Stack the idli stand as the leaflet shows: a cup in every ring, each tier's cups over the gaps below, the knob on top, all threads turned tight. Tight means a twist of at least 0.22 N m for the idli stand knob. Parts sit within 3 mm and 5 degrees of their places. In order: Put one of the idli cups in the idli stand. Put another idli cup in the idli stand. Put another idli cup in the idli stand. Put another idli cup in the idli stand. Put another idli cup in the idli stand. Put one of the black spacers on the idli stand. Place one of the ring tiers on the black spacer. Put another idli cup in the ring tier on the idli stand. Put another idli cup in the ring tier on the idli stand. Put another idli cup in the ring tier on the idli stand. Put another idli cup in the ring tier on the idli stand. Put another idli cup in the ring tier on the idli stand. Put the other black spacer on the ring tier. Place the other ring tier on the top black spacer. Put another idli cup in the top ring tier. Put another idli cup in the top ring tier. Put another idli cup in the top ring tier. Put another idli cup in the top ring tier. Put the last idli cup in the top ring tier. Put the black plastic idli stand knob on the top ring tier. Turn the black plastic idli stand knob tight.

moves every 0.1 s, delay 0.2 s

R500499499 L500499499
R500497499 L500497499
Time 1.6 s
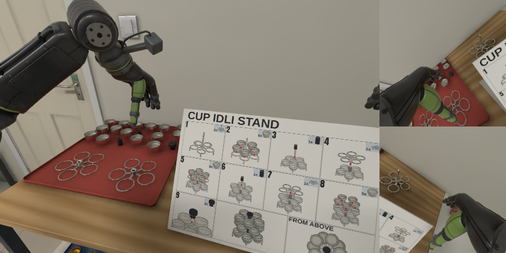C527 R601532327501600500530500595096t515488623i521606624m504606625r487607622l472604602e618528247 L473543358500600500469500405096t515512623i521394624m504394625r487393622l472396602e405536310 E517526

R500492499e500493500 L500492499e500493500
R499484499e500485500 L500484499e500485500
R499478499e500480500 L500478499e500480500
R500474498e498477501 L499474499e501478500
R500475499e499478501 L499475499e501479500
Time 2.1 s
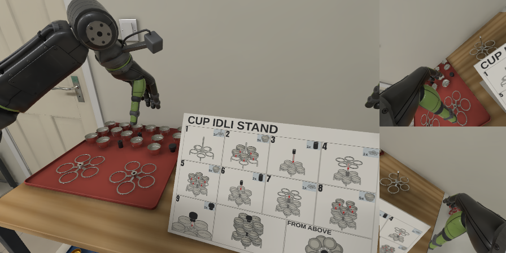C527 R601531328501600500530500595096t515488623i521606624m504606625r487607622l472604602e618529247 L473543358500600500469500405096t515512623i521394624m504394625r487393622l472396602e406537310 E517526

R500477499e500479501 L500477498e501479501
R500477499e500479500 L501477498e500478500
R500478499e500479500 L500478499e500479500
R500478498e500479500 L500478499e500479500
R499479498e500480500 L500479499e500480500
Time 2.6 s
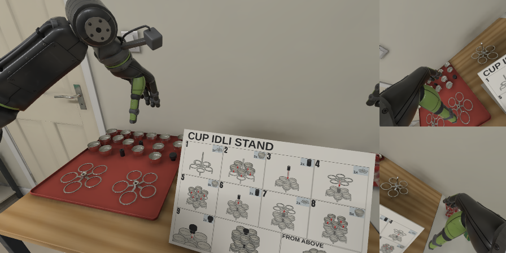C527 R601530327500600500530500595096t515488623i521606624m504606625r487607622l472604602e618529247 L473542357500600500469500405096t515512623i521394624m504394625r487393622l472396602e406536310 E517526

R499479499e500480500 L500479499e500480500
R500479499e500480500 L500479499e500480500
R500479499e500480500 L500479499e500480500
R500482498e501482500 L500482498e499482500
R500488498e503486499 L499488498e497486500
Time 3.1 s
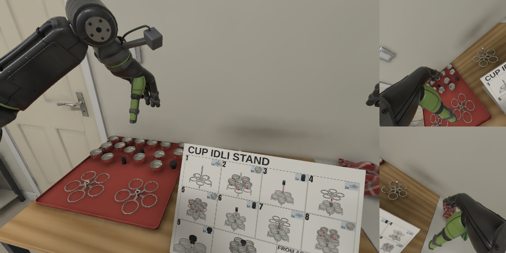C527 R601530327501600500530500595096t515488623i521606624m504606625r487607622l472604602e618528247 L473542358500600500469500405096t515512623i521394624m504394625r487393622l472396602e406536310 E517526

R500495499 L499495499
hold
hold
hold
hold
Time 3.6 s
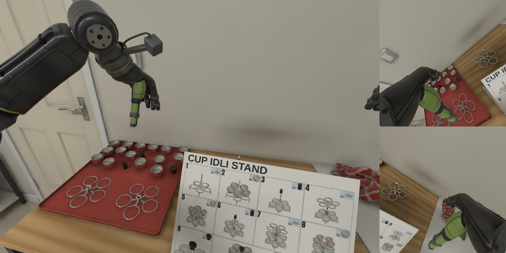C527 R601532327500600500530500595096t515488623i521606624m504606625r487607622l472604602e619529247 L473544357499600500469499405096t515512623i521394624m504394625r487393622l472396602e405536310 E517526

Lt501499500i500499500
Lt524485503i501491496m500495499r500499500
Lt552455494i503480490m500483497r499490497l499497498
Lt559426475i505465475m500470490r498479491l496495496
Lt531410456i505468474m500462481r496475486l491488490
Lt495424457i503481482m500475486r496474481l489482483
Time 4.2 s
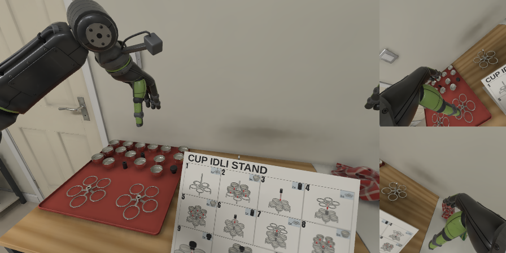C527 R601532327501600500530500595096t515488623i521606624m504606625r487607622l472604602e619529247 L473544357500600500469500405095t539498625i522388622m504388625r487391621l472395602e405536310 E517526

Lm500486489
Lt484482490i500497497m501494494r499494495l496495494
Lt492499502i496512511m500508506r500505504l499498498
Lt493515510i491545526m499555520r501536519l501513509
Lt486530512i490577526m500596498r505581507l507549513
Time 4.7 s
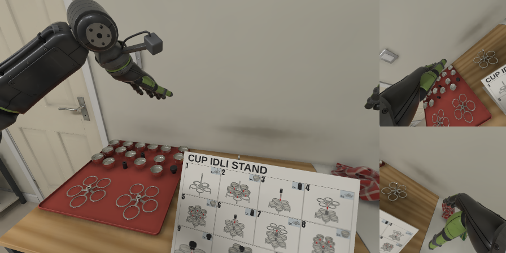C527 R601532327501600500530500595096t515488623i521606624m504606625r487607622l472604602e619529247 L473544357500600500469500405030t562400576i526360601m504350606r483358601l461380589e405536310 E517526

Lt475542506i495576513m502591464r506590473l514576490
Lt470541495i499547501m503553454r505563448l514565465
Lt476530493i501518497m502515471r503524456l513532457
Lt487515495r501504480l507505476
Lt495505498i501504499r501501494l501500491
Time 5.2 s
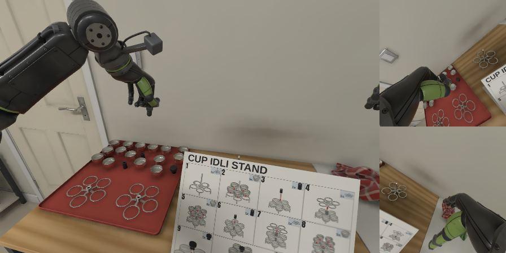C527 R601532327501600500530500595096t515488623i521606624m504606625r487607622l472604602e618529247 L473544357499600500469500405000t536439587i516443627m506454587r489456587l472456586e405536310 E517526

R500499497 L499499499t498502499i501504499m500500495r500500498l500500497
R501501493 L494499499500501500500t498502499
R503503487500501500500 L488499498500504500500t499501499
R505507480500502500500 L481499498500507500500t499500499
R506509473500503500500 L478499498501508500500
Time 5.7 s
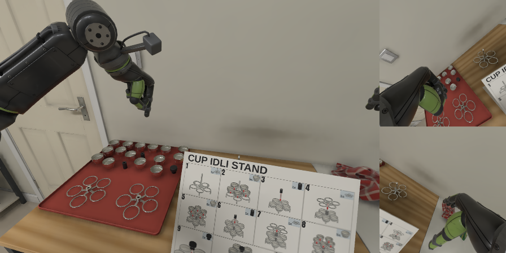C527 R601532326501600500530500595096t515488623i521606624m504606625r487607622l472604602e619529246 L472544357499600500468500405000t522456581i517451625m506456575r490460566l478461560e405536309 E517526

R508512466500503500500 L481499498501507499500
R510515460500504500500 L487499499500505500500
R512518455500505501500 L493499499
R513519452500505501500 L497498499
R513519450499505500500
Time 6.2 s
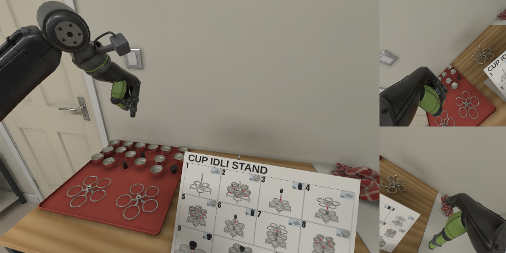C527 R605538311501600500536499593096t515488623i521606624m504606625r487607622l472604602e627535233 L463544358500600500457500410000t521456580i517452625m506456574r490460566l478461560e398540306 E517526

R513519449499505500500
R512518450499505500500
R512519450499504501500
R512519450500504501500
R513519450500505500500
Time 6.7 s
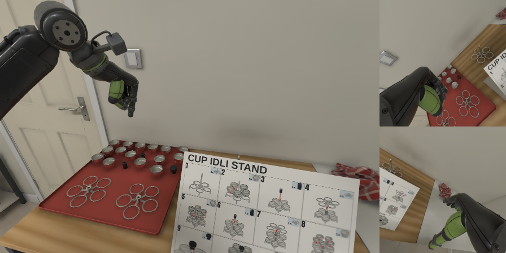C527 R612549285501600500545499590096t515488623i521606624m504606625r487607622l472604602e631548209 L462543358500600500457500410000t521456580i517452625m506456574r490460566l478461560e398540306 E517526

R513518450499505500500
R512518451499505500500e485531457
R512519451500505500500e481534459
R512520452500505500500e475532456
R512519451499505500500e467524451
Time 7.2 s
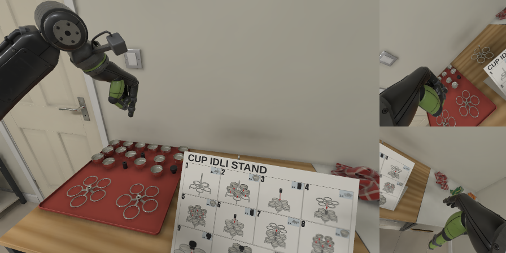C527 R619560258500600501553499585096t515488623i521606624m504606625r487607622l472604602e626563184 L462543358500600500457500410000t521456580i517452625m506456574r490460566l478461560e398540306 E517526

R511518453499505500500e460517449
R509514461500504500500e459508455
R508511470500503500500e464503465
R506507480499502500500
R503504488
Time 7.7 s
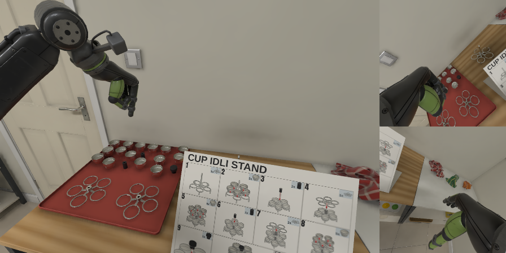C527 R625570233500600501560499580096t515488623i521606624m504606625r487607622l472604602e607575159 L462543358500600500457500410000t521456580i517452625m506456574r490460566l478461560e398540306 E517526

R502502494500501500500
R501501497
hold
hold
hold
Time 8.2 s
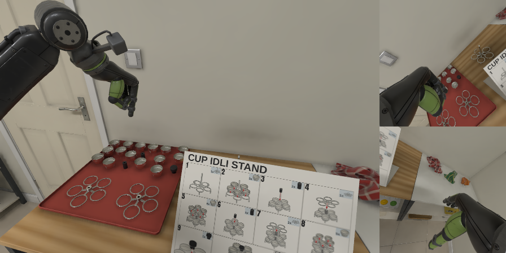C527 R627573226500600501562499579096t515488623i521606624m504606625r487607622l472604602e600577153 L462543358500600500457500410000t521456580i517452625m506456574r490460566l478461560e398540306 E517526

hold
hold
R500499501
hold
R500499501
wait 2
B500500499
B499503492
B496507481
B494511469
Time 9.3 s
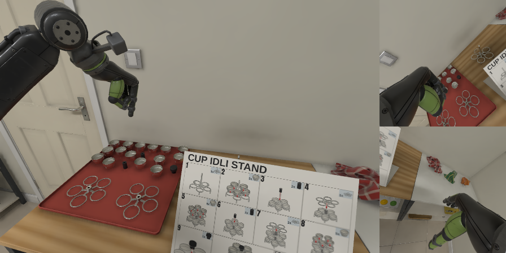C527 R627573226500600500562499579096t515488623i521606624m504606625r487607622l472604602e600577153 L462543358500600500457500410000t521456580i517452625m506456574r490460566l478461560e398540306 E517526

B493515459
B491520449
B489523440
B489525433
L499500500 B489527428
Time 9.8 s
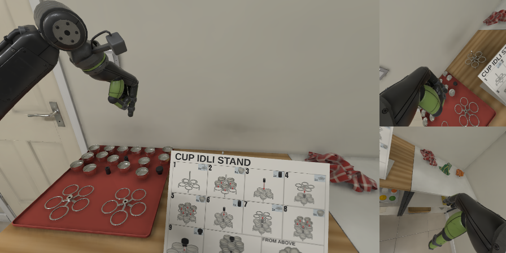C527 R626573226500600500562500579096t515488623i521606624m504606625r487607622l472604602e603577156 L462543358499600500457500410000t521456580i517452625m506456574r490460566l478461560e397540304 E517526

B488529424
B487529421
B487529422
B487528424
B488527428
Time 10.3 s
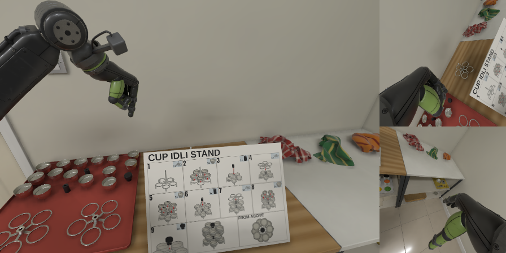C527 R627573226500600501562499579096t515488623i521606624m504606625r487607622l472604602e604577157 L462543358500600500457500410000t521456580i517452625m506456574r490460566l478461560e397540304 E517526

B489525434
B490522441
B491519449
B493515459
B495511470
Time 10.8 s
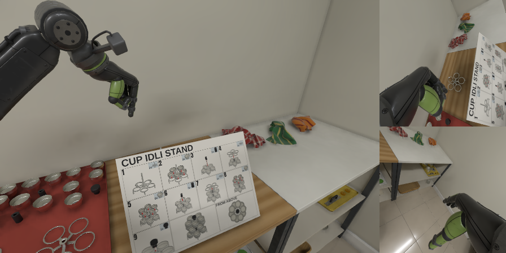C527 R627572226500600501562499579096t515488623i521606624m504606625r487607622l472604602e603577155 L462543358500600500457500410000t521456580i517452625m506456574r490460566l478461560e398540305 E517526

B497507482
hold
hold
hold
hold
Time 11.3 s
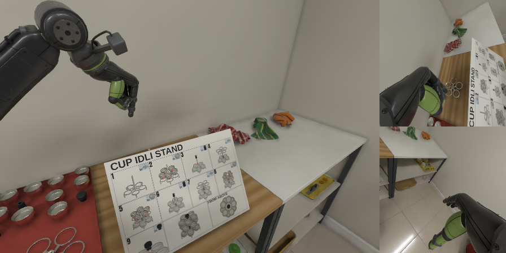C527 R627572226500600501562499579096t515488623i521606624m504606625r487607622l472604602e600577153 L462543358500600500457500410000t521456580i517452625m506456574r490460566l478461560e399540306 E517526

hold
hold
E503501
E521505
E552512
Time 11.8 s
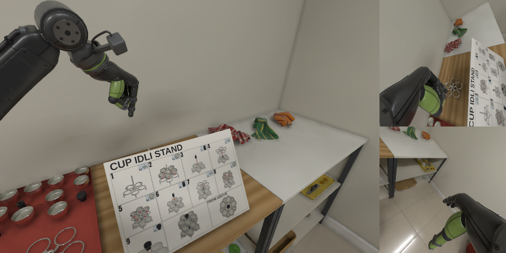C527 R627573226500600501562499579096t515488623i521606624m504606625r487607622l472604602e600577153 L462543358500600500457500410000t521456580i517452625m506456574r490460566l478461560e398540306 E517527

E585519
E606523
E607524
E588520
E554512
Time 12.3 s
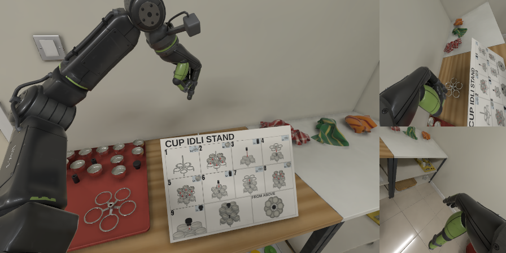C532 R618571182500600500585499552096t515488623i521606624m504606625r487607622l472604602e568575123 L510541363500600500428500431000t521456580i517452625m506456574r490460566l478461560e432539337 E537531

hold
hold
hold
hold
hold
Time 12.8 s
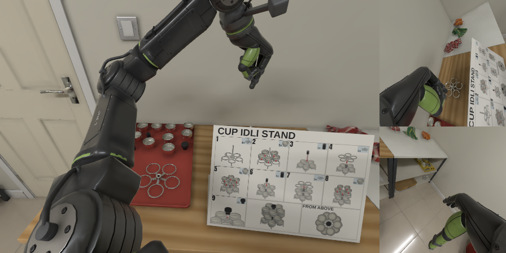C535 R603570155500600500596499529096t515488623i521606624m504606625r487607622l472604602e540574110 L543540357500600500413500450000t521456580i517452625m506456574r490460566l478461560e461537351 E552534

hold
L501504504
L502509508
L502515513500501500500
L503520518
L505529524500502500500
L507537530500502500500
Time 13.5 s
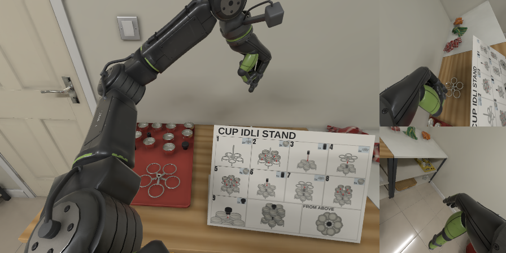C535 R603570155500600500596499529096t515488623i521606624m504606625r487607622l472604602e540574110 L544545361500600500413500451000t521456580i517452625m506456574r490460566l478461560e461539351 E552534

L508544536500503500500
L508548540500504500500
L508549541500504499500
L508549540500504499500e504514502
L508549540501504500500e508513502
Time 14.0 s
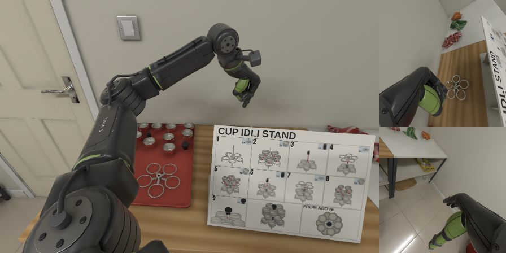C535 R603570155500600500596499529096t515488623i521606624m504606625r487607622l472604602e540574110 L548567379499600500410499456000t521456580i517452625m506456574r490460566l478461560e459548353 E552534

L508550540501503500500e513514502
L509551538501503499500
L508551535501503499500
L506547525501503499500
L504543514
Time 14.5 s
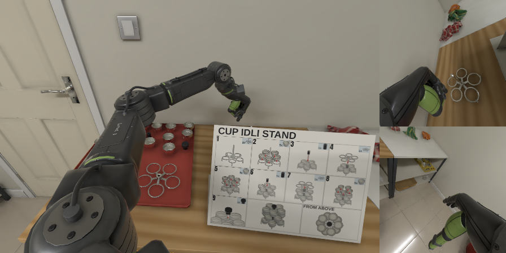C535 R603569155501600500596499529096t515488623i521606624m504606625r487607622l472604602e540574110 L553595399499600500407499463000t521456580i517452625m506456574r490460566l478461560e465556354 E552534

L502533506
L500522502
L500513500500500500500
L500507499
L501503499
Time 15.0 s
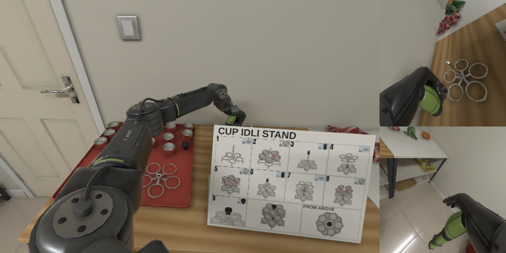C535 R603569155500600500596499529096t515488623i521606624m504606625r487607622l472604602e540574110 L554614405500600500406500465000t521456580i517452625m506456574r490460566l478461560e471565354 E552534

L500501500
hold
hold
hold
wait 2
L500498500
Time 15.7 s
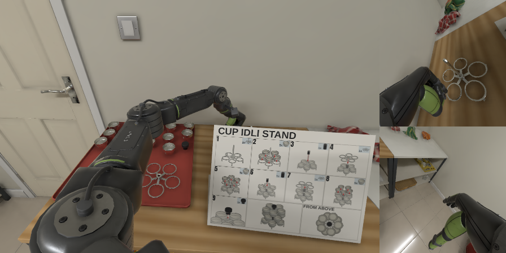C535 R603569155500600500596499529096t515488623i521606624m504606625r487607622l472604602e540574110 L554615405500600500406500465000t521456580i517452625m506456574r490460566l478461560e471566353 E552534

hold
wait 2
L501503499
L503509498
L504519498
L503525498
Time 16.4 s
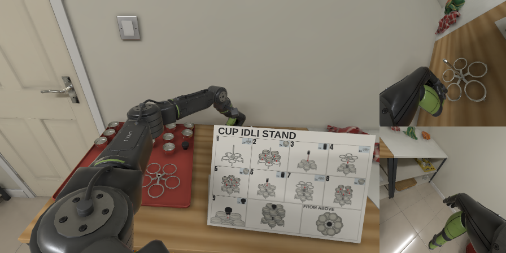C535 R603569155500600500596499529096t515488623i521606624m504606625r487607622l472604602e540574110 L554616405500600500406500465000t521456580i517452625m506456574r490460566l478461560e471566354 E552534

L501522499e502506499
L500514500
L500508500
L500506499
L498502500
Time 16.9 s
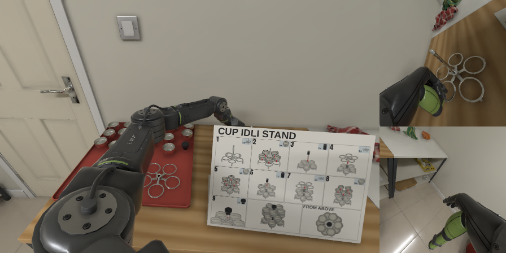C535 R603570155500600500596500529096t515488623i521606624m504606625r487607622l472604602e540574110 L555626404500600500406500465000t521456580i517452625m506456574r490460566l478461560e472569353 E552534

L495500500
L490500500
L485500501
L480499501
L478499501
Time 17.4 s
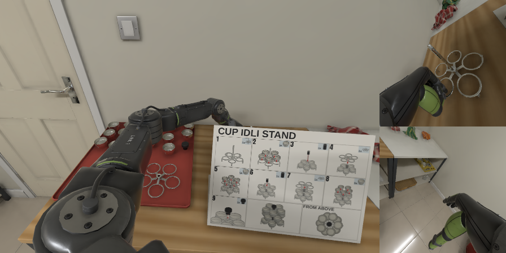C535 R603570155500600500596500529096t515488623i521606624m504606625r487607622l472604602e540574110 L552628404500600500406500465000t521456580i517452625m506456574r490460566l478461560e470570353 E552534

L475499502
L474500502
L472500502i500501500
L472499501
L472499501i500502499
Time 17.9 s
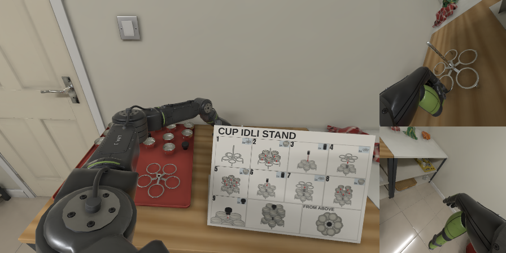C535 R603570155500600500596499529096t515488623i521606624m504606625r487607622l472604602e540574110 L540628405500600500406500465000t521456580i517451625m506456574r490460566l478461560e460569352 E552534

L473499502
L475500502i500502499
L477499501i500502499
L481499501i500501500
L484500501
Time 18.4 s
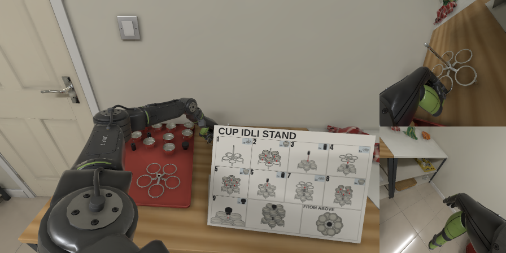C535 R603570155500600500596499529096t515488623i521606624m504606625r487607622l472604602e540574110 L525628406500600500406500465000t521456580i517453624m506456574r490460566l478461560e449568350 E552534

L489500501
L494499501i500501500
L500495500
L504491500
L504485499i500499500
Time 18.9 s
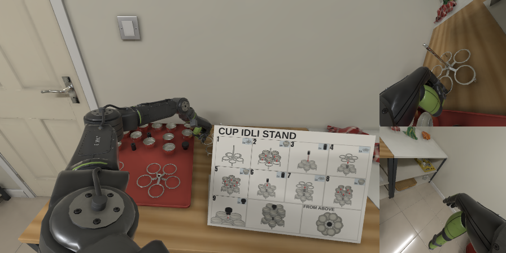C535 R603569155501600500596499529096t515488623i521606624m504606625r487607622l472604602e540574110 L519627407500600500406500465000t521456580i517453624m506456574r490460566l478461560e444567349 E552534

L503482499
L501477500
L500476500
L501480500
L501486500
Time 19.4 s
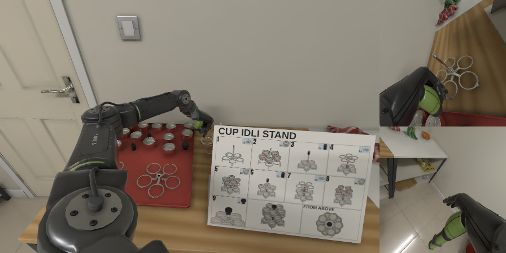C535 R603570155501600500596499529096t515488623i521606624m504606625r487607622l472604602e540574110 L520618407500600500406500465000t521456580i518454624m506456574r490460566l478461560e443565349 E552534

L501492500
hold
L501499500
hold
Li500498501
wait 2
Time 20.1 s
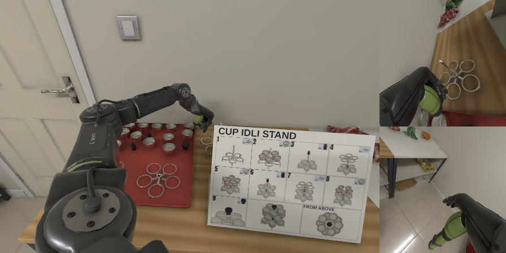C535 R603569155501600500596499529096t515488623i521606624m504606625r487607622l472604602e540574110 L520613407500600500406500465000t521456580i518454624m506456574r490460566l478461560e443563349 E552534

hold
hold
L501500500
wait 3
Lt500500502i499497501
Lt499501515i499482504m500499511
Lt497517537i501466505m499490532
Lt495545541i502452500m499462547l501500500
Lt495552528i505459497m500441539
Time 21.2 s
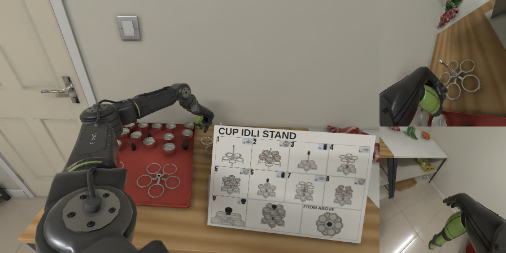C535 R603570155501600500596499529096t515488623i521606624m504606625r487607622l472604602e540574110 L520613407500600500406500465000t521456584i517448626m506456576r490460566l478461560e443563349 E552534

Li506474495m501455520
Lt499520499i505489497m501473503
Lt500508498m501488499
hold
Lt500499500i500499500m501500500
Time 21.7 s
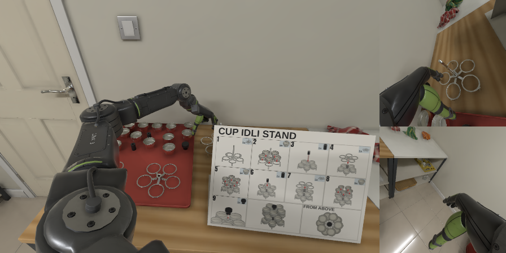C535 R603570155501600500596499529096t515488623i521606624m504606625r487607622l472604602e540574110 L520613407500600500406500465093t515509624i523398626m506402626r490460566l478462560e443563349 E552534

L499499503t499486501i500511500m500512500
L497498507501500500500t500483501m500512500
L493496513501499500500t500486501i500511500m500512500e502496501
L489495519502499501500t500495500i500503500m500505500
L484493528503498502500t500496500i500505500m500505500
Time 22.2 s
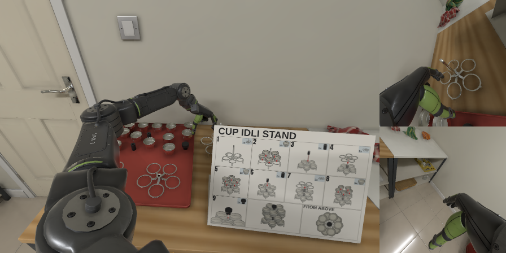C535 R603570155501600500596499529096t515488623i521606624m504606625r487607622l472604602e540574110 L519613408500600501406500465080t515501624i524406626m506404625r490460566l478462560e443564349 E552534

L479492536505496502500m500505500
L476491540506496502500i500504500m500504500
L477492539505496503500t500496500i500501500m500502500
L482496531504497502500t499500500i500501500
L489501520503498501500
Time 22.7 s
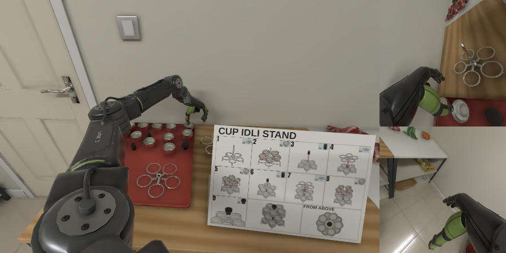C535 R603569155501600500596499529096t515488623i521606624m504606625r487607622l472604602e540574110 L510609425497600507408500460065t515493624i524413625m506413625r490460566l478462560e449562351 E552534

L494504511502499501500
L498504505t500501500
L500504501
hold
hold
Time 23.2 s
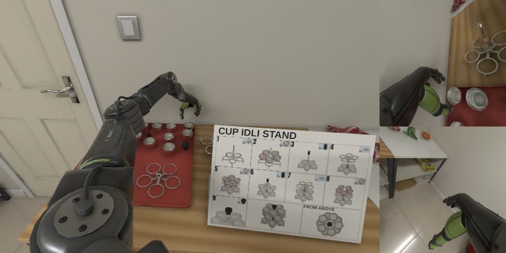C535 R603569155501600500596499529096t515488623i521606624m504606625r487607622l472604602e540574109 L504610435495599511410500457064t515493624i524414625m506413625r490460566l478462560e457563353 E552534

hold
L499499499500497500500
L498499498500495500500
L496500496499492500500
L496500494499488500500
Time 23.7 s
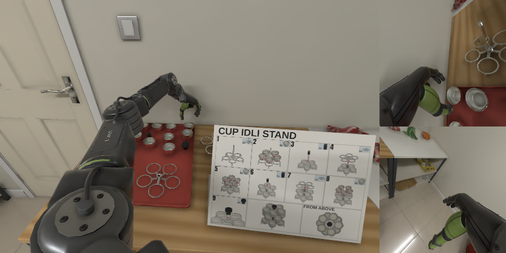C535 R603569155501600500596499529096t515488623i521606624m504606625r487607622l472604602e540574109 L504610435495599511411500455064t515493624i524414625m506413625r490460566l478462560e456563352 E552534

L494499493499483499500
L493499493499479499500
L492500493499475499500
L494501494499472498500
L496500496499471498500
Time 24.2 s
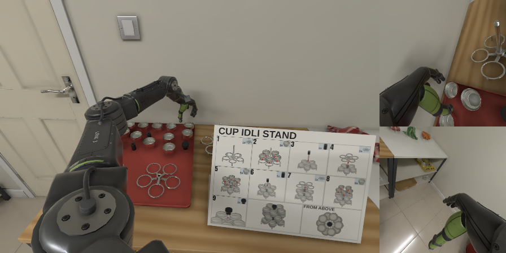C535 R603569155501600500596499529096t515488623i521606624m504606625r487607622l472604602e540574110 L500611432493599507428500430064t515493624i524414625m506413625r490460566l478462560e446562350 E552534

L498500498499471498500e499497500
L501500501499471498500
L503500503499471498500
L503501503499471498500
L502500503500471498500
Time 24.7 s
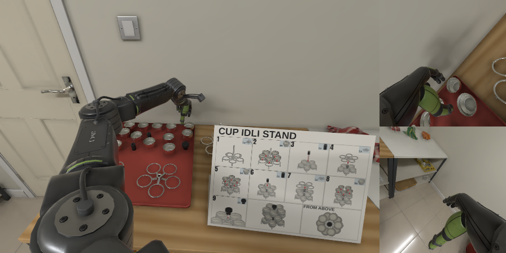C535 R603569155501600500596499529096t515488623i521606624m504606625r487607622l472604602e540574110 L499611431494600502474501403064t515493624i524414625m506413625r490460566l478462560e443561349 E552534

L503500504500471498500
L504500505500471498500e526498507
L506500506500472498500
L507499508501472499500
L508501508501475499500
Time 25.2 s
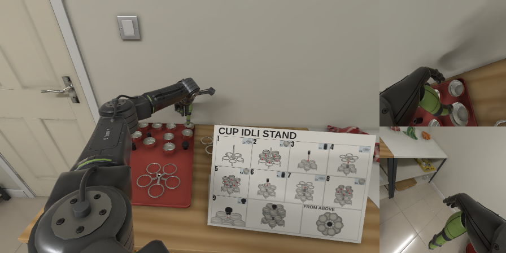C535 R603569155501600500596499529096t515488623i521606624m504606625r487607622l472604602e540573110 L500611433498600499528500404064t515493624i524414625m506413625r490460566l478462560e454561352 E552534

L507502507501479499500
L504504504500485499500
L503505502500490500500
L501505500501494500500
L500505500
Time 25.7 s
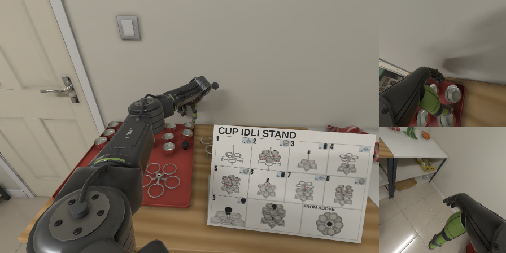C535 R603569155500600500596499529096t515488623i521606624m504606625r487607622l472604602e540573109 L503613436500600500562500422064t515493624i524414625m506413625r490460566l478462560e472562354 E552534

L499503500
L500501500
hold
hold
L501503500500499500500
L501507501500497500500
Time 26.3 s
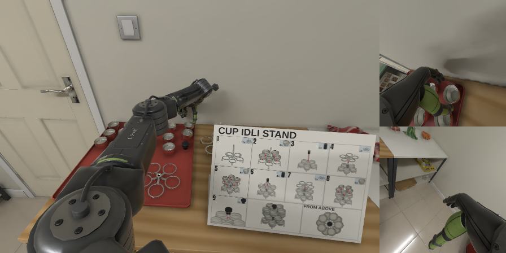C535 R603569155500600500596499529096t515488623i521606624m504606625r487607622l472604602e540573109 L503615436500600501565500424064t515493624i524414625m506413625r490460566l478462560e475563354 E552534

L501513501500495500500
L501516501500493500500
L501515501
L501510500500498501500
L500506500
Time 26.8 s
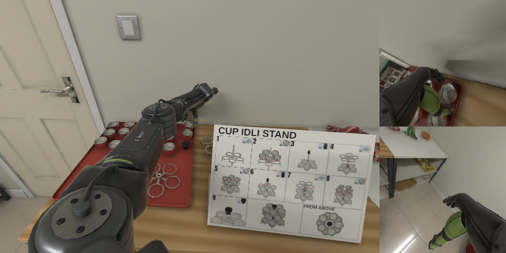C535 R603569155501600500596499529096t515488623i521606624m504606625r487607622l472604602e540574109 L504621437500600500571500429064t515493624i524414625m506413625r490460566l478462560e481565353 E552534

L500503500500500500500
L499501500
hold
hold
hold
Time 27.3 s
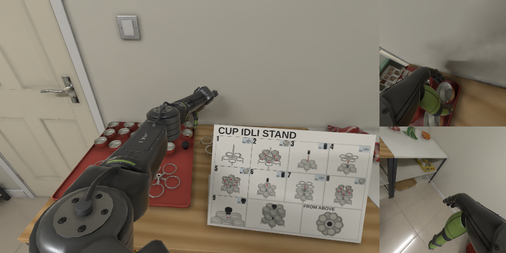C535 R603569155500600500596499529096t515488623i521606624m504606625r487607622l472604602e540573110 L504624437500600500571500430064t515493624i524414625m506413625r490460566l478462560e484567352 E552534

hold
hold
hold
L499499499
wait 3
L501499500t500488500i500512500m500512500
hold
Lt500489500i500512500m500512500
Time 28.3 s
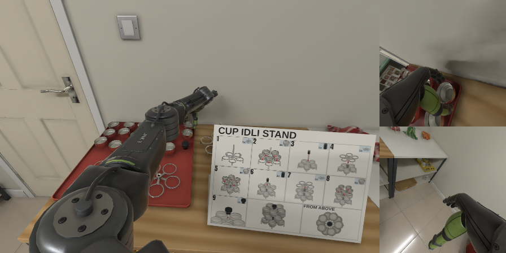C535 R603569155500600500596499529096t515488623i521606624m504606625r487607622l472604602e540573110 L503624437500600500571500430064t515493624i524414625m506413625r490460566l478462560e483567352 E552534

Lt501500500i500500499m500500499
Lt501494499i500501499m500501499r500500499l501499499
Lt501489498i499502499m500503498r500500497l501500497
L500497500t501488499i499505500m500505499l501499497
L500492500t500488499i499507500m500507499r500500497
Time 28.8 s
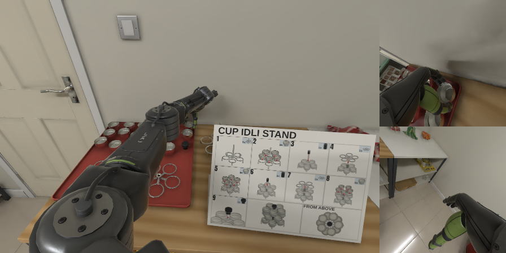C535 R603569155500600500596499529096t515488623i521606624m504606625r487607622l472604602e540573110 L503624437500600500571500430051t515488625i524421625m506421625r490460566l478461560e483567352 E552534

L501486499500501500500r500500497l501499497
L502480498500504500500r500500497
L507480495500509500500r500500497
L515485491500517500500r500500497l500500498
L522490487500523500500
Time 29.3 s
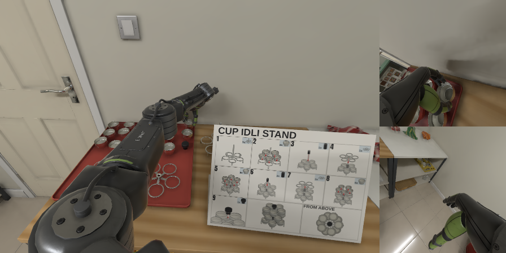C535 R603569155500600500596500529096t515488623i521606624m504606625r487607622l472604602e540573109 L504618436500600500569500428049t515486624i524422626m506422625r490460561l479460555e480565353 E552534

L526493484500527500500r500499497l500500498e474495501
L526495484500529500500
L524496485499529500500
L524496486499529499500r499499499l500499499
L525496486500529499500
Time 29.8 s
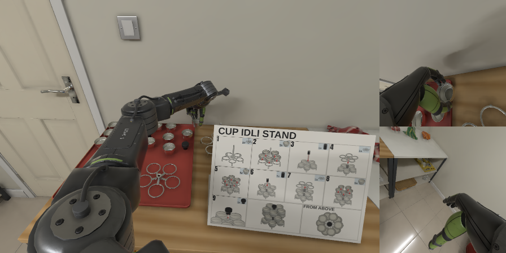C535 R603569155500600500596500529096t515488623i521606624m504606625r487607622l472604602e540574110 L515613430499600501533501406049t515486624i524422626m506422625r490460558l479460552e466563354 E552534

L526496485500529500500
L527496484500529500500r500499499l500499499
L528497484500527500500
L525498485500523500500
L520500488500518499500
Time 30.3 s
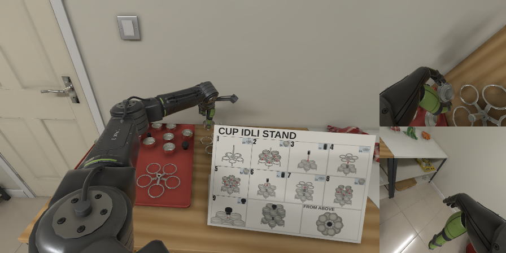C535 R603569155500600500596499529096t515488623i521606624m504606625r487607622l472604602e540574110 L529612421499600501479500402049t515486624i524422626m506422625r490459557l478459551e460563353 E552534

L513504492500513499500
L507507496499507500500
L502507499e501499500
L500505500
hold
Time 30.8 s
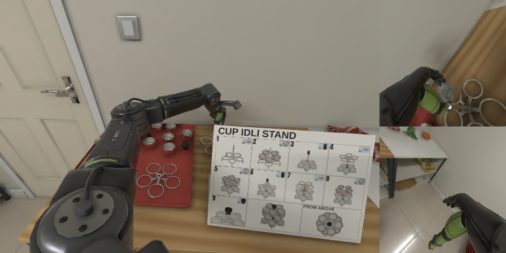C535 R603569155500600500596499529096t515488623i521606624m504606625r487607622l472604602e540574110 L538613415500600500451500413049t515486624i524422626m506422625r490458556l478458551e461564353 E552534

L500500500
hold
hold
L501507500
L501515500
L500518500
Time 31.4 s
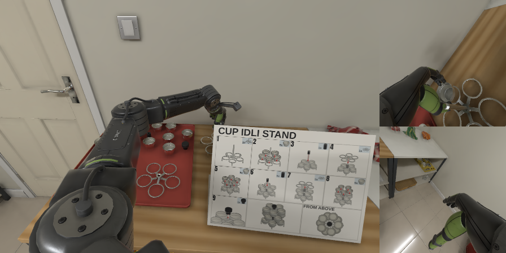C535 R603569155500600500596499529096t515488623i521606624m504606625r487607622l472604602e540574110 L538615416500600500451500413049t515486624i524422626m506422625r490458556l478458551e461564353 E552534

L500515501
L500511500
L500507500
hold
hold
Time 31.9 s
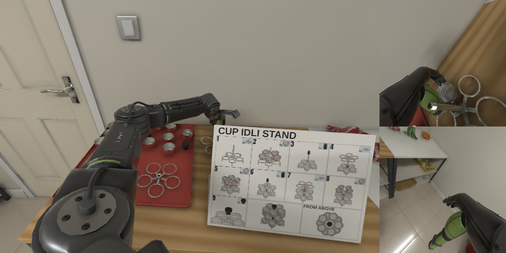C535 R603569155500600500596499529096t515488623i521606624m504606625r487607622l472604602e540574110 L538623416500600500451500413049t515486624i524422626m506422625r490458556l478458551e462567353 E552534

hold
Lt500494500i500503500m500503500
Lt500501500i500501500m500501500
Lt500502500i500498500m500498500
Lt500504500i500496500m500496500
Lt500506500i500491500m500492500r500501502l500501501
Li500493500r500503503l501503503
Lt500503500r500501506l501502505
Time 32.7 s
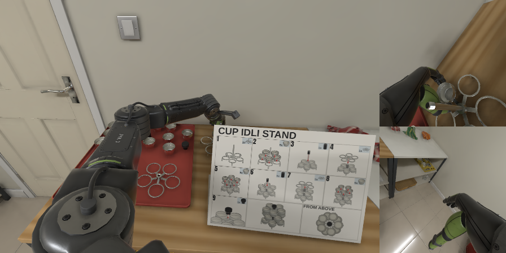C535 R603569155500600500596499529096t515488623i521606624m504606625r487607622l472604602e540574110 L538623416500600500451500413055t515489625i524419626m506419626r490458556l478458551e462567353 E552534

hold
Lr500500503l500500502
Lt501499500r500500502l500500502
L500497500r500500502
L500493500r500500502
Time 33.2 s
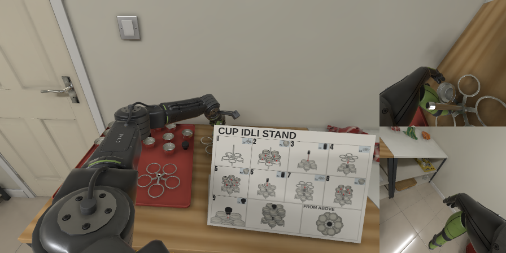C535 R603569155500600500596499529096t515488623i521606624m504606625r487607622l472604602e540574110 L538623416500600500451500413065t514494625i524414626m506413626r490460562l479461556e462567353 E552534

L497488498500501500500r500500502l500500502
L492485496r500500502
L481486492500502500500r500500502
L468490487500503500500l501500501
L458493483500503500500
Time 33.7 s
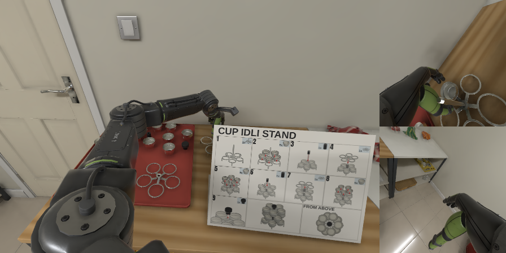C535 R603569155500600500596500529096t515488623i521606624m504606625r487607622l472604602e540574110 L535618414500600500450500414064t515493625i524413626m506413626r490460565l478461559e459565353 E552534

L452493480500504500500
L449494479500505500500
L448494478499505500500
L448494478499505500500
L448494479499505500500
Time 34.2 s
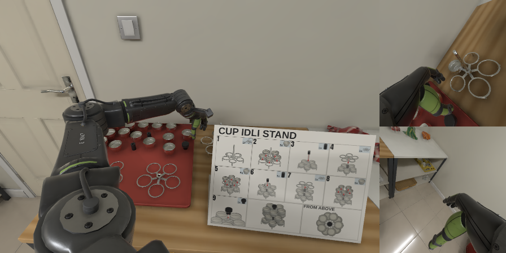C535 R603569155501600500596499529096t515488623i521606624m504606625r487607622l472604602e540574110 L511615405500600501444501417064t515493625i524413626m506413626r490460566l479461559e435561345 E552534

L452495480499505500500
L459497483e471489471
L469500488499502500500e479495477
L481503493499502500500
L491506496
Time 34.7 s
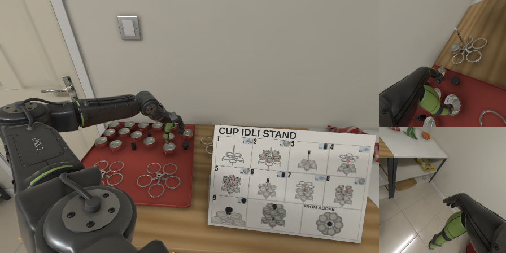C535 R604569155501600500596499529096t515488623i521606624m504606625r487607622l472604602e541574110 L485612395500600501438501422064t515493625i524413626m506413626r490460566l479461559e414552329 E552534

L497507498
L500504500
L500502501
hold
L501500500
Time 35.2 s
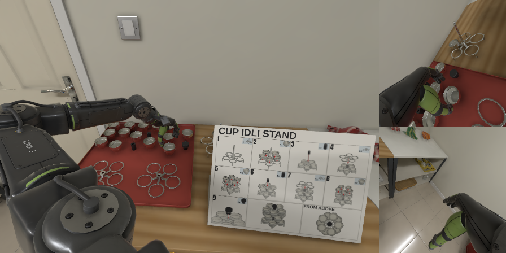C535 R604569155501600500596499529096t515488623i521606624m504606625r487607622l472604602e541574110 L481615394500600500437500423064t515493625i524413626m506413626r490460566l479461559e410551325 E552534

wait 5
L502500501
hold
hold
L501499500
hold
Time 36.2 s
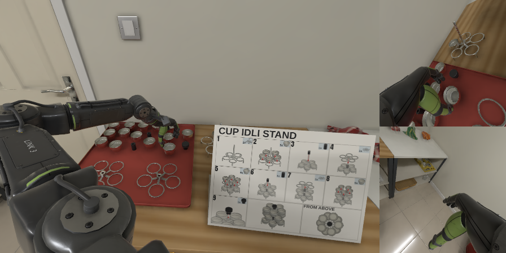C535 R604569155501600500596499529096t515488623i521606624m504606625r487607622l472604602e541574110 L481615394500600500437500423064t515493625i524413626m506413626r490460566l479461559e410552326 E552534

L501503499
L501511499
L500516499
L500517499
L501514500
L501509500
L501505500
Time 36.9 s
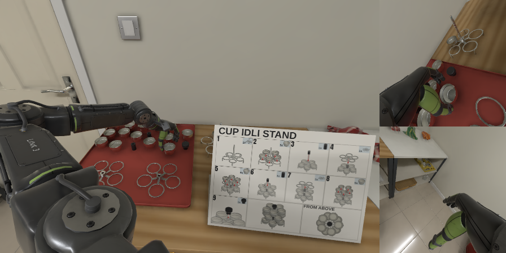C535 R604569155501600500596499529096t515488623i521606624m504606625r487607622l472604602e541574110 L481621393500600500437500423064t515493625i524413626m506413626r490460566l479461559e411552326 E552534

hold
hold
hold
Lt500489500i500511500m500512500
hold
Lt500489500i500511500m500512500
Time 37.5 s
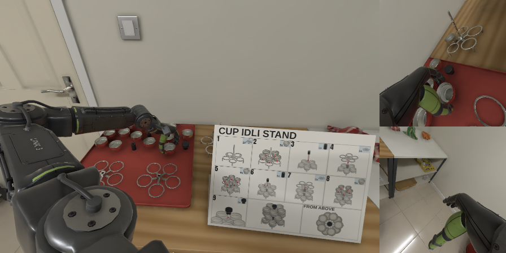C535 R604569155501600500596499529096t515488623i521606624m504606625r487607622l472604602e541574110 L481624393500600500437500423064t515493625i524414626m506413626r490460566l479461559e412552327 E552534

Lt500501499i500501499m500501499
Lt500496499i500501499m500502498r500500499
Lt500490499i499503499m500504498r500500497l500500498
Lt500487499i499504500m500505499
Li499505500r500500497l501500497
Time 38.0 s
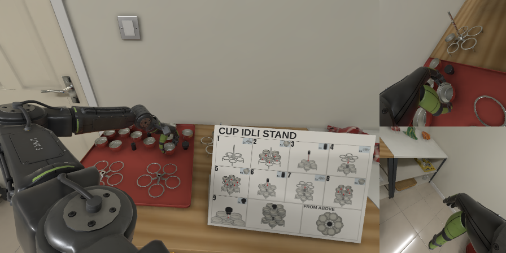C535 R604569155501600500596499529096t515488623i521606624m504606625r487607622l472604602e541574110 L481624393500600500437500423051t515488624i524422625m506422625r490460566l479461559e412552327 E552534

L501497500t501488499i500507500m500507499r500500497
L501492500r500500497l501499498
L501485500r500500497l500500498
L501478500i499506499r500500497l500500498
L509474503500498500500
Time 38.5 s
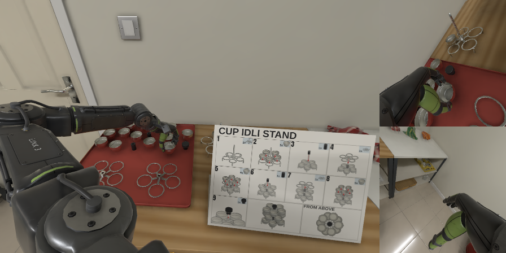C535 R604569155501600500596499529096t515488623i521606624m504606625r487607622l472604602e541574110 L481622393500600500437500423049t515486624i524422626m507422625r490460561l479460555e411551327 E552534

L522473507500493500500r500499497l500499498
L537479512500488500500
L549489517500484501500
L557497520500482501500r499499499l500499498
L559500520500481500500
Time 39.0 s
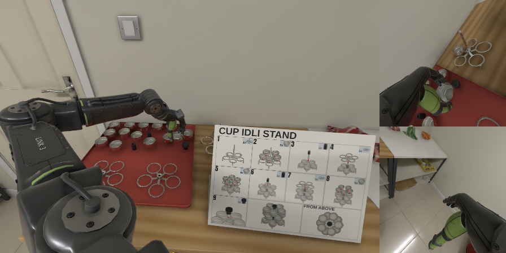C535 R604569155501600500596499529096t515488623i521606624m504606625r487607622l472604602e541574110 L492610397500600500447500415049t515487624i524422625m507422625r490459557l479460553e415553331 E552534

L555501518501483500500e551514532
L547502515501487500500r500499499
L535504511501491500500
L522509507500494500500
L511509504
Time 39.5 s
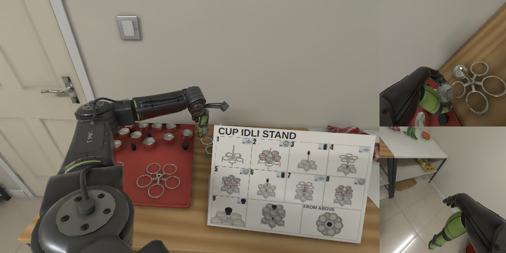C535 R603569155501600500596499529096t515488623i521606624m504606625r487607622l472604602e540574110 L520611405500600500474500403049t515487624i524422625m507422625r490458556l478459551e441561348 E552534

L504507501
L500505500
hold
hold
L501500500
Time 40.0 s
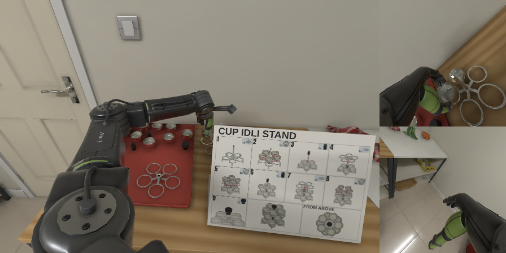C535 R603569155501600500596499529096t515488623i521606624m504606625r487607622l472604602e540574110 L524614407500600500478500403049t515487624i524422625m507422625r490458556l478459551e448563350 E552534

hold
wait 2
L500507500
L500515501
L500517501
L500515501
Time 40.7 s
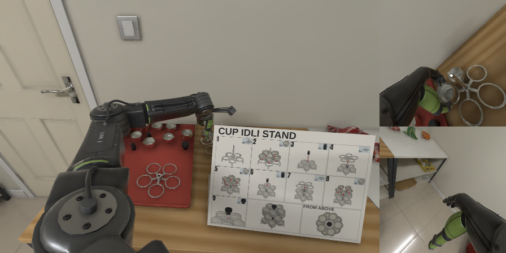C535 R603570155501600500596499529096t515488623i521606624m504606625r487607622l472604602e540574110 L524617407500600500478500403049t515487624i524422625m507422625r490458556l478459551e448564350 E552534

L500511500
L501507500
L501503500
hold
hold
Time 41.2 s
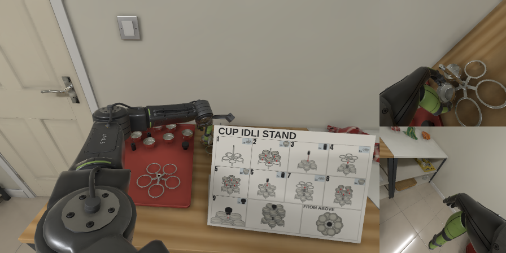C535 R603569155501600500596499529096t515488623i521606624m504606625r487607622l472604602e540574110 L524623407500600500477500403049t515487624i524422625m507422625r490458556l478459551e449566350 E552534

hold
hold
L500499500
L499499500
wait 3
Lt500494500i500503500m500503500
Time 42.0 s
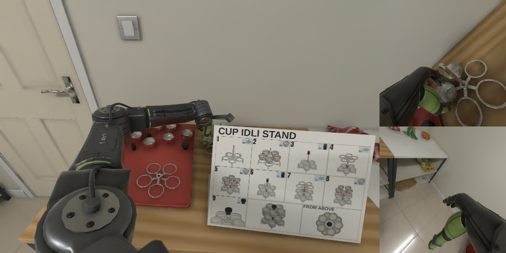C535 R603569155501600500596499529096t515488623i521606624m504606625r487607622l472604602e540574110 L524623407500600500478500403049t516487624i524422625m507422625r490458556l478459551e448566350 E552534

Lt501500500i500501500m500501500
Lt500502500i500498500m500498500
Lt500504500i500496500m500496500
Lt499507500i500491500m500491500r500501502l500501501
Lt499505500i500493500m500493500r500503503l500502505
Lt500502500r500501506
hold
Lt500499500r500500503
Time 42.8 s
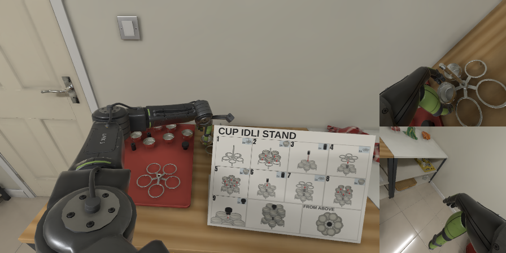C535 R603569155501600500596499529096t515488623i521606624m504606625r487607622l472604602e540574110 L524623407500600500478500403064t515493625i524414626m507414626r490459558l478460552e448566350 E552534

Lr500500502l501500502
L501497500r500500502
L501493500r500500502
L498489500r500500502l500500502
L492486501501502501500r500500502
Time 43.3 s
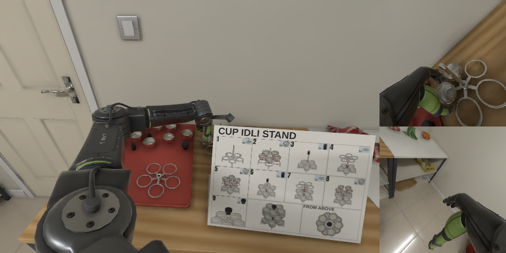C535 R603569155501600500596499529096t515488623i521606624m504606625r487607622l472604602e540574110 L524623407500600500478500403064t515493625i524413626m507413626r490460563l479461557e448566350 E552534

L482486501501506502500l500500502
L469489503500510503500r500500501
L458491504501515503500
L452492504501518503500
L449492504501520504500
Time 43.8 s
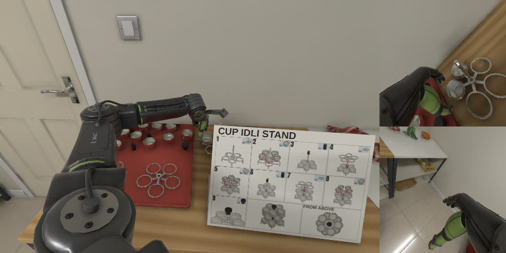C535 R603570155500600500596499529096t515488623i521606624m504606625r487607622l472604602e540574110 L516617408498600501469500405064t515493625i524413626m507413626r490460566l478461559e441563348 E552534

L449493505502520504500
L452494505502518503500
L458495504502514503500
L469498503502510502500
L481503502501507501500
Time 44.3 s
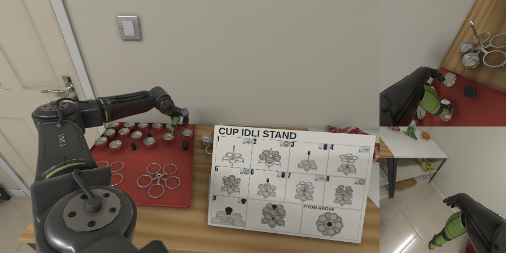C535 R603569155501600500596499529096t515488623i521606624m504606625r487607622l472604602e540574110 L489613411493600506439500421064t515493625i524413626m507413626r490460566l478461560e423556338 E552534

L490506502500504501500
L497506501
L501504500
hold
L501500500
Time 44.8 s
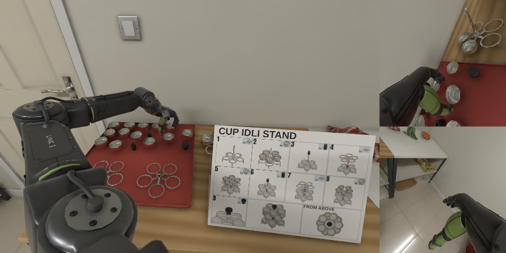C535 R604569155501600500596499529096t515488623i521606624m504606625r487607622l472604602e540574110 L479615412492599509430500429064t515493625i524413626m507413626r490460566l478461560e419554334 E552534

hold
hold
L501507499
L501515497
L501518497
L501516499
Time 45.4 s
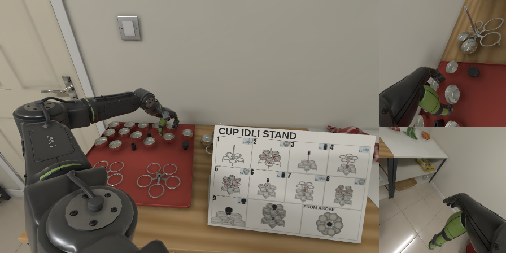C535 R604569155501600500596499529096t515488623i521606624m504606625r487607622l472604602e540574110 L479616412492599509430500429064t515493625i524413626m507413626r490460566l478461560e419554334 E552534

L501511500
L501507500
L501503500
hold
hold
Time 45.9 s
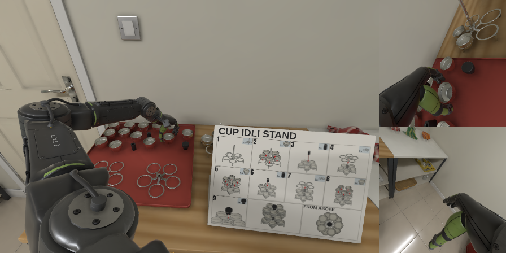C535 R604569155501600500596499529096t515488623i521606624m504606625r487607622l472604602e540574110 L479624411492599509430500429064t515493625i524413626m507413626r490460566l478461560e419554335 E552534

hold
hold
L503500501
hold
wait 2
Lt500489500i500511500m500512500
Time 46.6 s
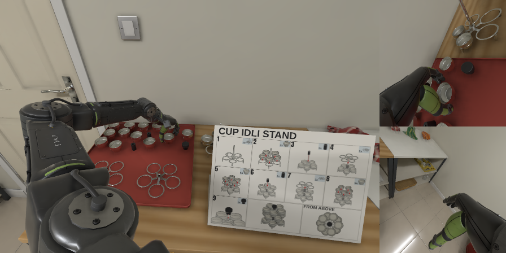C535 R604569155501600500596499529096t515488623i521606624m504606625r487607622l472604602e540574110 L479624412492599509430500429064t515493625i524413626m507413626r490460566l478461560e420555335 E552534

hold
L501499500t500489500i500511500m500512500
Lt500503500i500502500m500500499
Lt500496500m500503499
Lt500491498i499503499m500504498r500500497l501500498
Lt501486498i499504499m500506499
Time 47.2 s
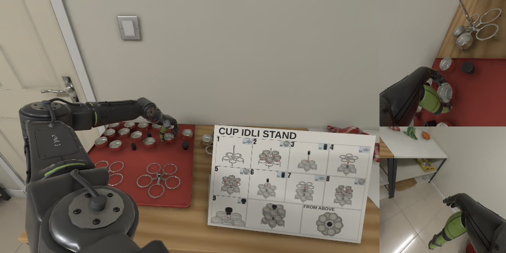C535 R603569155501600500596499529096t515488623i521606624m504606625r487607622l472604602e540574110 L479624411492599509430500429051t515488625i524423626m507421626r490460566l478461560e420555335 E552534

Li499505499r500500497l501500497
L501497500i499506500m499507499r500500497l501500497
L501492500t500488499r500500497
L501485500r500500497l500500498
L501477500i500506499r500500497l500500498
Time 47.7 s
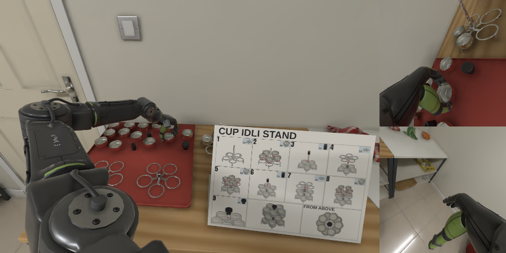C535 R603569155501600500596499529096t515488623i521606624m504606625r487607622l472604602e540574110 L479623411492599509430500429049t515486624i524423626m506422626r490460562l479461556e419555335 E552534

L508470499
L520465498r500499497l500499498
L535466497
L548468497500501500500
L555472496r499499499l500499499
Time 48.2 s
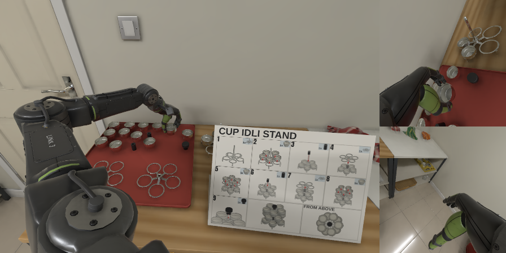C535 R604569155501600500596499529096t515488623i521606624m504606625r487607622l472604602e541574110 L484609411492599509430500428048t515487624i524424626m506422626r490460558l479460553e419554335 E552534

L557474496
L558475495500501501500e538506524
L559476495m501507498r500499499l500499499e543502523
L559477495500501500500e546499521
L559478496
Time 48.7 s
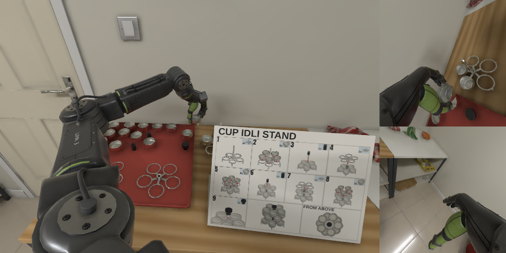C535 R603570155501600500596499529096t515488623i521606624m504606625r487607622l472604602e540574110 L514595408491599509429500430048t515487624i524424626m506422626r490459557l478459552e435559345 E552534

L559482495
L559492495500501500500
L549512496
L531538498501501500500
L514552500
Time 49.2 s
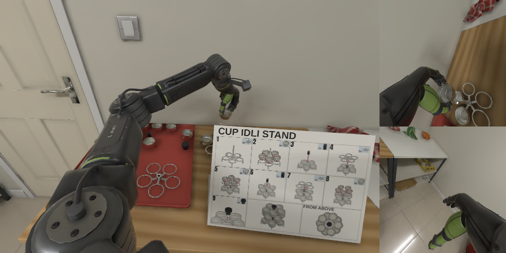C535 R603570155500600500596499529096t515488623i521606624m504606625r487607622l472604602e540574110 L545587405492599508428500431048t515487624i524424626m507422625r490458556l478458551e462558354 E552534

L503551501
L499540500e496511499
L499528500
L499517500
L499510500
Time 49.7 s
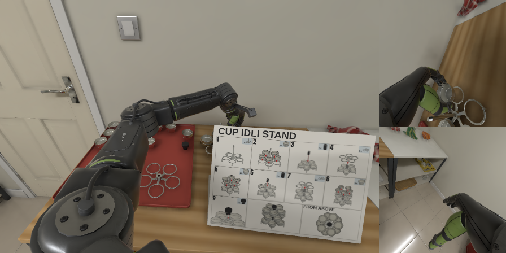C535 R603570155500600500596499529096t515488623i521606624m504606625r487607622l472604602e540574109 L551610404491599509428500431048t515487624i524424626m507422625r490458556l478458551e467566353 E552534

L500505500
hold
hold
hold
hold
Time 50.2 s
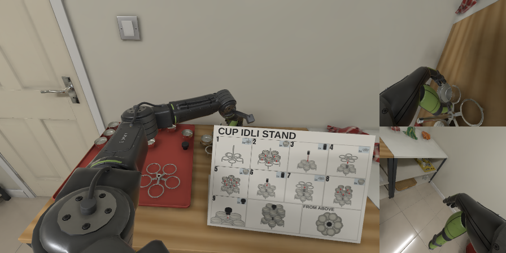C535 R603570155500600500596499529096t515488623i521606624m504606625r487607622l472604602e540574110 L551615404492599509428500431048t515487624i524424626m507422625r490458556l478458551e467567353 E552534

hold
L498499500
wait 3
L500507501
L500515502
L500517502
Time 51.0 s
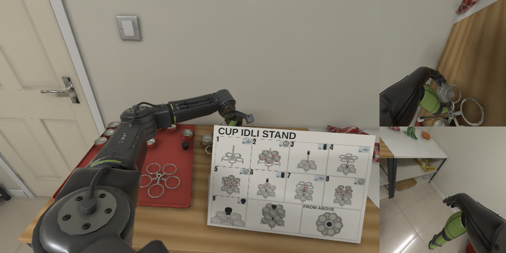C535 R603570155500600500596499529096t515488623i521606624m504606625r487607622l472604602e540574110 L550615404492599509428500431048t515487624i524424626m507422625r490458556l478458551e466567353 E552534

L500515501
L500511500
L500507499
L499504500
hold
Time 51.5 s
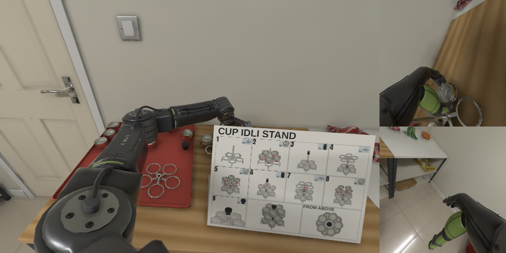C535 R603570155500600500596499529096t515488623i521606624m504606625r487607622l472604602e540574110 L550622405492599509428500431048t515487624i524424626m507422625r490458556l478458551e467570353 E552534

hold
L500499500
Lt500490499i499504499m500505499r500499500
Lt500497500i500501500m500502500
Lt500501500i500499500m500499500r500501500
Lt500503500i500497500m500497500r500501500
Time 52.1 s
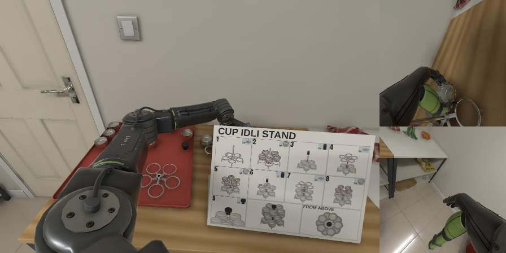C535 R603570155500600500596499529096t515488623i521606624m504606625r487607622l472604602e540574110 L550623405492599509428500431049t515487624i524424625m507422625r490458556l478458551e467571353 E552534

Lt500505500i500495500m500495500
Lt500508500i500490500m500492500r500501504l501502502
Lt500504500i500492500m500494500l501503503
Lt500501500i499496500r500501507l501502506
hold
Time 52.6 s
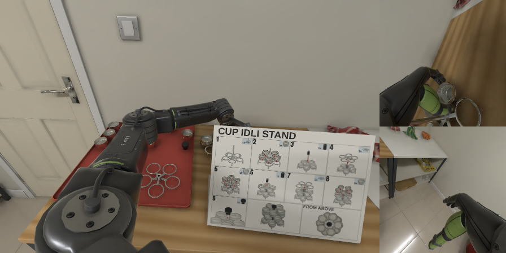C535 R603570155500600500596499529096t515488623i521606624m504606625r487607622l472604602e540574110 L550623405492599509428500431063t515493625i524416626m507415626r490459558l478459552e467571353 E552534

Lr500500504l500500503
L500499500r500500502l500500502
L500495500r500500502l500500502
L500489500r500500502
L500481500
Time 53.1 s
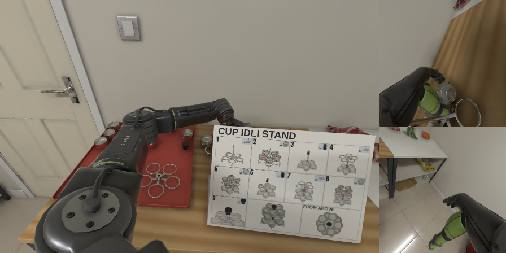C535 R603570155500600500596499529096t515488623i521606624m504606625r487607622l472604602e540574110 L550623405492599509428500431064t515493625i523414626m507413625r490460564l479461558e467571353 E552534

L500473500l500500501
L500462500
L499453499
L493446499e497478502
L484446499
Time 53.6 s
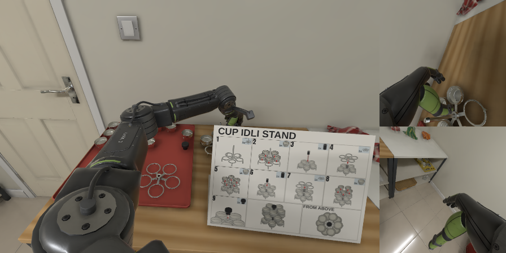C535 R603570155500600500596499529096t515488623i521606624m504606625r487607622l472604602e540574110 L550609405492599509428500431064t515493625i523414626m507413625r490460566l478461560e466567353 E552534

L465463499
L449485499499501500500
L440503499499504500500
L439512499500507500500
L440516499500509500500
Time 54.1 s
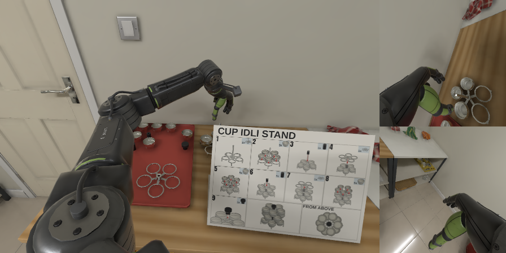C535 R603570155500600500596500529096t515488623i521606624m504606625r487607622l472604602e540574110 L533590405492599509427500432064t515493625i523414626m507413625r490460566l478461560e455559353 E552534

L441516498499511500500
L441516498499512500500
L441517498500512501500
L441517498500512501500
L441516499500513500500e472493476
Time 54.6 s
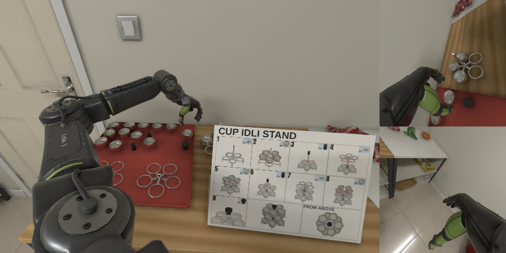C535 R603569155501600500596499529096t515488623i521606624m504606625r487607622l472604602e540574110 L500599404494599511415500447064t515493625i523414626m507413625r490460566l478461560e427557341 E552534

L441517499500512500500
L443517499500511500500
L450515499499509500500
L459512500500507500500
L472512499500505501500
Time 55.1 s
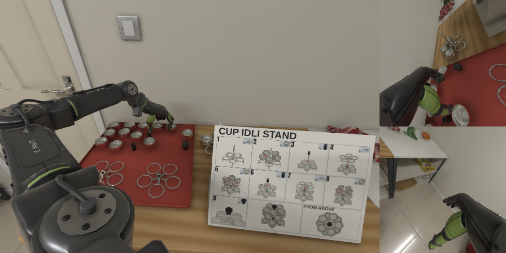C535 R604569155501600500596499529096t515488623i521606624m504606625r487607622l472604602e540574110 L469608404496599512406501467064t515493625i523414626m507413625r490460566l478461560e413553328 E552534

L483511499500503501500
L494509500
L499506500
L502504500
hold
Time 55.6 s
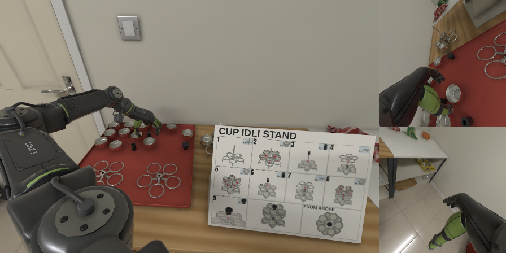C535 R604569155501600500596499529096t515488623i521606624m504606625r487607622l472604602e541574110 L457614404497599512404501473064t515493625i523414626m507413625r490460566l478461560e410554326 E552534

hold
L501499500
L501499500500501500500
hold
hold
hold
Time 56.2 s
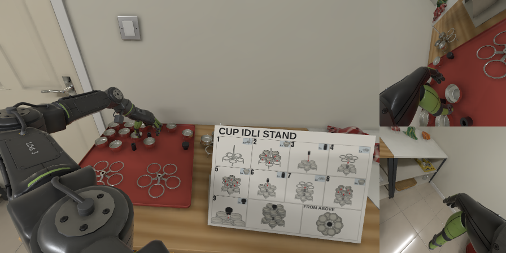C535 R604569155501600500596499529096t515488623i521606624m504606625r487607622l472604602e540574110 L457615404497599512404500473064t515493625i523414626m507413625r490460566l478461560e411554326 E552534

hold
L502499500
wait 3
L502507499
L502515498
L502518499
L501516500
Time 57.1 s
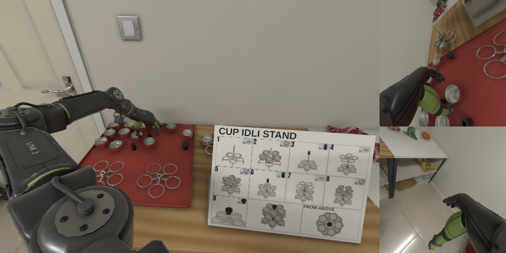C535 R604569155501600500596499529096t515488623i521606624m504606625r487607622l472604602e540574110 L457616404497599512404500473064t515493625i523414626m507413625r490460566l478461560e411554326 E552534

L501511500
L501506500
L501503500
hold
L501499500
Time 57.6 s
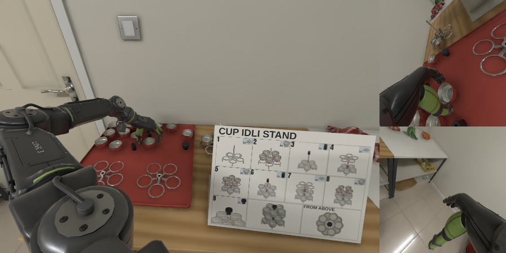C535 R604569155501600500596499529096t515488623i521606624m504606625r487607622l472604602e540574110 L458624404497599512404500474064t515493625i523414626m507413625r490460566l478461560e412555327 E552534

hold
Lt500495500i500505500m500506500
Lt500489500i500511500m500512500
Lt500489500i500511500m500512500
Lt500490500i500506500m500505500
Lt500499500i500500499m499501500
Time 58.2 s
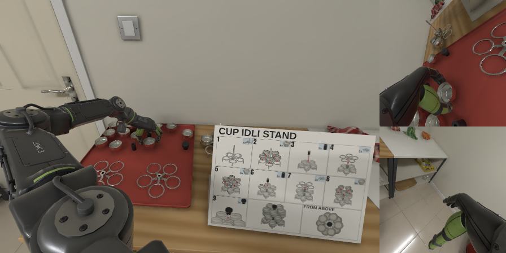C535 R604569155501600500596499529096t515488623i521606624m504606625r487607622l472604602e540574110 L458624404497599512404500474051t515487625i523421626m507421626r490460566l478461560e412555327 E552534

Lt500494499i500502499m499503498r500500499l501500499
Lt501490498i500504499m499506498r500500497l501500497
Lt501488498i500505499m500506498
Lt500488499i499506500m500507499r500500497
L501494500r500500497l501500497
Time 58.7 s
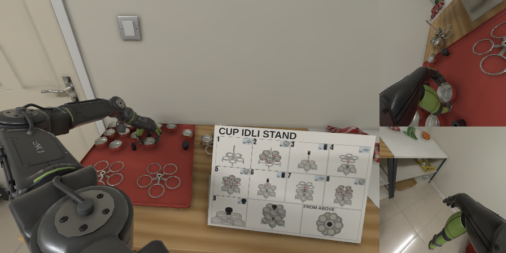C535 R604569155501600500596499529096t515488623i521606624m504606625r487607622l472604602e540574110 L458624404497599512404500473049t515486624i524422625m506422625r490460564l479461558e412555327 E552534

L502489500i499506500
L504482498500501501500r500500497
L508478495500502501500r500500497l500500498
L522481487500505500500
L537488479500509500500r500499497l500499498
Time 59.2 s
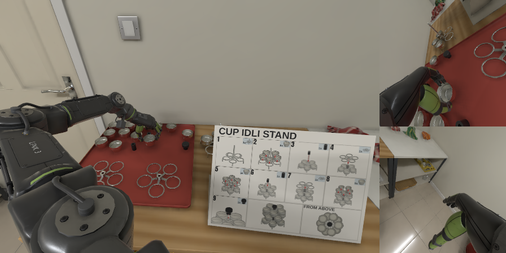C535 R604569155501600500596499529096t515488623i521606624m504606625r487607622l472604602e541574110 L459619403497599512403500474049t515487624i523423625m506422625r490460560l480461554e411554326 E552534

L548493476499512500500
L554495476499514500500
L558496478500516500500r499499499l500499499
L559496481500516500500
L560496486500517500500
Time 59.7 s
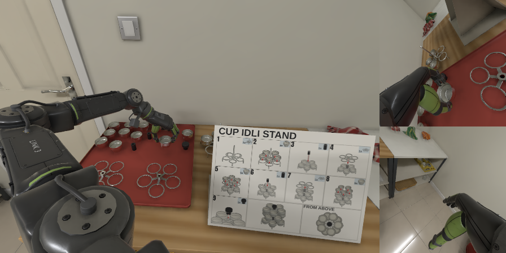C535 R604570155501600500596499529096t515488623i521606624m504606625r487607622l472604602e540574110 L481614391499599512400500494049t515487624i523423625m506422625r491459557l479460552e412553328 E552534

L561496490500517500500r500499499l500499499
L561496495500516500500
L561497499500516500500
L562497504500516499500
L560497507500514499500e557506526
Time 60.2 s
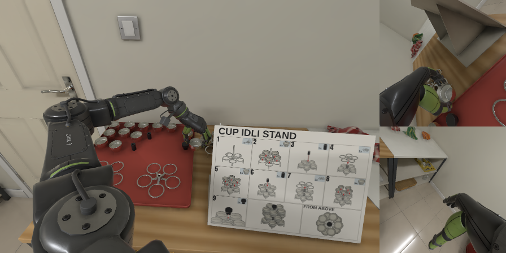C535 R604570155501600500596499529096t515488623i521606624m504606625r487607622l472604602e540574110 L513612385503599512403500525049t515487624i523423625m506422625r490458556l478458551e428558341 E552534

L553497508500511500500
L544497509501509500500
L529503507500506500500
L516507505500503500500
L507508503
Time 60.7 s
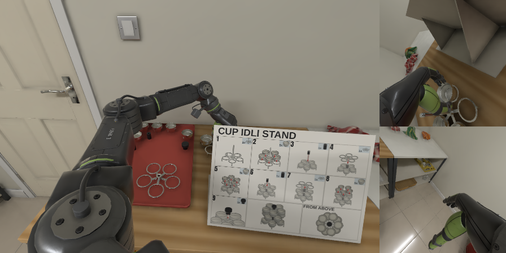C535 R603569155500600500596499529096t515488623i521606624m504606625r487607622l472604602e540574110 L541611388506599511411500546049t515487624i523423625m506422625r490458556l478458551e456562353 E552534

L502506501
L499503501501500500500
hold
L500500500
hold
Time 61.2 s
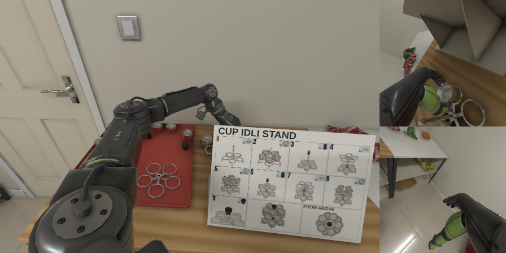C535 R603569155500600500596499529096t515488623i521606624m504606625r487607622l472604602e540574110 L543614389506599511412500548049t515487624i523423625m506422625r490458556l478458551e462563353 E552534

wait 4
L499499500
hold
hold
hold
L500507500
L499515500
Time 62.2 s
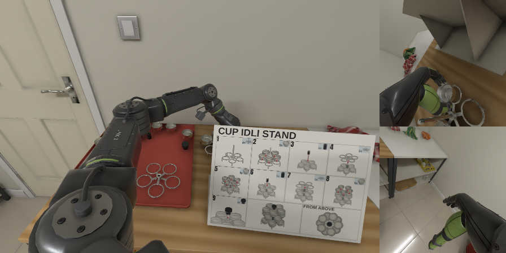C535 R603569155500600500596499529096t515488623i521606624m504606625r487607622l472604602e540574110 L543614389506599511412500548049t515487624i523423625m506422625r490458556l478458551e462563353 E552534

L499517500
L500515501t499488498m501506498r500499500
L500511501
L500507500
hold
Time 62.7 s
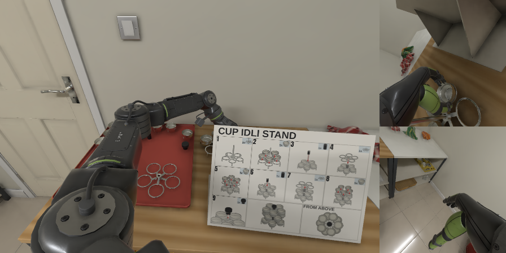C535 R603569155500600500596499529096t515488623i521606624m504606625r487607622l472604602e540574110 L543622389506599511412500548049t515486624i523423625m506422625r490457556l478458551e462566353 E552534

L500501500
Lt502488499m500507499
hold
Lt501491499i499504499m500505499
Lt500497500i500502500m500502500
Lt499501500i500499500m500499500
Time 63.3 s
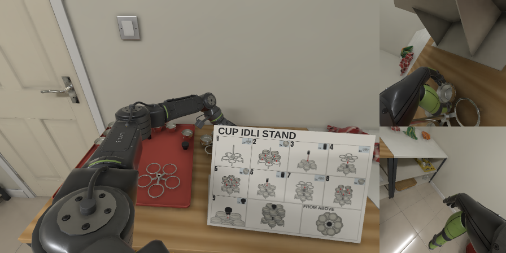C535 R603569155500600500596499529096t515488623i521606624m504606625r487607622l472604602e540574110 L543623389506599511412500548049t514486624i524423625m507422625r490457556l478458551e462567353 E552534

Lt499503500i500497500m500497500
Lt500505500i500495500m500495500
Lt501507500i500491500m500492500r500502503l500502504
Lt501504500i500494500m500495500r500502506l500501503
Lr500501504l501502506
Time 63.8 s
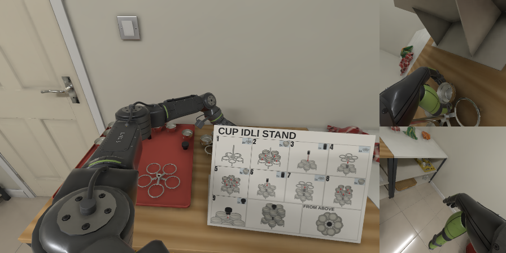C535 R603569155500600500596499529096t515488623i521606624m504606625r487607622l472604602e540574110 L543623389506599511412500548055t513489624i524420625m507419625r490457556l478458551e462567353 E552534

Lt501500500r500501502l500500504
Lr500500502
L500498500l500500502
L500494500m499500500r500500502
L500489500r500500502
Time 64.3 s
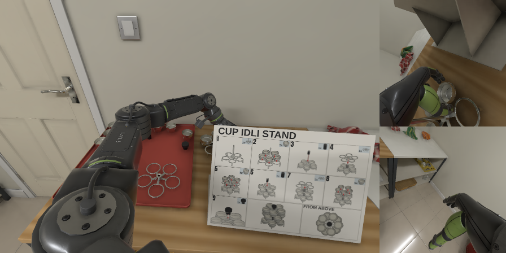C535 R603569155500600500596499529096t515488623i521606624m504606625r487607622l472604602e540574110 L543623389506599511412500548064t515493624i524414625m507414625r490459561l478460557e462567353 E552534

L500481499r500500502l500500501
L499474500r500500502
L490467501500495500500r500500502
L478465503499489500500l501501501e473485496
L460474506499483500500e458487491
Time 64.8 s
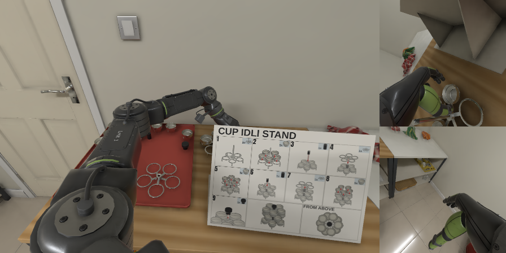C535 R603569155500600500596499529096t515488623i521606624m504606625r487607622l472604602e540574110 L543615389506599511412500548064t515493624i524414625m506414625r490459564l478460559e462564353 E552534

L446486510500479500500e448491485
L439495514500476500500
L440498517500476500500
L442501521499475500500
L444502525499475500500
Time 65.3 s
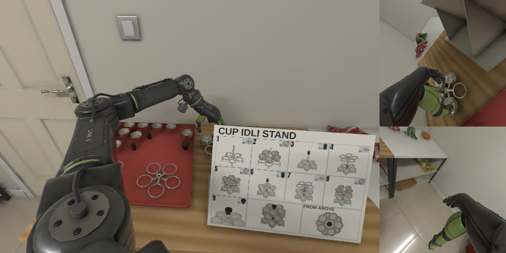C535 R603569155501600500596499529096t515488623i521606624m504606625r487607622l472604602e540574110 L520604394502599513401500517064t515493624i524414625m506414625r490459566l479461560e439559347 E552534

L446502529500475500500
L449502533500475500500
L451502537500475500500
L453502540500476501500
L455502543500477501500
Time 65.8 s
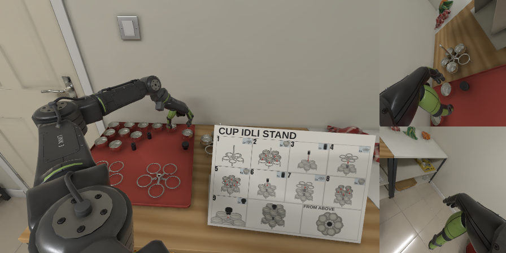C535 R603569155501600500596499529096t515488623i521606624m504606625r487607622l472604602e540574110 L490605409497599511405501470064t515493624i524414625m506414625r490459566l479461560e424557339 E552534

L459503544501479501500
L466506540501482501500
L475510532501486501500
L487515519501492501500
L497517508501497501500
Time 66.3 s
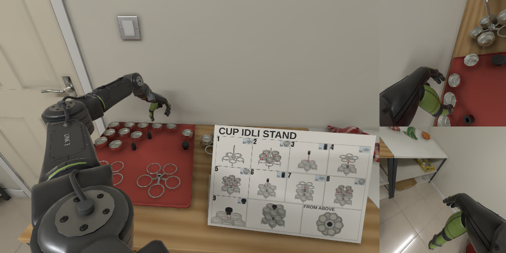C535 R604569155501600500596499529096t515488623i521606624m504606625r487607622l472604602e540574110 L466607432492599509425500434064t515493624i524414625m506414625r490459566l479461560e429558342 E552534

L501513501
L502507500500500500500
L502503500
L502501500
hold
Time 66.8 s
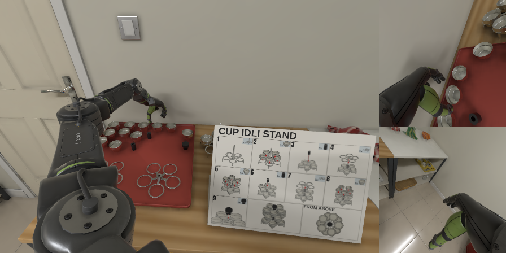C535 R603569155501600500596499529096t515488623i521606624m504606625r487607622l472604602e540574110 L462614437492599509430500429064t515493624i524414625m506414625r490459566l479461560e433560344 E552534

hold
hold
hold
L502499500
L503499500
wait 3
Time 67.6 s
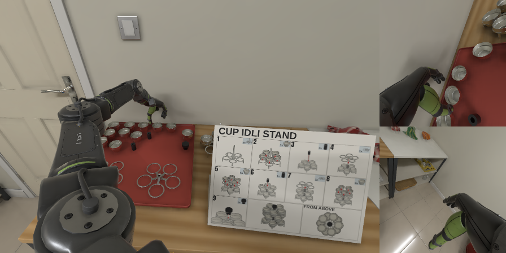C535 R603569155501600500596499529096t515488623i521606624m504606625r487607622l472604602e540574110 L463615437492599509430500429064t515493624i524414625m506414625r490459566l479461560e433560344 E552534

L500506499
L499514498
L499517498
L500516499
L501512500
L501507500
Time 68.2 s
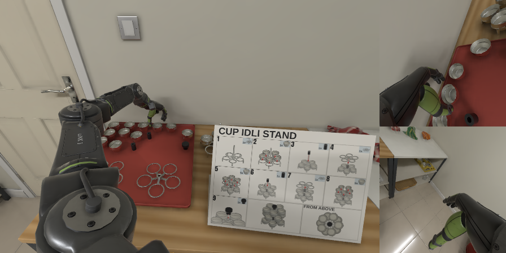C535 R603569155501600500596499529096t515488623i521606624m504606625r487607622l472604602e540574110 L462620436492599509430500429064t515493624i524414625m506414625r490459566l479461560e433561344 E552534

hold
L501500500
hold
hold
Lt500487500i500512500m500512500
hold
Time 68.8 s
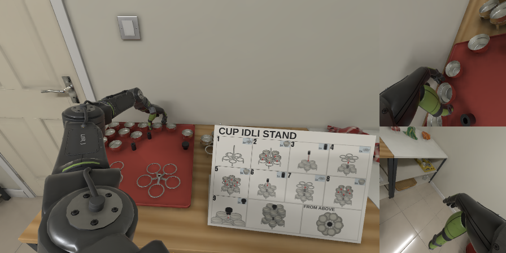C535 R603569155501600500596499529096t515488623i521606624m504606625r487607622l472604602e540574110 L462624436492599509430500429064t515493624i524414625m506414625r490459566l479461560e434562345 E552534

Lt500488500i500512500m500512500
Lt500498500i500499500m500500499
Lt501493499i499500499m500501498r500500498l500500498
Lt501487498i499502499m500503498r500500497
L501496500t501489499l501500497
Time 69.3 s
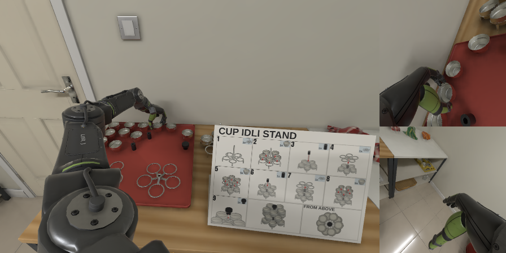C535 R603569155501600500596499529096t515488623i521606624m504606625r487607622l472604602e540574110 L462624436492599509430500429051t515487625i524422626m506421626r490459566l479461560e434562345 E552534

L501491500t500489499i500507500m500507499r500500497
L502485498500501500500m500508499r500500497l501499497
L504479494500504500500
L511479484500510500500m500506499r499500497l500500498
L520485469500518501500t501488499i499505499l500500498
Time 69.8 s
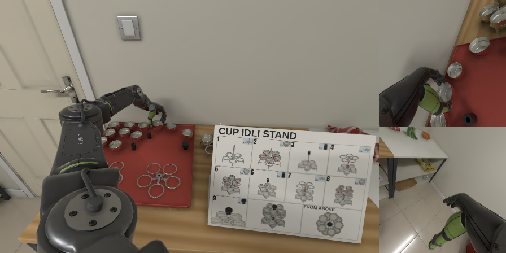C535 R603569155501600500596499529096t515488623i521606624m504606625r487607622l472604602e540574109 L463619436492599509429500430049t515486624i524422626m506421625r491459561l480461556e433561344 E552534

L528491460500525501500r500499497l500500498
L532494458500529500500
L536496460499531499500r500499498l500499498
L537497463499532500500
L539497466499532500500
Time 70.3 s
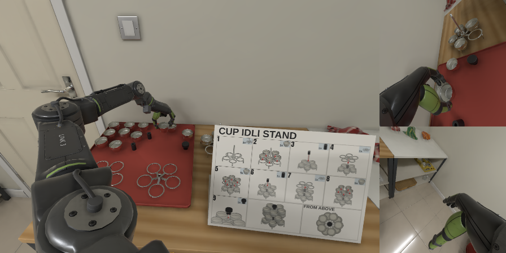C535 R604569155501600500596499529096t515488623i521606624m504606625r487607622l472604602e540574110 L475613418495599512407500464049t515486625i524422625m506421625r490459558l479460553e424557339 E552534

L541497470499532500500r500499499l500499499
L543498473499532500500
L545497476500532500500
L547497479500532500500
L551497481499531500500e542507522
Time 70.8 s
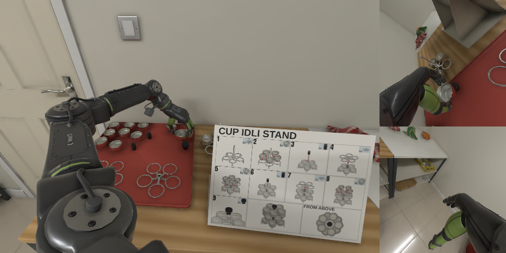C535 R604569155501600500596499529096t515488623i521606624m504606625r487607622l472604602e540574110 L496612400502599512403500523049t515486625i524422625m506421625r490458556l478459551e429558342 E552534

L552498484499529500500e547505520
L549497488500524500500e548507517
L539501492500518500500e540506511
L526506496500512500500
L513507499500507500500
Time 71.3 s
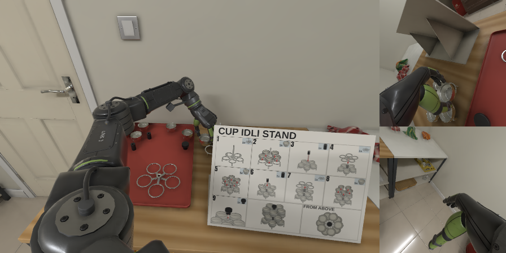C535 R603569155500600500596499529096t515488623i521606624m504606625r487607622l472604602e540574110 L521611391509599509427500568049t515486625i524422625m506421625r490458556l478459551e450563351 E552534

L504507500
L501505500
L500502500
hold
L500500500
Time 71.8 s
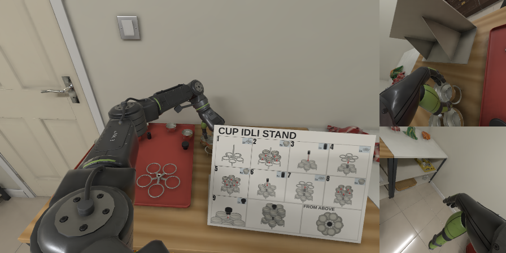C535 R603569155501600500596499529096t515488623i521606624m504606625r487607622l472604602e540574110 L527614390509599508433500575049t515486625i524422625m506421625r490458556l478459551e459564353 E552534

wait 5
L499500500
hold
hold
hold
L500507500
L500514500
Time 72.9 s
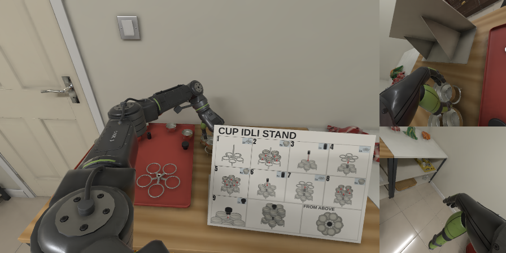C535 R603569155501600500596499529096t515488623i521606624m504606625r487607622l472604602e540574110 L526615390509599508433500574049t515486625i524422625m506421625r490458556l478459551e459564353 E552534

L500516500
L500514500
L500511500
L500506500
L500503500
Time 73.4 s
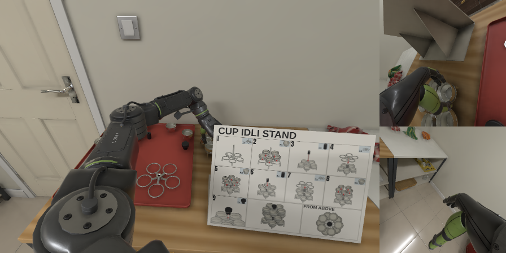C535 R603569155500600500596499529096t515488623i521606624m504606625r487607622l472604602e540574110 L526622390509599508433500574049t515486625i524422625m506421625r490458556l478459551e459567353 E552534

hold
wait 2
Lt500494500i500503500m500503500
Lt500501500i500501500m500501500
Lt500502500i500498500m500498500
Lt500504500i500496500m500496500
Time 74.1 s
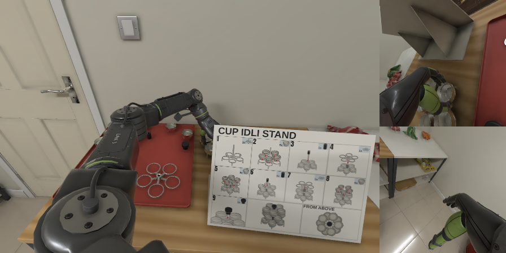C535 R603569155500600500596499529096t515488623i521606624m504606625r487607622l472604602e540574110 L526623390509599508433500574049t515486625i524422625m506421625r490458556l478459551e459567353 E552534

Li500495500m500495500
Lt500503500m500497500
L501499500r500502503l501502503
Lr500502506l500502505
Lr500501505l500501504
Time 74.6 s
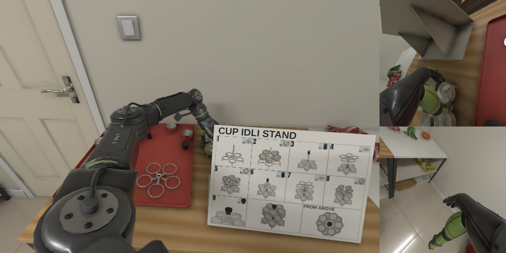C535 R603569155501600500596499529096t515488623i521606624m504606625r487607622l472604602e540574110 L526623390509599508433500574059t515490625i524417625m506416625r490458556l478459551e459567352 E552534

Lr500500503l500501502
L500496500r500500502l500500502
L500492500t500499500r500500502
L497488501500498500500
L490486504500493501500r500500502l501500502
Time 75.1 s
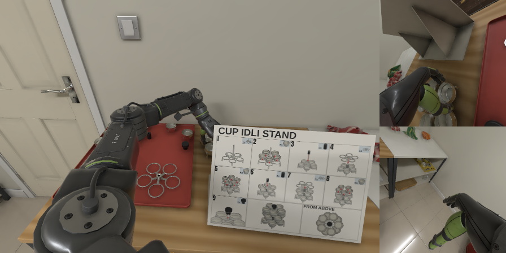C535 R603569155500600500596499529096t515488623i521606624m504606625r487607622l472604602e540574110 L526622390509599508433500574059t515491625i524416625m506416625r490460562l478461556e459567352 E552534

L480487508499486501500r500500502
L470491511499480500500
L462495514499475500500r500500502l500500501
L459496515498472501500l500500501
L461496515498470501500
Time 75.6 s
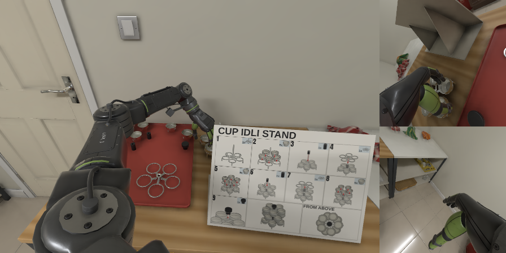C535 R603569155500600500596499529096t515488623i521606624m504606625r487607622l472604602e540574110 L516616395506599509417500556059t515490625i524416625m506416625r490460565l479461559e450565351 E552534

L463496514498470500500
L464497514498470500500
L465497514498469500500
L465497514498469500500
L465497514498469500500
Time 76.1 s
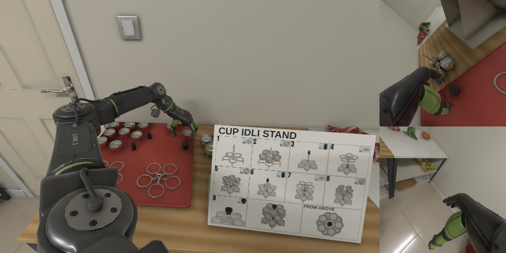C535 R603569155501600500596499529096t515488623i521606624m504606625r487607622l472604602e540574110 L495615403500600507400500503059t515490625i524416625m506416625r490460566l479461559e431560343 E552534

L465497514498470499500
L465497514498470499500
L463497515498469499500e484494486
L460497516499469499500
L460496516499472499500
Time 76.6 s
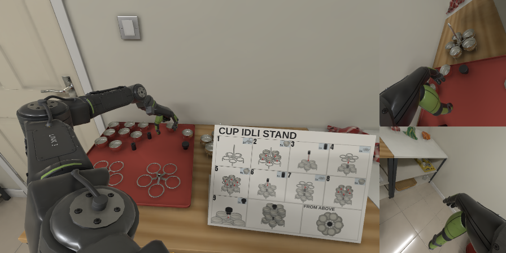C535 R603569155501600500596499529096t515488623i521606624m504606625r487607622l472604602e541574110 L475614411499600502415500448059t515490625i524416625m506416625r490460566l479461559e420554335 E552534

L462497515499475499500
L470499513499480499500
L480503508500487500500
L490506504500492501500
L496506502
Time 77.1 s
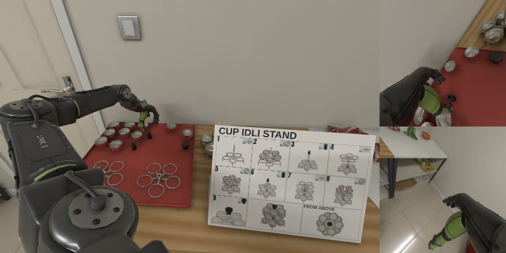C535 R604569155501600500596499529096t515488623i521606624m504606625r487607622l472604602e541574110 L456613419501600500447500415059t515490625i524416625m506416625r490460566l479461559e415551331 E552534

L500504501
L502502500
hold
hold
hold
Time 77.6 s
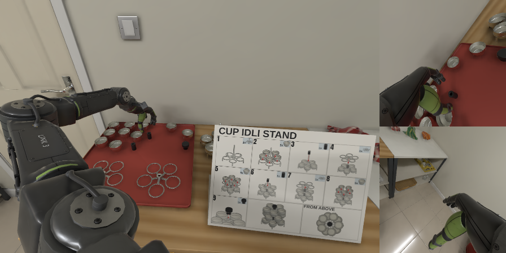C535 R604569155501600500596499529096t515488623i521606624m504606625r487607622l472604602e541574110 L454615420500600500451500413059t515490625i524416625m506416625r490460566l479461559e415551331 E552534

hold
hold
L502499500
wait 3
L501502499t500489500i500512500m500512500
L501506499
L501508499t500489500i500511500m500511500
L501509499t500497499i500501499m500502499r500500499
L501510499t501493499i499503500m500504499r500500497l500500498
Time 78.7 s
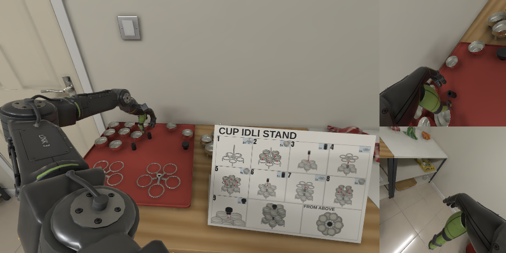C535 R604569155501600500596499529096t515488623i521606624m504606625r487607622l472604602e541574110 L454617419500600500451500413040t515481625i524427626m506426626r490460566l479461559e415551331 E552534

L501510500t500500499i500501500m500501500r499500500l500501500
L501509500t500496500i500504500m500503500r499500500l500500499
L501508500t500502500i501500500m500499500r500500502l500500501
L501506500t500501500r500500501
L501504500t500501500i500499500
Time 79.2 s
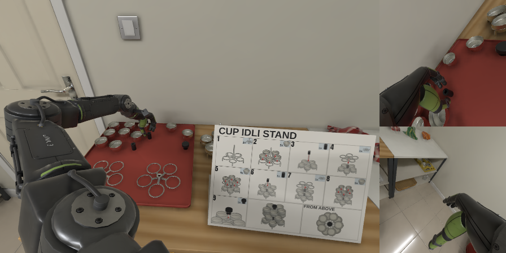C535 R604569155501600500596499529096t515488623i521606624m504606625r487607622l472604602e541574110 L454623419500600500451500413031t515476624i524430625m506430625r490460565l478461559e416552332 E552534

L501502500
hold
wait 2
Lt500496500i500504500m500504500
hold
Li500504500
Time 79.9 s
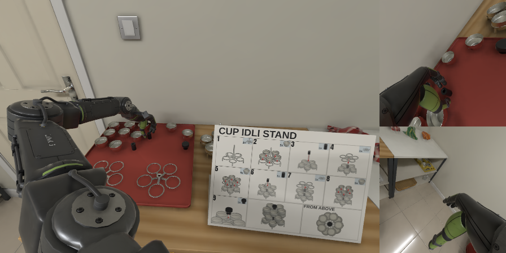C535 R604569155501600500596499529096t515488623i521606624m504606625r487607622l472604602e541574110 L454625419500600500451500413033t515477624i524430625m506429625r490460566l478461559e416552332 E552534

Lt500497500i500505500m500504500
Lt500497500m500504500
Li500505500m500504500
Lt500497500i500505500m500504500
Lt500497500i500505500m500504500
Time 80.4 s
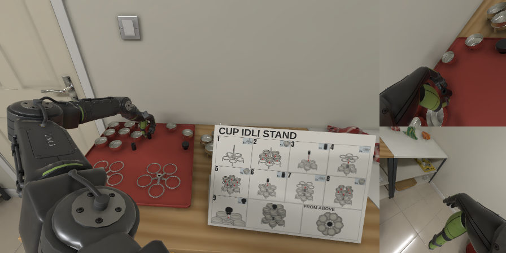C535 R604569155501600500596499529096t515488623i521606624m504606625r487607622l472604602e541574110 L454625419500600500451500413020t515472624i524437625m506435625r490460566l478461559e416552332 E552534

Lt500497500i500505500m500504500
Lt500501500i500505500m500504500
Lt500498500i499501500m501500500
Lt500493498i499502499m500501499r500500498l501500499
Lt501487497i499503498m500502498r500500497l501500497
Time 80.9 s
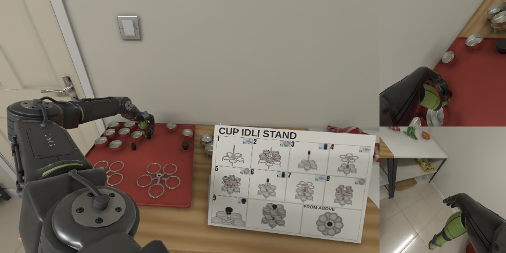C535 R604569155501600500596499529096t515488623i521606624m504606625r487607622l472604602e541574110 L454625419500600500451500413014t515471624i524443626m506440625r490460566l478461559e416552332 E552534

Lm500504498
L501497500i499506498m500506498r500500497
L501492500r500500497l501499498
L502485500l501499498
L505478499r500500497l500499498
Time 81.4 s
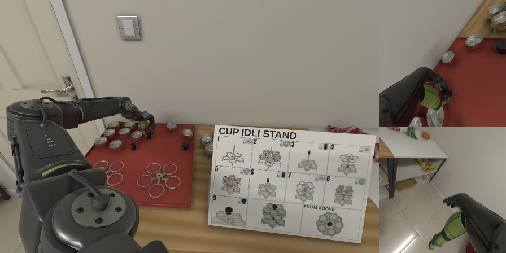C535 R604569155501600500596499529096t515488623i521606624m504606625r487607622l472604602e541574110 L454624419500600500451500413012t515468624i524442625m506439625r490460563l479461556e416552332 E552534

L515475497
L529476494500500500500r500499497l500500498
L543477491
L552478490r500499498l500499498
L555478489
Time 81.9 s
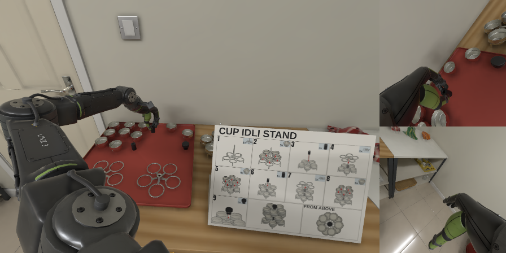C535 R604569155501600500596499529096t515488623i521606624m504606625r487607622l472604602e541574110 L462613417500600500451500413012t515468624i524442625m506440625r490459559l479460553e415551331 E552534

L556479489r500499498
L556479489
L557479489
L557479489r499499499l500499499
L556479489
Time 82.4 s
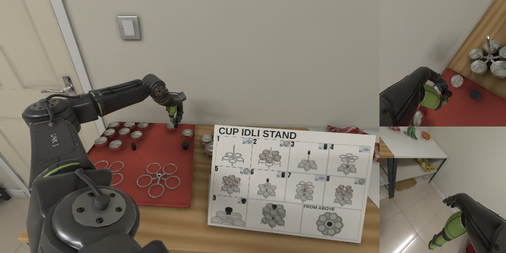C535 R604569155501600500596499529096t515488623i521606624m504606625r487607622l472604602e540574110 L491601411500600500451500413012t516468624i524442625m506440625r490458556l478459552e422554337 E552534

L556479489e537511522
L556479489e541508520
L553481489e541506517
L546484490e539503514
L535488493
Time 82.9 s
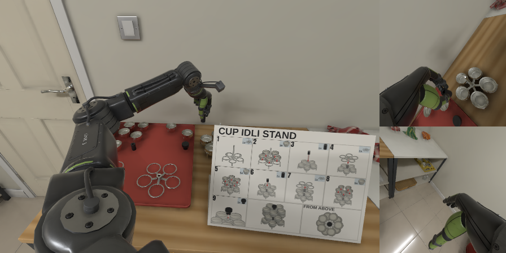C535 R603569155501600500596499529096t515488623i521606624m504606625r487607622l472604602e540574110 L521590404500600500451500413012t516468624i524442625m506440625r489458556l478458551e441561348 E552534

L524495496
L513501498
L505504499
L501505500
hold
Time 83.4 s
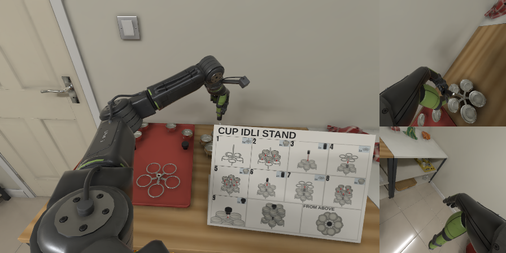C535 R603569155500600500596499529096t515488623i521606624m504606625r487607622l472604602e540574110 L535587401500600500451500413012t516468624i524442625m506440625r489458556l478458551e455562352 E552534

hold
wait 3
L499500500
hold
hold
hold
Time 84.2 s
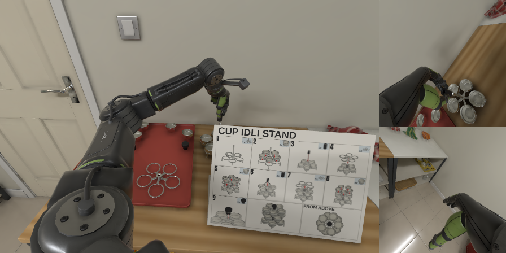C535 R603569155500600500596499529096t515488623i521606624m504606625r487607622l472604602e540574110 L535588401500600500451500413012t516468624i524442625m506440625r489458556l478458551e455562352 E552534

L501500500
L502502501
L503503502
L502504502
L502505501
L501505500
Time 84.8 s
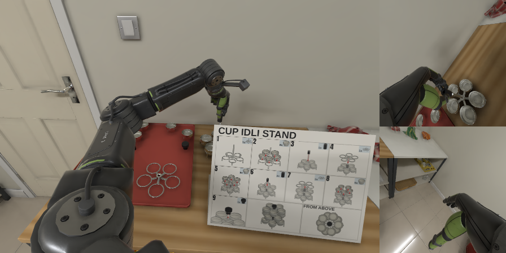C535 R603569155501600500596499529096t515488623i521606624m504606625r487607622l472604602e540574110 L535589401500600500451500413012t516468624i524442625m506440625r489458556l478458551e455563352 E552534

L500505500
L500505500
L500505500
hold
L500500500
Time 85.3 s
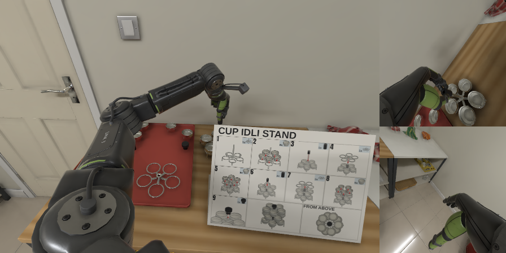C535 R603569155501600500596499529096t515488623i521606624m504606625r487607622l472604602e540574110 L536592401500600500451500413012t516468624i524442625m506440625r489458556l478458551e455563352 E552534

hold
hold
L500503500
L500508500
L500514500
L500520500
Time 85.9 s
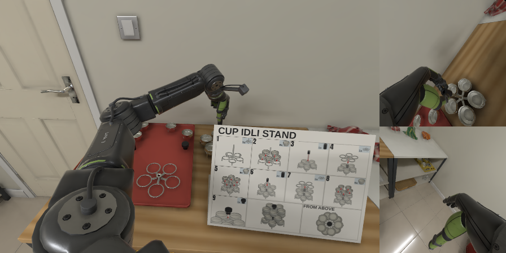C535 R603569155500600500596499529096t515488623i521606624m504606625r487607622l472604602e540574110 L536593401500600500451500413012t516468624i524442625m506440625r489458556l478458551e455564352 E552534

L499528500
L499534501
L500531501
L500523500
L500516500
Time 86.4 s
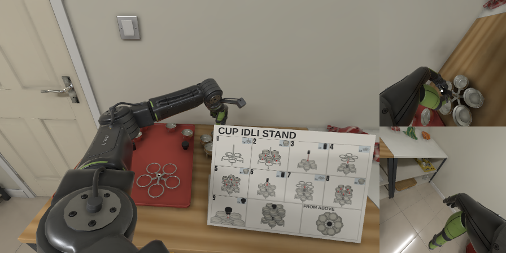C535 R603569155500600500596499529096t515488623i521606624m504606625r487607622l472604602e540574110 L536606401500600500451500413012t516468624i524442625m506440625r489458556l478458551e453567351 E552534

L500512500
L500508500
L500506500
L501503500
L500502500
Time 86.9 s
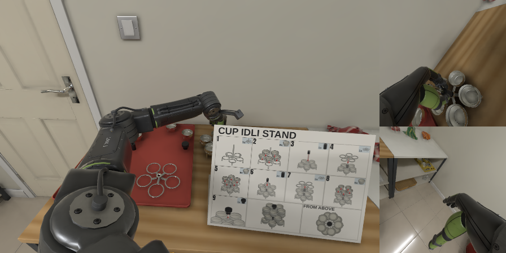C535 R603569155500600500596499529096t515488623i521606624m504606625r487607622l472604602e540574110 L536615401500600500451500413012t516468624i524442625m506440625r489458556l478458551e452570351 E552534

hold
hold
hold
Lt500495499i500502499m500503499
Lt500501500i500501500m500501500
Lt500502500i500498500m500498500
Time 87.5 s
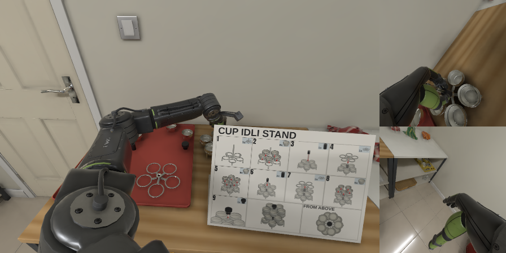C535 R603569155500600500596499529096t515488623i521606624m504606625r487607622l472604602e540574110 L536616401500600500451500413012t516468624i524442625m506440625r489458556l478458551e452570351 E552534

Lt500504500i500496500m500496500
Lt500508500i500489500m500491500r500501502l500501501
Lt500507500i499489500m500491500r501503503l501502504
Lt500503500i499493500m500495500r500502506l500501503
Lr500501504l501502505
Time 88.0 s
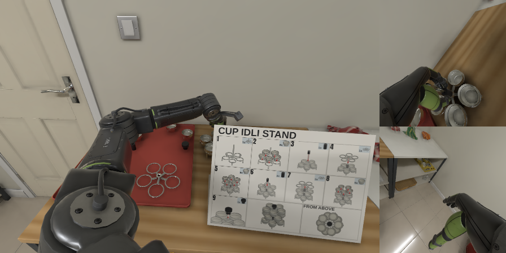C535 R603569155501600500596499529096t515488623i521606624m504606625r487607622l472604602e540574110 L535616401500600500451500413025t516474624i524435626m506433625r490458557l478458551e452570351 E552534

Lr500500503l500500503
Lt499500500r500500502l500500503
L501497500r500500502l500500502
L501492500r500500502
L501485500r500500502
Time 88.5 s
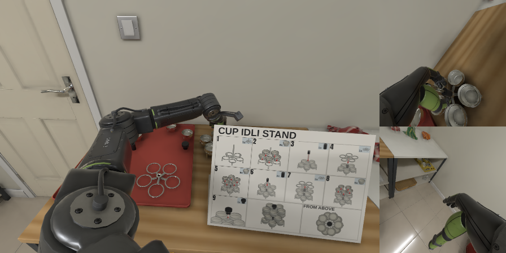C535 R603569155501600500596499529096t515488623i521606624m504606625r487607622l472604602e540574110 L535616401500600500451500413030t515476624i523430626m506430625r490460562l478460557e452570351 E552534

L500477500r500500502l501500501
L500468500r500500502e502489502
L500458500500501500500e502486502
L496450497500502500500l500501501
L490447492499503500500
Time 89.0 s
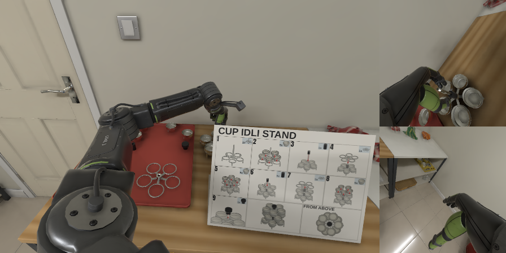C535 R603569155500600500596499529096t515488623i521606624m504606625r487607622l472604602e540574110 L536604401500600501451500413030t515476624i523430626m506430625r490460565l479460559e453568351 E552534

L478461483500504500500
L463487474500505500500
L454510468500505500500
L453522467499505500500
L454527467499504500500
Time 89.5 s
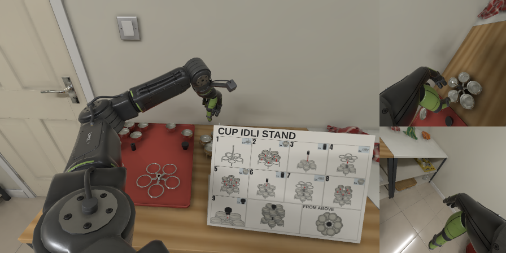C535 R603570155500600500596500529096t515488623i521606624m504606625r487607622l472604602e540574110 L523587393500600501445501417030t515476624i523430626m506430625r490460566l478461560e443561349 E552534

L455528467499504500500e449477460
L456528467499504501500
L456528467499504500500
L456528467499504500500
L456528468499503500500e472479452
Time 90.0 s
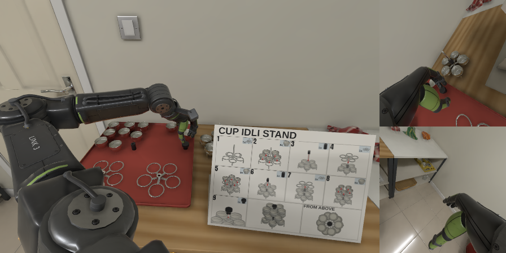C535 R603569155501600500596499529096t515488623i521606624m504606625r487607622l472604602e540574110 L498601376500600501439501421030t515476624i523430626m506430625r490460566l478461560e414550330 E552534

L459525471499502500500e479484456
L465522475500502500500e484487461
L473519481e490490471
L484516488499501501500e494495484
L492513494499501501500
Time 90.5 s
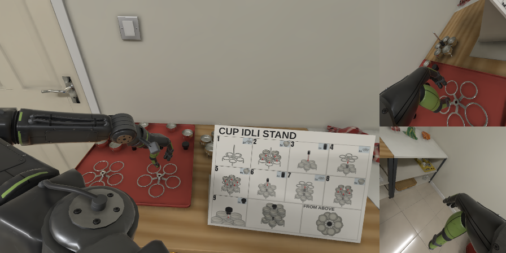C535 R604569155501600500596499529096t515488623i521606624m504606625r487607622l472604602e541574110 L476615360501600501435501424030t515476624i523430626m506430625r490460566l478461560e400539306 E552534

L498509499
L500506501
hold
hold
hold
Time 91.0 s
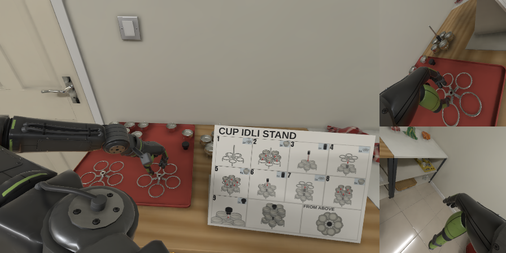C535 R604569155501600500596499529096t515488623i521606624m504606625r487607622l472604602e541574110 L473620358500600500434500425030t515476624i523430626m506430625r490460566l478461560e399539303 E552534

L501503500
L502508500
L503515500
L503520500
L502517500
L501510501
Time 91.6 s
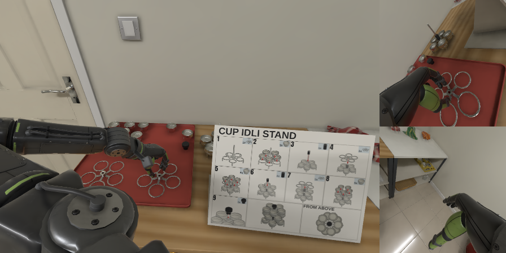C535 R604570155501600500596499529096t515488623i521606624m504606625r487607622l472604602e541574110 L473624358500600500434500425030t515476624i523430626m506430625r490460566l478461560e399541305 E552534

L501505500
L501503500
hold
Li501501500
hold
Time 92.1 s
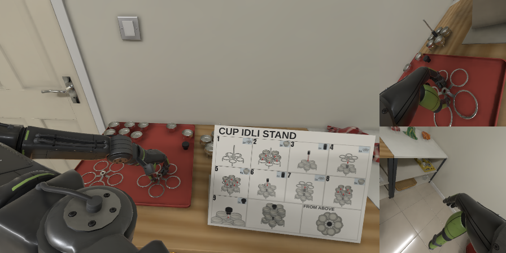C535 R604569155501600500596499529096t515488623i521606624m504606625r487607622l472604602e541574110 L474629358500600501434501425030t515476624i523430625m506430625r490460566l478461560e399545307 E552534

hold
Lt500495500i500505500m500505500
Lt500495500
Li500505500m500505500
Lt500496500i500505500m500505500
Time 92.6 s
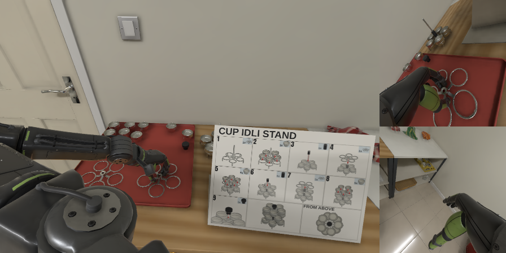C535 R604569155501600500596499529096t515488623i521606624m504606625r487607622l472604602e541574110 L474629358500600500434500425029t515476624i524432625m506431625r490460566l478461560e399545307 E552534

Lt500496500i500505500m500505500
Lt500496500i500503500m500505500
Lt500496500i500499500m500505500
Lt500499500i499502500m500501500
Lt501492498i499506498m500503498r500500499l501500499
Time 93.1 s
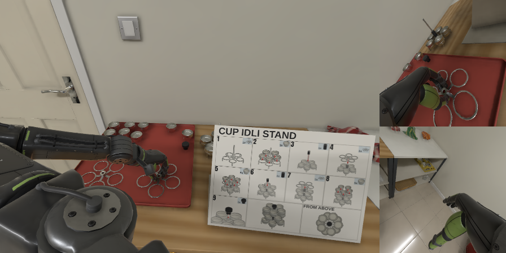C535 R604569155501600500596499529096t515488623i521606624m504606625r487607622l472604602e541574110 L474629358500600500434500425015t515470625i524439626m506439626r490460566l478461560e399545307 E552534

Lt501486495i499509497m499506496r500500497l501500497
L501499501i499507498
L501497501i499507498m500506498r500500497
L501494501m500506498r500500497l501500497
L501490500t501488497
L501487500r500500497
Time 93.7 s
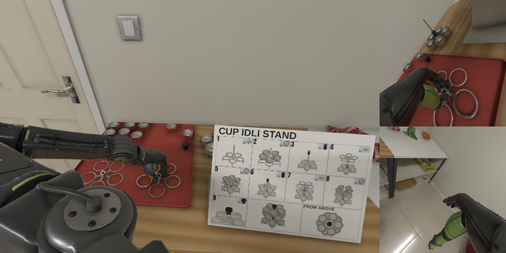C535 R604569155501600500596499529096t515488623i521606624m504606625r487607622l472604602e541574110 L474629358500600500434500425012t515467624i524440626m506440625r490460563l479461557e399545307 E552534

L501484500t501487496i498508497m500507497r500499497l500500498
L501483500t501485495i498509497m500508497l500500498
L500484500t502483494r500499498l500499498e499493492
L501487500t502482494i498509497m500509496r500499498
L501491501l500499499
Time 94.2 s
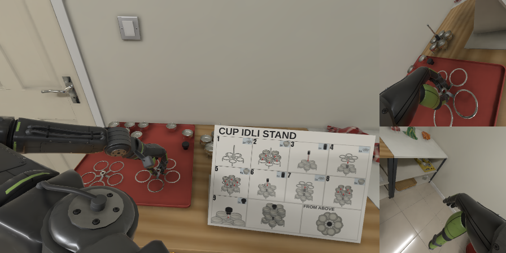C535 R604569155501600500596499529096t515488623i521606624m504606625r487607622l472604602e541574110 L473621358500600500434500425012t515467624i524441625m506441625r490460558l479461553e399540304 E552534

L501495501l500499499
Lr499499499
hold
hold
Li498510497r500498499l500499499
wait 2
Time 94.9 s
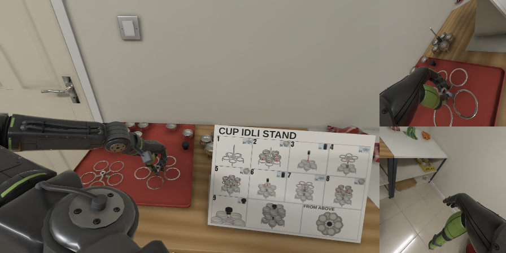C535 R604569155501600500596499529096t515488623i521606624m504606625r487607622l472604602e541574110 L473618358500600500434500425011t515467624i525440625m506441625r490458556l478459552e399538303 E552534

hold
L501495501
L502489501
L502481500
L503476501
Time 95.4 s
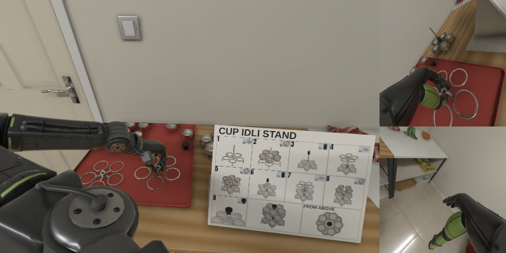C535 R604569155501600500596499529096t515488623i521606624m504606625r487607622l472604602e541574110 L474617358500600500434500425011t515467624i525441626m507441625r490457556l478458551e399538302 E552534

L511472509
L523471517
L535475525500501500500
L542479531e516518545
L545482534500501499500e522524549
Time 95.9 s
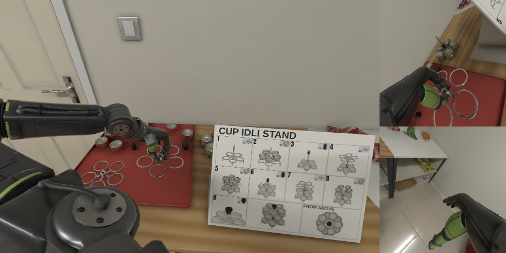C535 R604569155501600500596499529096t515488623i521606624m504606625r487607622l472604602e541574110 L479605361500600500434500425011t515467624i525441626m507441625r490457556l478458551e401535305 E552534

L546483534501501499500e527526548
L546484533
L546484532
L546485533501501500500
L546485533
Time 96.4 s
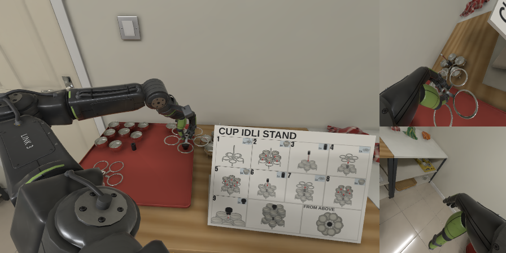C535 R604569155501600500596499529096t515488623i521606624m504606625r487607622l472604602e540574110 L502595378501600501433501426011t515467624i525441626m507441625r490457556l478458551e415548330 E552534

L546485533
L545486532501501500500
L540492529e548511518
L532498523e537506511
L518506514502500499500e519504505
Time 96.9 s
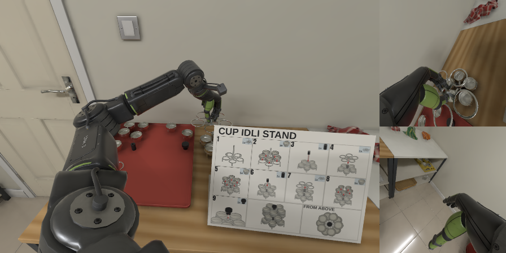C535 R603569155501600500596499529096t515488623i521606624m504606625r487607622l472604602e540574110 L527588395501600500432501427011t515467624i525441626m507441625r490457556l478458551e443564349 E552534

L506512505
L499511501
L499507500501500500500
L500503500
hold
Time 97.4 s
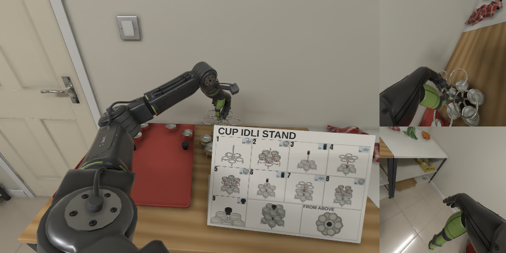C535 R603569155500600500596499529096t515488623i521606624m504606625r487607622l472604602e540574110 L536591401502600501431502427011t515467624i525441626m507441625r490457556l478458551e453567351 E552534

hold
L500499500
hold
Li497510496
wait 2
L500499500
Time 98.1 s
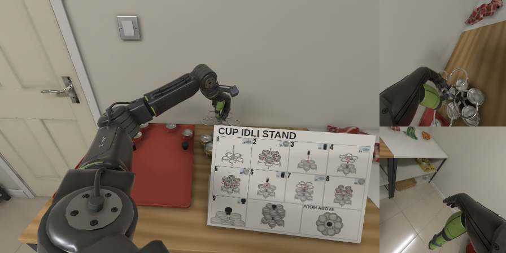C535 R603569155501600500596499529096t515488623i521606624m504606625r487607622l472604602e540574110 L536592401501600502431502427011t515467624i525441626m507441625r490457556l478458551e453567351 E552534

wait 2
L500499500
L499500500
L498502501
L498502501500501499500
L499503501
L500503500
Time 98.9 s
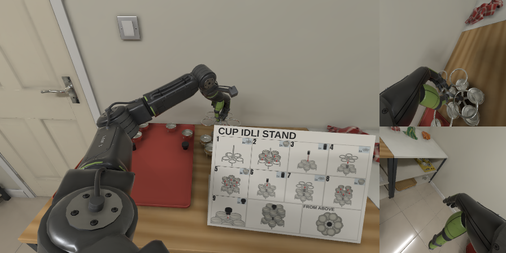C535 R603569155500600500596499529096t515488623i521606624m504606625r487607622l472604602e540574110 L535593401501600502431502427011t515467624i524441625m506441625r490457556l478458551e452567351 E552534

L500504500
L500504500
L500504500
L500504500
L500505500
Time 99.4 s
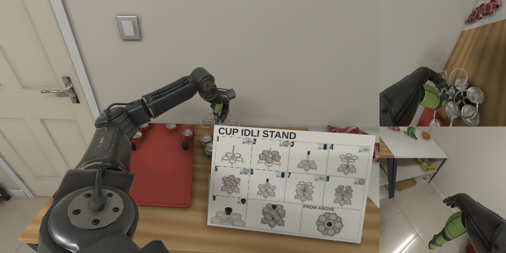C535 R603569155500600500596499529096t515488623i521606624m504606625r487607622l472604602e540574110 L535595402502600502431503428011t515467624i524441625m506441625r490457556l478458551e451567351 E552534

L500504500
L500498500
hold
hold
hold
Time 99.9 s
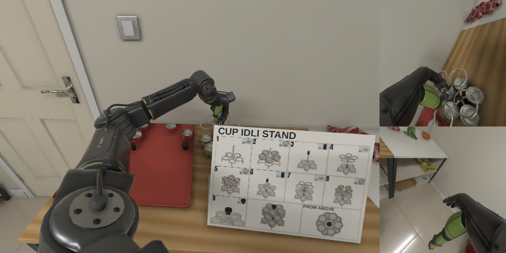C535 R603569155500600500596499529096t515488623i521606624m504606625r487607622l472604602e540574110 L535597402502600502431503428011t515467624i524441625m506441625r490457556l478458551e451568351 E552534

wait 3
L500500500
L500501500
L500501500
L500502500
hold
L500501500
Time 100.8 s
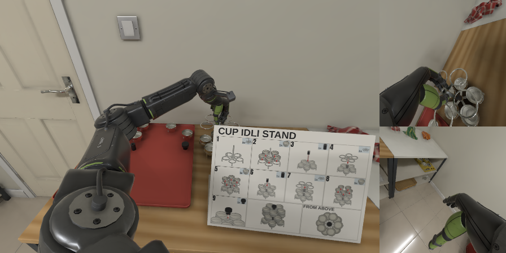C535 R603570155500600500596499529096t515488623i521606624m504606625r487607622l472604602e540574110 L535597402502600502431503428011t515467624i524441625m506441625r490457556l478458551e451568351 E552534

L500501500
L500501500
hold
hold
L500500500
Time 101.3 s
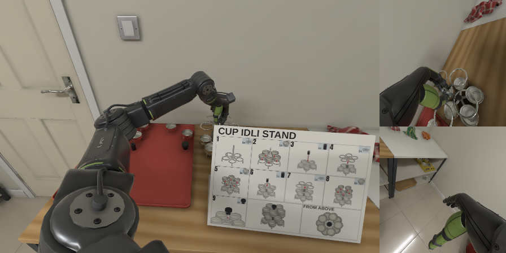C535 R603569155500600500596499529096t515488623i521606624m504606625r487607622l472604602e540574110 L535598402502600502431503428011t515467624i524441625m506441625r490457556l478458551e450568351 E552534

L500505500
L500511500
L500519500
L500524500500499500500
L500522500
L500517500
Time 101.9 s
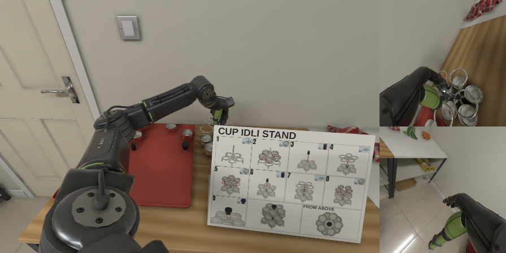C535 R603570155500600500596499529096t515488623i521606624m504606625r487607622l472604602e540574110 L535603402502600502431503428011t515467624i524441625m506441625r490457556l478458551e450569350 E552534

L500512500
L500508500
L500505500
L500503500
hold
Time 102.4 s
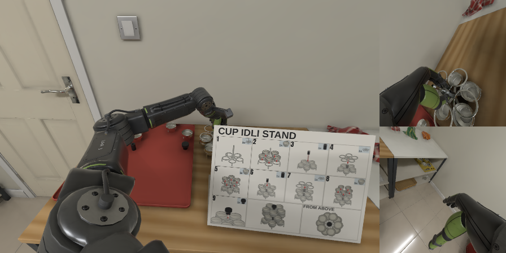C535 R603569155500600500596499529096t515488623i521606624m504606625r487607622l472604602e540574110 L535612402502600502431503427011t515467624i524441625m506441625r490457556l478458551e449572350 E552534

L500500500
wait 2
Lt501487496i498508497m500506497
Lt500495499i499503499m500502499
Lt500501500i500499500m500499500
Lt500503500i500497500m500497500
Lt500505500i500495500m500495500
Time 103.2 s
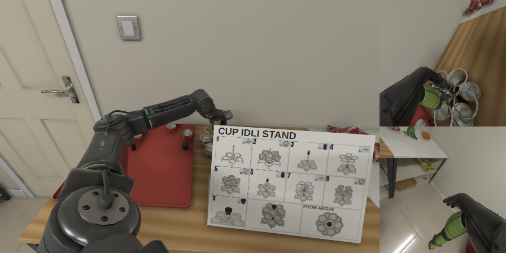C535 R603569155500600500596499529096t515488623i521606624m504606625r487607622l472604602e540574110 L535613402502600502431503427013t515468624i525440625m507441625r490457556l478458551e449572349 E552534

Lt500517499i500484499m500485499r500502504l500502504
Lt500523500i499476500m500475500l500501503
Lt500519500m500480500r500502507l501502506
Lm500488500r500500504
Lm500495500r500500504l500500503
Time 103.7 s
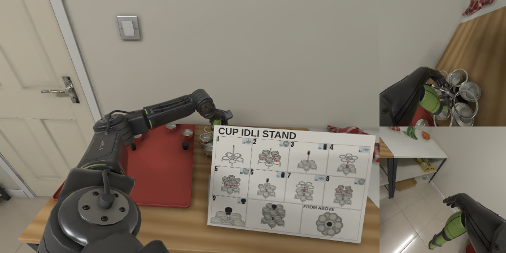C535 R603569155501600500596499529096t515488623i521606624m504606625r487607622l472604602e540574110 L535613402502600502431503427050t515486624i524421626m507421625r490459559l478460554e449572349 E552534

Lm500498500r500500502l500500502
Lr500500502l500500502
Lr500500502l501501502
L500499500
L500497500r500501501
L500494500r500501501
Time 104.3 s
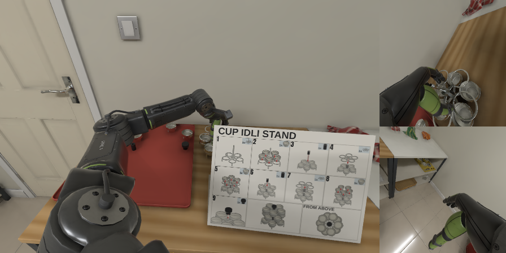C535 R603569155501600500596499529096t515488623i521606624m504606625r487607622l472604602e540574110 L535613402502600502431503427064t515492624i524413626m507413625r490459565l479461559e449572350 E552534

L501491500
L501483500t499501500
L499476501500499500500
L493471503499495500500
L485470508499489501500
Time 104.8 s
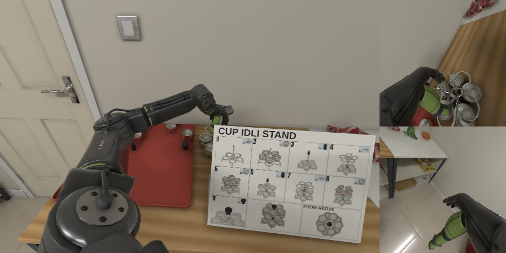C535 R603569155501600500596499529096t515488623i521606624m504606625r487607622l472604602e540574110 L535608402502600502431503427064t515493624i524413626m507413625r490460566l479461559e449571350 E552534

L471485515499481501500
L459505521499476501500
L453519523499475501500
L454524523499477501500
L460523520499481501500
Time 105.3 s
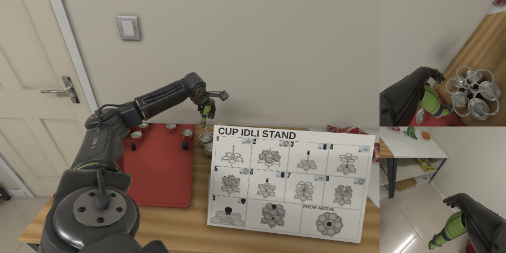C535 R603570155500600500596499529096t515488623i521606624m504606625r487607622l472604602e540574110 L520601409501600501457501410065t515493624i524413626m507413625r490460566l479461559e445567349 E552534

L467520517500486501500
L478516512500491501500
L488513506500495500500
L495510502
L499506501
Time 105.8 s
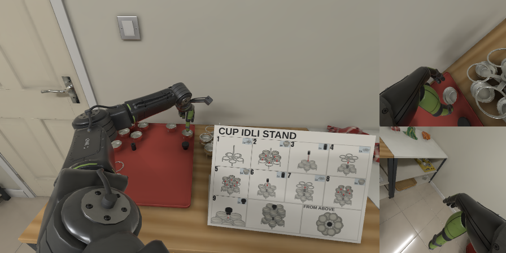C535 R603569155501600500596499529096t515488623i521606624m504606625r487607622l472604602e540574110 L503612418500600500483500401065t515493624i524413626m507413625r490460566l479461559e439567347 E552534

L501503500
hold
L501500500
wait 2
L500507501
L498515502
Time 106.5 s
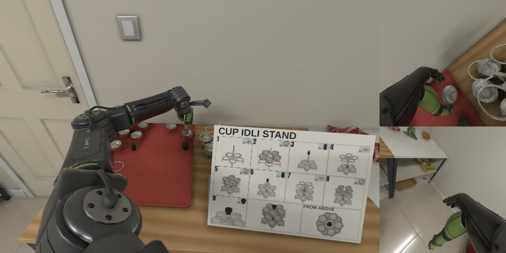C535 R603569155501600500596499529096t515488623i521606624m504606625r487607622l472604602e540574110 L502615419500600500484500401065t515493624i524413626m507413625r490460566l479461559e438567346 E552534

L499518502
L500516501
L500511500
L500507500
L501503500
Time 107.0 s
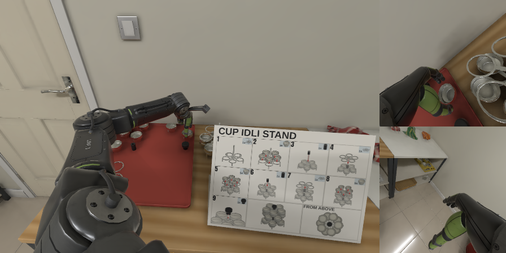C535 R603569155501600500596499529096t515488623i521606624m504606625r487607622l472604602e540574110 L501622419500600500484500401065t515493624i524413626m507413625r490460566l479461559e438568346 E552534

hold
hold
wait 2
Lt500494500i500505500m500506500
Lt500488500i500512500m500512500
Lm500512500
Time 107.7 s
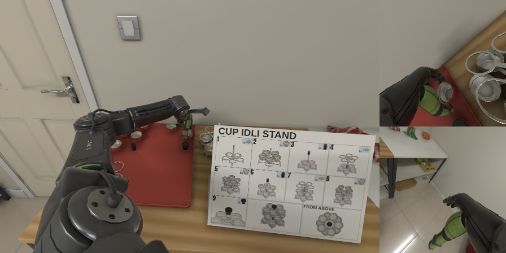C535 R603569155501600500596499529096t515488623i521606624m504606625r487607622l472604602e540574110 L501624419500600500484500401064t515493624i524413626m507413625r490460566l479461559e438569346 E552534

Lt501500500i500500499m499500500
Lt501496500i500499500m500500499r500500499
Lt501490499i500501500m500502499r500500497l500500498
L500499500t500489499i499504500m500505499l501500497
L500495500r500500497
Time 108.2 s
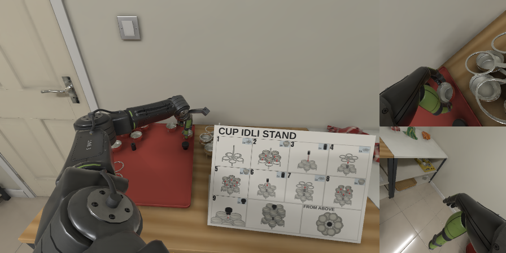C535 R603569155501600500596499529096t515488623i521606624m504606625r487607622l472604602e540574110 L501624419500600500484500401052t515487625i524420625m506420625r490460566l479461559e438569346 E552534

L501489500t500489499i499507499m500508499r500500497l501499497
L501481500r500500497
L502475498r500500497l500500498
L509469492r500500497l500500498e500491501
L518466484500501500500
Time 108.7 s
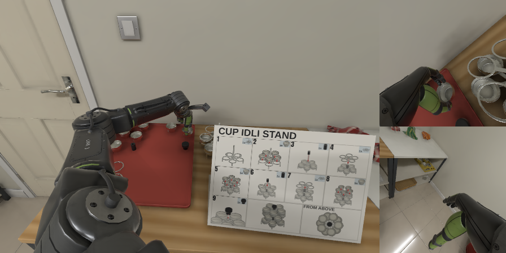C535 R603569155501600500596499529096t515488623i521606624m504606625r487607622l472604602e540574110 L501618419500600500484500401049t515485625i523421625m506421625r490460561l479460555e438568346 E552534

L528469473500502500500t500488498r500499497l500499498
L536474466500503501500
L536479467
L531486471499502500500r499499499l500499499
L521496480
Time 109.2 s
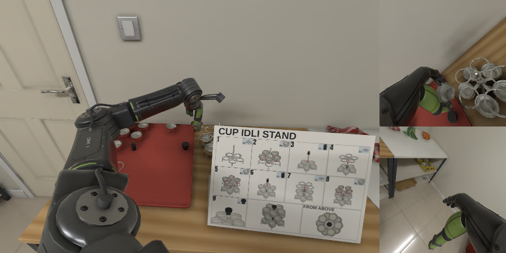C535 R603570155501600500596499529096t515488623i521606624m504606625r487607622l472604602e540574110 L514603406500600501481501402049t515485624i523421625m506421625r490459557l479460552e440566347 E552534

L512503488
L506506495r500499499l500499499
L502506499
hold
L500501500
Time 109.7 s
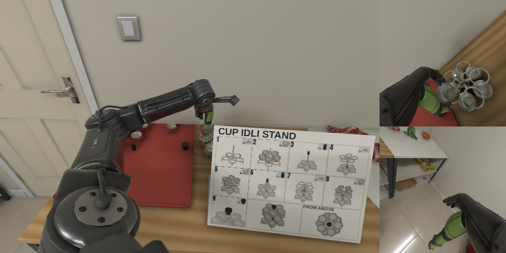C535 R603570155501600500596499529096t515488623i521606624m504606625r487607622l472604602e540574110 L522602398500600500480500402049t514485624i523421625m506421625r490458556l478458551e445568349 E552534

hold
hold
L500503501500498500500
L500507501500495500500
L500511501500490500500
L500513501500486500500
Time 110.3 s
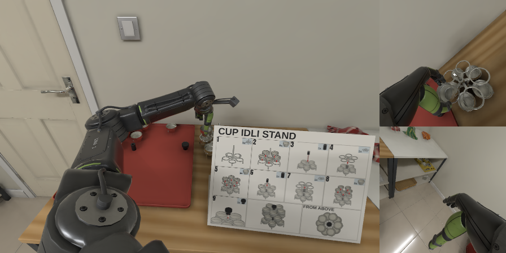C535 R603570155501600500596499529096t515488623i521606624m504606625r487607622l472604602e540574110 L522604399500600500482500402049t514485624i523421625m506421625r490458556l478458551e445568349 E552534

L501514500500490500500
L501514500500496501500
L500510500
L501506500
hold
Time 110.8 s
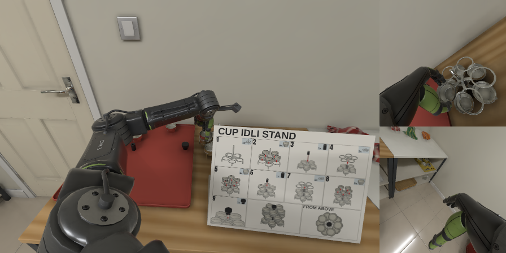C535 R603570155500600500596499529096t515488623i521606624m504606625r487607622l472604602e540574110 L521611399500600500497500400049t514485624i523421625m506421625r490458556l478458551e448571349 E552534

L500501500
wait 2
Lt500491499i500504500m500505499r500499500
Lt500497500i500501500m500502500
Lt500501500i500499500m500499500r500501500
Lt500503500i500497500m500497500r500501500
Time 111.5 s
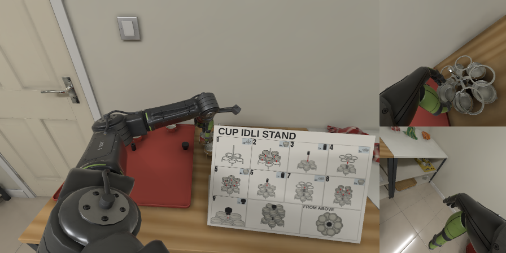C535 R603570155501600500596499529096t515488623i521606624m504606625r487607622l472604602e540574110 L521612399500600500497500400049t514486624i524421625m506421625r490457556l478458551e448572349 E552534

Lt500504500i500496500m500496500
hold
Lr500501502l500501502
Lr500501503l500501503
Lr500501508l501502506
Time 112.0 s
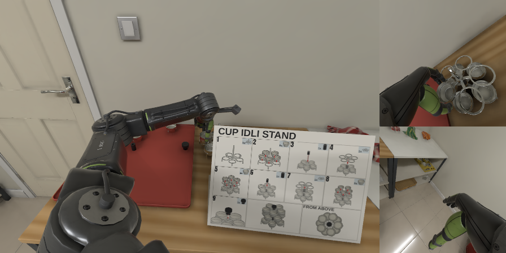C535 R603570155501600500596499529096t515488623i521606624m504606625r487607622l472604602e540574110 L521612399500600500497500400058t514490624i524417625m507417625r490458556l478458551e448572349 E552534

Ll500501504
L501499501
L501495501r500500502l500500502
L501490500r500500502
L500483500
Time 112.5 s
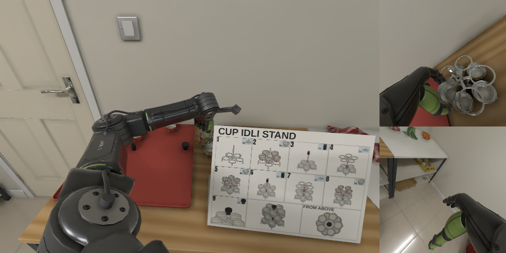C535 R603570155501600500596499529096t515488623i521606624m504606625r487607622l472604602e540574110 L521612399500600500497500400059t514490624i524417625m507416625r490460564l478460556e448572349 E552534

L498479502500498500500l500500501
L487482511500494500500
L475489521500489500500l501500501
L466498530500484500500e493493499
L461505535500481500500
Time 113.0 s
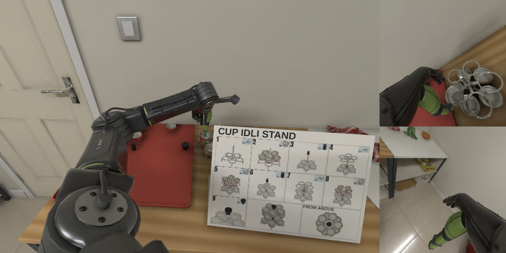C535 R603570155500600500596499529096t515488623i521606624m504606625r487607622l472604602e540574110 L518604402500600500503500400059t514490624i524417625m507416625r490460566l478460558e448570350 E552534

L458509536500479500500l500501501
L459510535500479500500
L460511535501481500500
L461511535501482501500
L464511531500485501500
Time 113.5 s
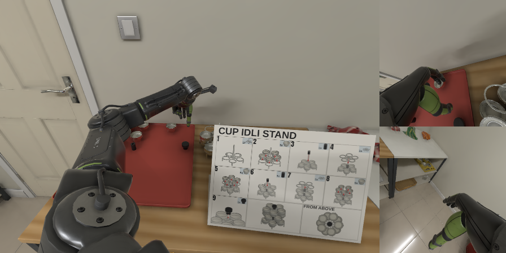C535 R603569155501600500596499529096t515488623i521606624m504606625r487607622l472604602e540574110 L497607421501600499539499408059t514490624i524417625m507416625r490460566l479461559e447568349 E552534

L471509525501489500500
L481509517501493500500
L490509510501496501500
L496508504501498501500
L499505501
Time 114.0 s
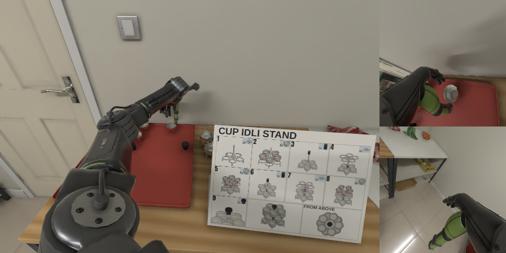C535 R603569155501600500596499529096t515488623i521606624m504606625r487607622l472604602e540574109 L481613435501600499558499418059t514490624i524417625m507416625r490460566l479461560e452570351 E552534

L501503500
hold
hold
hold
L500507499t501502500i500497500m500497500
L500514499
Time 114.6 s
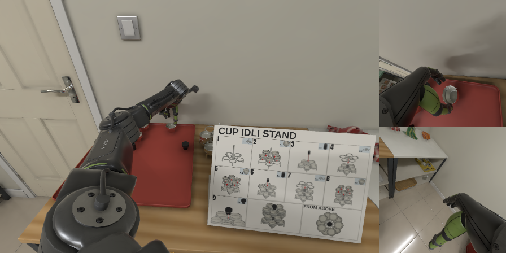C535 R603569155501600500596499529096t515488623i521606624m504606625r487607622l472604602e540574110 L481615435500600500558500419059t514490624i524417625m507416625r490460566l479461560e453571351 E552534

L500517500
L501515500t500501500
L501511499
L501506499
L501503500
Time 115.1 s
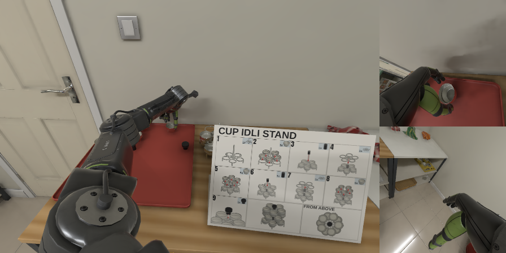C535 R603569155501600500596499529096t515488623i521606624m504606625r487607622l472604602e540574110 L480622435500600500558500419063t515492624i524414625m507414625r490460566l479461560e453573350 E552534

hold
hold
hold
Lt500488500i500512500m500512500
hold
Lt500488500i500512500m500512500
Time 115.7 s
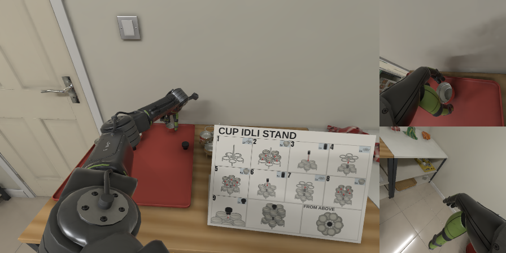C535 R603569155501600500596499529096t515488623i521606624m504606625r487607622l472604602e540574110 L481624435500600500558500419063t515492624i524414625m507414625r490460566l479461560e453574350 E552534

Lt500498500i500499500m500500499
Lt500493499i499499500m500501499r500500498l500500498
Lt501488498i499501499m500503498r500500497l501500497
L500496500i499504500
L500491500t501489498i500507499m499508498r500500497l501499497
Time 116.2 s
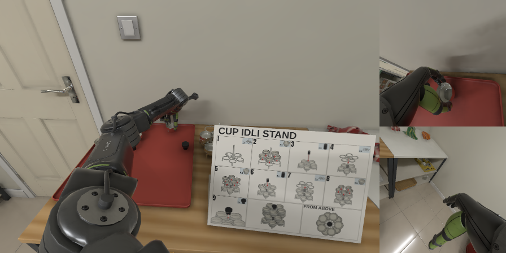C535 R603569155501600500596499529096t515488623i521606624m504606625r487607622l472604602e540574110 L480624435500600500558500419050t515486625i524421626m507420625r490460565l478461559e453574350 E552534

L502485499t500489499r500500497e498491501
L505478498500502500500l501500498e497490501
L515474495500507500500m500507499r500500497l500500498
L530474489500512500500
L544475485500517500500r500499497l500500498
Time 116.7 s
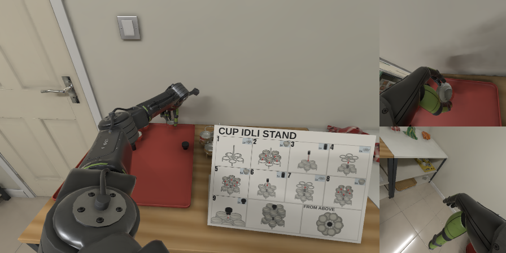C535 R603569155501600500596499529096t515488623i521606624m504606625r487607622l472604602e540574109 L482616435500600500556500417048t515485624i524422625m506421625r490460561l479460555e452571350 E552534

L553475482499522500500
L557476480499525500500l500499498
L557476480500526500500r499499498
L557476480500528500500
L557476480500528500500e519495504
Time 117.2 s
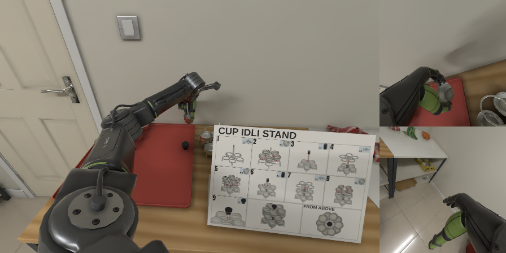C535 R603569155501600500596499529096t515488623i521606624m504606625r487607622l472604602e540574110 L507603425500600500522500402048t515485624i524422625m506421625r490459558l479460552e454569351 E552534

L558478480500527500500r500498499l500499499e523493504
L559481480500527499500
L550492483500524499500
L536509488500519500500
L520521493500512500500
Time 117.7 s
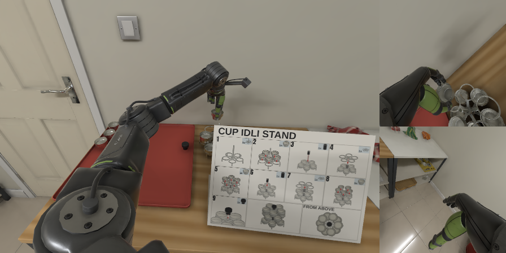C535 R603570155500600500596500529096t515488623i521606624m504606625r487607622l472604602e540574110 L538592414500600500471500404048t515485624i524422625m506421625r490457556l478458551e466567353 E552534

L507523497
L500517500500501499500
L499510501
L500506500
L500502500
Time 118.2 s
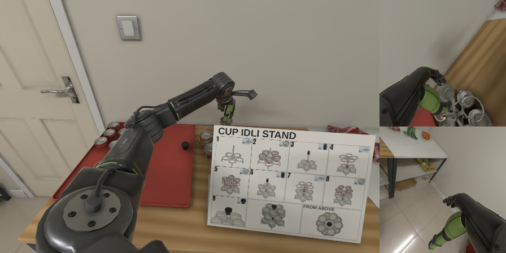C535 R603570155500600500596499529096t515488623i521606624m504606625r487607622l472604602e540574110 L545602411500600500457500410048t515485624i524422625m506421625r490457556l478458551e470571353 E552534

hold
hold
L499507501500499500500
L498515502500498500500
L498519501500498500500
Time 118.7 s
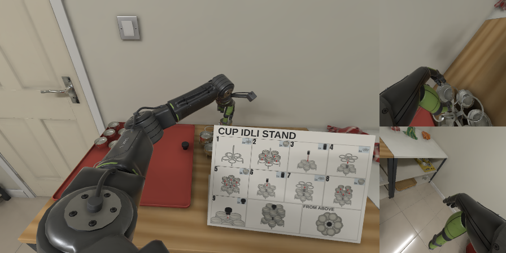C535 R603570155500600500596499529096t515488623i521606624m504606625r487607622l472604602e540574110 L545603411500600500457500410048t515485624i524422625m506421625r490457556l478458551e469572353 E552534

L499516501
L500512500
L500507500
hold
L500500500
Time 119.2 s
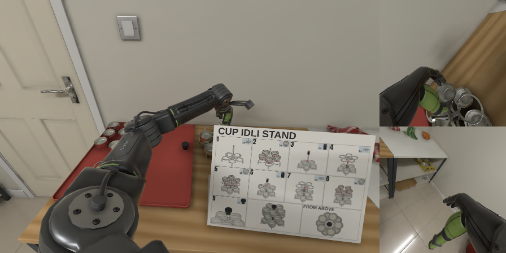C535 R603570155500600500596499529096t515488623i521606624m504606625r487607622l472604602e540574110 L545612411500600500459500409048t515485624i524422625m506421625r490457556l478458551e468575352 E552534

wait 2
Lt500494500i499503500m500503500
Lt499500500i500501500m500501500
Lt500502500i500498500m500498500
Lt500504500i500496500m500496500
Lt500507500i500491500m500492500r500501502l500501501
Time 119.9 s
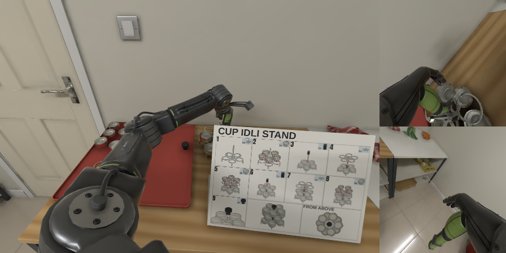C535 R603570155500600500596499529096t515488623i521606624m504606625r487607622l472604602e540574110 L545612412500600500459500409050t515486625i524422625m506421625r490457556l478458551e468575352 E552534

Li500493500m500494500r500504504l501502505
Lt500503500m500497500r500501505l500501504
Lr500501503l501502504
Lr500499505l500501504
Ll501501504
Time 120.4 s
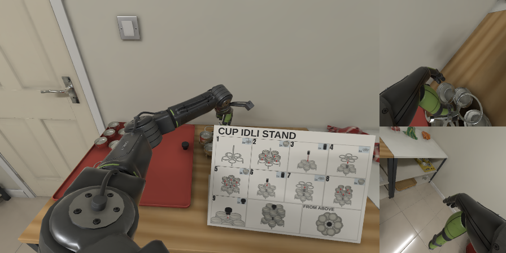C535 R603570155500600500596499529096t515488623i521606624m504606625r487607622l472604602e540574110 L545612412500600500459500409064t515493625i524414625m506413625r490460559l478460554e468575352 E552534

L500497500l500499503
L500492500r500500502l501500502
L500485500l500500501
L500477500r500501501
L499467500r500501501
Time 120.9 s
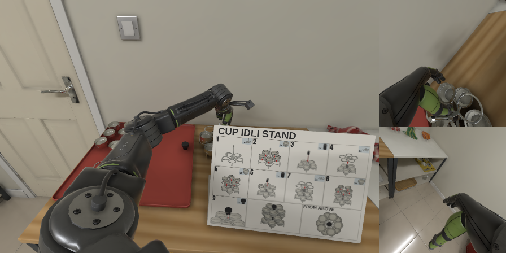C535 R603570155500600500596499529096t515488623i521606624m504606625r487607622l472604602e540574110 L545611411500600500459500409064t515493625i524414625m506414625r490459564l479461559e468575352 E552534

L497457500500502501500
L485457500500506501500
L464467500500509502500
L446484501501511502500e452488496
L439501502501511502500
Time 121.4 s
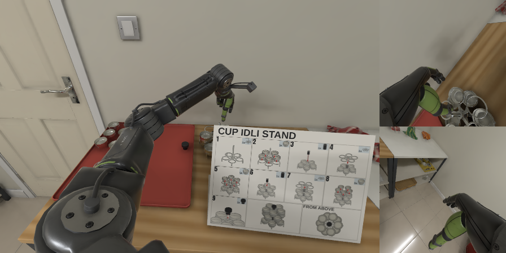C535 R603570155500600500596500529096t515488623i521606624m504606625r487607622l472604602e540574110 L542593412499600501455500411064t515493625i524414625m506414625r490460566l478461559e468568353 E552534

L438512502501510501500
L439515502501510501500
L439515502501510502500
L440515501501510502500
L440515501501510502500
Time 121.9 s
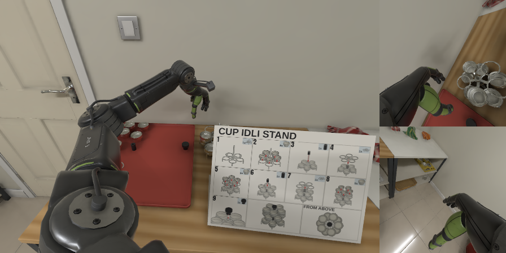C535 R603570155501600500596499529096t515488623i521606624m504606625r487607622l472604602e540574110 L511593413496600503439501421064t515493625i524414625m506414625r490460566l478461559e440563347 E552534

L440515502501510501500
L440516502501510501500
L439516502501510501500
L440516502501509501500e485493485
L440516502501509502500
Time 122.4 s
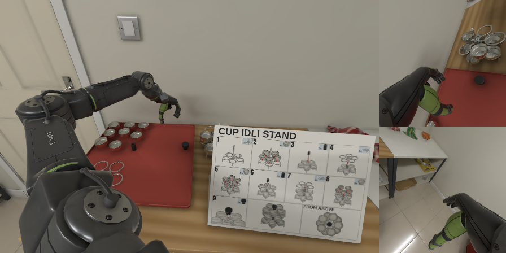C535 R603570155501600500596499529096t515488623i521606624m504606625r487607622l472604602e540574110 L478602415494600507425500434064t515493625i524414625m506414625r490460566l478461559e420550335 E552534

L445515501501508502500
L452513501501506501500
L464511500501505501500
L478511500
L490510500500502501500
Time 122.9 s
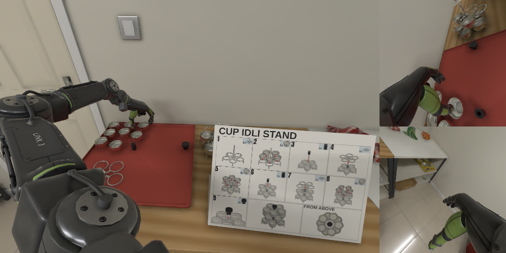C535 R604569155501600500596499529096t515488623i521606624m504606625r487607622l472604602e541574110 L447610416494599510416500446064t515493625i524414625m506414625r490460566l478461559e414549329 E552534

L497508500
L500505500
hold
hold
hold
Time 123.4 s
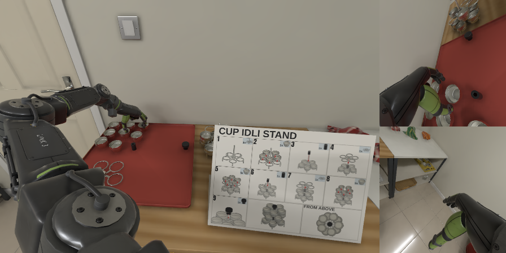C535 R604569155501600500596499529096t515488623i521606624m504606625r487607622l472604602e541574110 L440615417494599511414500449064t515493625i524414625m506414625r490460566l478461559e414550330 E552534

hold
L502499500
hold
L502499500
hold
L502499500
hold
L502500500
L501506499
L501513497
L501516498
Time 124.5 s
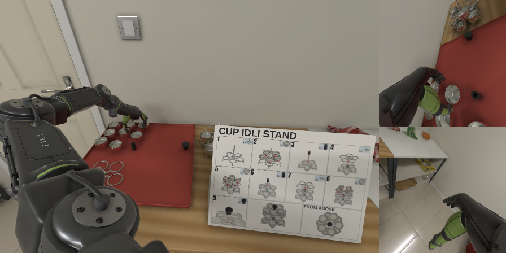C535 R604569155501600500596499529096t515488623i521606624m504606625r487607622l472604602e541574110 L440616417494599511414500449064t515493625i524414625m506414625r490460566l478461559e414550330 E552534

L501515499
L501511500
L501507500
hold
L501500500
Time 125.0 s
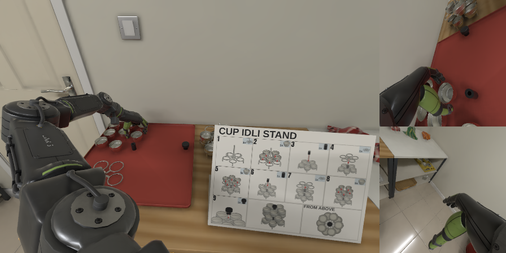C535 R604569155501600500596499529096t515488623i521606624m504606625r487607622l472604602e541574110 L440623416494599510414500449064t515493625i524414625m506414625r490460566l478461559e415552331 E552534

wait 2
Lt500489500i500512500m500512500
hold
Lt500489500i500512500m500512500
Lt500501500i499500500m500501500
Lt501495499i499501500m500501499r500500499l501500499
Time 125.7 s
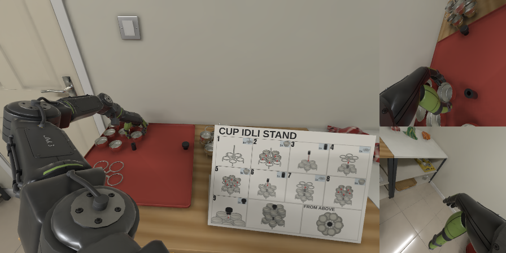C535 R604569155501600500596499529096t515488623i521606624m504606625r487607622l472604602e541574110 L440624416494599510414500449050t515487625i524422626m506422626r490460566l478461559e415552331 E552534

Lt501490498i499502499m500503498r500500497l501500497
Lt501487498i500505499m500505498
Lt500489499r500500497
L501496500t500488499i499507499m500507499r500500497l501500497
L501491500
L503485499r500500497
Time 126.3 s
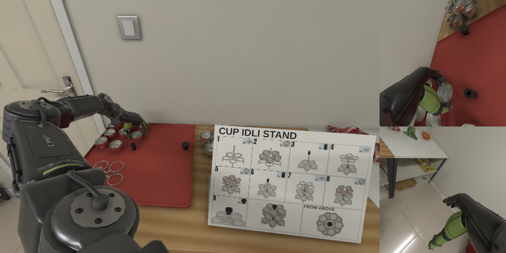C535 R604569155501600500596499529096t515488623i521606624m504606625r487607622l472604602e541574110 L440624416494599510414500449049t515486624i524422625m506422625r490460563l479461557e415552331 E552534

L506479498500501500500r500500497l500500498
L516477495500504500500
L531479492500506500500
L546483488499509500500r500499498l500499499
L555485485499511500500
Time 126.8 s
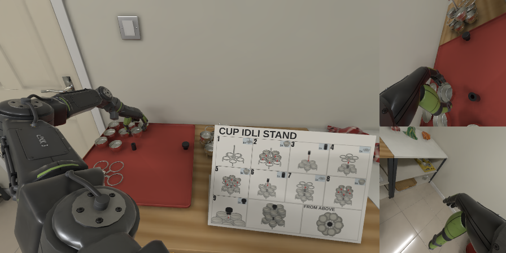C535 R604569155501600500596499529096t515488623i521606624m504606625r487607622l472604602e541574110 L443616415494599511413500451049t515486624i524422625m506422625r491460559l479461553e414550329 E552534

L558486484500512500500
L559486483500514500500r499499499l500499499
L559487483500514499500
L559487484500514499500
L558487484500515500500r500498499l500499499
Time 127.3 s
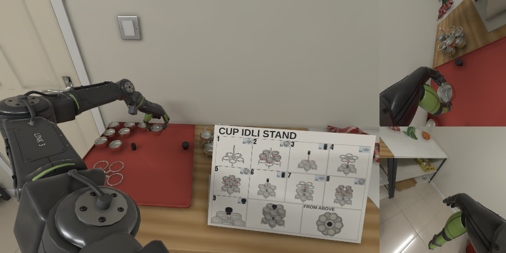C535 R604569155501600500596499529096t515488623i521606624m504606625r487607622l472604602e541574110 L470608407496599511405499470049t515486624i524422625m506422625r490459557l479460552e416549331 E552534

L558487484500515500500
L559487484499515500500
L559487484499514500500
L559488484500513499500
L558489484500513499500
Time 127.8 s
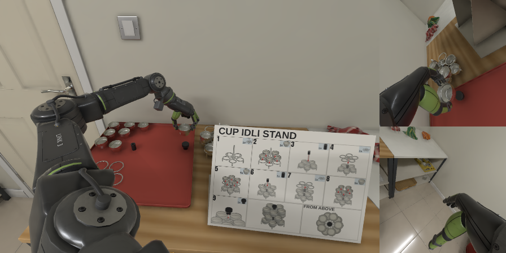C535 R604569155501600500596499529096t515488623i521606624m504606625r487607622l472604602e540574110 L501601397499599512400500497049t515486624i524422625m506422625r490457556l478458551e426557340 E552534

L554493485500512500500
L546499487500510500500e534509513
L531506491500506500500e523505508
L514513496500503500500e508504502
L503515499
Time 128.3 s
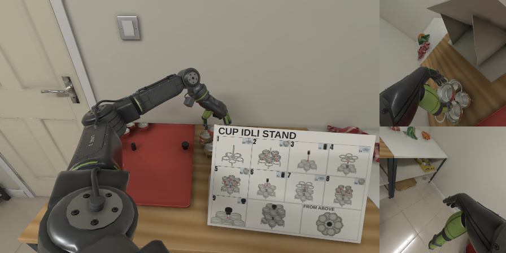C535 R603569155501600500596499529096t515488623i521606624m504606625r487607622l472604602e540574110 L530597388502599511402500520049t515486624i524422625m506422625r490457556l478458551e446565350 E552534

L499511500
L500505500
L500502500
hold
hold
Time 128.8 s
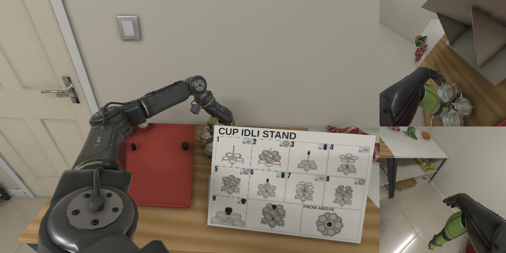C535 R603570155501600500596499529096t515488623i521606624m504606625r487607622l472604602e540574110 L534603387503599511403500522049t515486624i524422625m506422625r490457556l478458551e448566350 E552534

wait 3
L500500501
hold
L500500500
hold
hold
L501507500
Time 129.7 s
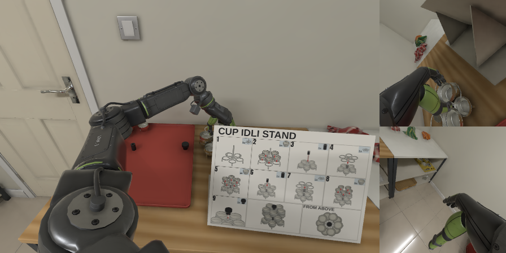C535 R603570155501600500596499529096t515488623i521606624m504606625r487607622l472604602e540574110 L533604387503599511403500522049t515486624i524422625m506422625r490457556l478458551e448566350 E552534

L502515501501499500500
L502517501
L501515500500499500500
L501511500t499488499i500506500
L501508500
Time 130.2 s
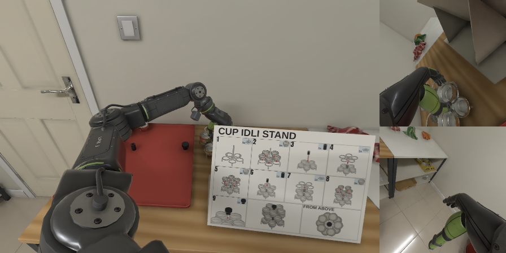C535 R603570155501600500596499529096t515488623i521606624m504606625r487607622l472604602e540574110 L534609387503599512402500521049t515486624i524422625m506422625r490457556l478458551e447568350 E552534

hold
hold
hold
Lt500494500i500503500m500503500
Lt501500500i500499500m500501500
Lt500502500i500498500m500498500
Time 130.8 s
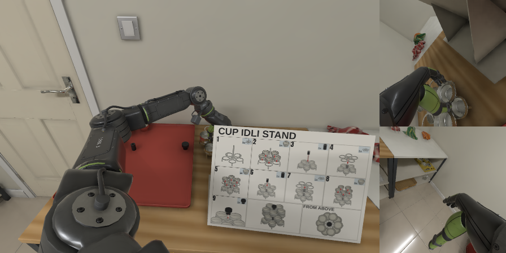C535 R603570155501600500596499529096t515488623i521606624m504606625r487607622l472604602e540574110 L534612387503599512402500521049t514487624i524423626m506422625r490457556l478458551e447569350 E552534

Lt500504500i500496500m500496500
Lt500504500i500495500m500495500
Li500495500m500496500
L500500500t501500500r500501502l500501501
Li499499500r500502506l500502505
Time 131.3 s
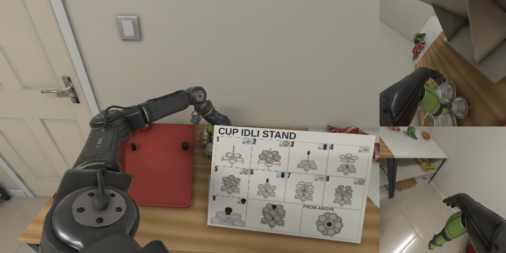C535 R603570155501600500596499529096t515488623i521606624m504606625r487607622l472604602e540574110 L534612387503599512402500521058t514491624i525418626m506418626r490457556l478458551e447569350 E552534

Lr500502504l500502504
Lr500501507l501501506
L500497500r500501505
L500492500l501500504
L500485500r500500502
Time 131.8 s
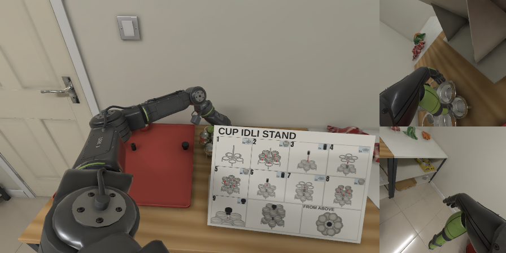C535 R603570155501600500596499529096t515488623i521606624m504606625r487607622l472604602e540574110 L534612387503599512402500521059t515491624i524416626m506416626r490459562l478461556e447569350 E552534

L500478501
L490477506r500500501
L474484514
L459492522
L449500527
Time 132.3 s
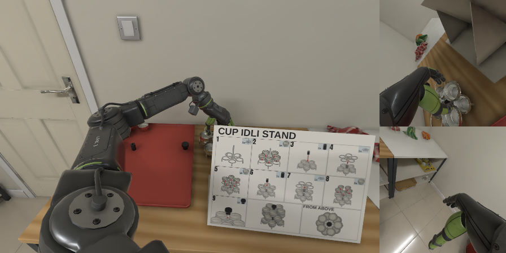C535 R603570155500600500596499529096t515488623i521606624m504606625r487607622l472604602e540574110 L530603389503599512402500521059t515491624i524416626m506416626r490460566l479461559e447567350 E552534

L446504529500499500500
L446505529500497500500
L446506528500491501500
L447506528500484501500
L447506529500478500500
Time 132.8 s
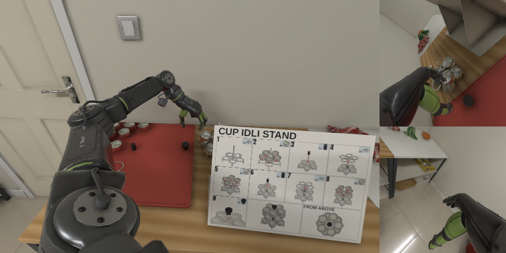C535 R603569155501600500596499529096t515488623i521606624m504606625r487607622l472604602e540574110 L503604404503599512402501517059t515491624i524416626m506416626r490460566l479461559e437563346 E552534

L447506529500474500500
L447506528500472501500
L447506528500470501500
L448506529500470500500
L448507529501472500500
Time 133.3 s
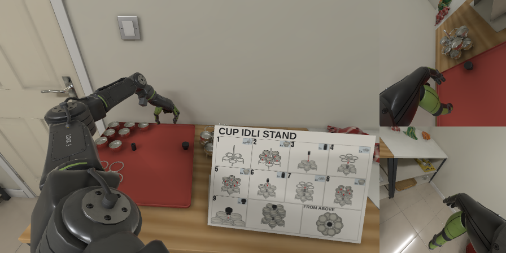C535 R603569155501600500596499529096t515488623i521606624m504606625r487607622l472604602e540574110 L474608420497599511404500472059t515491624i524416626m506416626r490460566l479461559e429559342 E552534

L451506527501475501500
L458505523500480501500
L469506518500486501500
L481508512500491501500
L491508506501495501500
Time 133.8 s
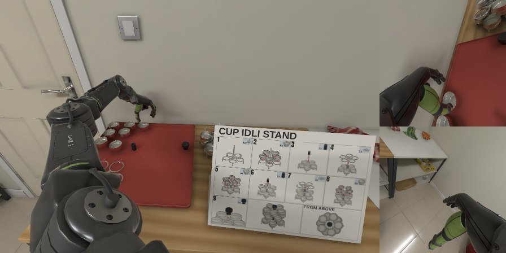C535 R604569155501600500596499529096t515488623i521606624m504606625r487607622l472604602e540574110 L448611435493599508426500433059t515491624i524416626m506416626r490460566l479461559e429559342 E552534

L498507502
L501504500
L503502500
hold
hold
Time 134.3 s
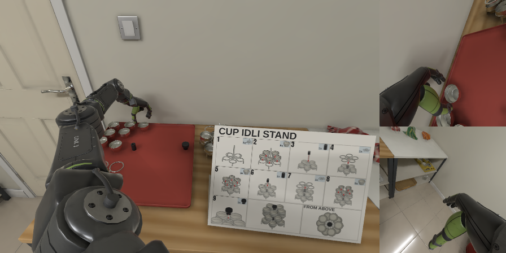C535 R604569155501600500596499529096t515488623i521606624m504606625r487607622l472604602e540574110 L443615437491599509431500428059t515491624i524416626m506416626r490460566l479461559e432562344 E552534

hold
hold
hold
L502498500
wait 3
L502507500t500502500i500497500m500497500
L502514501
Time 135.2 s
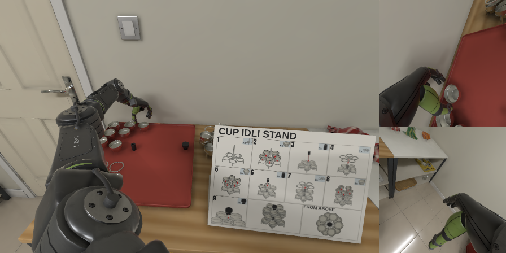C535 R603569155501600500596499529096t515488623i521606624m504606625r487607622l472604602e540574110 L444615437491599509431500428059t515491624i524416626m506416626r490460566l479461559e432562344 E552534

L502517501
L501515501
L501511500
L501506500
L501502500
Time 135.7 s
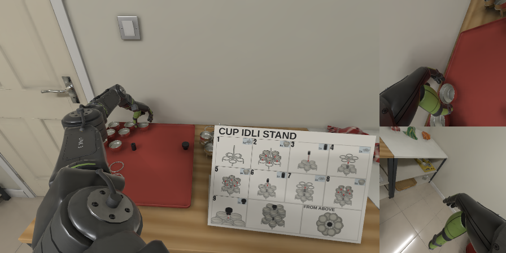C535 R604569155501600500596499529096t515488623i521606624m504606625r487607622l472604602e540574110 L444622437491599509430500428063t514492624i524414626m506414626r490460566l479461559e434565344 E552534

hold
L502499500
hold
Lt501494500i500505500m500506500
L501499500t501488500i500511500m500512500
Lm500512500
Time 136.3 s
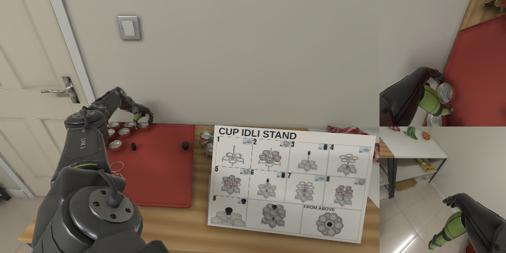C535 R603569155501600500596499529096t515488623i521606624m504606625r487607622l472604602e540574110 L444624438491599509430500428063t514492624i524414626m506414626r490460566l479461559e435566345 E552534

Lt500499500i500503500m500501500
Lt500496500i500498500m500501499r500500499
Lt500491499i499500499m500503498r500500497l500500498
L501498500t501488498i499502499m500505498
L501494500t500490499i499504500r500500497l501500497
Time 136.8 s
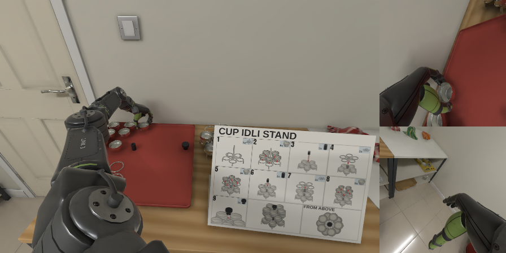C535 R603569155501600500596499529096t515488623i521606624m504606625r487607622l472604602e540574110 L444624438491599509430500428051t515486625i524420626m506420626r490460566l479461559e435566345 E552534

L502489500t500489499i500507500m500508499r500500497
L504481498500501500500m500509499r500500497l501499498
L508476497500502500500i500506499r500500497l500500498
L521475492500504500500r500500497l500500498
L537477486500507500500
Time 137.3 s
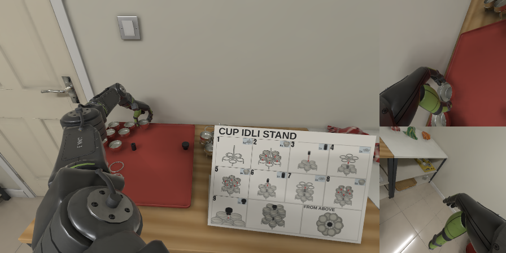C535 R603569155501600500596499529096t515488623i521606624m504606625r487607622l472604602e540574109 L445618437491599509430500429049t515485625i524422626m506421625r490460561l479460555e433564344 E552534

L548479481499509500500t501487498i500504500m500506499r500499497l500499498
L554480480499511500500
L556480480500512500500
L556480479500512499500i499505499r499499499l500499498
L556481479500513499500
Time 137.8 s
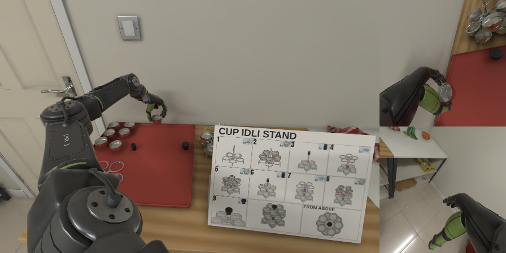C535 R604569155501600500596499529096t515488623i521606624m504606625r487607622l472604602e540574110 L467607428492599510420499441049t515485624i524421626m507421626r491459557l479459553e427558341 E552534

L556481479500514500500
L556481479499514500500r500499499
L557481479499514500500
L557481479500514500500e526510513
L556481479500515500500e529505513
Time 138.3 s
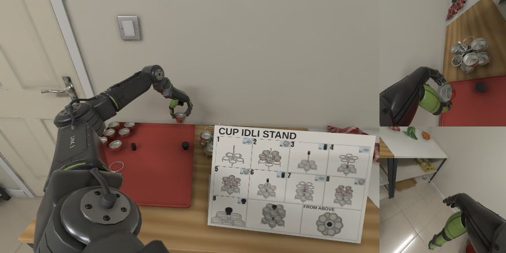C535 R603569155501600500596499529096t515488623i521606624m504606625r487607622l472604602e540574110 L496597416495599511407500462049t515485624i524421625m507421626r490458556l478459551e432561344 E552534

L555481479500514499500e534506514
L556482479500514499500e538506513
L556484479500514500500e541502512
L555487480500514500500
L553499480500514500500
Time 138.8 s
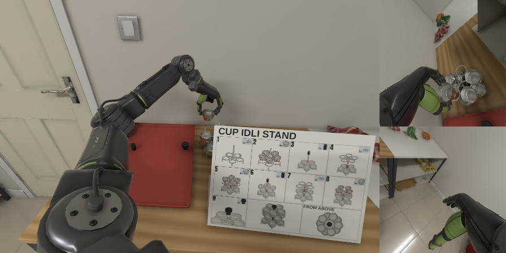C535 R603570155501600500596499529096t515488623i521606624m504606625r487607622l472604602e540574110 L526587404499599512401500488049t515485624i524421625m507421626r490458556l478459551e449565351 E552534

L547514482500514500500
L529529489500511500500
L510537497500506500500
L500533500500503499500
L498523500
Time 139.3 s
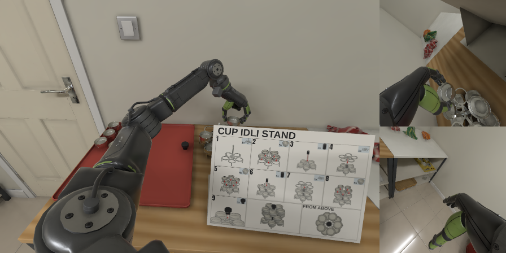C535 R603570155500600500596500529096t515488623i521606624m504606625r487607622l472604602e539574110 L548593395501599512401500512049t515485624i524421625m507421626r490458556l478459551e467568353 E552534

L499513500
L500507500
hold
L500500500
hold
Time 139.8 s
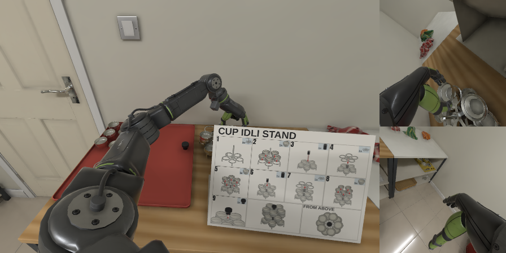C535 R603569155500600500596499529096t515488623i521606624m504606625r487607622l472604602e540574110 L548603395502599512401500513049t515485624i524421625m507421626r490458556l478459551e466573352 E552534

hold
hold
hold
L499500500
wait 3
L499507502500499501500
L499514503500498501500
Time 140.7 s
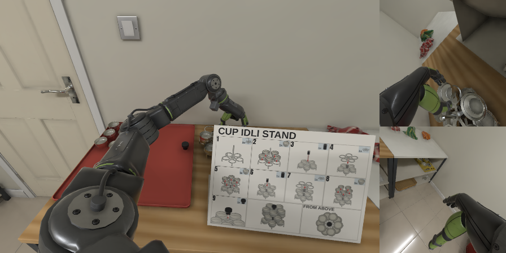C535 R603569155500600500596499529096t515488623i521606624m504606625r487607622l472604602e540574110 L548603395502599512401501513049t515485624i524421625m507421626r490458556l478459551e466573352 E552534

L500517502
L500515501500499500500
L500511500
L499507500
L500503500
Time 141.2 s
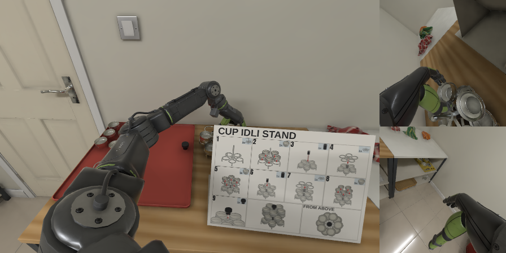C535 R603569155500600500596499529096t515488623i521606624m504606625r487607622l472604602e540574110 L547611396501599512401500511049t515485624i524421625m507421626r490458556l478459551e465575352 E552534

Lm499508498r500499500
hold
hold
Lt500494499i500502500m500504499
Lt499500500i501500500m501500500r500501500
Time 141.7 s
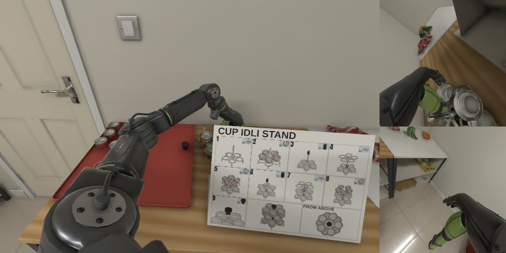C535 R603570155500600500596499529096t515488623i521606624m504606625r487607622l472604602e540574110 L547612396501599512401500511049t515485624i524421625m506421625r490457556l478459551e465576352 E552534

Lt500502500i500498500m501498500
Lt500504500i500496500m500496500
Lt500507500i499493500m500493500r500501502l500501501
Ll500502505
Li500497500m500497500r500501506l500501504
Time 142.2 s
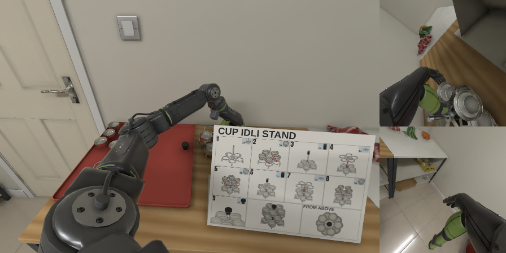C535 R603570155500600500596499529096t515488623i521606624m504606625r487607622l472604602e540574110 L547612396501599512401500511055t515488624i524418625m506417626r490458556l478459551e465576352 E552534

Lr500501504l500501503
Ll501502503
Lr500500502l501502503
L500497500r500500502
L500492500
L499485500r500500502l500499501
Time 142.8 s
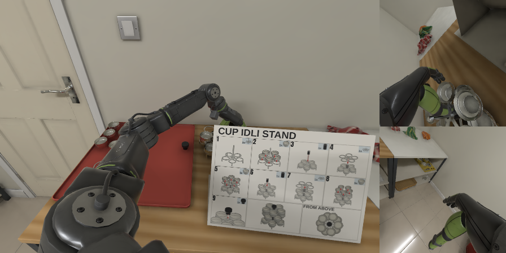C535 R603570155500600500596499529096t515488623i521606624m504606625r487607622l472604602e540574110 L547612396501599512401500511065t515493624i524414625m506413626r490460562l479462557e465576352 E552534

L499477499500499500500r500500502
L489477496500495500500l500499501
L472483491499489500500r500500502l500499501
L455491488498483500500l500500501e443487490
L445497486498479499500e432478483
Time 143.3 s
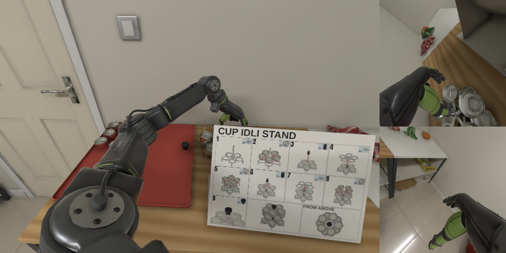C535 R603570155500600500596500529096t515488623i521606624m504606625r487607622l472604602e540574110 L545604396501599512400500508065t515493624i524414625m506413626r490460565l479461559e463573352 E552534

L440502486498476499500
L440505487498475500500
L441505489498474500500
L441505492498473499500
L439505495498472499500e466453462
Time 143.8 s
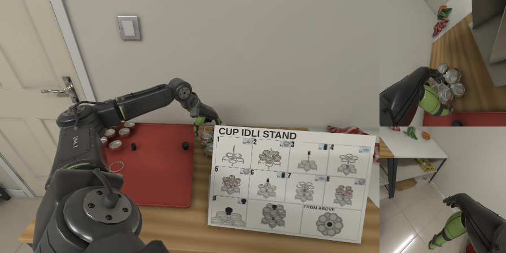C535 R604569155501600500596499529096t515488623i521606624m504606625r487607622l472604602e540574110 L517603389497600509405500468065t515493624i524414625m506413626r490460566l478461560e430560342 E552534

L439505497498471499500e474461463
L439505499498471499500e480468465
L439505501498471499500
L440505504498471499500
L440505506499472499500
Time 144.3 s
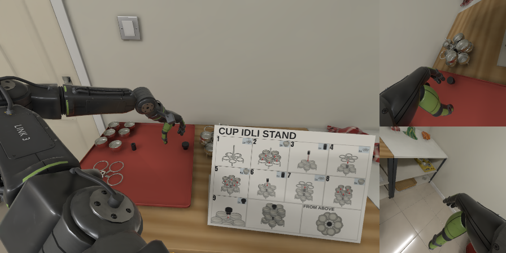C535 R604569155501600500596499529096t515488623i521606624m504606625r487607622l472604602e540574110 L483606387496600504434501425065t515493624i524414625m506413626r490460566l478461560e411536323 E552534

L440505508499473499500
L439505510499473498500
L440505512499475499500
L441505513500477499500
L445505513500480499500
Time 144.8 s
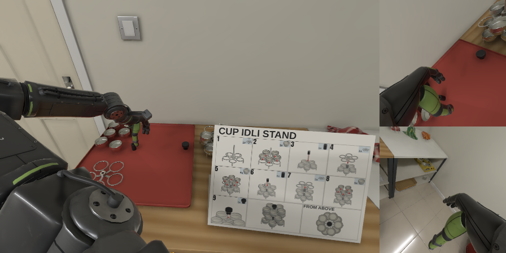C535 R604569155501600500596499529096t515488623i521606624m504606625r487607622l472604602e541574110 L450609391498600500481500402065t515493624i524414625m506413626r490460566l478461560e407528311 E552534

L452504513500484500500
L465505511500488500500
L478507508500492500500
L489507505500496501500e498507503
L496506502500498501500
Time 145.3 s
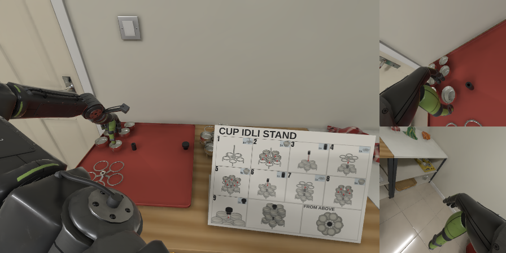C535 R604569155501600500596499529096t515488623i521606624m504606625r487607622l472604602e541574110 L423612398501600499515499401065t515493624i524414625m506413626r490460566l478461560e406528309 E552534

L500504500
hold
L502500500
hold
hold
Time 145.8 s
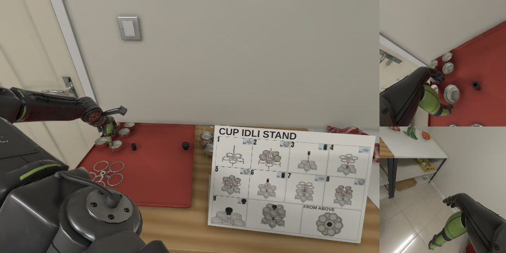C535 R604570155501600500596499529096t515488623i521606624m504606625r487607622l472604602e541574110 L420615399500600499519499402065t515493624i524414625m506413626r490460566l478461560e406531311 E552534

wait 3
L502499500
hold
L502499500
hold
hold
L502507501
L503515501
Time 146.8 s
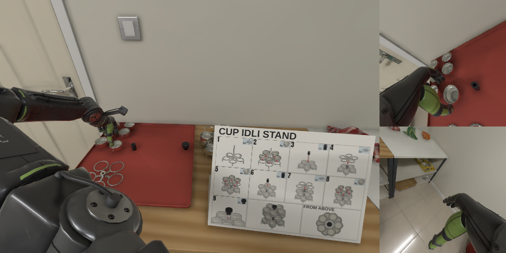C535 R604570155501600500596499529096t515488623i521606624m504606625r487607622l472604602e541574110 L420615399500600499519499402065t515493624i524414625m506413626r490460566l478461560e406531311 E552534

L503517501
L502515501
L502511500
L501507500
L501503500
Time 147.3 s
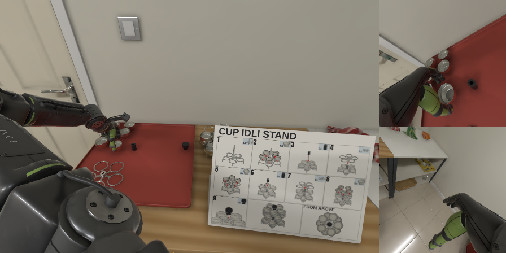C535 R604570155501600500596499529096t515488623i521606624m504606625r487607622l472604602e541574110 L421623399500600499519499402065t515493624i524414625m506413626r490460566l478461560e406533314 E552534

hold
hold
Lt500494500i500506500m500506500
Lt500488500i500512500m500512500
Lt500488500i500512500m500512500
Lt500499500i500501500m500501500
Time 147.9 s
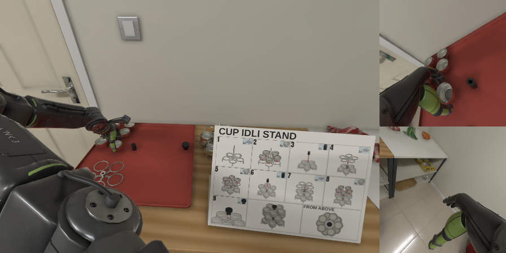C535 R604570155501600500596499529096t515488623i521606624m504606625r487607622l472604602e541574110 L421624399500600499519499402059t515491624i524416625m506416626r490460566l478461560e406534315 E552534

Lt500496500i499500500m500501499r500500499l501500499
Lt501490499i499501500m500503499r500500497l501500497
L501498500t501488499i499505500m500505499
L501494500m500505499r500500497
L501489500t500489498i500508499m500508498r500500497l501500497
L502482500
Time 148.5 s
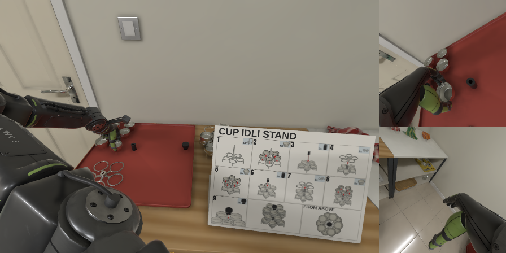C535 R604570155501600500596499529096t515488623i521606624m504606625r487607622l472604602e541574110 L421624399500600499519499402049t515485624i523421626m506420626r491460564l479461557e406534314 E552534

L504475500r500500497
L514471502t500488499i499506499r499500497l500500498
L527471504
L543477507500501500500t501487499r500499497l500499498
L554485509
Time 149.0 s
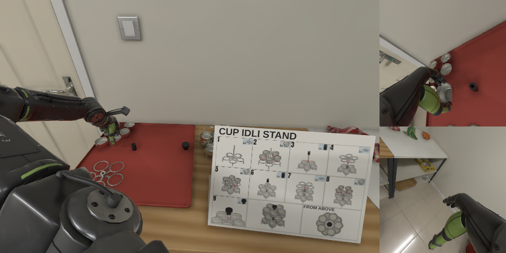C535 R604570155501600500596499529096t515488623i521606624m504606625r487607622l472604602e541574110 L423614400500600500519500402048t515486624i524423625m506422625r491460560l480461554e406530312 E552534

L559491510500501500500
L560493510500501500500m500506499r499499499l500499499
L560494510500501500500
L560494509500501500500
L559494509500501500500r500499499l500499499
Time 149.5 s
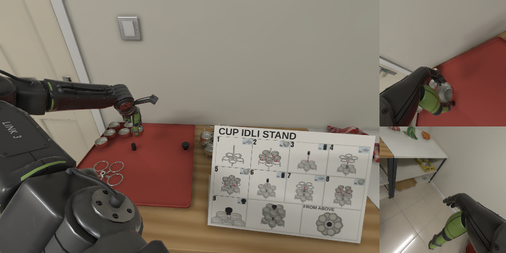C535 R604570155501600500596499529096t515488623i521606624m504606625r487607622l472604602e540574110 L450606403500600500518500402048t515486624i523423625m506422625r490459557l479460552e411533321 E552534

L559495510500501500500
L559495510500502500500
L560495509
L560495509
L560495509500501500500e554541525
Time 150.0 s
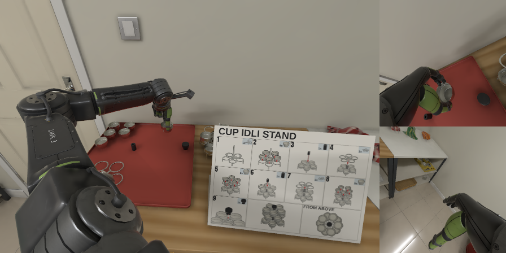C535 R604570155501600500596499529096t515488623i521606624m504606625r487607622l472604602e540574110 L482603408500600499515500401048t515486624i524423625m506421625r490458556l478458551e424553338 E552534

L560495509
L559494509
L552496508501501500500
L543498507
L529502504
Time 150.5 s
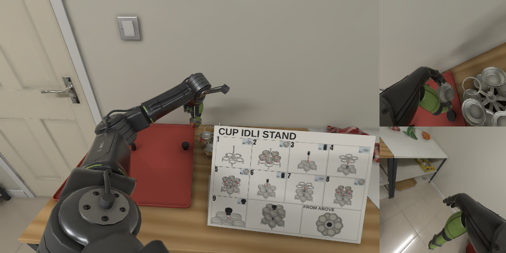C535 R603570155501600500596499529096t515488623i521606624m504606625r487607622l472604602e540574110 L514601412500600499514499401048t515486624i524423625m506421625r490458556l478458551e453573350 E552534

L517506502
L506508501
L501507500
hold
L500500501
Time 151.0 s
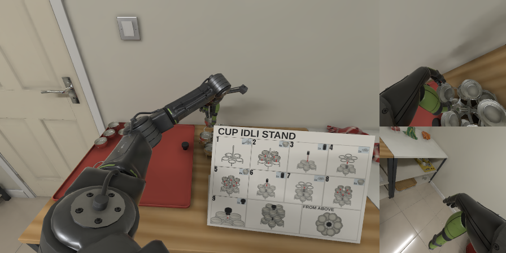C535 R603570155500600500596499529096t515488623i521606624m504606625r487607622l472604602e539574110 L528602414500600500514500401048t515486624i524423625m506421625r490458556l478458551e467576352 E552534

hold
hold
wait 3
L499500499
hold
L499499500
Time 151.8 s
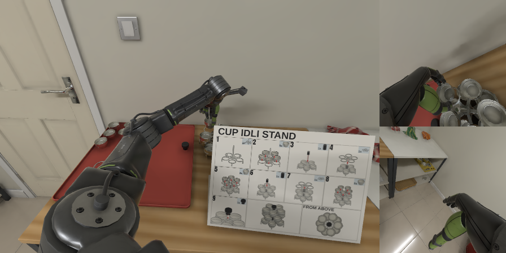C535 R603570155500600500596499529096t515488623i521606624m504606625r487607622l472604602e540574110 L528604414500600500514500401048t515486624i524423625m506421625r490458556l478458551e467576352 E552534

hold
hold
L501507500
L501515500
L500517500
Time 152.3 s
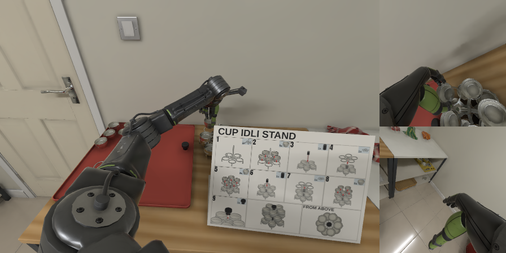C535 R603570155500600500596499529096t515488623i521606624m504606625r487607622l472604602e540574110 L527604414500600500514500401048t515486624i524423625m506421625r490458556l478458551e467576352 E552534

L500515500500501500500
L500511500
L500507499
hold
hold
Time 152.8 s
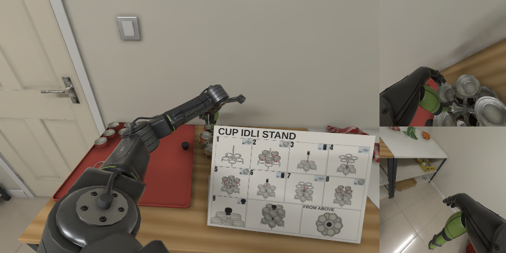C535 R603570155500600500596499529096t515488623i521606624m504606625r487607622l472604602e540574110 L528612414500600500513500401048t515486624i524423625m506421625r490458556l478458551e466579351 E552534

hold
L501500501500501500500
L502500501500503500500
L502499501500503500500
L501499501500503500500
hold
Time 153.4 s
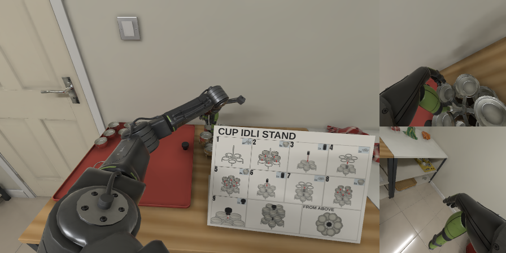C535 R603570155500600500596499529096t515488623i521606624m504606625r487607622l472604602e540574110 L528612414500600500511500401048t515486624i524423625m506421625r490458556l478458551e466579351 E552534

hold
Lt501490499i500504500m499504500r500499500
Lt500497500i500501500m500502500
Lt500501500i500499500m500499500r500501500
Lt500503500i500497500m500497500r500501500
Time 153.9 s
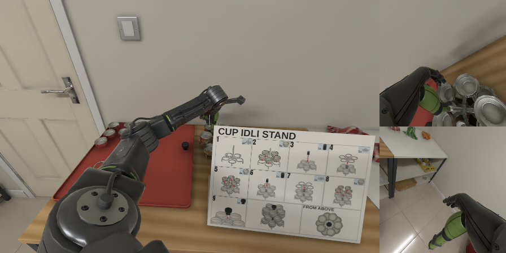C535 R603570155500600500596499529096t515488623i521606624m504606625r487607622l472604602e540574110 L528612414500600500508500400048t515486624i524423625m506421625r490458556l478458551e465579351 E552534

Lt500505500i500495500m500495500
hold
Lt500502500i500497500r500500501l500501501
Lr500502503l500501503
Li500499500r500501506l500501503
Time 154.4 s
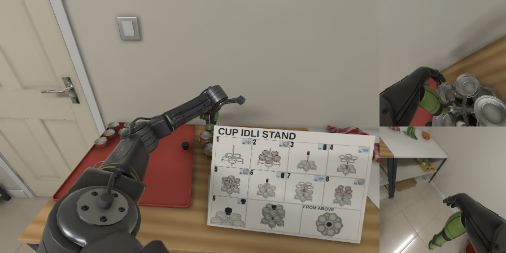C535 R603570155500600500596499529096t515488623i521606624m504606625r487607622l472604602e540574110 L528612414500600500508500400058t515490625i524418626m506417626r490458556l478458551e465579351 E552534

Ll501501506
L500499500r500500503l500500504
L500495500r500500502l500500502
L500489500r500500502l500500502
L499481500e500490503
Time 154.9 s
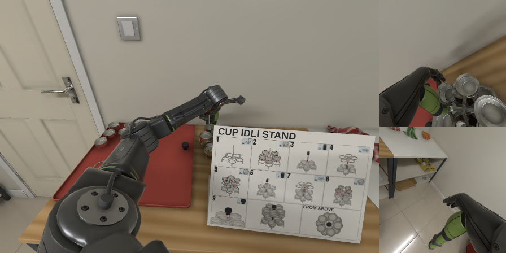C535 R603570155500600500596499529096t515488623i521606624m504606625r487607622l472604602e540574110 L528612414500600500508500400059t515491624i524417626m506416626r490460562l479460556e465579351 E552534

L495476499500502500500r500500502
L479480496500506500500r500500502l500500501
L461489492500511500500
L446498490500515500500
L440503489500518500500l501501501
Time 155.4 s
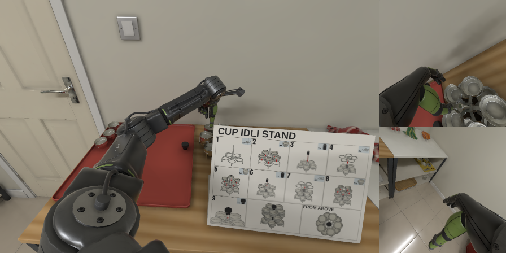C535 R603570155500600500596500529096t515488623i521606624m504606625r487607622l472604602e539574110 L524603414500600500504500400059t515491624i524417626m506416626r490460565l478460558e461575351 E552534

L439506488499520500500
L440507488499520500500
L441507488499520500500e454433462
L441507488499520500500e467447463
L441506489500519499500
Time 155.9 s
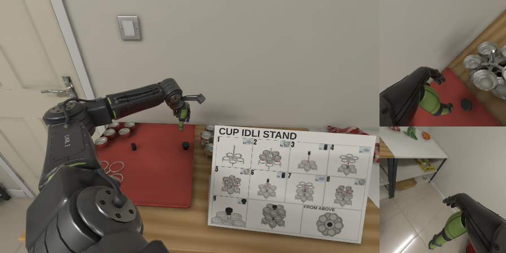C535 R604569155501600500596499529096t515488623i521606624m504606625r487607622l472604602e540574110 L494605408499600500471500404059t515491624i524416626m506416626r490460566l479461560e425555339 E552534

L442507491500518499500
L441508491500517500500
L441509490500517500500
L447508490500515500500
L455507490500513500500
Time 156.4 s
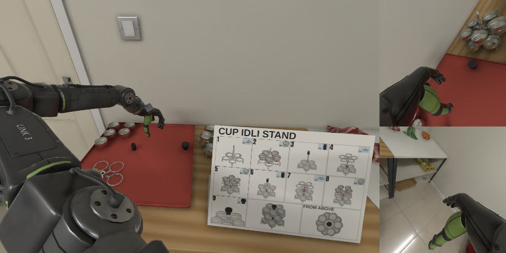C535 R604570155501600500596499529096t515488623i521606624m504606625r487607622l472604602e540574110 L462609403500600500440500420059t515491624i524416626m506416626r490460566l479461560e411538323 E552534

L469508493500509501500
L481509496499506501500
L492508498
L498506500
L500504500
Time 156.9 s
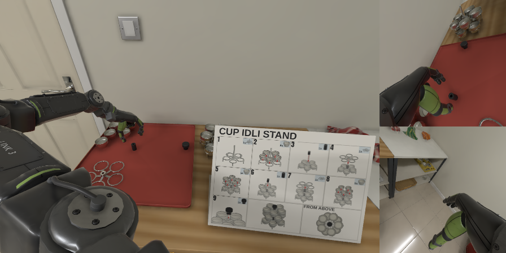C535 R604570155501600500596499529096t515488623i521606624m504606625r487607622l472604602e541574110 L440614399500600500425500434059t515491624i524416626m506416626r490460566l479461560e404545316 E552534

L501501500
hold
hold
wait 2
L503499500
hold
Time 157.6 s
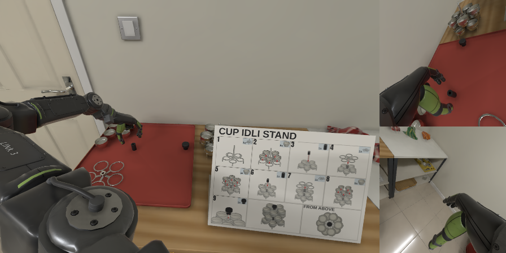C535 R604570155501600500596499529096t515488623i521606624m504606625r487607622l472604602e541574110 L439616399500600499425500434059t515491624i524416626m506416626r490460566l479461560e404546316 E552534

hold
hold
L501502500t500491500i500509500m500510500
L501506501t500488500i500512500m500512500
L501508501t500488500i500511500m500512500
L501509501t500496500
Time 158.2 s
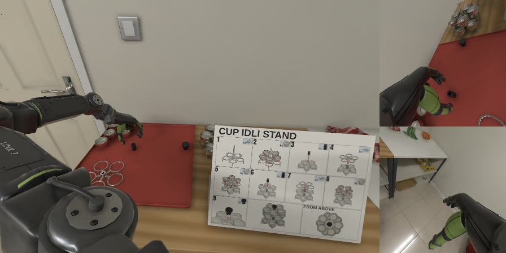C535 R604570155501600500596499529096t515488623i521606624m504606625r487607622l472604602e541574110 L440617399500600499425500434057t515489625i524418626m506417626r490460566l479461560e404546316 E552534

L502509500t500497500i500502500
L502509500t500498499i500503499m500502499
L501509500t500493498i500504499m500504498r500500498l500500498
L501508500t500499500i499500500m500499500r500500501l500499500
L501506500i500498501r500500501l500500501
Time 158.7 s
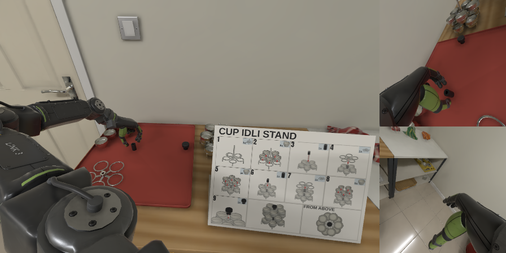C535 R604570155501600500596499529096t515488623i521606624m504606625r487607622l472604602e541574110 L440622399500600499425500434034t515478624i524429625m506430626r490460566l479461560e405548317 E552534

L501504500l500500501
Lm500499500
hold
hold
Lt500494500i500507500m500505500
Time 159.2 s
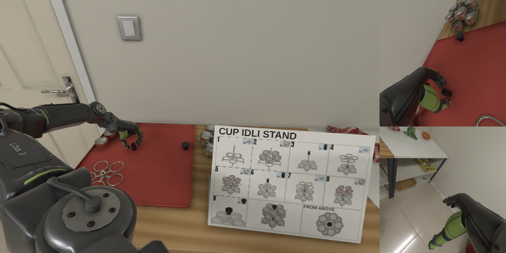C535 R604570155501600500596499529096t515488623i521606624m504606625r487607622l472604602e541574110 L440625399500600499425500434033t515477624i524429626m506429625r490460566l479461560e405549318 E552534

hold
Li500507500m500505500
Lt500495500i500507500m500505500
Lt500496500i500507500m500505500
Lt500496500i500507499m500505500
Lt500495500i500507499m500505500
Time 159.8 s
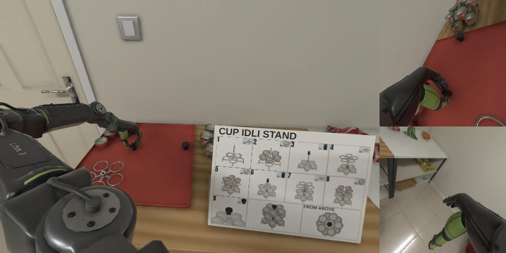C535 R604570155501600500596499529096t515488623i521606624m504606625r487607622l472604602e541574110 L440625399500600499425500434018t515470624i524438626m506436625r490460566l479461560e405549318 E552534

Lt500500499i500502500m500505500
Lt500495498i499502499m500501499r500500499
Lt501490497i499504498m500503498r500500497l500500498
Lt501486496i499505497m500503497l501500497
Li499506498m500505498r500500497
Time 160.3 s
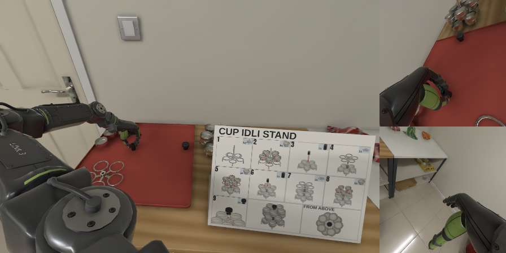C535 R604570155501600500596499529096t515488623i521606624m504606625r487607622l472604602e541574110 L440625399500600499425500434013t515470624i524443626m506439626r490460566l479461560e405549318 E552534

L501497500t501489497r500500497l501499497
L501492500
L502486500r500500497l500500498
L504479500r500500497l500500498
L514476501
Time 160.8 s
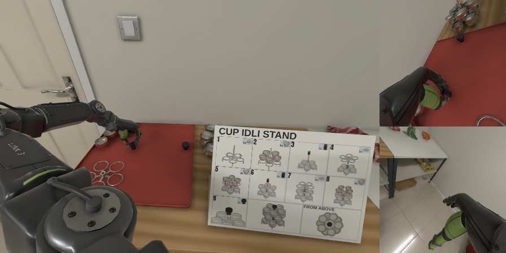C535 R604570155501600500596499529096t515488623i521606624m504606625r487607622l472604602e541574110 L440623399500600499425500434012t515468624i524443625m507439625r491460561l479460555e405548318 E552534

L530477502r500499497l500499498
L544478502
L553479503
L557480503t502489497m499506497r499499499l500499498
L558481503
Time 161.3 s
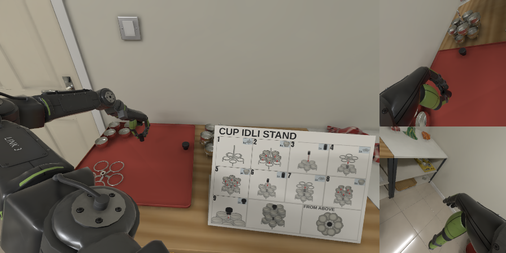C535 R604570155501600500596499529096t515488623i521606624m504606625r487607622l472604602e541574110 L454611400500600499425499434012t515468624i524443625m507439625r491459558l479459553e407544319 E552534

L557481503
L557482502m500505498r500499499
L557482503
L557482503
L557482503
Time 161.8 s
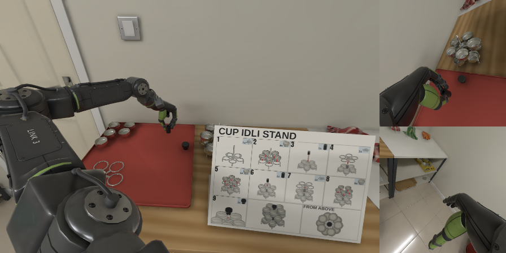C535 R604570155501600500596499529096t515488623i521606624m504606625r487607622l472604602e540574110 L484601400500600499425499434011t516468624i524443625m506439625r490458556l478458551e415544329 E552534

L557482503
L557482503
L557482503
L554483503e551518522
L547485502501501500500e545509516
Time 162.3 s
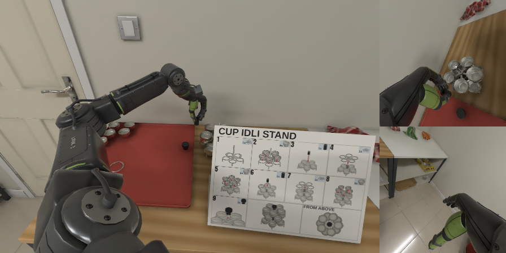C535 R603570155501600500596499529096t515488623i521606624m504606625r487607622l472604602e540574110 L514592401500600499425499434011t516468624i524443625m506439625r490458556l478458551e433561344 E552534

L536489501
L524497500
L513502501
L505505500
L501504500
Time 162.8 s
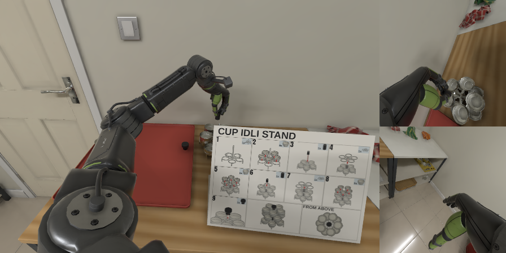C535 R603570155500600500596499529096t515488623i521606624m504606625r487607622l472604602e540574110 L534587402500600500424500435011t516468624i524443625m506439625r490458556l478458551e454568352 E552534

hold
hold
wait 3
L499500500
hold
hold
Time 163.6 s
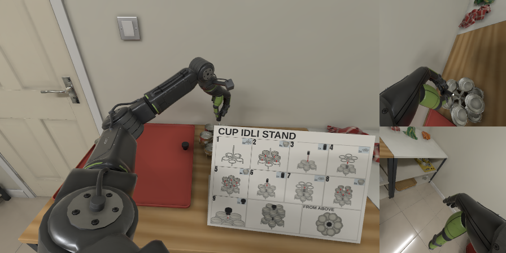C535 R603570155500600500596499529096t515488623i521606624m504606625r487607622l472604602e540574110 L535588402500600500424500435011t516468624i524443625m506439625r490458556l478458551e455568352 E552534

Lt500489497r500499500
hold
hold
L502501499
L503502498
L503503498
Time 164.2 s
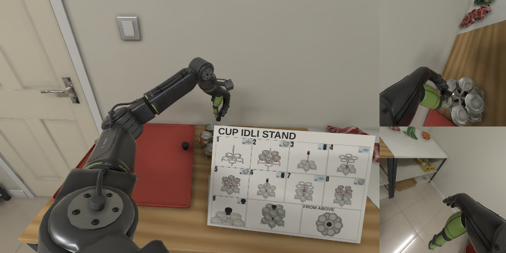C535 R603570155500600500596499529096t515488623i521606624m504606625r487607622l472604602e540574110 L534589402500600500424500435011t515468624i524443625m506439625r490457556l478458551e455568352 E552534

L502504499
L501505500
L501505500
L500505500
L500506500
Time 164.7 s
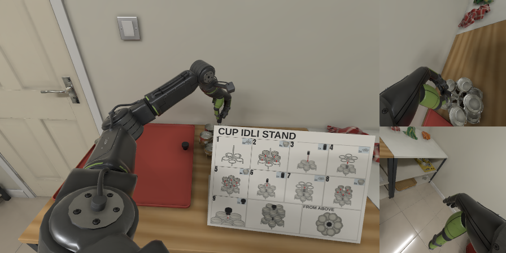C535 R603570155500600500596499529096t515488623i521606624m504606625r487607622l472604602e540574110 L535591401500600500424500435011t515468624i524443625m506439625r490457556l478458551e455569352 E552534

hold
hold
hold
L500504500
L500510500
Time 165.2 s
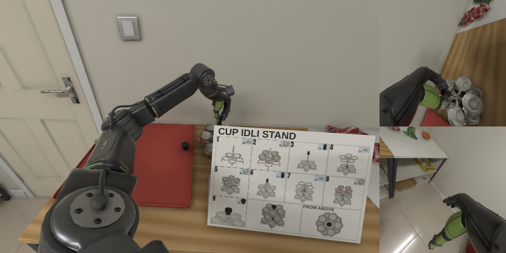C535 R603570155500600500596499529096t515488623i521606624m504606625r487607622l472604602e540574110 L535593401500600500424500435011t515468624i524443625m506439625r490457556l478458551e454570351 E552534

L500517500
L500520500
L500519500
L500514500
L500510500
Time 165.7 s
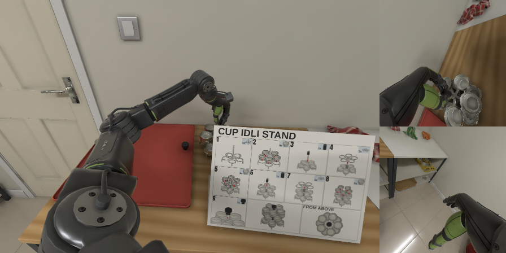C535 R603570155500600500596499529096t515488623i521606624m504606625r487607622l472604602e540574110 L535599401500600500424500435011t515468624i524443625m506439625r490457556l478458551e453571351 E552534

L500507500
L500504500
L500502500
hold
hold
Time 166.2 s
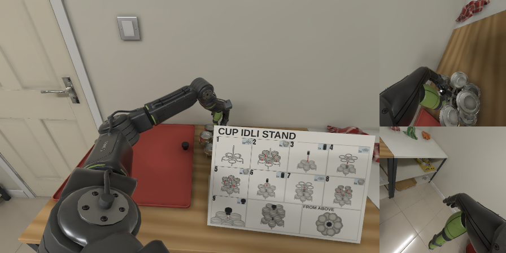C535 R603570155500600500596499529096t515488623i521606624m504606625r487607622l472604602e540574110 L535605401500600500424500435011t515468624i524443625m506439625r490457556l478458551e452573350 E552534

hold
Lt501495499i499503499m500503499
Lt500501500i500501500m500501500
Lt500502500i500498500m500498500
Lt500504500i500496500m500496500
Lt500508500i500488500m500491500r500501502l500501501
Lt500507500i500488500m500492500r500500504l501503503
Lt500504500i500492500m500496500r500502506l500502505
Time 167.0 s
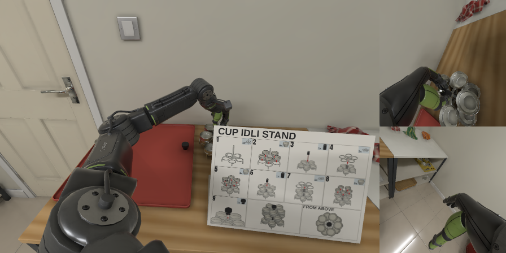C535 R603570155500600500596499529096t515488623i521606624m504606625r487607622l472604602e540574110 L535605401500600500424500435016t515470624i524441626m506437625r490457556l478458551e452573350 E552534

Lr500501503
Lr500503504
Lr500502503l500499503
L501497500
L501492500r500500502l501500502
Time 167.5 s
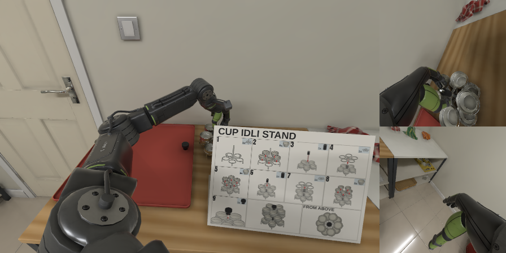C535 R603570155501600500596499529096t515488623i521606624m504606625r487607622l472604602e540574110 L535605401500600500424500435031t515476624i524430626m506430625r490459562l478461556e452573350 E552534

L500485500l500500501
L500478500r500499501l500500501
L494473498500497500500r500499501l500500501
L483471494500493500500
L467478488500488500500
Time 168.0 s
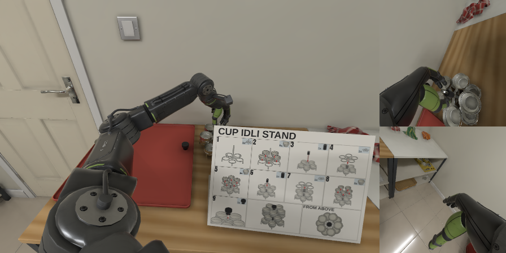C535 R603570155501600500596499529096t515488623i521606624m504606625r487607622l472604602e540574110 L535599401500600500424500435031t515476624i524430626m506430625r490460565l478460559e453572351 E552534

L453492483499484500500
L444504480499481500500
L443511479500481500500
L443514479500480500500e448456464
L445514479499480500500
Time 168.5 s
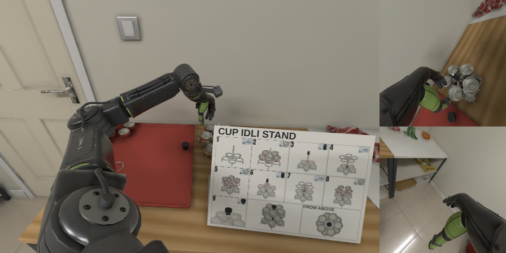C535 R603570155500600500596499529096t515488623i521606624m504606625r487607622l472604602e540574110 L516592395500600500442500418031t515476624i524430626m506430625r490460566l478460559e434562345 E552534

L445514480499479500500
L445515480499479501500
L444515480499478501500
L444514480499478500500
L444514481499478500500
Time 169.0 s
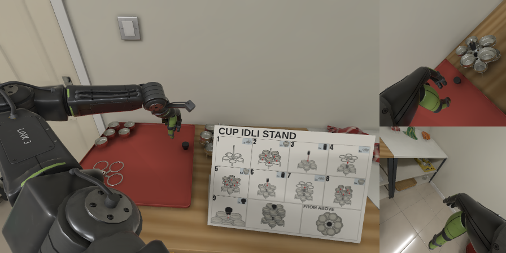C535 R604570155501600500596499529096t515488623i521606624m504606625r487607622l472604602e540574110 L485600384500600501477501403031t515476624i524430626m506430625r490460566l478460559e412539324 E552534

L445514480499479500500
L445515480499480501500e488489465
L445515480500480501500
L445514480500481501500
L445514480499482500500
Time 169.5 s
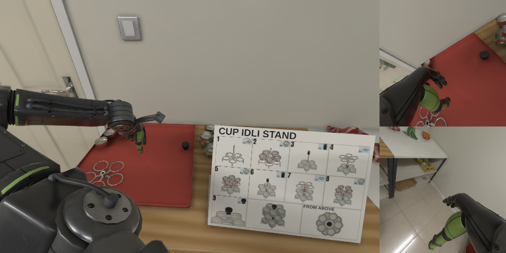C535 R604570155501600500596499529096t515488623i521606624m504606625r487607622l472604602e541574110 L454607374500600500517500401031t515476624i524430626m506430625r490460566l478460559e403528305 E552534

L448514482499485500500
L455512484500488501500
L466511488500491501500
L479510493500494501500
L490509497500497500500
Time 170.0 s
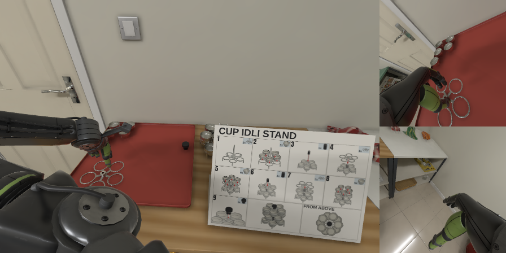C535 R604569155501600500596499529096t515488623i521606624m504606625r487607622l472604602e541574110 L425615364501600500546500411031t515476624i524430626m506430625r490460566l478460559e400526289 E552534

L496508499
L500505500
L501502500
hold
hold
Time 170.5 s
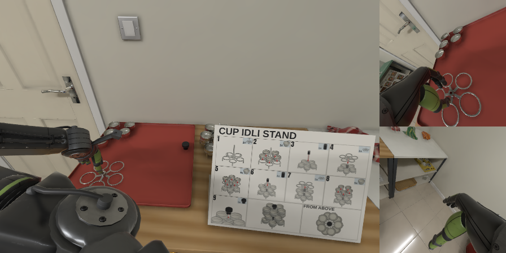C535 R604569155501600500596499529096t515488623i521606624m504606625r487607622l472604602e541573110 L419620362501600500551500414031t515476624i524430626m506430625r490460566l478460559e399528287 E552534

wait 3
L501499502
hold
hold
L501500500
hold
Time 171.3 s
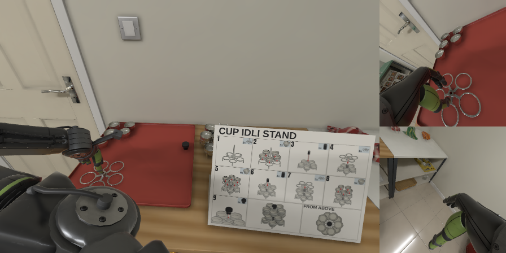C535 R604569155501600500596499529096t515488623i521606624m504606625r487607622l472604602e541574110 L419620362500600500551500414031t515476624i524430626m506430625r490460566l478460559e398528287 E552534

L501504501
L502511502
L502516502499499500500
L502516501
L501514500
L501509500
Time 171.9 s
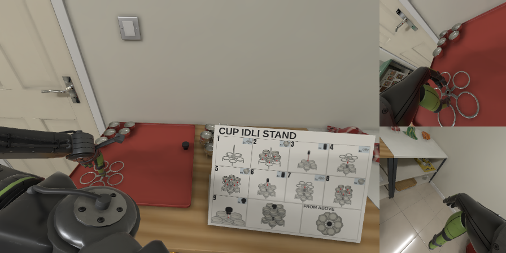C535 R604569155501600500596499529096t515488623i521606624m504606625r487607622l472604602e541574110 L419625362501600500552499414031t515476624i524430626m506430625r490460566l478460559e398531289 E552534

L501505500
hold
hold
L501499501
hold
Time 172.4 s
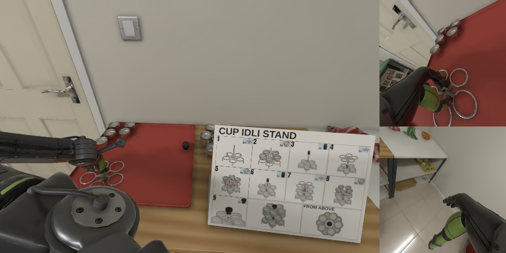C535 R604569155501600500596499529096t515488623i521606624m504606625r487607622l472604602e541574110 L420629362501600500552499414031t515476624i524430626m506430625r490460566l478460559e397534291 E552534

Lt500495500i499506500m500505500
hold
Li500506500m500505500
Lt500496500i500506500m500505500
Lt500496500i500506500m500505500
Li500506500m500505500
Lt500496500i500507499m500505500
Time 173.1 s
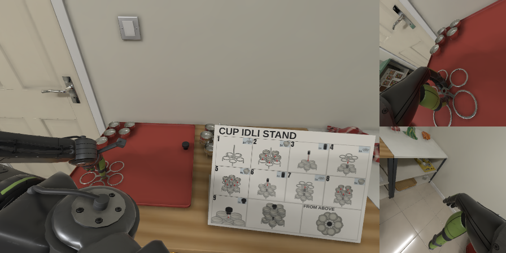C535 R604569155501600500596499529096t515488623i521606624m504606625r487607622l472604602e541574110 L420629362500600500552499414019t515471624i524437626m506436625r490460566l478460559e397534292 E552534

Lt500496499i499503499m500502499
Lt501488497i499505498m500504498r500500498l501500498
Lt502481494i498507497m500507496r500500497
L501498501t502481493i498509496l501500497
L501496501t502481493i498511496m499509496r500500497
L500493500t502482494r500500497l500500498
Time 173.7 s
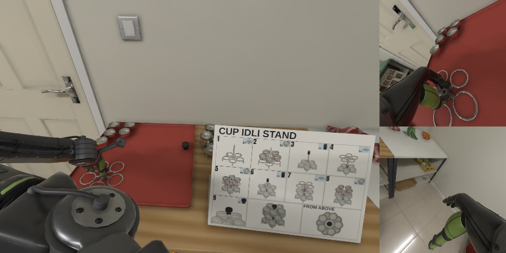C535 R604569155501600500596499529096t515488623i521606624m504606625r487607622l472604602e541574110 L420629362500600499552499414012t515468624i524441626m506440625r490460564l479460558e397534292 E552534

L501490500m499510496l500500498
L501487500m500509496r500500497l500500498
L501484500
L501482500r499500497l500499498
L501484501
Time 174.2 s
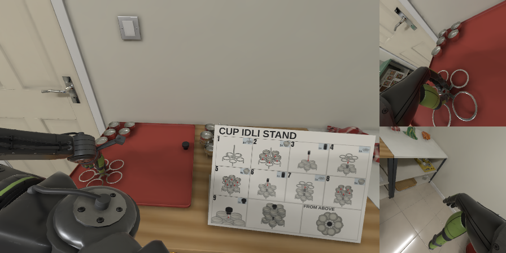C535 R604569155501600500596499529096t515488623i521606624m504606625r487607622l472604602e541574110 L420625362500600500552499414010t515467624i524442626m506441625r491460560l479460555e398531290 E552534

L501487501e500495492
L501491501r500499499l500499498e500498494
L500495500
hold
L501498501r500499499
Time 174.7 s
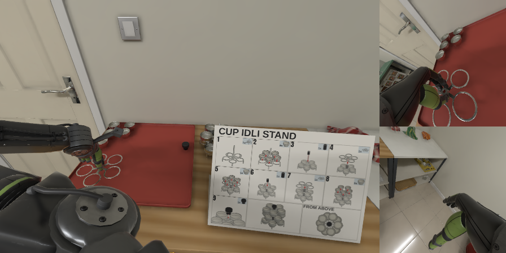C535 R604570155501600500596499529096t515488623i521606624m504606625r487607622l472604602e541574110 L420618362500600499552499414010t515467624i524442626m506441625r490460558l478459552e399527287 E552534

hold
hold
Lr500498499
hold
L503499501500501501500
L508497502500502501500
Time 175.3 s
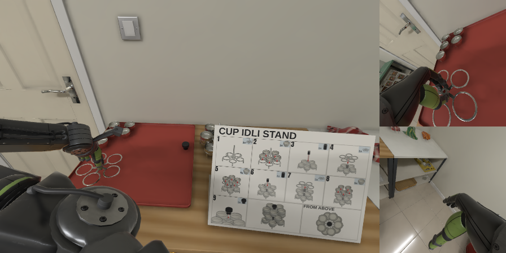C535 R604570155501600500596499529096t515488623i521606624m504606625r487607622l472604602e541574110 L419618362500600499552499414010t515467624i524442626m506441625r490457556l478458551e399527287 E552534

L515495505500504500500
L521493508500506500500
L530491512500509500500
L540488515500513500500
L549486518501518500500
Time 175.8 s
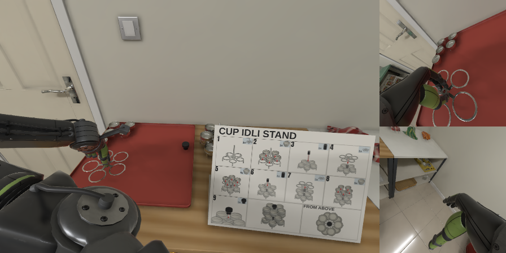C535 R604570155501600500596499529096t515488623i521606624m504606625r487607622l472604602e541574110 L427616365500600500545500411010t515467624i524442626m506441625r490457556l478458551e399527289 E552534

L554484520501522500500
L557483521500525500500
L558482522500527500500e508506528
L559482522501528499500e508509528
L559482522501529499500e510511530
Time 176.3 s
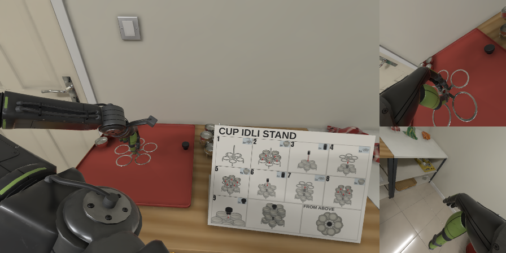C535 R604570155501600500596499529096t515488623i521606624m504606625r487607622l472604602e541574110 L454608374499600500508500400010t515467624i524442626m506441625r490457556l478458551e403527302 E552534

L558483522500530500500e512515533
L558483522500530500500e515521536
L558483522501530499500e519527538
L558482522501530499500e523535540
L558482521501529499500e530544542
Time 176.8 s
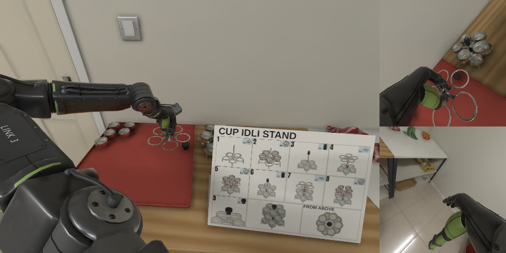C535 R604570155501600500596499529096t515488623i521606624m504606625r487607622l472604602e540574110 L486599385500600500454500411010t515467624i524442626m506441625r490457556l478458551e410535321 E552534

L559483521501528500500
L559484522501526500500
L558484522501525499500
L555487519501523499500
L549491516501519500500
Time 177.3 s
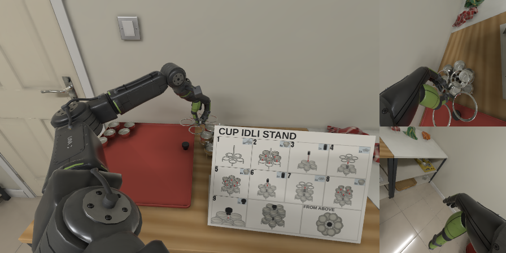C535 R604570155501600500596499529096t515488623i521606624m504606625r487607622l472604602e540574110 L517590396502600500416501445010t515467624i524442626m506441625r490457556l478458551e431560343 E552534

L535500511501513500500
L516510505501507500500
L503514502
L499510501t503482494i497512496
L499505500
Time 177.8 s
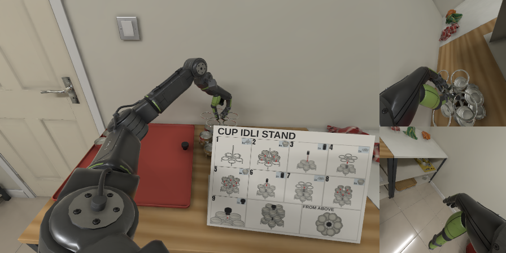C535 R603570155500600500596500529096t515488623i521606624m504606625r487607622l472604602e539574110 L535590402502600500405502469010t515467624i524442626m506441625r490457556l478458551e458570352 E552534

L501502500
hold
hold
hold
hold
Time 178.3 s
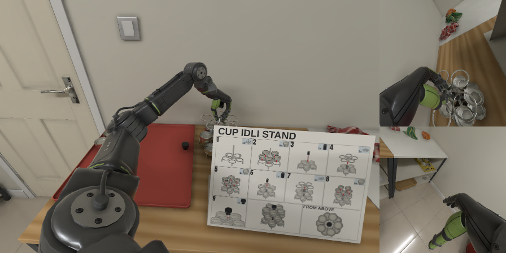C535 R603570155500600500596499529096t515488623i521606624m504606625r487607622l472604602e540574110 L535593402502600500405502469011t515467624i524442626m506441625r490457556l478458551e457571352 E552534

hold
L499499499
hold
L500499499500501500500
hold
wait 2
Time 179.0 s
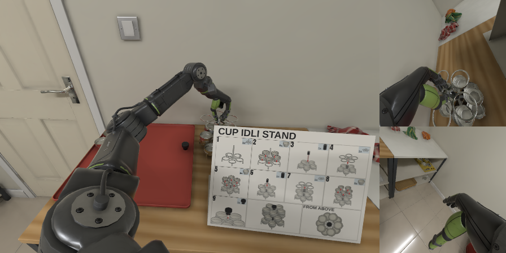C535 R603570155500600500596499529096t515488623i521606624m504606625r487607622l472604602e540574110 L535593402502600500405502469011t515467624i524442626m506441625r490457556l478458551e457571352 E552534

L500497500
L500496500
L500497500499499500500
L500498500498499500500
L501500500498499500500
hold
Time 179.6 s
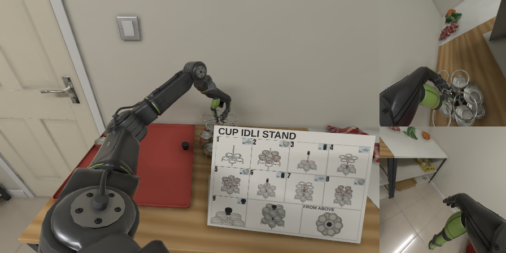C535 R603570155501600500596499529096t515488623i521606624m504606625r487607622l472604602e540574110 L535592402502600499405502469011t515467624i524442626m506441625r490457556l478458551e457571352 E552534

L500500500
hold
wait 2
L500500500
L500502500
L500503500500499500500
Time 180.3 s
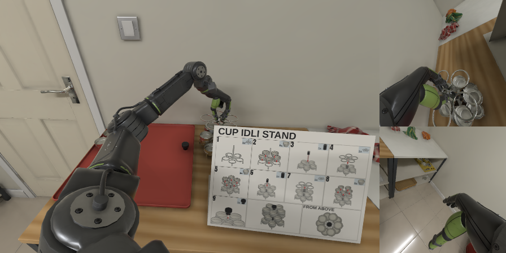C535 R603570155501600500596499529096t515488623i521606624m504606625r487607622l472604602e540574110 L535592402502600498405501468011t515467624i524442626m506441625r490457556l478458551e458571352 E552534

L500503500
L500503500t503482494m500508497
L500503500
L501503500
L501504500
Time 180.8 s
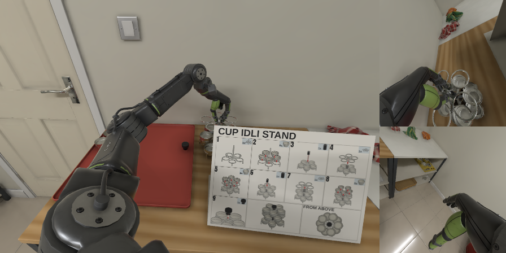C535 R603570155500600500596499529096t515488623i521606624m504606625r487607622l472604602e540574110 L535594402502600498406501467011t515467624i524442626m506441625r490457556l478458551e457572351 E552534

L500505500
L500505500
L500504500
hold
hold
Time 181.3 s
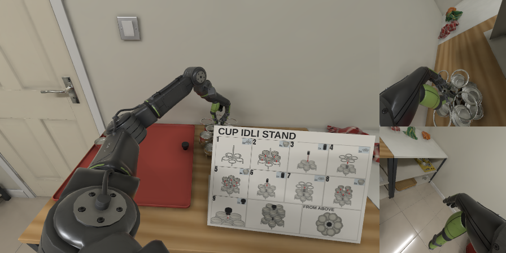C535 R603570155500600500596499529096t515488623i521606624m504606625r487607622l472604602e540574110 L535597402502600498405501467011t515467624i524442626m506441625r490457556l478458551e457573351 E552534

L500504500
L500508500500501500500
L500508500
L500506501
L500504500
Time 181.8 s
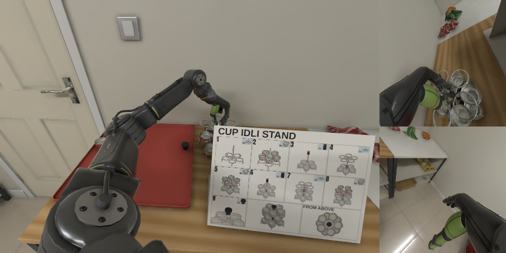C535 R603570155500600500596499529096t515488623i521606624m504606625r487607622l472604602e540574110 L535600402502600498405501468011t516467624i524442626m506441625r490457556l478458551e456573351 E552534

L500502500
L500501500
Li497513495
hold
hold
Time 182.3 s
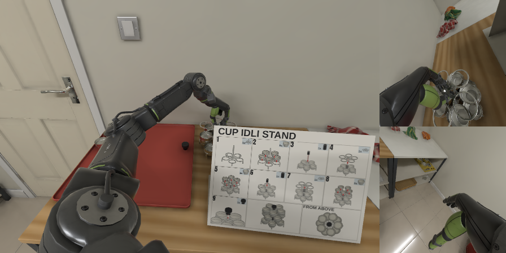C535 R603570155500600500596499529096t515488623i521606624m504606625r487607622l472604602e540574110 L535602402502600498405501468011t516467624i524442626m506441625r490457556l478458551e456574351 E552534

Lt501491498i498507498m500504499
Lt500499500i501500500m500501500
Lt500502500i500498500m500498500
Lt500504500i500496500m500496500
Lt500510499i501487499m500489499r500501502l500501501
Lt500523500i500479499m500475499r500504504l501503503
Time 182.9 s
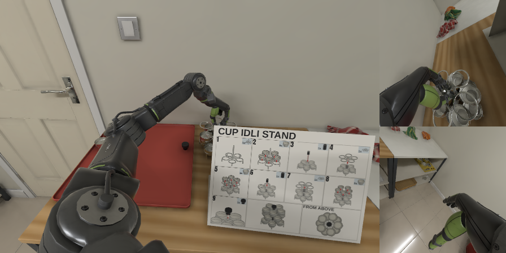C535 R603570155500600500596499529096t515488623i521606624m504606625r487607622l472604602e540574110 L535602402502600498405501468013t516469625i525441626m506440626r490457556l478458551e456574351 E552534

Li499477499m500480500r500501505l501502505
Lm500484500r500501503
Lt499506500i499488500r500499505l500500502
Lt499504500i500497500m500494500l500499503
Lm500498500
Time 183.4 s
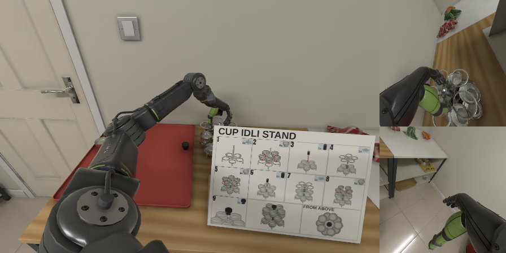C535 R603570155501600500596499529096t515488623i521606624m504606625r487607622l472604602e540574110 L535602402502600498405501468058t516490625i524416625m506417625r490459561l479461555e456574351 E552534

Lt499503499i500501500m500500501r500500502l500500503
Lm500501500
L500498500m500501500
L500495500t500503500r500501501
L500492500
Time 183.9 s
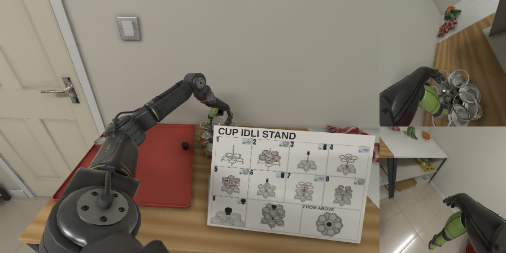C535 R603570155500600500596499529096t515488623i521606624m504606625r487607622l472604602e540574110 L535602402502600498405501468064t515492624i524413625m506413626r490459565l478461559e456574351 E552534

L498488500500499500500
L494482501500497500500
L483482503500492500500t500501500
L467491506500486500500t500499500
L454500508500480500500t500498500
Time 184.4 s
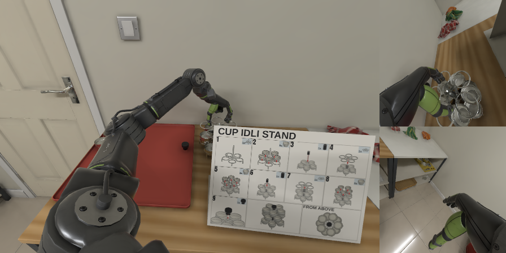C535 R603570155500600500596499529096t515488623i521606624m504606625r487607622l472604602e540574110 L534597402502600498406501466066t515494624i524413625m506413625r490460566l478461559e456572351 E552534

L446504509500475500500
L444505510500473500500
L445505510500472501500
L448505509500471501500
L450505509500471501500e474468481
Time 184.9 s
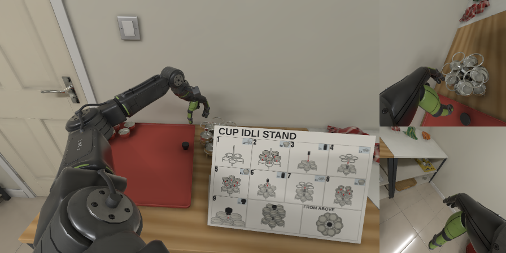C535 R603570155501600500596499529096t515488623i521606624m504606625r487607622l472604602e540574110 L510596407503600499426501433064t515493624i524413625m506413625r490460566l478461559e434564344 E552534

L451506509500471501500e481474483
L451506510500471500500e486480486
L452506510500471500500e490481488
L452506509499471501500e493484490
L452506509499471501500e495490493
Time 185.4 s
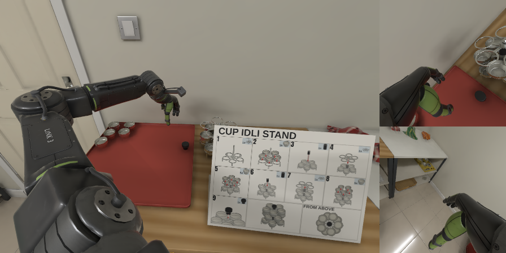C535 R603569155501600500596499529096t515488623i521606624m504606625r487607622l472604602e540574110 L481600413502600500471501404064t515493624i524413625m506413625r490460566l478461559e420547335 E552534

L451505509500471501500
L449505510500471501500
L448507510499471501500
L446507510499471501500
L445507510500473501500
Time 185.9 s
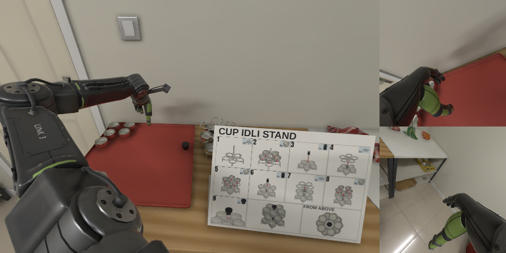C535 R604570155501600500596499529096t515488623i521606624m504606625r487607622l472604602e540574110 L454603418501600501525500403064t515493624i524413625m506413625r490460566l478461559e417542331 E552534

L449509509500476501500
L458513508500480501500
L473516506500486501500
L488517503500493501500
L498514500
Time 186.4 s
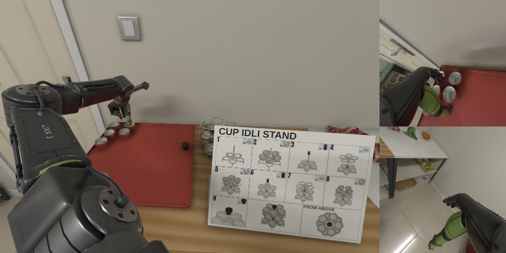C535 R604570155501600500596499529096t515488623i521606624m504606625r487607622l472604602e540574110 L426608424501600500567500426064t515493624i524413625m506413625r490460566l478461559e419545333 E552534

L502509499
L502505500500500500500
hold
hold
hold
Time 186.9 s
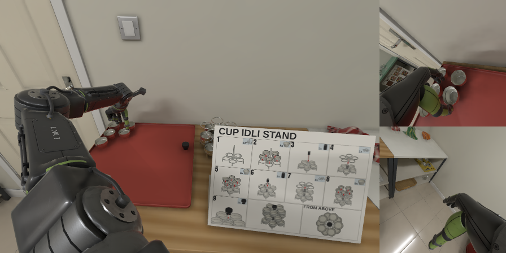C535 R604570155501600500596499529096t515488623i521606624m504606625r487607622l472604602e540574110 L423615425500600500572500430064t515493624i524413625m506413625r490460566l478461559e421548335 E552534

hold
hold
L503498500
hold
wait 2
L501507498
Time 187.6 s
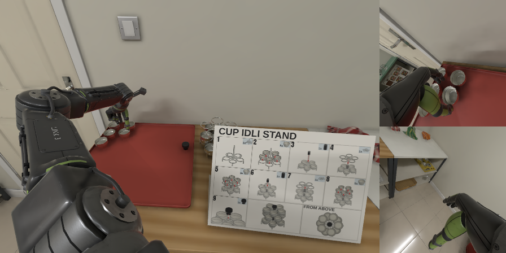C535 R604570155501600500596499529096t515488623i521606624m504606625r487607622l472604602e540574110 L423615425500600500572500430064t515493624i524413625m506413625r490460566l478461559e421548335 E552534

L500515497
L501517498
L501515499
L501511500
L501507500
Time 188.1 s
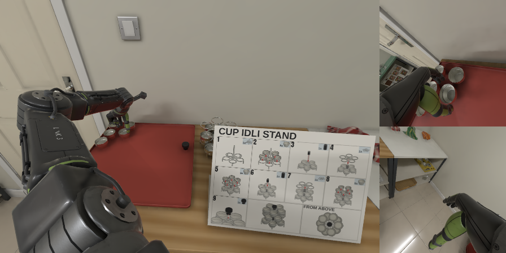C535 R604570155501600500596499529096t515488623i521606624m504606625r487607622l472604602e540574110 L423621424500600500572500430064t515493624i524413625m506413625r490460566l478461559e421549336 E552534

hold
hold
hold
Lt500487500i500512500m500512500
hold
Lt500488500i500512500m500512500
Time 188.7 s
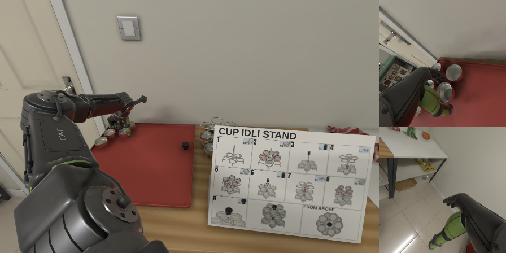C535 R604570155501600500596499529096t515488623i521606624m504606625r487607622l472604602e540574110 L423624424500600500572500430064t515493624i524413625m506413625r490460566l478461559e422550336 E552534

Lt500498500i500499500m500500499
Lt501493500i500499500m500501499r500500498l501500499
Lt501488498i499501499m500503498r500500497l501500497
L501497500t501489499
L501492500t500489498i499507499m500508498r500500497
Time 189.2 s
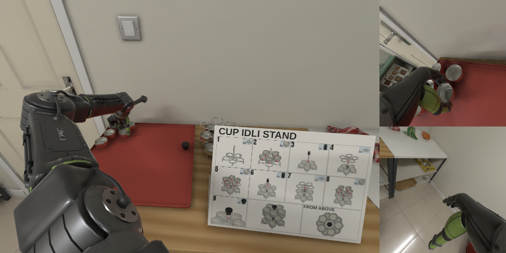C535 R604570155501600500596499529096t515488623i521606624m504606625r487607622l472604602e540574110 L423624424500600500572500430050t515486625i524421625m506420625r490460566l479461559e422550336 E552534

L503485499r500500497l500500498
L505478499500501500500m500508499l500500498
L516476497500504500500r500500497l500499498
L532477495500508500500
L546480493500512500500t500488499i500505500r500500497l500499498
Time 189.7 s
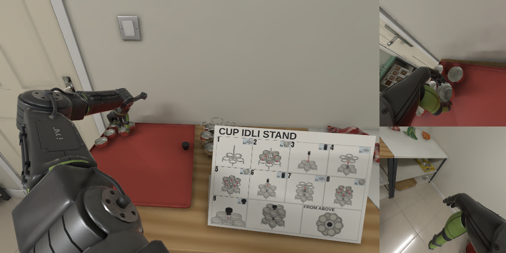C535 R604570155501600500596499529096t515488623i521606624m504606625r487607622l472604602e540574110 L424619424500600500571500430048t515485624i524422625m506421625r491460561l479461555e421548335 E552534

L554481492500514501500
L559482492499516500500
L560483491499518500500r499499499l500499498
L560484491500519500500
L560484491500519500500
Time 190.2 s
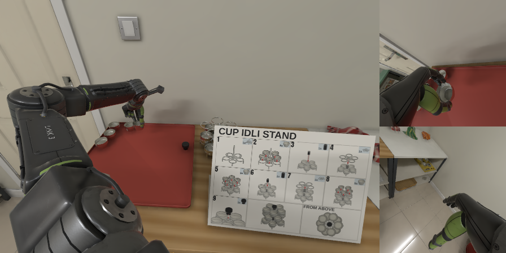C535 R604570155501600500596499529096t515488623i521606624m504606625r487607622l472604602e540574110 L448608420500600500554500416048t515485624i524422625m506421625r491460558l479459553e420546335 E552534

L560484492500519500500r500499499
L560484492500519500500
L560484491499519499500
L559484491499519499500r500498499
L559484492500518500500
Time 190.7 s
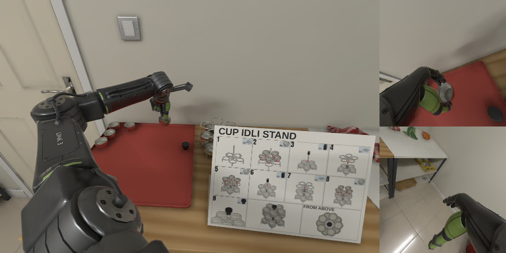C535 R604570155501600500596499529096t515488623i521606624m504606625r487607622l472604602e540574110 L479599414499600500521500402048t515485624i524422625m506421625r490459556l478458551e426556340 E552534

L560484491500517500500
L556485492500515500500e540515515
L549487493500511500500
L537493494500508500500
L524501496500506500500
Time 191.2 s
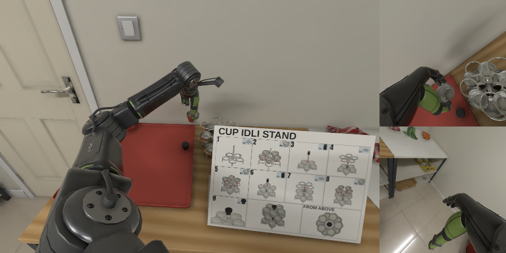C535 R603570155501600500596499529096t515488623i521606624m504606625r487607622l472604602e540574110 L510591409500600500489500401048t515485624i524422625m506421625r490457556l478458551e445570349 E552534

L512505498
L504506500500501499500
L500505500
L500502500
hold
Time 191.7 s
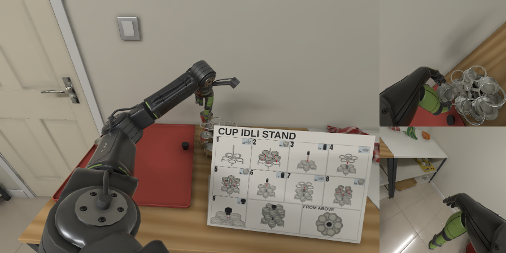C535 R603570155500600500596499529096t515488623i521606624m504606625r487607622l472604602e540574110 L522591407500600499479499402048t515485624i524422625m506421625r490457556l478458551e454572351 E552534

hold
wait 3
L499500501
L499501501
hold
hold
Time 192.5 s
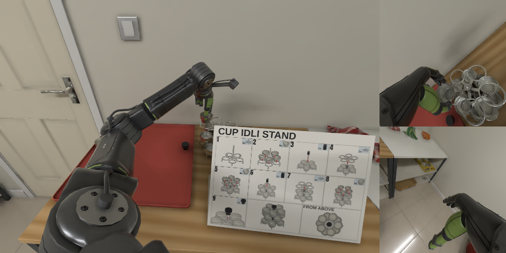C535 R603570155501600500596499529096t515488623i521606624m504606625r487607622l472604602e540574110 L522592407500600499479500402048t515485624i524422625m506421625r490457556l478458551e453572351 E552534

L500499500
L500500500
L501507499
L502513499500499500500
L502515500
L502515500501499500500
L501511500
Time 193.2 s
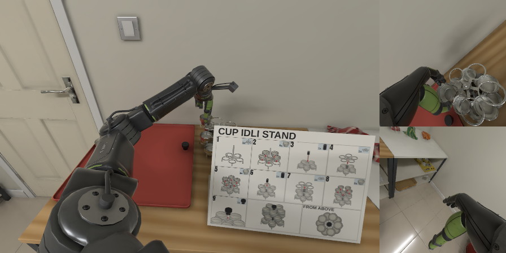C535 R603570155501600500596499529096t515488623i521606624m504606625r487607622l472604602e540574110 L522595406500600499480499402048t515485624i524422625m506421625r490457556l478458551e453573350 E552534

L500507500
hold
hold
hold
Lt500494500i499502500m500503500
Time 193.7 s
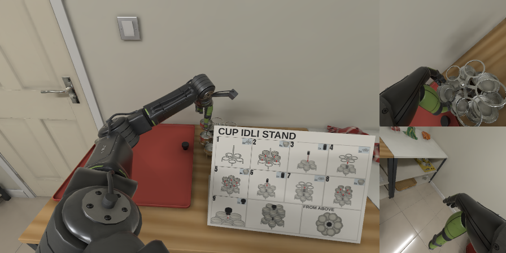C535 R603570155500600500596499529096t515488623i521606624m504606625r487607622l472604602e540574110 L522600406500600500481500402048t515485624i524422625m506421625r490457556l478458551e451575350 E552534

Lt501500500i500501500m500501500
Lt500502500i500498500m500498500
Lt500504500i500496500m500496500
Lt499507500i500491500m500492500r500501502l500501501
Lm500494500r500504503l501503503
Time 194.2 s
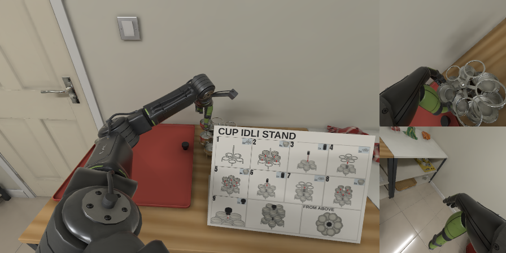C535 R603570155501600500596499529096t515488623i521606624m504606625r487607622l472604602e540574110 L522600406500600500481500402051t515487625i524422626m506420626r490457556l478458551e451575350 E552534

Lt500504500i500496500m500497500r500501505l500502505
Lt500501500r500501504
Lr500499505l500500503
Lt500499500r500501505l500499503
L501497500
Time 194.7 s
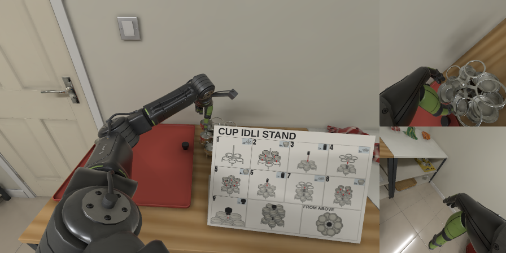C535 R603570155501600500596499529096t515488623i521606624m504606625r487607622l472604602e540574110 L522600407500600500481500402065t515493625i524414626m506413626r490459560l478461555e451575350 E552534

L501493500r500500502l501500502
L496489500499499500500r500500501l501500501
L488488501499497500500
L476492503500494500500l500501501
L463499505500492501500
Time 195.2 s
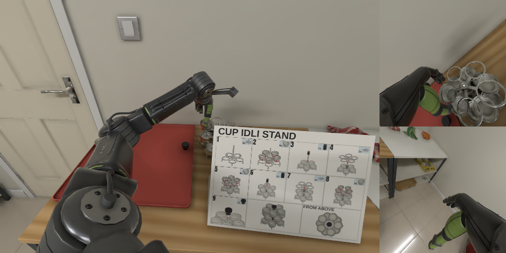C535 R603570155500600500596499529096t515488623i521606624m504606625r487607622l472604602e540574110 L521598406500600500481500402064t515493625i524414626m506413626r490460565l479460558e452574350 E552534

L452504506500489500500
L445507506500487500500
L441508507500485500500
L441508507500484500500
L441507507500483500500
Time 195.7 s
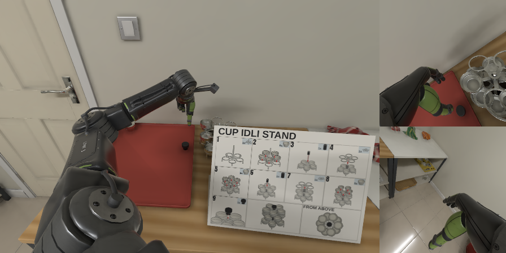C535 R603570155501600500596499529096t515488623i521606624m504606625r487607622l472604602e540574110 L500598409500600500498500400064t515493625i524414626m506413626r490460566l478461559e436567345 E552534

L442507506500482500500e478465482
L441508507500482501500
L441508507500482501500
L442508507500482500500
L442508507500482500500
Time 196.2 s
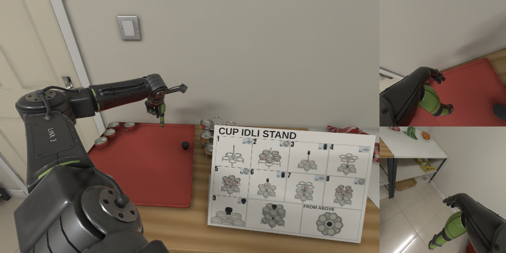C535 R603569155501600500596499529096t515488623i521606624m504606625r487607622l472604602e540574110 L468602414500600500530500405064t515493625i524414626m506413626r490460566l478461559e421547336 E552534

L442508507500482500500
L442508507500483501500
L442508507500484501500
L442508507500485501500
L446507506500487500500
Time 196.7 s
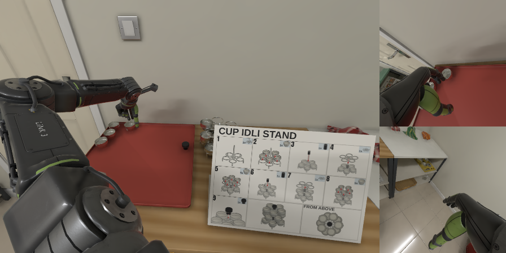C535 R604569155501600500596499529096t515488623i521606624m504606625r487607622l472604602e540574110 L436607418500600500560500420064t515493625i524414626m506413626r490460566l478461559e418540331 E552534

L453507505500490500500
L465507504500493501500
L478508503500495501500
L489508502500497501500
L497507500
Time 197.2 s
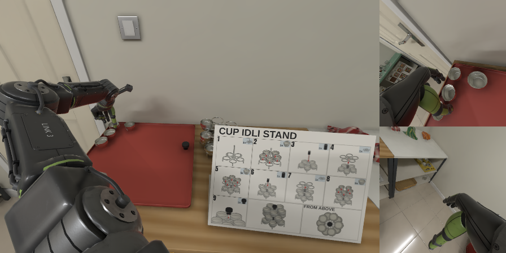C535 R604569155501600500596499529096t515488623i521606624m504606625r487607622l472604602e541574110 L409612422501600500576499435064t515493625i524414626m506413626r490460566l478461559e418543332 E552534

L501504500
hold
hold
hold
hold
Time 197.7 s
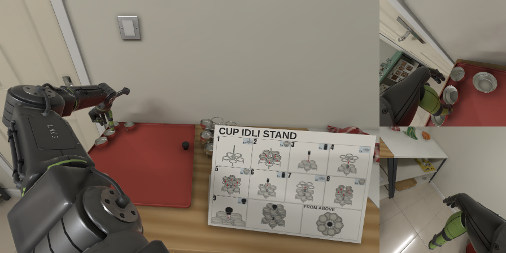C535 R604569155501600500596499529096t515488623i521606624m504606625r487607622l472604602e541574110 L405615422500600500577500437064t515493625i524414626m506413626r490460566l478461559e419545333 E552534

hold
L502498499
L503498499
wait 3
L501507500
L500515499
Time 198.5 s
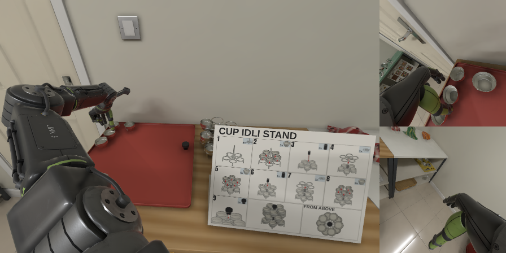C535 R604569155501600500596499529096t515488623i521606624m504606625r487607622l472604602e541574110 L406615422500600500577500437064t515493625i524414626m506413626r490460566l478461559e419544333 E552534

L501518499
L501515500
L501511500
L501506500
hold
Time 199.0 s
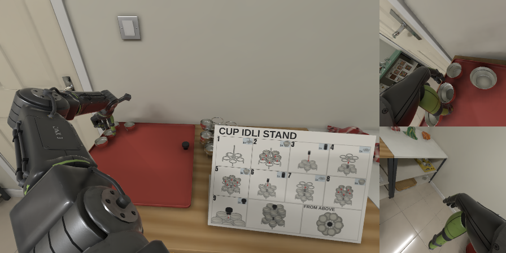C535 R604569155501600500596499529096t515488623i521606624m504606625r487607622l472604602e541574110 L405623422500600500577500437064t515493625i524414626m506413626r490460566l478461559e420547334 E552534

L501500500
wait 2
Lt500495500i500505500m500506500
Lt500489500i500511500m500512500
Lt500489500i500511500m500512500
Lt500490500i500505500m500506500
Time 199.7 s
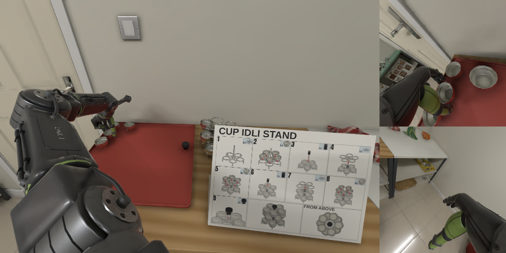C535 R604569155501600500596499529096t515488623i521606624m504606625r487607622l472604602e541574110 L405624422500600500577500437062t515492625i524415626m506414626r490460566l478461559e420548335 E552534

Lt500499499i499501499m500501499
Lt501494499i499502499m500503498r500500499l500499499
Lt501490498i499505499m500506498r500500497l501500497
Lt501488499l501499497
L502498500t500488499i500506500m500507499r500500497
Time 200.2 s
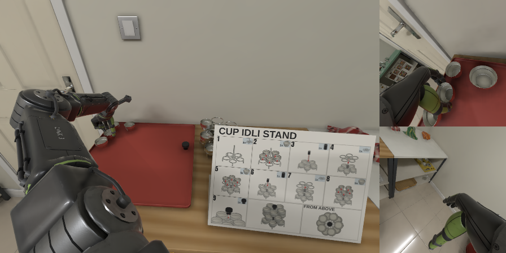C535 R604569155501600500596499529096t515488623i521606624m504606625r487607622l472604602e541574110 L405624422500600500577500437051t515487624i524422625m506421625r490460566l478461559e420548335 E552534

L502494499r500500497l501499498
L502488499l500500498
L503481500500501500500r500500497l500500498
L508476500500503500500
L524476498500507500500r500500497l500499498
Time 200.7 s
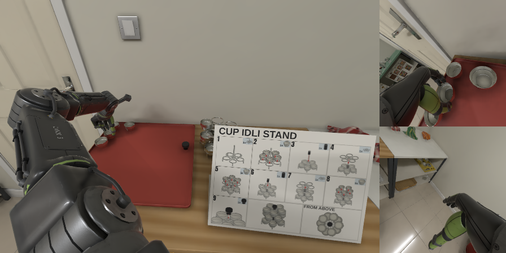C535 R604569155501600500596499529096t515488623i521606624m504606625r487607622l472604602e541574110 L406622422500600500577500437049t515487624i524423626m506422625r490460561l479460555e420546334 E552534

L540479496500511500500
L552481495500514500500
L557482495500517500500t501488499r499499498l500499498
L559483495500519500500
L559483495500520500500
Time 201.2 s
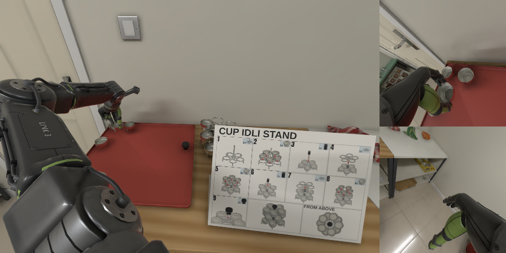C535 R604569155501600500596499529096t515488623i521606624m504606625r487607622l472604602e541574110 L421611420500600500567500426049t515487624i524423626m506422625r491460558l479459553e418540331 E552534

L560483495500521500500r500498499
L561484495499521500500
L561484495499522499500
L560484495500523499500
L560484495500523500500
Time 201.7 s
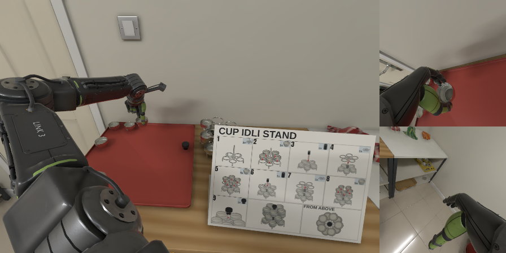C535 R604569155501600500596499529096t515488623i521606624m504606625r487607622l472604602e541574110 L452602417499600500535500406049t515487624i524423626m506422625r490458556l478458551e418540331 E552534

L560484495500523500500
L560484495500524500500
L560484495500524499500
L560485495499523499500e536542523
L560485495500523500500e543535522
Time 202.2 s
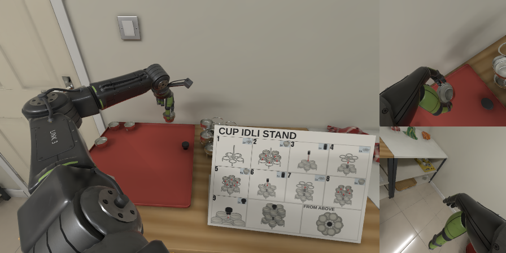C535 R604569155501600500596499529096t515488623i521606624m504606625r487607622l472604602e540574110 L484593413499600500491500400049t515487624i524423626m506422625r490457556l478458551e425553339 E552534

L561484495500522500500
L560484495500521500500
L560484494500521500500
L560486494501521500500
L560488495501520500500
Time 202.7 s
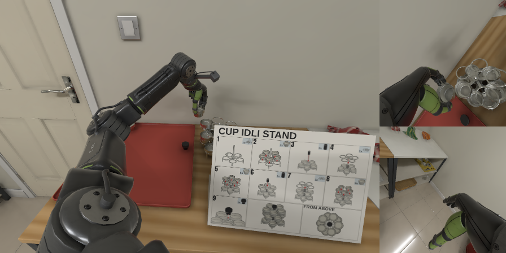C535 R603569155501600500596499529096t515488623i521606624m504606625r487607622l472604602e540574110 L516585410500600499451499413049t515487624i524423626m506422625r490457556l478458551e449570350 E552534

L557493495500518500500
L544507496500515500500
L527521497501511499500
L511525499
L502520500500502499500
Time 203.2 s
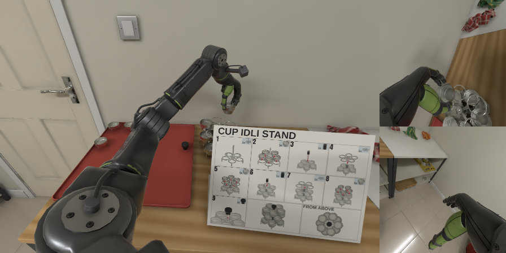C535 R603570155500600500596500529096t515488623i521606624m504606625r487607622l472604602e540574110 L546581406499600499424499435049t515487624i524423626m506422625r490457556l478458551e475570353 E552534

L499513501
L499508500
hold
L500501500
hold
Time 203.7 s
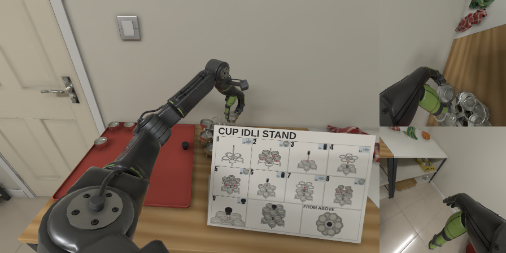C535 R603569155500600500596499529096t515488623i521606624m504606625r487607622l472604602e540574110 L549591406500600500420500440049t515487624i524423626m506422625r490457556l478458551e475574352 E552534

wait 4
L499499500
L498499500
hold
hold
hold
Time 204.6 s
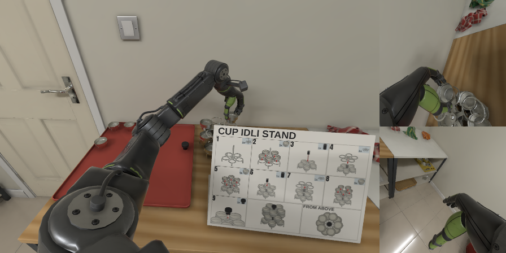C535 R603570155500600500596499529096t515488623i521606624m504606625r487607622l472604602e540574110 L549591406500600500420500439049t515487624i524423626m506422625r490457556l478458551e474575352 E552534

L500507499
L500514499
L499516499
L499514499
L500511500
L500506500t499488499i499506499m500506499
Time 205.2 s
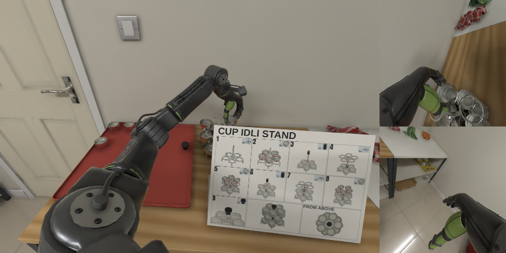C535 R603570155500600500596500529096t515488623i521606624m504606625r487607622l472604602e540574110 L548596406500600500420500439049t515487624i524423626m506422625r490457556l478458551e472577351 E552534

L500503500
hold
hold
hold
Lt501494500i499503500m500503500
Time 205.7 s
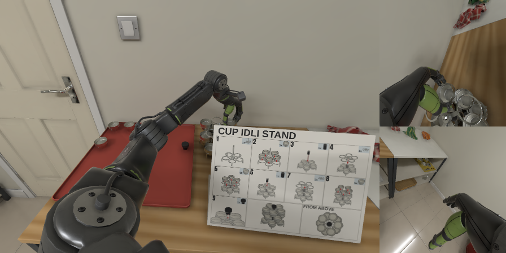C535 R603570155500600500596499529096t515488623i521606624m504606625r487607622l472604602e540574110 L548600406500600500420500439049t514487624i524423625m506422625r490457556l478458551e472579351 E552534

Lt501500500i500501500m500501500
Lt500502500i500498500m500498500
Lt500504500i500496500m500496500
Lt500507500i500491500m500492500r500501502l500501501
Lt501505500r500503503l501503503
Lt501502500i500495500r500502506l500502505
Lr500501504l500501503
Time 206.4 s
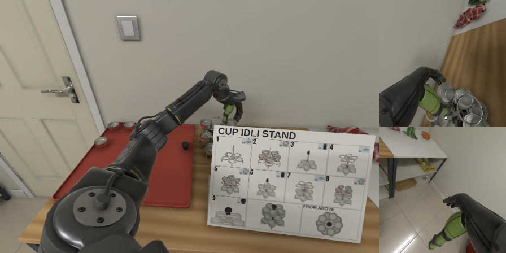C535 R603570155500600500596499529096t515488623i521606624m504606625r487607622l472604602e540574110 L548600406500600500420500439061t514492625i524416626m506416626r490458557l478459552e472578351 E552534

Lr500500503l500500502
Lr500500502l500499503
L500496500r500500502
L500492500r500500502
L499485500r500500502l501500501
L498477500r500500502
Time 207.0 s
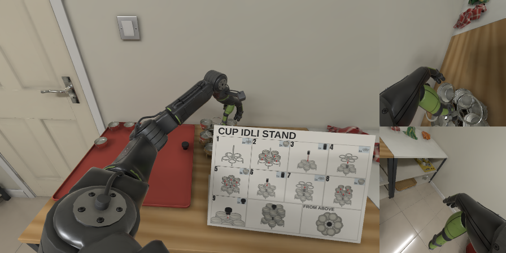C535 R603570155500600500596499529096t515488623i521606624m504606625r487607622l472604602e540574110 L548599406500600500420500439064t515493625i524413626m506413626r490460563l478460557e472578351 E552534

L487477499r500500502
L468485499501499501500l500501501e471493500
L450494499501498501500
L439501499501497501500
L435506499500497501500
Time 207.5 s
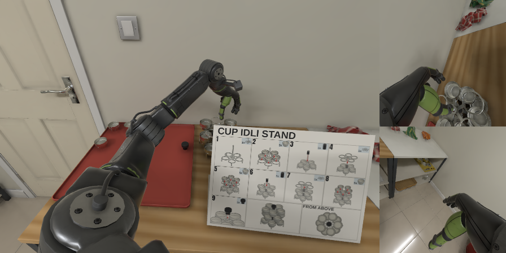C535 R603570155500600500596500529096t515488623i521606624m504606625r487607622l472604602e539574110 L542590406500600500421500439064t515493625i524413626m506413626r490460566l479460559e467575352 E552534

L435507499500497501500
L438507498501497501500
L441506498501498501500
L443505498501498501500e454426468
L440505498501497501500e467435466
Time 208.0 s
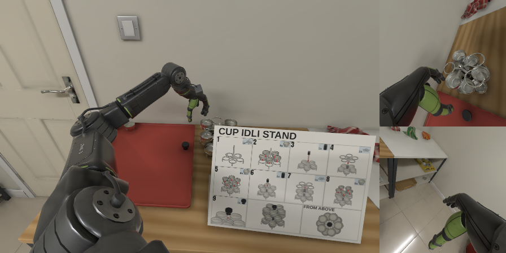C535 R603570155501600500596499529096t515488623i521606624m504606625r487607622l472604602e540574110 L508593406498600503425500434064t515493625i524413626m506413626r490460566l478461559e434566344 E552534

L436507499501495501500e474457467
L435508500501496501500
L436509499500497501500
L436508499500496502500
L437508499501496502500
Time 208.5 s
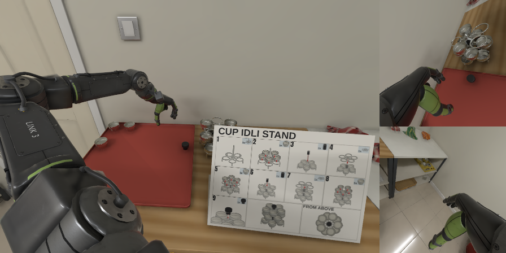C535 R603570155501600500596499529096t515488623i521606624m504606625r487607622l472604602e540574110 L475597406496600505428501430064t515493625i524413626m506413626r490460566l478461559e415537328 E552534

L437508498501497502500
L437508498501497502500
L437508498500497502500
L437509499500497502500
L438509499501497502500
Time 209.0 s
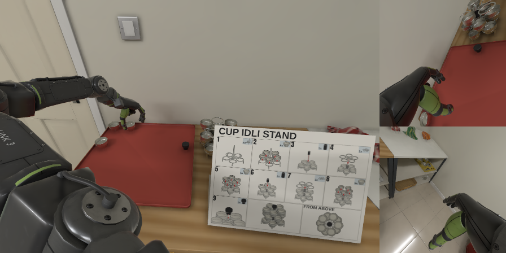C535 R604570155501600500596499529096t515488623i521606624m504606625r487607622l472604602e541574110 L440602406494600507433501426064t515493625i524413626m506413626r490460566l478461559e406537316 E552534

L442510498
L450512498500498501500
L464515499500498501500
L483517500
L496516500
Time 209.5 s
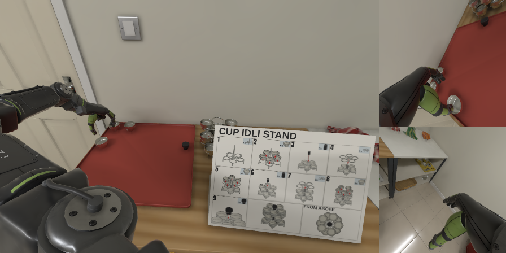C535 R604570155501600500596499529096t515488623i521606624m504606625r487607622l472604602e541574110 L407607405492599507436500423064t515493625i524413626m506413626r490460566l478461559e402546313 E552534

L501511500e501501502
L501506500
L501502500500500501500
hold
L502499500
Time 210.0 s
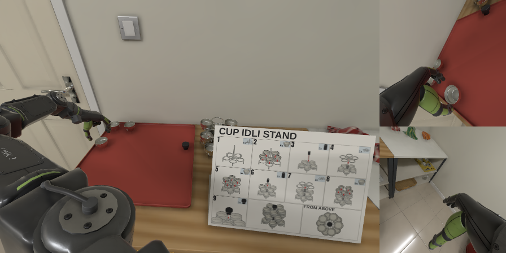C535 R604570155501600500596499529096t515488623i521606624m504606625r487607622l472604602e541574110 L402615405491599507437500422064t515493625i524413626m506413626r490460566l478461559e403549314 E552534

hold
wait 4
L502498500
hold
hold
L501507500
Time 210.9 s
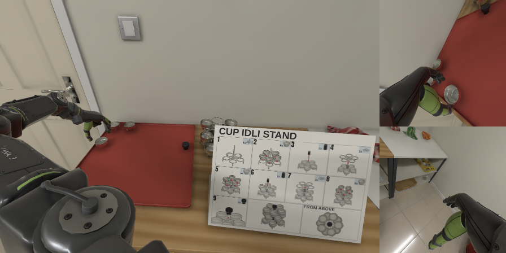C535 R604570155501600500596499529096t515488623i521606624m504606625r487607622l472604602e541574110 L402615406491599507437500422064t515493625i524413626m506413626r490460566l478461559e403549314 E552534

L500515500
L500517501
L501515501
L501511500
L501506499
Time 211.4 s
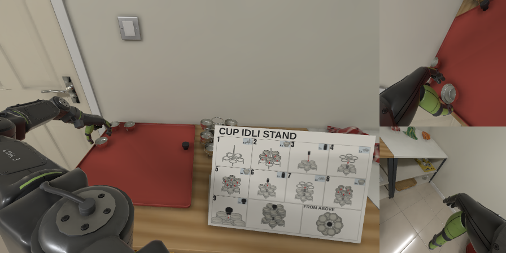C535 R604570155501600500596499529096t515488623i521606624m504606625r487607622l472604602e541574110 L402620406491599507437500422064t515493625i524413626m506413626r490460566l478461559e403552315 E552534

L501502499
L502500500
hold
hold
Lt500495500i500505500m500506500
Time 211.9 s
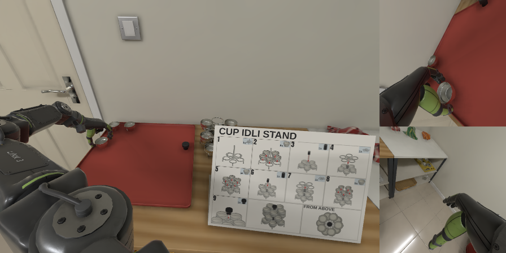C535 R604570155501600500596499529096t515488623i521606624m504606625r487607622l472604602e541574110 L402624406491599507437500422064t515493625i524413626m506413626r490460566l478461559e403554316 E552534

Lt500489500i500511500m500512500
Lt500489500i500511500m500512500
Lt500490500i500506500m500506500
Lt500500499i499501500m500502499
Lt500495499i499502499m500503498r500500499l501500499
Lt501491499i499505499m500506498r500500497l501500497
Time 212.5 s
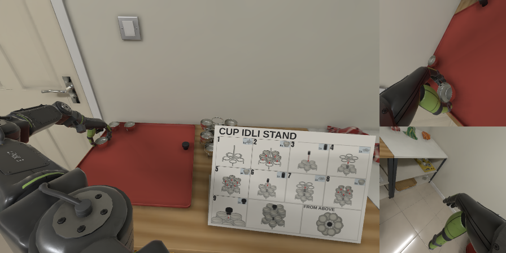C535 R604570155501600500596499529096t515488623i521606624m504606625r487607622l472604602e541574110 L402624406491599507437500422050t515487625i524422626m506422626r490460566l478461559e403554316 E552534

Lt501487499
L501498500m500506499r500500497
L501494500i500506500m500507499r500500497l501499497
L502488500
L504480499500501500500r500500497
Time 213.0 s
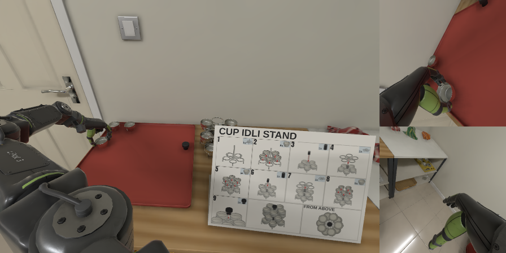C535 R604570155501600500596499529096t515488623i521606624m504606625r487607622l472604602e541574110 L402624406491599507437500422049t515486624i524423625m506422625r490460563l479461557e403554316 E552534

L510476499500503500500r500500497l500500498
L525477498500507500500
L542480496500510500500
L554482495500513500500i499505499r500499498l500499498
L560483495500515500500
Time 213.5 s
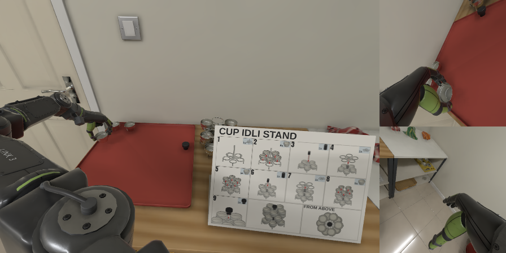C535 R604570155501600500596499529096t515488623i521606624m504606625r487607622l472604602e541574110 L407615405491599508433500426048t515487624i524423626m507422626r491460559l479460553e403549314 E552534

L562484495500517500500e505491507
L563485495500518500500r499499499l500499499
L563485495500519500500
L562485495500520499500
L562485495500521499500t500488498r500498500
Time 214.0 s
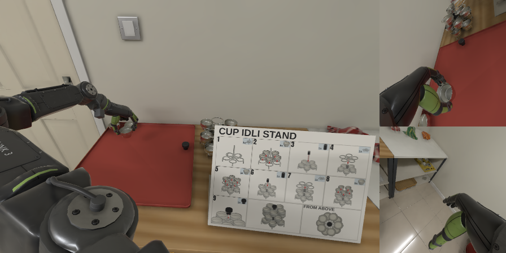C535 R604570155501600500596499529096t515488623i521606624m504606625r487607622l472604602e541574110 L438606402493599510415499448048t515487624i524423625m507422626r490459557l479459551e404544316 E552534

L562485494500521500500
L562485494500521500500
L562485495499521500500
L563485495499521500500
L563486495500520499500
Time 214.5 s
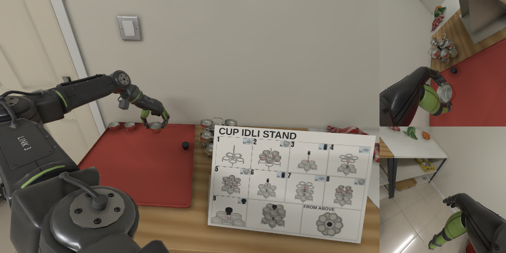C535 R604570155501600500596499529096t515488623i521606624m504606625r487607622l472604602e541574110 L471599398498599512401500484048t515487624i524423625m507422626r490457556l478458551e412548327 E552534

L562486495500520499500
L562485495500520500500
L562485495500519500500
L562486495500518500500
L562487495500517500500
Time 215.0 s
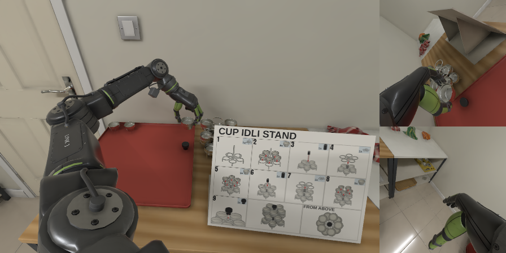C535 R604570155501600500596499529096t515488623i521606624m504606625r487607622l472604602e540574110 L505591395503599511403500523048t515487624i524423625m507422626r490457556l478458551e433559344 E552534

L561488494501516500500e561498516
L554493495501514500500e553493509
L543500496501511500500e545496505
L524509498500506500500
L508515499
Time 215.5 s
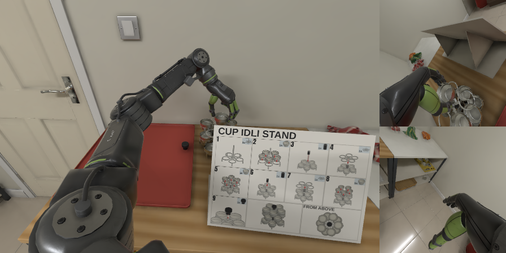C535 R603570155501600500596499529096t515488623i521606624m504606625r487607622l472604602e540574110 L537585391506599510414500552048t515487624i524423625m507422626r490457556l478458551e464561354 E552534

L499513501
L498508501
L500503500
L501501499500501500500
hold
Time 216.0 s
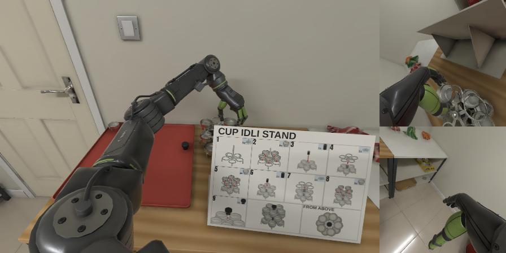C535 R603570155501600500596499529096t515488623i521606624m504606625r487607622l472604602e540574110 L543591390507599510417500556048t515487624i524423625m507422626r490457556l478458551e471563354 E552534

L500500500
hold
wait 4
L499500500
hold
hold
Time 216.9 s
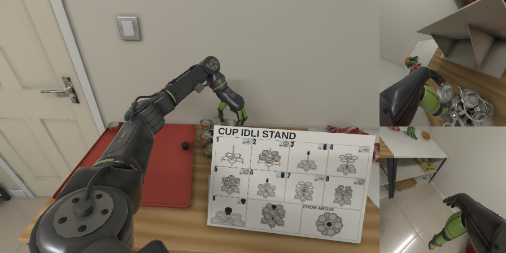C535 R603570155500600500596499529096t515488623i521606624m504606625r487607622l472604602e540574110 L543591390507599510418500557048t515487624i524423625m507422626r490457556l478458551e471563354 E552534

hold
L499506499
L499514498500501500500
L499516499
L500515500500501500500
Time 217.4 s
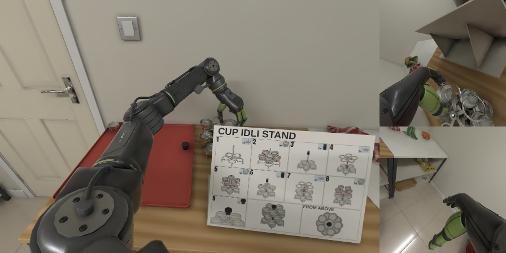C535 R603570155500600500596499529096t515488623i521606624m504606625r487607622l472604602e540574110 L542594390507599510418500557048t515487624i524423625m507422626r490457556l478458551e470564354 E552534

L500511500
L500507499
hold
L500500500
hold
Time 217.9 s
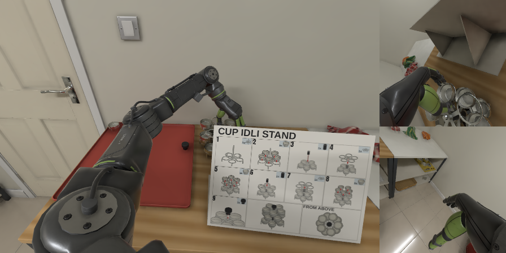C535 R603570155500600500596499529096t515488623i521606624m504606625r487607622l472604602e540574110 L542600390507599509419500558048t515487624i524423625m507422626r490457556l478458551e469567353 E552534

hold
Lt500494500i500503500m500503500
Lt500499500i500501500m500501500
Lt500502500i500498500m500498500
Lt500504500i500496500m500496500
Lt500507500i500490500m500491500r500501502l500501501
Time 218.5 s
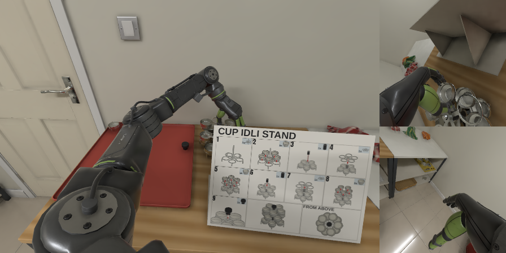C535 R603570155500600500596499529096t515488623i521606624m504606625r487607622l472604602e540574110 L542600390507599509419500558050t515487624i524423626m507422626r490457556l478458551e469567353 E552534

Lt500506500i500492500m500492499r500502504l500502505
Lt500502500m500496499r500501503l500501504
Lr500501507l501502504
Lr500501505l501501504
Lr500501505l501501504
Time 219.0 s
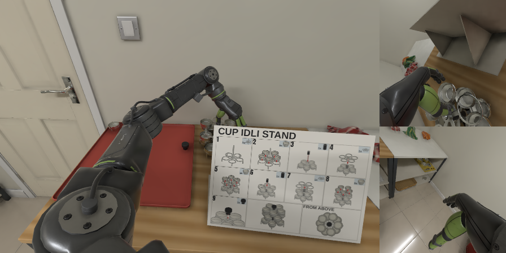C535 R603570155500600500596499529096t515488623i521606624m504606625r487607622l472604602e540574110 L542600390507599509419500558065t515494624i524414626m507413625r490459560l478460554e469567353 E552534

L500497500
L500492500
L496487501500499500500l500500501
L488485503500496500500
L474487507500492500500
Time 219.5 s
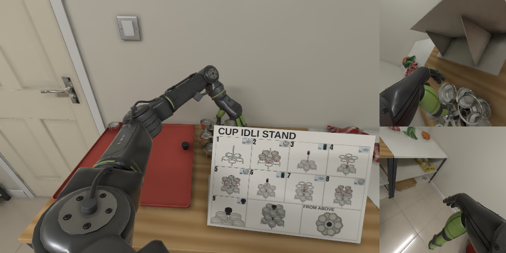C535 R603570155500600500596499529096t515488623i521606624m504606625r487607622l472604602e540574110 L542599390507599509419500558064t515493624i524413626m507414625r490460566l479461559e469567353 E552534

L460490511500488500500
L449493514500483500500
L442494515500479500500e445489487
L439494516500477500500e446486483
L438494517500476500500
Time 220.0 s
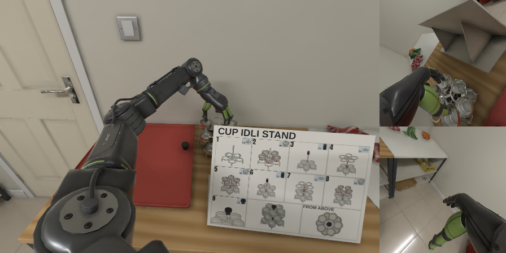C535 R603570155500600500596500529096t515488623i521606624m504606625r487607622l472604602e540574110 L526593395505599511409500542064t515493624i524413626m507414625r490460566l479461559e454565352 E552534

L438495517500476500500
L438497517500477500500
L449505514500480500500
L467517510500486500500
L484522505500492500500
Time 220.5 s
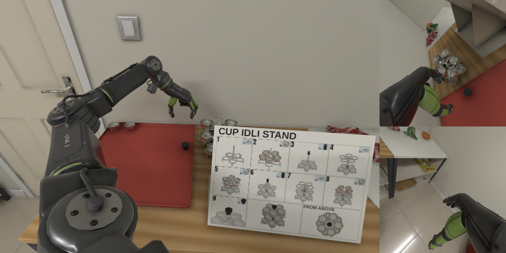C535 R603570155501600500596499529096t515488623i521606624m504606625r487607622l472604602e540574110 L492590405500599512400500499064t515493624i524413626m507414625r490460566l479461559e428557341 E552534

L495519502
L500512501
L501506500
hold
L501500500
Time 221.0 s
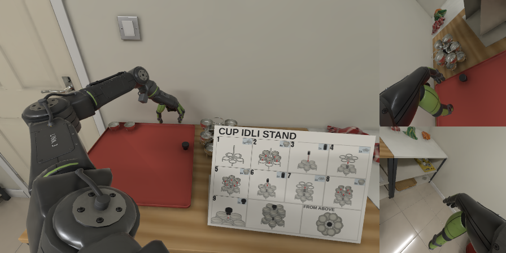C535 R604570155501600500596499529096t515488623i521606624m504606625r487607622l472604602e540574110 L483599408499599512401501485064t515493624i524413626m507414625r490460566l479461559e422554337 E552534

hold
hold
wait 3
L503500500
hold
hold
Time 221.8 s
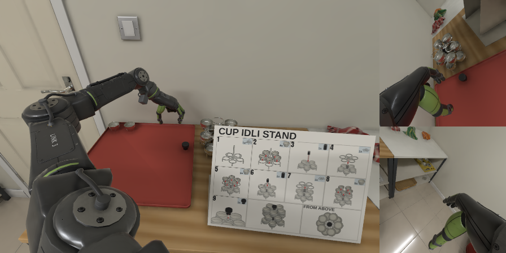C535 R603570155501600500596499529096t515488623i521606624m504606625r487607622l472604602e540574110 L483600408499599512401501485064t515493624i524413626m507414625r490460566l479461559e422554337 E552534

hold
B497502497
B488509489
B476518479
B466526469
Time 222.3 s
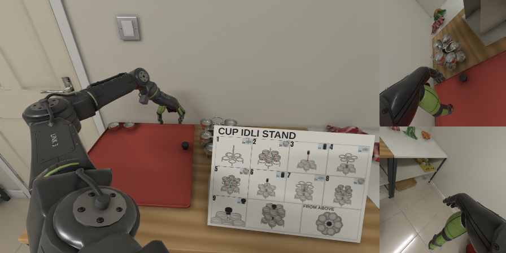C535 R603570155500600500596500529096t515488623i521606624m504606625r487607622l472604602e540574110 L483600408498599512401500485064t515493624i524413626m507414625r490460566l479461559e421554337 E552534

B458532463
L496500501500500500500 B455535460
B457534461
B463529465
L505500501 B471522473
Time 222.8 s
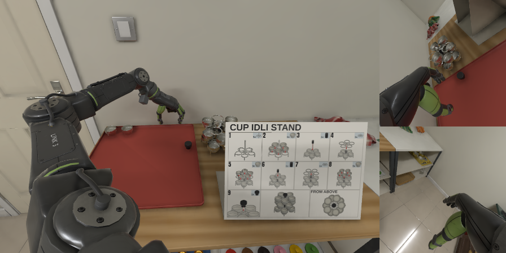C535 R604569155501600500596499529096t515488623i521606624m504606625r487607622l472604602e546574111 L483600408499599512401500485064t515493624i524413626m507414625r490460566l479461559e424554337 E552534

B483513484
hold
hold
hold
hold
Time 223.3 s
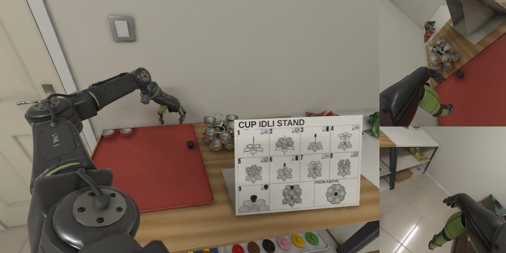C535 R605569155501600500596499529096t515488623i521606624m504606625r487607622l472604602e542574110 L484600408498599512401500485064t515493624i524413626m507414625r490460566l479461559e424554338 E552534

hold
hold
hold
hold
hold
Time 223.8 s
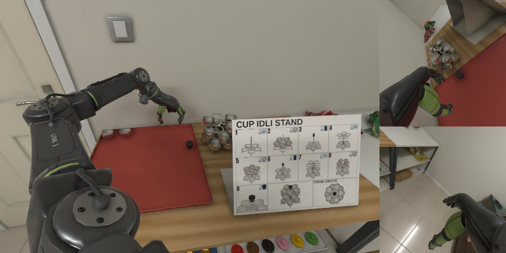C535 R604569155501600500596499529096t515488623i521606624m504606625r487607622l472604602e541574110 L483600408498599512401500485064t515493624i524413626m507414625r490460566l479461559e423554337 E552534

hold
L497500501500499500500
L491501502500498500500
L485503504500496500500
L480504507500494500500
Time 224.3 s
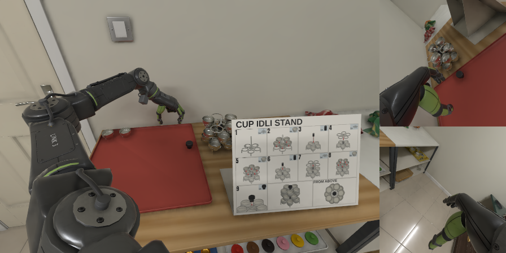C535 R603570155501600500596499529096t515488623i521606624m504606625r487607622l472604602e540574110 L482600408498599512401500484064t515493624i524413626m507414625r490460566l479461559e422554337 E552534

L471505509500491500500
L463506511500487500500
L456508513500483500500
L452509514500480500500
L450509514500478501500
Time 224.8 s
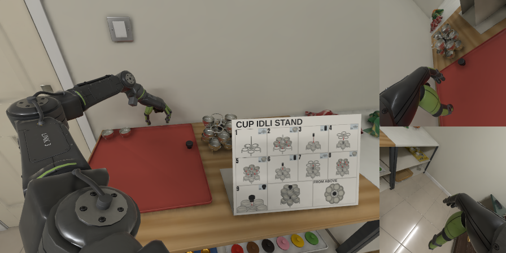C535 R603570155501600500596499529096t515488623i521606624m504606625r487607622l472604602e540574110 L466603413497599511405500467064t515493624i524413626m507414625r490460566l479461559e418551334 E552534

L450509514500478501500
L450509514500478500500
L450509514501480500500
L456508513501484501500
L465507511500488501500
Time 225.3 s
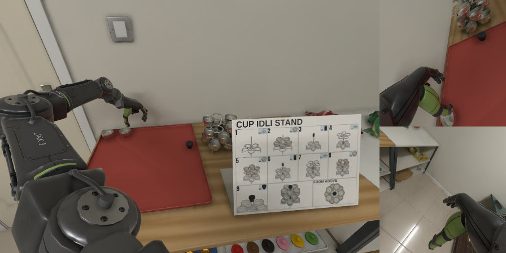C535 R604570155501600500596499529096t515488623i521606624m504606625r487607622l472604602e540574110 L438609421493599509426500433064t515493624i524413626m507414625r490460566l479461559e415548330 E552534

L477508507500492501500
L488509504500495501500
L496507502
L499505500500499500500
hold
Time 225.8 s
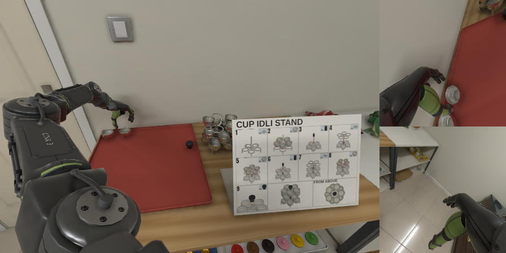C535 R604570155501600500596499529096t515488623i521606624m504606625r487607622l472604602e541574110 L424614425490599507439500421064t515493624i524413626m507414625r490460566l479461559e416551331 E552534

L502500500
L502499500
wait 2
L502507500
L502514500
L502516500
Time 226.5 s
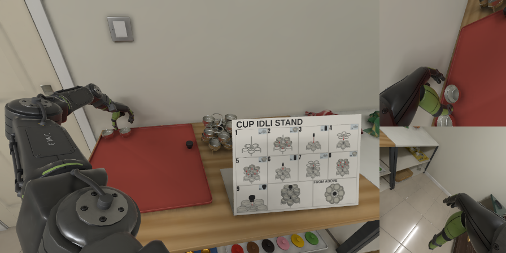C535 R604570155501600500596499529096t515488623i521606624m504606625r487607622l472604602e540574110 L424615425491599507439500421064t515493624i524413626m507414625r490460566l479461559e416551332 E552534

L501515500
L501511500
L501506500
hold
L501500499
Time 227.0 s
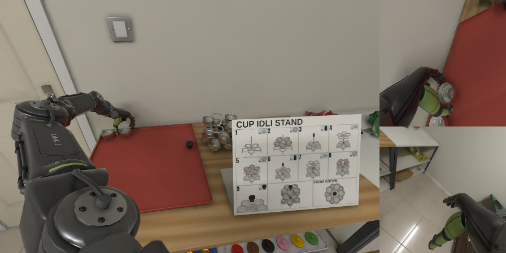C535 R604570155501600500596499529096t515488623i521606624m504606625r487607622l472604602e540574110 L424623425491599507439500421064t515493624i524413626m507414625r490460566l479461559e418553333 E552534

hold
hold
Lt500493500i500505500m500506500
Lt500487500i500511500m500512500
L502499500i500511500m500512500
Lt501500500i499500500m499500500
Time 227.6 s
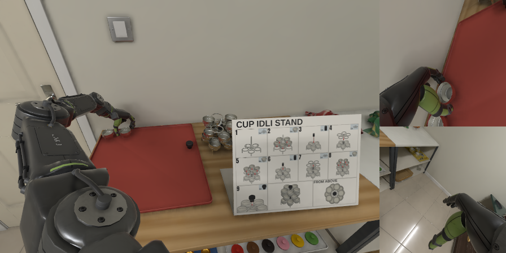C535 R604570155501600500596499529096t515488623i521606624m504606625r487607622l472604602e540574110 L424624425491599507439500421062t515492624i524414626m507415625r490460566l479461559e418554333 E552534

Lt501496500i499498500m500500499l500499499
Lt501491499i499500499m500501499r500500497l501500498
L501498500t500489499i500504499m500504499l501500497
L501494500m500505499r500500497l501500497
L501488500t500489499i500507500m500508499r500500497
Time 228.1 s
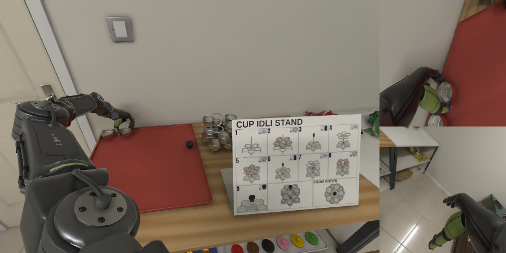C535 R604570155501600500596499529096t515488623i521606624m504606625r487607622l472604602e540574110 L424624425491599507439500421051t516485624i523419626m506419625r490460565l479461559e418554333 E552534

L504481499500502500500r500500497l501500498
L509476498500504500500l500500498
L523476494500508500500r500500497l500500498
L540479491500512500500
L551480489500516500500t500488498m500506499r500499497l500499498
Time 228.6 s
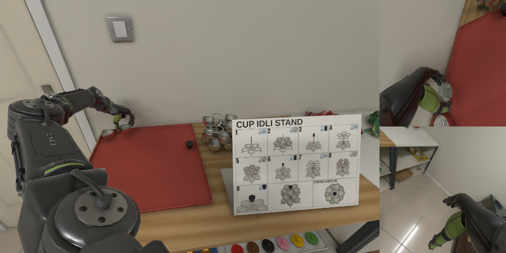C535 R604570155501600500596499529096t515488623i521606624m504606625r487607622l472604602e541574110 L425617425491599507437500423049t515485624i524421626m506421625r490460561l479461555e417552332 E552534

L557480487500520500500
L559481487500522500500
L560481487500524500500r499499499l500499499
L560482487500525500500
L560482486500525500500
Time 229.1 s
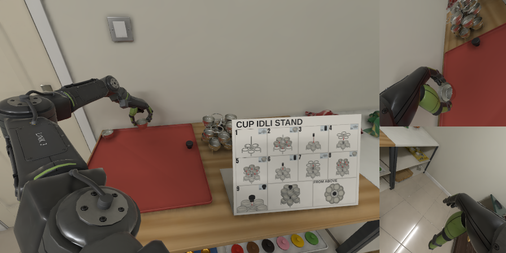C535 R604570155501600500596499529096t515488623i521606624m504606625r487607622l472604602e540574110 L451606418493599510416500446049t515485624i524421626m506421625r491459557l479460552e416549331 E552534

L560482486499525500500r500499499l500499499
L559482487499526500500
L559483487500526500500
L559483487500525499500
L560482487500524500500
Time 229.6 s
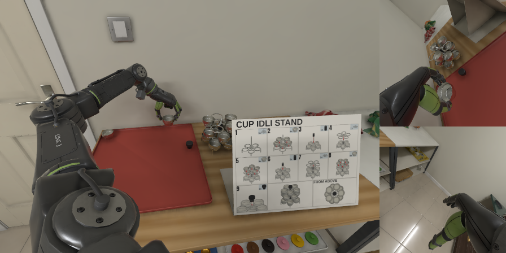C535 R604570155501600500596499529096t515488623i521606624m504606625r487607622l472604602e540574110 L483597410498599512400500491049t515485624i524421626m506421625r490458556l478458551e426556340 E552534

L560482487500523500500
L560483487500522500500e553500519
L558485487500521500500
L551490488500518500500
L541499490500514500500
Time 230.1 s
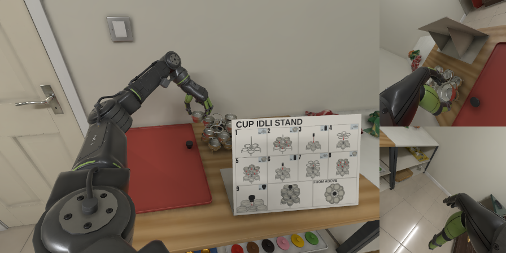C535 R603569155501600500596499529096t515488623i521606624m504606625r487607622l472604602e540574110 L515588403505599511407500535049t515485624i524421626m506421625r490458556l478458551e451561351 E552534

L523509495500508500500
L508514499500504500500
L500513500
L499508500
L499503500
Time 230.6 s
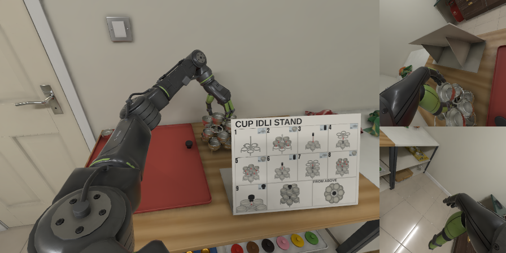C535 R603570155500600500596500529096t515488623i521606624m504606625r487607622l472604602e540574110 L532589398507599510417500555049t515485624i524421626m506421625r490458556l478458551e468561354 E552534

hold
L501500500
Lt502488499i499505499r500499500
hold
hold
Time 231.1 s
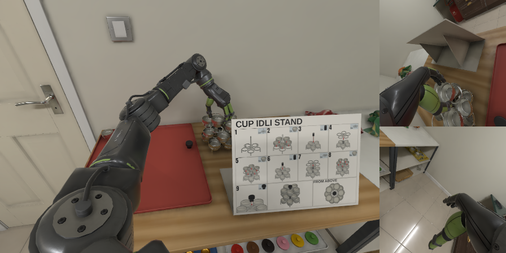C535 R603569155500600500596499529096t515488623i521606624m504606625r487607622l472604602e540574110 L532591398507599510417500555049t515485624i524421626m506421625r490458556l478458551e468562354 E552534

hold
hold
L499499499
hold
L499499500t500488499
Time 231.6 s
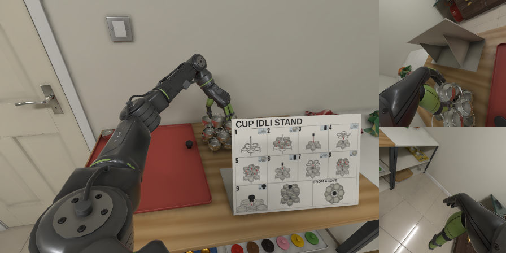C535 R603569155500600500596499529096t515488623i521606624m504606625r487607622l472604602e540574110 L532591398507599510417500555049t516485624i523421625m506421625r490457556l478458551e468562354 E552534

hold
hold
L500507500500501500500
L501515500500503500500
L501517501
L501515501
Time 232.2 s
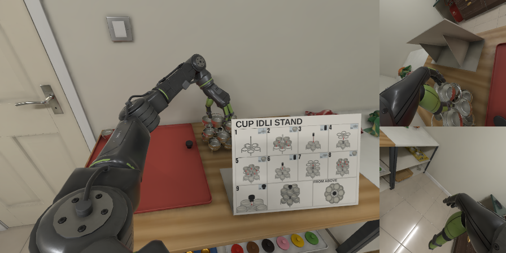C535 R603569155500600500596499529096t515488623i521606624m504606625r487607622l472604602e540574110 L532592398507599510417500556049t516485625i523421625m506421625r490457556l478458551e467563354 E552534

L500511500t499488498
L500506500
L500503500
hold
L500499499
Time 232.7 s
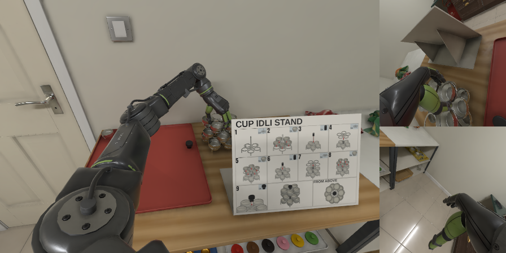C535 R603569155500600500596499529096t515488623i521606624m504606625r487607622l472604602e540574110 L532599399507599510418500558049t515485624i523421625m506421625r490457556l478458551e467566353 E552534

hold
L500499500
Lt501491499i500504500m500505499
Lt500497500i500501500m500502500
Lt500501500i500499500m500499500
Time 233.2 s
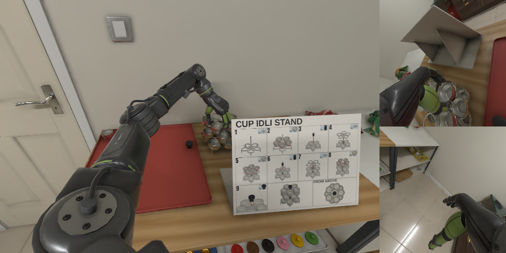C535 R603569155500600500596499529096t515488623i521606624m504606625r487607622l472604602e540574110 L532600398507599510418500558049t514485624i523421625m506421625r490457556l478458551e467566353 E552534

Lt500503500i500497500m500497500
Lt500504500i500496500m500496500
hold
Lr500502502l500501501
Lr500503504l501502505
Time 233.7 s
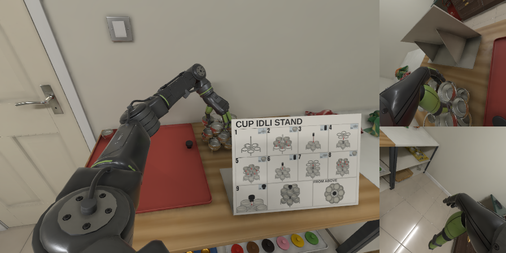C535 R603569155500600500596499529096t515488623i521606624m504606625r487607622l472604602e540574110 L532600398507599510418500558056t514489624i524417625m507417625r490457556l478458551e467566353 E552534

Lr500502506l500502504
Lr500501504l501502504
L500499500l500501505
L500494500r500500502
L500489500r500500502
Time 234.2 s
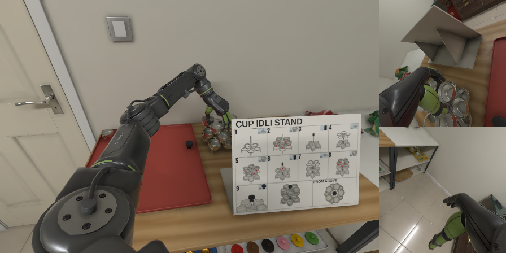C535 R603569155500600500596499529096t515488623i521606624m504606625r487607622l472604602e540574110 L532600398507599510418500558059t514490624i524416625m507416625r490460562l478461556e467566353 E552534

L499481500500499500500r500500502
L496477500500496500500t501500500r500500502
L483481502499488500500r500500502
L468490505499480501500r500500502e459496495
L458498507499474501500
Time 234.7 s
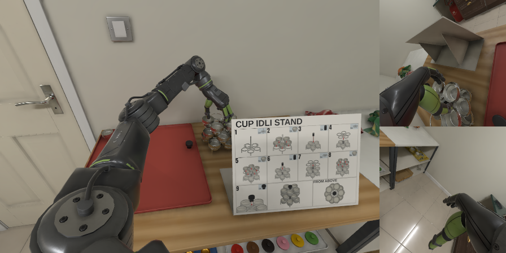C535 R603569155500600500596500529096t515488623i521606624m504606625r487607622l472604602e540574110 L530592399507599510416500554059t515490624i524416625m507416625r490460564l478461559e467563354 E552534

L454503507499471500500
L454506507499470499500
L456506507499469499500
L458506507498469500500
L460507507498470500500
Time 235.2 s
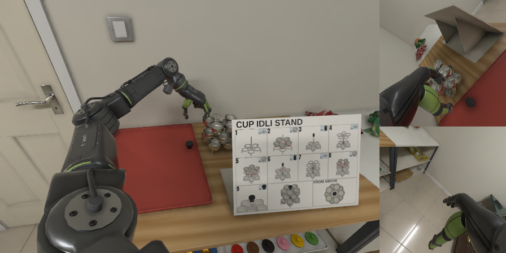C535 R603570155501600500596499529096t515488623i521606624m504606625r487607622l472604602e540574110 L507593403501599510400500505059t515490624i524416625m507416625r490460566l478461559e440562348 E552534

L461507507499470500500
L461507507499470500500
L462506507499470499500
L463506507499470499500
L464507506499470499500e485487483
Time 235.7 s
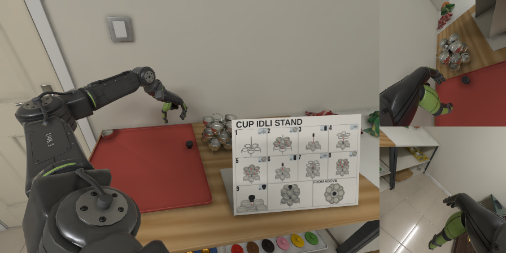C535 R603570155501600500596499529096t515488623i521606624m504606625r487607622l472604602e540574110 L485597407496600507413500450059t515490624i524416625m507416625r490460566l478461559e421552336 E552534

L464507506499469500500e488489485
L464506507499469500500
L463506507500470499500
L464506507500470499500
L463506506500469499500
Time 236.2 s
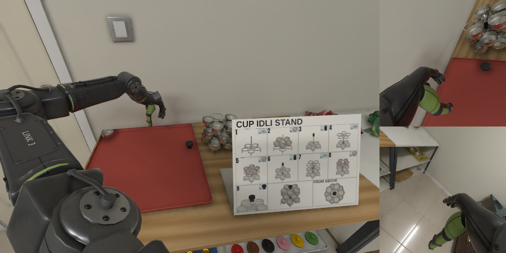C535 R604569155501600500596499529096t515488623i521606624m504606625r487607622l472604602e540574110 L465600411495600502454500411059t515490624i524416625m507416625r490460566l478461559e413544327 E552534

L462506506500469499500
L462507507500469499500
L461507507500469499500
L460507507500470499500
L459507507500470499500
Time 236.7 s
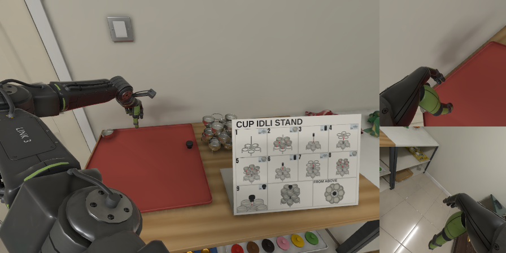C535 R604569155501600500596499529096t515488623i521606624m504606625r487607622l472604602e540574110 L443604415497600500511500401059t515490624i524416625m507416625r490460566l478461559e412540324 E552534

L458507507500470499500
L455508507500469500500
L453508508501470500500
L454508508501474500500
L459508506501478500500
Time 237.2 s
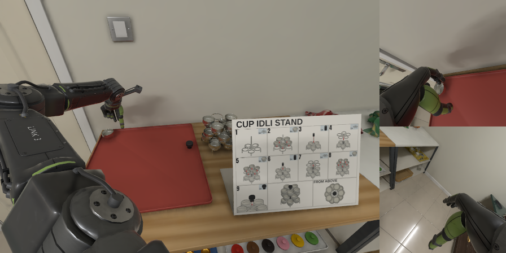C535 R604569155501600500596499529096t515488623i521606624m504606625r487607622l472604602e541574110 L419609419499600499563499422059t515490624i524416625m507416625r490460566l478461559e414542328 E552534

L472508504500484500500
L484508503500490500500
L494507502501495501500
L499505501
L502503500
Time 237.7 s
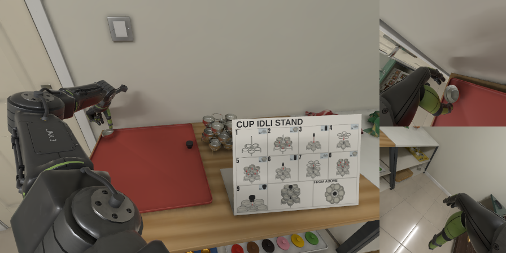C535 R604569155501600500596499529096t515488623i521606624m504606625r487607622l472604602e541574110 L403614422501600500584499446059t515490624i524416625m507416625r490460566l478461559e418548333 E552534

hold
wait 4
L502498500
L503498500
hold
hold
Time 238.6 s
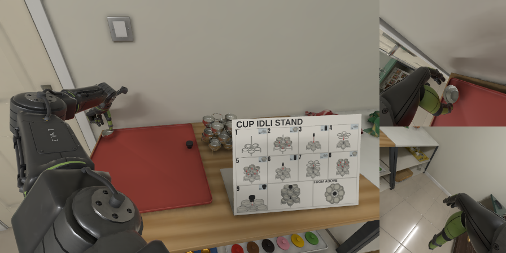C535 R604569155501600500596499529096t515488623i521606624m504606625r487607622l472604602e541574110 L403615422500600500584500446059t515490624i524416625m507416625r490460566l478461559e419549334 E552534

L501499500
L501500500t500503500i500498500m500498500
L501507500
L502514501i500498500m500498500
L502517501
L501515501
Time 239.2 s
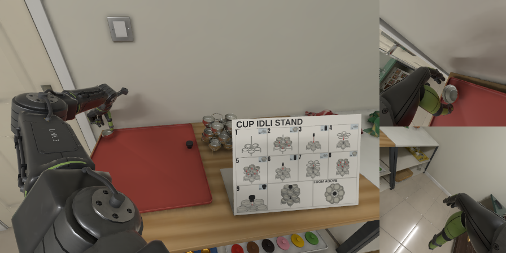C535 R604569155501600500596499529096t515488623i521606624m504606625r487607622l472604602e541574110 L403617422500600500584500446062t515492624i524415625m507415625r490460566l478461559e419549334 E552534

L501511500
L501506500
L501502500
hold
hold
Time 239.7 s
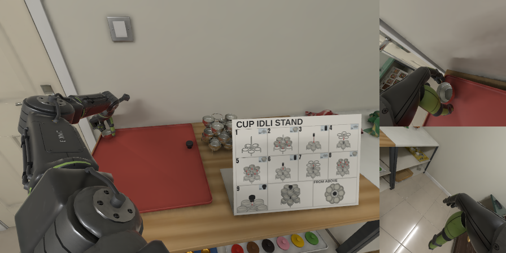C535 R604569155501600500596499529096t515488623i521606624m504606625r487607622l472604602e541574110 L403624423500600500584500446063t515493624i524414625m507414625r490460566l478461559e421552335 E552534

hold
Lt500488500i500512500m500512500
hold
Lt500489500i500512500m500512500
Lt500499500i500498500m500500499
Lt500493499i499499500m500501499r500500498l501500499
Lt501488498i499501499m500503498r500500497l501499497
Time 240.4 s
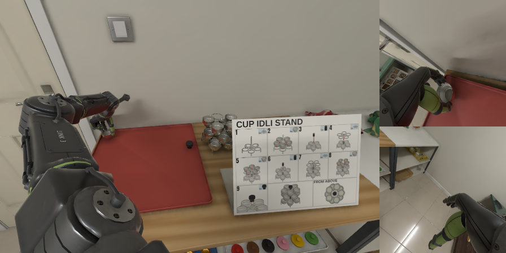C535 R604569155501600500596499529096t515488623i521606624m504606625r487607622l472604602e541574110 L403624423500600500584500446049t515487625i524424626m507422626r490460566l478461559e421552336 E552534

L501496500i499504500
L501492499t500489498i500507499m499509498r500500497
L502485499t500490499r500500497l501500498
L505478500500501500500l500500498
L516476501500504500500t500488499m500507499r500500497l500500498
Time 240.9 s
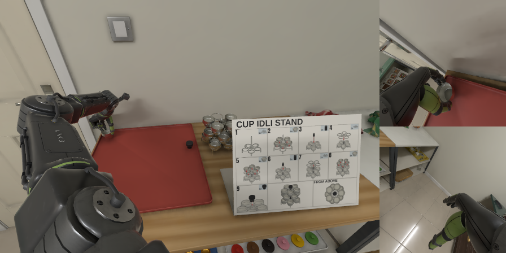C535 R604569155501600500596499529096t515488623i521606624m504606625r487607622l472604602e541574110 L403622422500600500584500446048t515485624i524422625m506421625r490460562l479460556e420551335 E552534

L531479501499507500500r500500497l500500498
L545481501499509500500
L555483502500512500500r500499498l500499498
L559484503500513500500
L560485503500514500500
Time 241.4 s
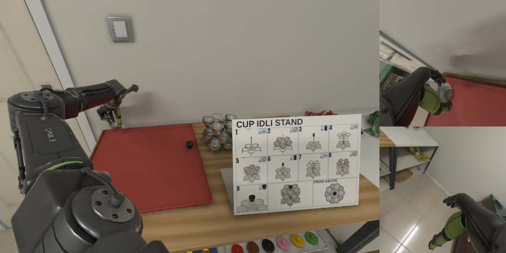C535 R604569155501600500596499529096t515488623i521606624m504606625r487607622l472604602e541574110 L418611423500600500578500437048t515486624i524423625m506422625r491460558l479460553e419548334 E552534

L559485502500515500500r499499499l500499499
L559485502500516500500
L559485503500517500500
L560486503500517499500r500499499
L560486502499517500500
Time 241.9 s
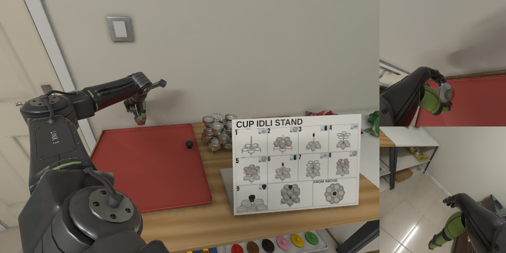C535 R604569155501600500596499529096t515488623i521606624m504606625r487607622l472604602e540574110 L450603423500600500557501418048t515486624i524423625m506422625r490459557l478458552e422552337 E552534

L560485502500517500500
L559485503500517500500e527515516
L559486503500517500500
L560485503500517500500
L559486502500516500500
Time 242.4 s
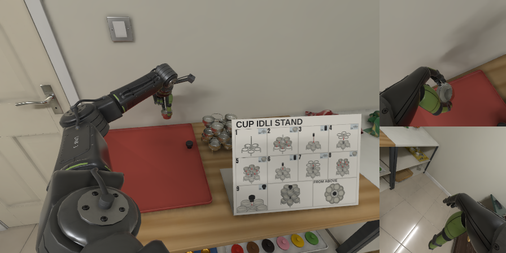C535 R603569155501600500596499529096t515488623i521606624m504606625r487607622l472604602e540574110 L481595424500600500528500404048t515486624i524423625m506422625r490458556l478458551e434562345 E552534

L559486502500516500500
L559486502500515500500
L559486502501514499500
L559486502501514499500
L554491502500512500500
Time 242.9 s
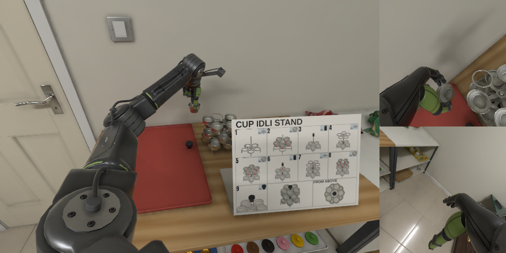C535 R603570155501600500596499529096t515488623i521606624m504606625r487607622l472604602e540574110 L513588425500600499499499400048t515486624i524423625m506422625r490458556l478458551e457566352 E552534

L546498501500510500500
L531506501501507500500
L513512501501504500500
L502514501
L498510500
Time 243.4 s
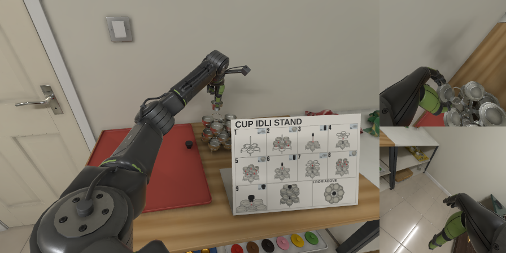C535 R603570155500600500596500529096t515488623i521606624m504606625r487607622l472604602e539574110 L536587425499600500480500402048t515486624i524423625m506422625r490458556l478458551e477564353 E552534

L499505500
hold
hold
L500500499
hold
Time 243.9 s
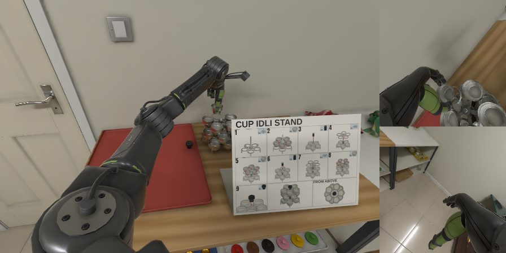C535 R603570155500600500596499529096t515488623i521606624m504606625r487607622l472604602e540574110 L536591425500600500479500402048t515486624i524423625m506422625r490458556l478458551e477567353 E552534

hold
L500499500
hold
hold
L499500500
Le497496501
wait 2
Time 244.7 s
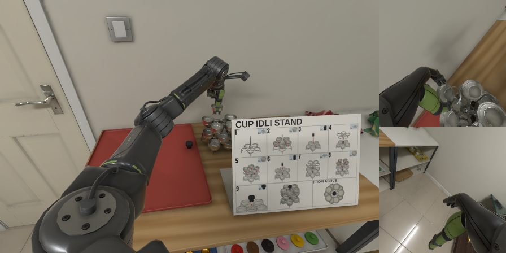C535 R603570155500600500596500529096t515488623i521606624m504606625r487607622l472604602e540574110 L536591425500600500479500402048t515486624i524423625m506422625r490458556l478458551e477567353 E552534

hold
L500507499
L501514499
L501517499
L500515500
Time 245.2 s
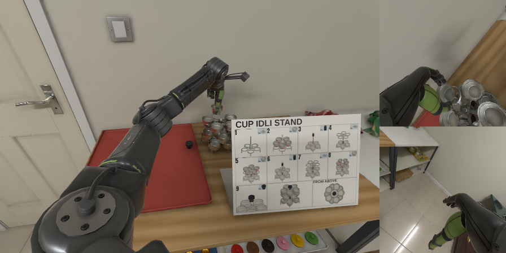C535 R603570155500600500596499529096t515488623i521606624m504606625r487607622l472604602e540574110 L536593425500600500479500402048t515486624i524423625m506422625r490458556l478458551e475567353 E552534

L500511500
L500507500
L500503499
hold
hold
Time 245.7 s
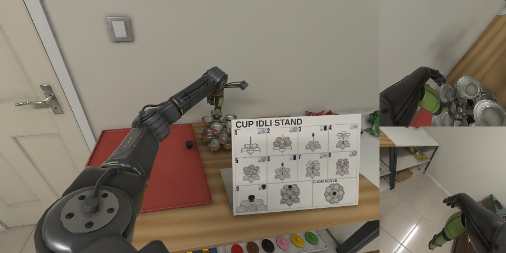C535 R603570155500600500596499529096t515488623i521606624m504606625r487607622l472604602e540574110 L536600425500600500479500402048t515486624i524423625m506422625r490458556l478458551e474570353 E552534

hold
L499499500500498500500
L499499500500497500500
L499499500500497500500
L499500499500498500500
hold
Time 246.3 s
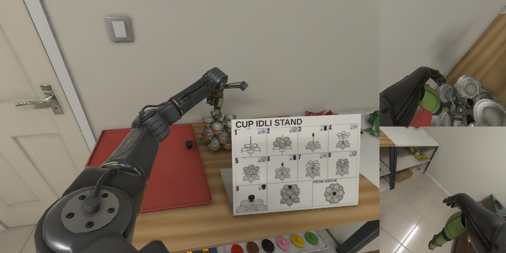C535 R603570155500600500596499529096t515488623i521606624m504606625r487607622l472604602e540574110 L536600425500600500482500402048t515486624i524423625m506422625r490458556l478458551e474570353 E552534

L499499500500499500500
hold
hold
L501500500500502500500
L502500500500504500500
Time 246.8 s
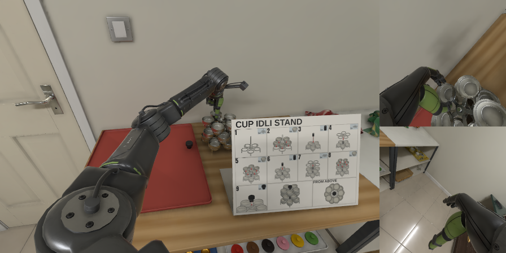C535 R603570155500600500596499529096t515488623i521606624m504606625r487607622l472604602e540574110 L536600425500600500484500401048t515486624i524423625m506422625r490458556l478458551e474570353 E552534

L502499500500504500500
L502499500500504500500
hold
hold
L500499500
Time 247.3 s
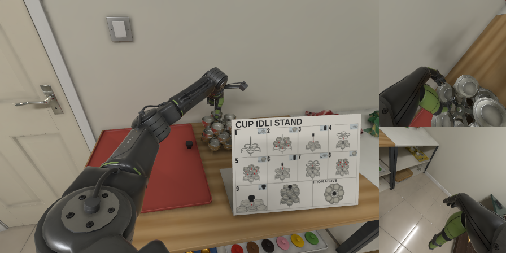C535 R603570155500600500596499529096t515488623i521606624m504606625r487607622l472604602e540574110 L536600425500600500478500402048t515486624i524423625m506422625r490458556l478458551e474570353 E552534

hold
Lt500491499i499504500m501505499r500499500
Lt500497500i500501500m500502500
Lt500501500i500499500m500499500r500501500
Lt500503500i500497500m499497500r500501500
Lt500505500i500495500m500495500
Lt500504500
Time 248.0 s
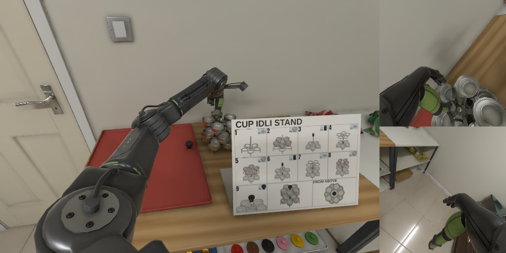C535 R603570155500600500596499529096t515488623i521606624m504606625r487607622l472604602e540574110 L537600425500600500478500402051t515487624i524422625m506420626r490458556l478458551e474570353 E552534

Lt500502500i500497500r500501502l500501501
Li500498500r500501504l501503503
Ll501502505
Lr500500506
L500498500r500500505
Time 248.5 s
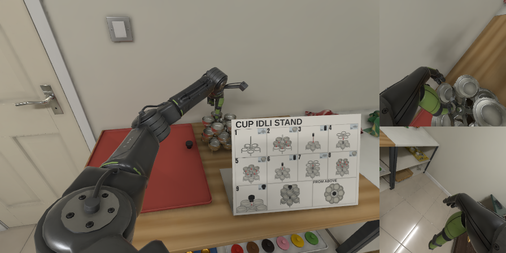C535 R603570155500600500596499529096t515488623i521606624m504606625r487607622l472604602e540574110 L537600425500600500478500402059t515491624i524417625m506416626r490459559l479460553e474570353 E552534

L500495500r500500504l500500502
L500490500l500500502
L500483499r500500502
L497478497l500500502
L487479489500498500500
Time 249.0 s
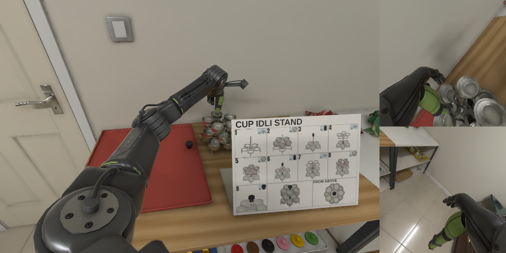C535 R603570155500600500596499529096t515488623i521606624m504606625r487607622l472604602e540574110 L537598425500600500478500402059t515491624i524416625m506416626r490460565l479461558e475569353 E552534

L474485479500495500500
L464494471500493500500
L458502467499492500500
L457508465499491500500
L458514466499491500500
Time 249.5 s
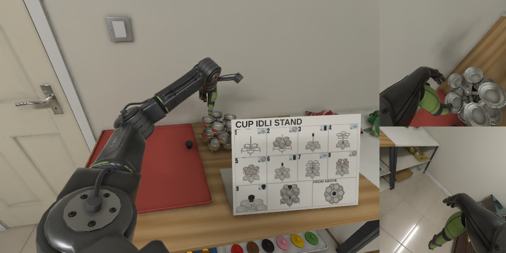C535 R603570155500600500596500529096t515488623i521606624m504606625r487607622l472604602e540574110 L525590415500600501486501401059t515491624i524416625m506416626r490460566l478461559e463568353 E552534

L464525470499491500500
L472535476499491500500
L484540486499493501500
L495538496499496501500
L501530500
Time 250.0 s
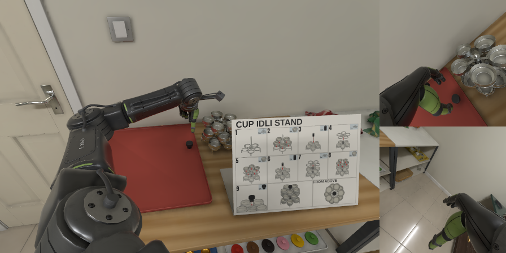C535 R603570155501600500596499529096t515488623i521606624m504606625r487607622l472604602e540574110 L505603400500600501502501400059t515491624i524416625m506416626r490460566l478461559e437565346 E552534

L501522500
L501513500
L500507500
hold
hold
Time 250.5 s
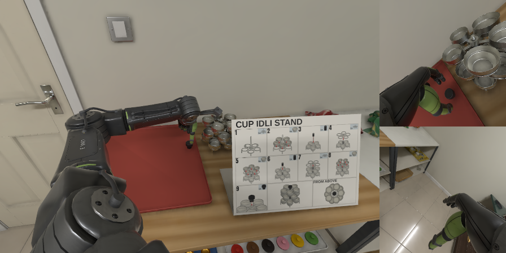C535 R603570155501600500596499529096t515488623i521606624m504606625r487607622l472604602e540574110 L505616400500600500504500400059t515491624i524416625m506416626r490460566l478461559e435567345 E552534

L501500500
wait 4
L501500501
hold
L501500500
hold
hold
L499502501t500495500i500505500m500505500
L498506502
L498508502t500495500i500505500m500505500
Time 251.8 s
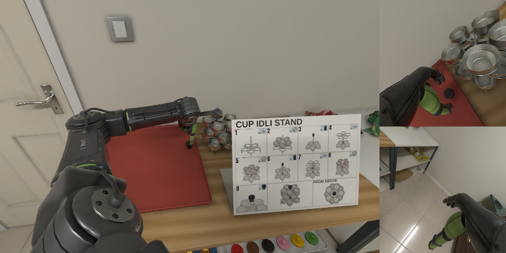C535 R603570155501600500596499529096t515488623i521606624m504606625r487607622l472604602e540574110 L505616400500600500504500400059t515491624i524416625m506416626r490460566l478461559e435567345 E552534

L498509502t500496500i500504500m500504500
L499510502t500499500i500501500m500502500
L500510501t500494500i499503500m500504499r500500498l501500499
L500510500t500499500i500501500m500502500r499500500l501500500
L500509500t500494499i500504499m500504499r500500499l500500499e499497500
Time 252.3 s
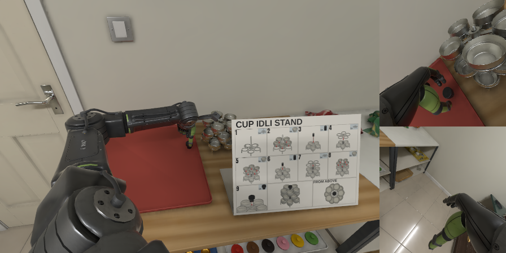C535 R603570155501600500596499529096t515488623i521606624m504606625r487607622l472604602e540574110 L504621401500600500504500400047t515485624i524423625m506423626r490460566l478461559e434567345 E552534

L501507500t500501500i501500500m500499500r500500501l500500501
L501503501t500501500i500499500
L501503500
L501501500
hold
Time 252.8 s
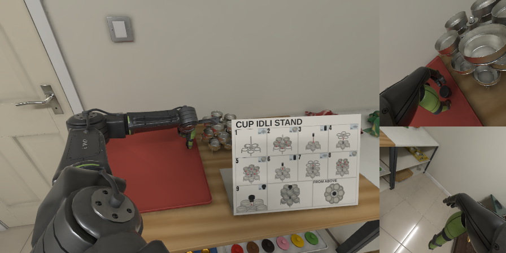C535 R603570155501600500596499529096t515488623i521606624m504606625r487607622l472604602e540574110 L504625401500600500504500400043t515482624i524424625m506424625r490460566l479461560e435567345 E552534

hold
Lt500488500i500512500m500512500
hold
Lt500488500i500512500m500512500
Lt500499499i500499499m500500499
Lt501494498i499500499m500501498r500500498l500500498
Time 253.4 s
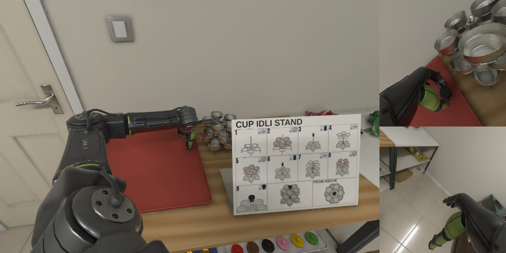C535 R603570155501600500596499529096t515488623i521606624m504606625r487607622l472604602e540574110 L504625401500600500504500400028t515476625i524433626m506432626r490460566l479461560e435567345 E552534

Lt501489497i499502499m500503498r500500497
L501497500m500505498l501500497
L501492500t501490498i499506499m500506498r500500497l501499497
L500485500m500507498r500500497
L500477500r500500497l501500498
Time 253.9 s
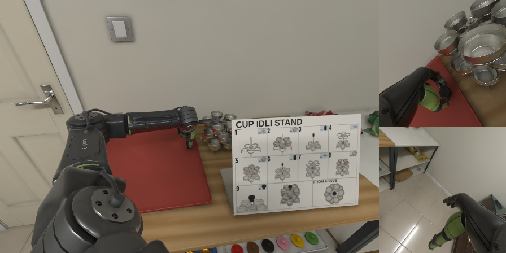C535 R603570155501600500596499529096t515488623i521606624m504606625r487607622l472604602e540574110 L504625401500600500504500400028t515474624i524432625m506431625r490460564l479461557e435567345 E552534

L501468501500498500500t500490498r500500497l500500498
L501459501499493500500
L507452502500486500500r500500497l500500498
L516449505500479500500
L526455508500474500500i500505499r500499498l500499498
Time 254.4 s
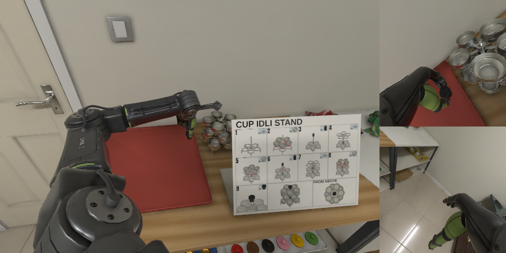C535 R603570155501600500596499529096t515488623i521606624m504606625r487607622l472604602e540574110 L504608401500600500512500401027t515475624i523433625m507432625r490460559l479460554e435565345 E552534

L534466510499474500500
L539475510499475501500e567487514
L542480511500476501500r499499499l500499499e562468509
L543480513501477501500e563461503
L540485513501480500500e564468495
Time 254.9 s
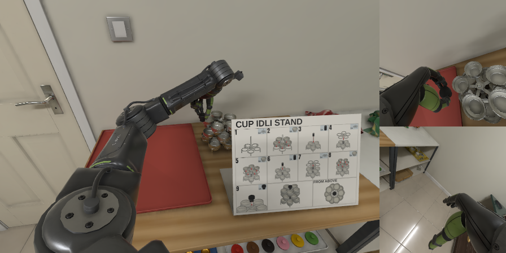C535 R603570155501600500596499529096t515488623i521606624m504606625r487607622l472604602e540574109 L520589405500600499554499416027t515475624i524433625m507432625r491459557l478459552e464567353 E552534

L535490511501483500500r500499499
L529497509501487500500
L518507505501492500500
L506514502501496500500
L499513501
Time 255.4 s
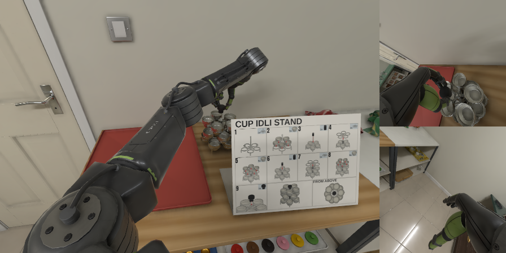C535 R603570155500600500596500529096t515488623i521606624m504606625r487607622l472604602e539574110 L538583410500600500578500437027t515475624i524433625m507432625r490458556l478458551e497552349 E552534

L498508501
L499504500
hold
hold
hold
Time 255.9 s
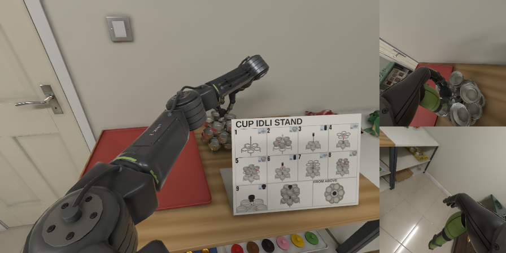C535 R603569155500600500596500529096t515488623i521606624m504606625r487607622l472604602e540574110 L539588411500600500579500439027t515475624i524433625m507432625r490458556l478458551e500554348 E552534

hold
hold
Lt502489498r500499500
L498499500
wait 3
L499500501
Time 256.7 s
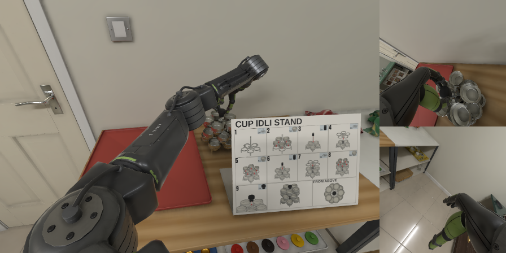C535 R603570155500600500596500529096t515488623i521606624m504606625r487607622l472604602e540574110 L539588411500600500579500439027t516475624i524433625m507432625r490457556l478458551e499555348 E552534

L498502502
L498504503
L498505502
L499505500
L499505500
L499505500
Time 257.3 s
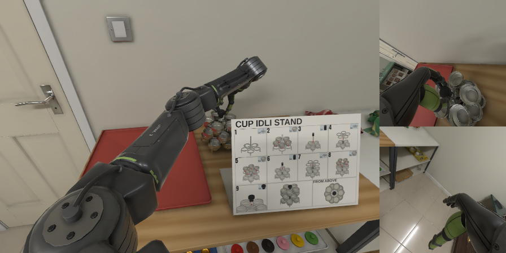C535 R603570155500600500596500529096t515488623i521606624m504606625r487607622l472604602e540574110 L538590412500600500579500439027t516475624i524433625m507432625r490457556l478458551e499555348 E552534

L499505500
L499505500t500489497
L499498501
hold
hold
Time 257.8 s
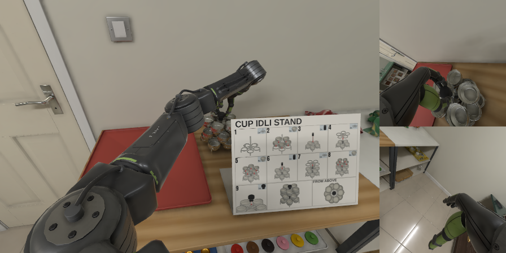C535 R603570155500600500596500529096t515488623i521606624m504606625r487607622l472604602e540574110 L538593411500600500579500439027t516475625i524433625m507432625r490457556l478458551e499557349 E552534

hold
hold
hold
L498498500
L498501500
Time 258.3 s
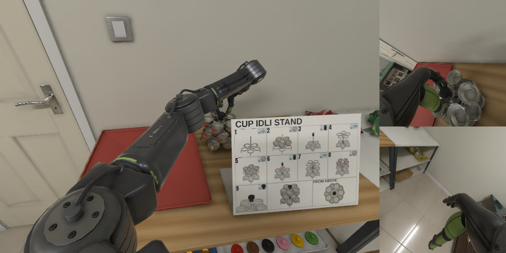C535 R603569155500600500596500529096t515488623i521606624m504606625r487607622l472604602e540574109 L538592412500600500579500439027t515475624i524433625m507432625r490457556l478458551e499557348 E552534

L499503500
hold
L499502500
L499502500
hold
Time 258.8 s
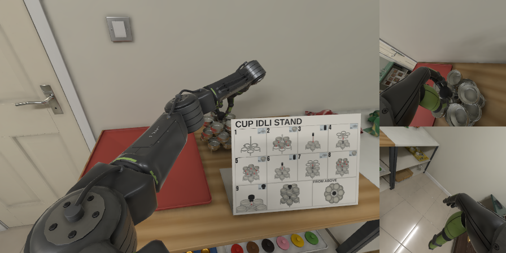C535 R603570155500600500596500529096t515488623i521606624m504606625r487607622l472604602e540574110 L538593412500600500579500439027t515475624i524433625m507432625r490457556l478458551e499557349 E552534

Li499504499m499504499
hold
hold
L499502500499505500500
L499501500499523500500
L499501501500539500500
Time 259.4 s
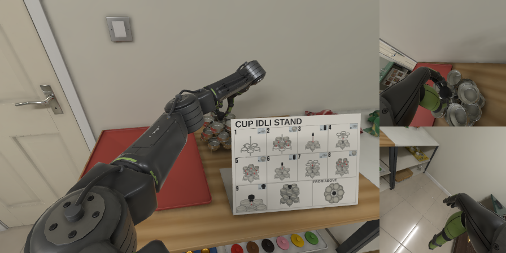C535 R603570155500600500596500529096t515488623i521606624m504606625r487607622l472604602e540574110 L538593412500600500579500439027t515475624i524433625m506432625r490457556l478458551e499557349 E552534

L498502500500546500500
L498502500500547500500
L498501500499547500500t498489498
L499501500499547500500
L499501500500547500500
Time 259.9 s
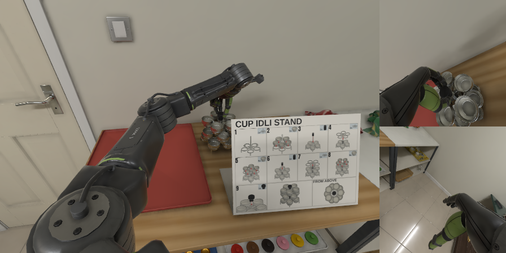C535 R603570155500600500596500529096t515488623i521606624m504606625r487607622l472604602e540574110 L538593412500600501525501403027t516475624i524433625m506433625r490457556l478458551e477562354 E552534

L498502500500548499500
L498502500499548499500
L498501501500547500500
L498501501500546500500
L498501501500533499500
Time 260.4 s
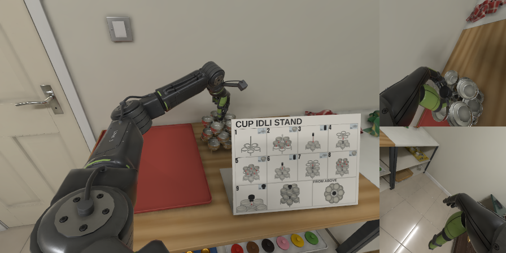C535 R603570155500600500596499529096t515488623i521606624m504606625r487607622l472604602e540574110 L538593411500600500442499419027t516474624i524432625m506432625r490457556l478458551e461563353 E552534

L499501501500515499500
hold
hold
Lt498491498m501505499
Lt499496499i500502499m500502499
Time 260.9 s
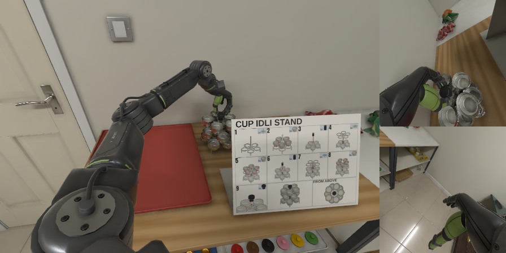C535 R603570155500600500596499529096t515488623i521606624m504606625r487607622l472604602e540574110 L538593411500600500411500454027t516474624i524432625m506432625r490457556l478458551e462564353 E552534

Lt500501500i500499500m500499500
Lt500503500i500497500m499497500
Lt500505500i500496500m500496500
Lt500509500i500492500m500492500r500501502l500501501
Lt500507500m501494500r500500504l501502505
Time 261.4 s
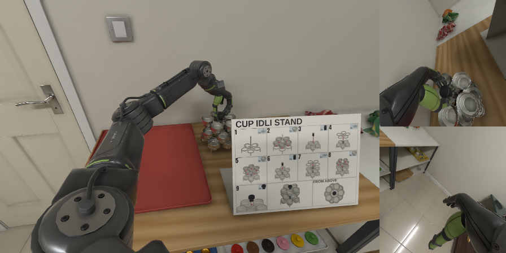C535 R603569155500600500596499529096t515488623i521606624m504606625r487607622l472604602e540574110 L538593411500600500411500454031t516476624i524430625m505430625r490457556l478458551e462564353 E552534

Lr500501505l500501504
Li500499500r500501503l500501503
Lr500503504l500500502
L501499500500499500500
L501499500500486500500r500501505
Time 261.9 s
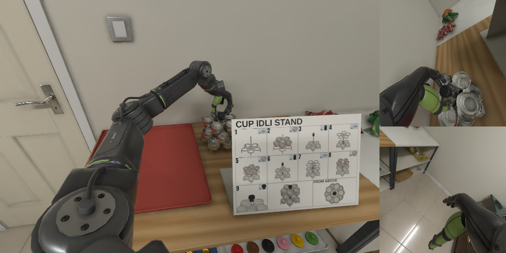C535 R603569155500600500596499529096t515488623i521606624m504606625r487607622l472604602e540574110 L538593411500600500411500454045t515484624i524423625m506423625r490458561l478460555e462564353 E552534

L500500499500468500500r500500502l500500502
L500500499500456500500r500500502e497504499
L501499500500450500500r500500501
L502500500500447500500l501500501
L501500500500446500500
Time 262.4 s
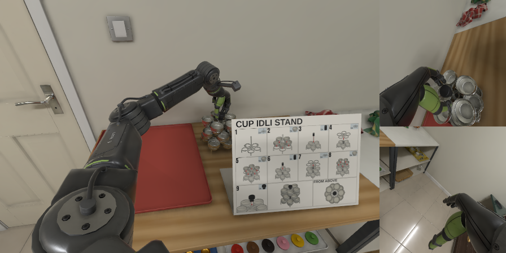C535 R603569155501600500596499529096t515488623i521606624m504606625r487607622l472604602e540573110 L538593411500600500444500417046t516484624i524423625m506423625r490460566l478460558e460564353 E552534

L501500500500446501500e542496501
L501499500500446501500l500501501
L501498500500448501500
L500500499499454501500
L500500499499459500500
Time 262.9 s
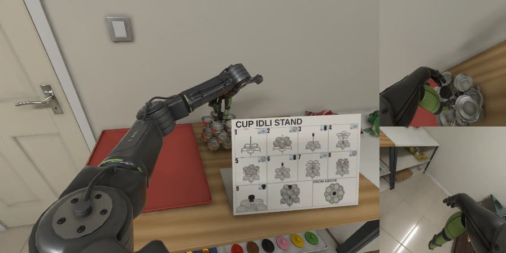C535 R603570155500600500596500529096t515488623i521606624m504606625r487607622l472604602e540574110 L538593412501600500539500408046t516484624i524423625m506423625r490460566l479461559e479564353 E552534

L500499499500472500500
L500499499500488501500
hold
hold
Lt499498500i499502500m500502500
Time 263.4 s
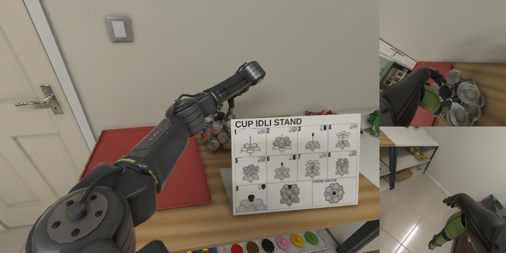C535 R603570155500600500596500529096t515488623i521606624m504606625r487607622l472604602e539574110 L538593411500600500580500439046t516484624i524423625m506423625r490460566l479461559e499560349 E552534

Lt499488500i499512500m500512500
hold
Lt500489500i500512500m500512500
Lt501500500i500501500m500501500
Lt501496499i500502499m500502499r500500499
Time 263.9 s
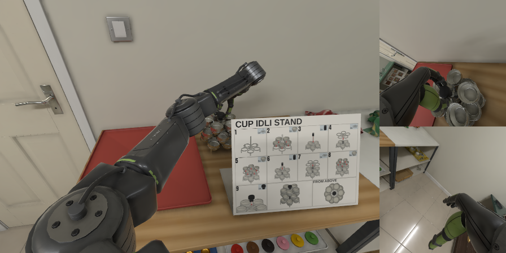C535 R603570155500600500596500529096t515488623i521606624m504606625r487607622l472604602e540574110 L538593411500600500579500439029t515476625i523432626m506432626r490460566l479461559e499560348 E552534

Lt501491497i499503498m500503497r500500497l501499498
Lt501488497i499505499m500505498
Li499505499r500500497l501500497
L499499500500512500500t501489498i499507499m500506499r500500497l500500497e481502506
L499499500500528500500r500500497
L498500500500539500500r500500497l500500498
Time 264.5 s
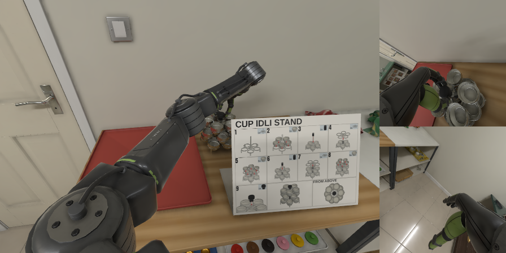C535 R603570155500600500596500529096t515488623i521606624m504606625r487607622l472604602e540574110 L538593411500600500578500437027t515475624i523432626m507432625r490460563l479461557e499560348 E552534

L499500499499544500500t500489497r500500497l500499498
L499500499499547500500
L499500499500548499500t499489497r500499497l500499498
L499500499500548499500e457499500
L499500499499548500500
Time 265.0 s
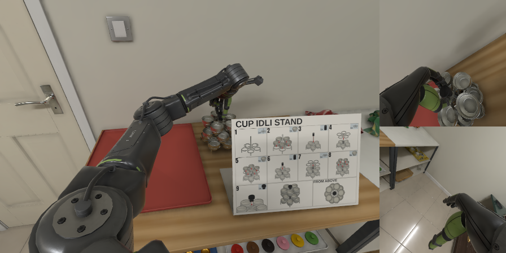C535 R603569155500600500596500529096t515488623i521606624m504606625r487607622l472604602e540574109 L538593411499600500512500401027t516475624i523432626m507433626r490460559l479460553e477564353 E552534

L499500499499549500500t498489498m499506498r499499499l500499498
L499500500500548499500
L499500500500547499500
L499500501499547500500r500498499
L499500501499545500500
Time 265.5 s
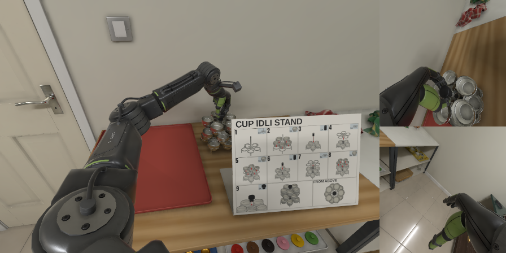C535 R603569155500600500596499529096t515488623i521606624m504606625r487607622l472604602e540574110 L538593411500600500430500429027t515475624i523432626m506433626r490459557l478458551e460564353 E552534

L499500501500542499500
L499500501500539499500
L500500500500528500500
hold
hold
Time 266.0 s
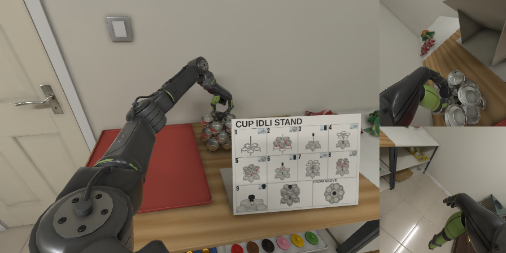C535 R603569155501600500596499529096t515488623i521606624m504606625r487607622l472604602e540574110 L538593411500600500400500499027t515475624i523433626m506433626r490457556l478458551e472563354 E552534

L500499500499500500500
hold
L500500500500500500500
hold
Lt499489497i500506498
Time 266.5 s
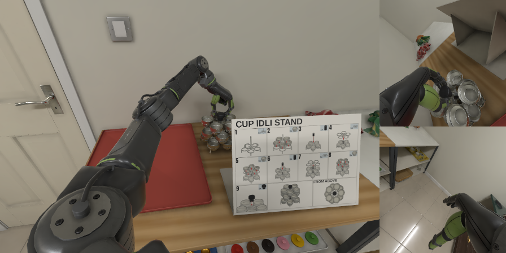C535 R603569155500600500596499529096t515488623i521606624m504606625r487607622l472604602e540574110 L538593411500600500400500504027t515475624i523433626m506433626r490457556l478458551e476561354 E552534

Lt500495499i500503499m500503499
Lt500501500i500499500m500499500
L500499500t500502500i499497500m500497500
Lt500504500i499495500m500495500
Lt500507500i500492500m500492500r500501502l500501502
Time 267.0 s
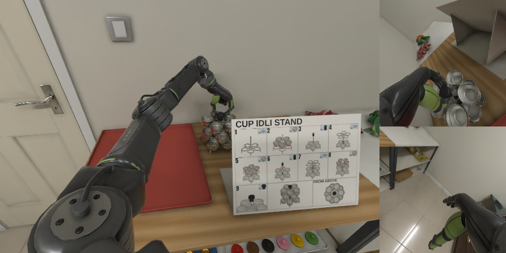C535 R603569155500600500596499529096t515488623i521606624m504606625r487607622l472604602e540574110 L538594411500600500400500504029t514477625i524432626m506432626r490457556l478458551e476561354 E552534

Lt500505500i500494500m500494500r500501504l500501503
Lt501502500i501497500m500497500r500503505l501502506
Lr500501506l500500504
Ll500500502
Lr500499504l500500502
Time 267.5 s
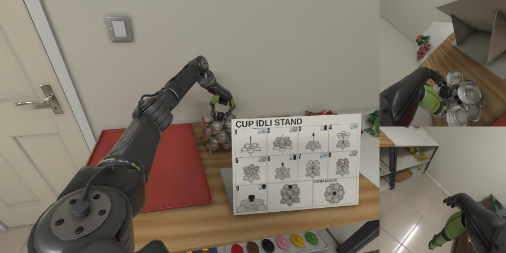C535 R603569155500600500596499529096t515488623i521606624m504606625r487607622l472604602e540574110 L538593411500600500400500504042t515482624i523425626m506425626r490459560l478460555e476561354 E552534

L500499500500491500500r500500502
L500499500500476500500r500500502
L499500500500465500500l500500502
L499499499500459500500e466504497
L500499499500456500500r500501501
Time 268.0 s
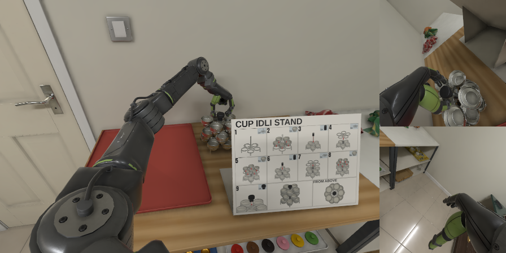C535 R603569155500600500596500529096t515488623i521606624m504606625r487607622l472604602e540574109 L538593411500600500402500481042t515482624i524425626m506425626r490459565l478460558e470564354 E552534

L501499499499454499500l501501501
L502499500499452499500
L502499500500452500500
L502499500500452500500e523497503
L501499501500451500500
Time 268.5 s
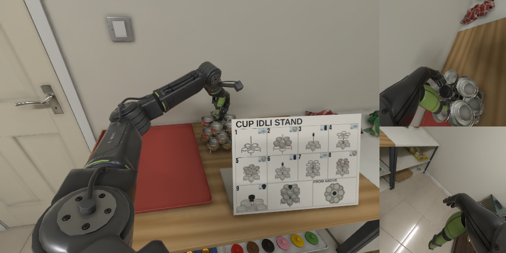C535 R603569155501600500596499529096t515488623i521606624m504606625r487607622l472604602e540574110 L538593411500600500449500414042t515482624i524425626m506425626r490460566l479461560e461564353 E552534

L500499501500451500500
L501500500499451500500
L501499500499451501500
L501499499499454501500e552488493
L500499499499456501500
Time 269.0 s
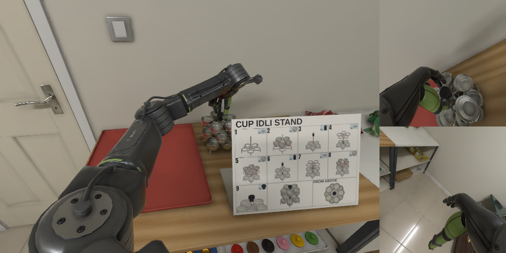C535 R603570155501600500596499529096t515488623i521606624m504606625r487607622l472604602e540574110 L538593411501600500536500407042t515482624i524425626m506425626r490460566l479461560e478564353 E552534

L499499499500468501500
L500500498500486501500
hold
hold
Lt500499500i500502500m501502500
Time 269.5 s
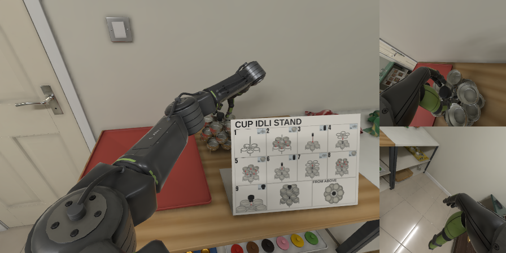C535 R603570155500600500596500529096t515488623i521606624m504606625r487607622l472604602e539574110 L538593411500600500579501439042t515482624i524425626m506425626r490460566l479461560e498559349 E552534

Lt500488500i500513500m501513500
hold
Lt500488500i500508500m500508500
Lt500498499m499503498
Lt500493498i499504499m499505498r500499499l500500499
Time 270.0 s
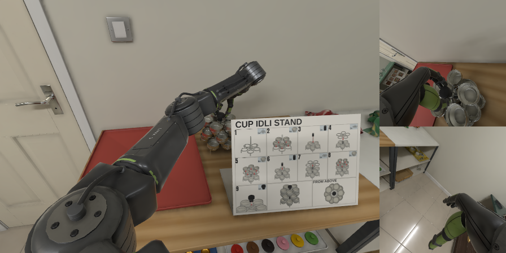C535 R603570155500600500596500529096t515488623i521606624m504606625r487607622l472604602e539574110 L538593411499600500579501439028t515476625i524434626m507432627r490460566l479461560e499559349 E552534

Lt501489497i499506498m499507497r500500497l500500497
Lt501487497i499507498m500508497l501500497
Lr500500497
L500499499500511499500r500500497l501499497
L500499500500528499500r500500497
L499499500500539500500
L499499499500545500500r500500497l500500498
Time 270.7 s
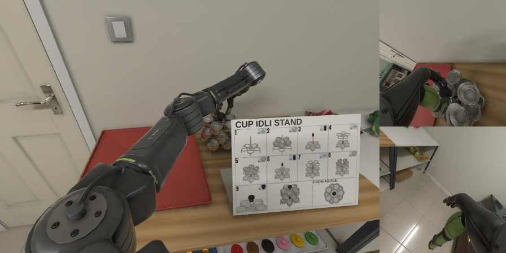C535 R603570155500600500596500529096t515488623i521606624m504606625r487607622l472604602e539574110 L538593411500600500575500434027t515475625i524434626m506432626r490460563l479461556e496560350 E552534

L499500499500547500500e449504505
L499500500500548500500
L499499499499548500500t499488497r500499498l500499498
L499499499499548500500
L499500500500548499500
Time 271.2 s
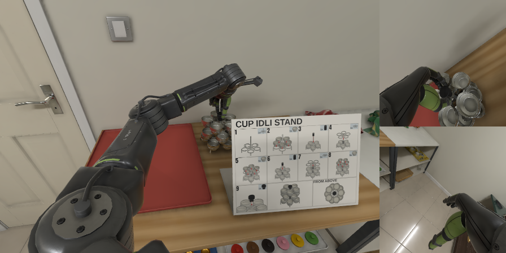C535 R603569155500600500596500529096t515488623i521606624m504606625r487607622l472604602e540574110 L538593411500600500503500400027t517475625i524434626m506433626r491460559l479460553e471563354 E552534

L498500500500549499500t498488497r499499499l500499499
L498499500500548499500
L498499501500547499500
L499499502500545500500m500507498r500499499
L499499502500542500500
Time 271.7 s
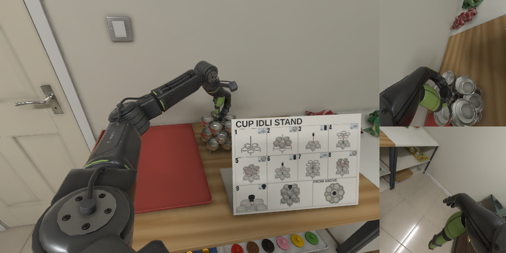C535 R603569155500600500596499529096t515488623i521606624m504606625r487607622l472604602e540574110 L538593410499600500423500436027t516475624i524434626m506433626r490459557l478459551e460564353 E552534

L500499501499539500500
L500499500500527499500
L501499499500512499500
hold
hold
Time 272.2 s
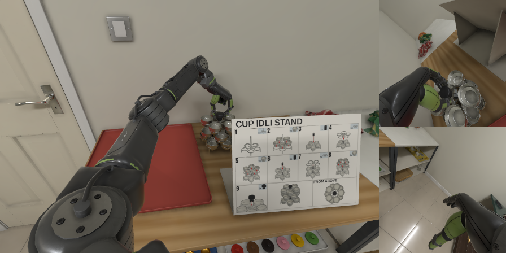C535 R603569155500600500596499529096t515488623i521606624m504606625r487607622l472604602e540574109 L537593411500600500400500502027t516476625i524435626m507433626r490458556l478458551e474562354 E552534

hold
hold
hold
L502499499
hold
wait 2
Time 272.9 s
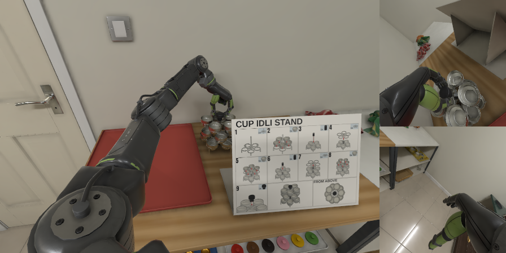C535 R603569155501600500596499529096t515488623i521606624m504606625r487607622l472604602e540574109 L537593411500600500400500504027t515476624i524435626m507433626r490458556l478458551e476561354 E552534

Lt499491498i499503499m500504499r500499500
Lt500498500i500501500m500501500r500499500
Lt500501500i500498500m500498500r500501500
Lt500503500i500496500m500496500r500501500
Lt500506500i500491500m500492500r500501501l500500501
L500499500t500506500i500491500m500493500r500502503l500501503
Li500494500r500501506
Lt500499499m500499499r500501504l501502506
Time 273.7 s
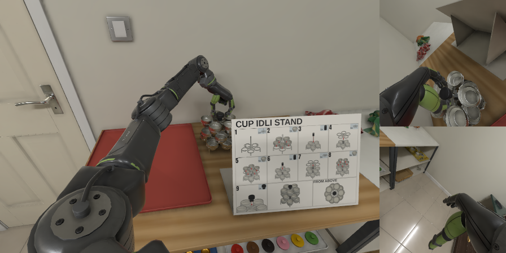C535 R603569155500600500596499529096t515488623i521606624m504606625r487607622l472604602e540574110 L538593410500600500400500505038t515481625i524429626m507428626r490459557l478459551e476561354 E552534

Lt500497500r500500503l500501504
Lr500500502l500500503
L500499500500495501500t500499500r500500502l500500502
L500499500500481501500r500500502e475505500
L500500500500468500500r500500502
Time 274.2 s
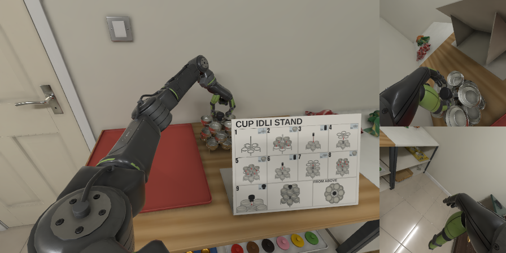C535 R603569155500600500596499529096t515488623i521606624m504606625r487607622l472604602e540574110 L538593411500600500400500504041t515481625i524425626m507425625r490460563l478460557e476561354 E552534

L499500499500460499500r500500502l500500501
L500499499500456499500
L501499500500454499500
L502500500500453500500r500500501
L502500500499452500500
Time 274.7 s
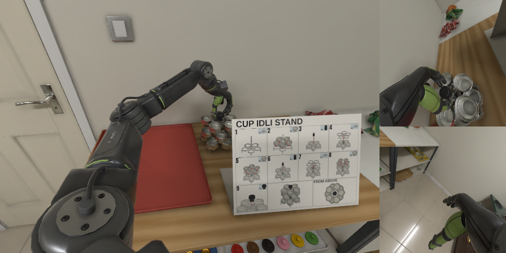C535 R603569155501600500596499529096t515488623i521606624m504606625r487607622l472604602e540574110 L538593411499600500419500441041t515481624i524425626m507425625r490460565l478461559e461564353 E552534

L502499500500451499500
L502499500500451500500e530496503
L501499500500451500500
L501499501499451500500
L501500500499452500500
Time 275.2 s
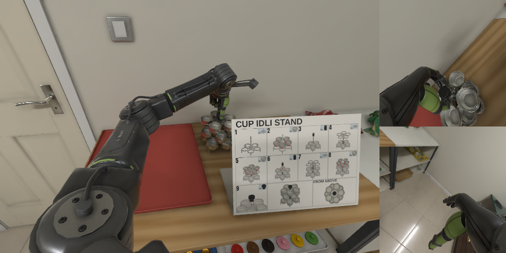C535 R603570155500600500596499529096t515488623i521606624m504606625r487607622l472604602e540574110 L538593411500600500495500400041t515481624i524425626m507425625r490460566l478460559e467564354 E552534

L501499500499453501500
L500499500499455501500
L500500498499463501500
L500500498499480501500
hold
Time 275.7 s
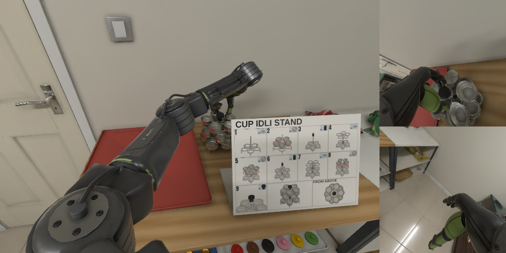C535 R603570155500600500596500529096t515488623i521606624m504606625r487607622l472604602e539574110 L538593411501600500573500431041t515481624i524425626m507425625r490460566l478460559e492561351 E552534

L498499499
hold
L499500500
hold
hold
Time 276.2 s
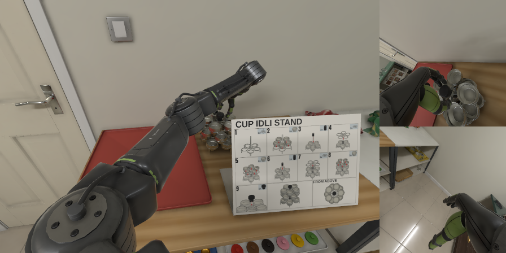C535 R603570155500600500596499529096t515488623i521606624m504606625r487607622l472604602e540574110 L538593411500600500579500439041t515481624i524425626m507425625r490460566l478460559e499559349 E552534

L499500501
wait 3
Lt500491500i499511500m500509500
Lt500488500i499513500m500512500
Lt500488500i500512499m500512500
Lt500501500i500502499m500501499
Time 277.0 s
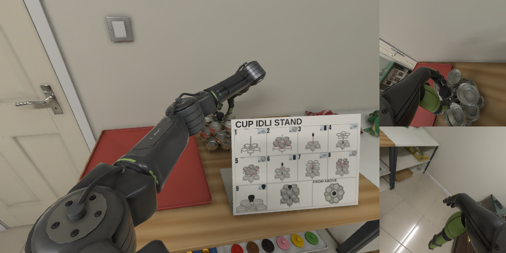C535 R603570155500600500596500529096t515488623i521606624m504606625r487607622l472604602e540574110 L538593411500600500579500439038t515480624i524427626m507427625r490460566l478460559e499559348 E552534

Lt501496498i499502498m499501498r500500499l501500499
Lt501491497i499503498m499503497r500500497l501500497
L501500500500506500500t501489497i499505499
L500499500500522500500i499506499m500506498r500500497e470506509
L499499500500535499500i499507499r500500497l500500498
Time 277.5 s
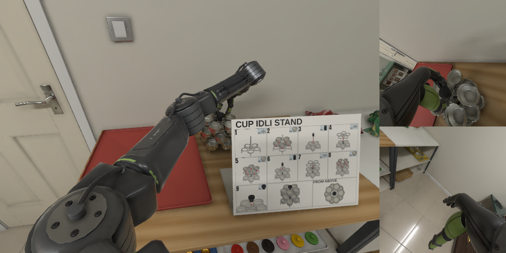C535 R603570155500600500596500529096t515488623i521606624m504606625r487607622l472604602e540574110 L538593411500600500579500439028t515475624i524433625m506430625r490460565l479460558e499559348 E552534

L498499499500542499500l500500498
L498499499500546500500t499491498r500500497l500499498
L499500500500548500500r500500497l501499498e451501503
L499499500500548500500
L498499500500548499500i499505499m500505499r500499497l500499498
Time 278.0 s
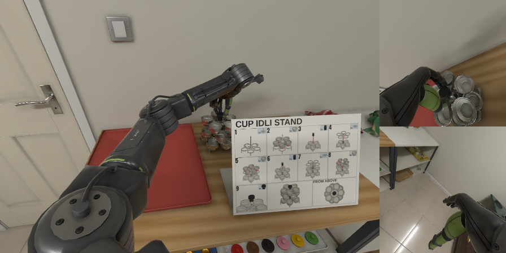C535 R603569155500600500596500529096t515488623i521606624m504606625r487607622l472604602e540574110 L538593411500600500528500404026t516474624i524434626m506431625r491460561l479460555e478563353 E552534

L498500500500549499500
L498499501500549500500
L499499501500548500500t498490498r499499499l500499499
L499499501500547499500
L499499502500546499500
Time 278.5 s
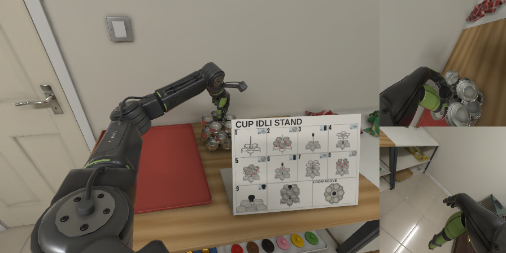C535 R603570155500600500596499529096t515488623i521606624m504606625r487607622l472604602e540574110 L538594411499600500441500419027t516474624i524434626m506431625r491459557l479459552e461564353 E552534

L499499502500543500500r500498499
L500500502500540500500
L500500501499533499500
L501499500499518499500
L501499500500506500500
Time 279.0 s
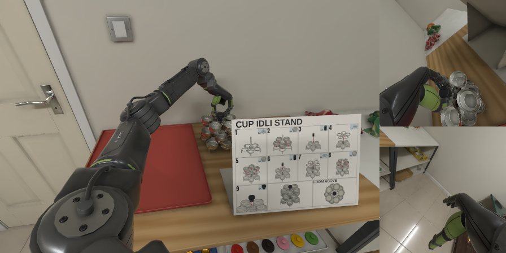C535 R603570155501600500596499529096t515488623i521606624m504606625r487607622l472604602e540574110 L538594411499600501401500488027t516474624i524434626m506431625r490457556l478458551e470563354 E552534

hold
hold
Lt499494498i500503499m500503499
Lt500499500i500501500m500501500
Lt500502500i500498500m500498500
Lt500503500i500496500m500496500
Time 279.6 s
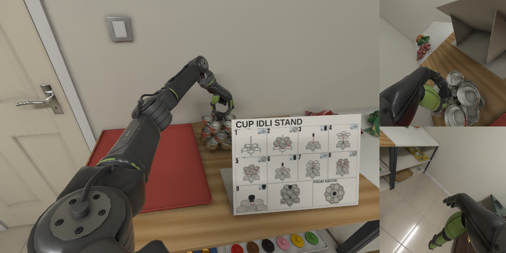C535 R603570155500600500596499529096t515488623i521606624m504606625r487607622l472604602e540574110 L538594411500600500400500504027t516476624i524434626m506432625r490457556l478458551e476561354 E552534

Lt500506500i500490500m500493500r500501501l500501501
Lt499506500i500492500m500495500r500501502l500500503
Lt499503500r500502506l500501504
Li500499500r500501504l501502506
Lt500499500r500503504
Lr500502503l500501502
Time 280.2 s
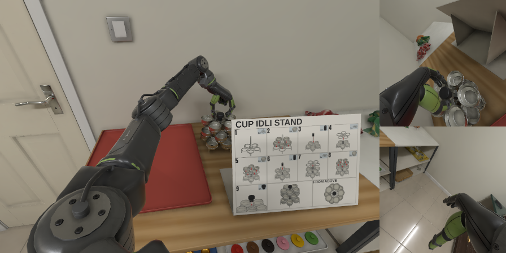C535 R603570155500600500596500529096t515488623i521606624m504606625r487607622l472604602e540574110 L538593411500600500400500504042t515482624i524425626m506425625r490458558l478458554e476561354 E552534

L500500500500494500500r500501503l500500502
L500500500500479500500
L500499500500467500500e463508499
L500499499500460500500r500499501l500501501
L501499499499456500500r500499501
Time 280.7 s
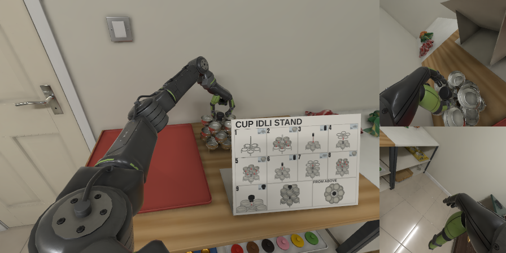C535 R603570155500600500596500529096t515488623i521606624m504606625r487607622l472604602e539574110 L538594411500600500400500490041t515481624i524425626m506425625r490461564l478460559e471563354 E552534

L502499500499454499500r500499501
L502500500500452499500r500500501
L501500501500451500500l501500500
L502499501500452500500
L502499501500452500500e531496503
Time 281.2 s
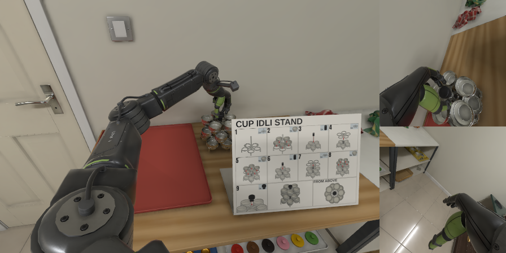C535 R603569155501600500596499529096t515488623i521606624m504606625r487607622l472604602e540574110 L538593411500600500439500421041t515481624i524425626m506425625r490460565l478461560e460563353 E552534

L501499501500451500500
L500499501500451500500
L500500501499451501500
L500500500499455501500
L501499499499459500500
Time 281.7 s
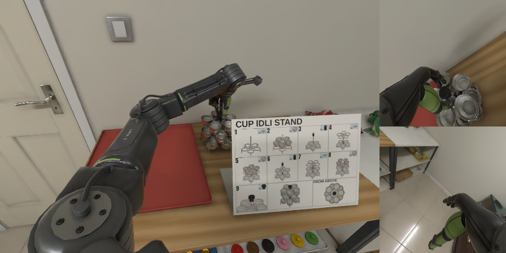C535 R603569155500600500596499529096t515488623i521606624m504606625r487607622l472604602e540574110 L538593412501600501524501403041t515481624i524425626m506425625r490460566l479461560e477563354 E552534

L500499500499465500500
L499500499499480501500
L499500499500493501500
hold
hold
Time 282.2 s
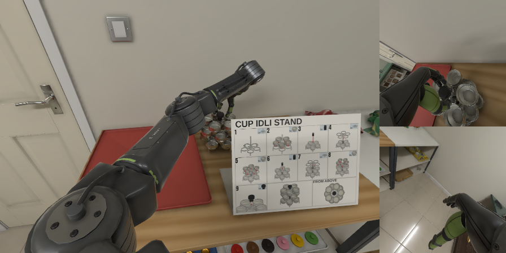C535 R603570155500600500596500529096t515488623i521606624m504606625r487607622l472604602e539574110 L538593412500600500579500438041t515481624i524425626m506425625r490460566l479461560e499558348 E552534

hold
hold
hold
L499499499
hold
hold
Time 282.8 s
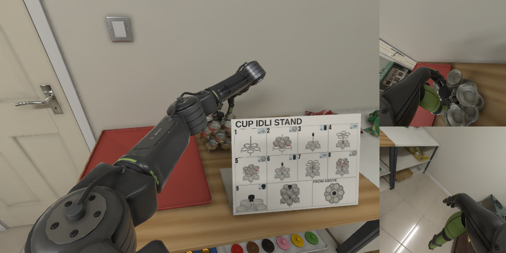C535 R603570155500600500596500529096t515488623i521606624m504606625r487607622l472604602e540574110 L538593412500600500579500439041t515481624i524425626m506425625r490460566l479461560e500558348 E552534

Lt500499500i500502500m500501500
L499499499t500488500i500513500m500512500
L498499499
Lt500488500i500507500m500511500
L499500499t500499499i499502499m500500499
Lt500494498i499503498m500501498r500499498l500500498
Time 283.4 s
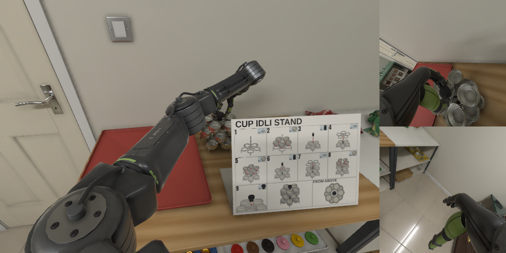C535 R603570155500600500596500529096t515488623i521606624m504606625r487607622l472604602e540574110 L538593412500600500580500439028t515475625i524433626m506431626r490460566l479461560e499559349 E552534

Lt501490497i498506498m500504497r500500497l500500497
Ll501500497
L499499500500503500500t500489497i499508498m500507498r500500497l501500497
L499499500500517500500r500500497e476503508
L499499499500533500500l500500498
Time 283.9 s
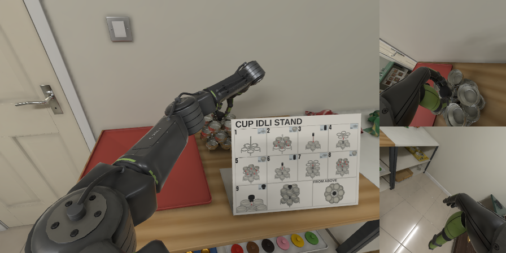C535 R603570155500600500596500529096t515488623i521606624m504606625r487607622l472604602e540574109 L537593412500600500579500439027t515474624i524432626m506431625r490460563l479461557e499559349 E552534

L499499499500543500500r500500497l500500498
L499499499500549499500
L499499499499553499500r500499497l500499498
L499499499500555500500e451501500
L499499500500554500500
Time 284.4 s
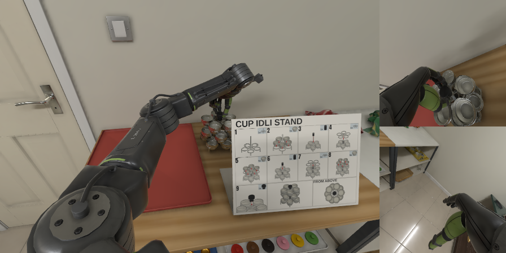C535 R603569155500600500596500529096t515488623i521606624m504606625r487607622l472604602e540574109 L538593411500600500530500405027t516474624i524433625m506432625r491460559l479461554e478562353 E552534

L499499500500553499500r499499499l500499499
L499499500500551499500
L499499500500548499500
L500499501500546499500r500499499l500499499
L500499501500545499500
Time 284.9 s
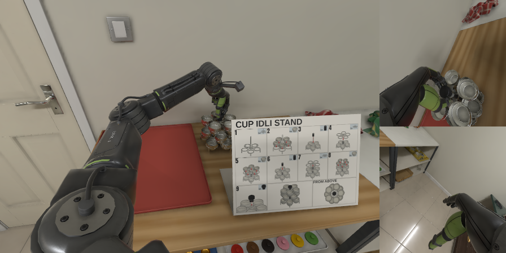C535 R603570155500600500596499529096t515488623i521606624m504606625r487607622l472604602e540574110 L537594411499600500437499423027t516474624i524433625m506432625r490459557l479459552e460564353 E552534

L500499502500544500500
L500499501500535500500
L501499500500519499500
hold
hold
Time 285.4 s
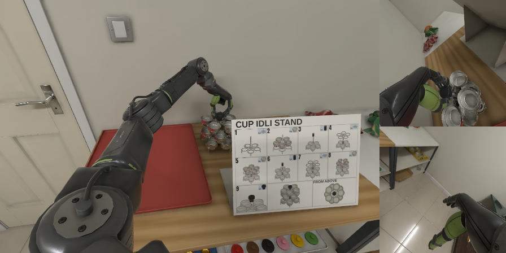C535 R603570155501600500596499529096t515488623i521606624m504606625r487607622l472604602e540574110 L537594411500600500400500491027t516475624i524433625m506433625r490458556l478458551e471563354 E552534

Lt499491498i499505499m500503499r500499499
Lt500497500i500502500m500501500r500499500
Lt500501500i500499500m500499500r500501500
Lt500503500i500497500m500497500r500501500
Lt500504500i500495500m500495500
Lt499506500i500492500m500493500r500501502l500500502
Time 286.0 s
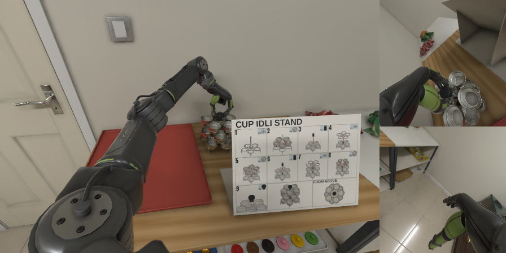C535 R603570155500600500596499529096t515488623i521606624m504606625r487607622l472604602e540574110 L537594411500600500400500496029t516477624i525433626m506432626r490458556l478458551e473562354 E552534

Lt499504500i500494500m500495500r500501506l500501503
Lt499501500i499497500r500501505l501503504
Ll501502505
Lr500500502l500500503
L500499500500498500500r500500502l500500503
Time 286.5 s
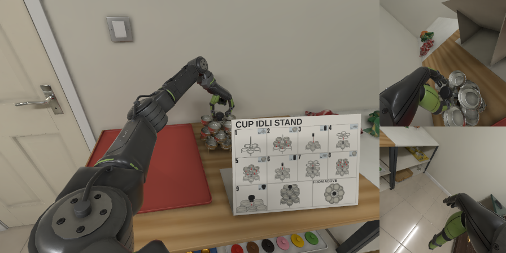C535 R603570155500600500596499529096t515488623i521606624m504606625r487607622l472604602e540574110 L537594411500600500400500496042t515482624i524425626m506425625r490460561l479460555e473562354 E552534

L500499500500484500500
L499499500500467500500r500500502l501501502e466504499
L499500500500458500500r500500502
L500499499500456500500
L501499499500454500500r500500502
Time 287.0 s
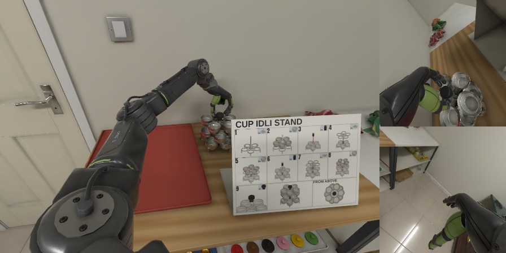C535 R603570155500600500596500529096t515488623i521606624m504606625r487607622l472604602e540574109 L537594411499600500407499464041t515481624i524425626m506425625r490460564l479461559e465563353 E552534

L501500499500451499500e504504501
L501500500500447499500
L501500500500445500500
L501499501499445500500e540496503
L502499500499445500500
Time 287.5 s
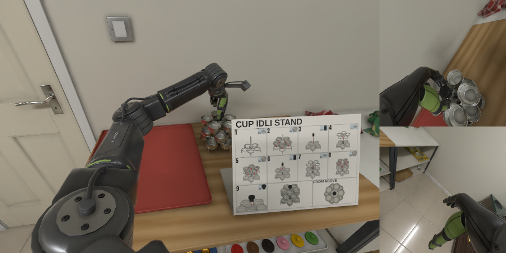C535 R603570155501600500596499529096t515488623i521606624m504606625r487607622l472604602e540574110 L537594411500600500472500404041t515481624i524425626m506425625r490460566l479461559e462565353 E552534

L501499500500446501500
L501499499500451501500
L500499499499456501500e552487490
L500499499499465500500
L500499499500481500500
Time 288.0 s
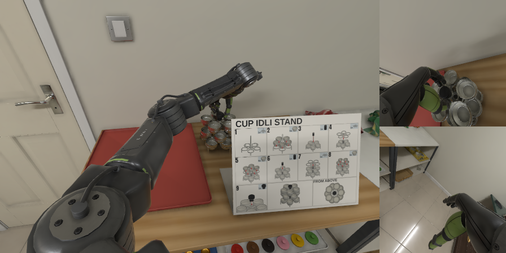C535 R603569155500600500596499529096t515488623i521606624m504606625r487607622l472604602e540573110 L537593412501600500562500422041t515481624i524425626m506425625r490460566l479461559e487562352 E552534

L499500499
hold
hold
hold
Lt500496500i500504500m500504500
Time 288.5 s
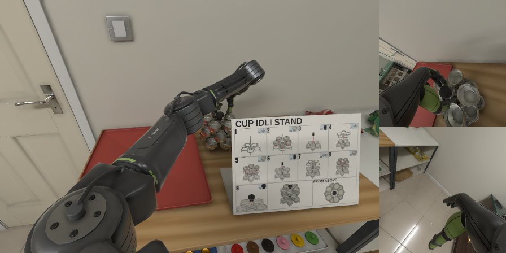C535 R603569155500600500596500529096t515488623i521606624m504606625r487607622l472604602e540573110 L537593412500600500579500439041t515481624i524425626m506425625r490460566l479461559e498558349 E552534

Lt500488500i500513500m500512500
Lt500488500i500513500m500512500
Lt500499499i500502499m500501499
Lt501496498i499500498m500500498r500500499l500500499
Lt501491497i499502498m500502497r500500497l500500497
L500499500500501500500t501490498i499504499
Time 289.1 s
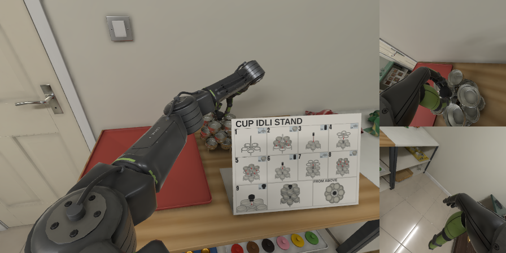C535 R603569155500600500596500529096t515488623i521606624m504606625r487607622l472604602e540573110 L537593412500600500579500439028t515475625i524433626m506432626r490460566l479461559e498558349 E552534

L500499500500513500500t501491498i500505499m500505499r500500497
L500499500500529500500i500506499r500500497l501499497
L499499500500540500500m500506499
L499499500500545500500i499506499r500500497
L499499499500547500500t500491498r499500497l500500498e449503504
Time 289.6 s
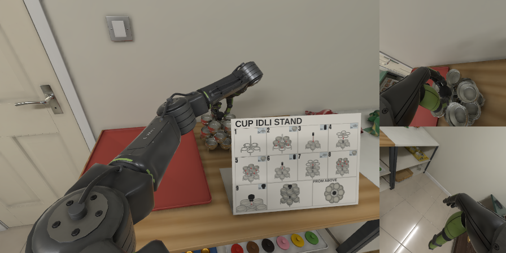C535 R603569155500600500596500529096t515488623i521606624m504606625r487607622l472604602e540573110 L537593412500600500565500424027t516474624i524431625m506430625r491460562l479461556e490561351 E552534

L499499499500548500500
L499499499499548500500r500499497l500499498
L499499499499548499500
L500499499499548499500
L500499499500548499500t499491498r499499499l500499499
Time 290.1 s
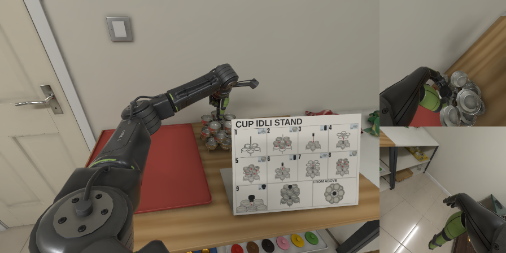C535 R603570155500600500596500529096t515488623i521606624m504606625r487607622l472604602e540574109 L537593411499600500483500401027t516474624i524432625m507431625r490460558l479460552e466564353 E552534

L500499500500548499500
L500499500500547499500
L500499500500545499500t499491498r500498499
L500499500500542500500
L500499500500538500500
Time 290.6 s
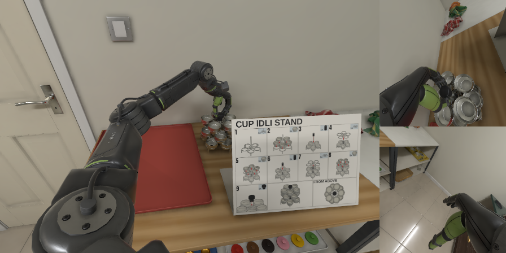C535 R603569155501600500596499529096t515488623i521606624m504606625r487607622l472604602e540574110 L537594411500600500412500452027t516474624i524432625m506431625r490458557l478458551e461565353 E552534

L500499500500526500500
hold
hold
hold
Lt499494499i500503499m500502499
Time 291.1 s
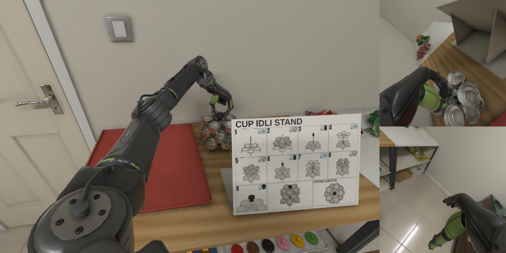C535 R603570155500600500596500529096t515488623i521606624m504606625r487607622l472604602e540574109 L537594411500600500400500504027t516474624i524432625m506432625r490457556l478458551e476561354 E552534

Lt500499500i500501500m500501500
Lt500502500i500498500m500498500
Lt500504500i500496500m500496500
Lt500505500i500494500m500494500r500501501l500501501
Lt500505500r500500503l501503503
Lt500503500r500501505l500502505
Lr500503505
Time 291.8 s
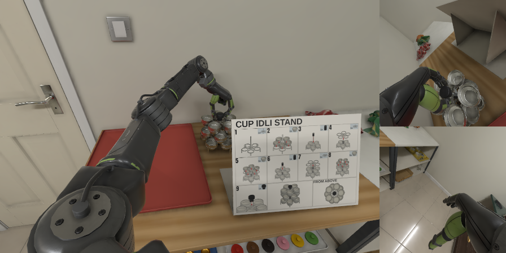C535 R603569155500600500596499529096t515488623i521606624m504606625r487607622l472604602e540574110 L537593411500600500400500504035t515478624i524428625m506428625r490457556l478459551e476561354 E552534

Lr500502506
Lr500500503l501500502
L500499500500494500500r500499503l501500502
L500499500500480500500r500500502e473507500
L500500500500467500500l500500502
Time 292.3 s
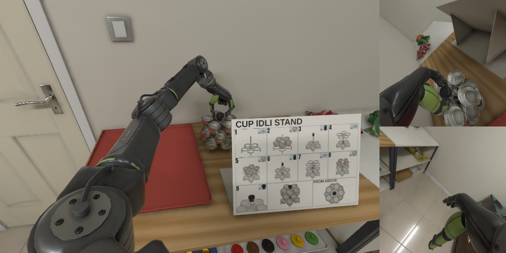C535 R603569155500600500596499529096t515488623i521606624m504606625r487607622l472604602e540574110 L537593411500600500400500504041t515481624i524426625m506425625r490459564l478461556e476561354 E552534

L500500499500460500500
L500499499500456499500l500500502
L501499499500454499500
L502500499499452500500
L502500500499452500500e510495502
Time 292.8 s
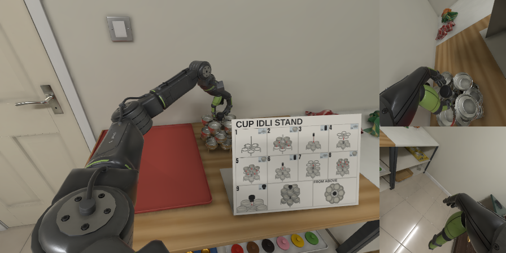C535 R603569155501600500596499529096t515488623i521606624m504606625r487607622l472604602e540574110 L537593411499600500415500447041t515481624i524426625m506425625r490459566l478461559e461564353 E552534

L501499500500452500500
L501499500500451500500
L501499500500451500500
L501499501500451500500
L501499500499451500500
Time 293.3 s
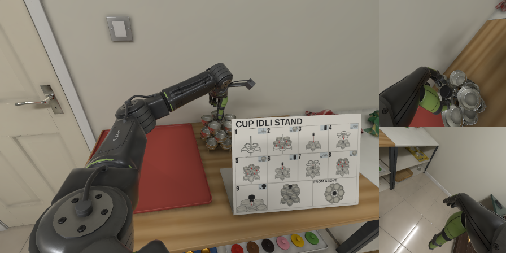C535 R603569155501600500596499529096t515488623i521606624m504606625r487607622l472604602e540574110 L537593411500600500488500401041t515481624i524426625m506425625r490459566l479461560e467563354 E552534

L501500499499452501500
L501500499499454501500
L500500499499466501500
L499500498499483501500
hold
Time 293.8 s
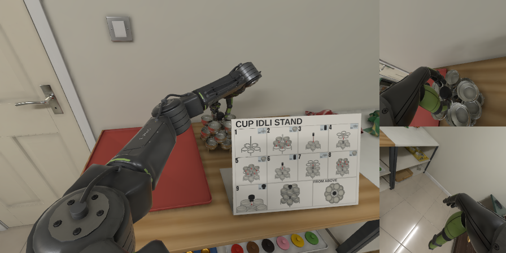C535 R603569155500600500596499529096t515488623i521606624m504606625r487607622l472604602e540574110 L537593412501600500570500428041t515481624i524426625m506425625r490459566l479461560e492561351 E552534

hold
hold
L500499500t500489500i500512500m500512500
hold
Lt500489500i500511500m500512500
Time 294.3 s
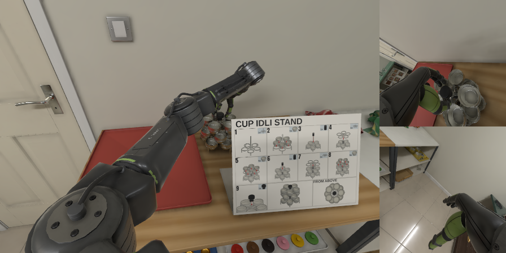C535 R603569155500600500596499529096t515488623i521606624m504606625r487607622l472604602e540574110 L537593411500600500579500439041t515481624i524426625m506425625r490459566l479461560e498559349 E552534

Lt500499500i499502499m500502499
Lt500494498i499503498m500503497r500500499l500500499
Lt501490497i498505498m499505497r500500497l501500497
L500500500500510500500t501488497i499507499e484500505
L500500500500527500500r500500497
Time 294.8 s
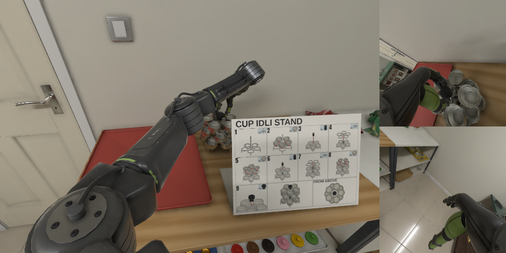C535 R603569155500600500596500529096t515488623i521606624m504606625r487607622l472604602e540574110 L537593411500600500579500439028t515476625i524433626m507432625r490459565l478461559e499559349 E552534

L499500500500540500500i499507498m500506498r500500497l501500498
L499500500500546499500l501500498
L499500500500548499500r500500497l500500498
L499500499500548500500t499489497r500500497l500500498
L500500499500548500500
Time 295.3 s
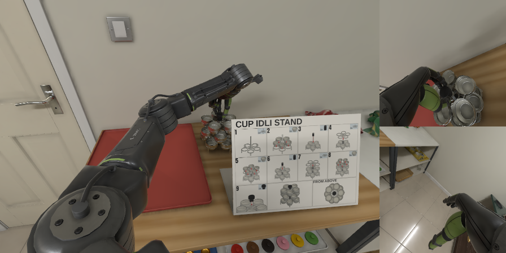C535 R603570155500600500596500529096t515488623i521606624m504606625r487607622l472604602e540574110 L537594411500600500529500404027t516475624i524433625m506433625r490460561l479461555e480562353 E552534

L500499499499548500500t498490498r500499497l500499498
L499499500499548499500e473498497
L499499500500548499500
L499499500500548499500r499499499l500499499
L499499501500547499500
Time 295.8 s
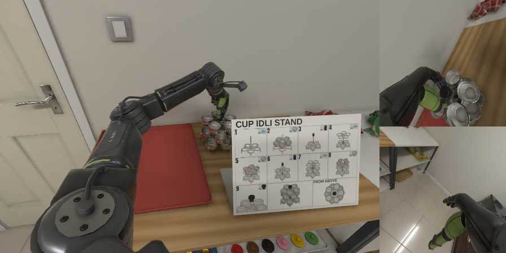C535 R603570155500600500596499529096t515488623i521606624m504606625r487607622l472604602e540574110 L537594411499600500443499418027t516475624i524433625m506432625r490459557l479460553e461564353 E552534

L499499501500545499500
L500499501500542500500r500498499l500499499
L500499501500539500500
L500499500500527500500
L500499500499512500500
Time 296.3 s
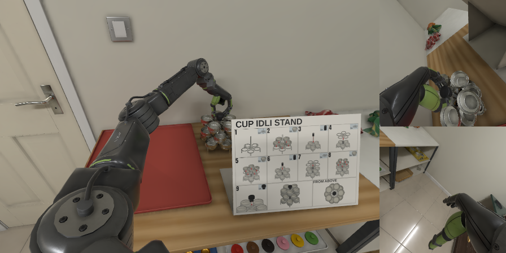C535 R603570155501600500596499529096t515488623i521606624m504606625r487607622l472604602e540574110 L537594411499600500401499487027t516475624i524433625m506433625r490457556l478458551e467563354 E552534

hold
L500499500500500500500
hold
hold
Lt498491498i500506499m500504499
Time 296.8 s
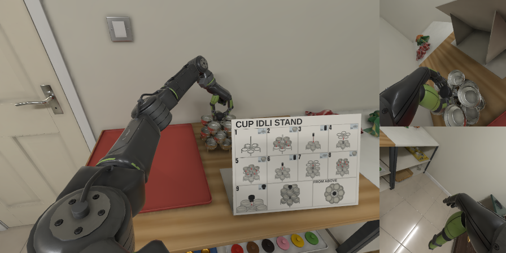C535 R603570155500600500596499529096t515488623i521606624m504606625r487607622l472604602e540574110 L537594411500600500400500505027t516475624i524433625m506433625r490457556l478458551e476561354 E552534

Lt499496499i500503499m500502499
Lt500501500i500499500m500499500
Lt500503500i499497500m500497500
Lt500504500i499495500m500495500
Lt500506500i500493500m500494500r500501502l500501501
Lt500504500i500495500r500502506l501502505
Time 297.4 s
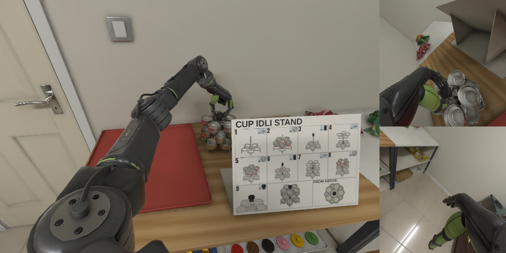C535 R603570155500600500596499529096t515488623i521606624m504606625r487607622l472604602e540574110 L537594411500600500400500504030t516477624i524431625m506431625r490457556l478458551e476561354 E552534

Lr500502504l500501503
Lr500502507l501502506
hold
Lr500501505
L500500500500489500500r500500502l500500502
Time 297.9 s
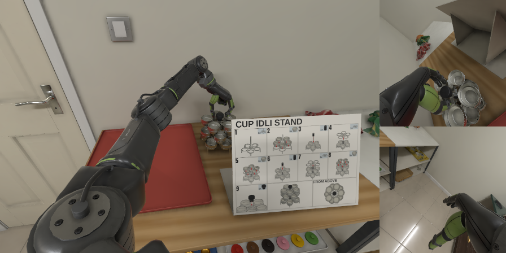C535 R603570155500600500596499529096t515488623i521606624m504606625r487607622l472604602e540574110 L537594411500600500400500504041t516482624i524425626m506425625r490459561l478460555e476561354 E552534

L499500500500473500500
L498499499500463500500r500500501e459508497
L499499499500459499500
L500499499500456499500
L501499499500454500500
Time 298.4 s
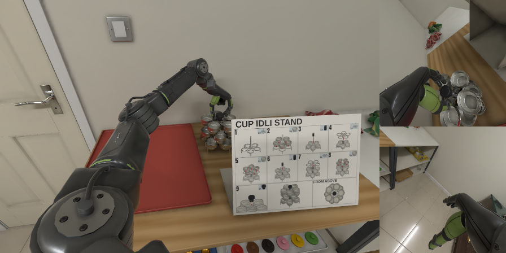C535 R603570155500600500596500529096t515488623i521606624m504606625r487607622l472604602e540574109 L537594411499600500404499471042t516482624i524425626m506425625r490460566l478461559e465564353 E552534

L502500499499453500500
L502500499500452499500e511496502
L501499500500450499500
L501499500500449500500
L501500500499450501500
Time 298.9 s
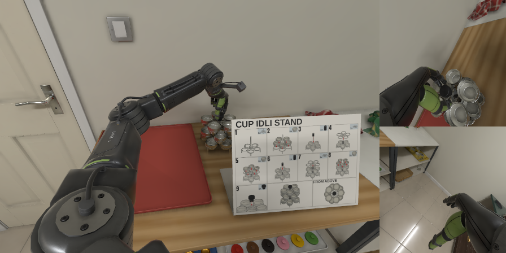C535 R603570155500600500596499529096t515488623i521606624m504606625r487607622l472604602e540574110 L537594411500600500459500409042t516482624i523425626m506425625r490460566l478461559e461563353 E552534

L501500500499450501500
L501499499500450500500t499499500
L501499499500454501500
L500499499499460501500
L500500498499466500500
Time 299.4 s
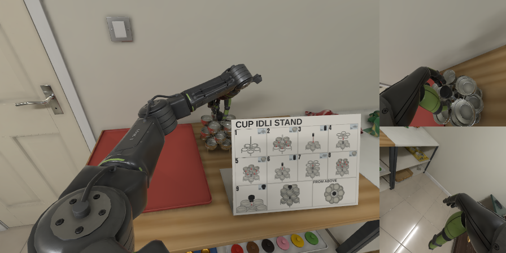C535 R603570155500600500596499529096t515488623i521606624m504606625r487607622l472604602e540574110 L537594411501600501549500413041t515482624i523425626m506425625r490460566l478461559e483563353 E552534

L500500498499479500500
hold
hold
L499500500500500500500
L499500500t500494500i500506500m500506500
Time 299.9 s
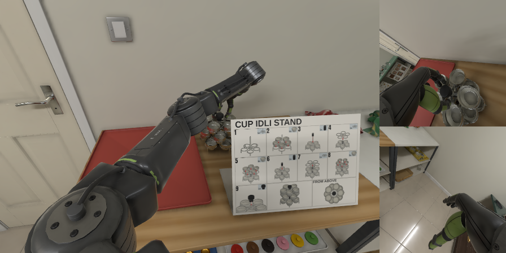C535 R603570155500600500596500529096t515488623i521606624m504606625r487607622l472604602e539574110 L537594411500600500584500446041t515481624i523425626m506425625r490460566l478461559e500559348 E552534

Lt500488500i500512500m500512500
Li500512500m500512500
Lt500500499i500501499m500500499
Lt501496498i499501498m500499498r500500498l501500499
Lt501491497i499503498m500501497r500500497l501500497
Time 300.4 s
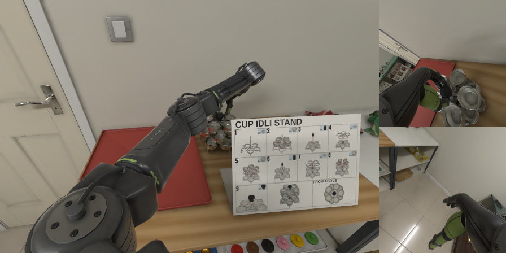C535 R603570155500600500596500529096t515488623i521606624m504606625r487607622l472604602e540574110 L537594411500600500584500446028t515475625i524431626m506433626r490460566l478461559e501559348 E552534

L500499500500502500500
L499499500500515500500t501491498i499506499m500505499r500500497e477503508
L499499500500530500500r500500497l501500498
L498499500500538500500i499507499l501499498
L498499501500543500500t500492498r500500497l500499498
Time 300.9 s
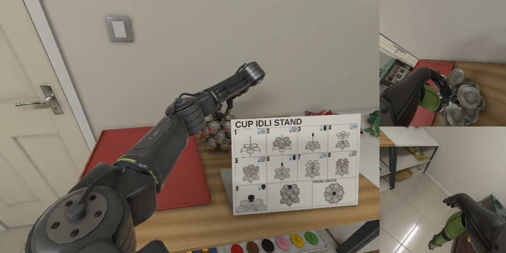C535 R603570155500600500596500529096t515488623i521606624m504606625r487607622l472604602e539574110 L537594411500600500579500439028t515473624i524430625m506431624r490460563l479461557e496559349 E552534

L498499501500547500500r500500497l500500498
L499499501500548499500e450501502
L499499501500548499500t499491498m500503499r500499497l500499498
L499499500499548500500
L500499501499548500500
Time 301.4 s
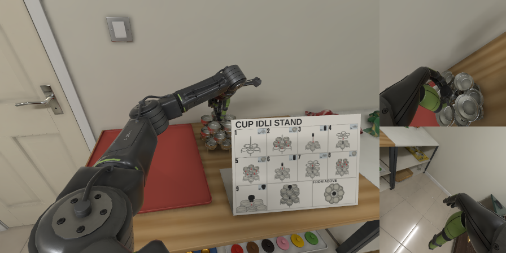C535 R603570155500600500596499529096t515488623i521606624m504606625r487607622l472604602e540574110 L537594411500600500510500400027t516474624i523431625m506433625r490460559l479460553e471563354 E552534

L500499501500549499500
L500499501500548499500t499491498r499499499l500499499
L500499501500547499500
L500499501500545499500
L501499501500543499500r500498499
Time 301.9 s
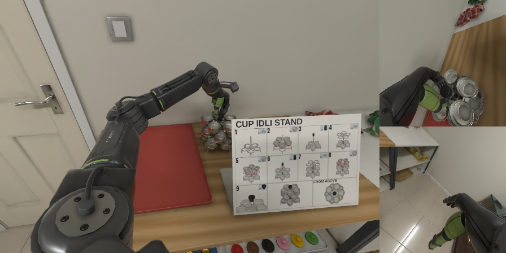C535 R603569155500600500596499529096t515488623i521606624m504606625r487607622l472604602e540574110 L537594411499600500428499431027t515474624i523431625m506432625r490459557l479459552e459563353 E552534

L501499501500540500500
L501499500500525500500
L501499500500509500500
hold
hold
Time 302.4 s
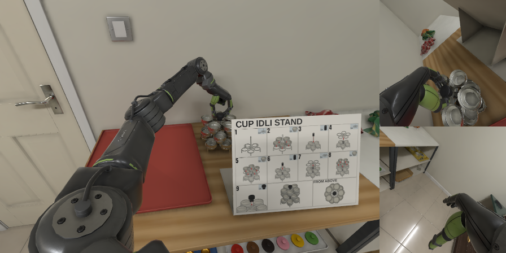C535 R603569155500600500596499529096t515488623i521606624m504606625r487607622l472604602e540574110 L537594411500600500400500494027t515474624i523431625m506432625r490457556l478458551e471562354 E552534

L500499500
hold
Lt499495499i500503499m500501499
Lt500499500i500500501m500500501
Lt500502500i500498500m500498500
Lt500504500i500496500m500496500
Lt500504500i500496500m500495500
Li500496500m500496500
Lt500502500r500502504l501502502
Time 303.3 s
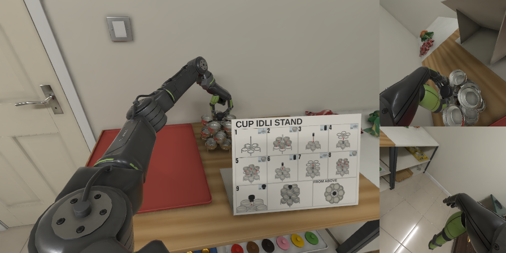C535 R603569155500600500596499529096t515488623i521606624m504606625r487607622l472604602e540574110 L537594412500600500400500496032t515476624i524429626m506430625r490457556l478458551e472562354 E552534

Lt500502500m500498500r500501503l501503503
Lr500502507l500502505
Lr500500504
Lr500501503l500500502
Lr500500502l500500502
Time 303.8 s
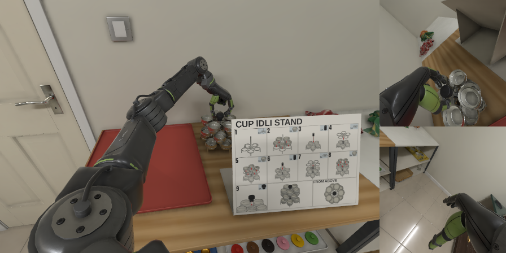C535 R603569155500600500596499529096t515488623i521606624m504606625r487607622l472604602e540574110 L537594412500600500400500496039t515480624i524425626m506426625r490459560l479461554e472562354 E552534

L500499500500490500500r500500502
L499499500500473500500r500500502e470504499
L498499500500460500500r500500502l501500502
L499500498500456499500
L500499498500454499500r500501501
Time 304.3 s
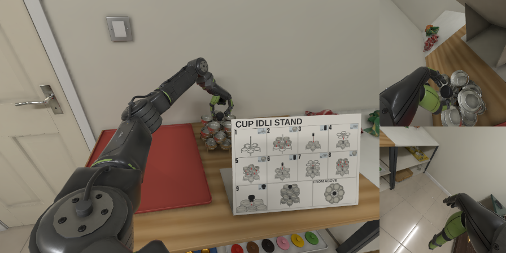C535 R603570155500600500596500529096t515488623i521606624m504606625r487607622l472604602e540574109 L537594412499600500403499477040t515480624i524425626m506425625r490459564l478461558e466563353 E552534

L501499499499453500500r500501501l500500501
L502499500499452500500
L502500500500452500500
L501499500500451500500e528496503
L500499499500451500500
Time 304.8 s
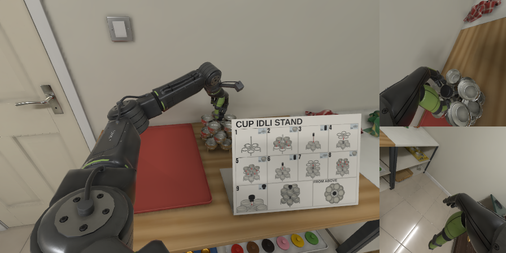C535 R603569155501600500596499529096t515488623i521606624m504606625r487607622l472604602e540574110 L537594411499600499454499411040t515480624i524425626m506425625r490460566l479461560e461563353 E552534

L501499499500451500500
L501500499499451501500
L501499499499453501500
L501500499499458501500
L501500499499462500500
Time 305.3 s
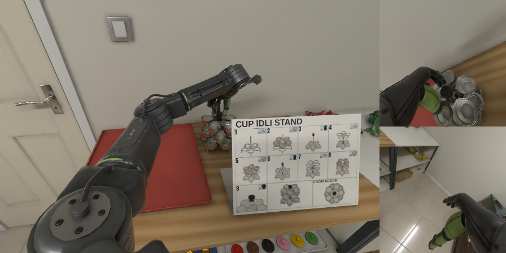C535 R603570155501600500596499529096t515488623i521606624m504606625r487607622l472604602e540574110 L537594411501600500541500409040t515480624i524425626m506425625r490460566l479461560e480562353 E552534

L500500498500472500500
L499499498500486501500
hold
L499499500
hold
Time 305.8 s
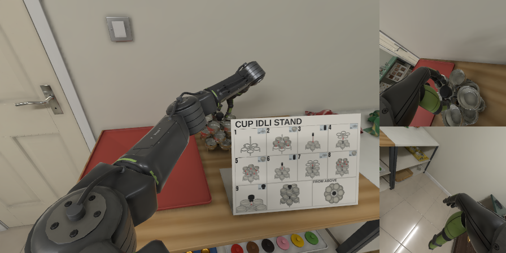C535 R603570155500600500596500529096t515488623i521606624m504606625r487607622l472604602e539574110 L537594411500600500584500446040t515480624i524425626m506425625r490460566l479461560e500558348 E552534

hold
Lt500489500i500513499m501511500
hold
Lt500489500i500511500m500512500
Lt501500500i500502500m500500499
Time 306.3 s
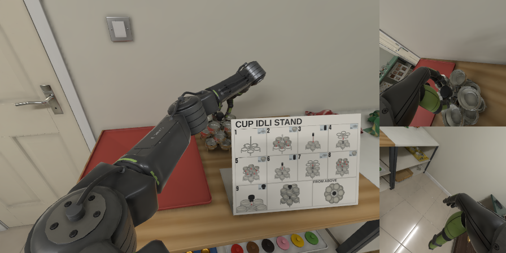C535 R603570155500600500596500529096t515488623i521606624m504606625r487607622l472604602e540574110 L537594411500600500584500446031t515476624i524431626m506430625r490460566l479461560e501558348 E552534

Lt501495499i499503499m499501499r500500499l500500499
Lt501490497i499505498m500503498r500500497l501500497
Lt501488497i499506498m500505498
Lr500500497
L500499500500508500500t501488497i499508498m500506498r500500497l501500497
L499499500500523500500e466507511
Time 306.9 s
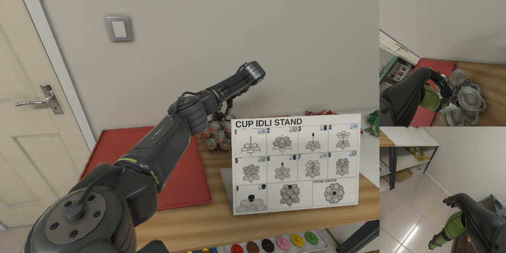C535 R603570155500600500596500529096t515488623i521606624m504606625r487607622l472604602e540574110 L537594411500600500584500446027t515475624i524432626m506432625r490460564l479461557e501558348 E552534

L499500501500534500500r500500497
L498500501500541500500r500500497l500500498
L498499501500546499500
L498500501499548499500e449501504
L498500501499548500500t499488497r500499498l500499498
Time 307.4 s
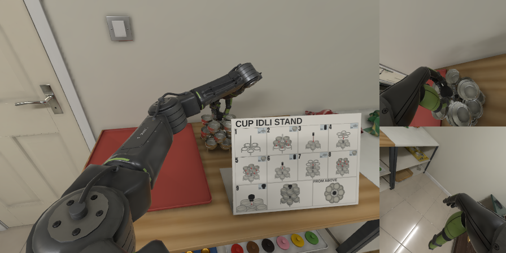C535 R603569155500600500596499529096t515488623i521606624m504606625r487607622l472604602e540573110 L537593411499600500552501415027t516475624i524432626m507433625r491460560l479461554e484561353 E552534

L499500501500548500500
L499500501500548499500
L499500501500549499500r499499499l500499499
L499500501500548500500
L499499501500547500500
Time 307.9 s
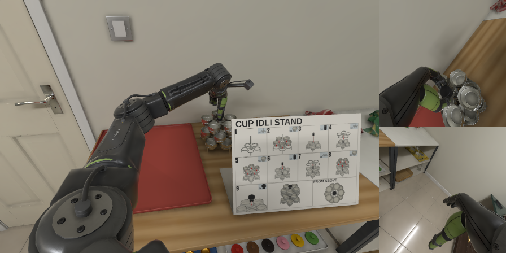C535 R603569155500600500596500529096t515488623i521606624m504606625r487607622l472604602e540574110 L537594411500600500465500406027t516475624i524432626m507433625r491460557l479460552e462562353 E552534

L499499502500546499500r500498499l500499500
L500499502500544499500
L501499501500542499500
L501499501500533500500
L501499500500517500500
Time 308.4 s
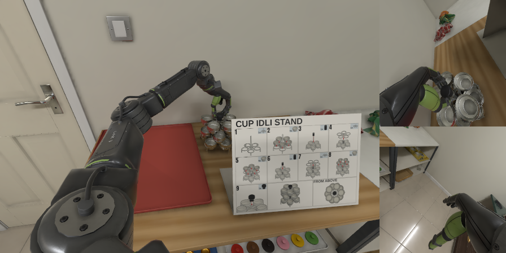C535 R603569155501600500596499529096t515488623i521606624m504606625r487607622l472604602e540574110 L537594412499600500406500466027t516475624i524432626m507433625r490458556l478458551e463563353 E552534

hold
L500499500
hold
Lt499493499i499504499m500503499
Lt500499500i500501500m500501500
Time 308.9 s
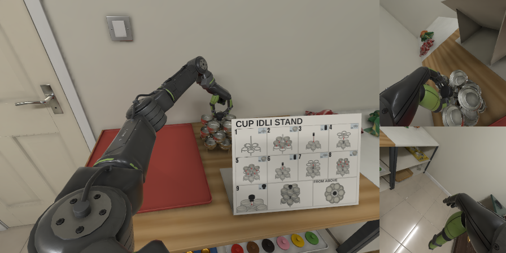C535 R603569155500600500596499529096t515488623i521606624m504606625r487607622l472604602e540574109 L537594412500600500400500496027t516475624i524432626m507433625r490457556l478458551e472562354 E552534

Lt500502500i500498500m500498500
Lt500504500i500496500m500496500
Lt500506500i500492500m500492500r500501502l500501501
Lr500501504l501502503
Lt500502500i499497500m500496500l501503504
Lr500501506l501501505
Ll500501504
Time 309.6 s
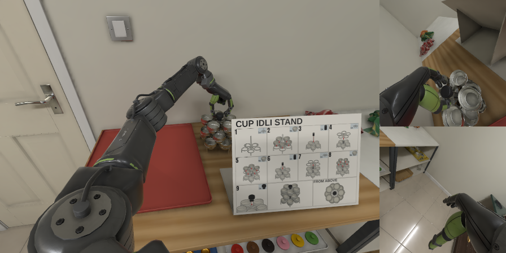C535 R603569155500600500596499529096t515488623i521606624m504606625r487607622l472604602e540574110 L537593412500600500400500495040t515481624i525425626m507426625r490458558l478459552e472561354 E552534

Lr500501505
L500500500500493500500r500501503l500500502
L499500500500476500500r500500502e472504499
L498500500500462500500r500500501l500500502
L498499499500457499500
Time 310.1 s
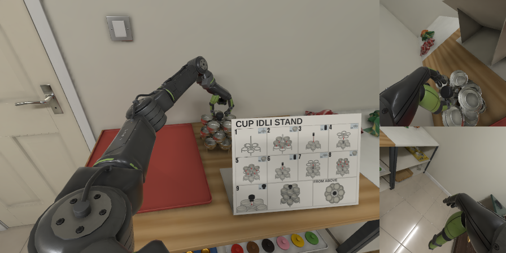C535 R603569155500600500596500529096t515488623i521606624m504606625r487607622l472604602e540574109 L537594412500600500400500491041t515481624i523425626m507425625r490460565l478461558e471562354 E552534

L500499498499455499500
L500499498499453499500
L501499499500452500500
L501500499500451500500e517496503
L501499499500451500500
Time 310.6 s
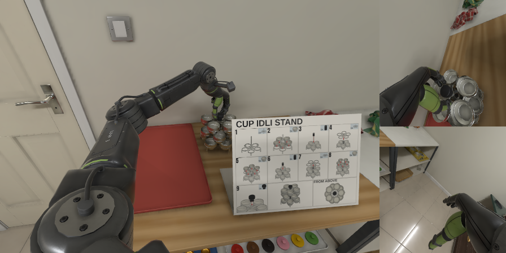C535 R603569155501600500596499529096t515488623i521606624m504606625r487607622l472604602e540574110 L536594411500600500436500423041t515481624i523425626m507425625r490460566l478461560e459563353 E552534

L501499499500452500500
L501500499499452500500
L501500499499451501500
L501499499499452501500
L502500499499456501500
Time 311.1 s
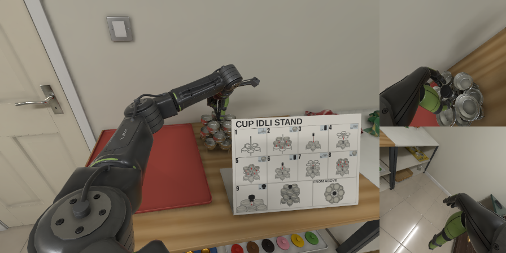C535 R603569155501600500596499529096t515488623i521606624m504606625r487607622l472604602e540574110 L536594411501600500520500402041t515481624i523425626m507425625r490460566l478461560e473562354 E552534

L501500499499460500500
L501499498500469500500
L500499498500484501500
hold
hold
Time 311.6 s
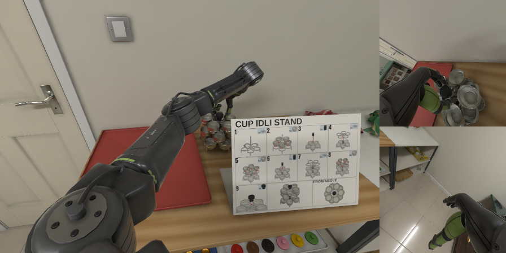C535 R603570155500600500596500529096t515488623i521606624m504606625r487607622l472604602e540574110 L537594411501600500582500443041t515481624i523425626m507425625r490460566l478461560e498559349 E552534

hold
Lt500489500i500512500m500511500
Lt500488500i500513500m500512500
Lt500488500i500509500m500512500
Lt500499499i500502498m500499499
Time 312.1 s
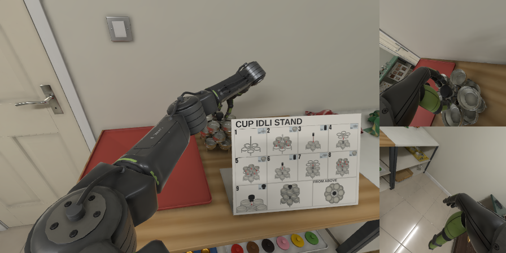C535 R603569155500600500596500529096t515488623i521606624m504606625r487607622l472604602e540574110 L537594411500600500584500446037t515480624i524427626m507427625r490460566l478461560e500558348 E552534

Lt500494498i499504498m499500498r500500498l501500498
Lt501490496i499506497m499502497r500500497
L500499500500507500500t500492498i499506499l501499497e489499505
L500499500500522500500t501491498i499508499m500505499r500500497l501499497
L499499500500535499500r500500497
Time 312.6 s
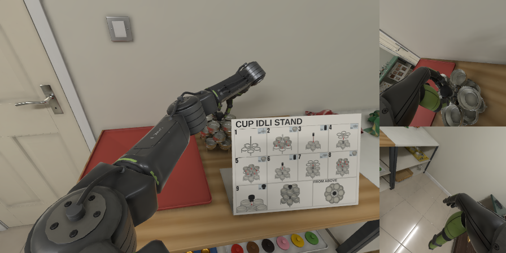C535 R603569155500600500596500529096t515488623i521606624m504606625r487607622l472604602e540574110 L537594411500600500584500446028t515474624i524431626m506432625r490460564l479461558e500558348 E552534

L498499500500542499500t500493499m500503500l500500498
L498499500500546500500i499507498r500500497l500500498
L499500500499548500500l500500498
L499500500499548500500t500491498i499507498m500503499r500499497l500499498e454500500
L499499500500548500500t500490497i499508498m500504498l500499498
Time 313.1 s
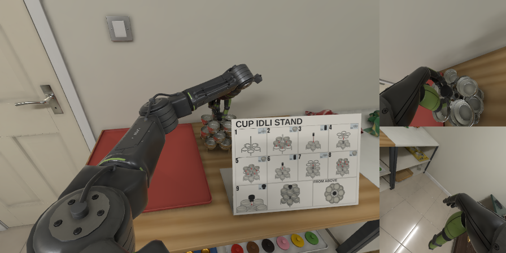C535 R603569155500600500596500529096t515488623i521606624m504606625r487607622l472604602e540574109 L537594411500600501536501407027t516475624i524431626m506433625r490460560l479460555e478562353 E552534

L499499500500548499500i499509498
L500500500500548499500r499499498l500499498
L500499501500548499500t499490498
L500499501500547500500
L500499501500546500500r500498499
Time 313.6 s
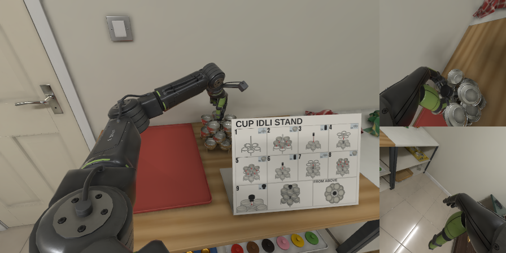C535 R603569155500600500596499529096t515488623i521606624m504606625r487607622l472604602e540574109 L536594411499600500449500414027t516474624i524431626m506433625r490459557l479459552e459562353 E552534

L501499501499545499500
L500499501499543499500
L500499500500533500500
L500499500500516500500
L500499500500504500500t500491498i499508498m500503499
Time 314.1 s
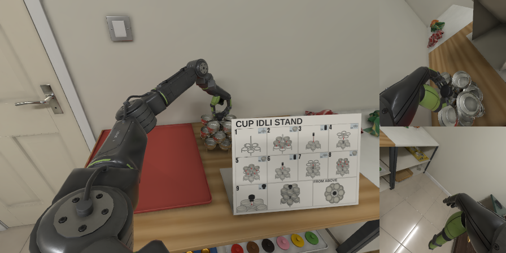C535 R603569155501600500596499529096t515488623i521606624m504606625r487607622l472604602e540574110 L536594411500600500402500482027t515474624i524431626m506433625r490457556l478458551e467563354 E552534

Lt500493499i499506499m501502500
hold
Lt500496499i500503499m500501499
Lt500500499i500501500m499501500
Lt500502500i500498500m499498500
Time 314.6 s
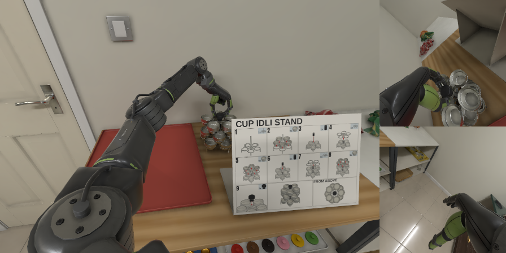C535 R603569155500600500596499529096t515488623i521606624m504606625r487607622l472604602e540574110 L537594411500600500400500495028t515475624i524431626m506432625r490457556l478458551e472561354 E552534

Lt500504500i500496500m500496500
Lt500506500i500494499m500493499r500501502l500501501
Lm500495500r500504504l500502505
Lt500503500i500498500r500501505l500501504
Lr500501503l501502504
Lr500499505l501501504
Ll501501504
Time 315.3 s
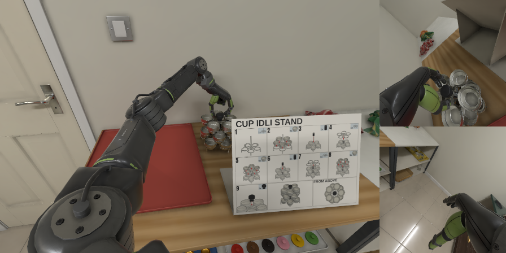C535 R603569155500600500596499529096t515488623i521606624m504606625r487607622l472604602e540574110 L537594411500600500400500495041t515481624i524425625m506426625r490460559l478460554e472561354 E552534

L500499500500490500500m501500500l500499503
L500499500500473500500r500500502l500500502e469503498
L498500499500461500500l500500501
L499499498500456500500r500501501
L500499498500454500500r500501501
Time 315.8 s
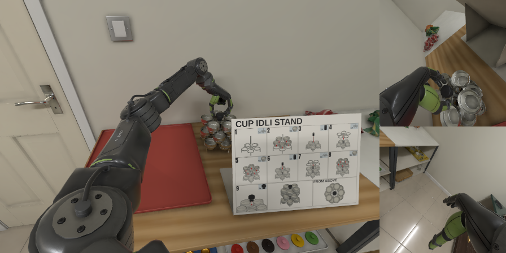C535 R603569155500600500596500529096t515488623i521606624m504606625r487607622l472604602e540573109 L536594412499600500403499477041t515481624i524425626m506426625r490459564l479461559e466562353 E552534

L501500499500453499500
L501500499500452499500
L501499499500451500500
L501499499500451500500
L501499499500451500500e537497503
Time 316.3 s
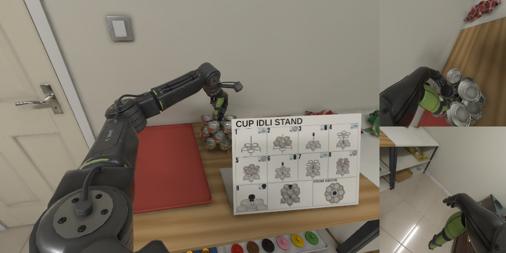C535 R603569155501600500596499529096t515488623i521606624m504606625r487607622l472604602e540573110 L536594411500600500453500412041t515481624i524425626m507426625r490460566l479461560e459562353 E552534

L501500499499451500500
L501499499499452500500
L501500499499453501500
L501500499499455501500
L502500498499459501500
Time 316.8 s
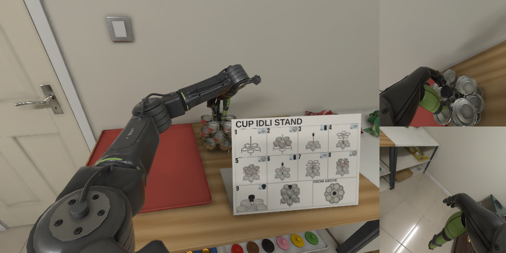C535 R603569155500600500596500529096t515488623i521606624m504606625r487607622l472604602e540574110 L536594411501600500541500409041t515481624i524425626m507426625r490460566l479461560e478561353 E552534

L501500497499473501500
L500499498500489500500
hold
hold
hold
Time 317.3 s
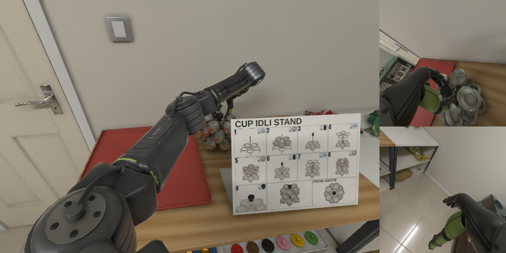C535 R603570155500600500596500529096t515488623i521606624m504606625r487607622l472604602e539574110 L536594410500600500584500446041t515481624i524425626m507426625r490460566l479461560e499558349 E552534

hold
L501500501t500495500i500506500m500505500
L501499502
L501499502i500506500
Lt500496500i500506500m500505500
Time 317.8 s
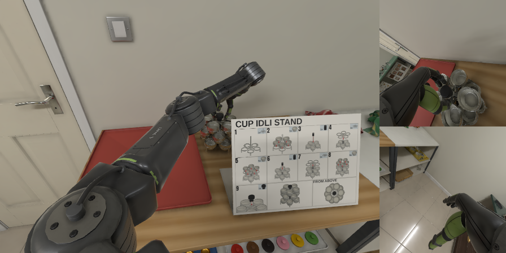C535 R603569155500600500596500529096t515488623i521606624m504606625r487607622l472604602e540574110 L537594411500600500584500446039t515481624i524426626m507426625r490460566l479461560e499558348 E552534

Li500506500m500502500
Lt500496500i500501499m500499500
Lt500495499i499504499m499503499
Lt501483496i498510497m499509497r500500498l500499498
Lt502473491i497516495m499515495r500500497l501500497
Lt503471489i497518494m500515494
L500501500t503470489i498518494m500515494r500500497l501499497
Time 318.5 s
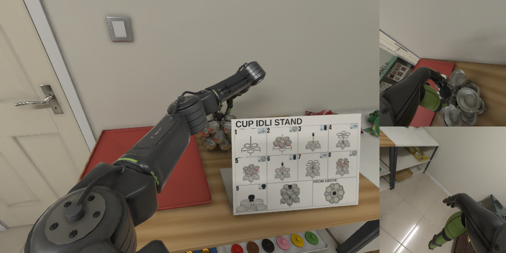C535 R603569155500600500596500529096t515488623i521606624m504606625r487607622l472604602e540574110 L537594411500600500584500446027t515474624i524433626m506431625r490460566l478461559e501558348 E552534

L500503500500502500500r500500497l501499498
L500503500500513500500l500500498e480502508
L500503500499524500500r500500497l500500498
L499503500499526500500
L499503500499522500500
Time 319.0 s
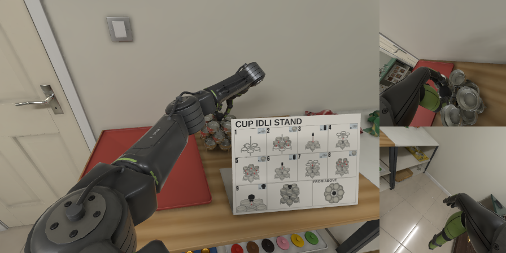C535 R603570155500600500596500529096t515488623i521606624m504606625r487607622l472604602e540574110 L537594411500600501580501440025t515473624i525434625m506432625r490460561l479460555e497558350 E552534

L500503500500520500500t503471489r500499498l500499498
L500503500500519500500
L500503500500519500500
L499503500499519501500r499499499l500499499
L499503500499519501500
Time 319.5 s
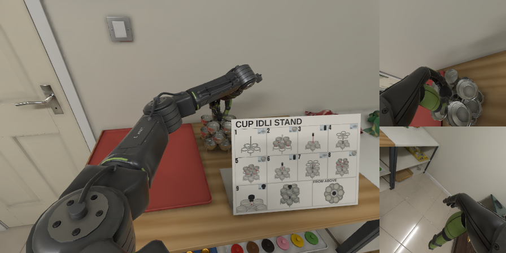C535 R603570155500600500596499529096t515488623i521606624m504606625r487607622l472604602e540574110 L537594411500600501549500413025t515473624i525434625m507433625r491459558l479459552e483561353 E552534

L499503501500519500500
L499503501500519500500r500499499
L499503500499519500500
L500503501499519500500
L500503501500519500500
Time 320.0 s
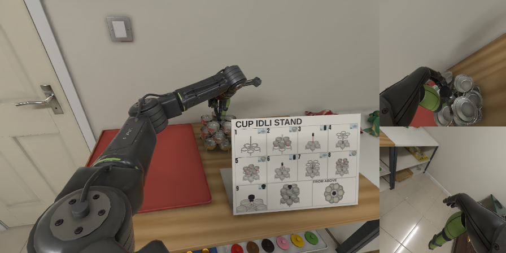C535 R603570155500600500596499529096t515488623i521606624m504606625r487607622l472604602e540574110 L537594411500600501516501401025t515474624i525434625m507433625r490458557l478458551e473562354 E552534

L499503500500519500500
L499503500500519500500
L499503501500519500500
L499502501500519501500
L499503501500519501500
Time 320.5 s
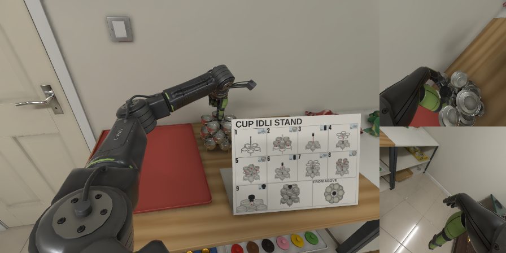C535 R603570155500600500596499529096t515488623i521606624m504606625r487607622l472604602e540574110 L537594411500600500482500402025t515474624i525434625m507433625r490458556l478458551e464563354 E552534

L499503501500519500500e489497499
L499502501500519500500
L499502501500519500500
L499502501500519500500
L499502501500519500500
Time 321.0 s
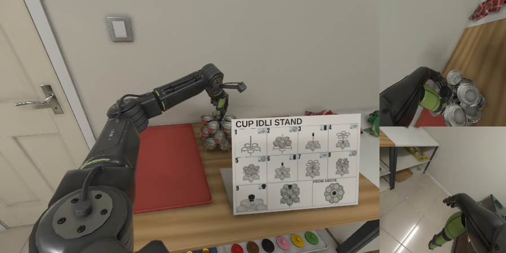C535 R603569155501600500596499529096t515488623i521606624m504606625r487607622l472604602e540574110 L537594411500600500449500414025t516474624i525434625m507433625r490458556l478458551e459562353 E552534

L499503501500519500500
L500503501500519500500
L500502501500519501500
L500502500500519501500
L500502500500519500500
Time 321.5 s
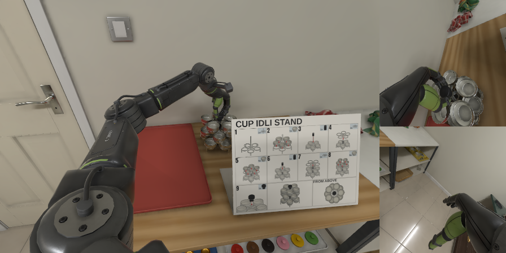C535 R603569155500600500596499529096t515488623i521606624m504606625r487607622l472604602e540574110 L537594411501600500423501437025t517474624i525434625m506433625r490458556l478458551e458563353 E552534

L499502500500518500500
L500502500500514500500
L500502500500510500500
L500502500500508500500
L500500500500499500500t499470489m500513495r500499499
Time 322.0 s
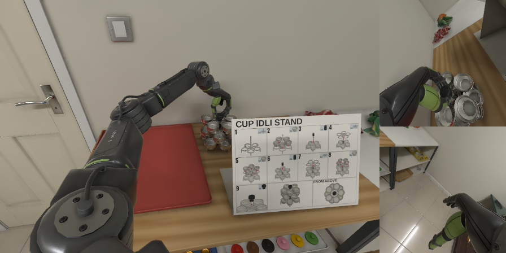C535 R603569155500600500596499529096t515488623i521606624m504606625r487607622l472604602e540574110 L537594411500600500407500464025t518474624i525434625m506434625r490458556l478458551e462563353 E552534

hold
L500500500
hold
hold
L500501500
L500503500500501500500t498470489
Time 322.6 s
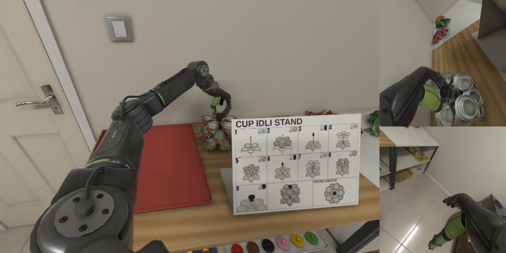C535 R603569155500600500596499529096t515488623i521606624m504606625r487607622l472604602e540574110 L537594411500600500406500465025t518474624i525434625m507434625r490457556l478458551e462563353 E552534

L500503500500507500500
L501503500500513500500
L501503500500516500500
L500503500500516500500
L500503500500516501500
L500503500500516501500
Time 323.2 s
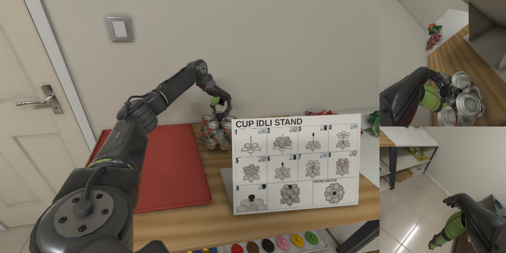C535 R603569155501600500596499529096t515488623i521606624m504606625r487607622l472604602e540574110 L537594411501600500402501482025t517474624i525434625m507434625r490457556l478458551e466563354 E552534

L500503500500510500500
L500503500500504500500
Lt496470489i497517495
hold
hold
L500503500500495500500
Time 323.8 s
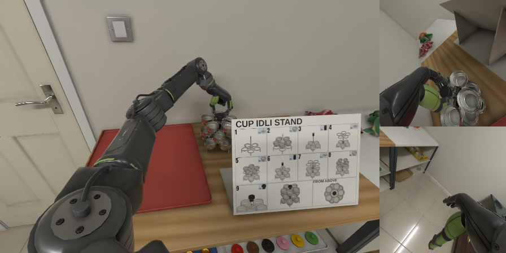C535 R603569155501600500596499529096t515488623i521606624m504606625r487607622l472604602e540574110 L537594411501600500400501499025t518474624i525434625m507434625r490457556l478458551e472562354 E552534

L500503500500489500500
L500503500500486500500
L500503501500487500500
L500501501500492500500
L500500502
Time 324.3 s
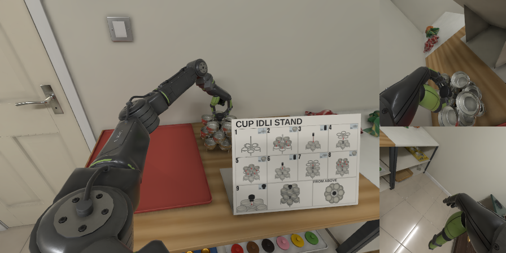C535 R603569155501600500596499529096t515488623i521606624m504606625r487607622l472604602e540574110 L537594411501600500402501482025t514474624i525435626m507433625r490457556l478458551e467563354 E552534

hold
L500500501500500501500
hold
L500500501500500500500t503471489
Lt502477493i497512496m499511496
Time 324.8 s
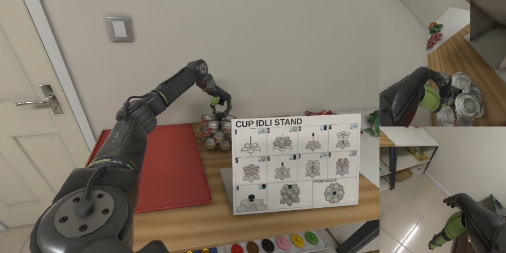C535 R603569155500600500596499529096t515488623i521606624m504606625r487607622l472604602e540574110 L537594411500600500403500477025t512474624i525435626m507432625r490457556l478458551e465563354 E552534

Lt500492498i499504499m500504499
Lt500501500i500499500m500499500
L500500501t500503500i500497500m500497500
Lt500505500i500495500m500495500
Lt501507500i500490500m500491500r500502504l501502502
Lt502505500i499492500m500495500l501503503
Li499496500m499498500r500502507l500502506
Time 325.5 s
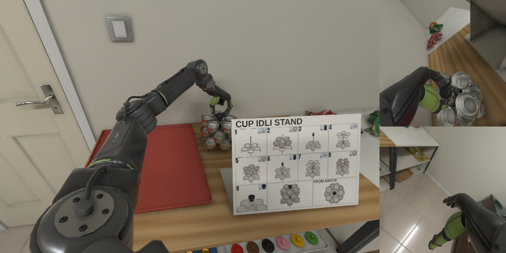C535 R603569155500600500596499529096t515488623i521606624m504606625r487607622l472604602e540574110 L537594411500600500403501477034t513478624i525430626m507428625r490457556l478458551e465563353 E552534

Ll500501504
Lt501500501r500500504
Li500501500m500501500r500500502l501500502
Lr500500502
Lt500499500r500500502l500500502
hold
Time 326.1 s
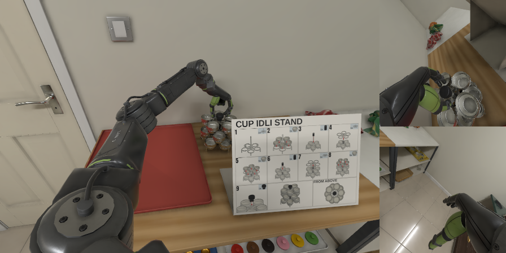C535 R603569155500600500596499529096t515488623i521606624m504606625r487607622l472604602e540574110 L537594411501600500403501477042t515482625i524425626m506425625r490459564l479461558e465563353 E552534

L501499500500497500500l500500501
L501499500500482500500
L500500500499465500500
L499500500499457500500e482495498
L500499499500456500500
L501498500500456499500
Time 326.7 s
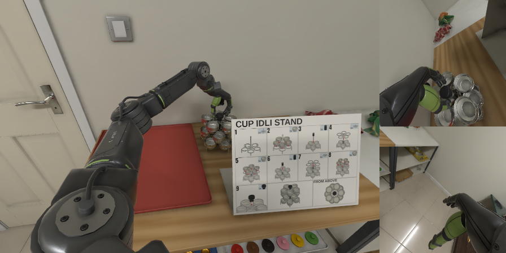C535 R603569155500600500596500529096t515488623i521606624m504606625r487607622l472604602e540574109 L537594411500600500412500453041t515481625i524425626m506425625r490459566l479461559e460564353 E552534

L502499500500456499500
L502500500499455500500
L502500501499455500500
L501500501500455500500
L501500500500458501500
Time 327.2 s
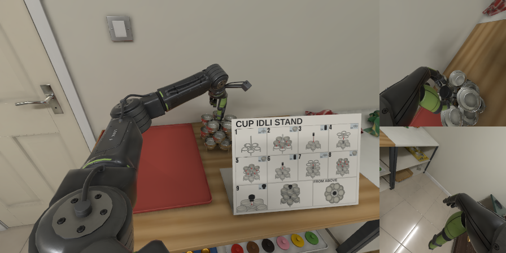C535 R603569155501600500596499529096t515488623i521606624m504606625r487607622l472604602e540574110 L537594411501600500475500403041t515481625i524425626m506425625r490459566l479461559e463562354 E552534

L501499499499474501500
L500499499
hold
hold
hold
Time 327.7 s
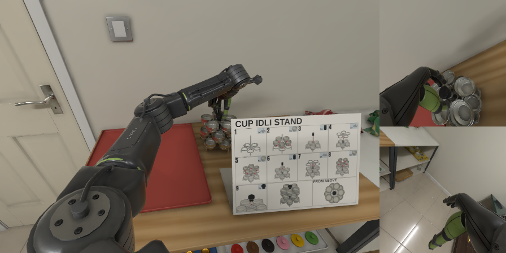C535 R603569155500600500596500529096t515488623i521606624m504606625r487607622l472604602e540574110 L537594411501600501531500405041t515481625i524425626m506425625r490459566l479461559e477562354 E552534

hold
L500500499t500494500i500506500m500505500
L498500499
Li500506500m500505500
Lt500495500i500506500m500505500
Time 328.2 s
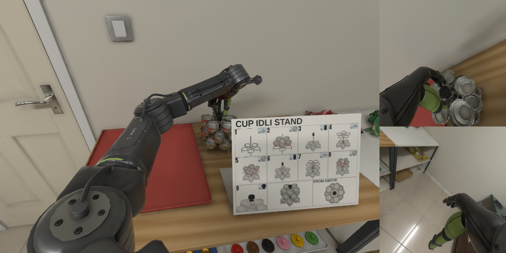C535 R603569155500600500596500529096t515488623i521606624m504606625r487607622l472604602e540574110 L537594411500600500530500405036t515479625i524428626m506428625r490459566l479461559e477562354 E552534

Lt500500499i500507500m500505500
Lt500499500i500502500m500501500
Lt501487497i499507498m500505498r500500499l500500499
Lt502474493i498511496m499509496r500500497l500500498
Lt503467488i497516494m499514494l501500497
Lr500500497
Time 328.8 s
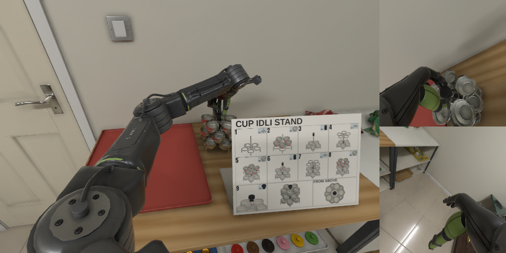C535 R603569155500600500596500529096t515488623i521606624m504606625r487607622l472604602e540574109 L537594411500600500531500405028t515476625i524433626m506432625r490459565l479461559e477562354 E552534

L500501500t504469488i497517494m500515494r500500497l501499497
L500502500500501500500
L499502500500508500500t504472490i498516495m500513495r500500497l500500498e489499500
L499502500500515500500t504469489i498518495m500515495r500500497l500500498
L500502500500519500500l500500498
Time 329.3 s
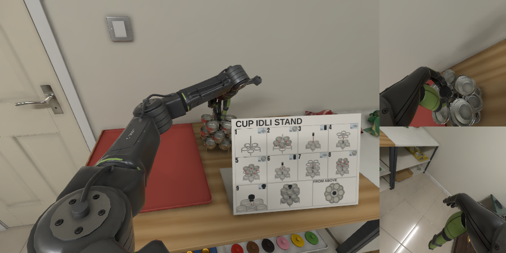C535 R603569155500600500596499529096t515488623i521606624m504606625r487607622l472604602e540574110 L537594411500600500529500404025t515473624i524433625m506433625r490459561l479460555e477562354 E552534

L500502500500519500500t500469489m500514495r500499497l500499498
L500500501500499500500t498469488i497518494
hold
Lt496469488m500512495r499499499l500499499
hold
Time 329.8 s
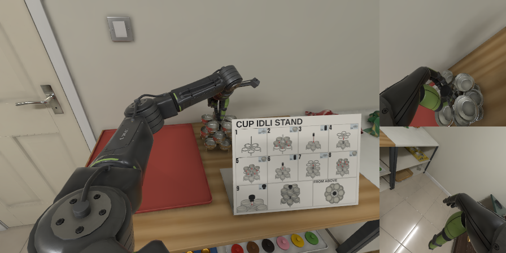C535 R603569155501600500596499529096t515488623i521606624m504606625r487607622l472604602e540574110 L537594411500600500513500401025t519473624i524433626m506434625r490459557l479460552e471562354 E552534

hold
L500502500
L500503500500502500500
L500503501500507500500t497469488r500499499l500499500
L500503501500513500500
L500503500500516500500
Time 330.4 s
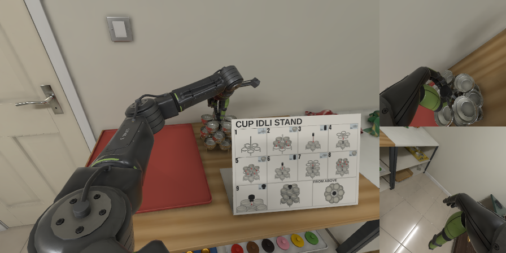C535 R603570155500600500596499529096t515488623i521606624m504606625r487607622l472604602e540574110 L536594411500600501512501401025t518474624i524433626m506434625r490458556l478459551e471562354 E552534

L501503500500516501500t495469488
L501503501500516501500
L501503501500516500500
L500503500499511500500t493470488
hold
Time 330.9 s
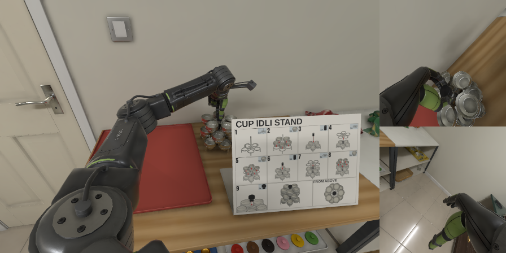C535 R603569155500600500596499529096t515488623i521606624m504606625r487607622l472604602e540574110 L536594412500600501485501401025t519473624i524432626m506434625r490457556l478458551e466563354 E552534

L500503500
L500503500500501500500t492470488
L500503500500502500500
L500503500500506500500
L500504500500510501500t491470488
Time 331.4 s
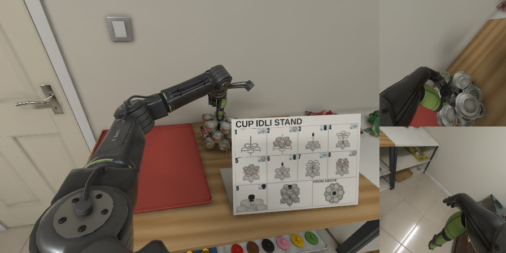C535 R603570155500600500596499529096t515488623i521606624m504606625r487607622l472604602e540574110 L536594411501600501480501402025t519473624i524432626m506434625r490457556l478458551e464563354 E552534

L500504500500508501500
hold
Lt490470488
hold
L500504500499501500500
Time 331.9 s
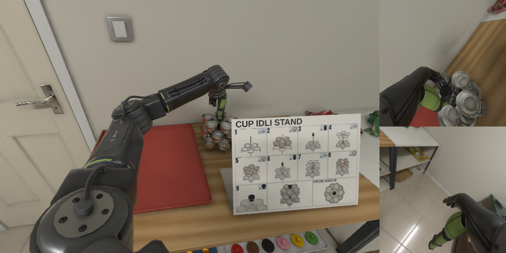C535 R603570155501600500596499529096t515488623i521606624m504606625r487607622l472604602e540574110 L537595412500600501471501404025t519473624i524432626m506434625r490457556l478458551e462563354 E552534

L500504500499495500500t489470488
L500504500500489500500
L500504500500487501500
L499504501499486501500
L499504501499486501500e510496501
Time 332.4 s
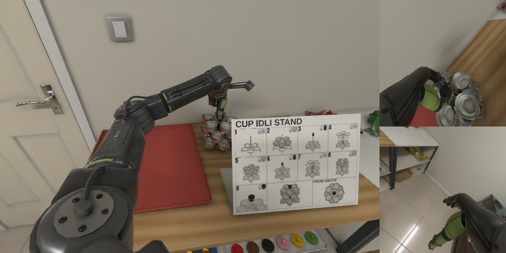C535 R603570155500600500596499529096t515488623i521606624m504606625r487607622l472604602e540574110 L537595411501600501482501402025t515473624i524433626m506433625r490457556l478458551e464563354 E552534

L499503501500487500500t496471489i498516495m500515494e509497501
L499502501500492500500
L498500500499497501500
Lt502471490m500516494
hold
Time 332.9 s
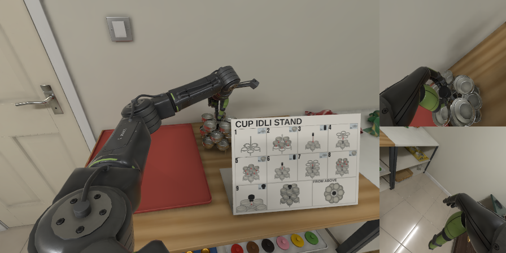C535 R603570155500600500596500529096t515488623i521606624m504606625r487607622l472604602e540574110 L537595411501600501503501400025t508473624i525434625m506432625r490457556l478458551e468562354 E552534

Lt505471490
hold
Lt504477493i498511497m500512496
Lt501492498i499504499m500504499
Lt499501500i500499500m500499500
Lt499503500i500497500m500497500
Lt499505500i500495500m500495500
Lt503516500i500484500m500483500r500502504l501502503
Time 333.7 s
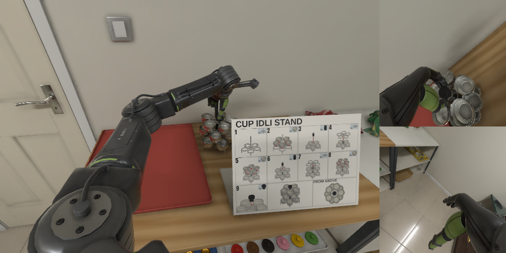C535 R603569155500600500596499529096t515488623i521606624m504606625r487607622l472604602e540574110 L536595411500600501503501400028t508475624i525434625m507430625r490457556l478458551e469562354 E552534

Lt505516500i499482500r500501504l500501503
Lt506511501i499487500m500491500r500502507l500501504
Li499495500l500501502
Lt503500500r500500504l501502504
Lr500500502l501501504
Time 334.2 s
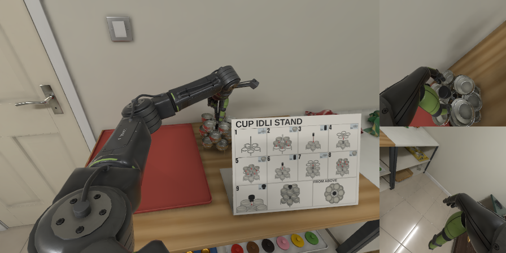C535 R603569155500600500596499529096t515488623i521606624m504606625r487607622l472604602e540574110 L536595411500600500503500400061t513491624i524415626m507415625r490459561l478459555e469562354 E552534

Lr500500502
Lr500500502
Lr500500502l500500501
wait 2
L500498500
L500496500
L500492500
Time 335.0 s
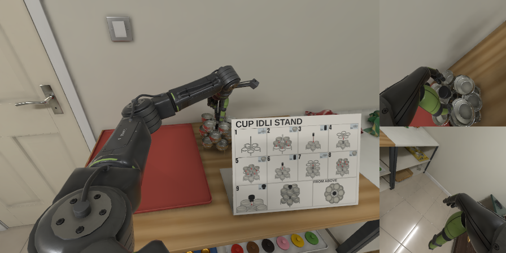C535 R603569155500600500596499529096t515488623i521606624m504606625r487607622l472604602e540574110 L536595411500600500503500400060t515491624i524415626m507415626r490459566l478461559e469562354 E552534

L500486500
L500480500
L500473498
L499467496
L499468492
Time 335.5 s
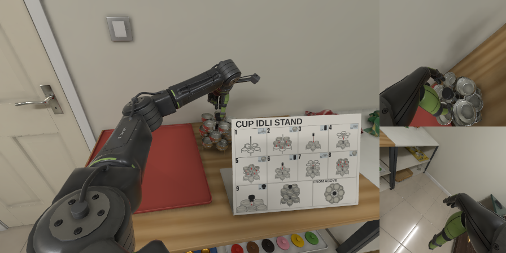C535 R603569155500600500596499529096t515488623i521606624m504606625r487607622l472604602e540574110 L536589411500600500503500400060t515491624i524415626m507416626r490459566l478461559e470560354 E552534

L498474490
L498482490
L498487491
L499491494
L499495496
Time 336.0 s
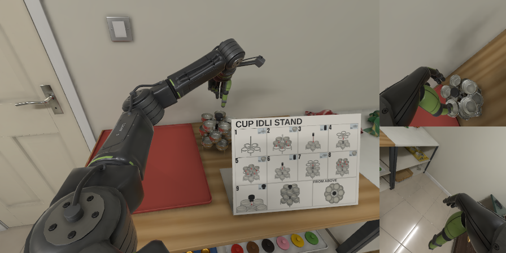C535 R603569155500600500596499529096t515488623i521606624m504606625r487607622l472604602e540574110 L535575407500600501503501400060t515491624i524415626m507416626r490459566l478461559e471555354 E552534

L500498498
hold
hold
L500503503
L500508507
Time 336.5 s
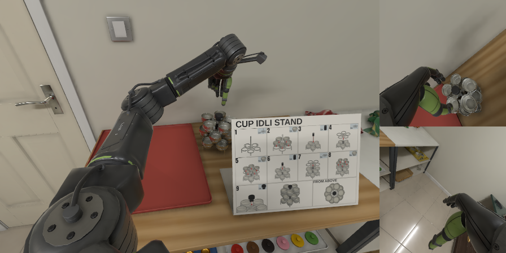C535 R603569155500600500596499529096t515488623i521606624m504606625r487607622l472604602e540574110 L535572405500600501503501400060t515491624i524415626m507416626r490459566l478461559e470555354 E552534

L501514511
L502518513e502504500
L501519511e501503501
L500518507
L500513503
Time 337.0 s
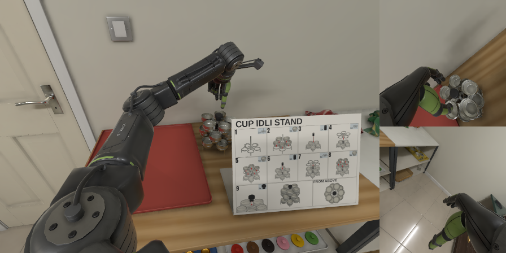C535 R603569155501600500596499529096t515488623i521606624m504606625r487607622l472604602e540574110 L536579410500600500503500400060t515491624i524415626m507416626r490459566l478461559e471556354 E552534

L500507500
L500503499
hold
hold
hold
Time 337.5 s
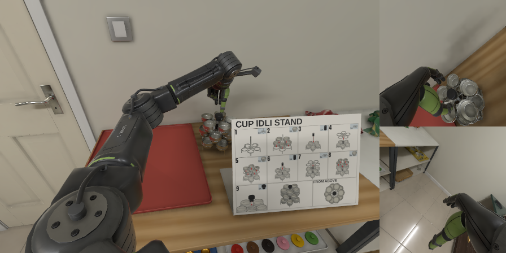C535 R603570155500600500596499529096t515488623i521606624m504606625r487607622l472604602e540574110 L536584411500600500503500400060t515491624i524415626m507416626r490459566l478461559e470558354 E552534

L500502500t500495500i500510500m500505500
L501506500499500500500
L501509500t500495501i500505500m500505500
L501510499t500496501i500502500m500505500
L500511499t500496500m500504500
L500511500
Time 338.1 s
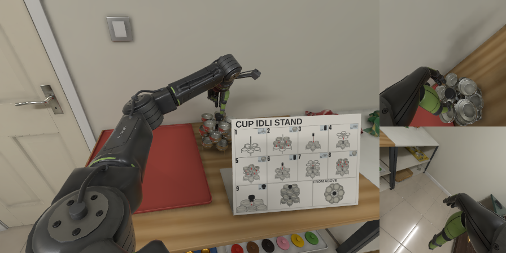C535 R603570155500600500596499529096t515488623i521606624m504606625r487607622l472604602e540574110 L536587411500600500503500400049t515486625i524423626m507421626r490459566l478461559e470559354 E552534

L500509500t500496499i500503499m500502499
L500508500t500499500i500501500m500501500
L500507500
L500505500i500499500
hold
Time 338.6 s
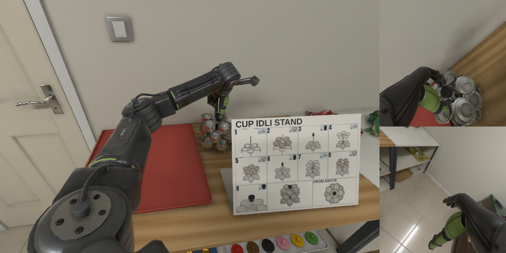C535 R603570155500600500596499529096t515488623i521606624m504606625r487607622l472604602e540574110 L536593411500600499503499400041t515481624i524426625m507425625r490459566l478461559e469562354 E552534

hold
L500500500
hold
Lt500501500i500498500m500498500
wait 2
L500499500t500501500
L500499500500503500500
L500499500500518500500
L499500500500534500500
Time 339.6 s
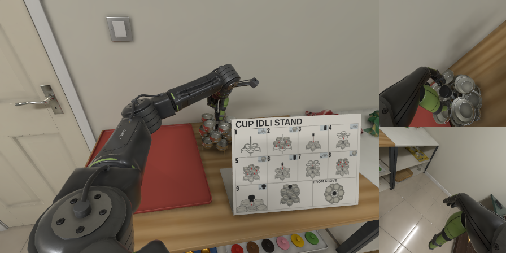C535 R603570155500600500596499529096t515488623i521606624m504606625r487607622l472604602e540574110 L536594411500600500503500400045t515483625i524423625m507423626r490459566l478461559e469562354 E552534

L498499500500542499500
L499499500500545499500e478499497
L499499500500545499500
L500499501501544499500
L500499501501544499500
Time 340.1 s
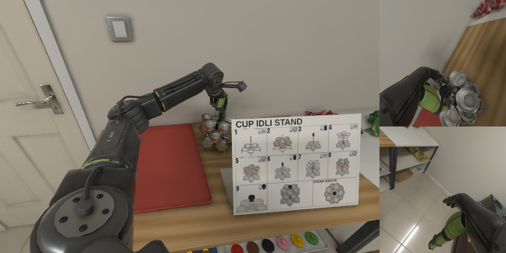C535 R603569155501600500596499529096t515488623i521606624m504606625r487607622l472604602e540574110 L536594410499600499447499415045t515483625i524423625m507423626r490459566l478461559e459563353 E552534

L500499501500544500500
L500499501500542500500
L501500500500540500500
L501499499501528500500
L501499499501512500500
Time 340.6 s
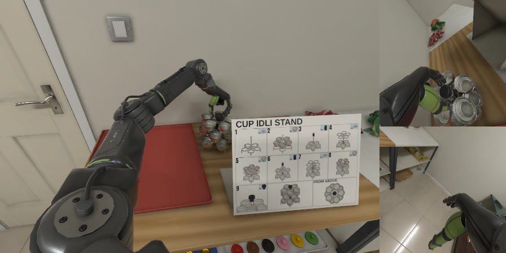C535 R603569155501600500596499529096t515488623i521606624m504606625r487607622l472604602e540574110 L536594411500600499402500480045t515483625i524423625m507423626r490459566l478461559e466563354 E552534

hold
L498499500500500500500
L499499500
Lt500497500i500502500m500503500
Lt500494500i500505500m500505500
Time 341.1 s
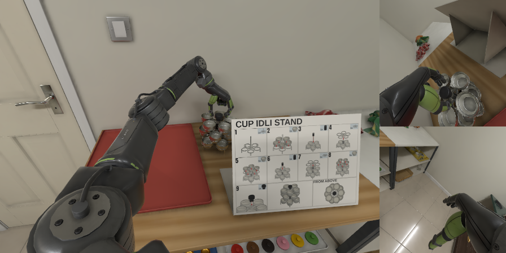C535 R603569155500600500596499529096t515488623i521606624m504606625r487607622l472604602e540574110 L536594411500600500400500506045t515483625i524423625m507423626r490459566l478461559e474561354 E552534

Lm500506500
Lt500495500i500505500m500506500
Lt500496500i500505500m500506500
Lt500496500i500505500m500506500
Lt500495500i500505500m500501500
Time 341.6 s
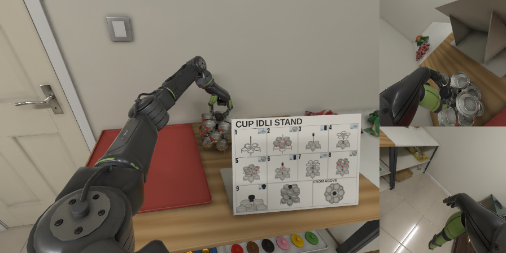C535 R603569155500600500596499529096t515488623i521606624m504606625r487607622l472604602e540574110 L536594411500600500400500505034t515478625i524428625m507429626r490459566l478461559e474561354 E552534

Lt500500499i500505500
Li500505500
Lt501490498i499503499m499507498r500500499
Lt502478494i498508497m499513495r500500497l501500498
Lt502475493i498509497m499513495
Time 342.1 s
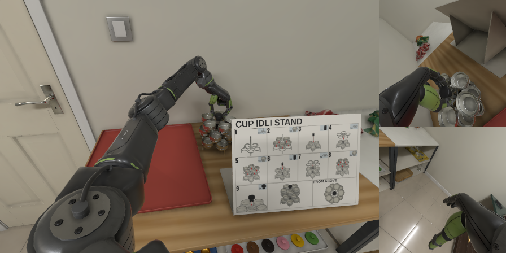C535 R603569155500600500596499529096t515488623i521606624m504606625r487607622l472604602e540574110 L536594411500600500400500505029t515477624i524434626m507430626r490459566l478461559e474561354 E552534

Lr500500497l501499497
L500502501t502475492i499511497m500514495r500500497
L500506501t502472491i498513496m500515494l501500498
L500507500500494500500t503469489i498514496m500517494r500500497l500500498
L500506501500486501500l500500498
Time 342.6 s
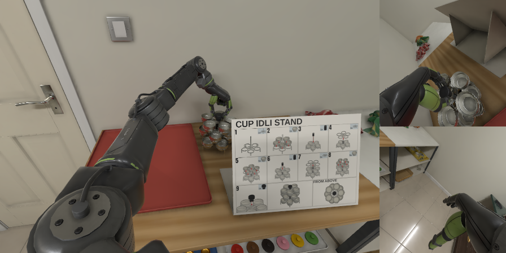C535 R603569155500600500596499529096t515488623i521606624m504606625r487607622l472604602e540574110 L536594411500600500400500505025t515474624i524434625m506432625r490459562l479460556e474561354 E552534

L500506501499482501500r500500497l500500498e476505498
L500506501499480500500m499517493r500499497l500499498e475502498
L500506502499480500500e480502498
L499506503499480501500t510469489i497511496m498518493r500499498l500499498
L499506503500485501500
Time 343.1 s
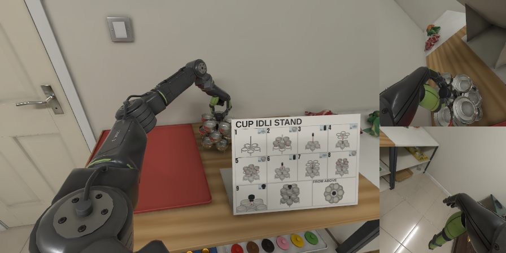C535 R603570155501600500596499529096t515488623i521606624m504606625r487607622l472604602e540574110 L536594411501600500402501478024t509473624i524436625m508431626r490459558l479459553e465563354 E552534

Lt514469489r500499499l500499498
Lt516469489
hold
L500506502499498500500t517469488r499499499
L500506501499494500500
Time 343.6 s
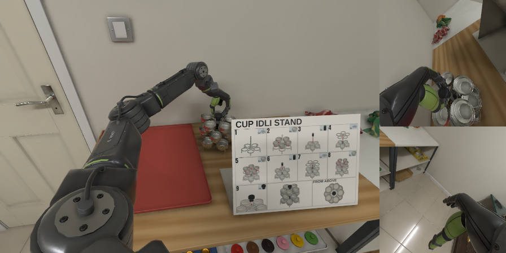C535 R603570155501600500596499529096t515488623i521606624m504606625r487607622l472604602e540574110 L536594411501600501407501464024t508473624i524437625m507431626r490458556l478458551e460563354 E552534

L500506501499488501500
L500506500499484501500
L501506500499483501500t510470489i498514496
L501506499499483501500
L501506499499483501500t506471489i498516495
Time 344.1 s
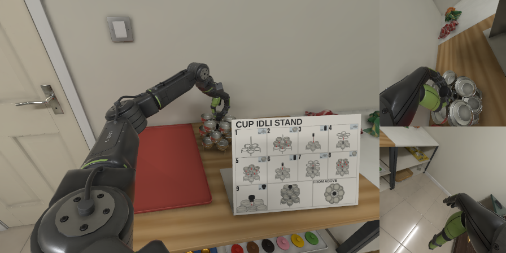C535 R603570155501600500596499529096t515488623i521606624m504606625r487607622l472604602e540574110 L536594411501600501415501448025t517472624i523433625m506431626r490457556l478458550e458563353 E552534

L501506499499483501500
L501506498499483501500
L501506498499483501500t503471490
L501506498499483501500
L501506498499488501500
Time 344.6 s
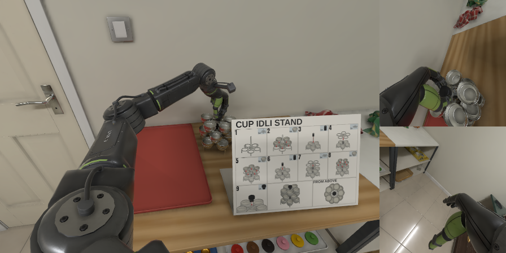C535 R603570155501600500596499529096t515488623i521606624m504606625r487607622l472604602e540574110 L536594411501600501435501424024t519472624i524433625m506432625r490457556l478458550e457563353 E552534

hold
hold
L501506499499503501500
L501506498499505501500t502471489
L501504498499504500500
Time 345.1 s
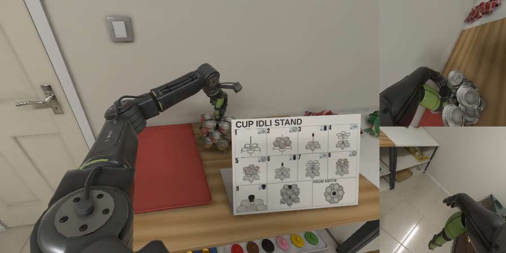C535 R603570155501600500596499529096t515488623i521606624m504606625r487607622l472604602e540574110 L536594411501600501445501416025t518472624i524433625m506432626r490457556l478458550e458563353 E552534

L501502498
hold
Lt500472489
hold
hold
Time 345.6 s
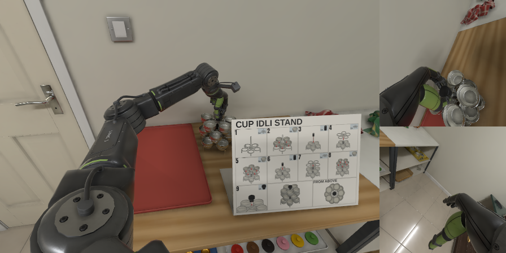C535 R603570155501600500596499529096t515488623i521606624m504606625r487607622l472604602e540574110 L536594411501600500442501419024t518472624i524433625m506432626r490457556l478458550e457563353 E552534

L501503498
L501503498499502501500
L501503499499508501500
L501503499500514500500t499472490
L500503498500518500500
L500503499499519500500
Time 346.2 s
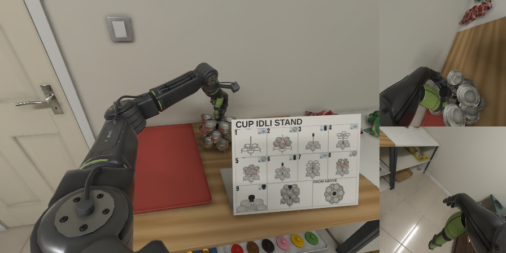C535 R603570155501600500596499529096t515488623i521606624m504606625r487607622l472604602e540574110 L536594411500600500438500422025t518472624i524433625m506432625r490457556l478458550e458563353 E552534

L501503499499519501500
L501503499500519501500
L501503499500519500500t498471489m500516493
L500503499500519500500
L501503499500519500500e509498502
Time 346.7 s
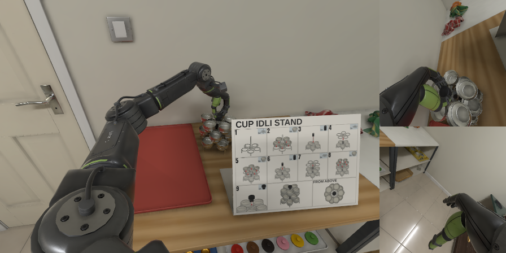C535 R603570155501600500596499529096t515488623i521606624m504606625r487607622l472604602e540574110 L536594411500600500416500446025t517473624i524434625m506432625r490457556l478458550e459563353 E552534

L501503499499519500500
L501503499499514500500
L501503499500510501500t497471489m500516494
L501503498500508501500
L500500500500498500500
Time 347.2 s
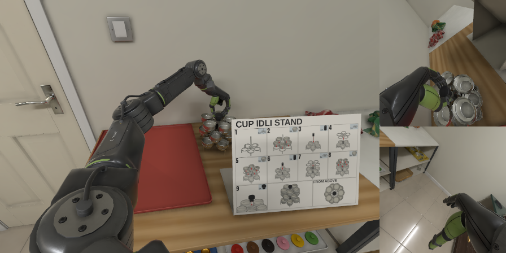C535 R603570155501600500596499529096t515488623i521606624m504606625r487607622l472604602e540574110 L536594411501600500403501474024t517473624i523434625m506432625r490457556l478458550e463563354 E552534

hold
Lt496471489
hold
L501500501
hold
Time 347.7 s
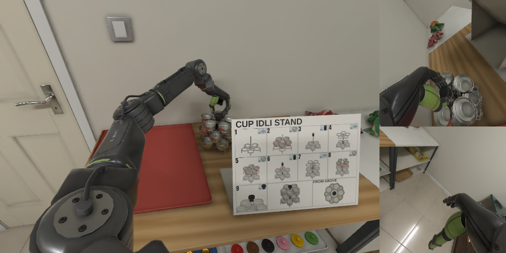C535 R603570155500600500596499529096t515488623i521606624m504606625r487607622l472604602e540574110 L536594411500600500403501475025t516473624i524434625m506432626r490457556l478458550e463563354 E552534

L501502501
L500503500500502500500
L500503500500508500500
L500503500500514500500
L501503500500516500500t495471489
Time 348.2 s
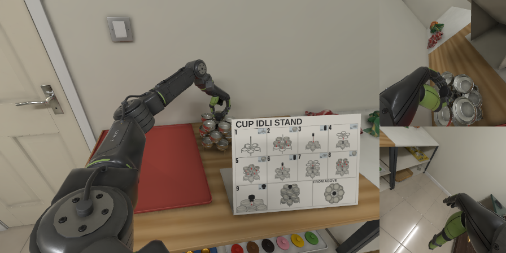C535 R603570155501600500596499529096t515488623i521606624m504606625r487607622l472604602e540574110 L536594411501600500403501477025t516473624i524434625m506432626r490457556l478458550e464563354 E552534

L501503500500516500500
L501503501500517500500
L501503501500515501500
L501503500500509501500
hold
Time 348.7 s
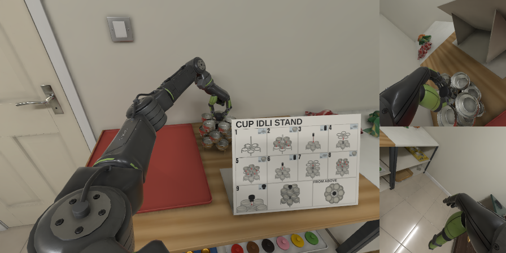C535 R603570155501600500596499529096t515488623i521606624m504606625r487607622l472604602e540574110 L536594412501600500400501505024t516473624i523434625m505432626r490457556l478458550e473561354 E552534

hold
L500503500499495500500
L500503500499489500500
L500503500500487500500
L500503500500487500500
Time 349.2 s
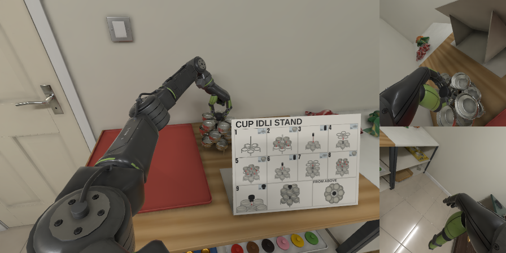C535 R603570155500600500596499529096t515488623i521606624m504606625r487607622l472604602e540574110 L536594411501600500400501503024t515473624i524435625m505432626r490457556l478458550e474560354 E552534

L500501501500491500500
L499500502
hold
L500500501t502471490i498513496m500518493
hold
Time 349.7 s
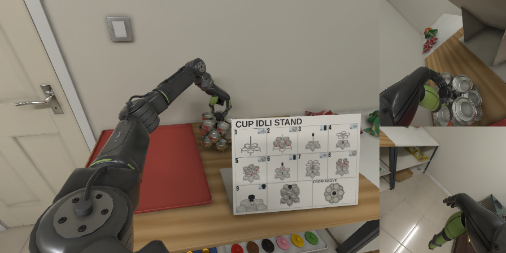C535 R603570155500600500596499529096t515488623i521606624m504606625r487607622l472604602e540574110 L536594411501600500401501488024t510473624i524436625m506431626r490457556l478458550e467563354 E552534

hold
Lt501485496i499506498m500509497
Lt500499500i499500500m499500500
Lt500502500i500498500m499498500
Lt499504500i500496500m500496500
Lt501508500i500492500m500493500r500501502l500501501
Lt503508500i500490500m500493499r501503503l501502505
Lt504504500i500493500m500498499r500502506l500502504
Li500498500r500501504l501502506
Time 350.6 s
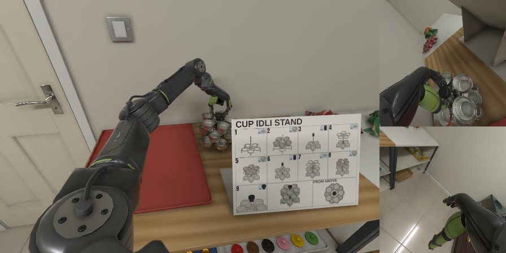C535 R603570155500600500596499529096t515488623i521606624m504606625r487607622l472604602e540574110 L536594411501600500401501488037t511479624i524429625m506425626r490458557l478459551e467563354 E552534

Lm500502500r500500503
Lt501499500r500500502l501501504
Lm500501500r500500502
Lr500500502
Lr500500502
Lr500500502
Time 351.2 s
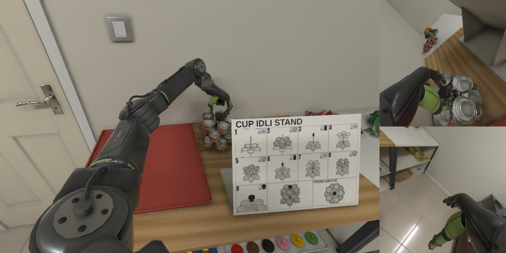C535 R603570155500600500596499529096t515488623i521606624m504606625r487607622l472604602e540574110 L536594411501600500401501488041t515481624i524425625m506425625r490460563l479461559e467563354 E552534

L500499500499490500500r500500502
L501499500499473500500
L501499501500460501500e474499497
L501499500500456500500
L502499500500456499500
L502500501499456500500
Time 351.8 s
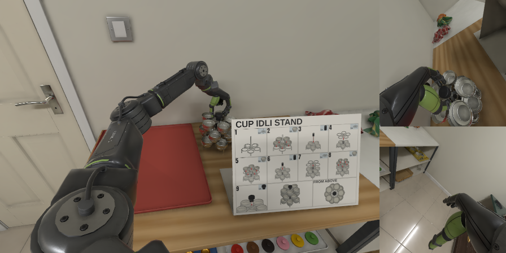C535 R603569155500600500596499529096t515488623i521606624m504606625r487607622l472604602e540574109 L536594411500600500411500455041t515481624i524425625m506425625r490460566l479461559e460563353 E552534

L503499501499456500500
L502499502500455500500e521497503
L501499502500455500500
L501499502499455500500
L501500501499465500500
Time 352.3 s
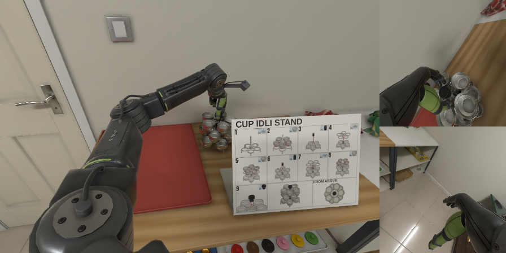C535 R603570155500600500596499529096t515488623i521606624m504606625r487607622l472604602e540574110 L537594412501600500473500404041t515481624i524425625m506425625r490460566l479461559e463562353 E552534

L501500500500483501500
hold
hold
L499499500499500500500
hold
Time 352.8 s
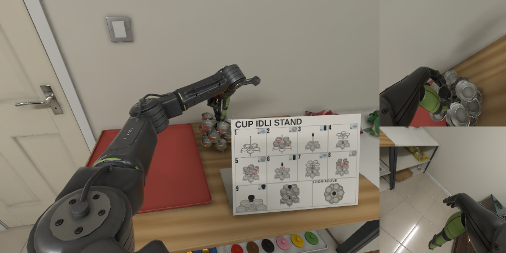C535 R603570155500600500596500529096t515488623i521606624m504606625r487607622l472604602e539574110 L537594413501600501521500402041t515481624i524425625m506425625r490460566l479461559e474562354 E552534

L499499499t500496500i500504500m500505500
L498500498
L497500499t500496500i500504500
Lt500496500i500504500m500505500
Li500504500m500505500
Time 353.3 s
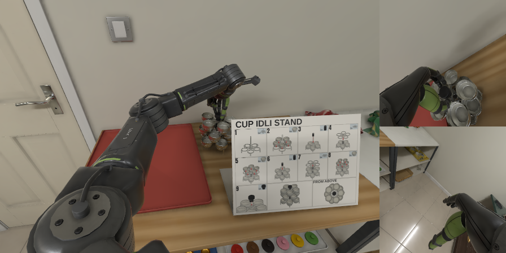C535 R603570155500600500596500529096t515488623i521606624m504606625r487607622l472604602e540574110 L536594412501600500521500402035t515479624i524428625m506429625r490460566l479461559e474562354 E552534

Lt500497500i500504500m500505500
Lt500501500i499500500m500501500
Lt501489498i499504499m500505498r500500499l500499499
Lt502477493i499510497m500510495r500500497l500499498
Lt503469490i499515496m499515494l501500497
L500500499t503471490r500500497l501499497
L500502500t503471490i498515496m499516494r500500497
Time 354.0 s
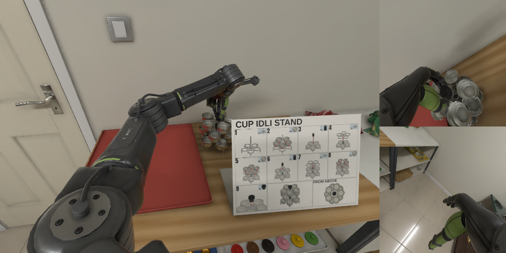C535 R603570155500600500596499529096t515488623i521606624m504606625r487607622l472604602e540574110 L536594412501600500521500402027t515474624i524432625m506432625r490460565l479461558e473562354 E552534

L500503500500504500500l500500498
L500503500500512500500r500500497l500500498
L500503500500518500500l500500498e483499500
L500503500500520500500
L500503500500517500500t499471489i498516495r500499497l500499498
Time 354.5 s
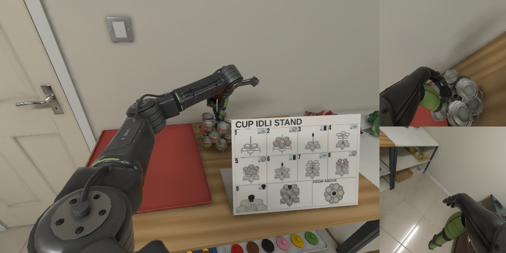C535 R603570155500600500596499529096t515488623i521606624m504606625r487607622l472604602e540574110 L536594412501600500513500401025t516473624i524433625m505433625r490460561l479460554e471562354 E552534

L501500501500497500500
Lt495471489m501512495l500499498
hold
Lt496471489m501513495r499499499l500499499
hold
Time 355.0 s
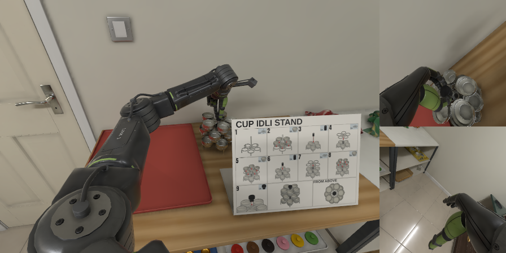C535 R603570155501600500596499529096t515488623i521606624m504606625r487607622l472604602e540574110 L536594412501600500502500400025t519473624i524432625m505434625r490459557l478459552e468562354 E552534

hold
L500502500
L500503500500501500500t495471489r500499500
L500504500500507500500
L500503500500513500500
L500503500500516500500t493471489
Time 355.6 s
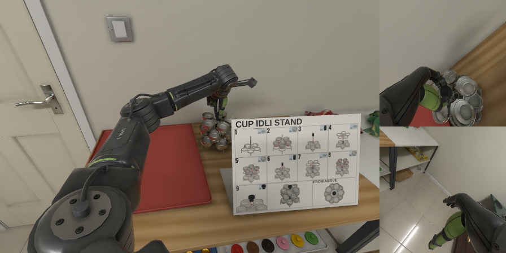C535 R603570155500600500596499529096t515488623i521606624m504606625r487607622l472604602e540574110 L536594412501600500502500400025t519473624i524432625m506434625r490458556l478458551e468562354 E552534

L500503500500517501500
L500503500500517501500
L500503500500516500500
L500503501500510500500
Lt492471489
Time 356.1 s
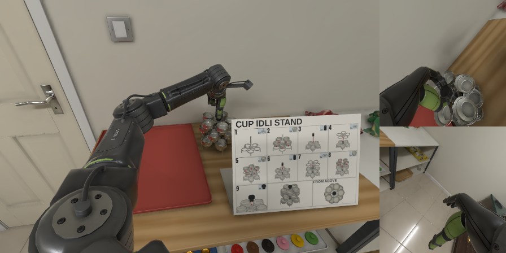C535 R603570155500600500596499529096t515488623i521606624m504606625r487607622l472604602e540574110 L536594412501600501476501403025t519473624i524432625m506434625r490457556l478458551e463562354 E552534

L500503501500502500500
hold
L500503501500502500500t491471489
L500504501500506501500
L500504501500510501500
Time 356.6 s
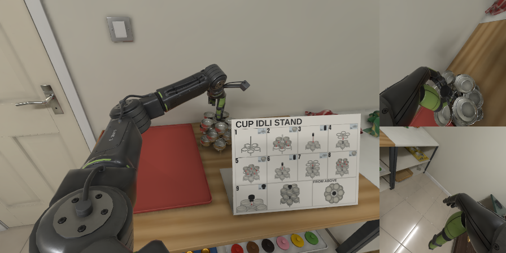C535 R603570155501600500596499529096t515488623i521606624m504606625r487607622l472604602e540574110 L536594413501600501468501405025t518473624i524432625m506434625r490457556l478458551e461562354 E552534

hold
L499504500499504500500
L500504500499502500500t491472489i498515495
hold
L500504500500500501500
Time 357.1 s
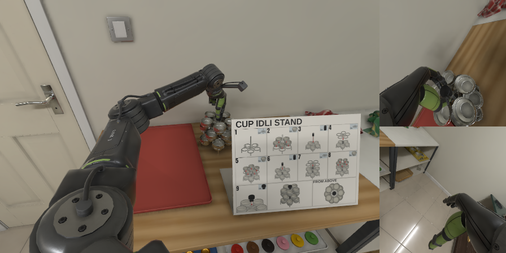C535 R603570155501600500596499529096t515488623i521606624m504606625r487607622l472604602e540574110 L536594413501600500460501408025t517473624i524432625m506433625r490457556l478458551e460563353 E552534

L500504500500494501500
L500504500500487500500
L499504500499484500500
L499504501499484500500
L499502501499490501500
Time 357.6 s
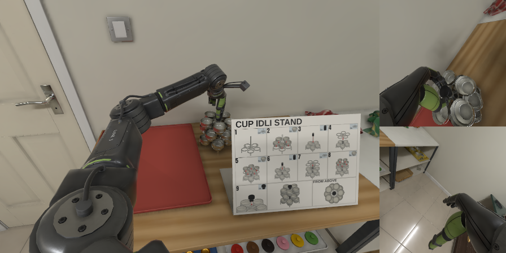C535 R603570155500600500596499529096t515488623i521606624m504606625r487607622l472604602e540574110 L536594412501600501470501405025t514473624i524433625m506433625r490457556l478458551e461563354 E552534

L498501501t499473490i498513496m500516493
hold
L498501501500500500500t502472490
hold
hold
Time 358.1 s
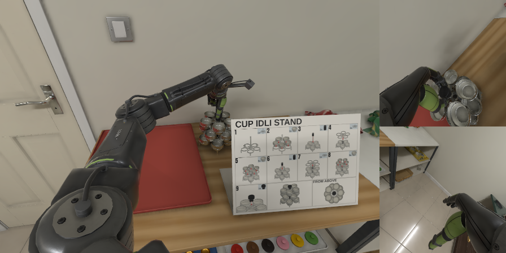C535 R603570155500600500596500529096t515488623i521606624m504606625r487607622l472604602e540574110 L536594412501600500485500401025t509473623i524434625m507432625r490457556l478458551e465563354 E552534

Lt501485496i499506498m499508497
Lt499500500i499500500m500501500
Lt500502500i500498500m500498500
Lt499504500i500496500m500496500
Lt501510500i500489500m500490500r500501502l500501501
Lt504518500i500480500m500484500r500501504l501503503
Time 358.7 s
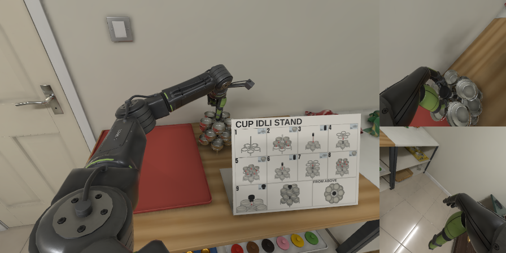C535 R603570155500600500596499529096t515488623i521606624m504606625r487607622l472604602e540574110 L536594412501600500485500401029t509476624i524432625m507430625r490457556l478458551e465563354 E552534

Lt505514500i499486500m500488500l500501504
Lt504507500i499493500m499494500r500501506l500501503
Ll501501506
L500499500r500501505
Lr500500502
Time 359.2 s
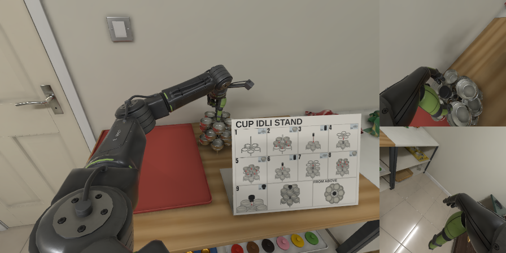C535 R603570155500600500596499529096t515488623i521606624m504606625r487607622l472604602e540574110 L536595412501600500485500401061t514491624i524415625m507416625r490459562l478460555e464563354 E552534

Lr500500502
L500499500
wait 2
L500499500
L500497500
L500494500e499495500
L501490500
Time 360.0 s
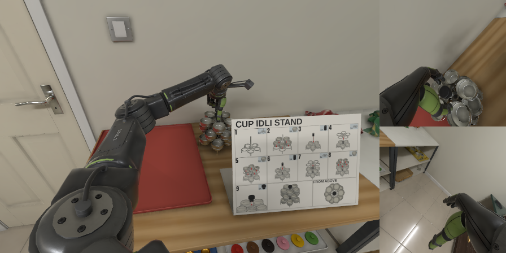C535 R603570155500600500596499529096t515488623i521606624m504606625r487607622l472604602e540574110 L536594412501600500485500401060t514491624i523416625m506416625r490460566l479461559e464563354 E552534

L500484500
L500476499
L499468497
L499467494
L499471490
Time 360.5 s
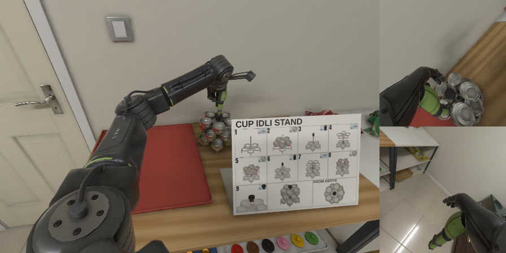C535 R603569155500600500596499529096t515488623i521606624m504606625r487607622l472604602e540574110 L535586412501600500485500401060t514491624i523416625m506416625r490460566l479461559e465560354 E552534

L499478489
L498484490
L498490493
L499493495
hold
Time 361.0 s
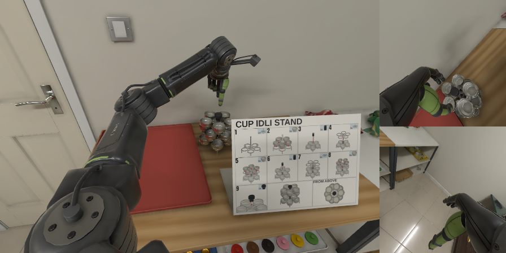C535 R603570155500600500596499529096t515488623i521606624m504606625r487607622l472604602e540574110 L534573407501600500485501401060t514491624i523416625m506416625r490460566l479461559e466555354 E552534

L500498499
hold
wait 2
L501500500
hold
hold
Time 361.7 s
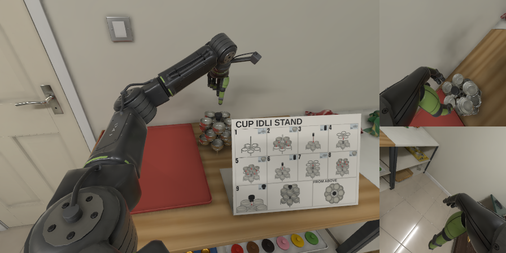C535 R603570155500600500596499529096t515488623i521606624m504606625r487607622l472604602e540574110 L534572406501600500485500401060t514491624i523416625m506416625r490460566l479461559e466555354 E552534

hold
hold
hold
hold
hold
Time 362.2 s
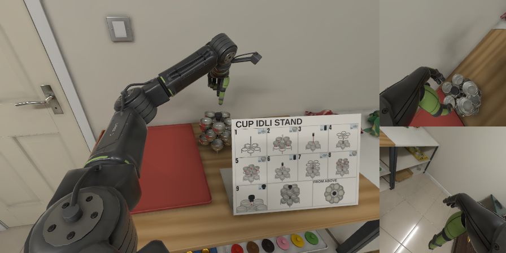C535 R603570155500600500596499529096t515488623i521606624m504606625r487607622l472604602e540574110 L534572406501600500485500401060t514491624i523416625m506416625r490460566l479461559e466555354 E552534

hold
hold
hold
hold
hold
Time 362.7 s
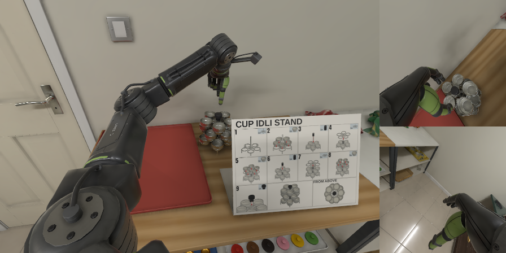C535 R603570155500600500596499529096t515488623i521606624m504606625r487607622l472604602e540574110 L534572406501600500485500401060t514491624i523416625m506416625r490460566l479461559e466555354 E552534

done
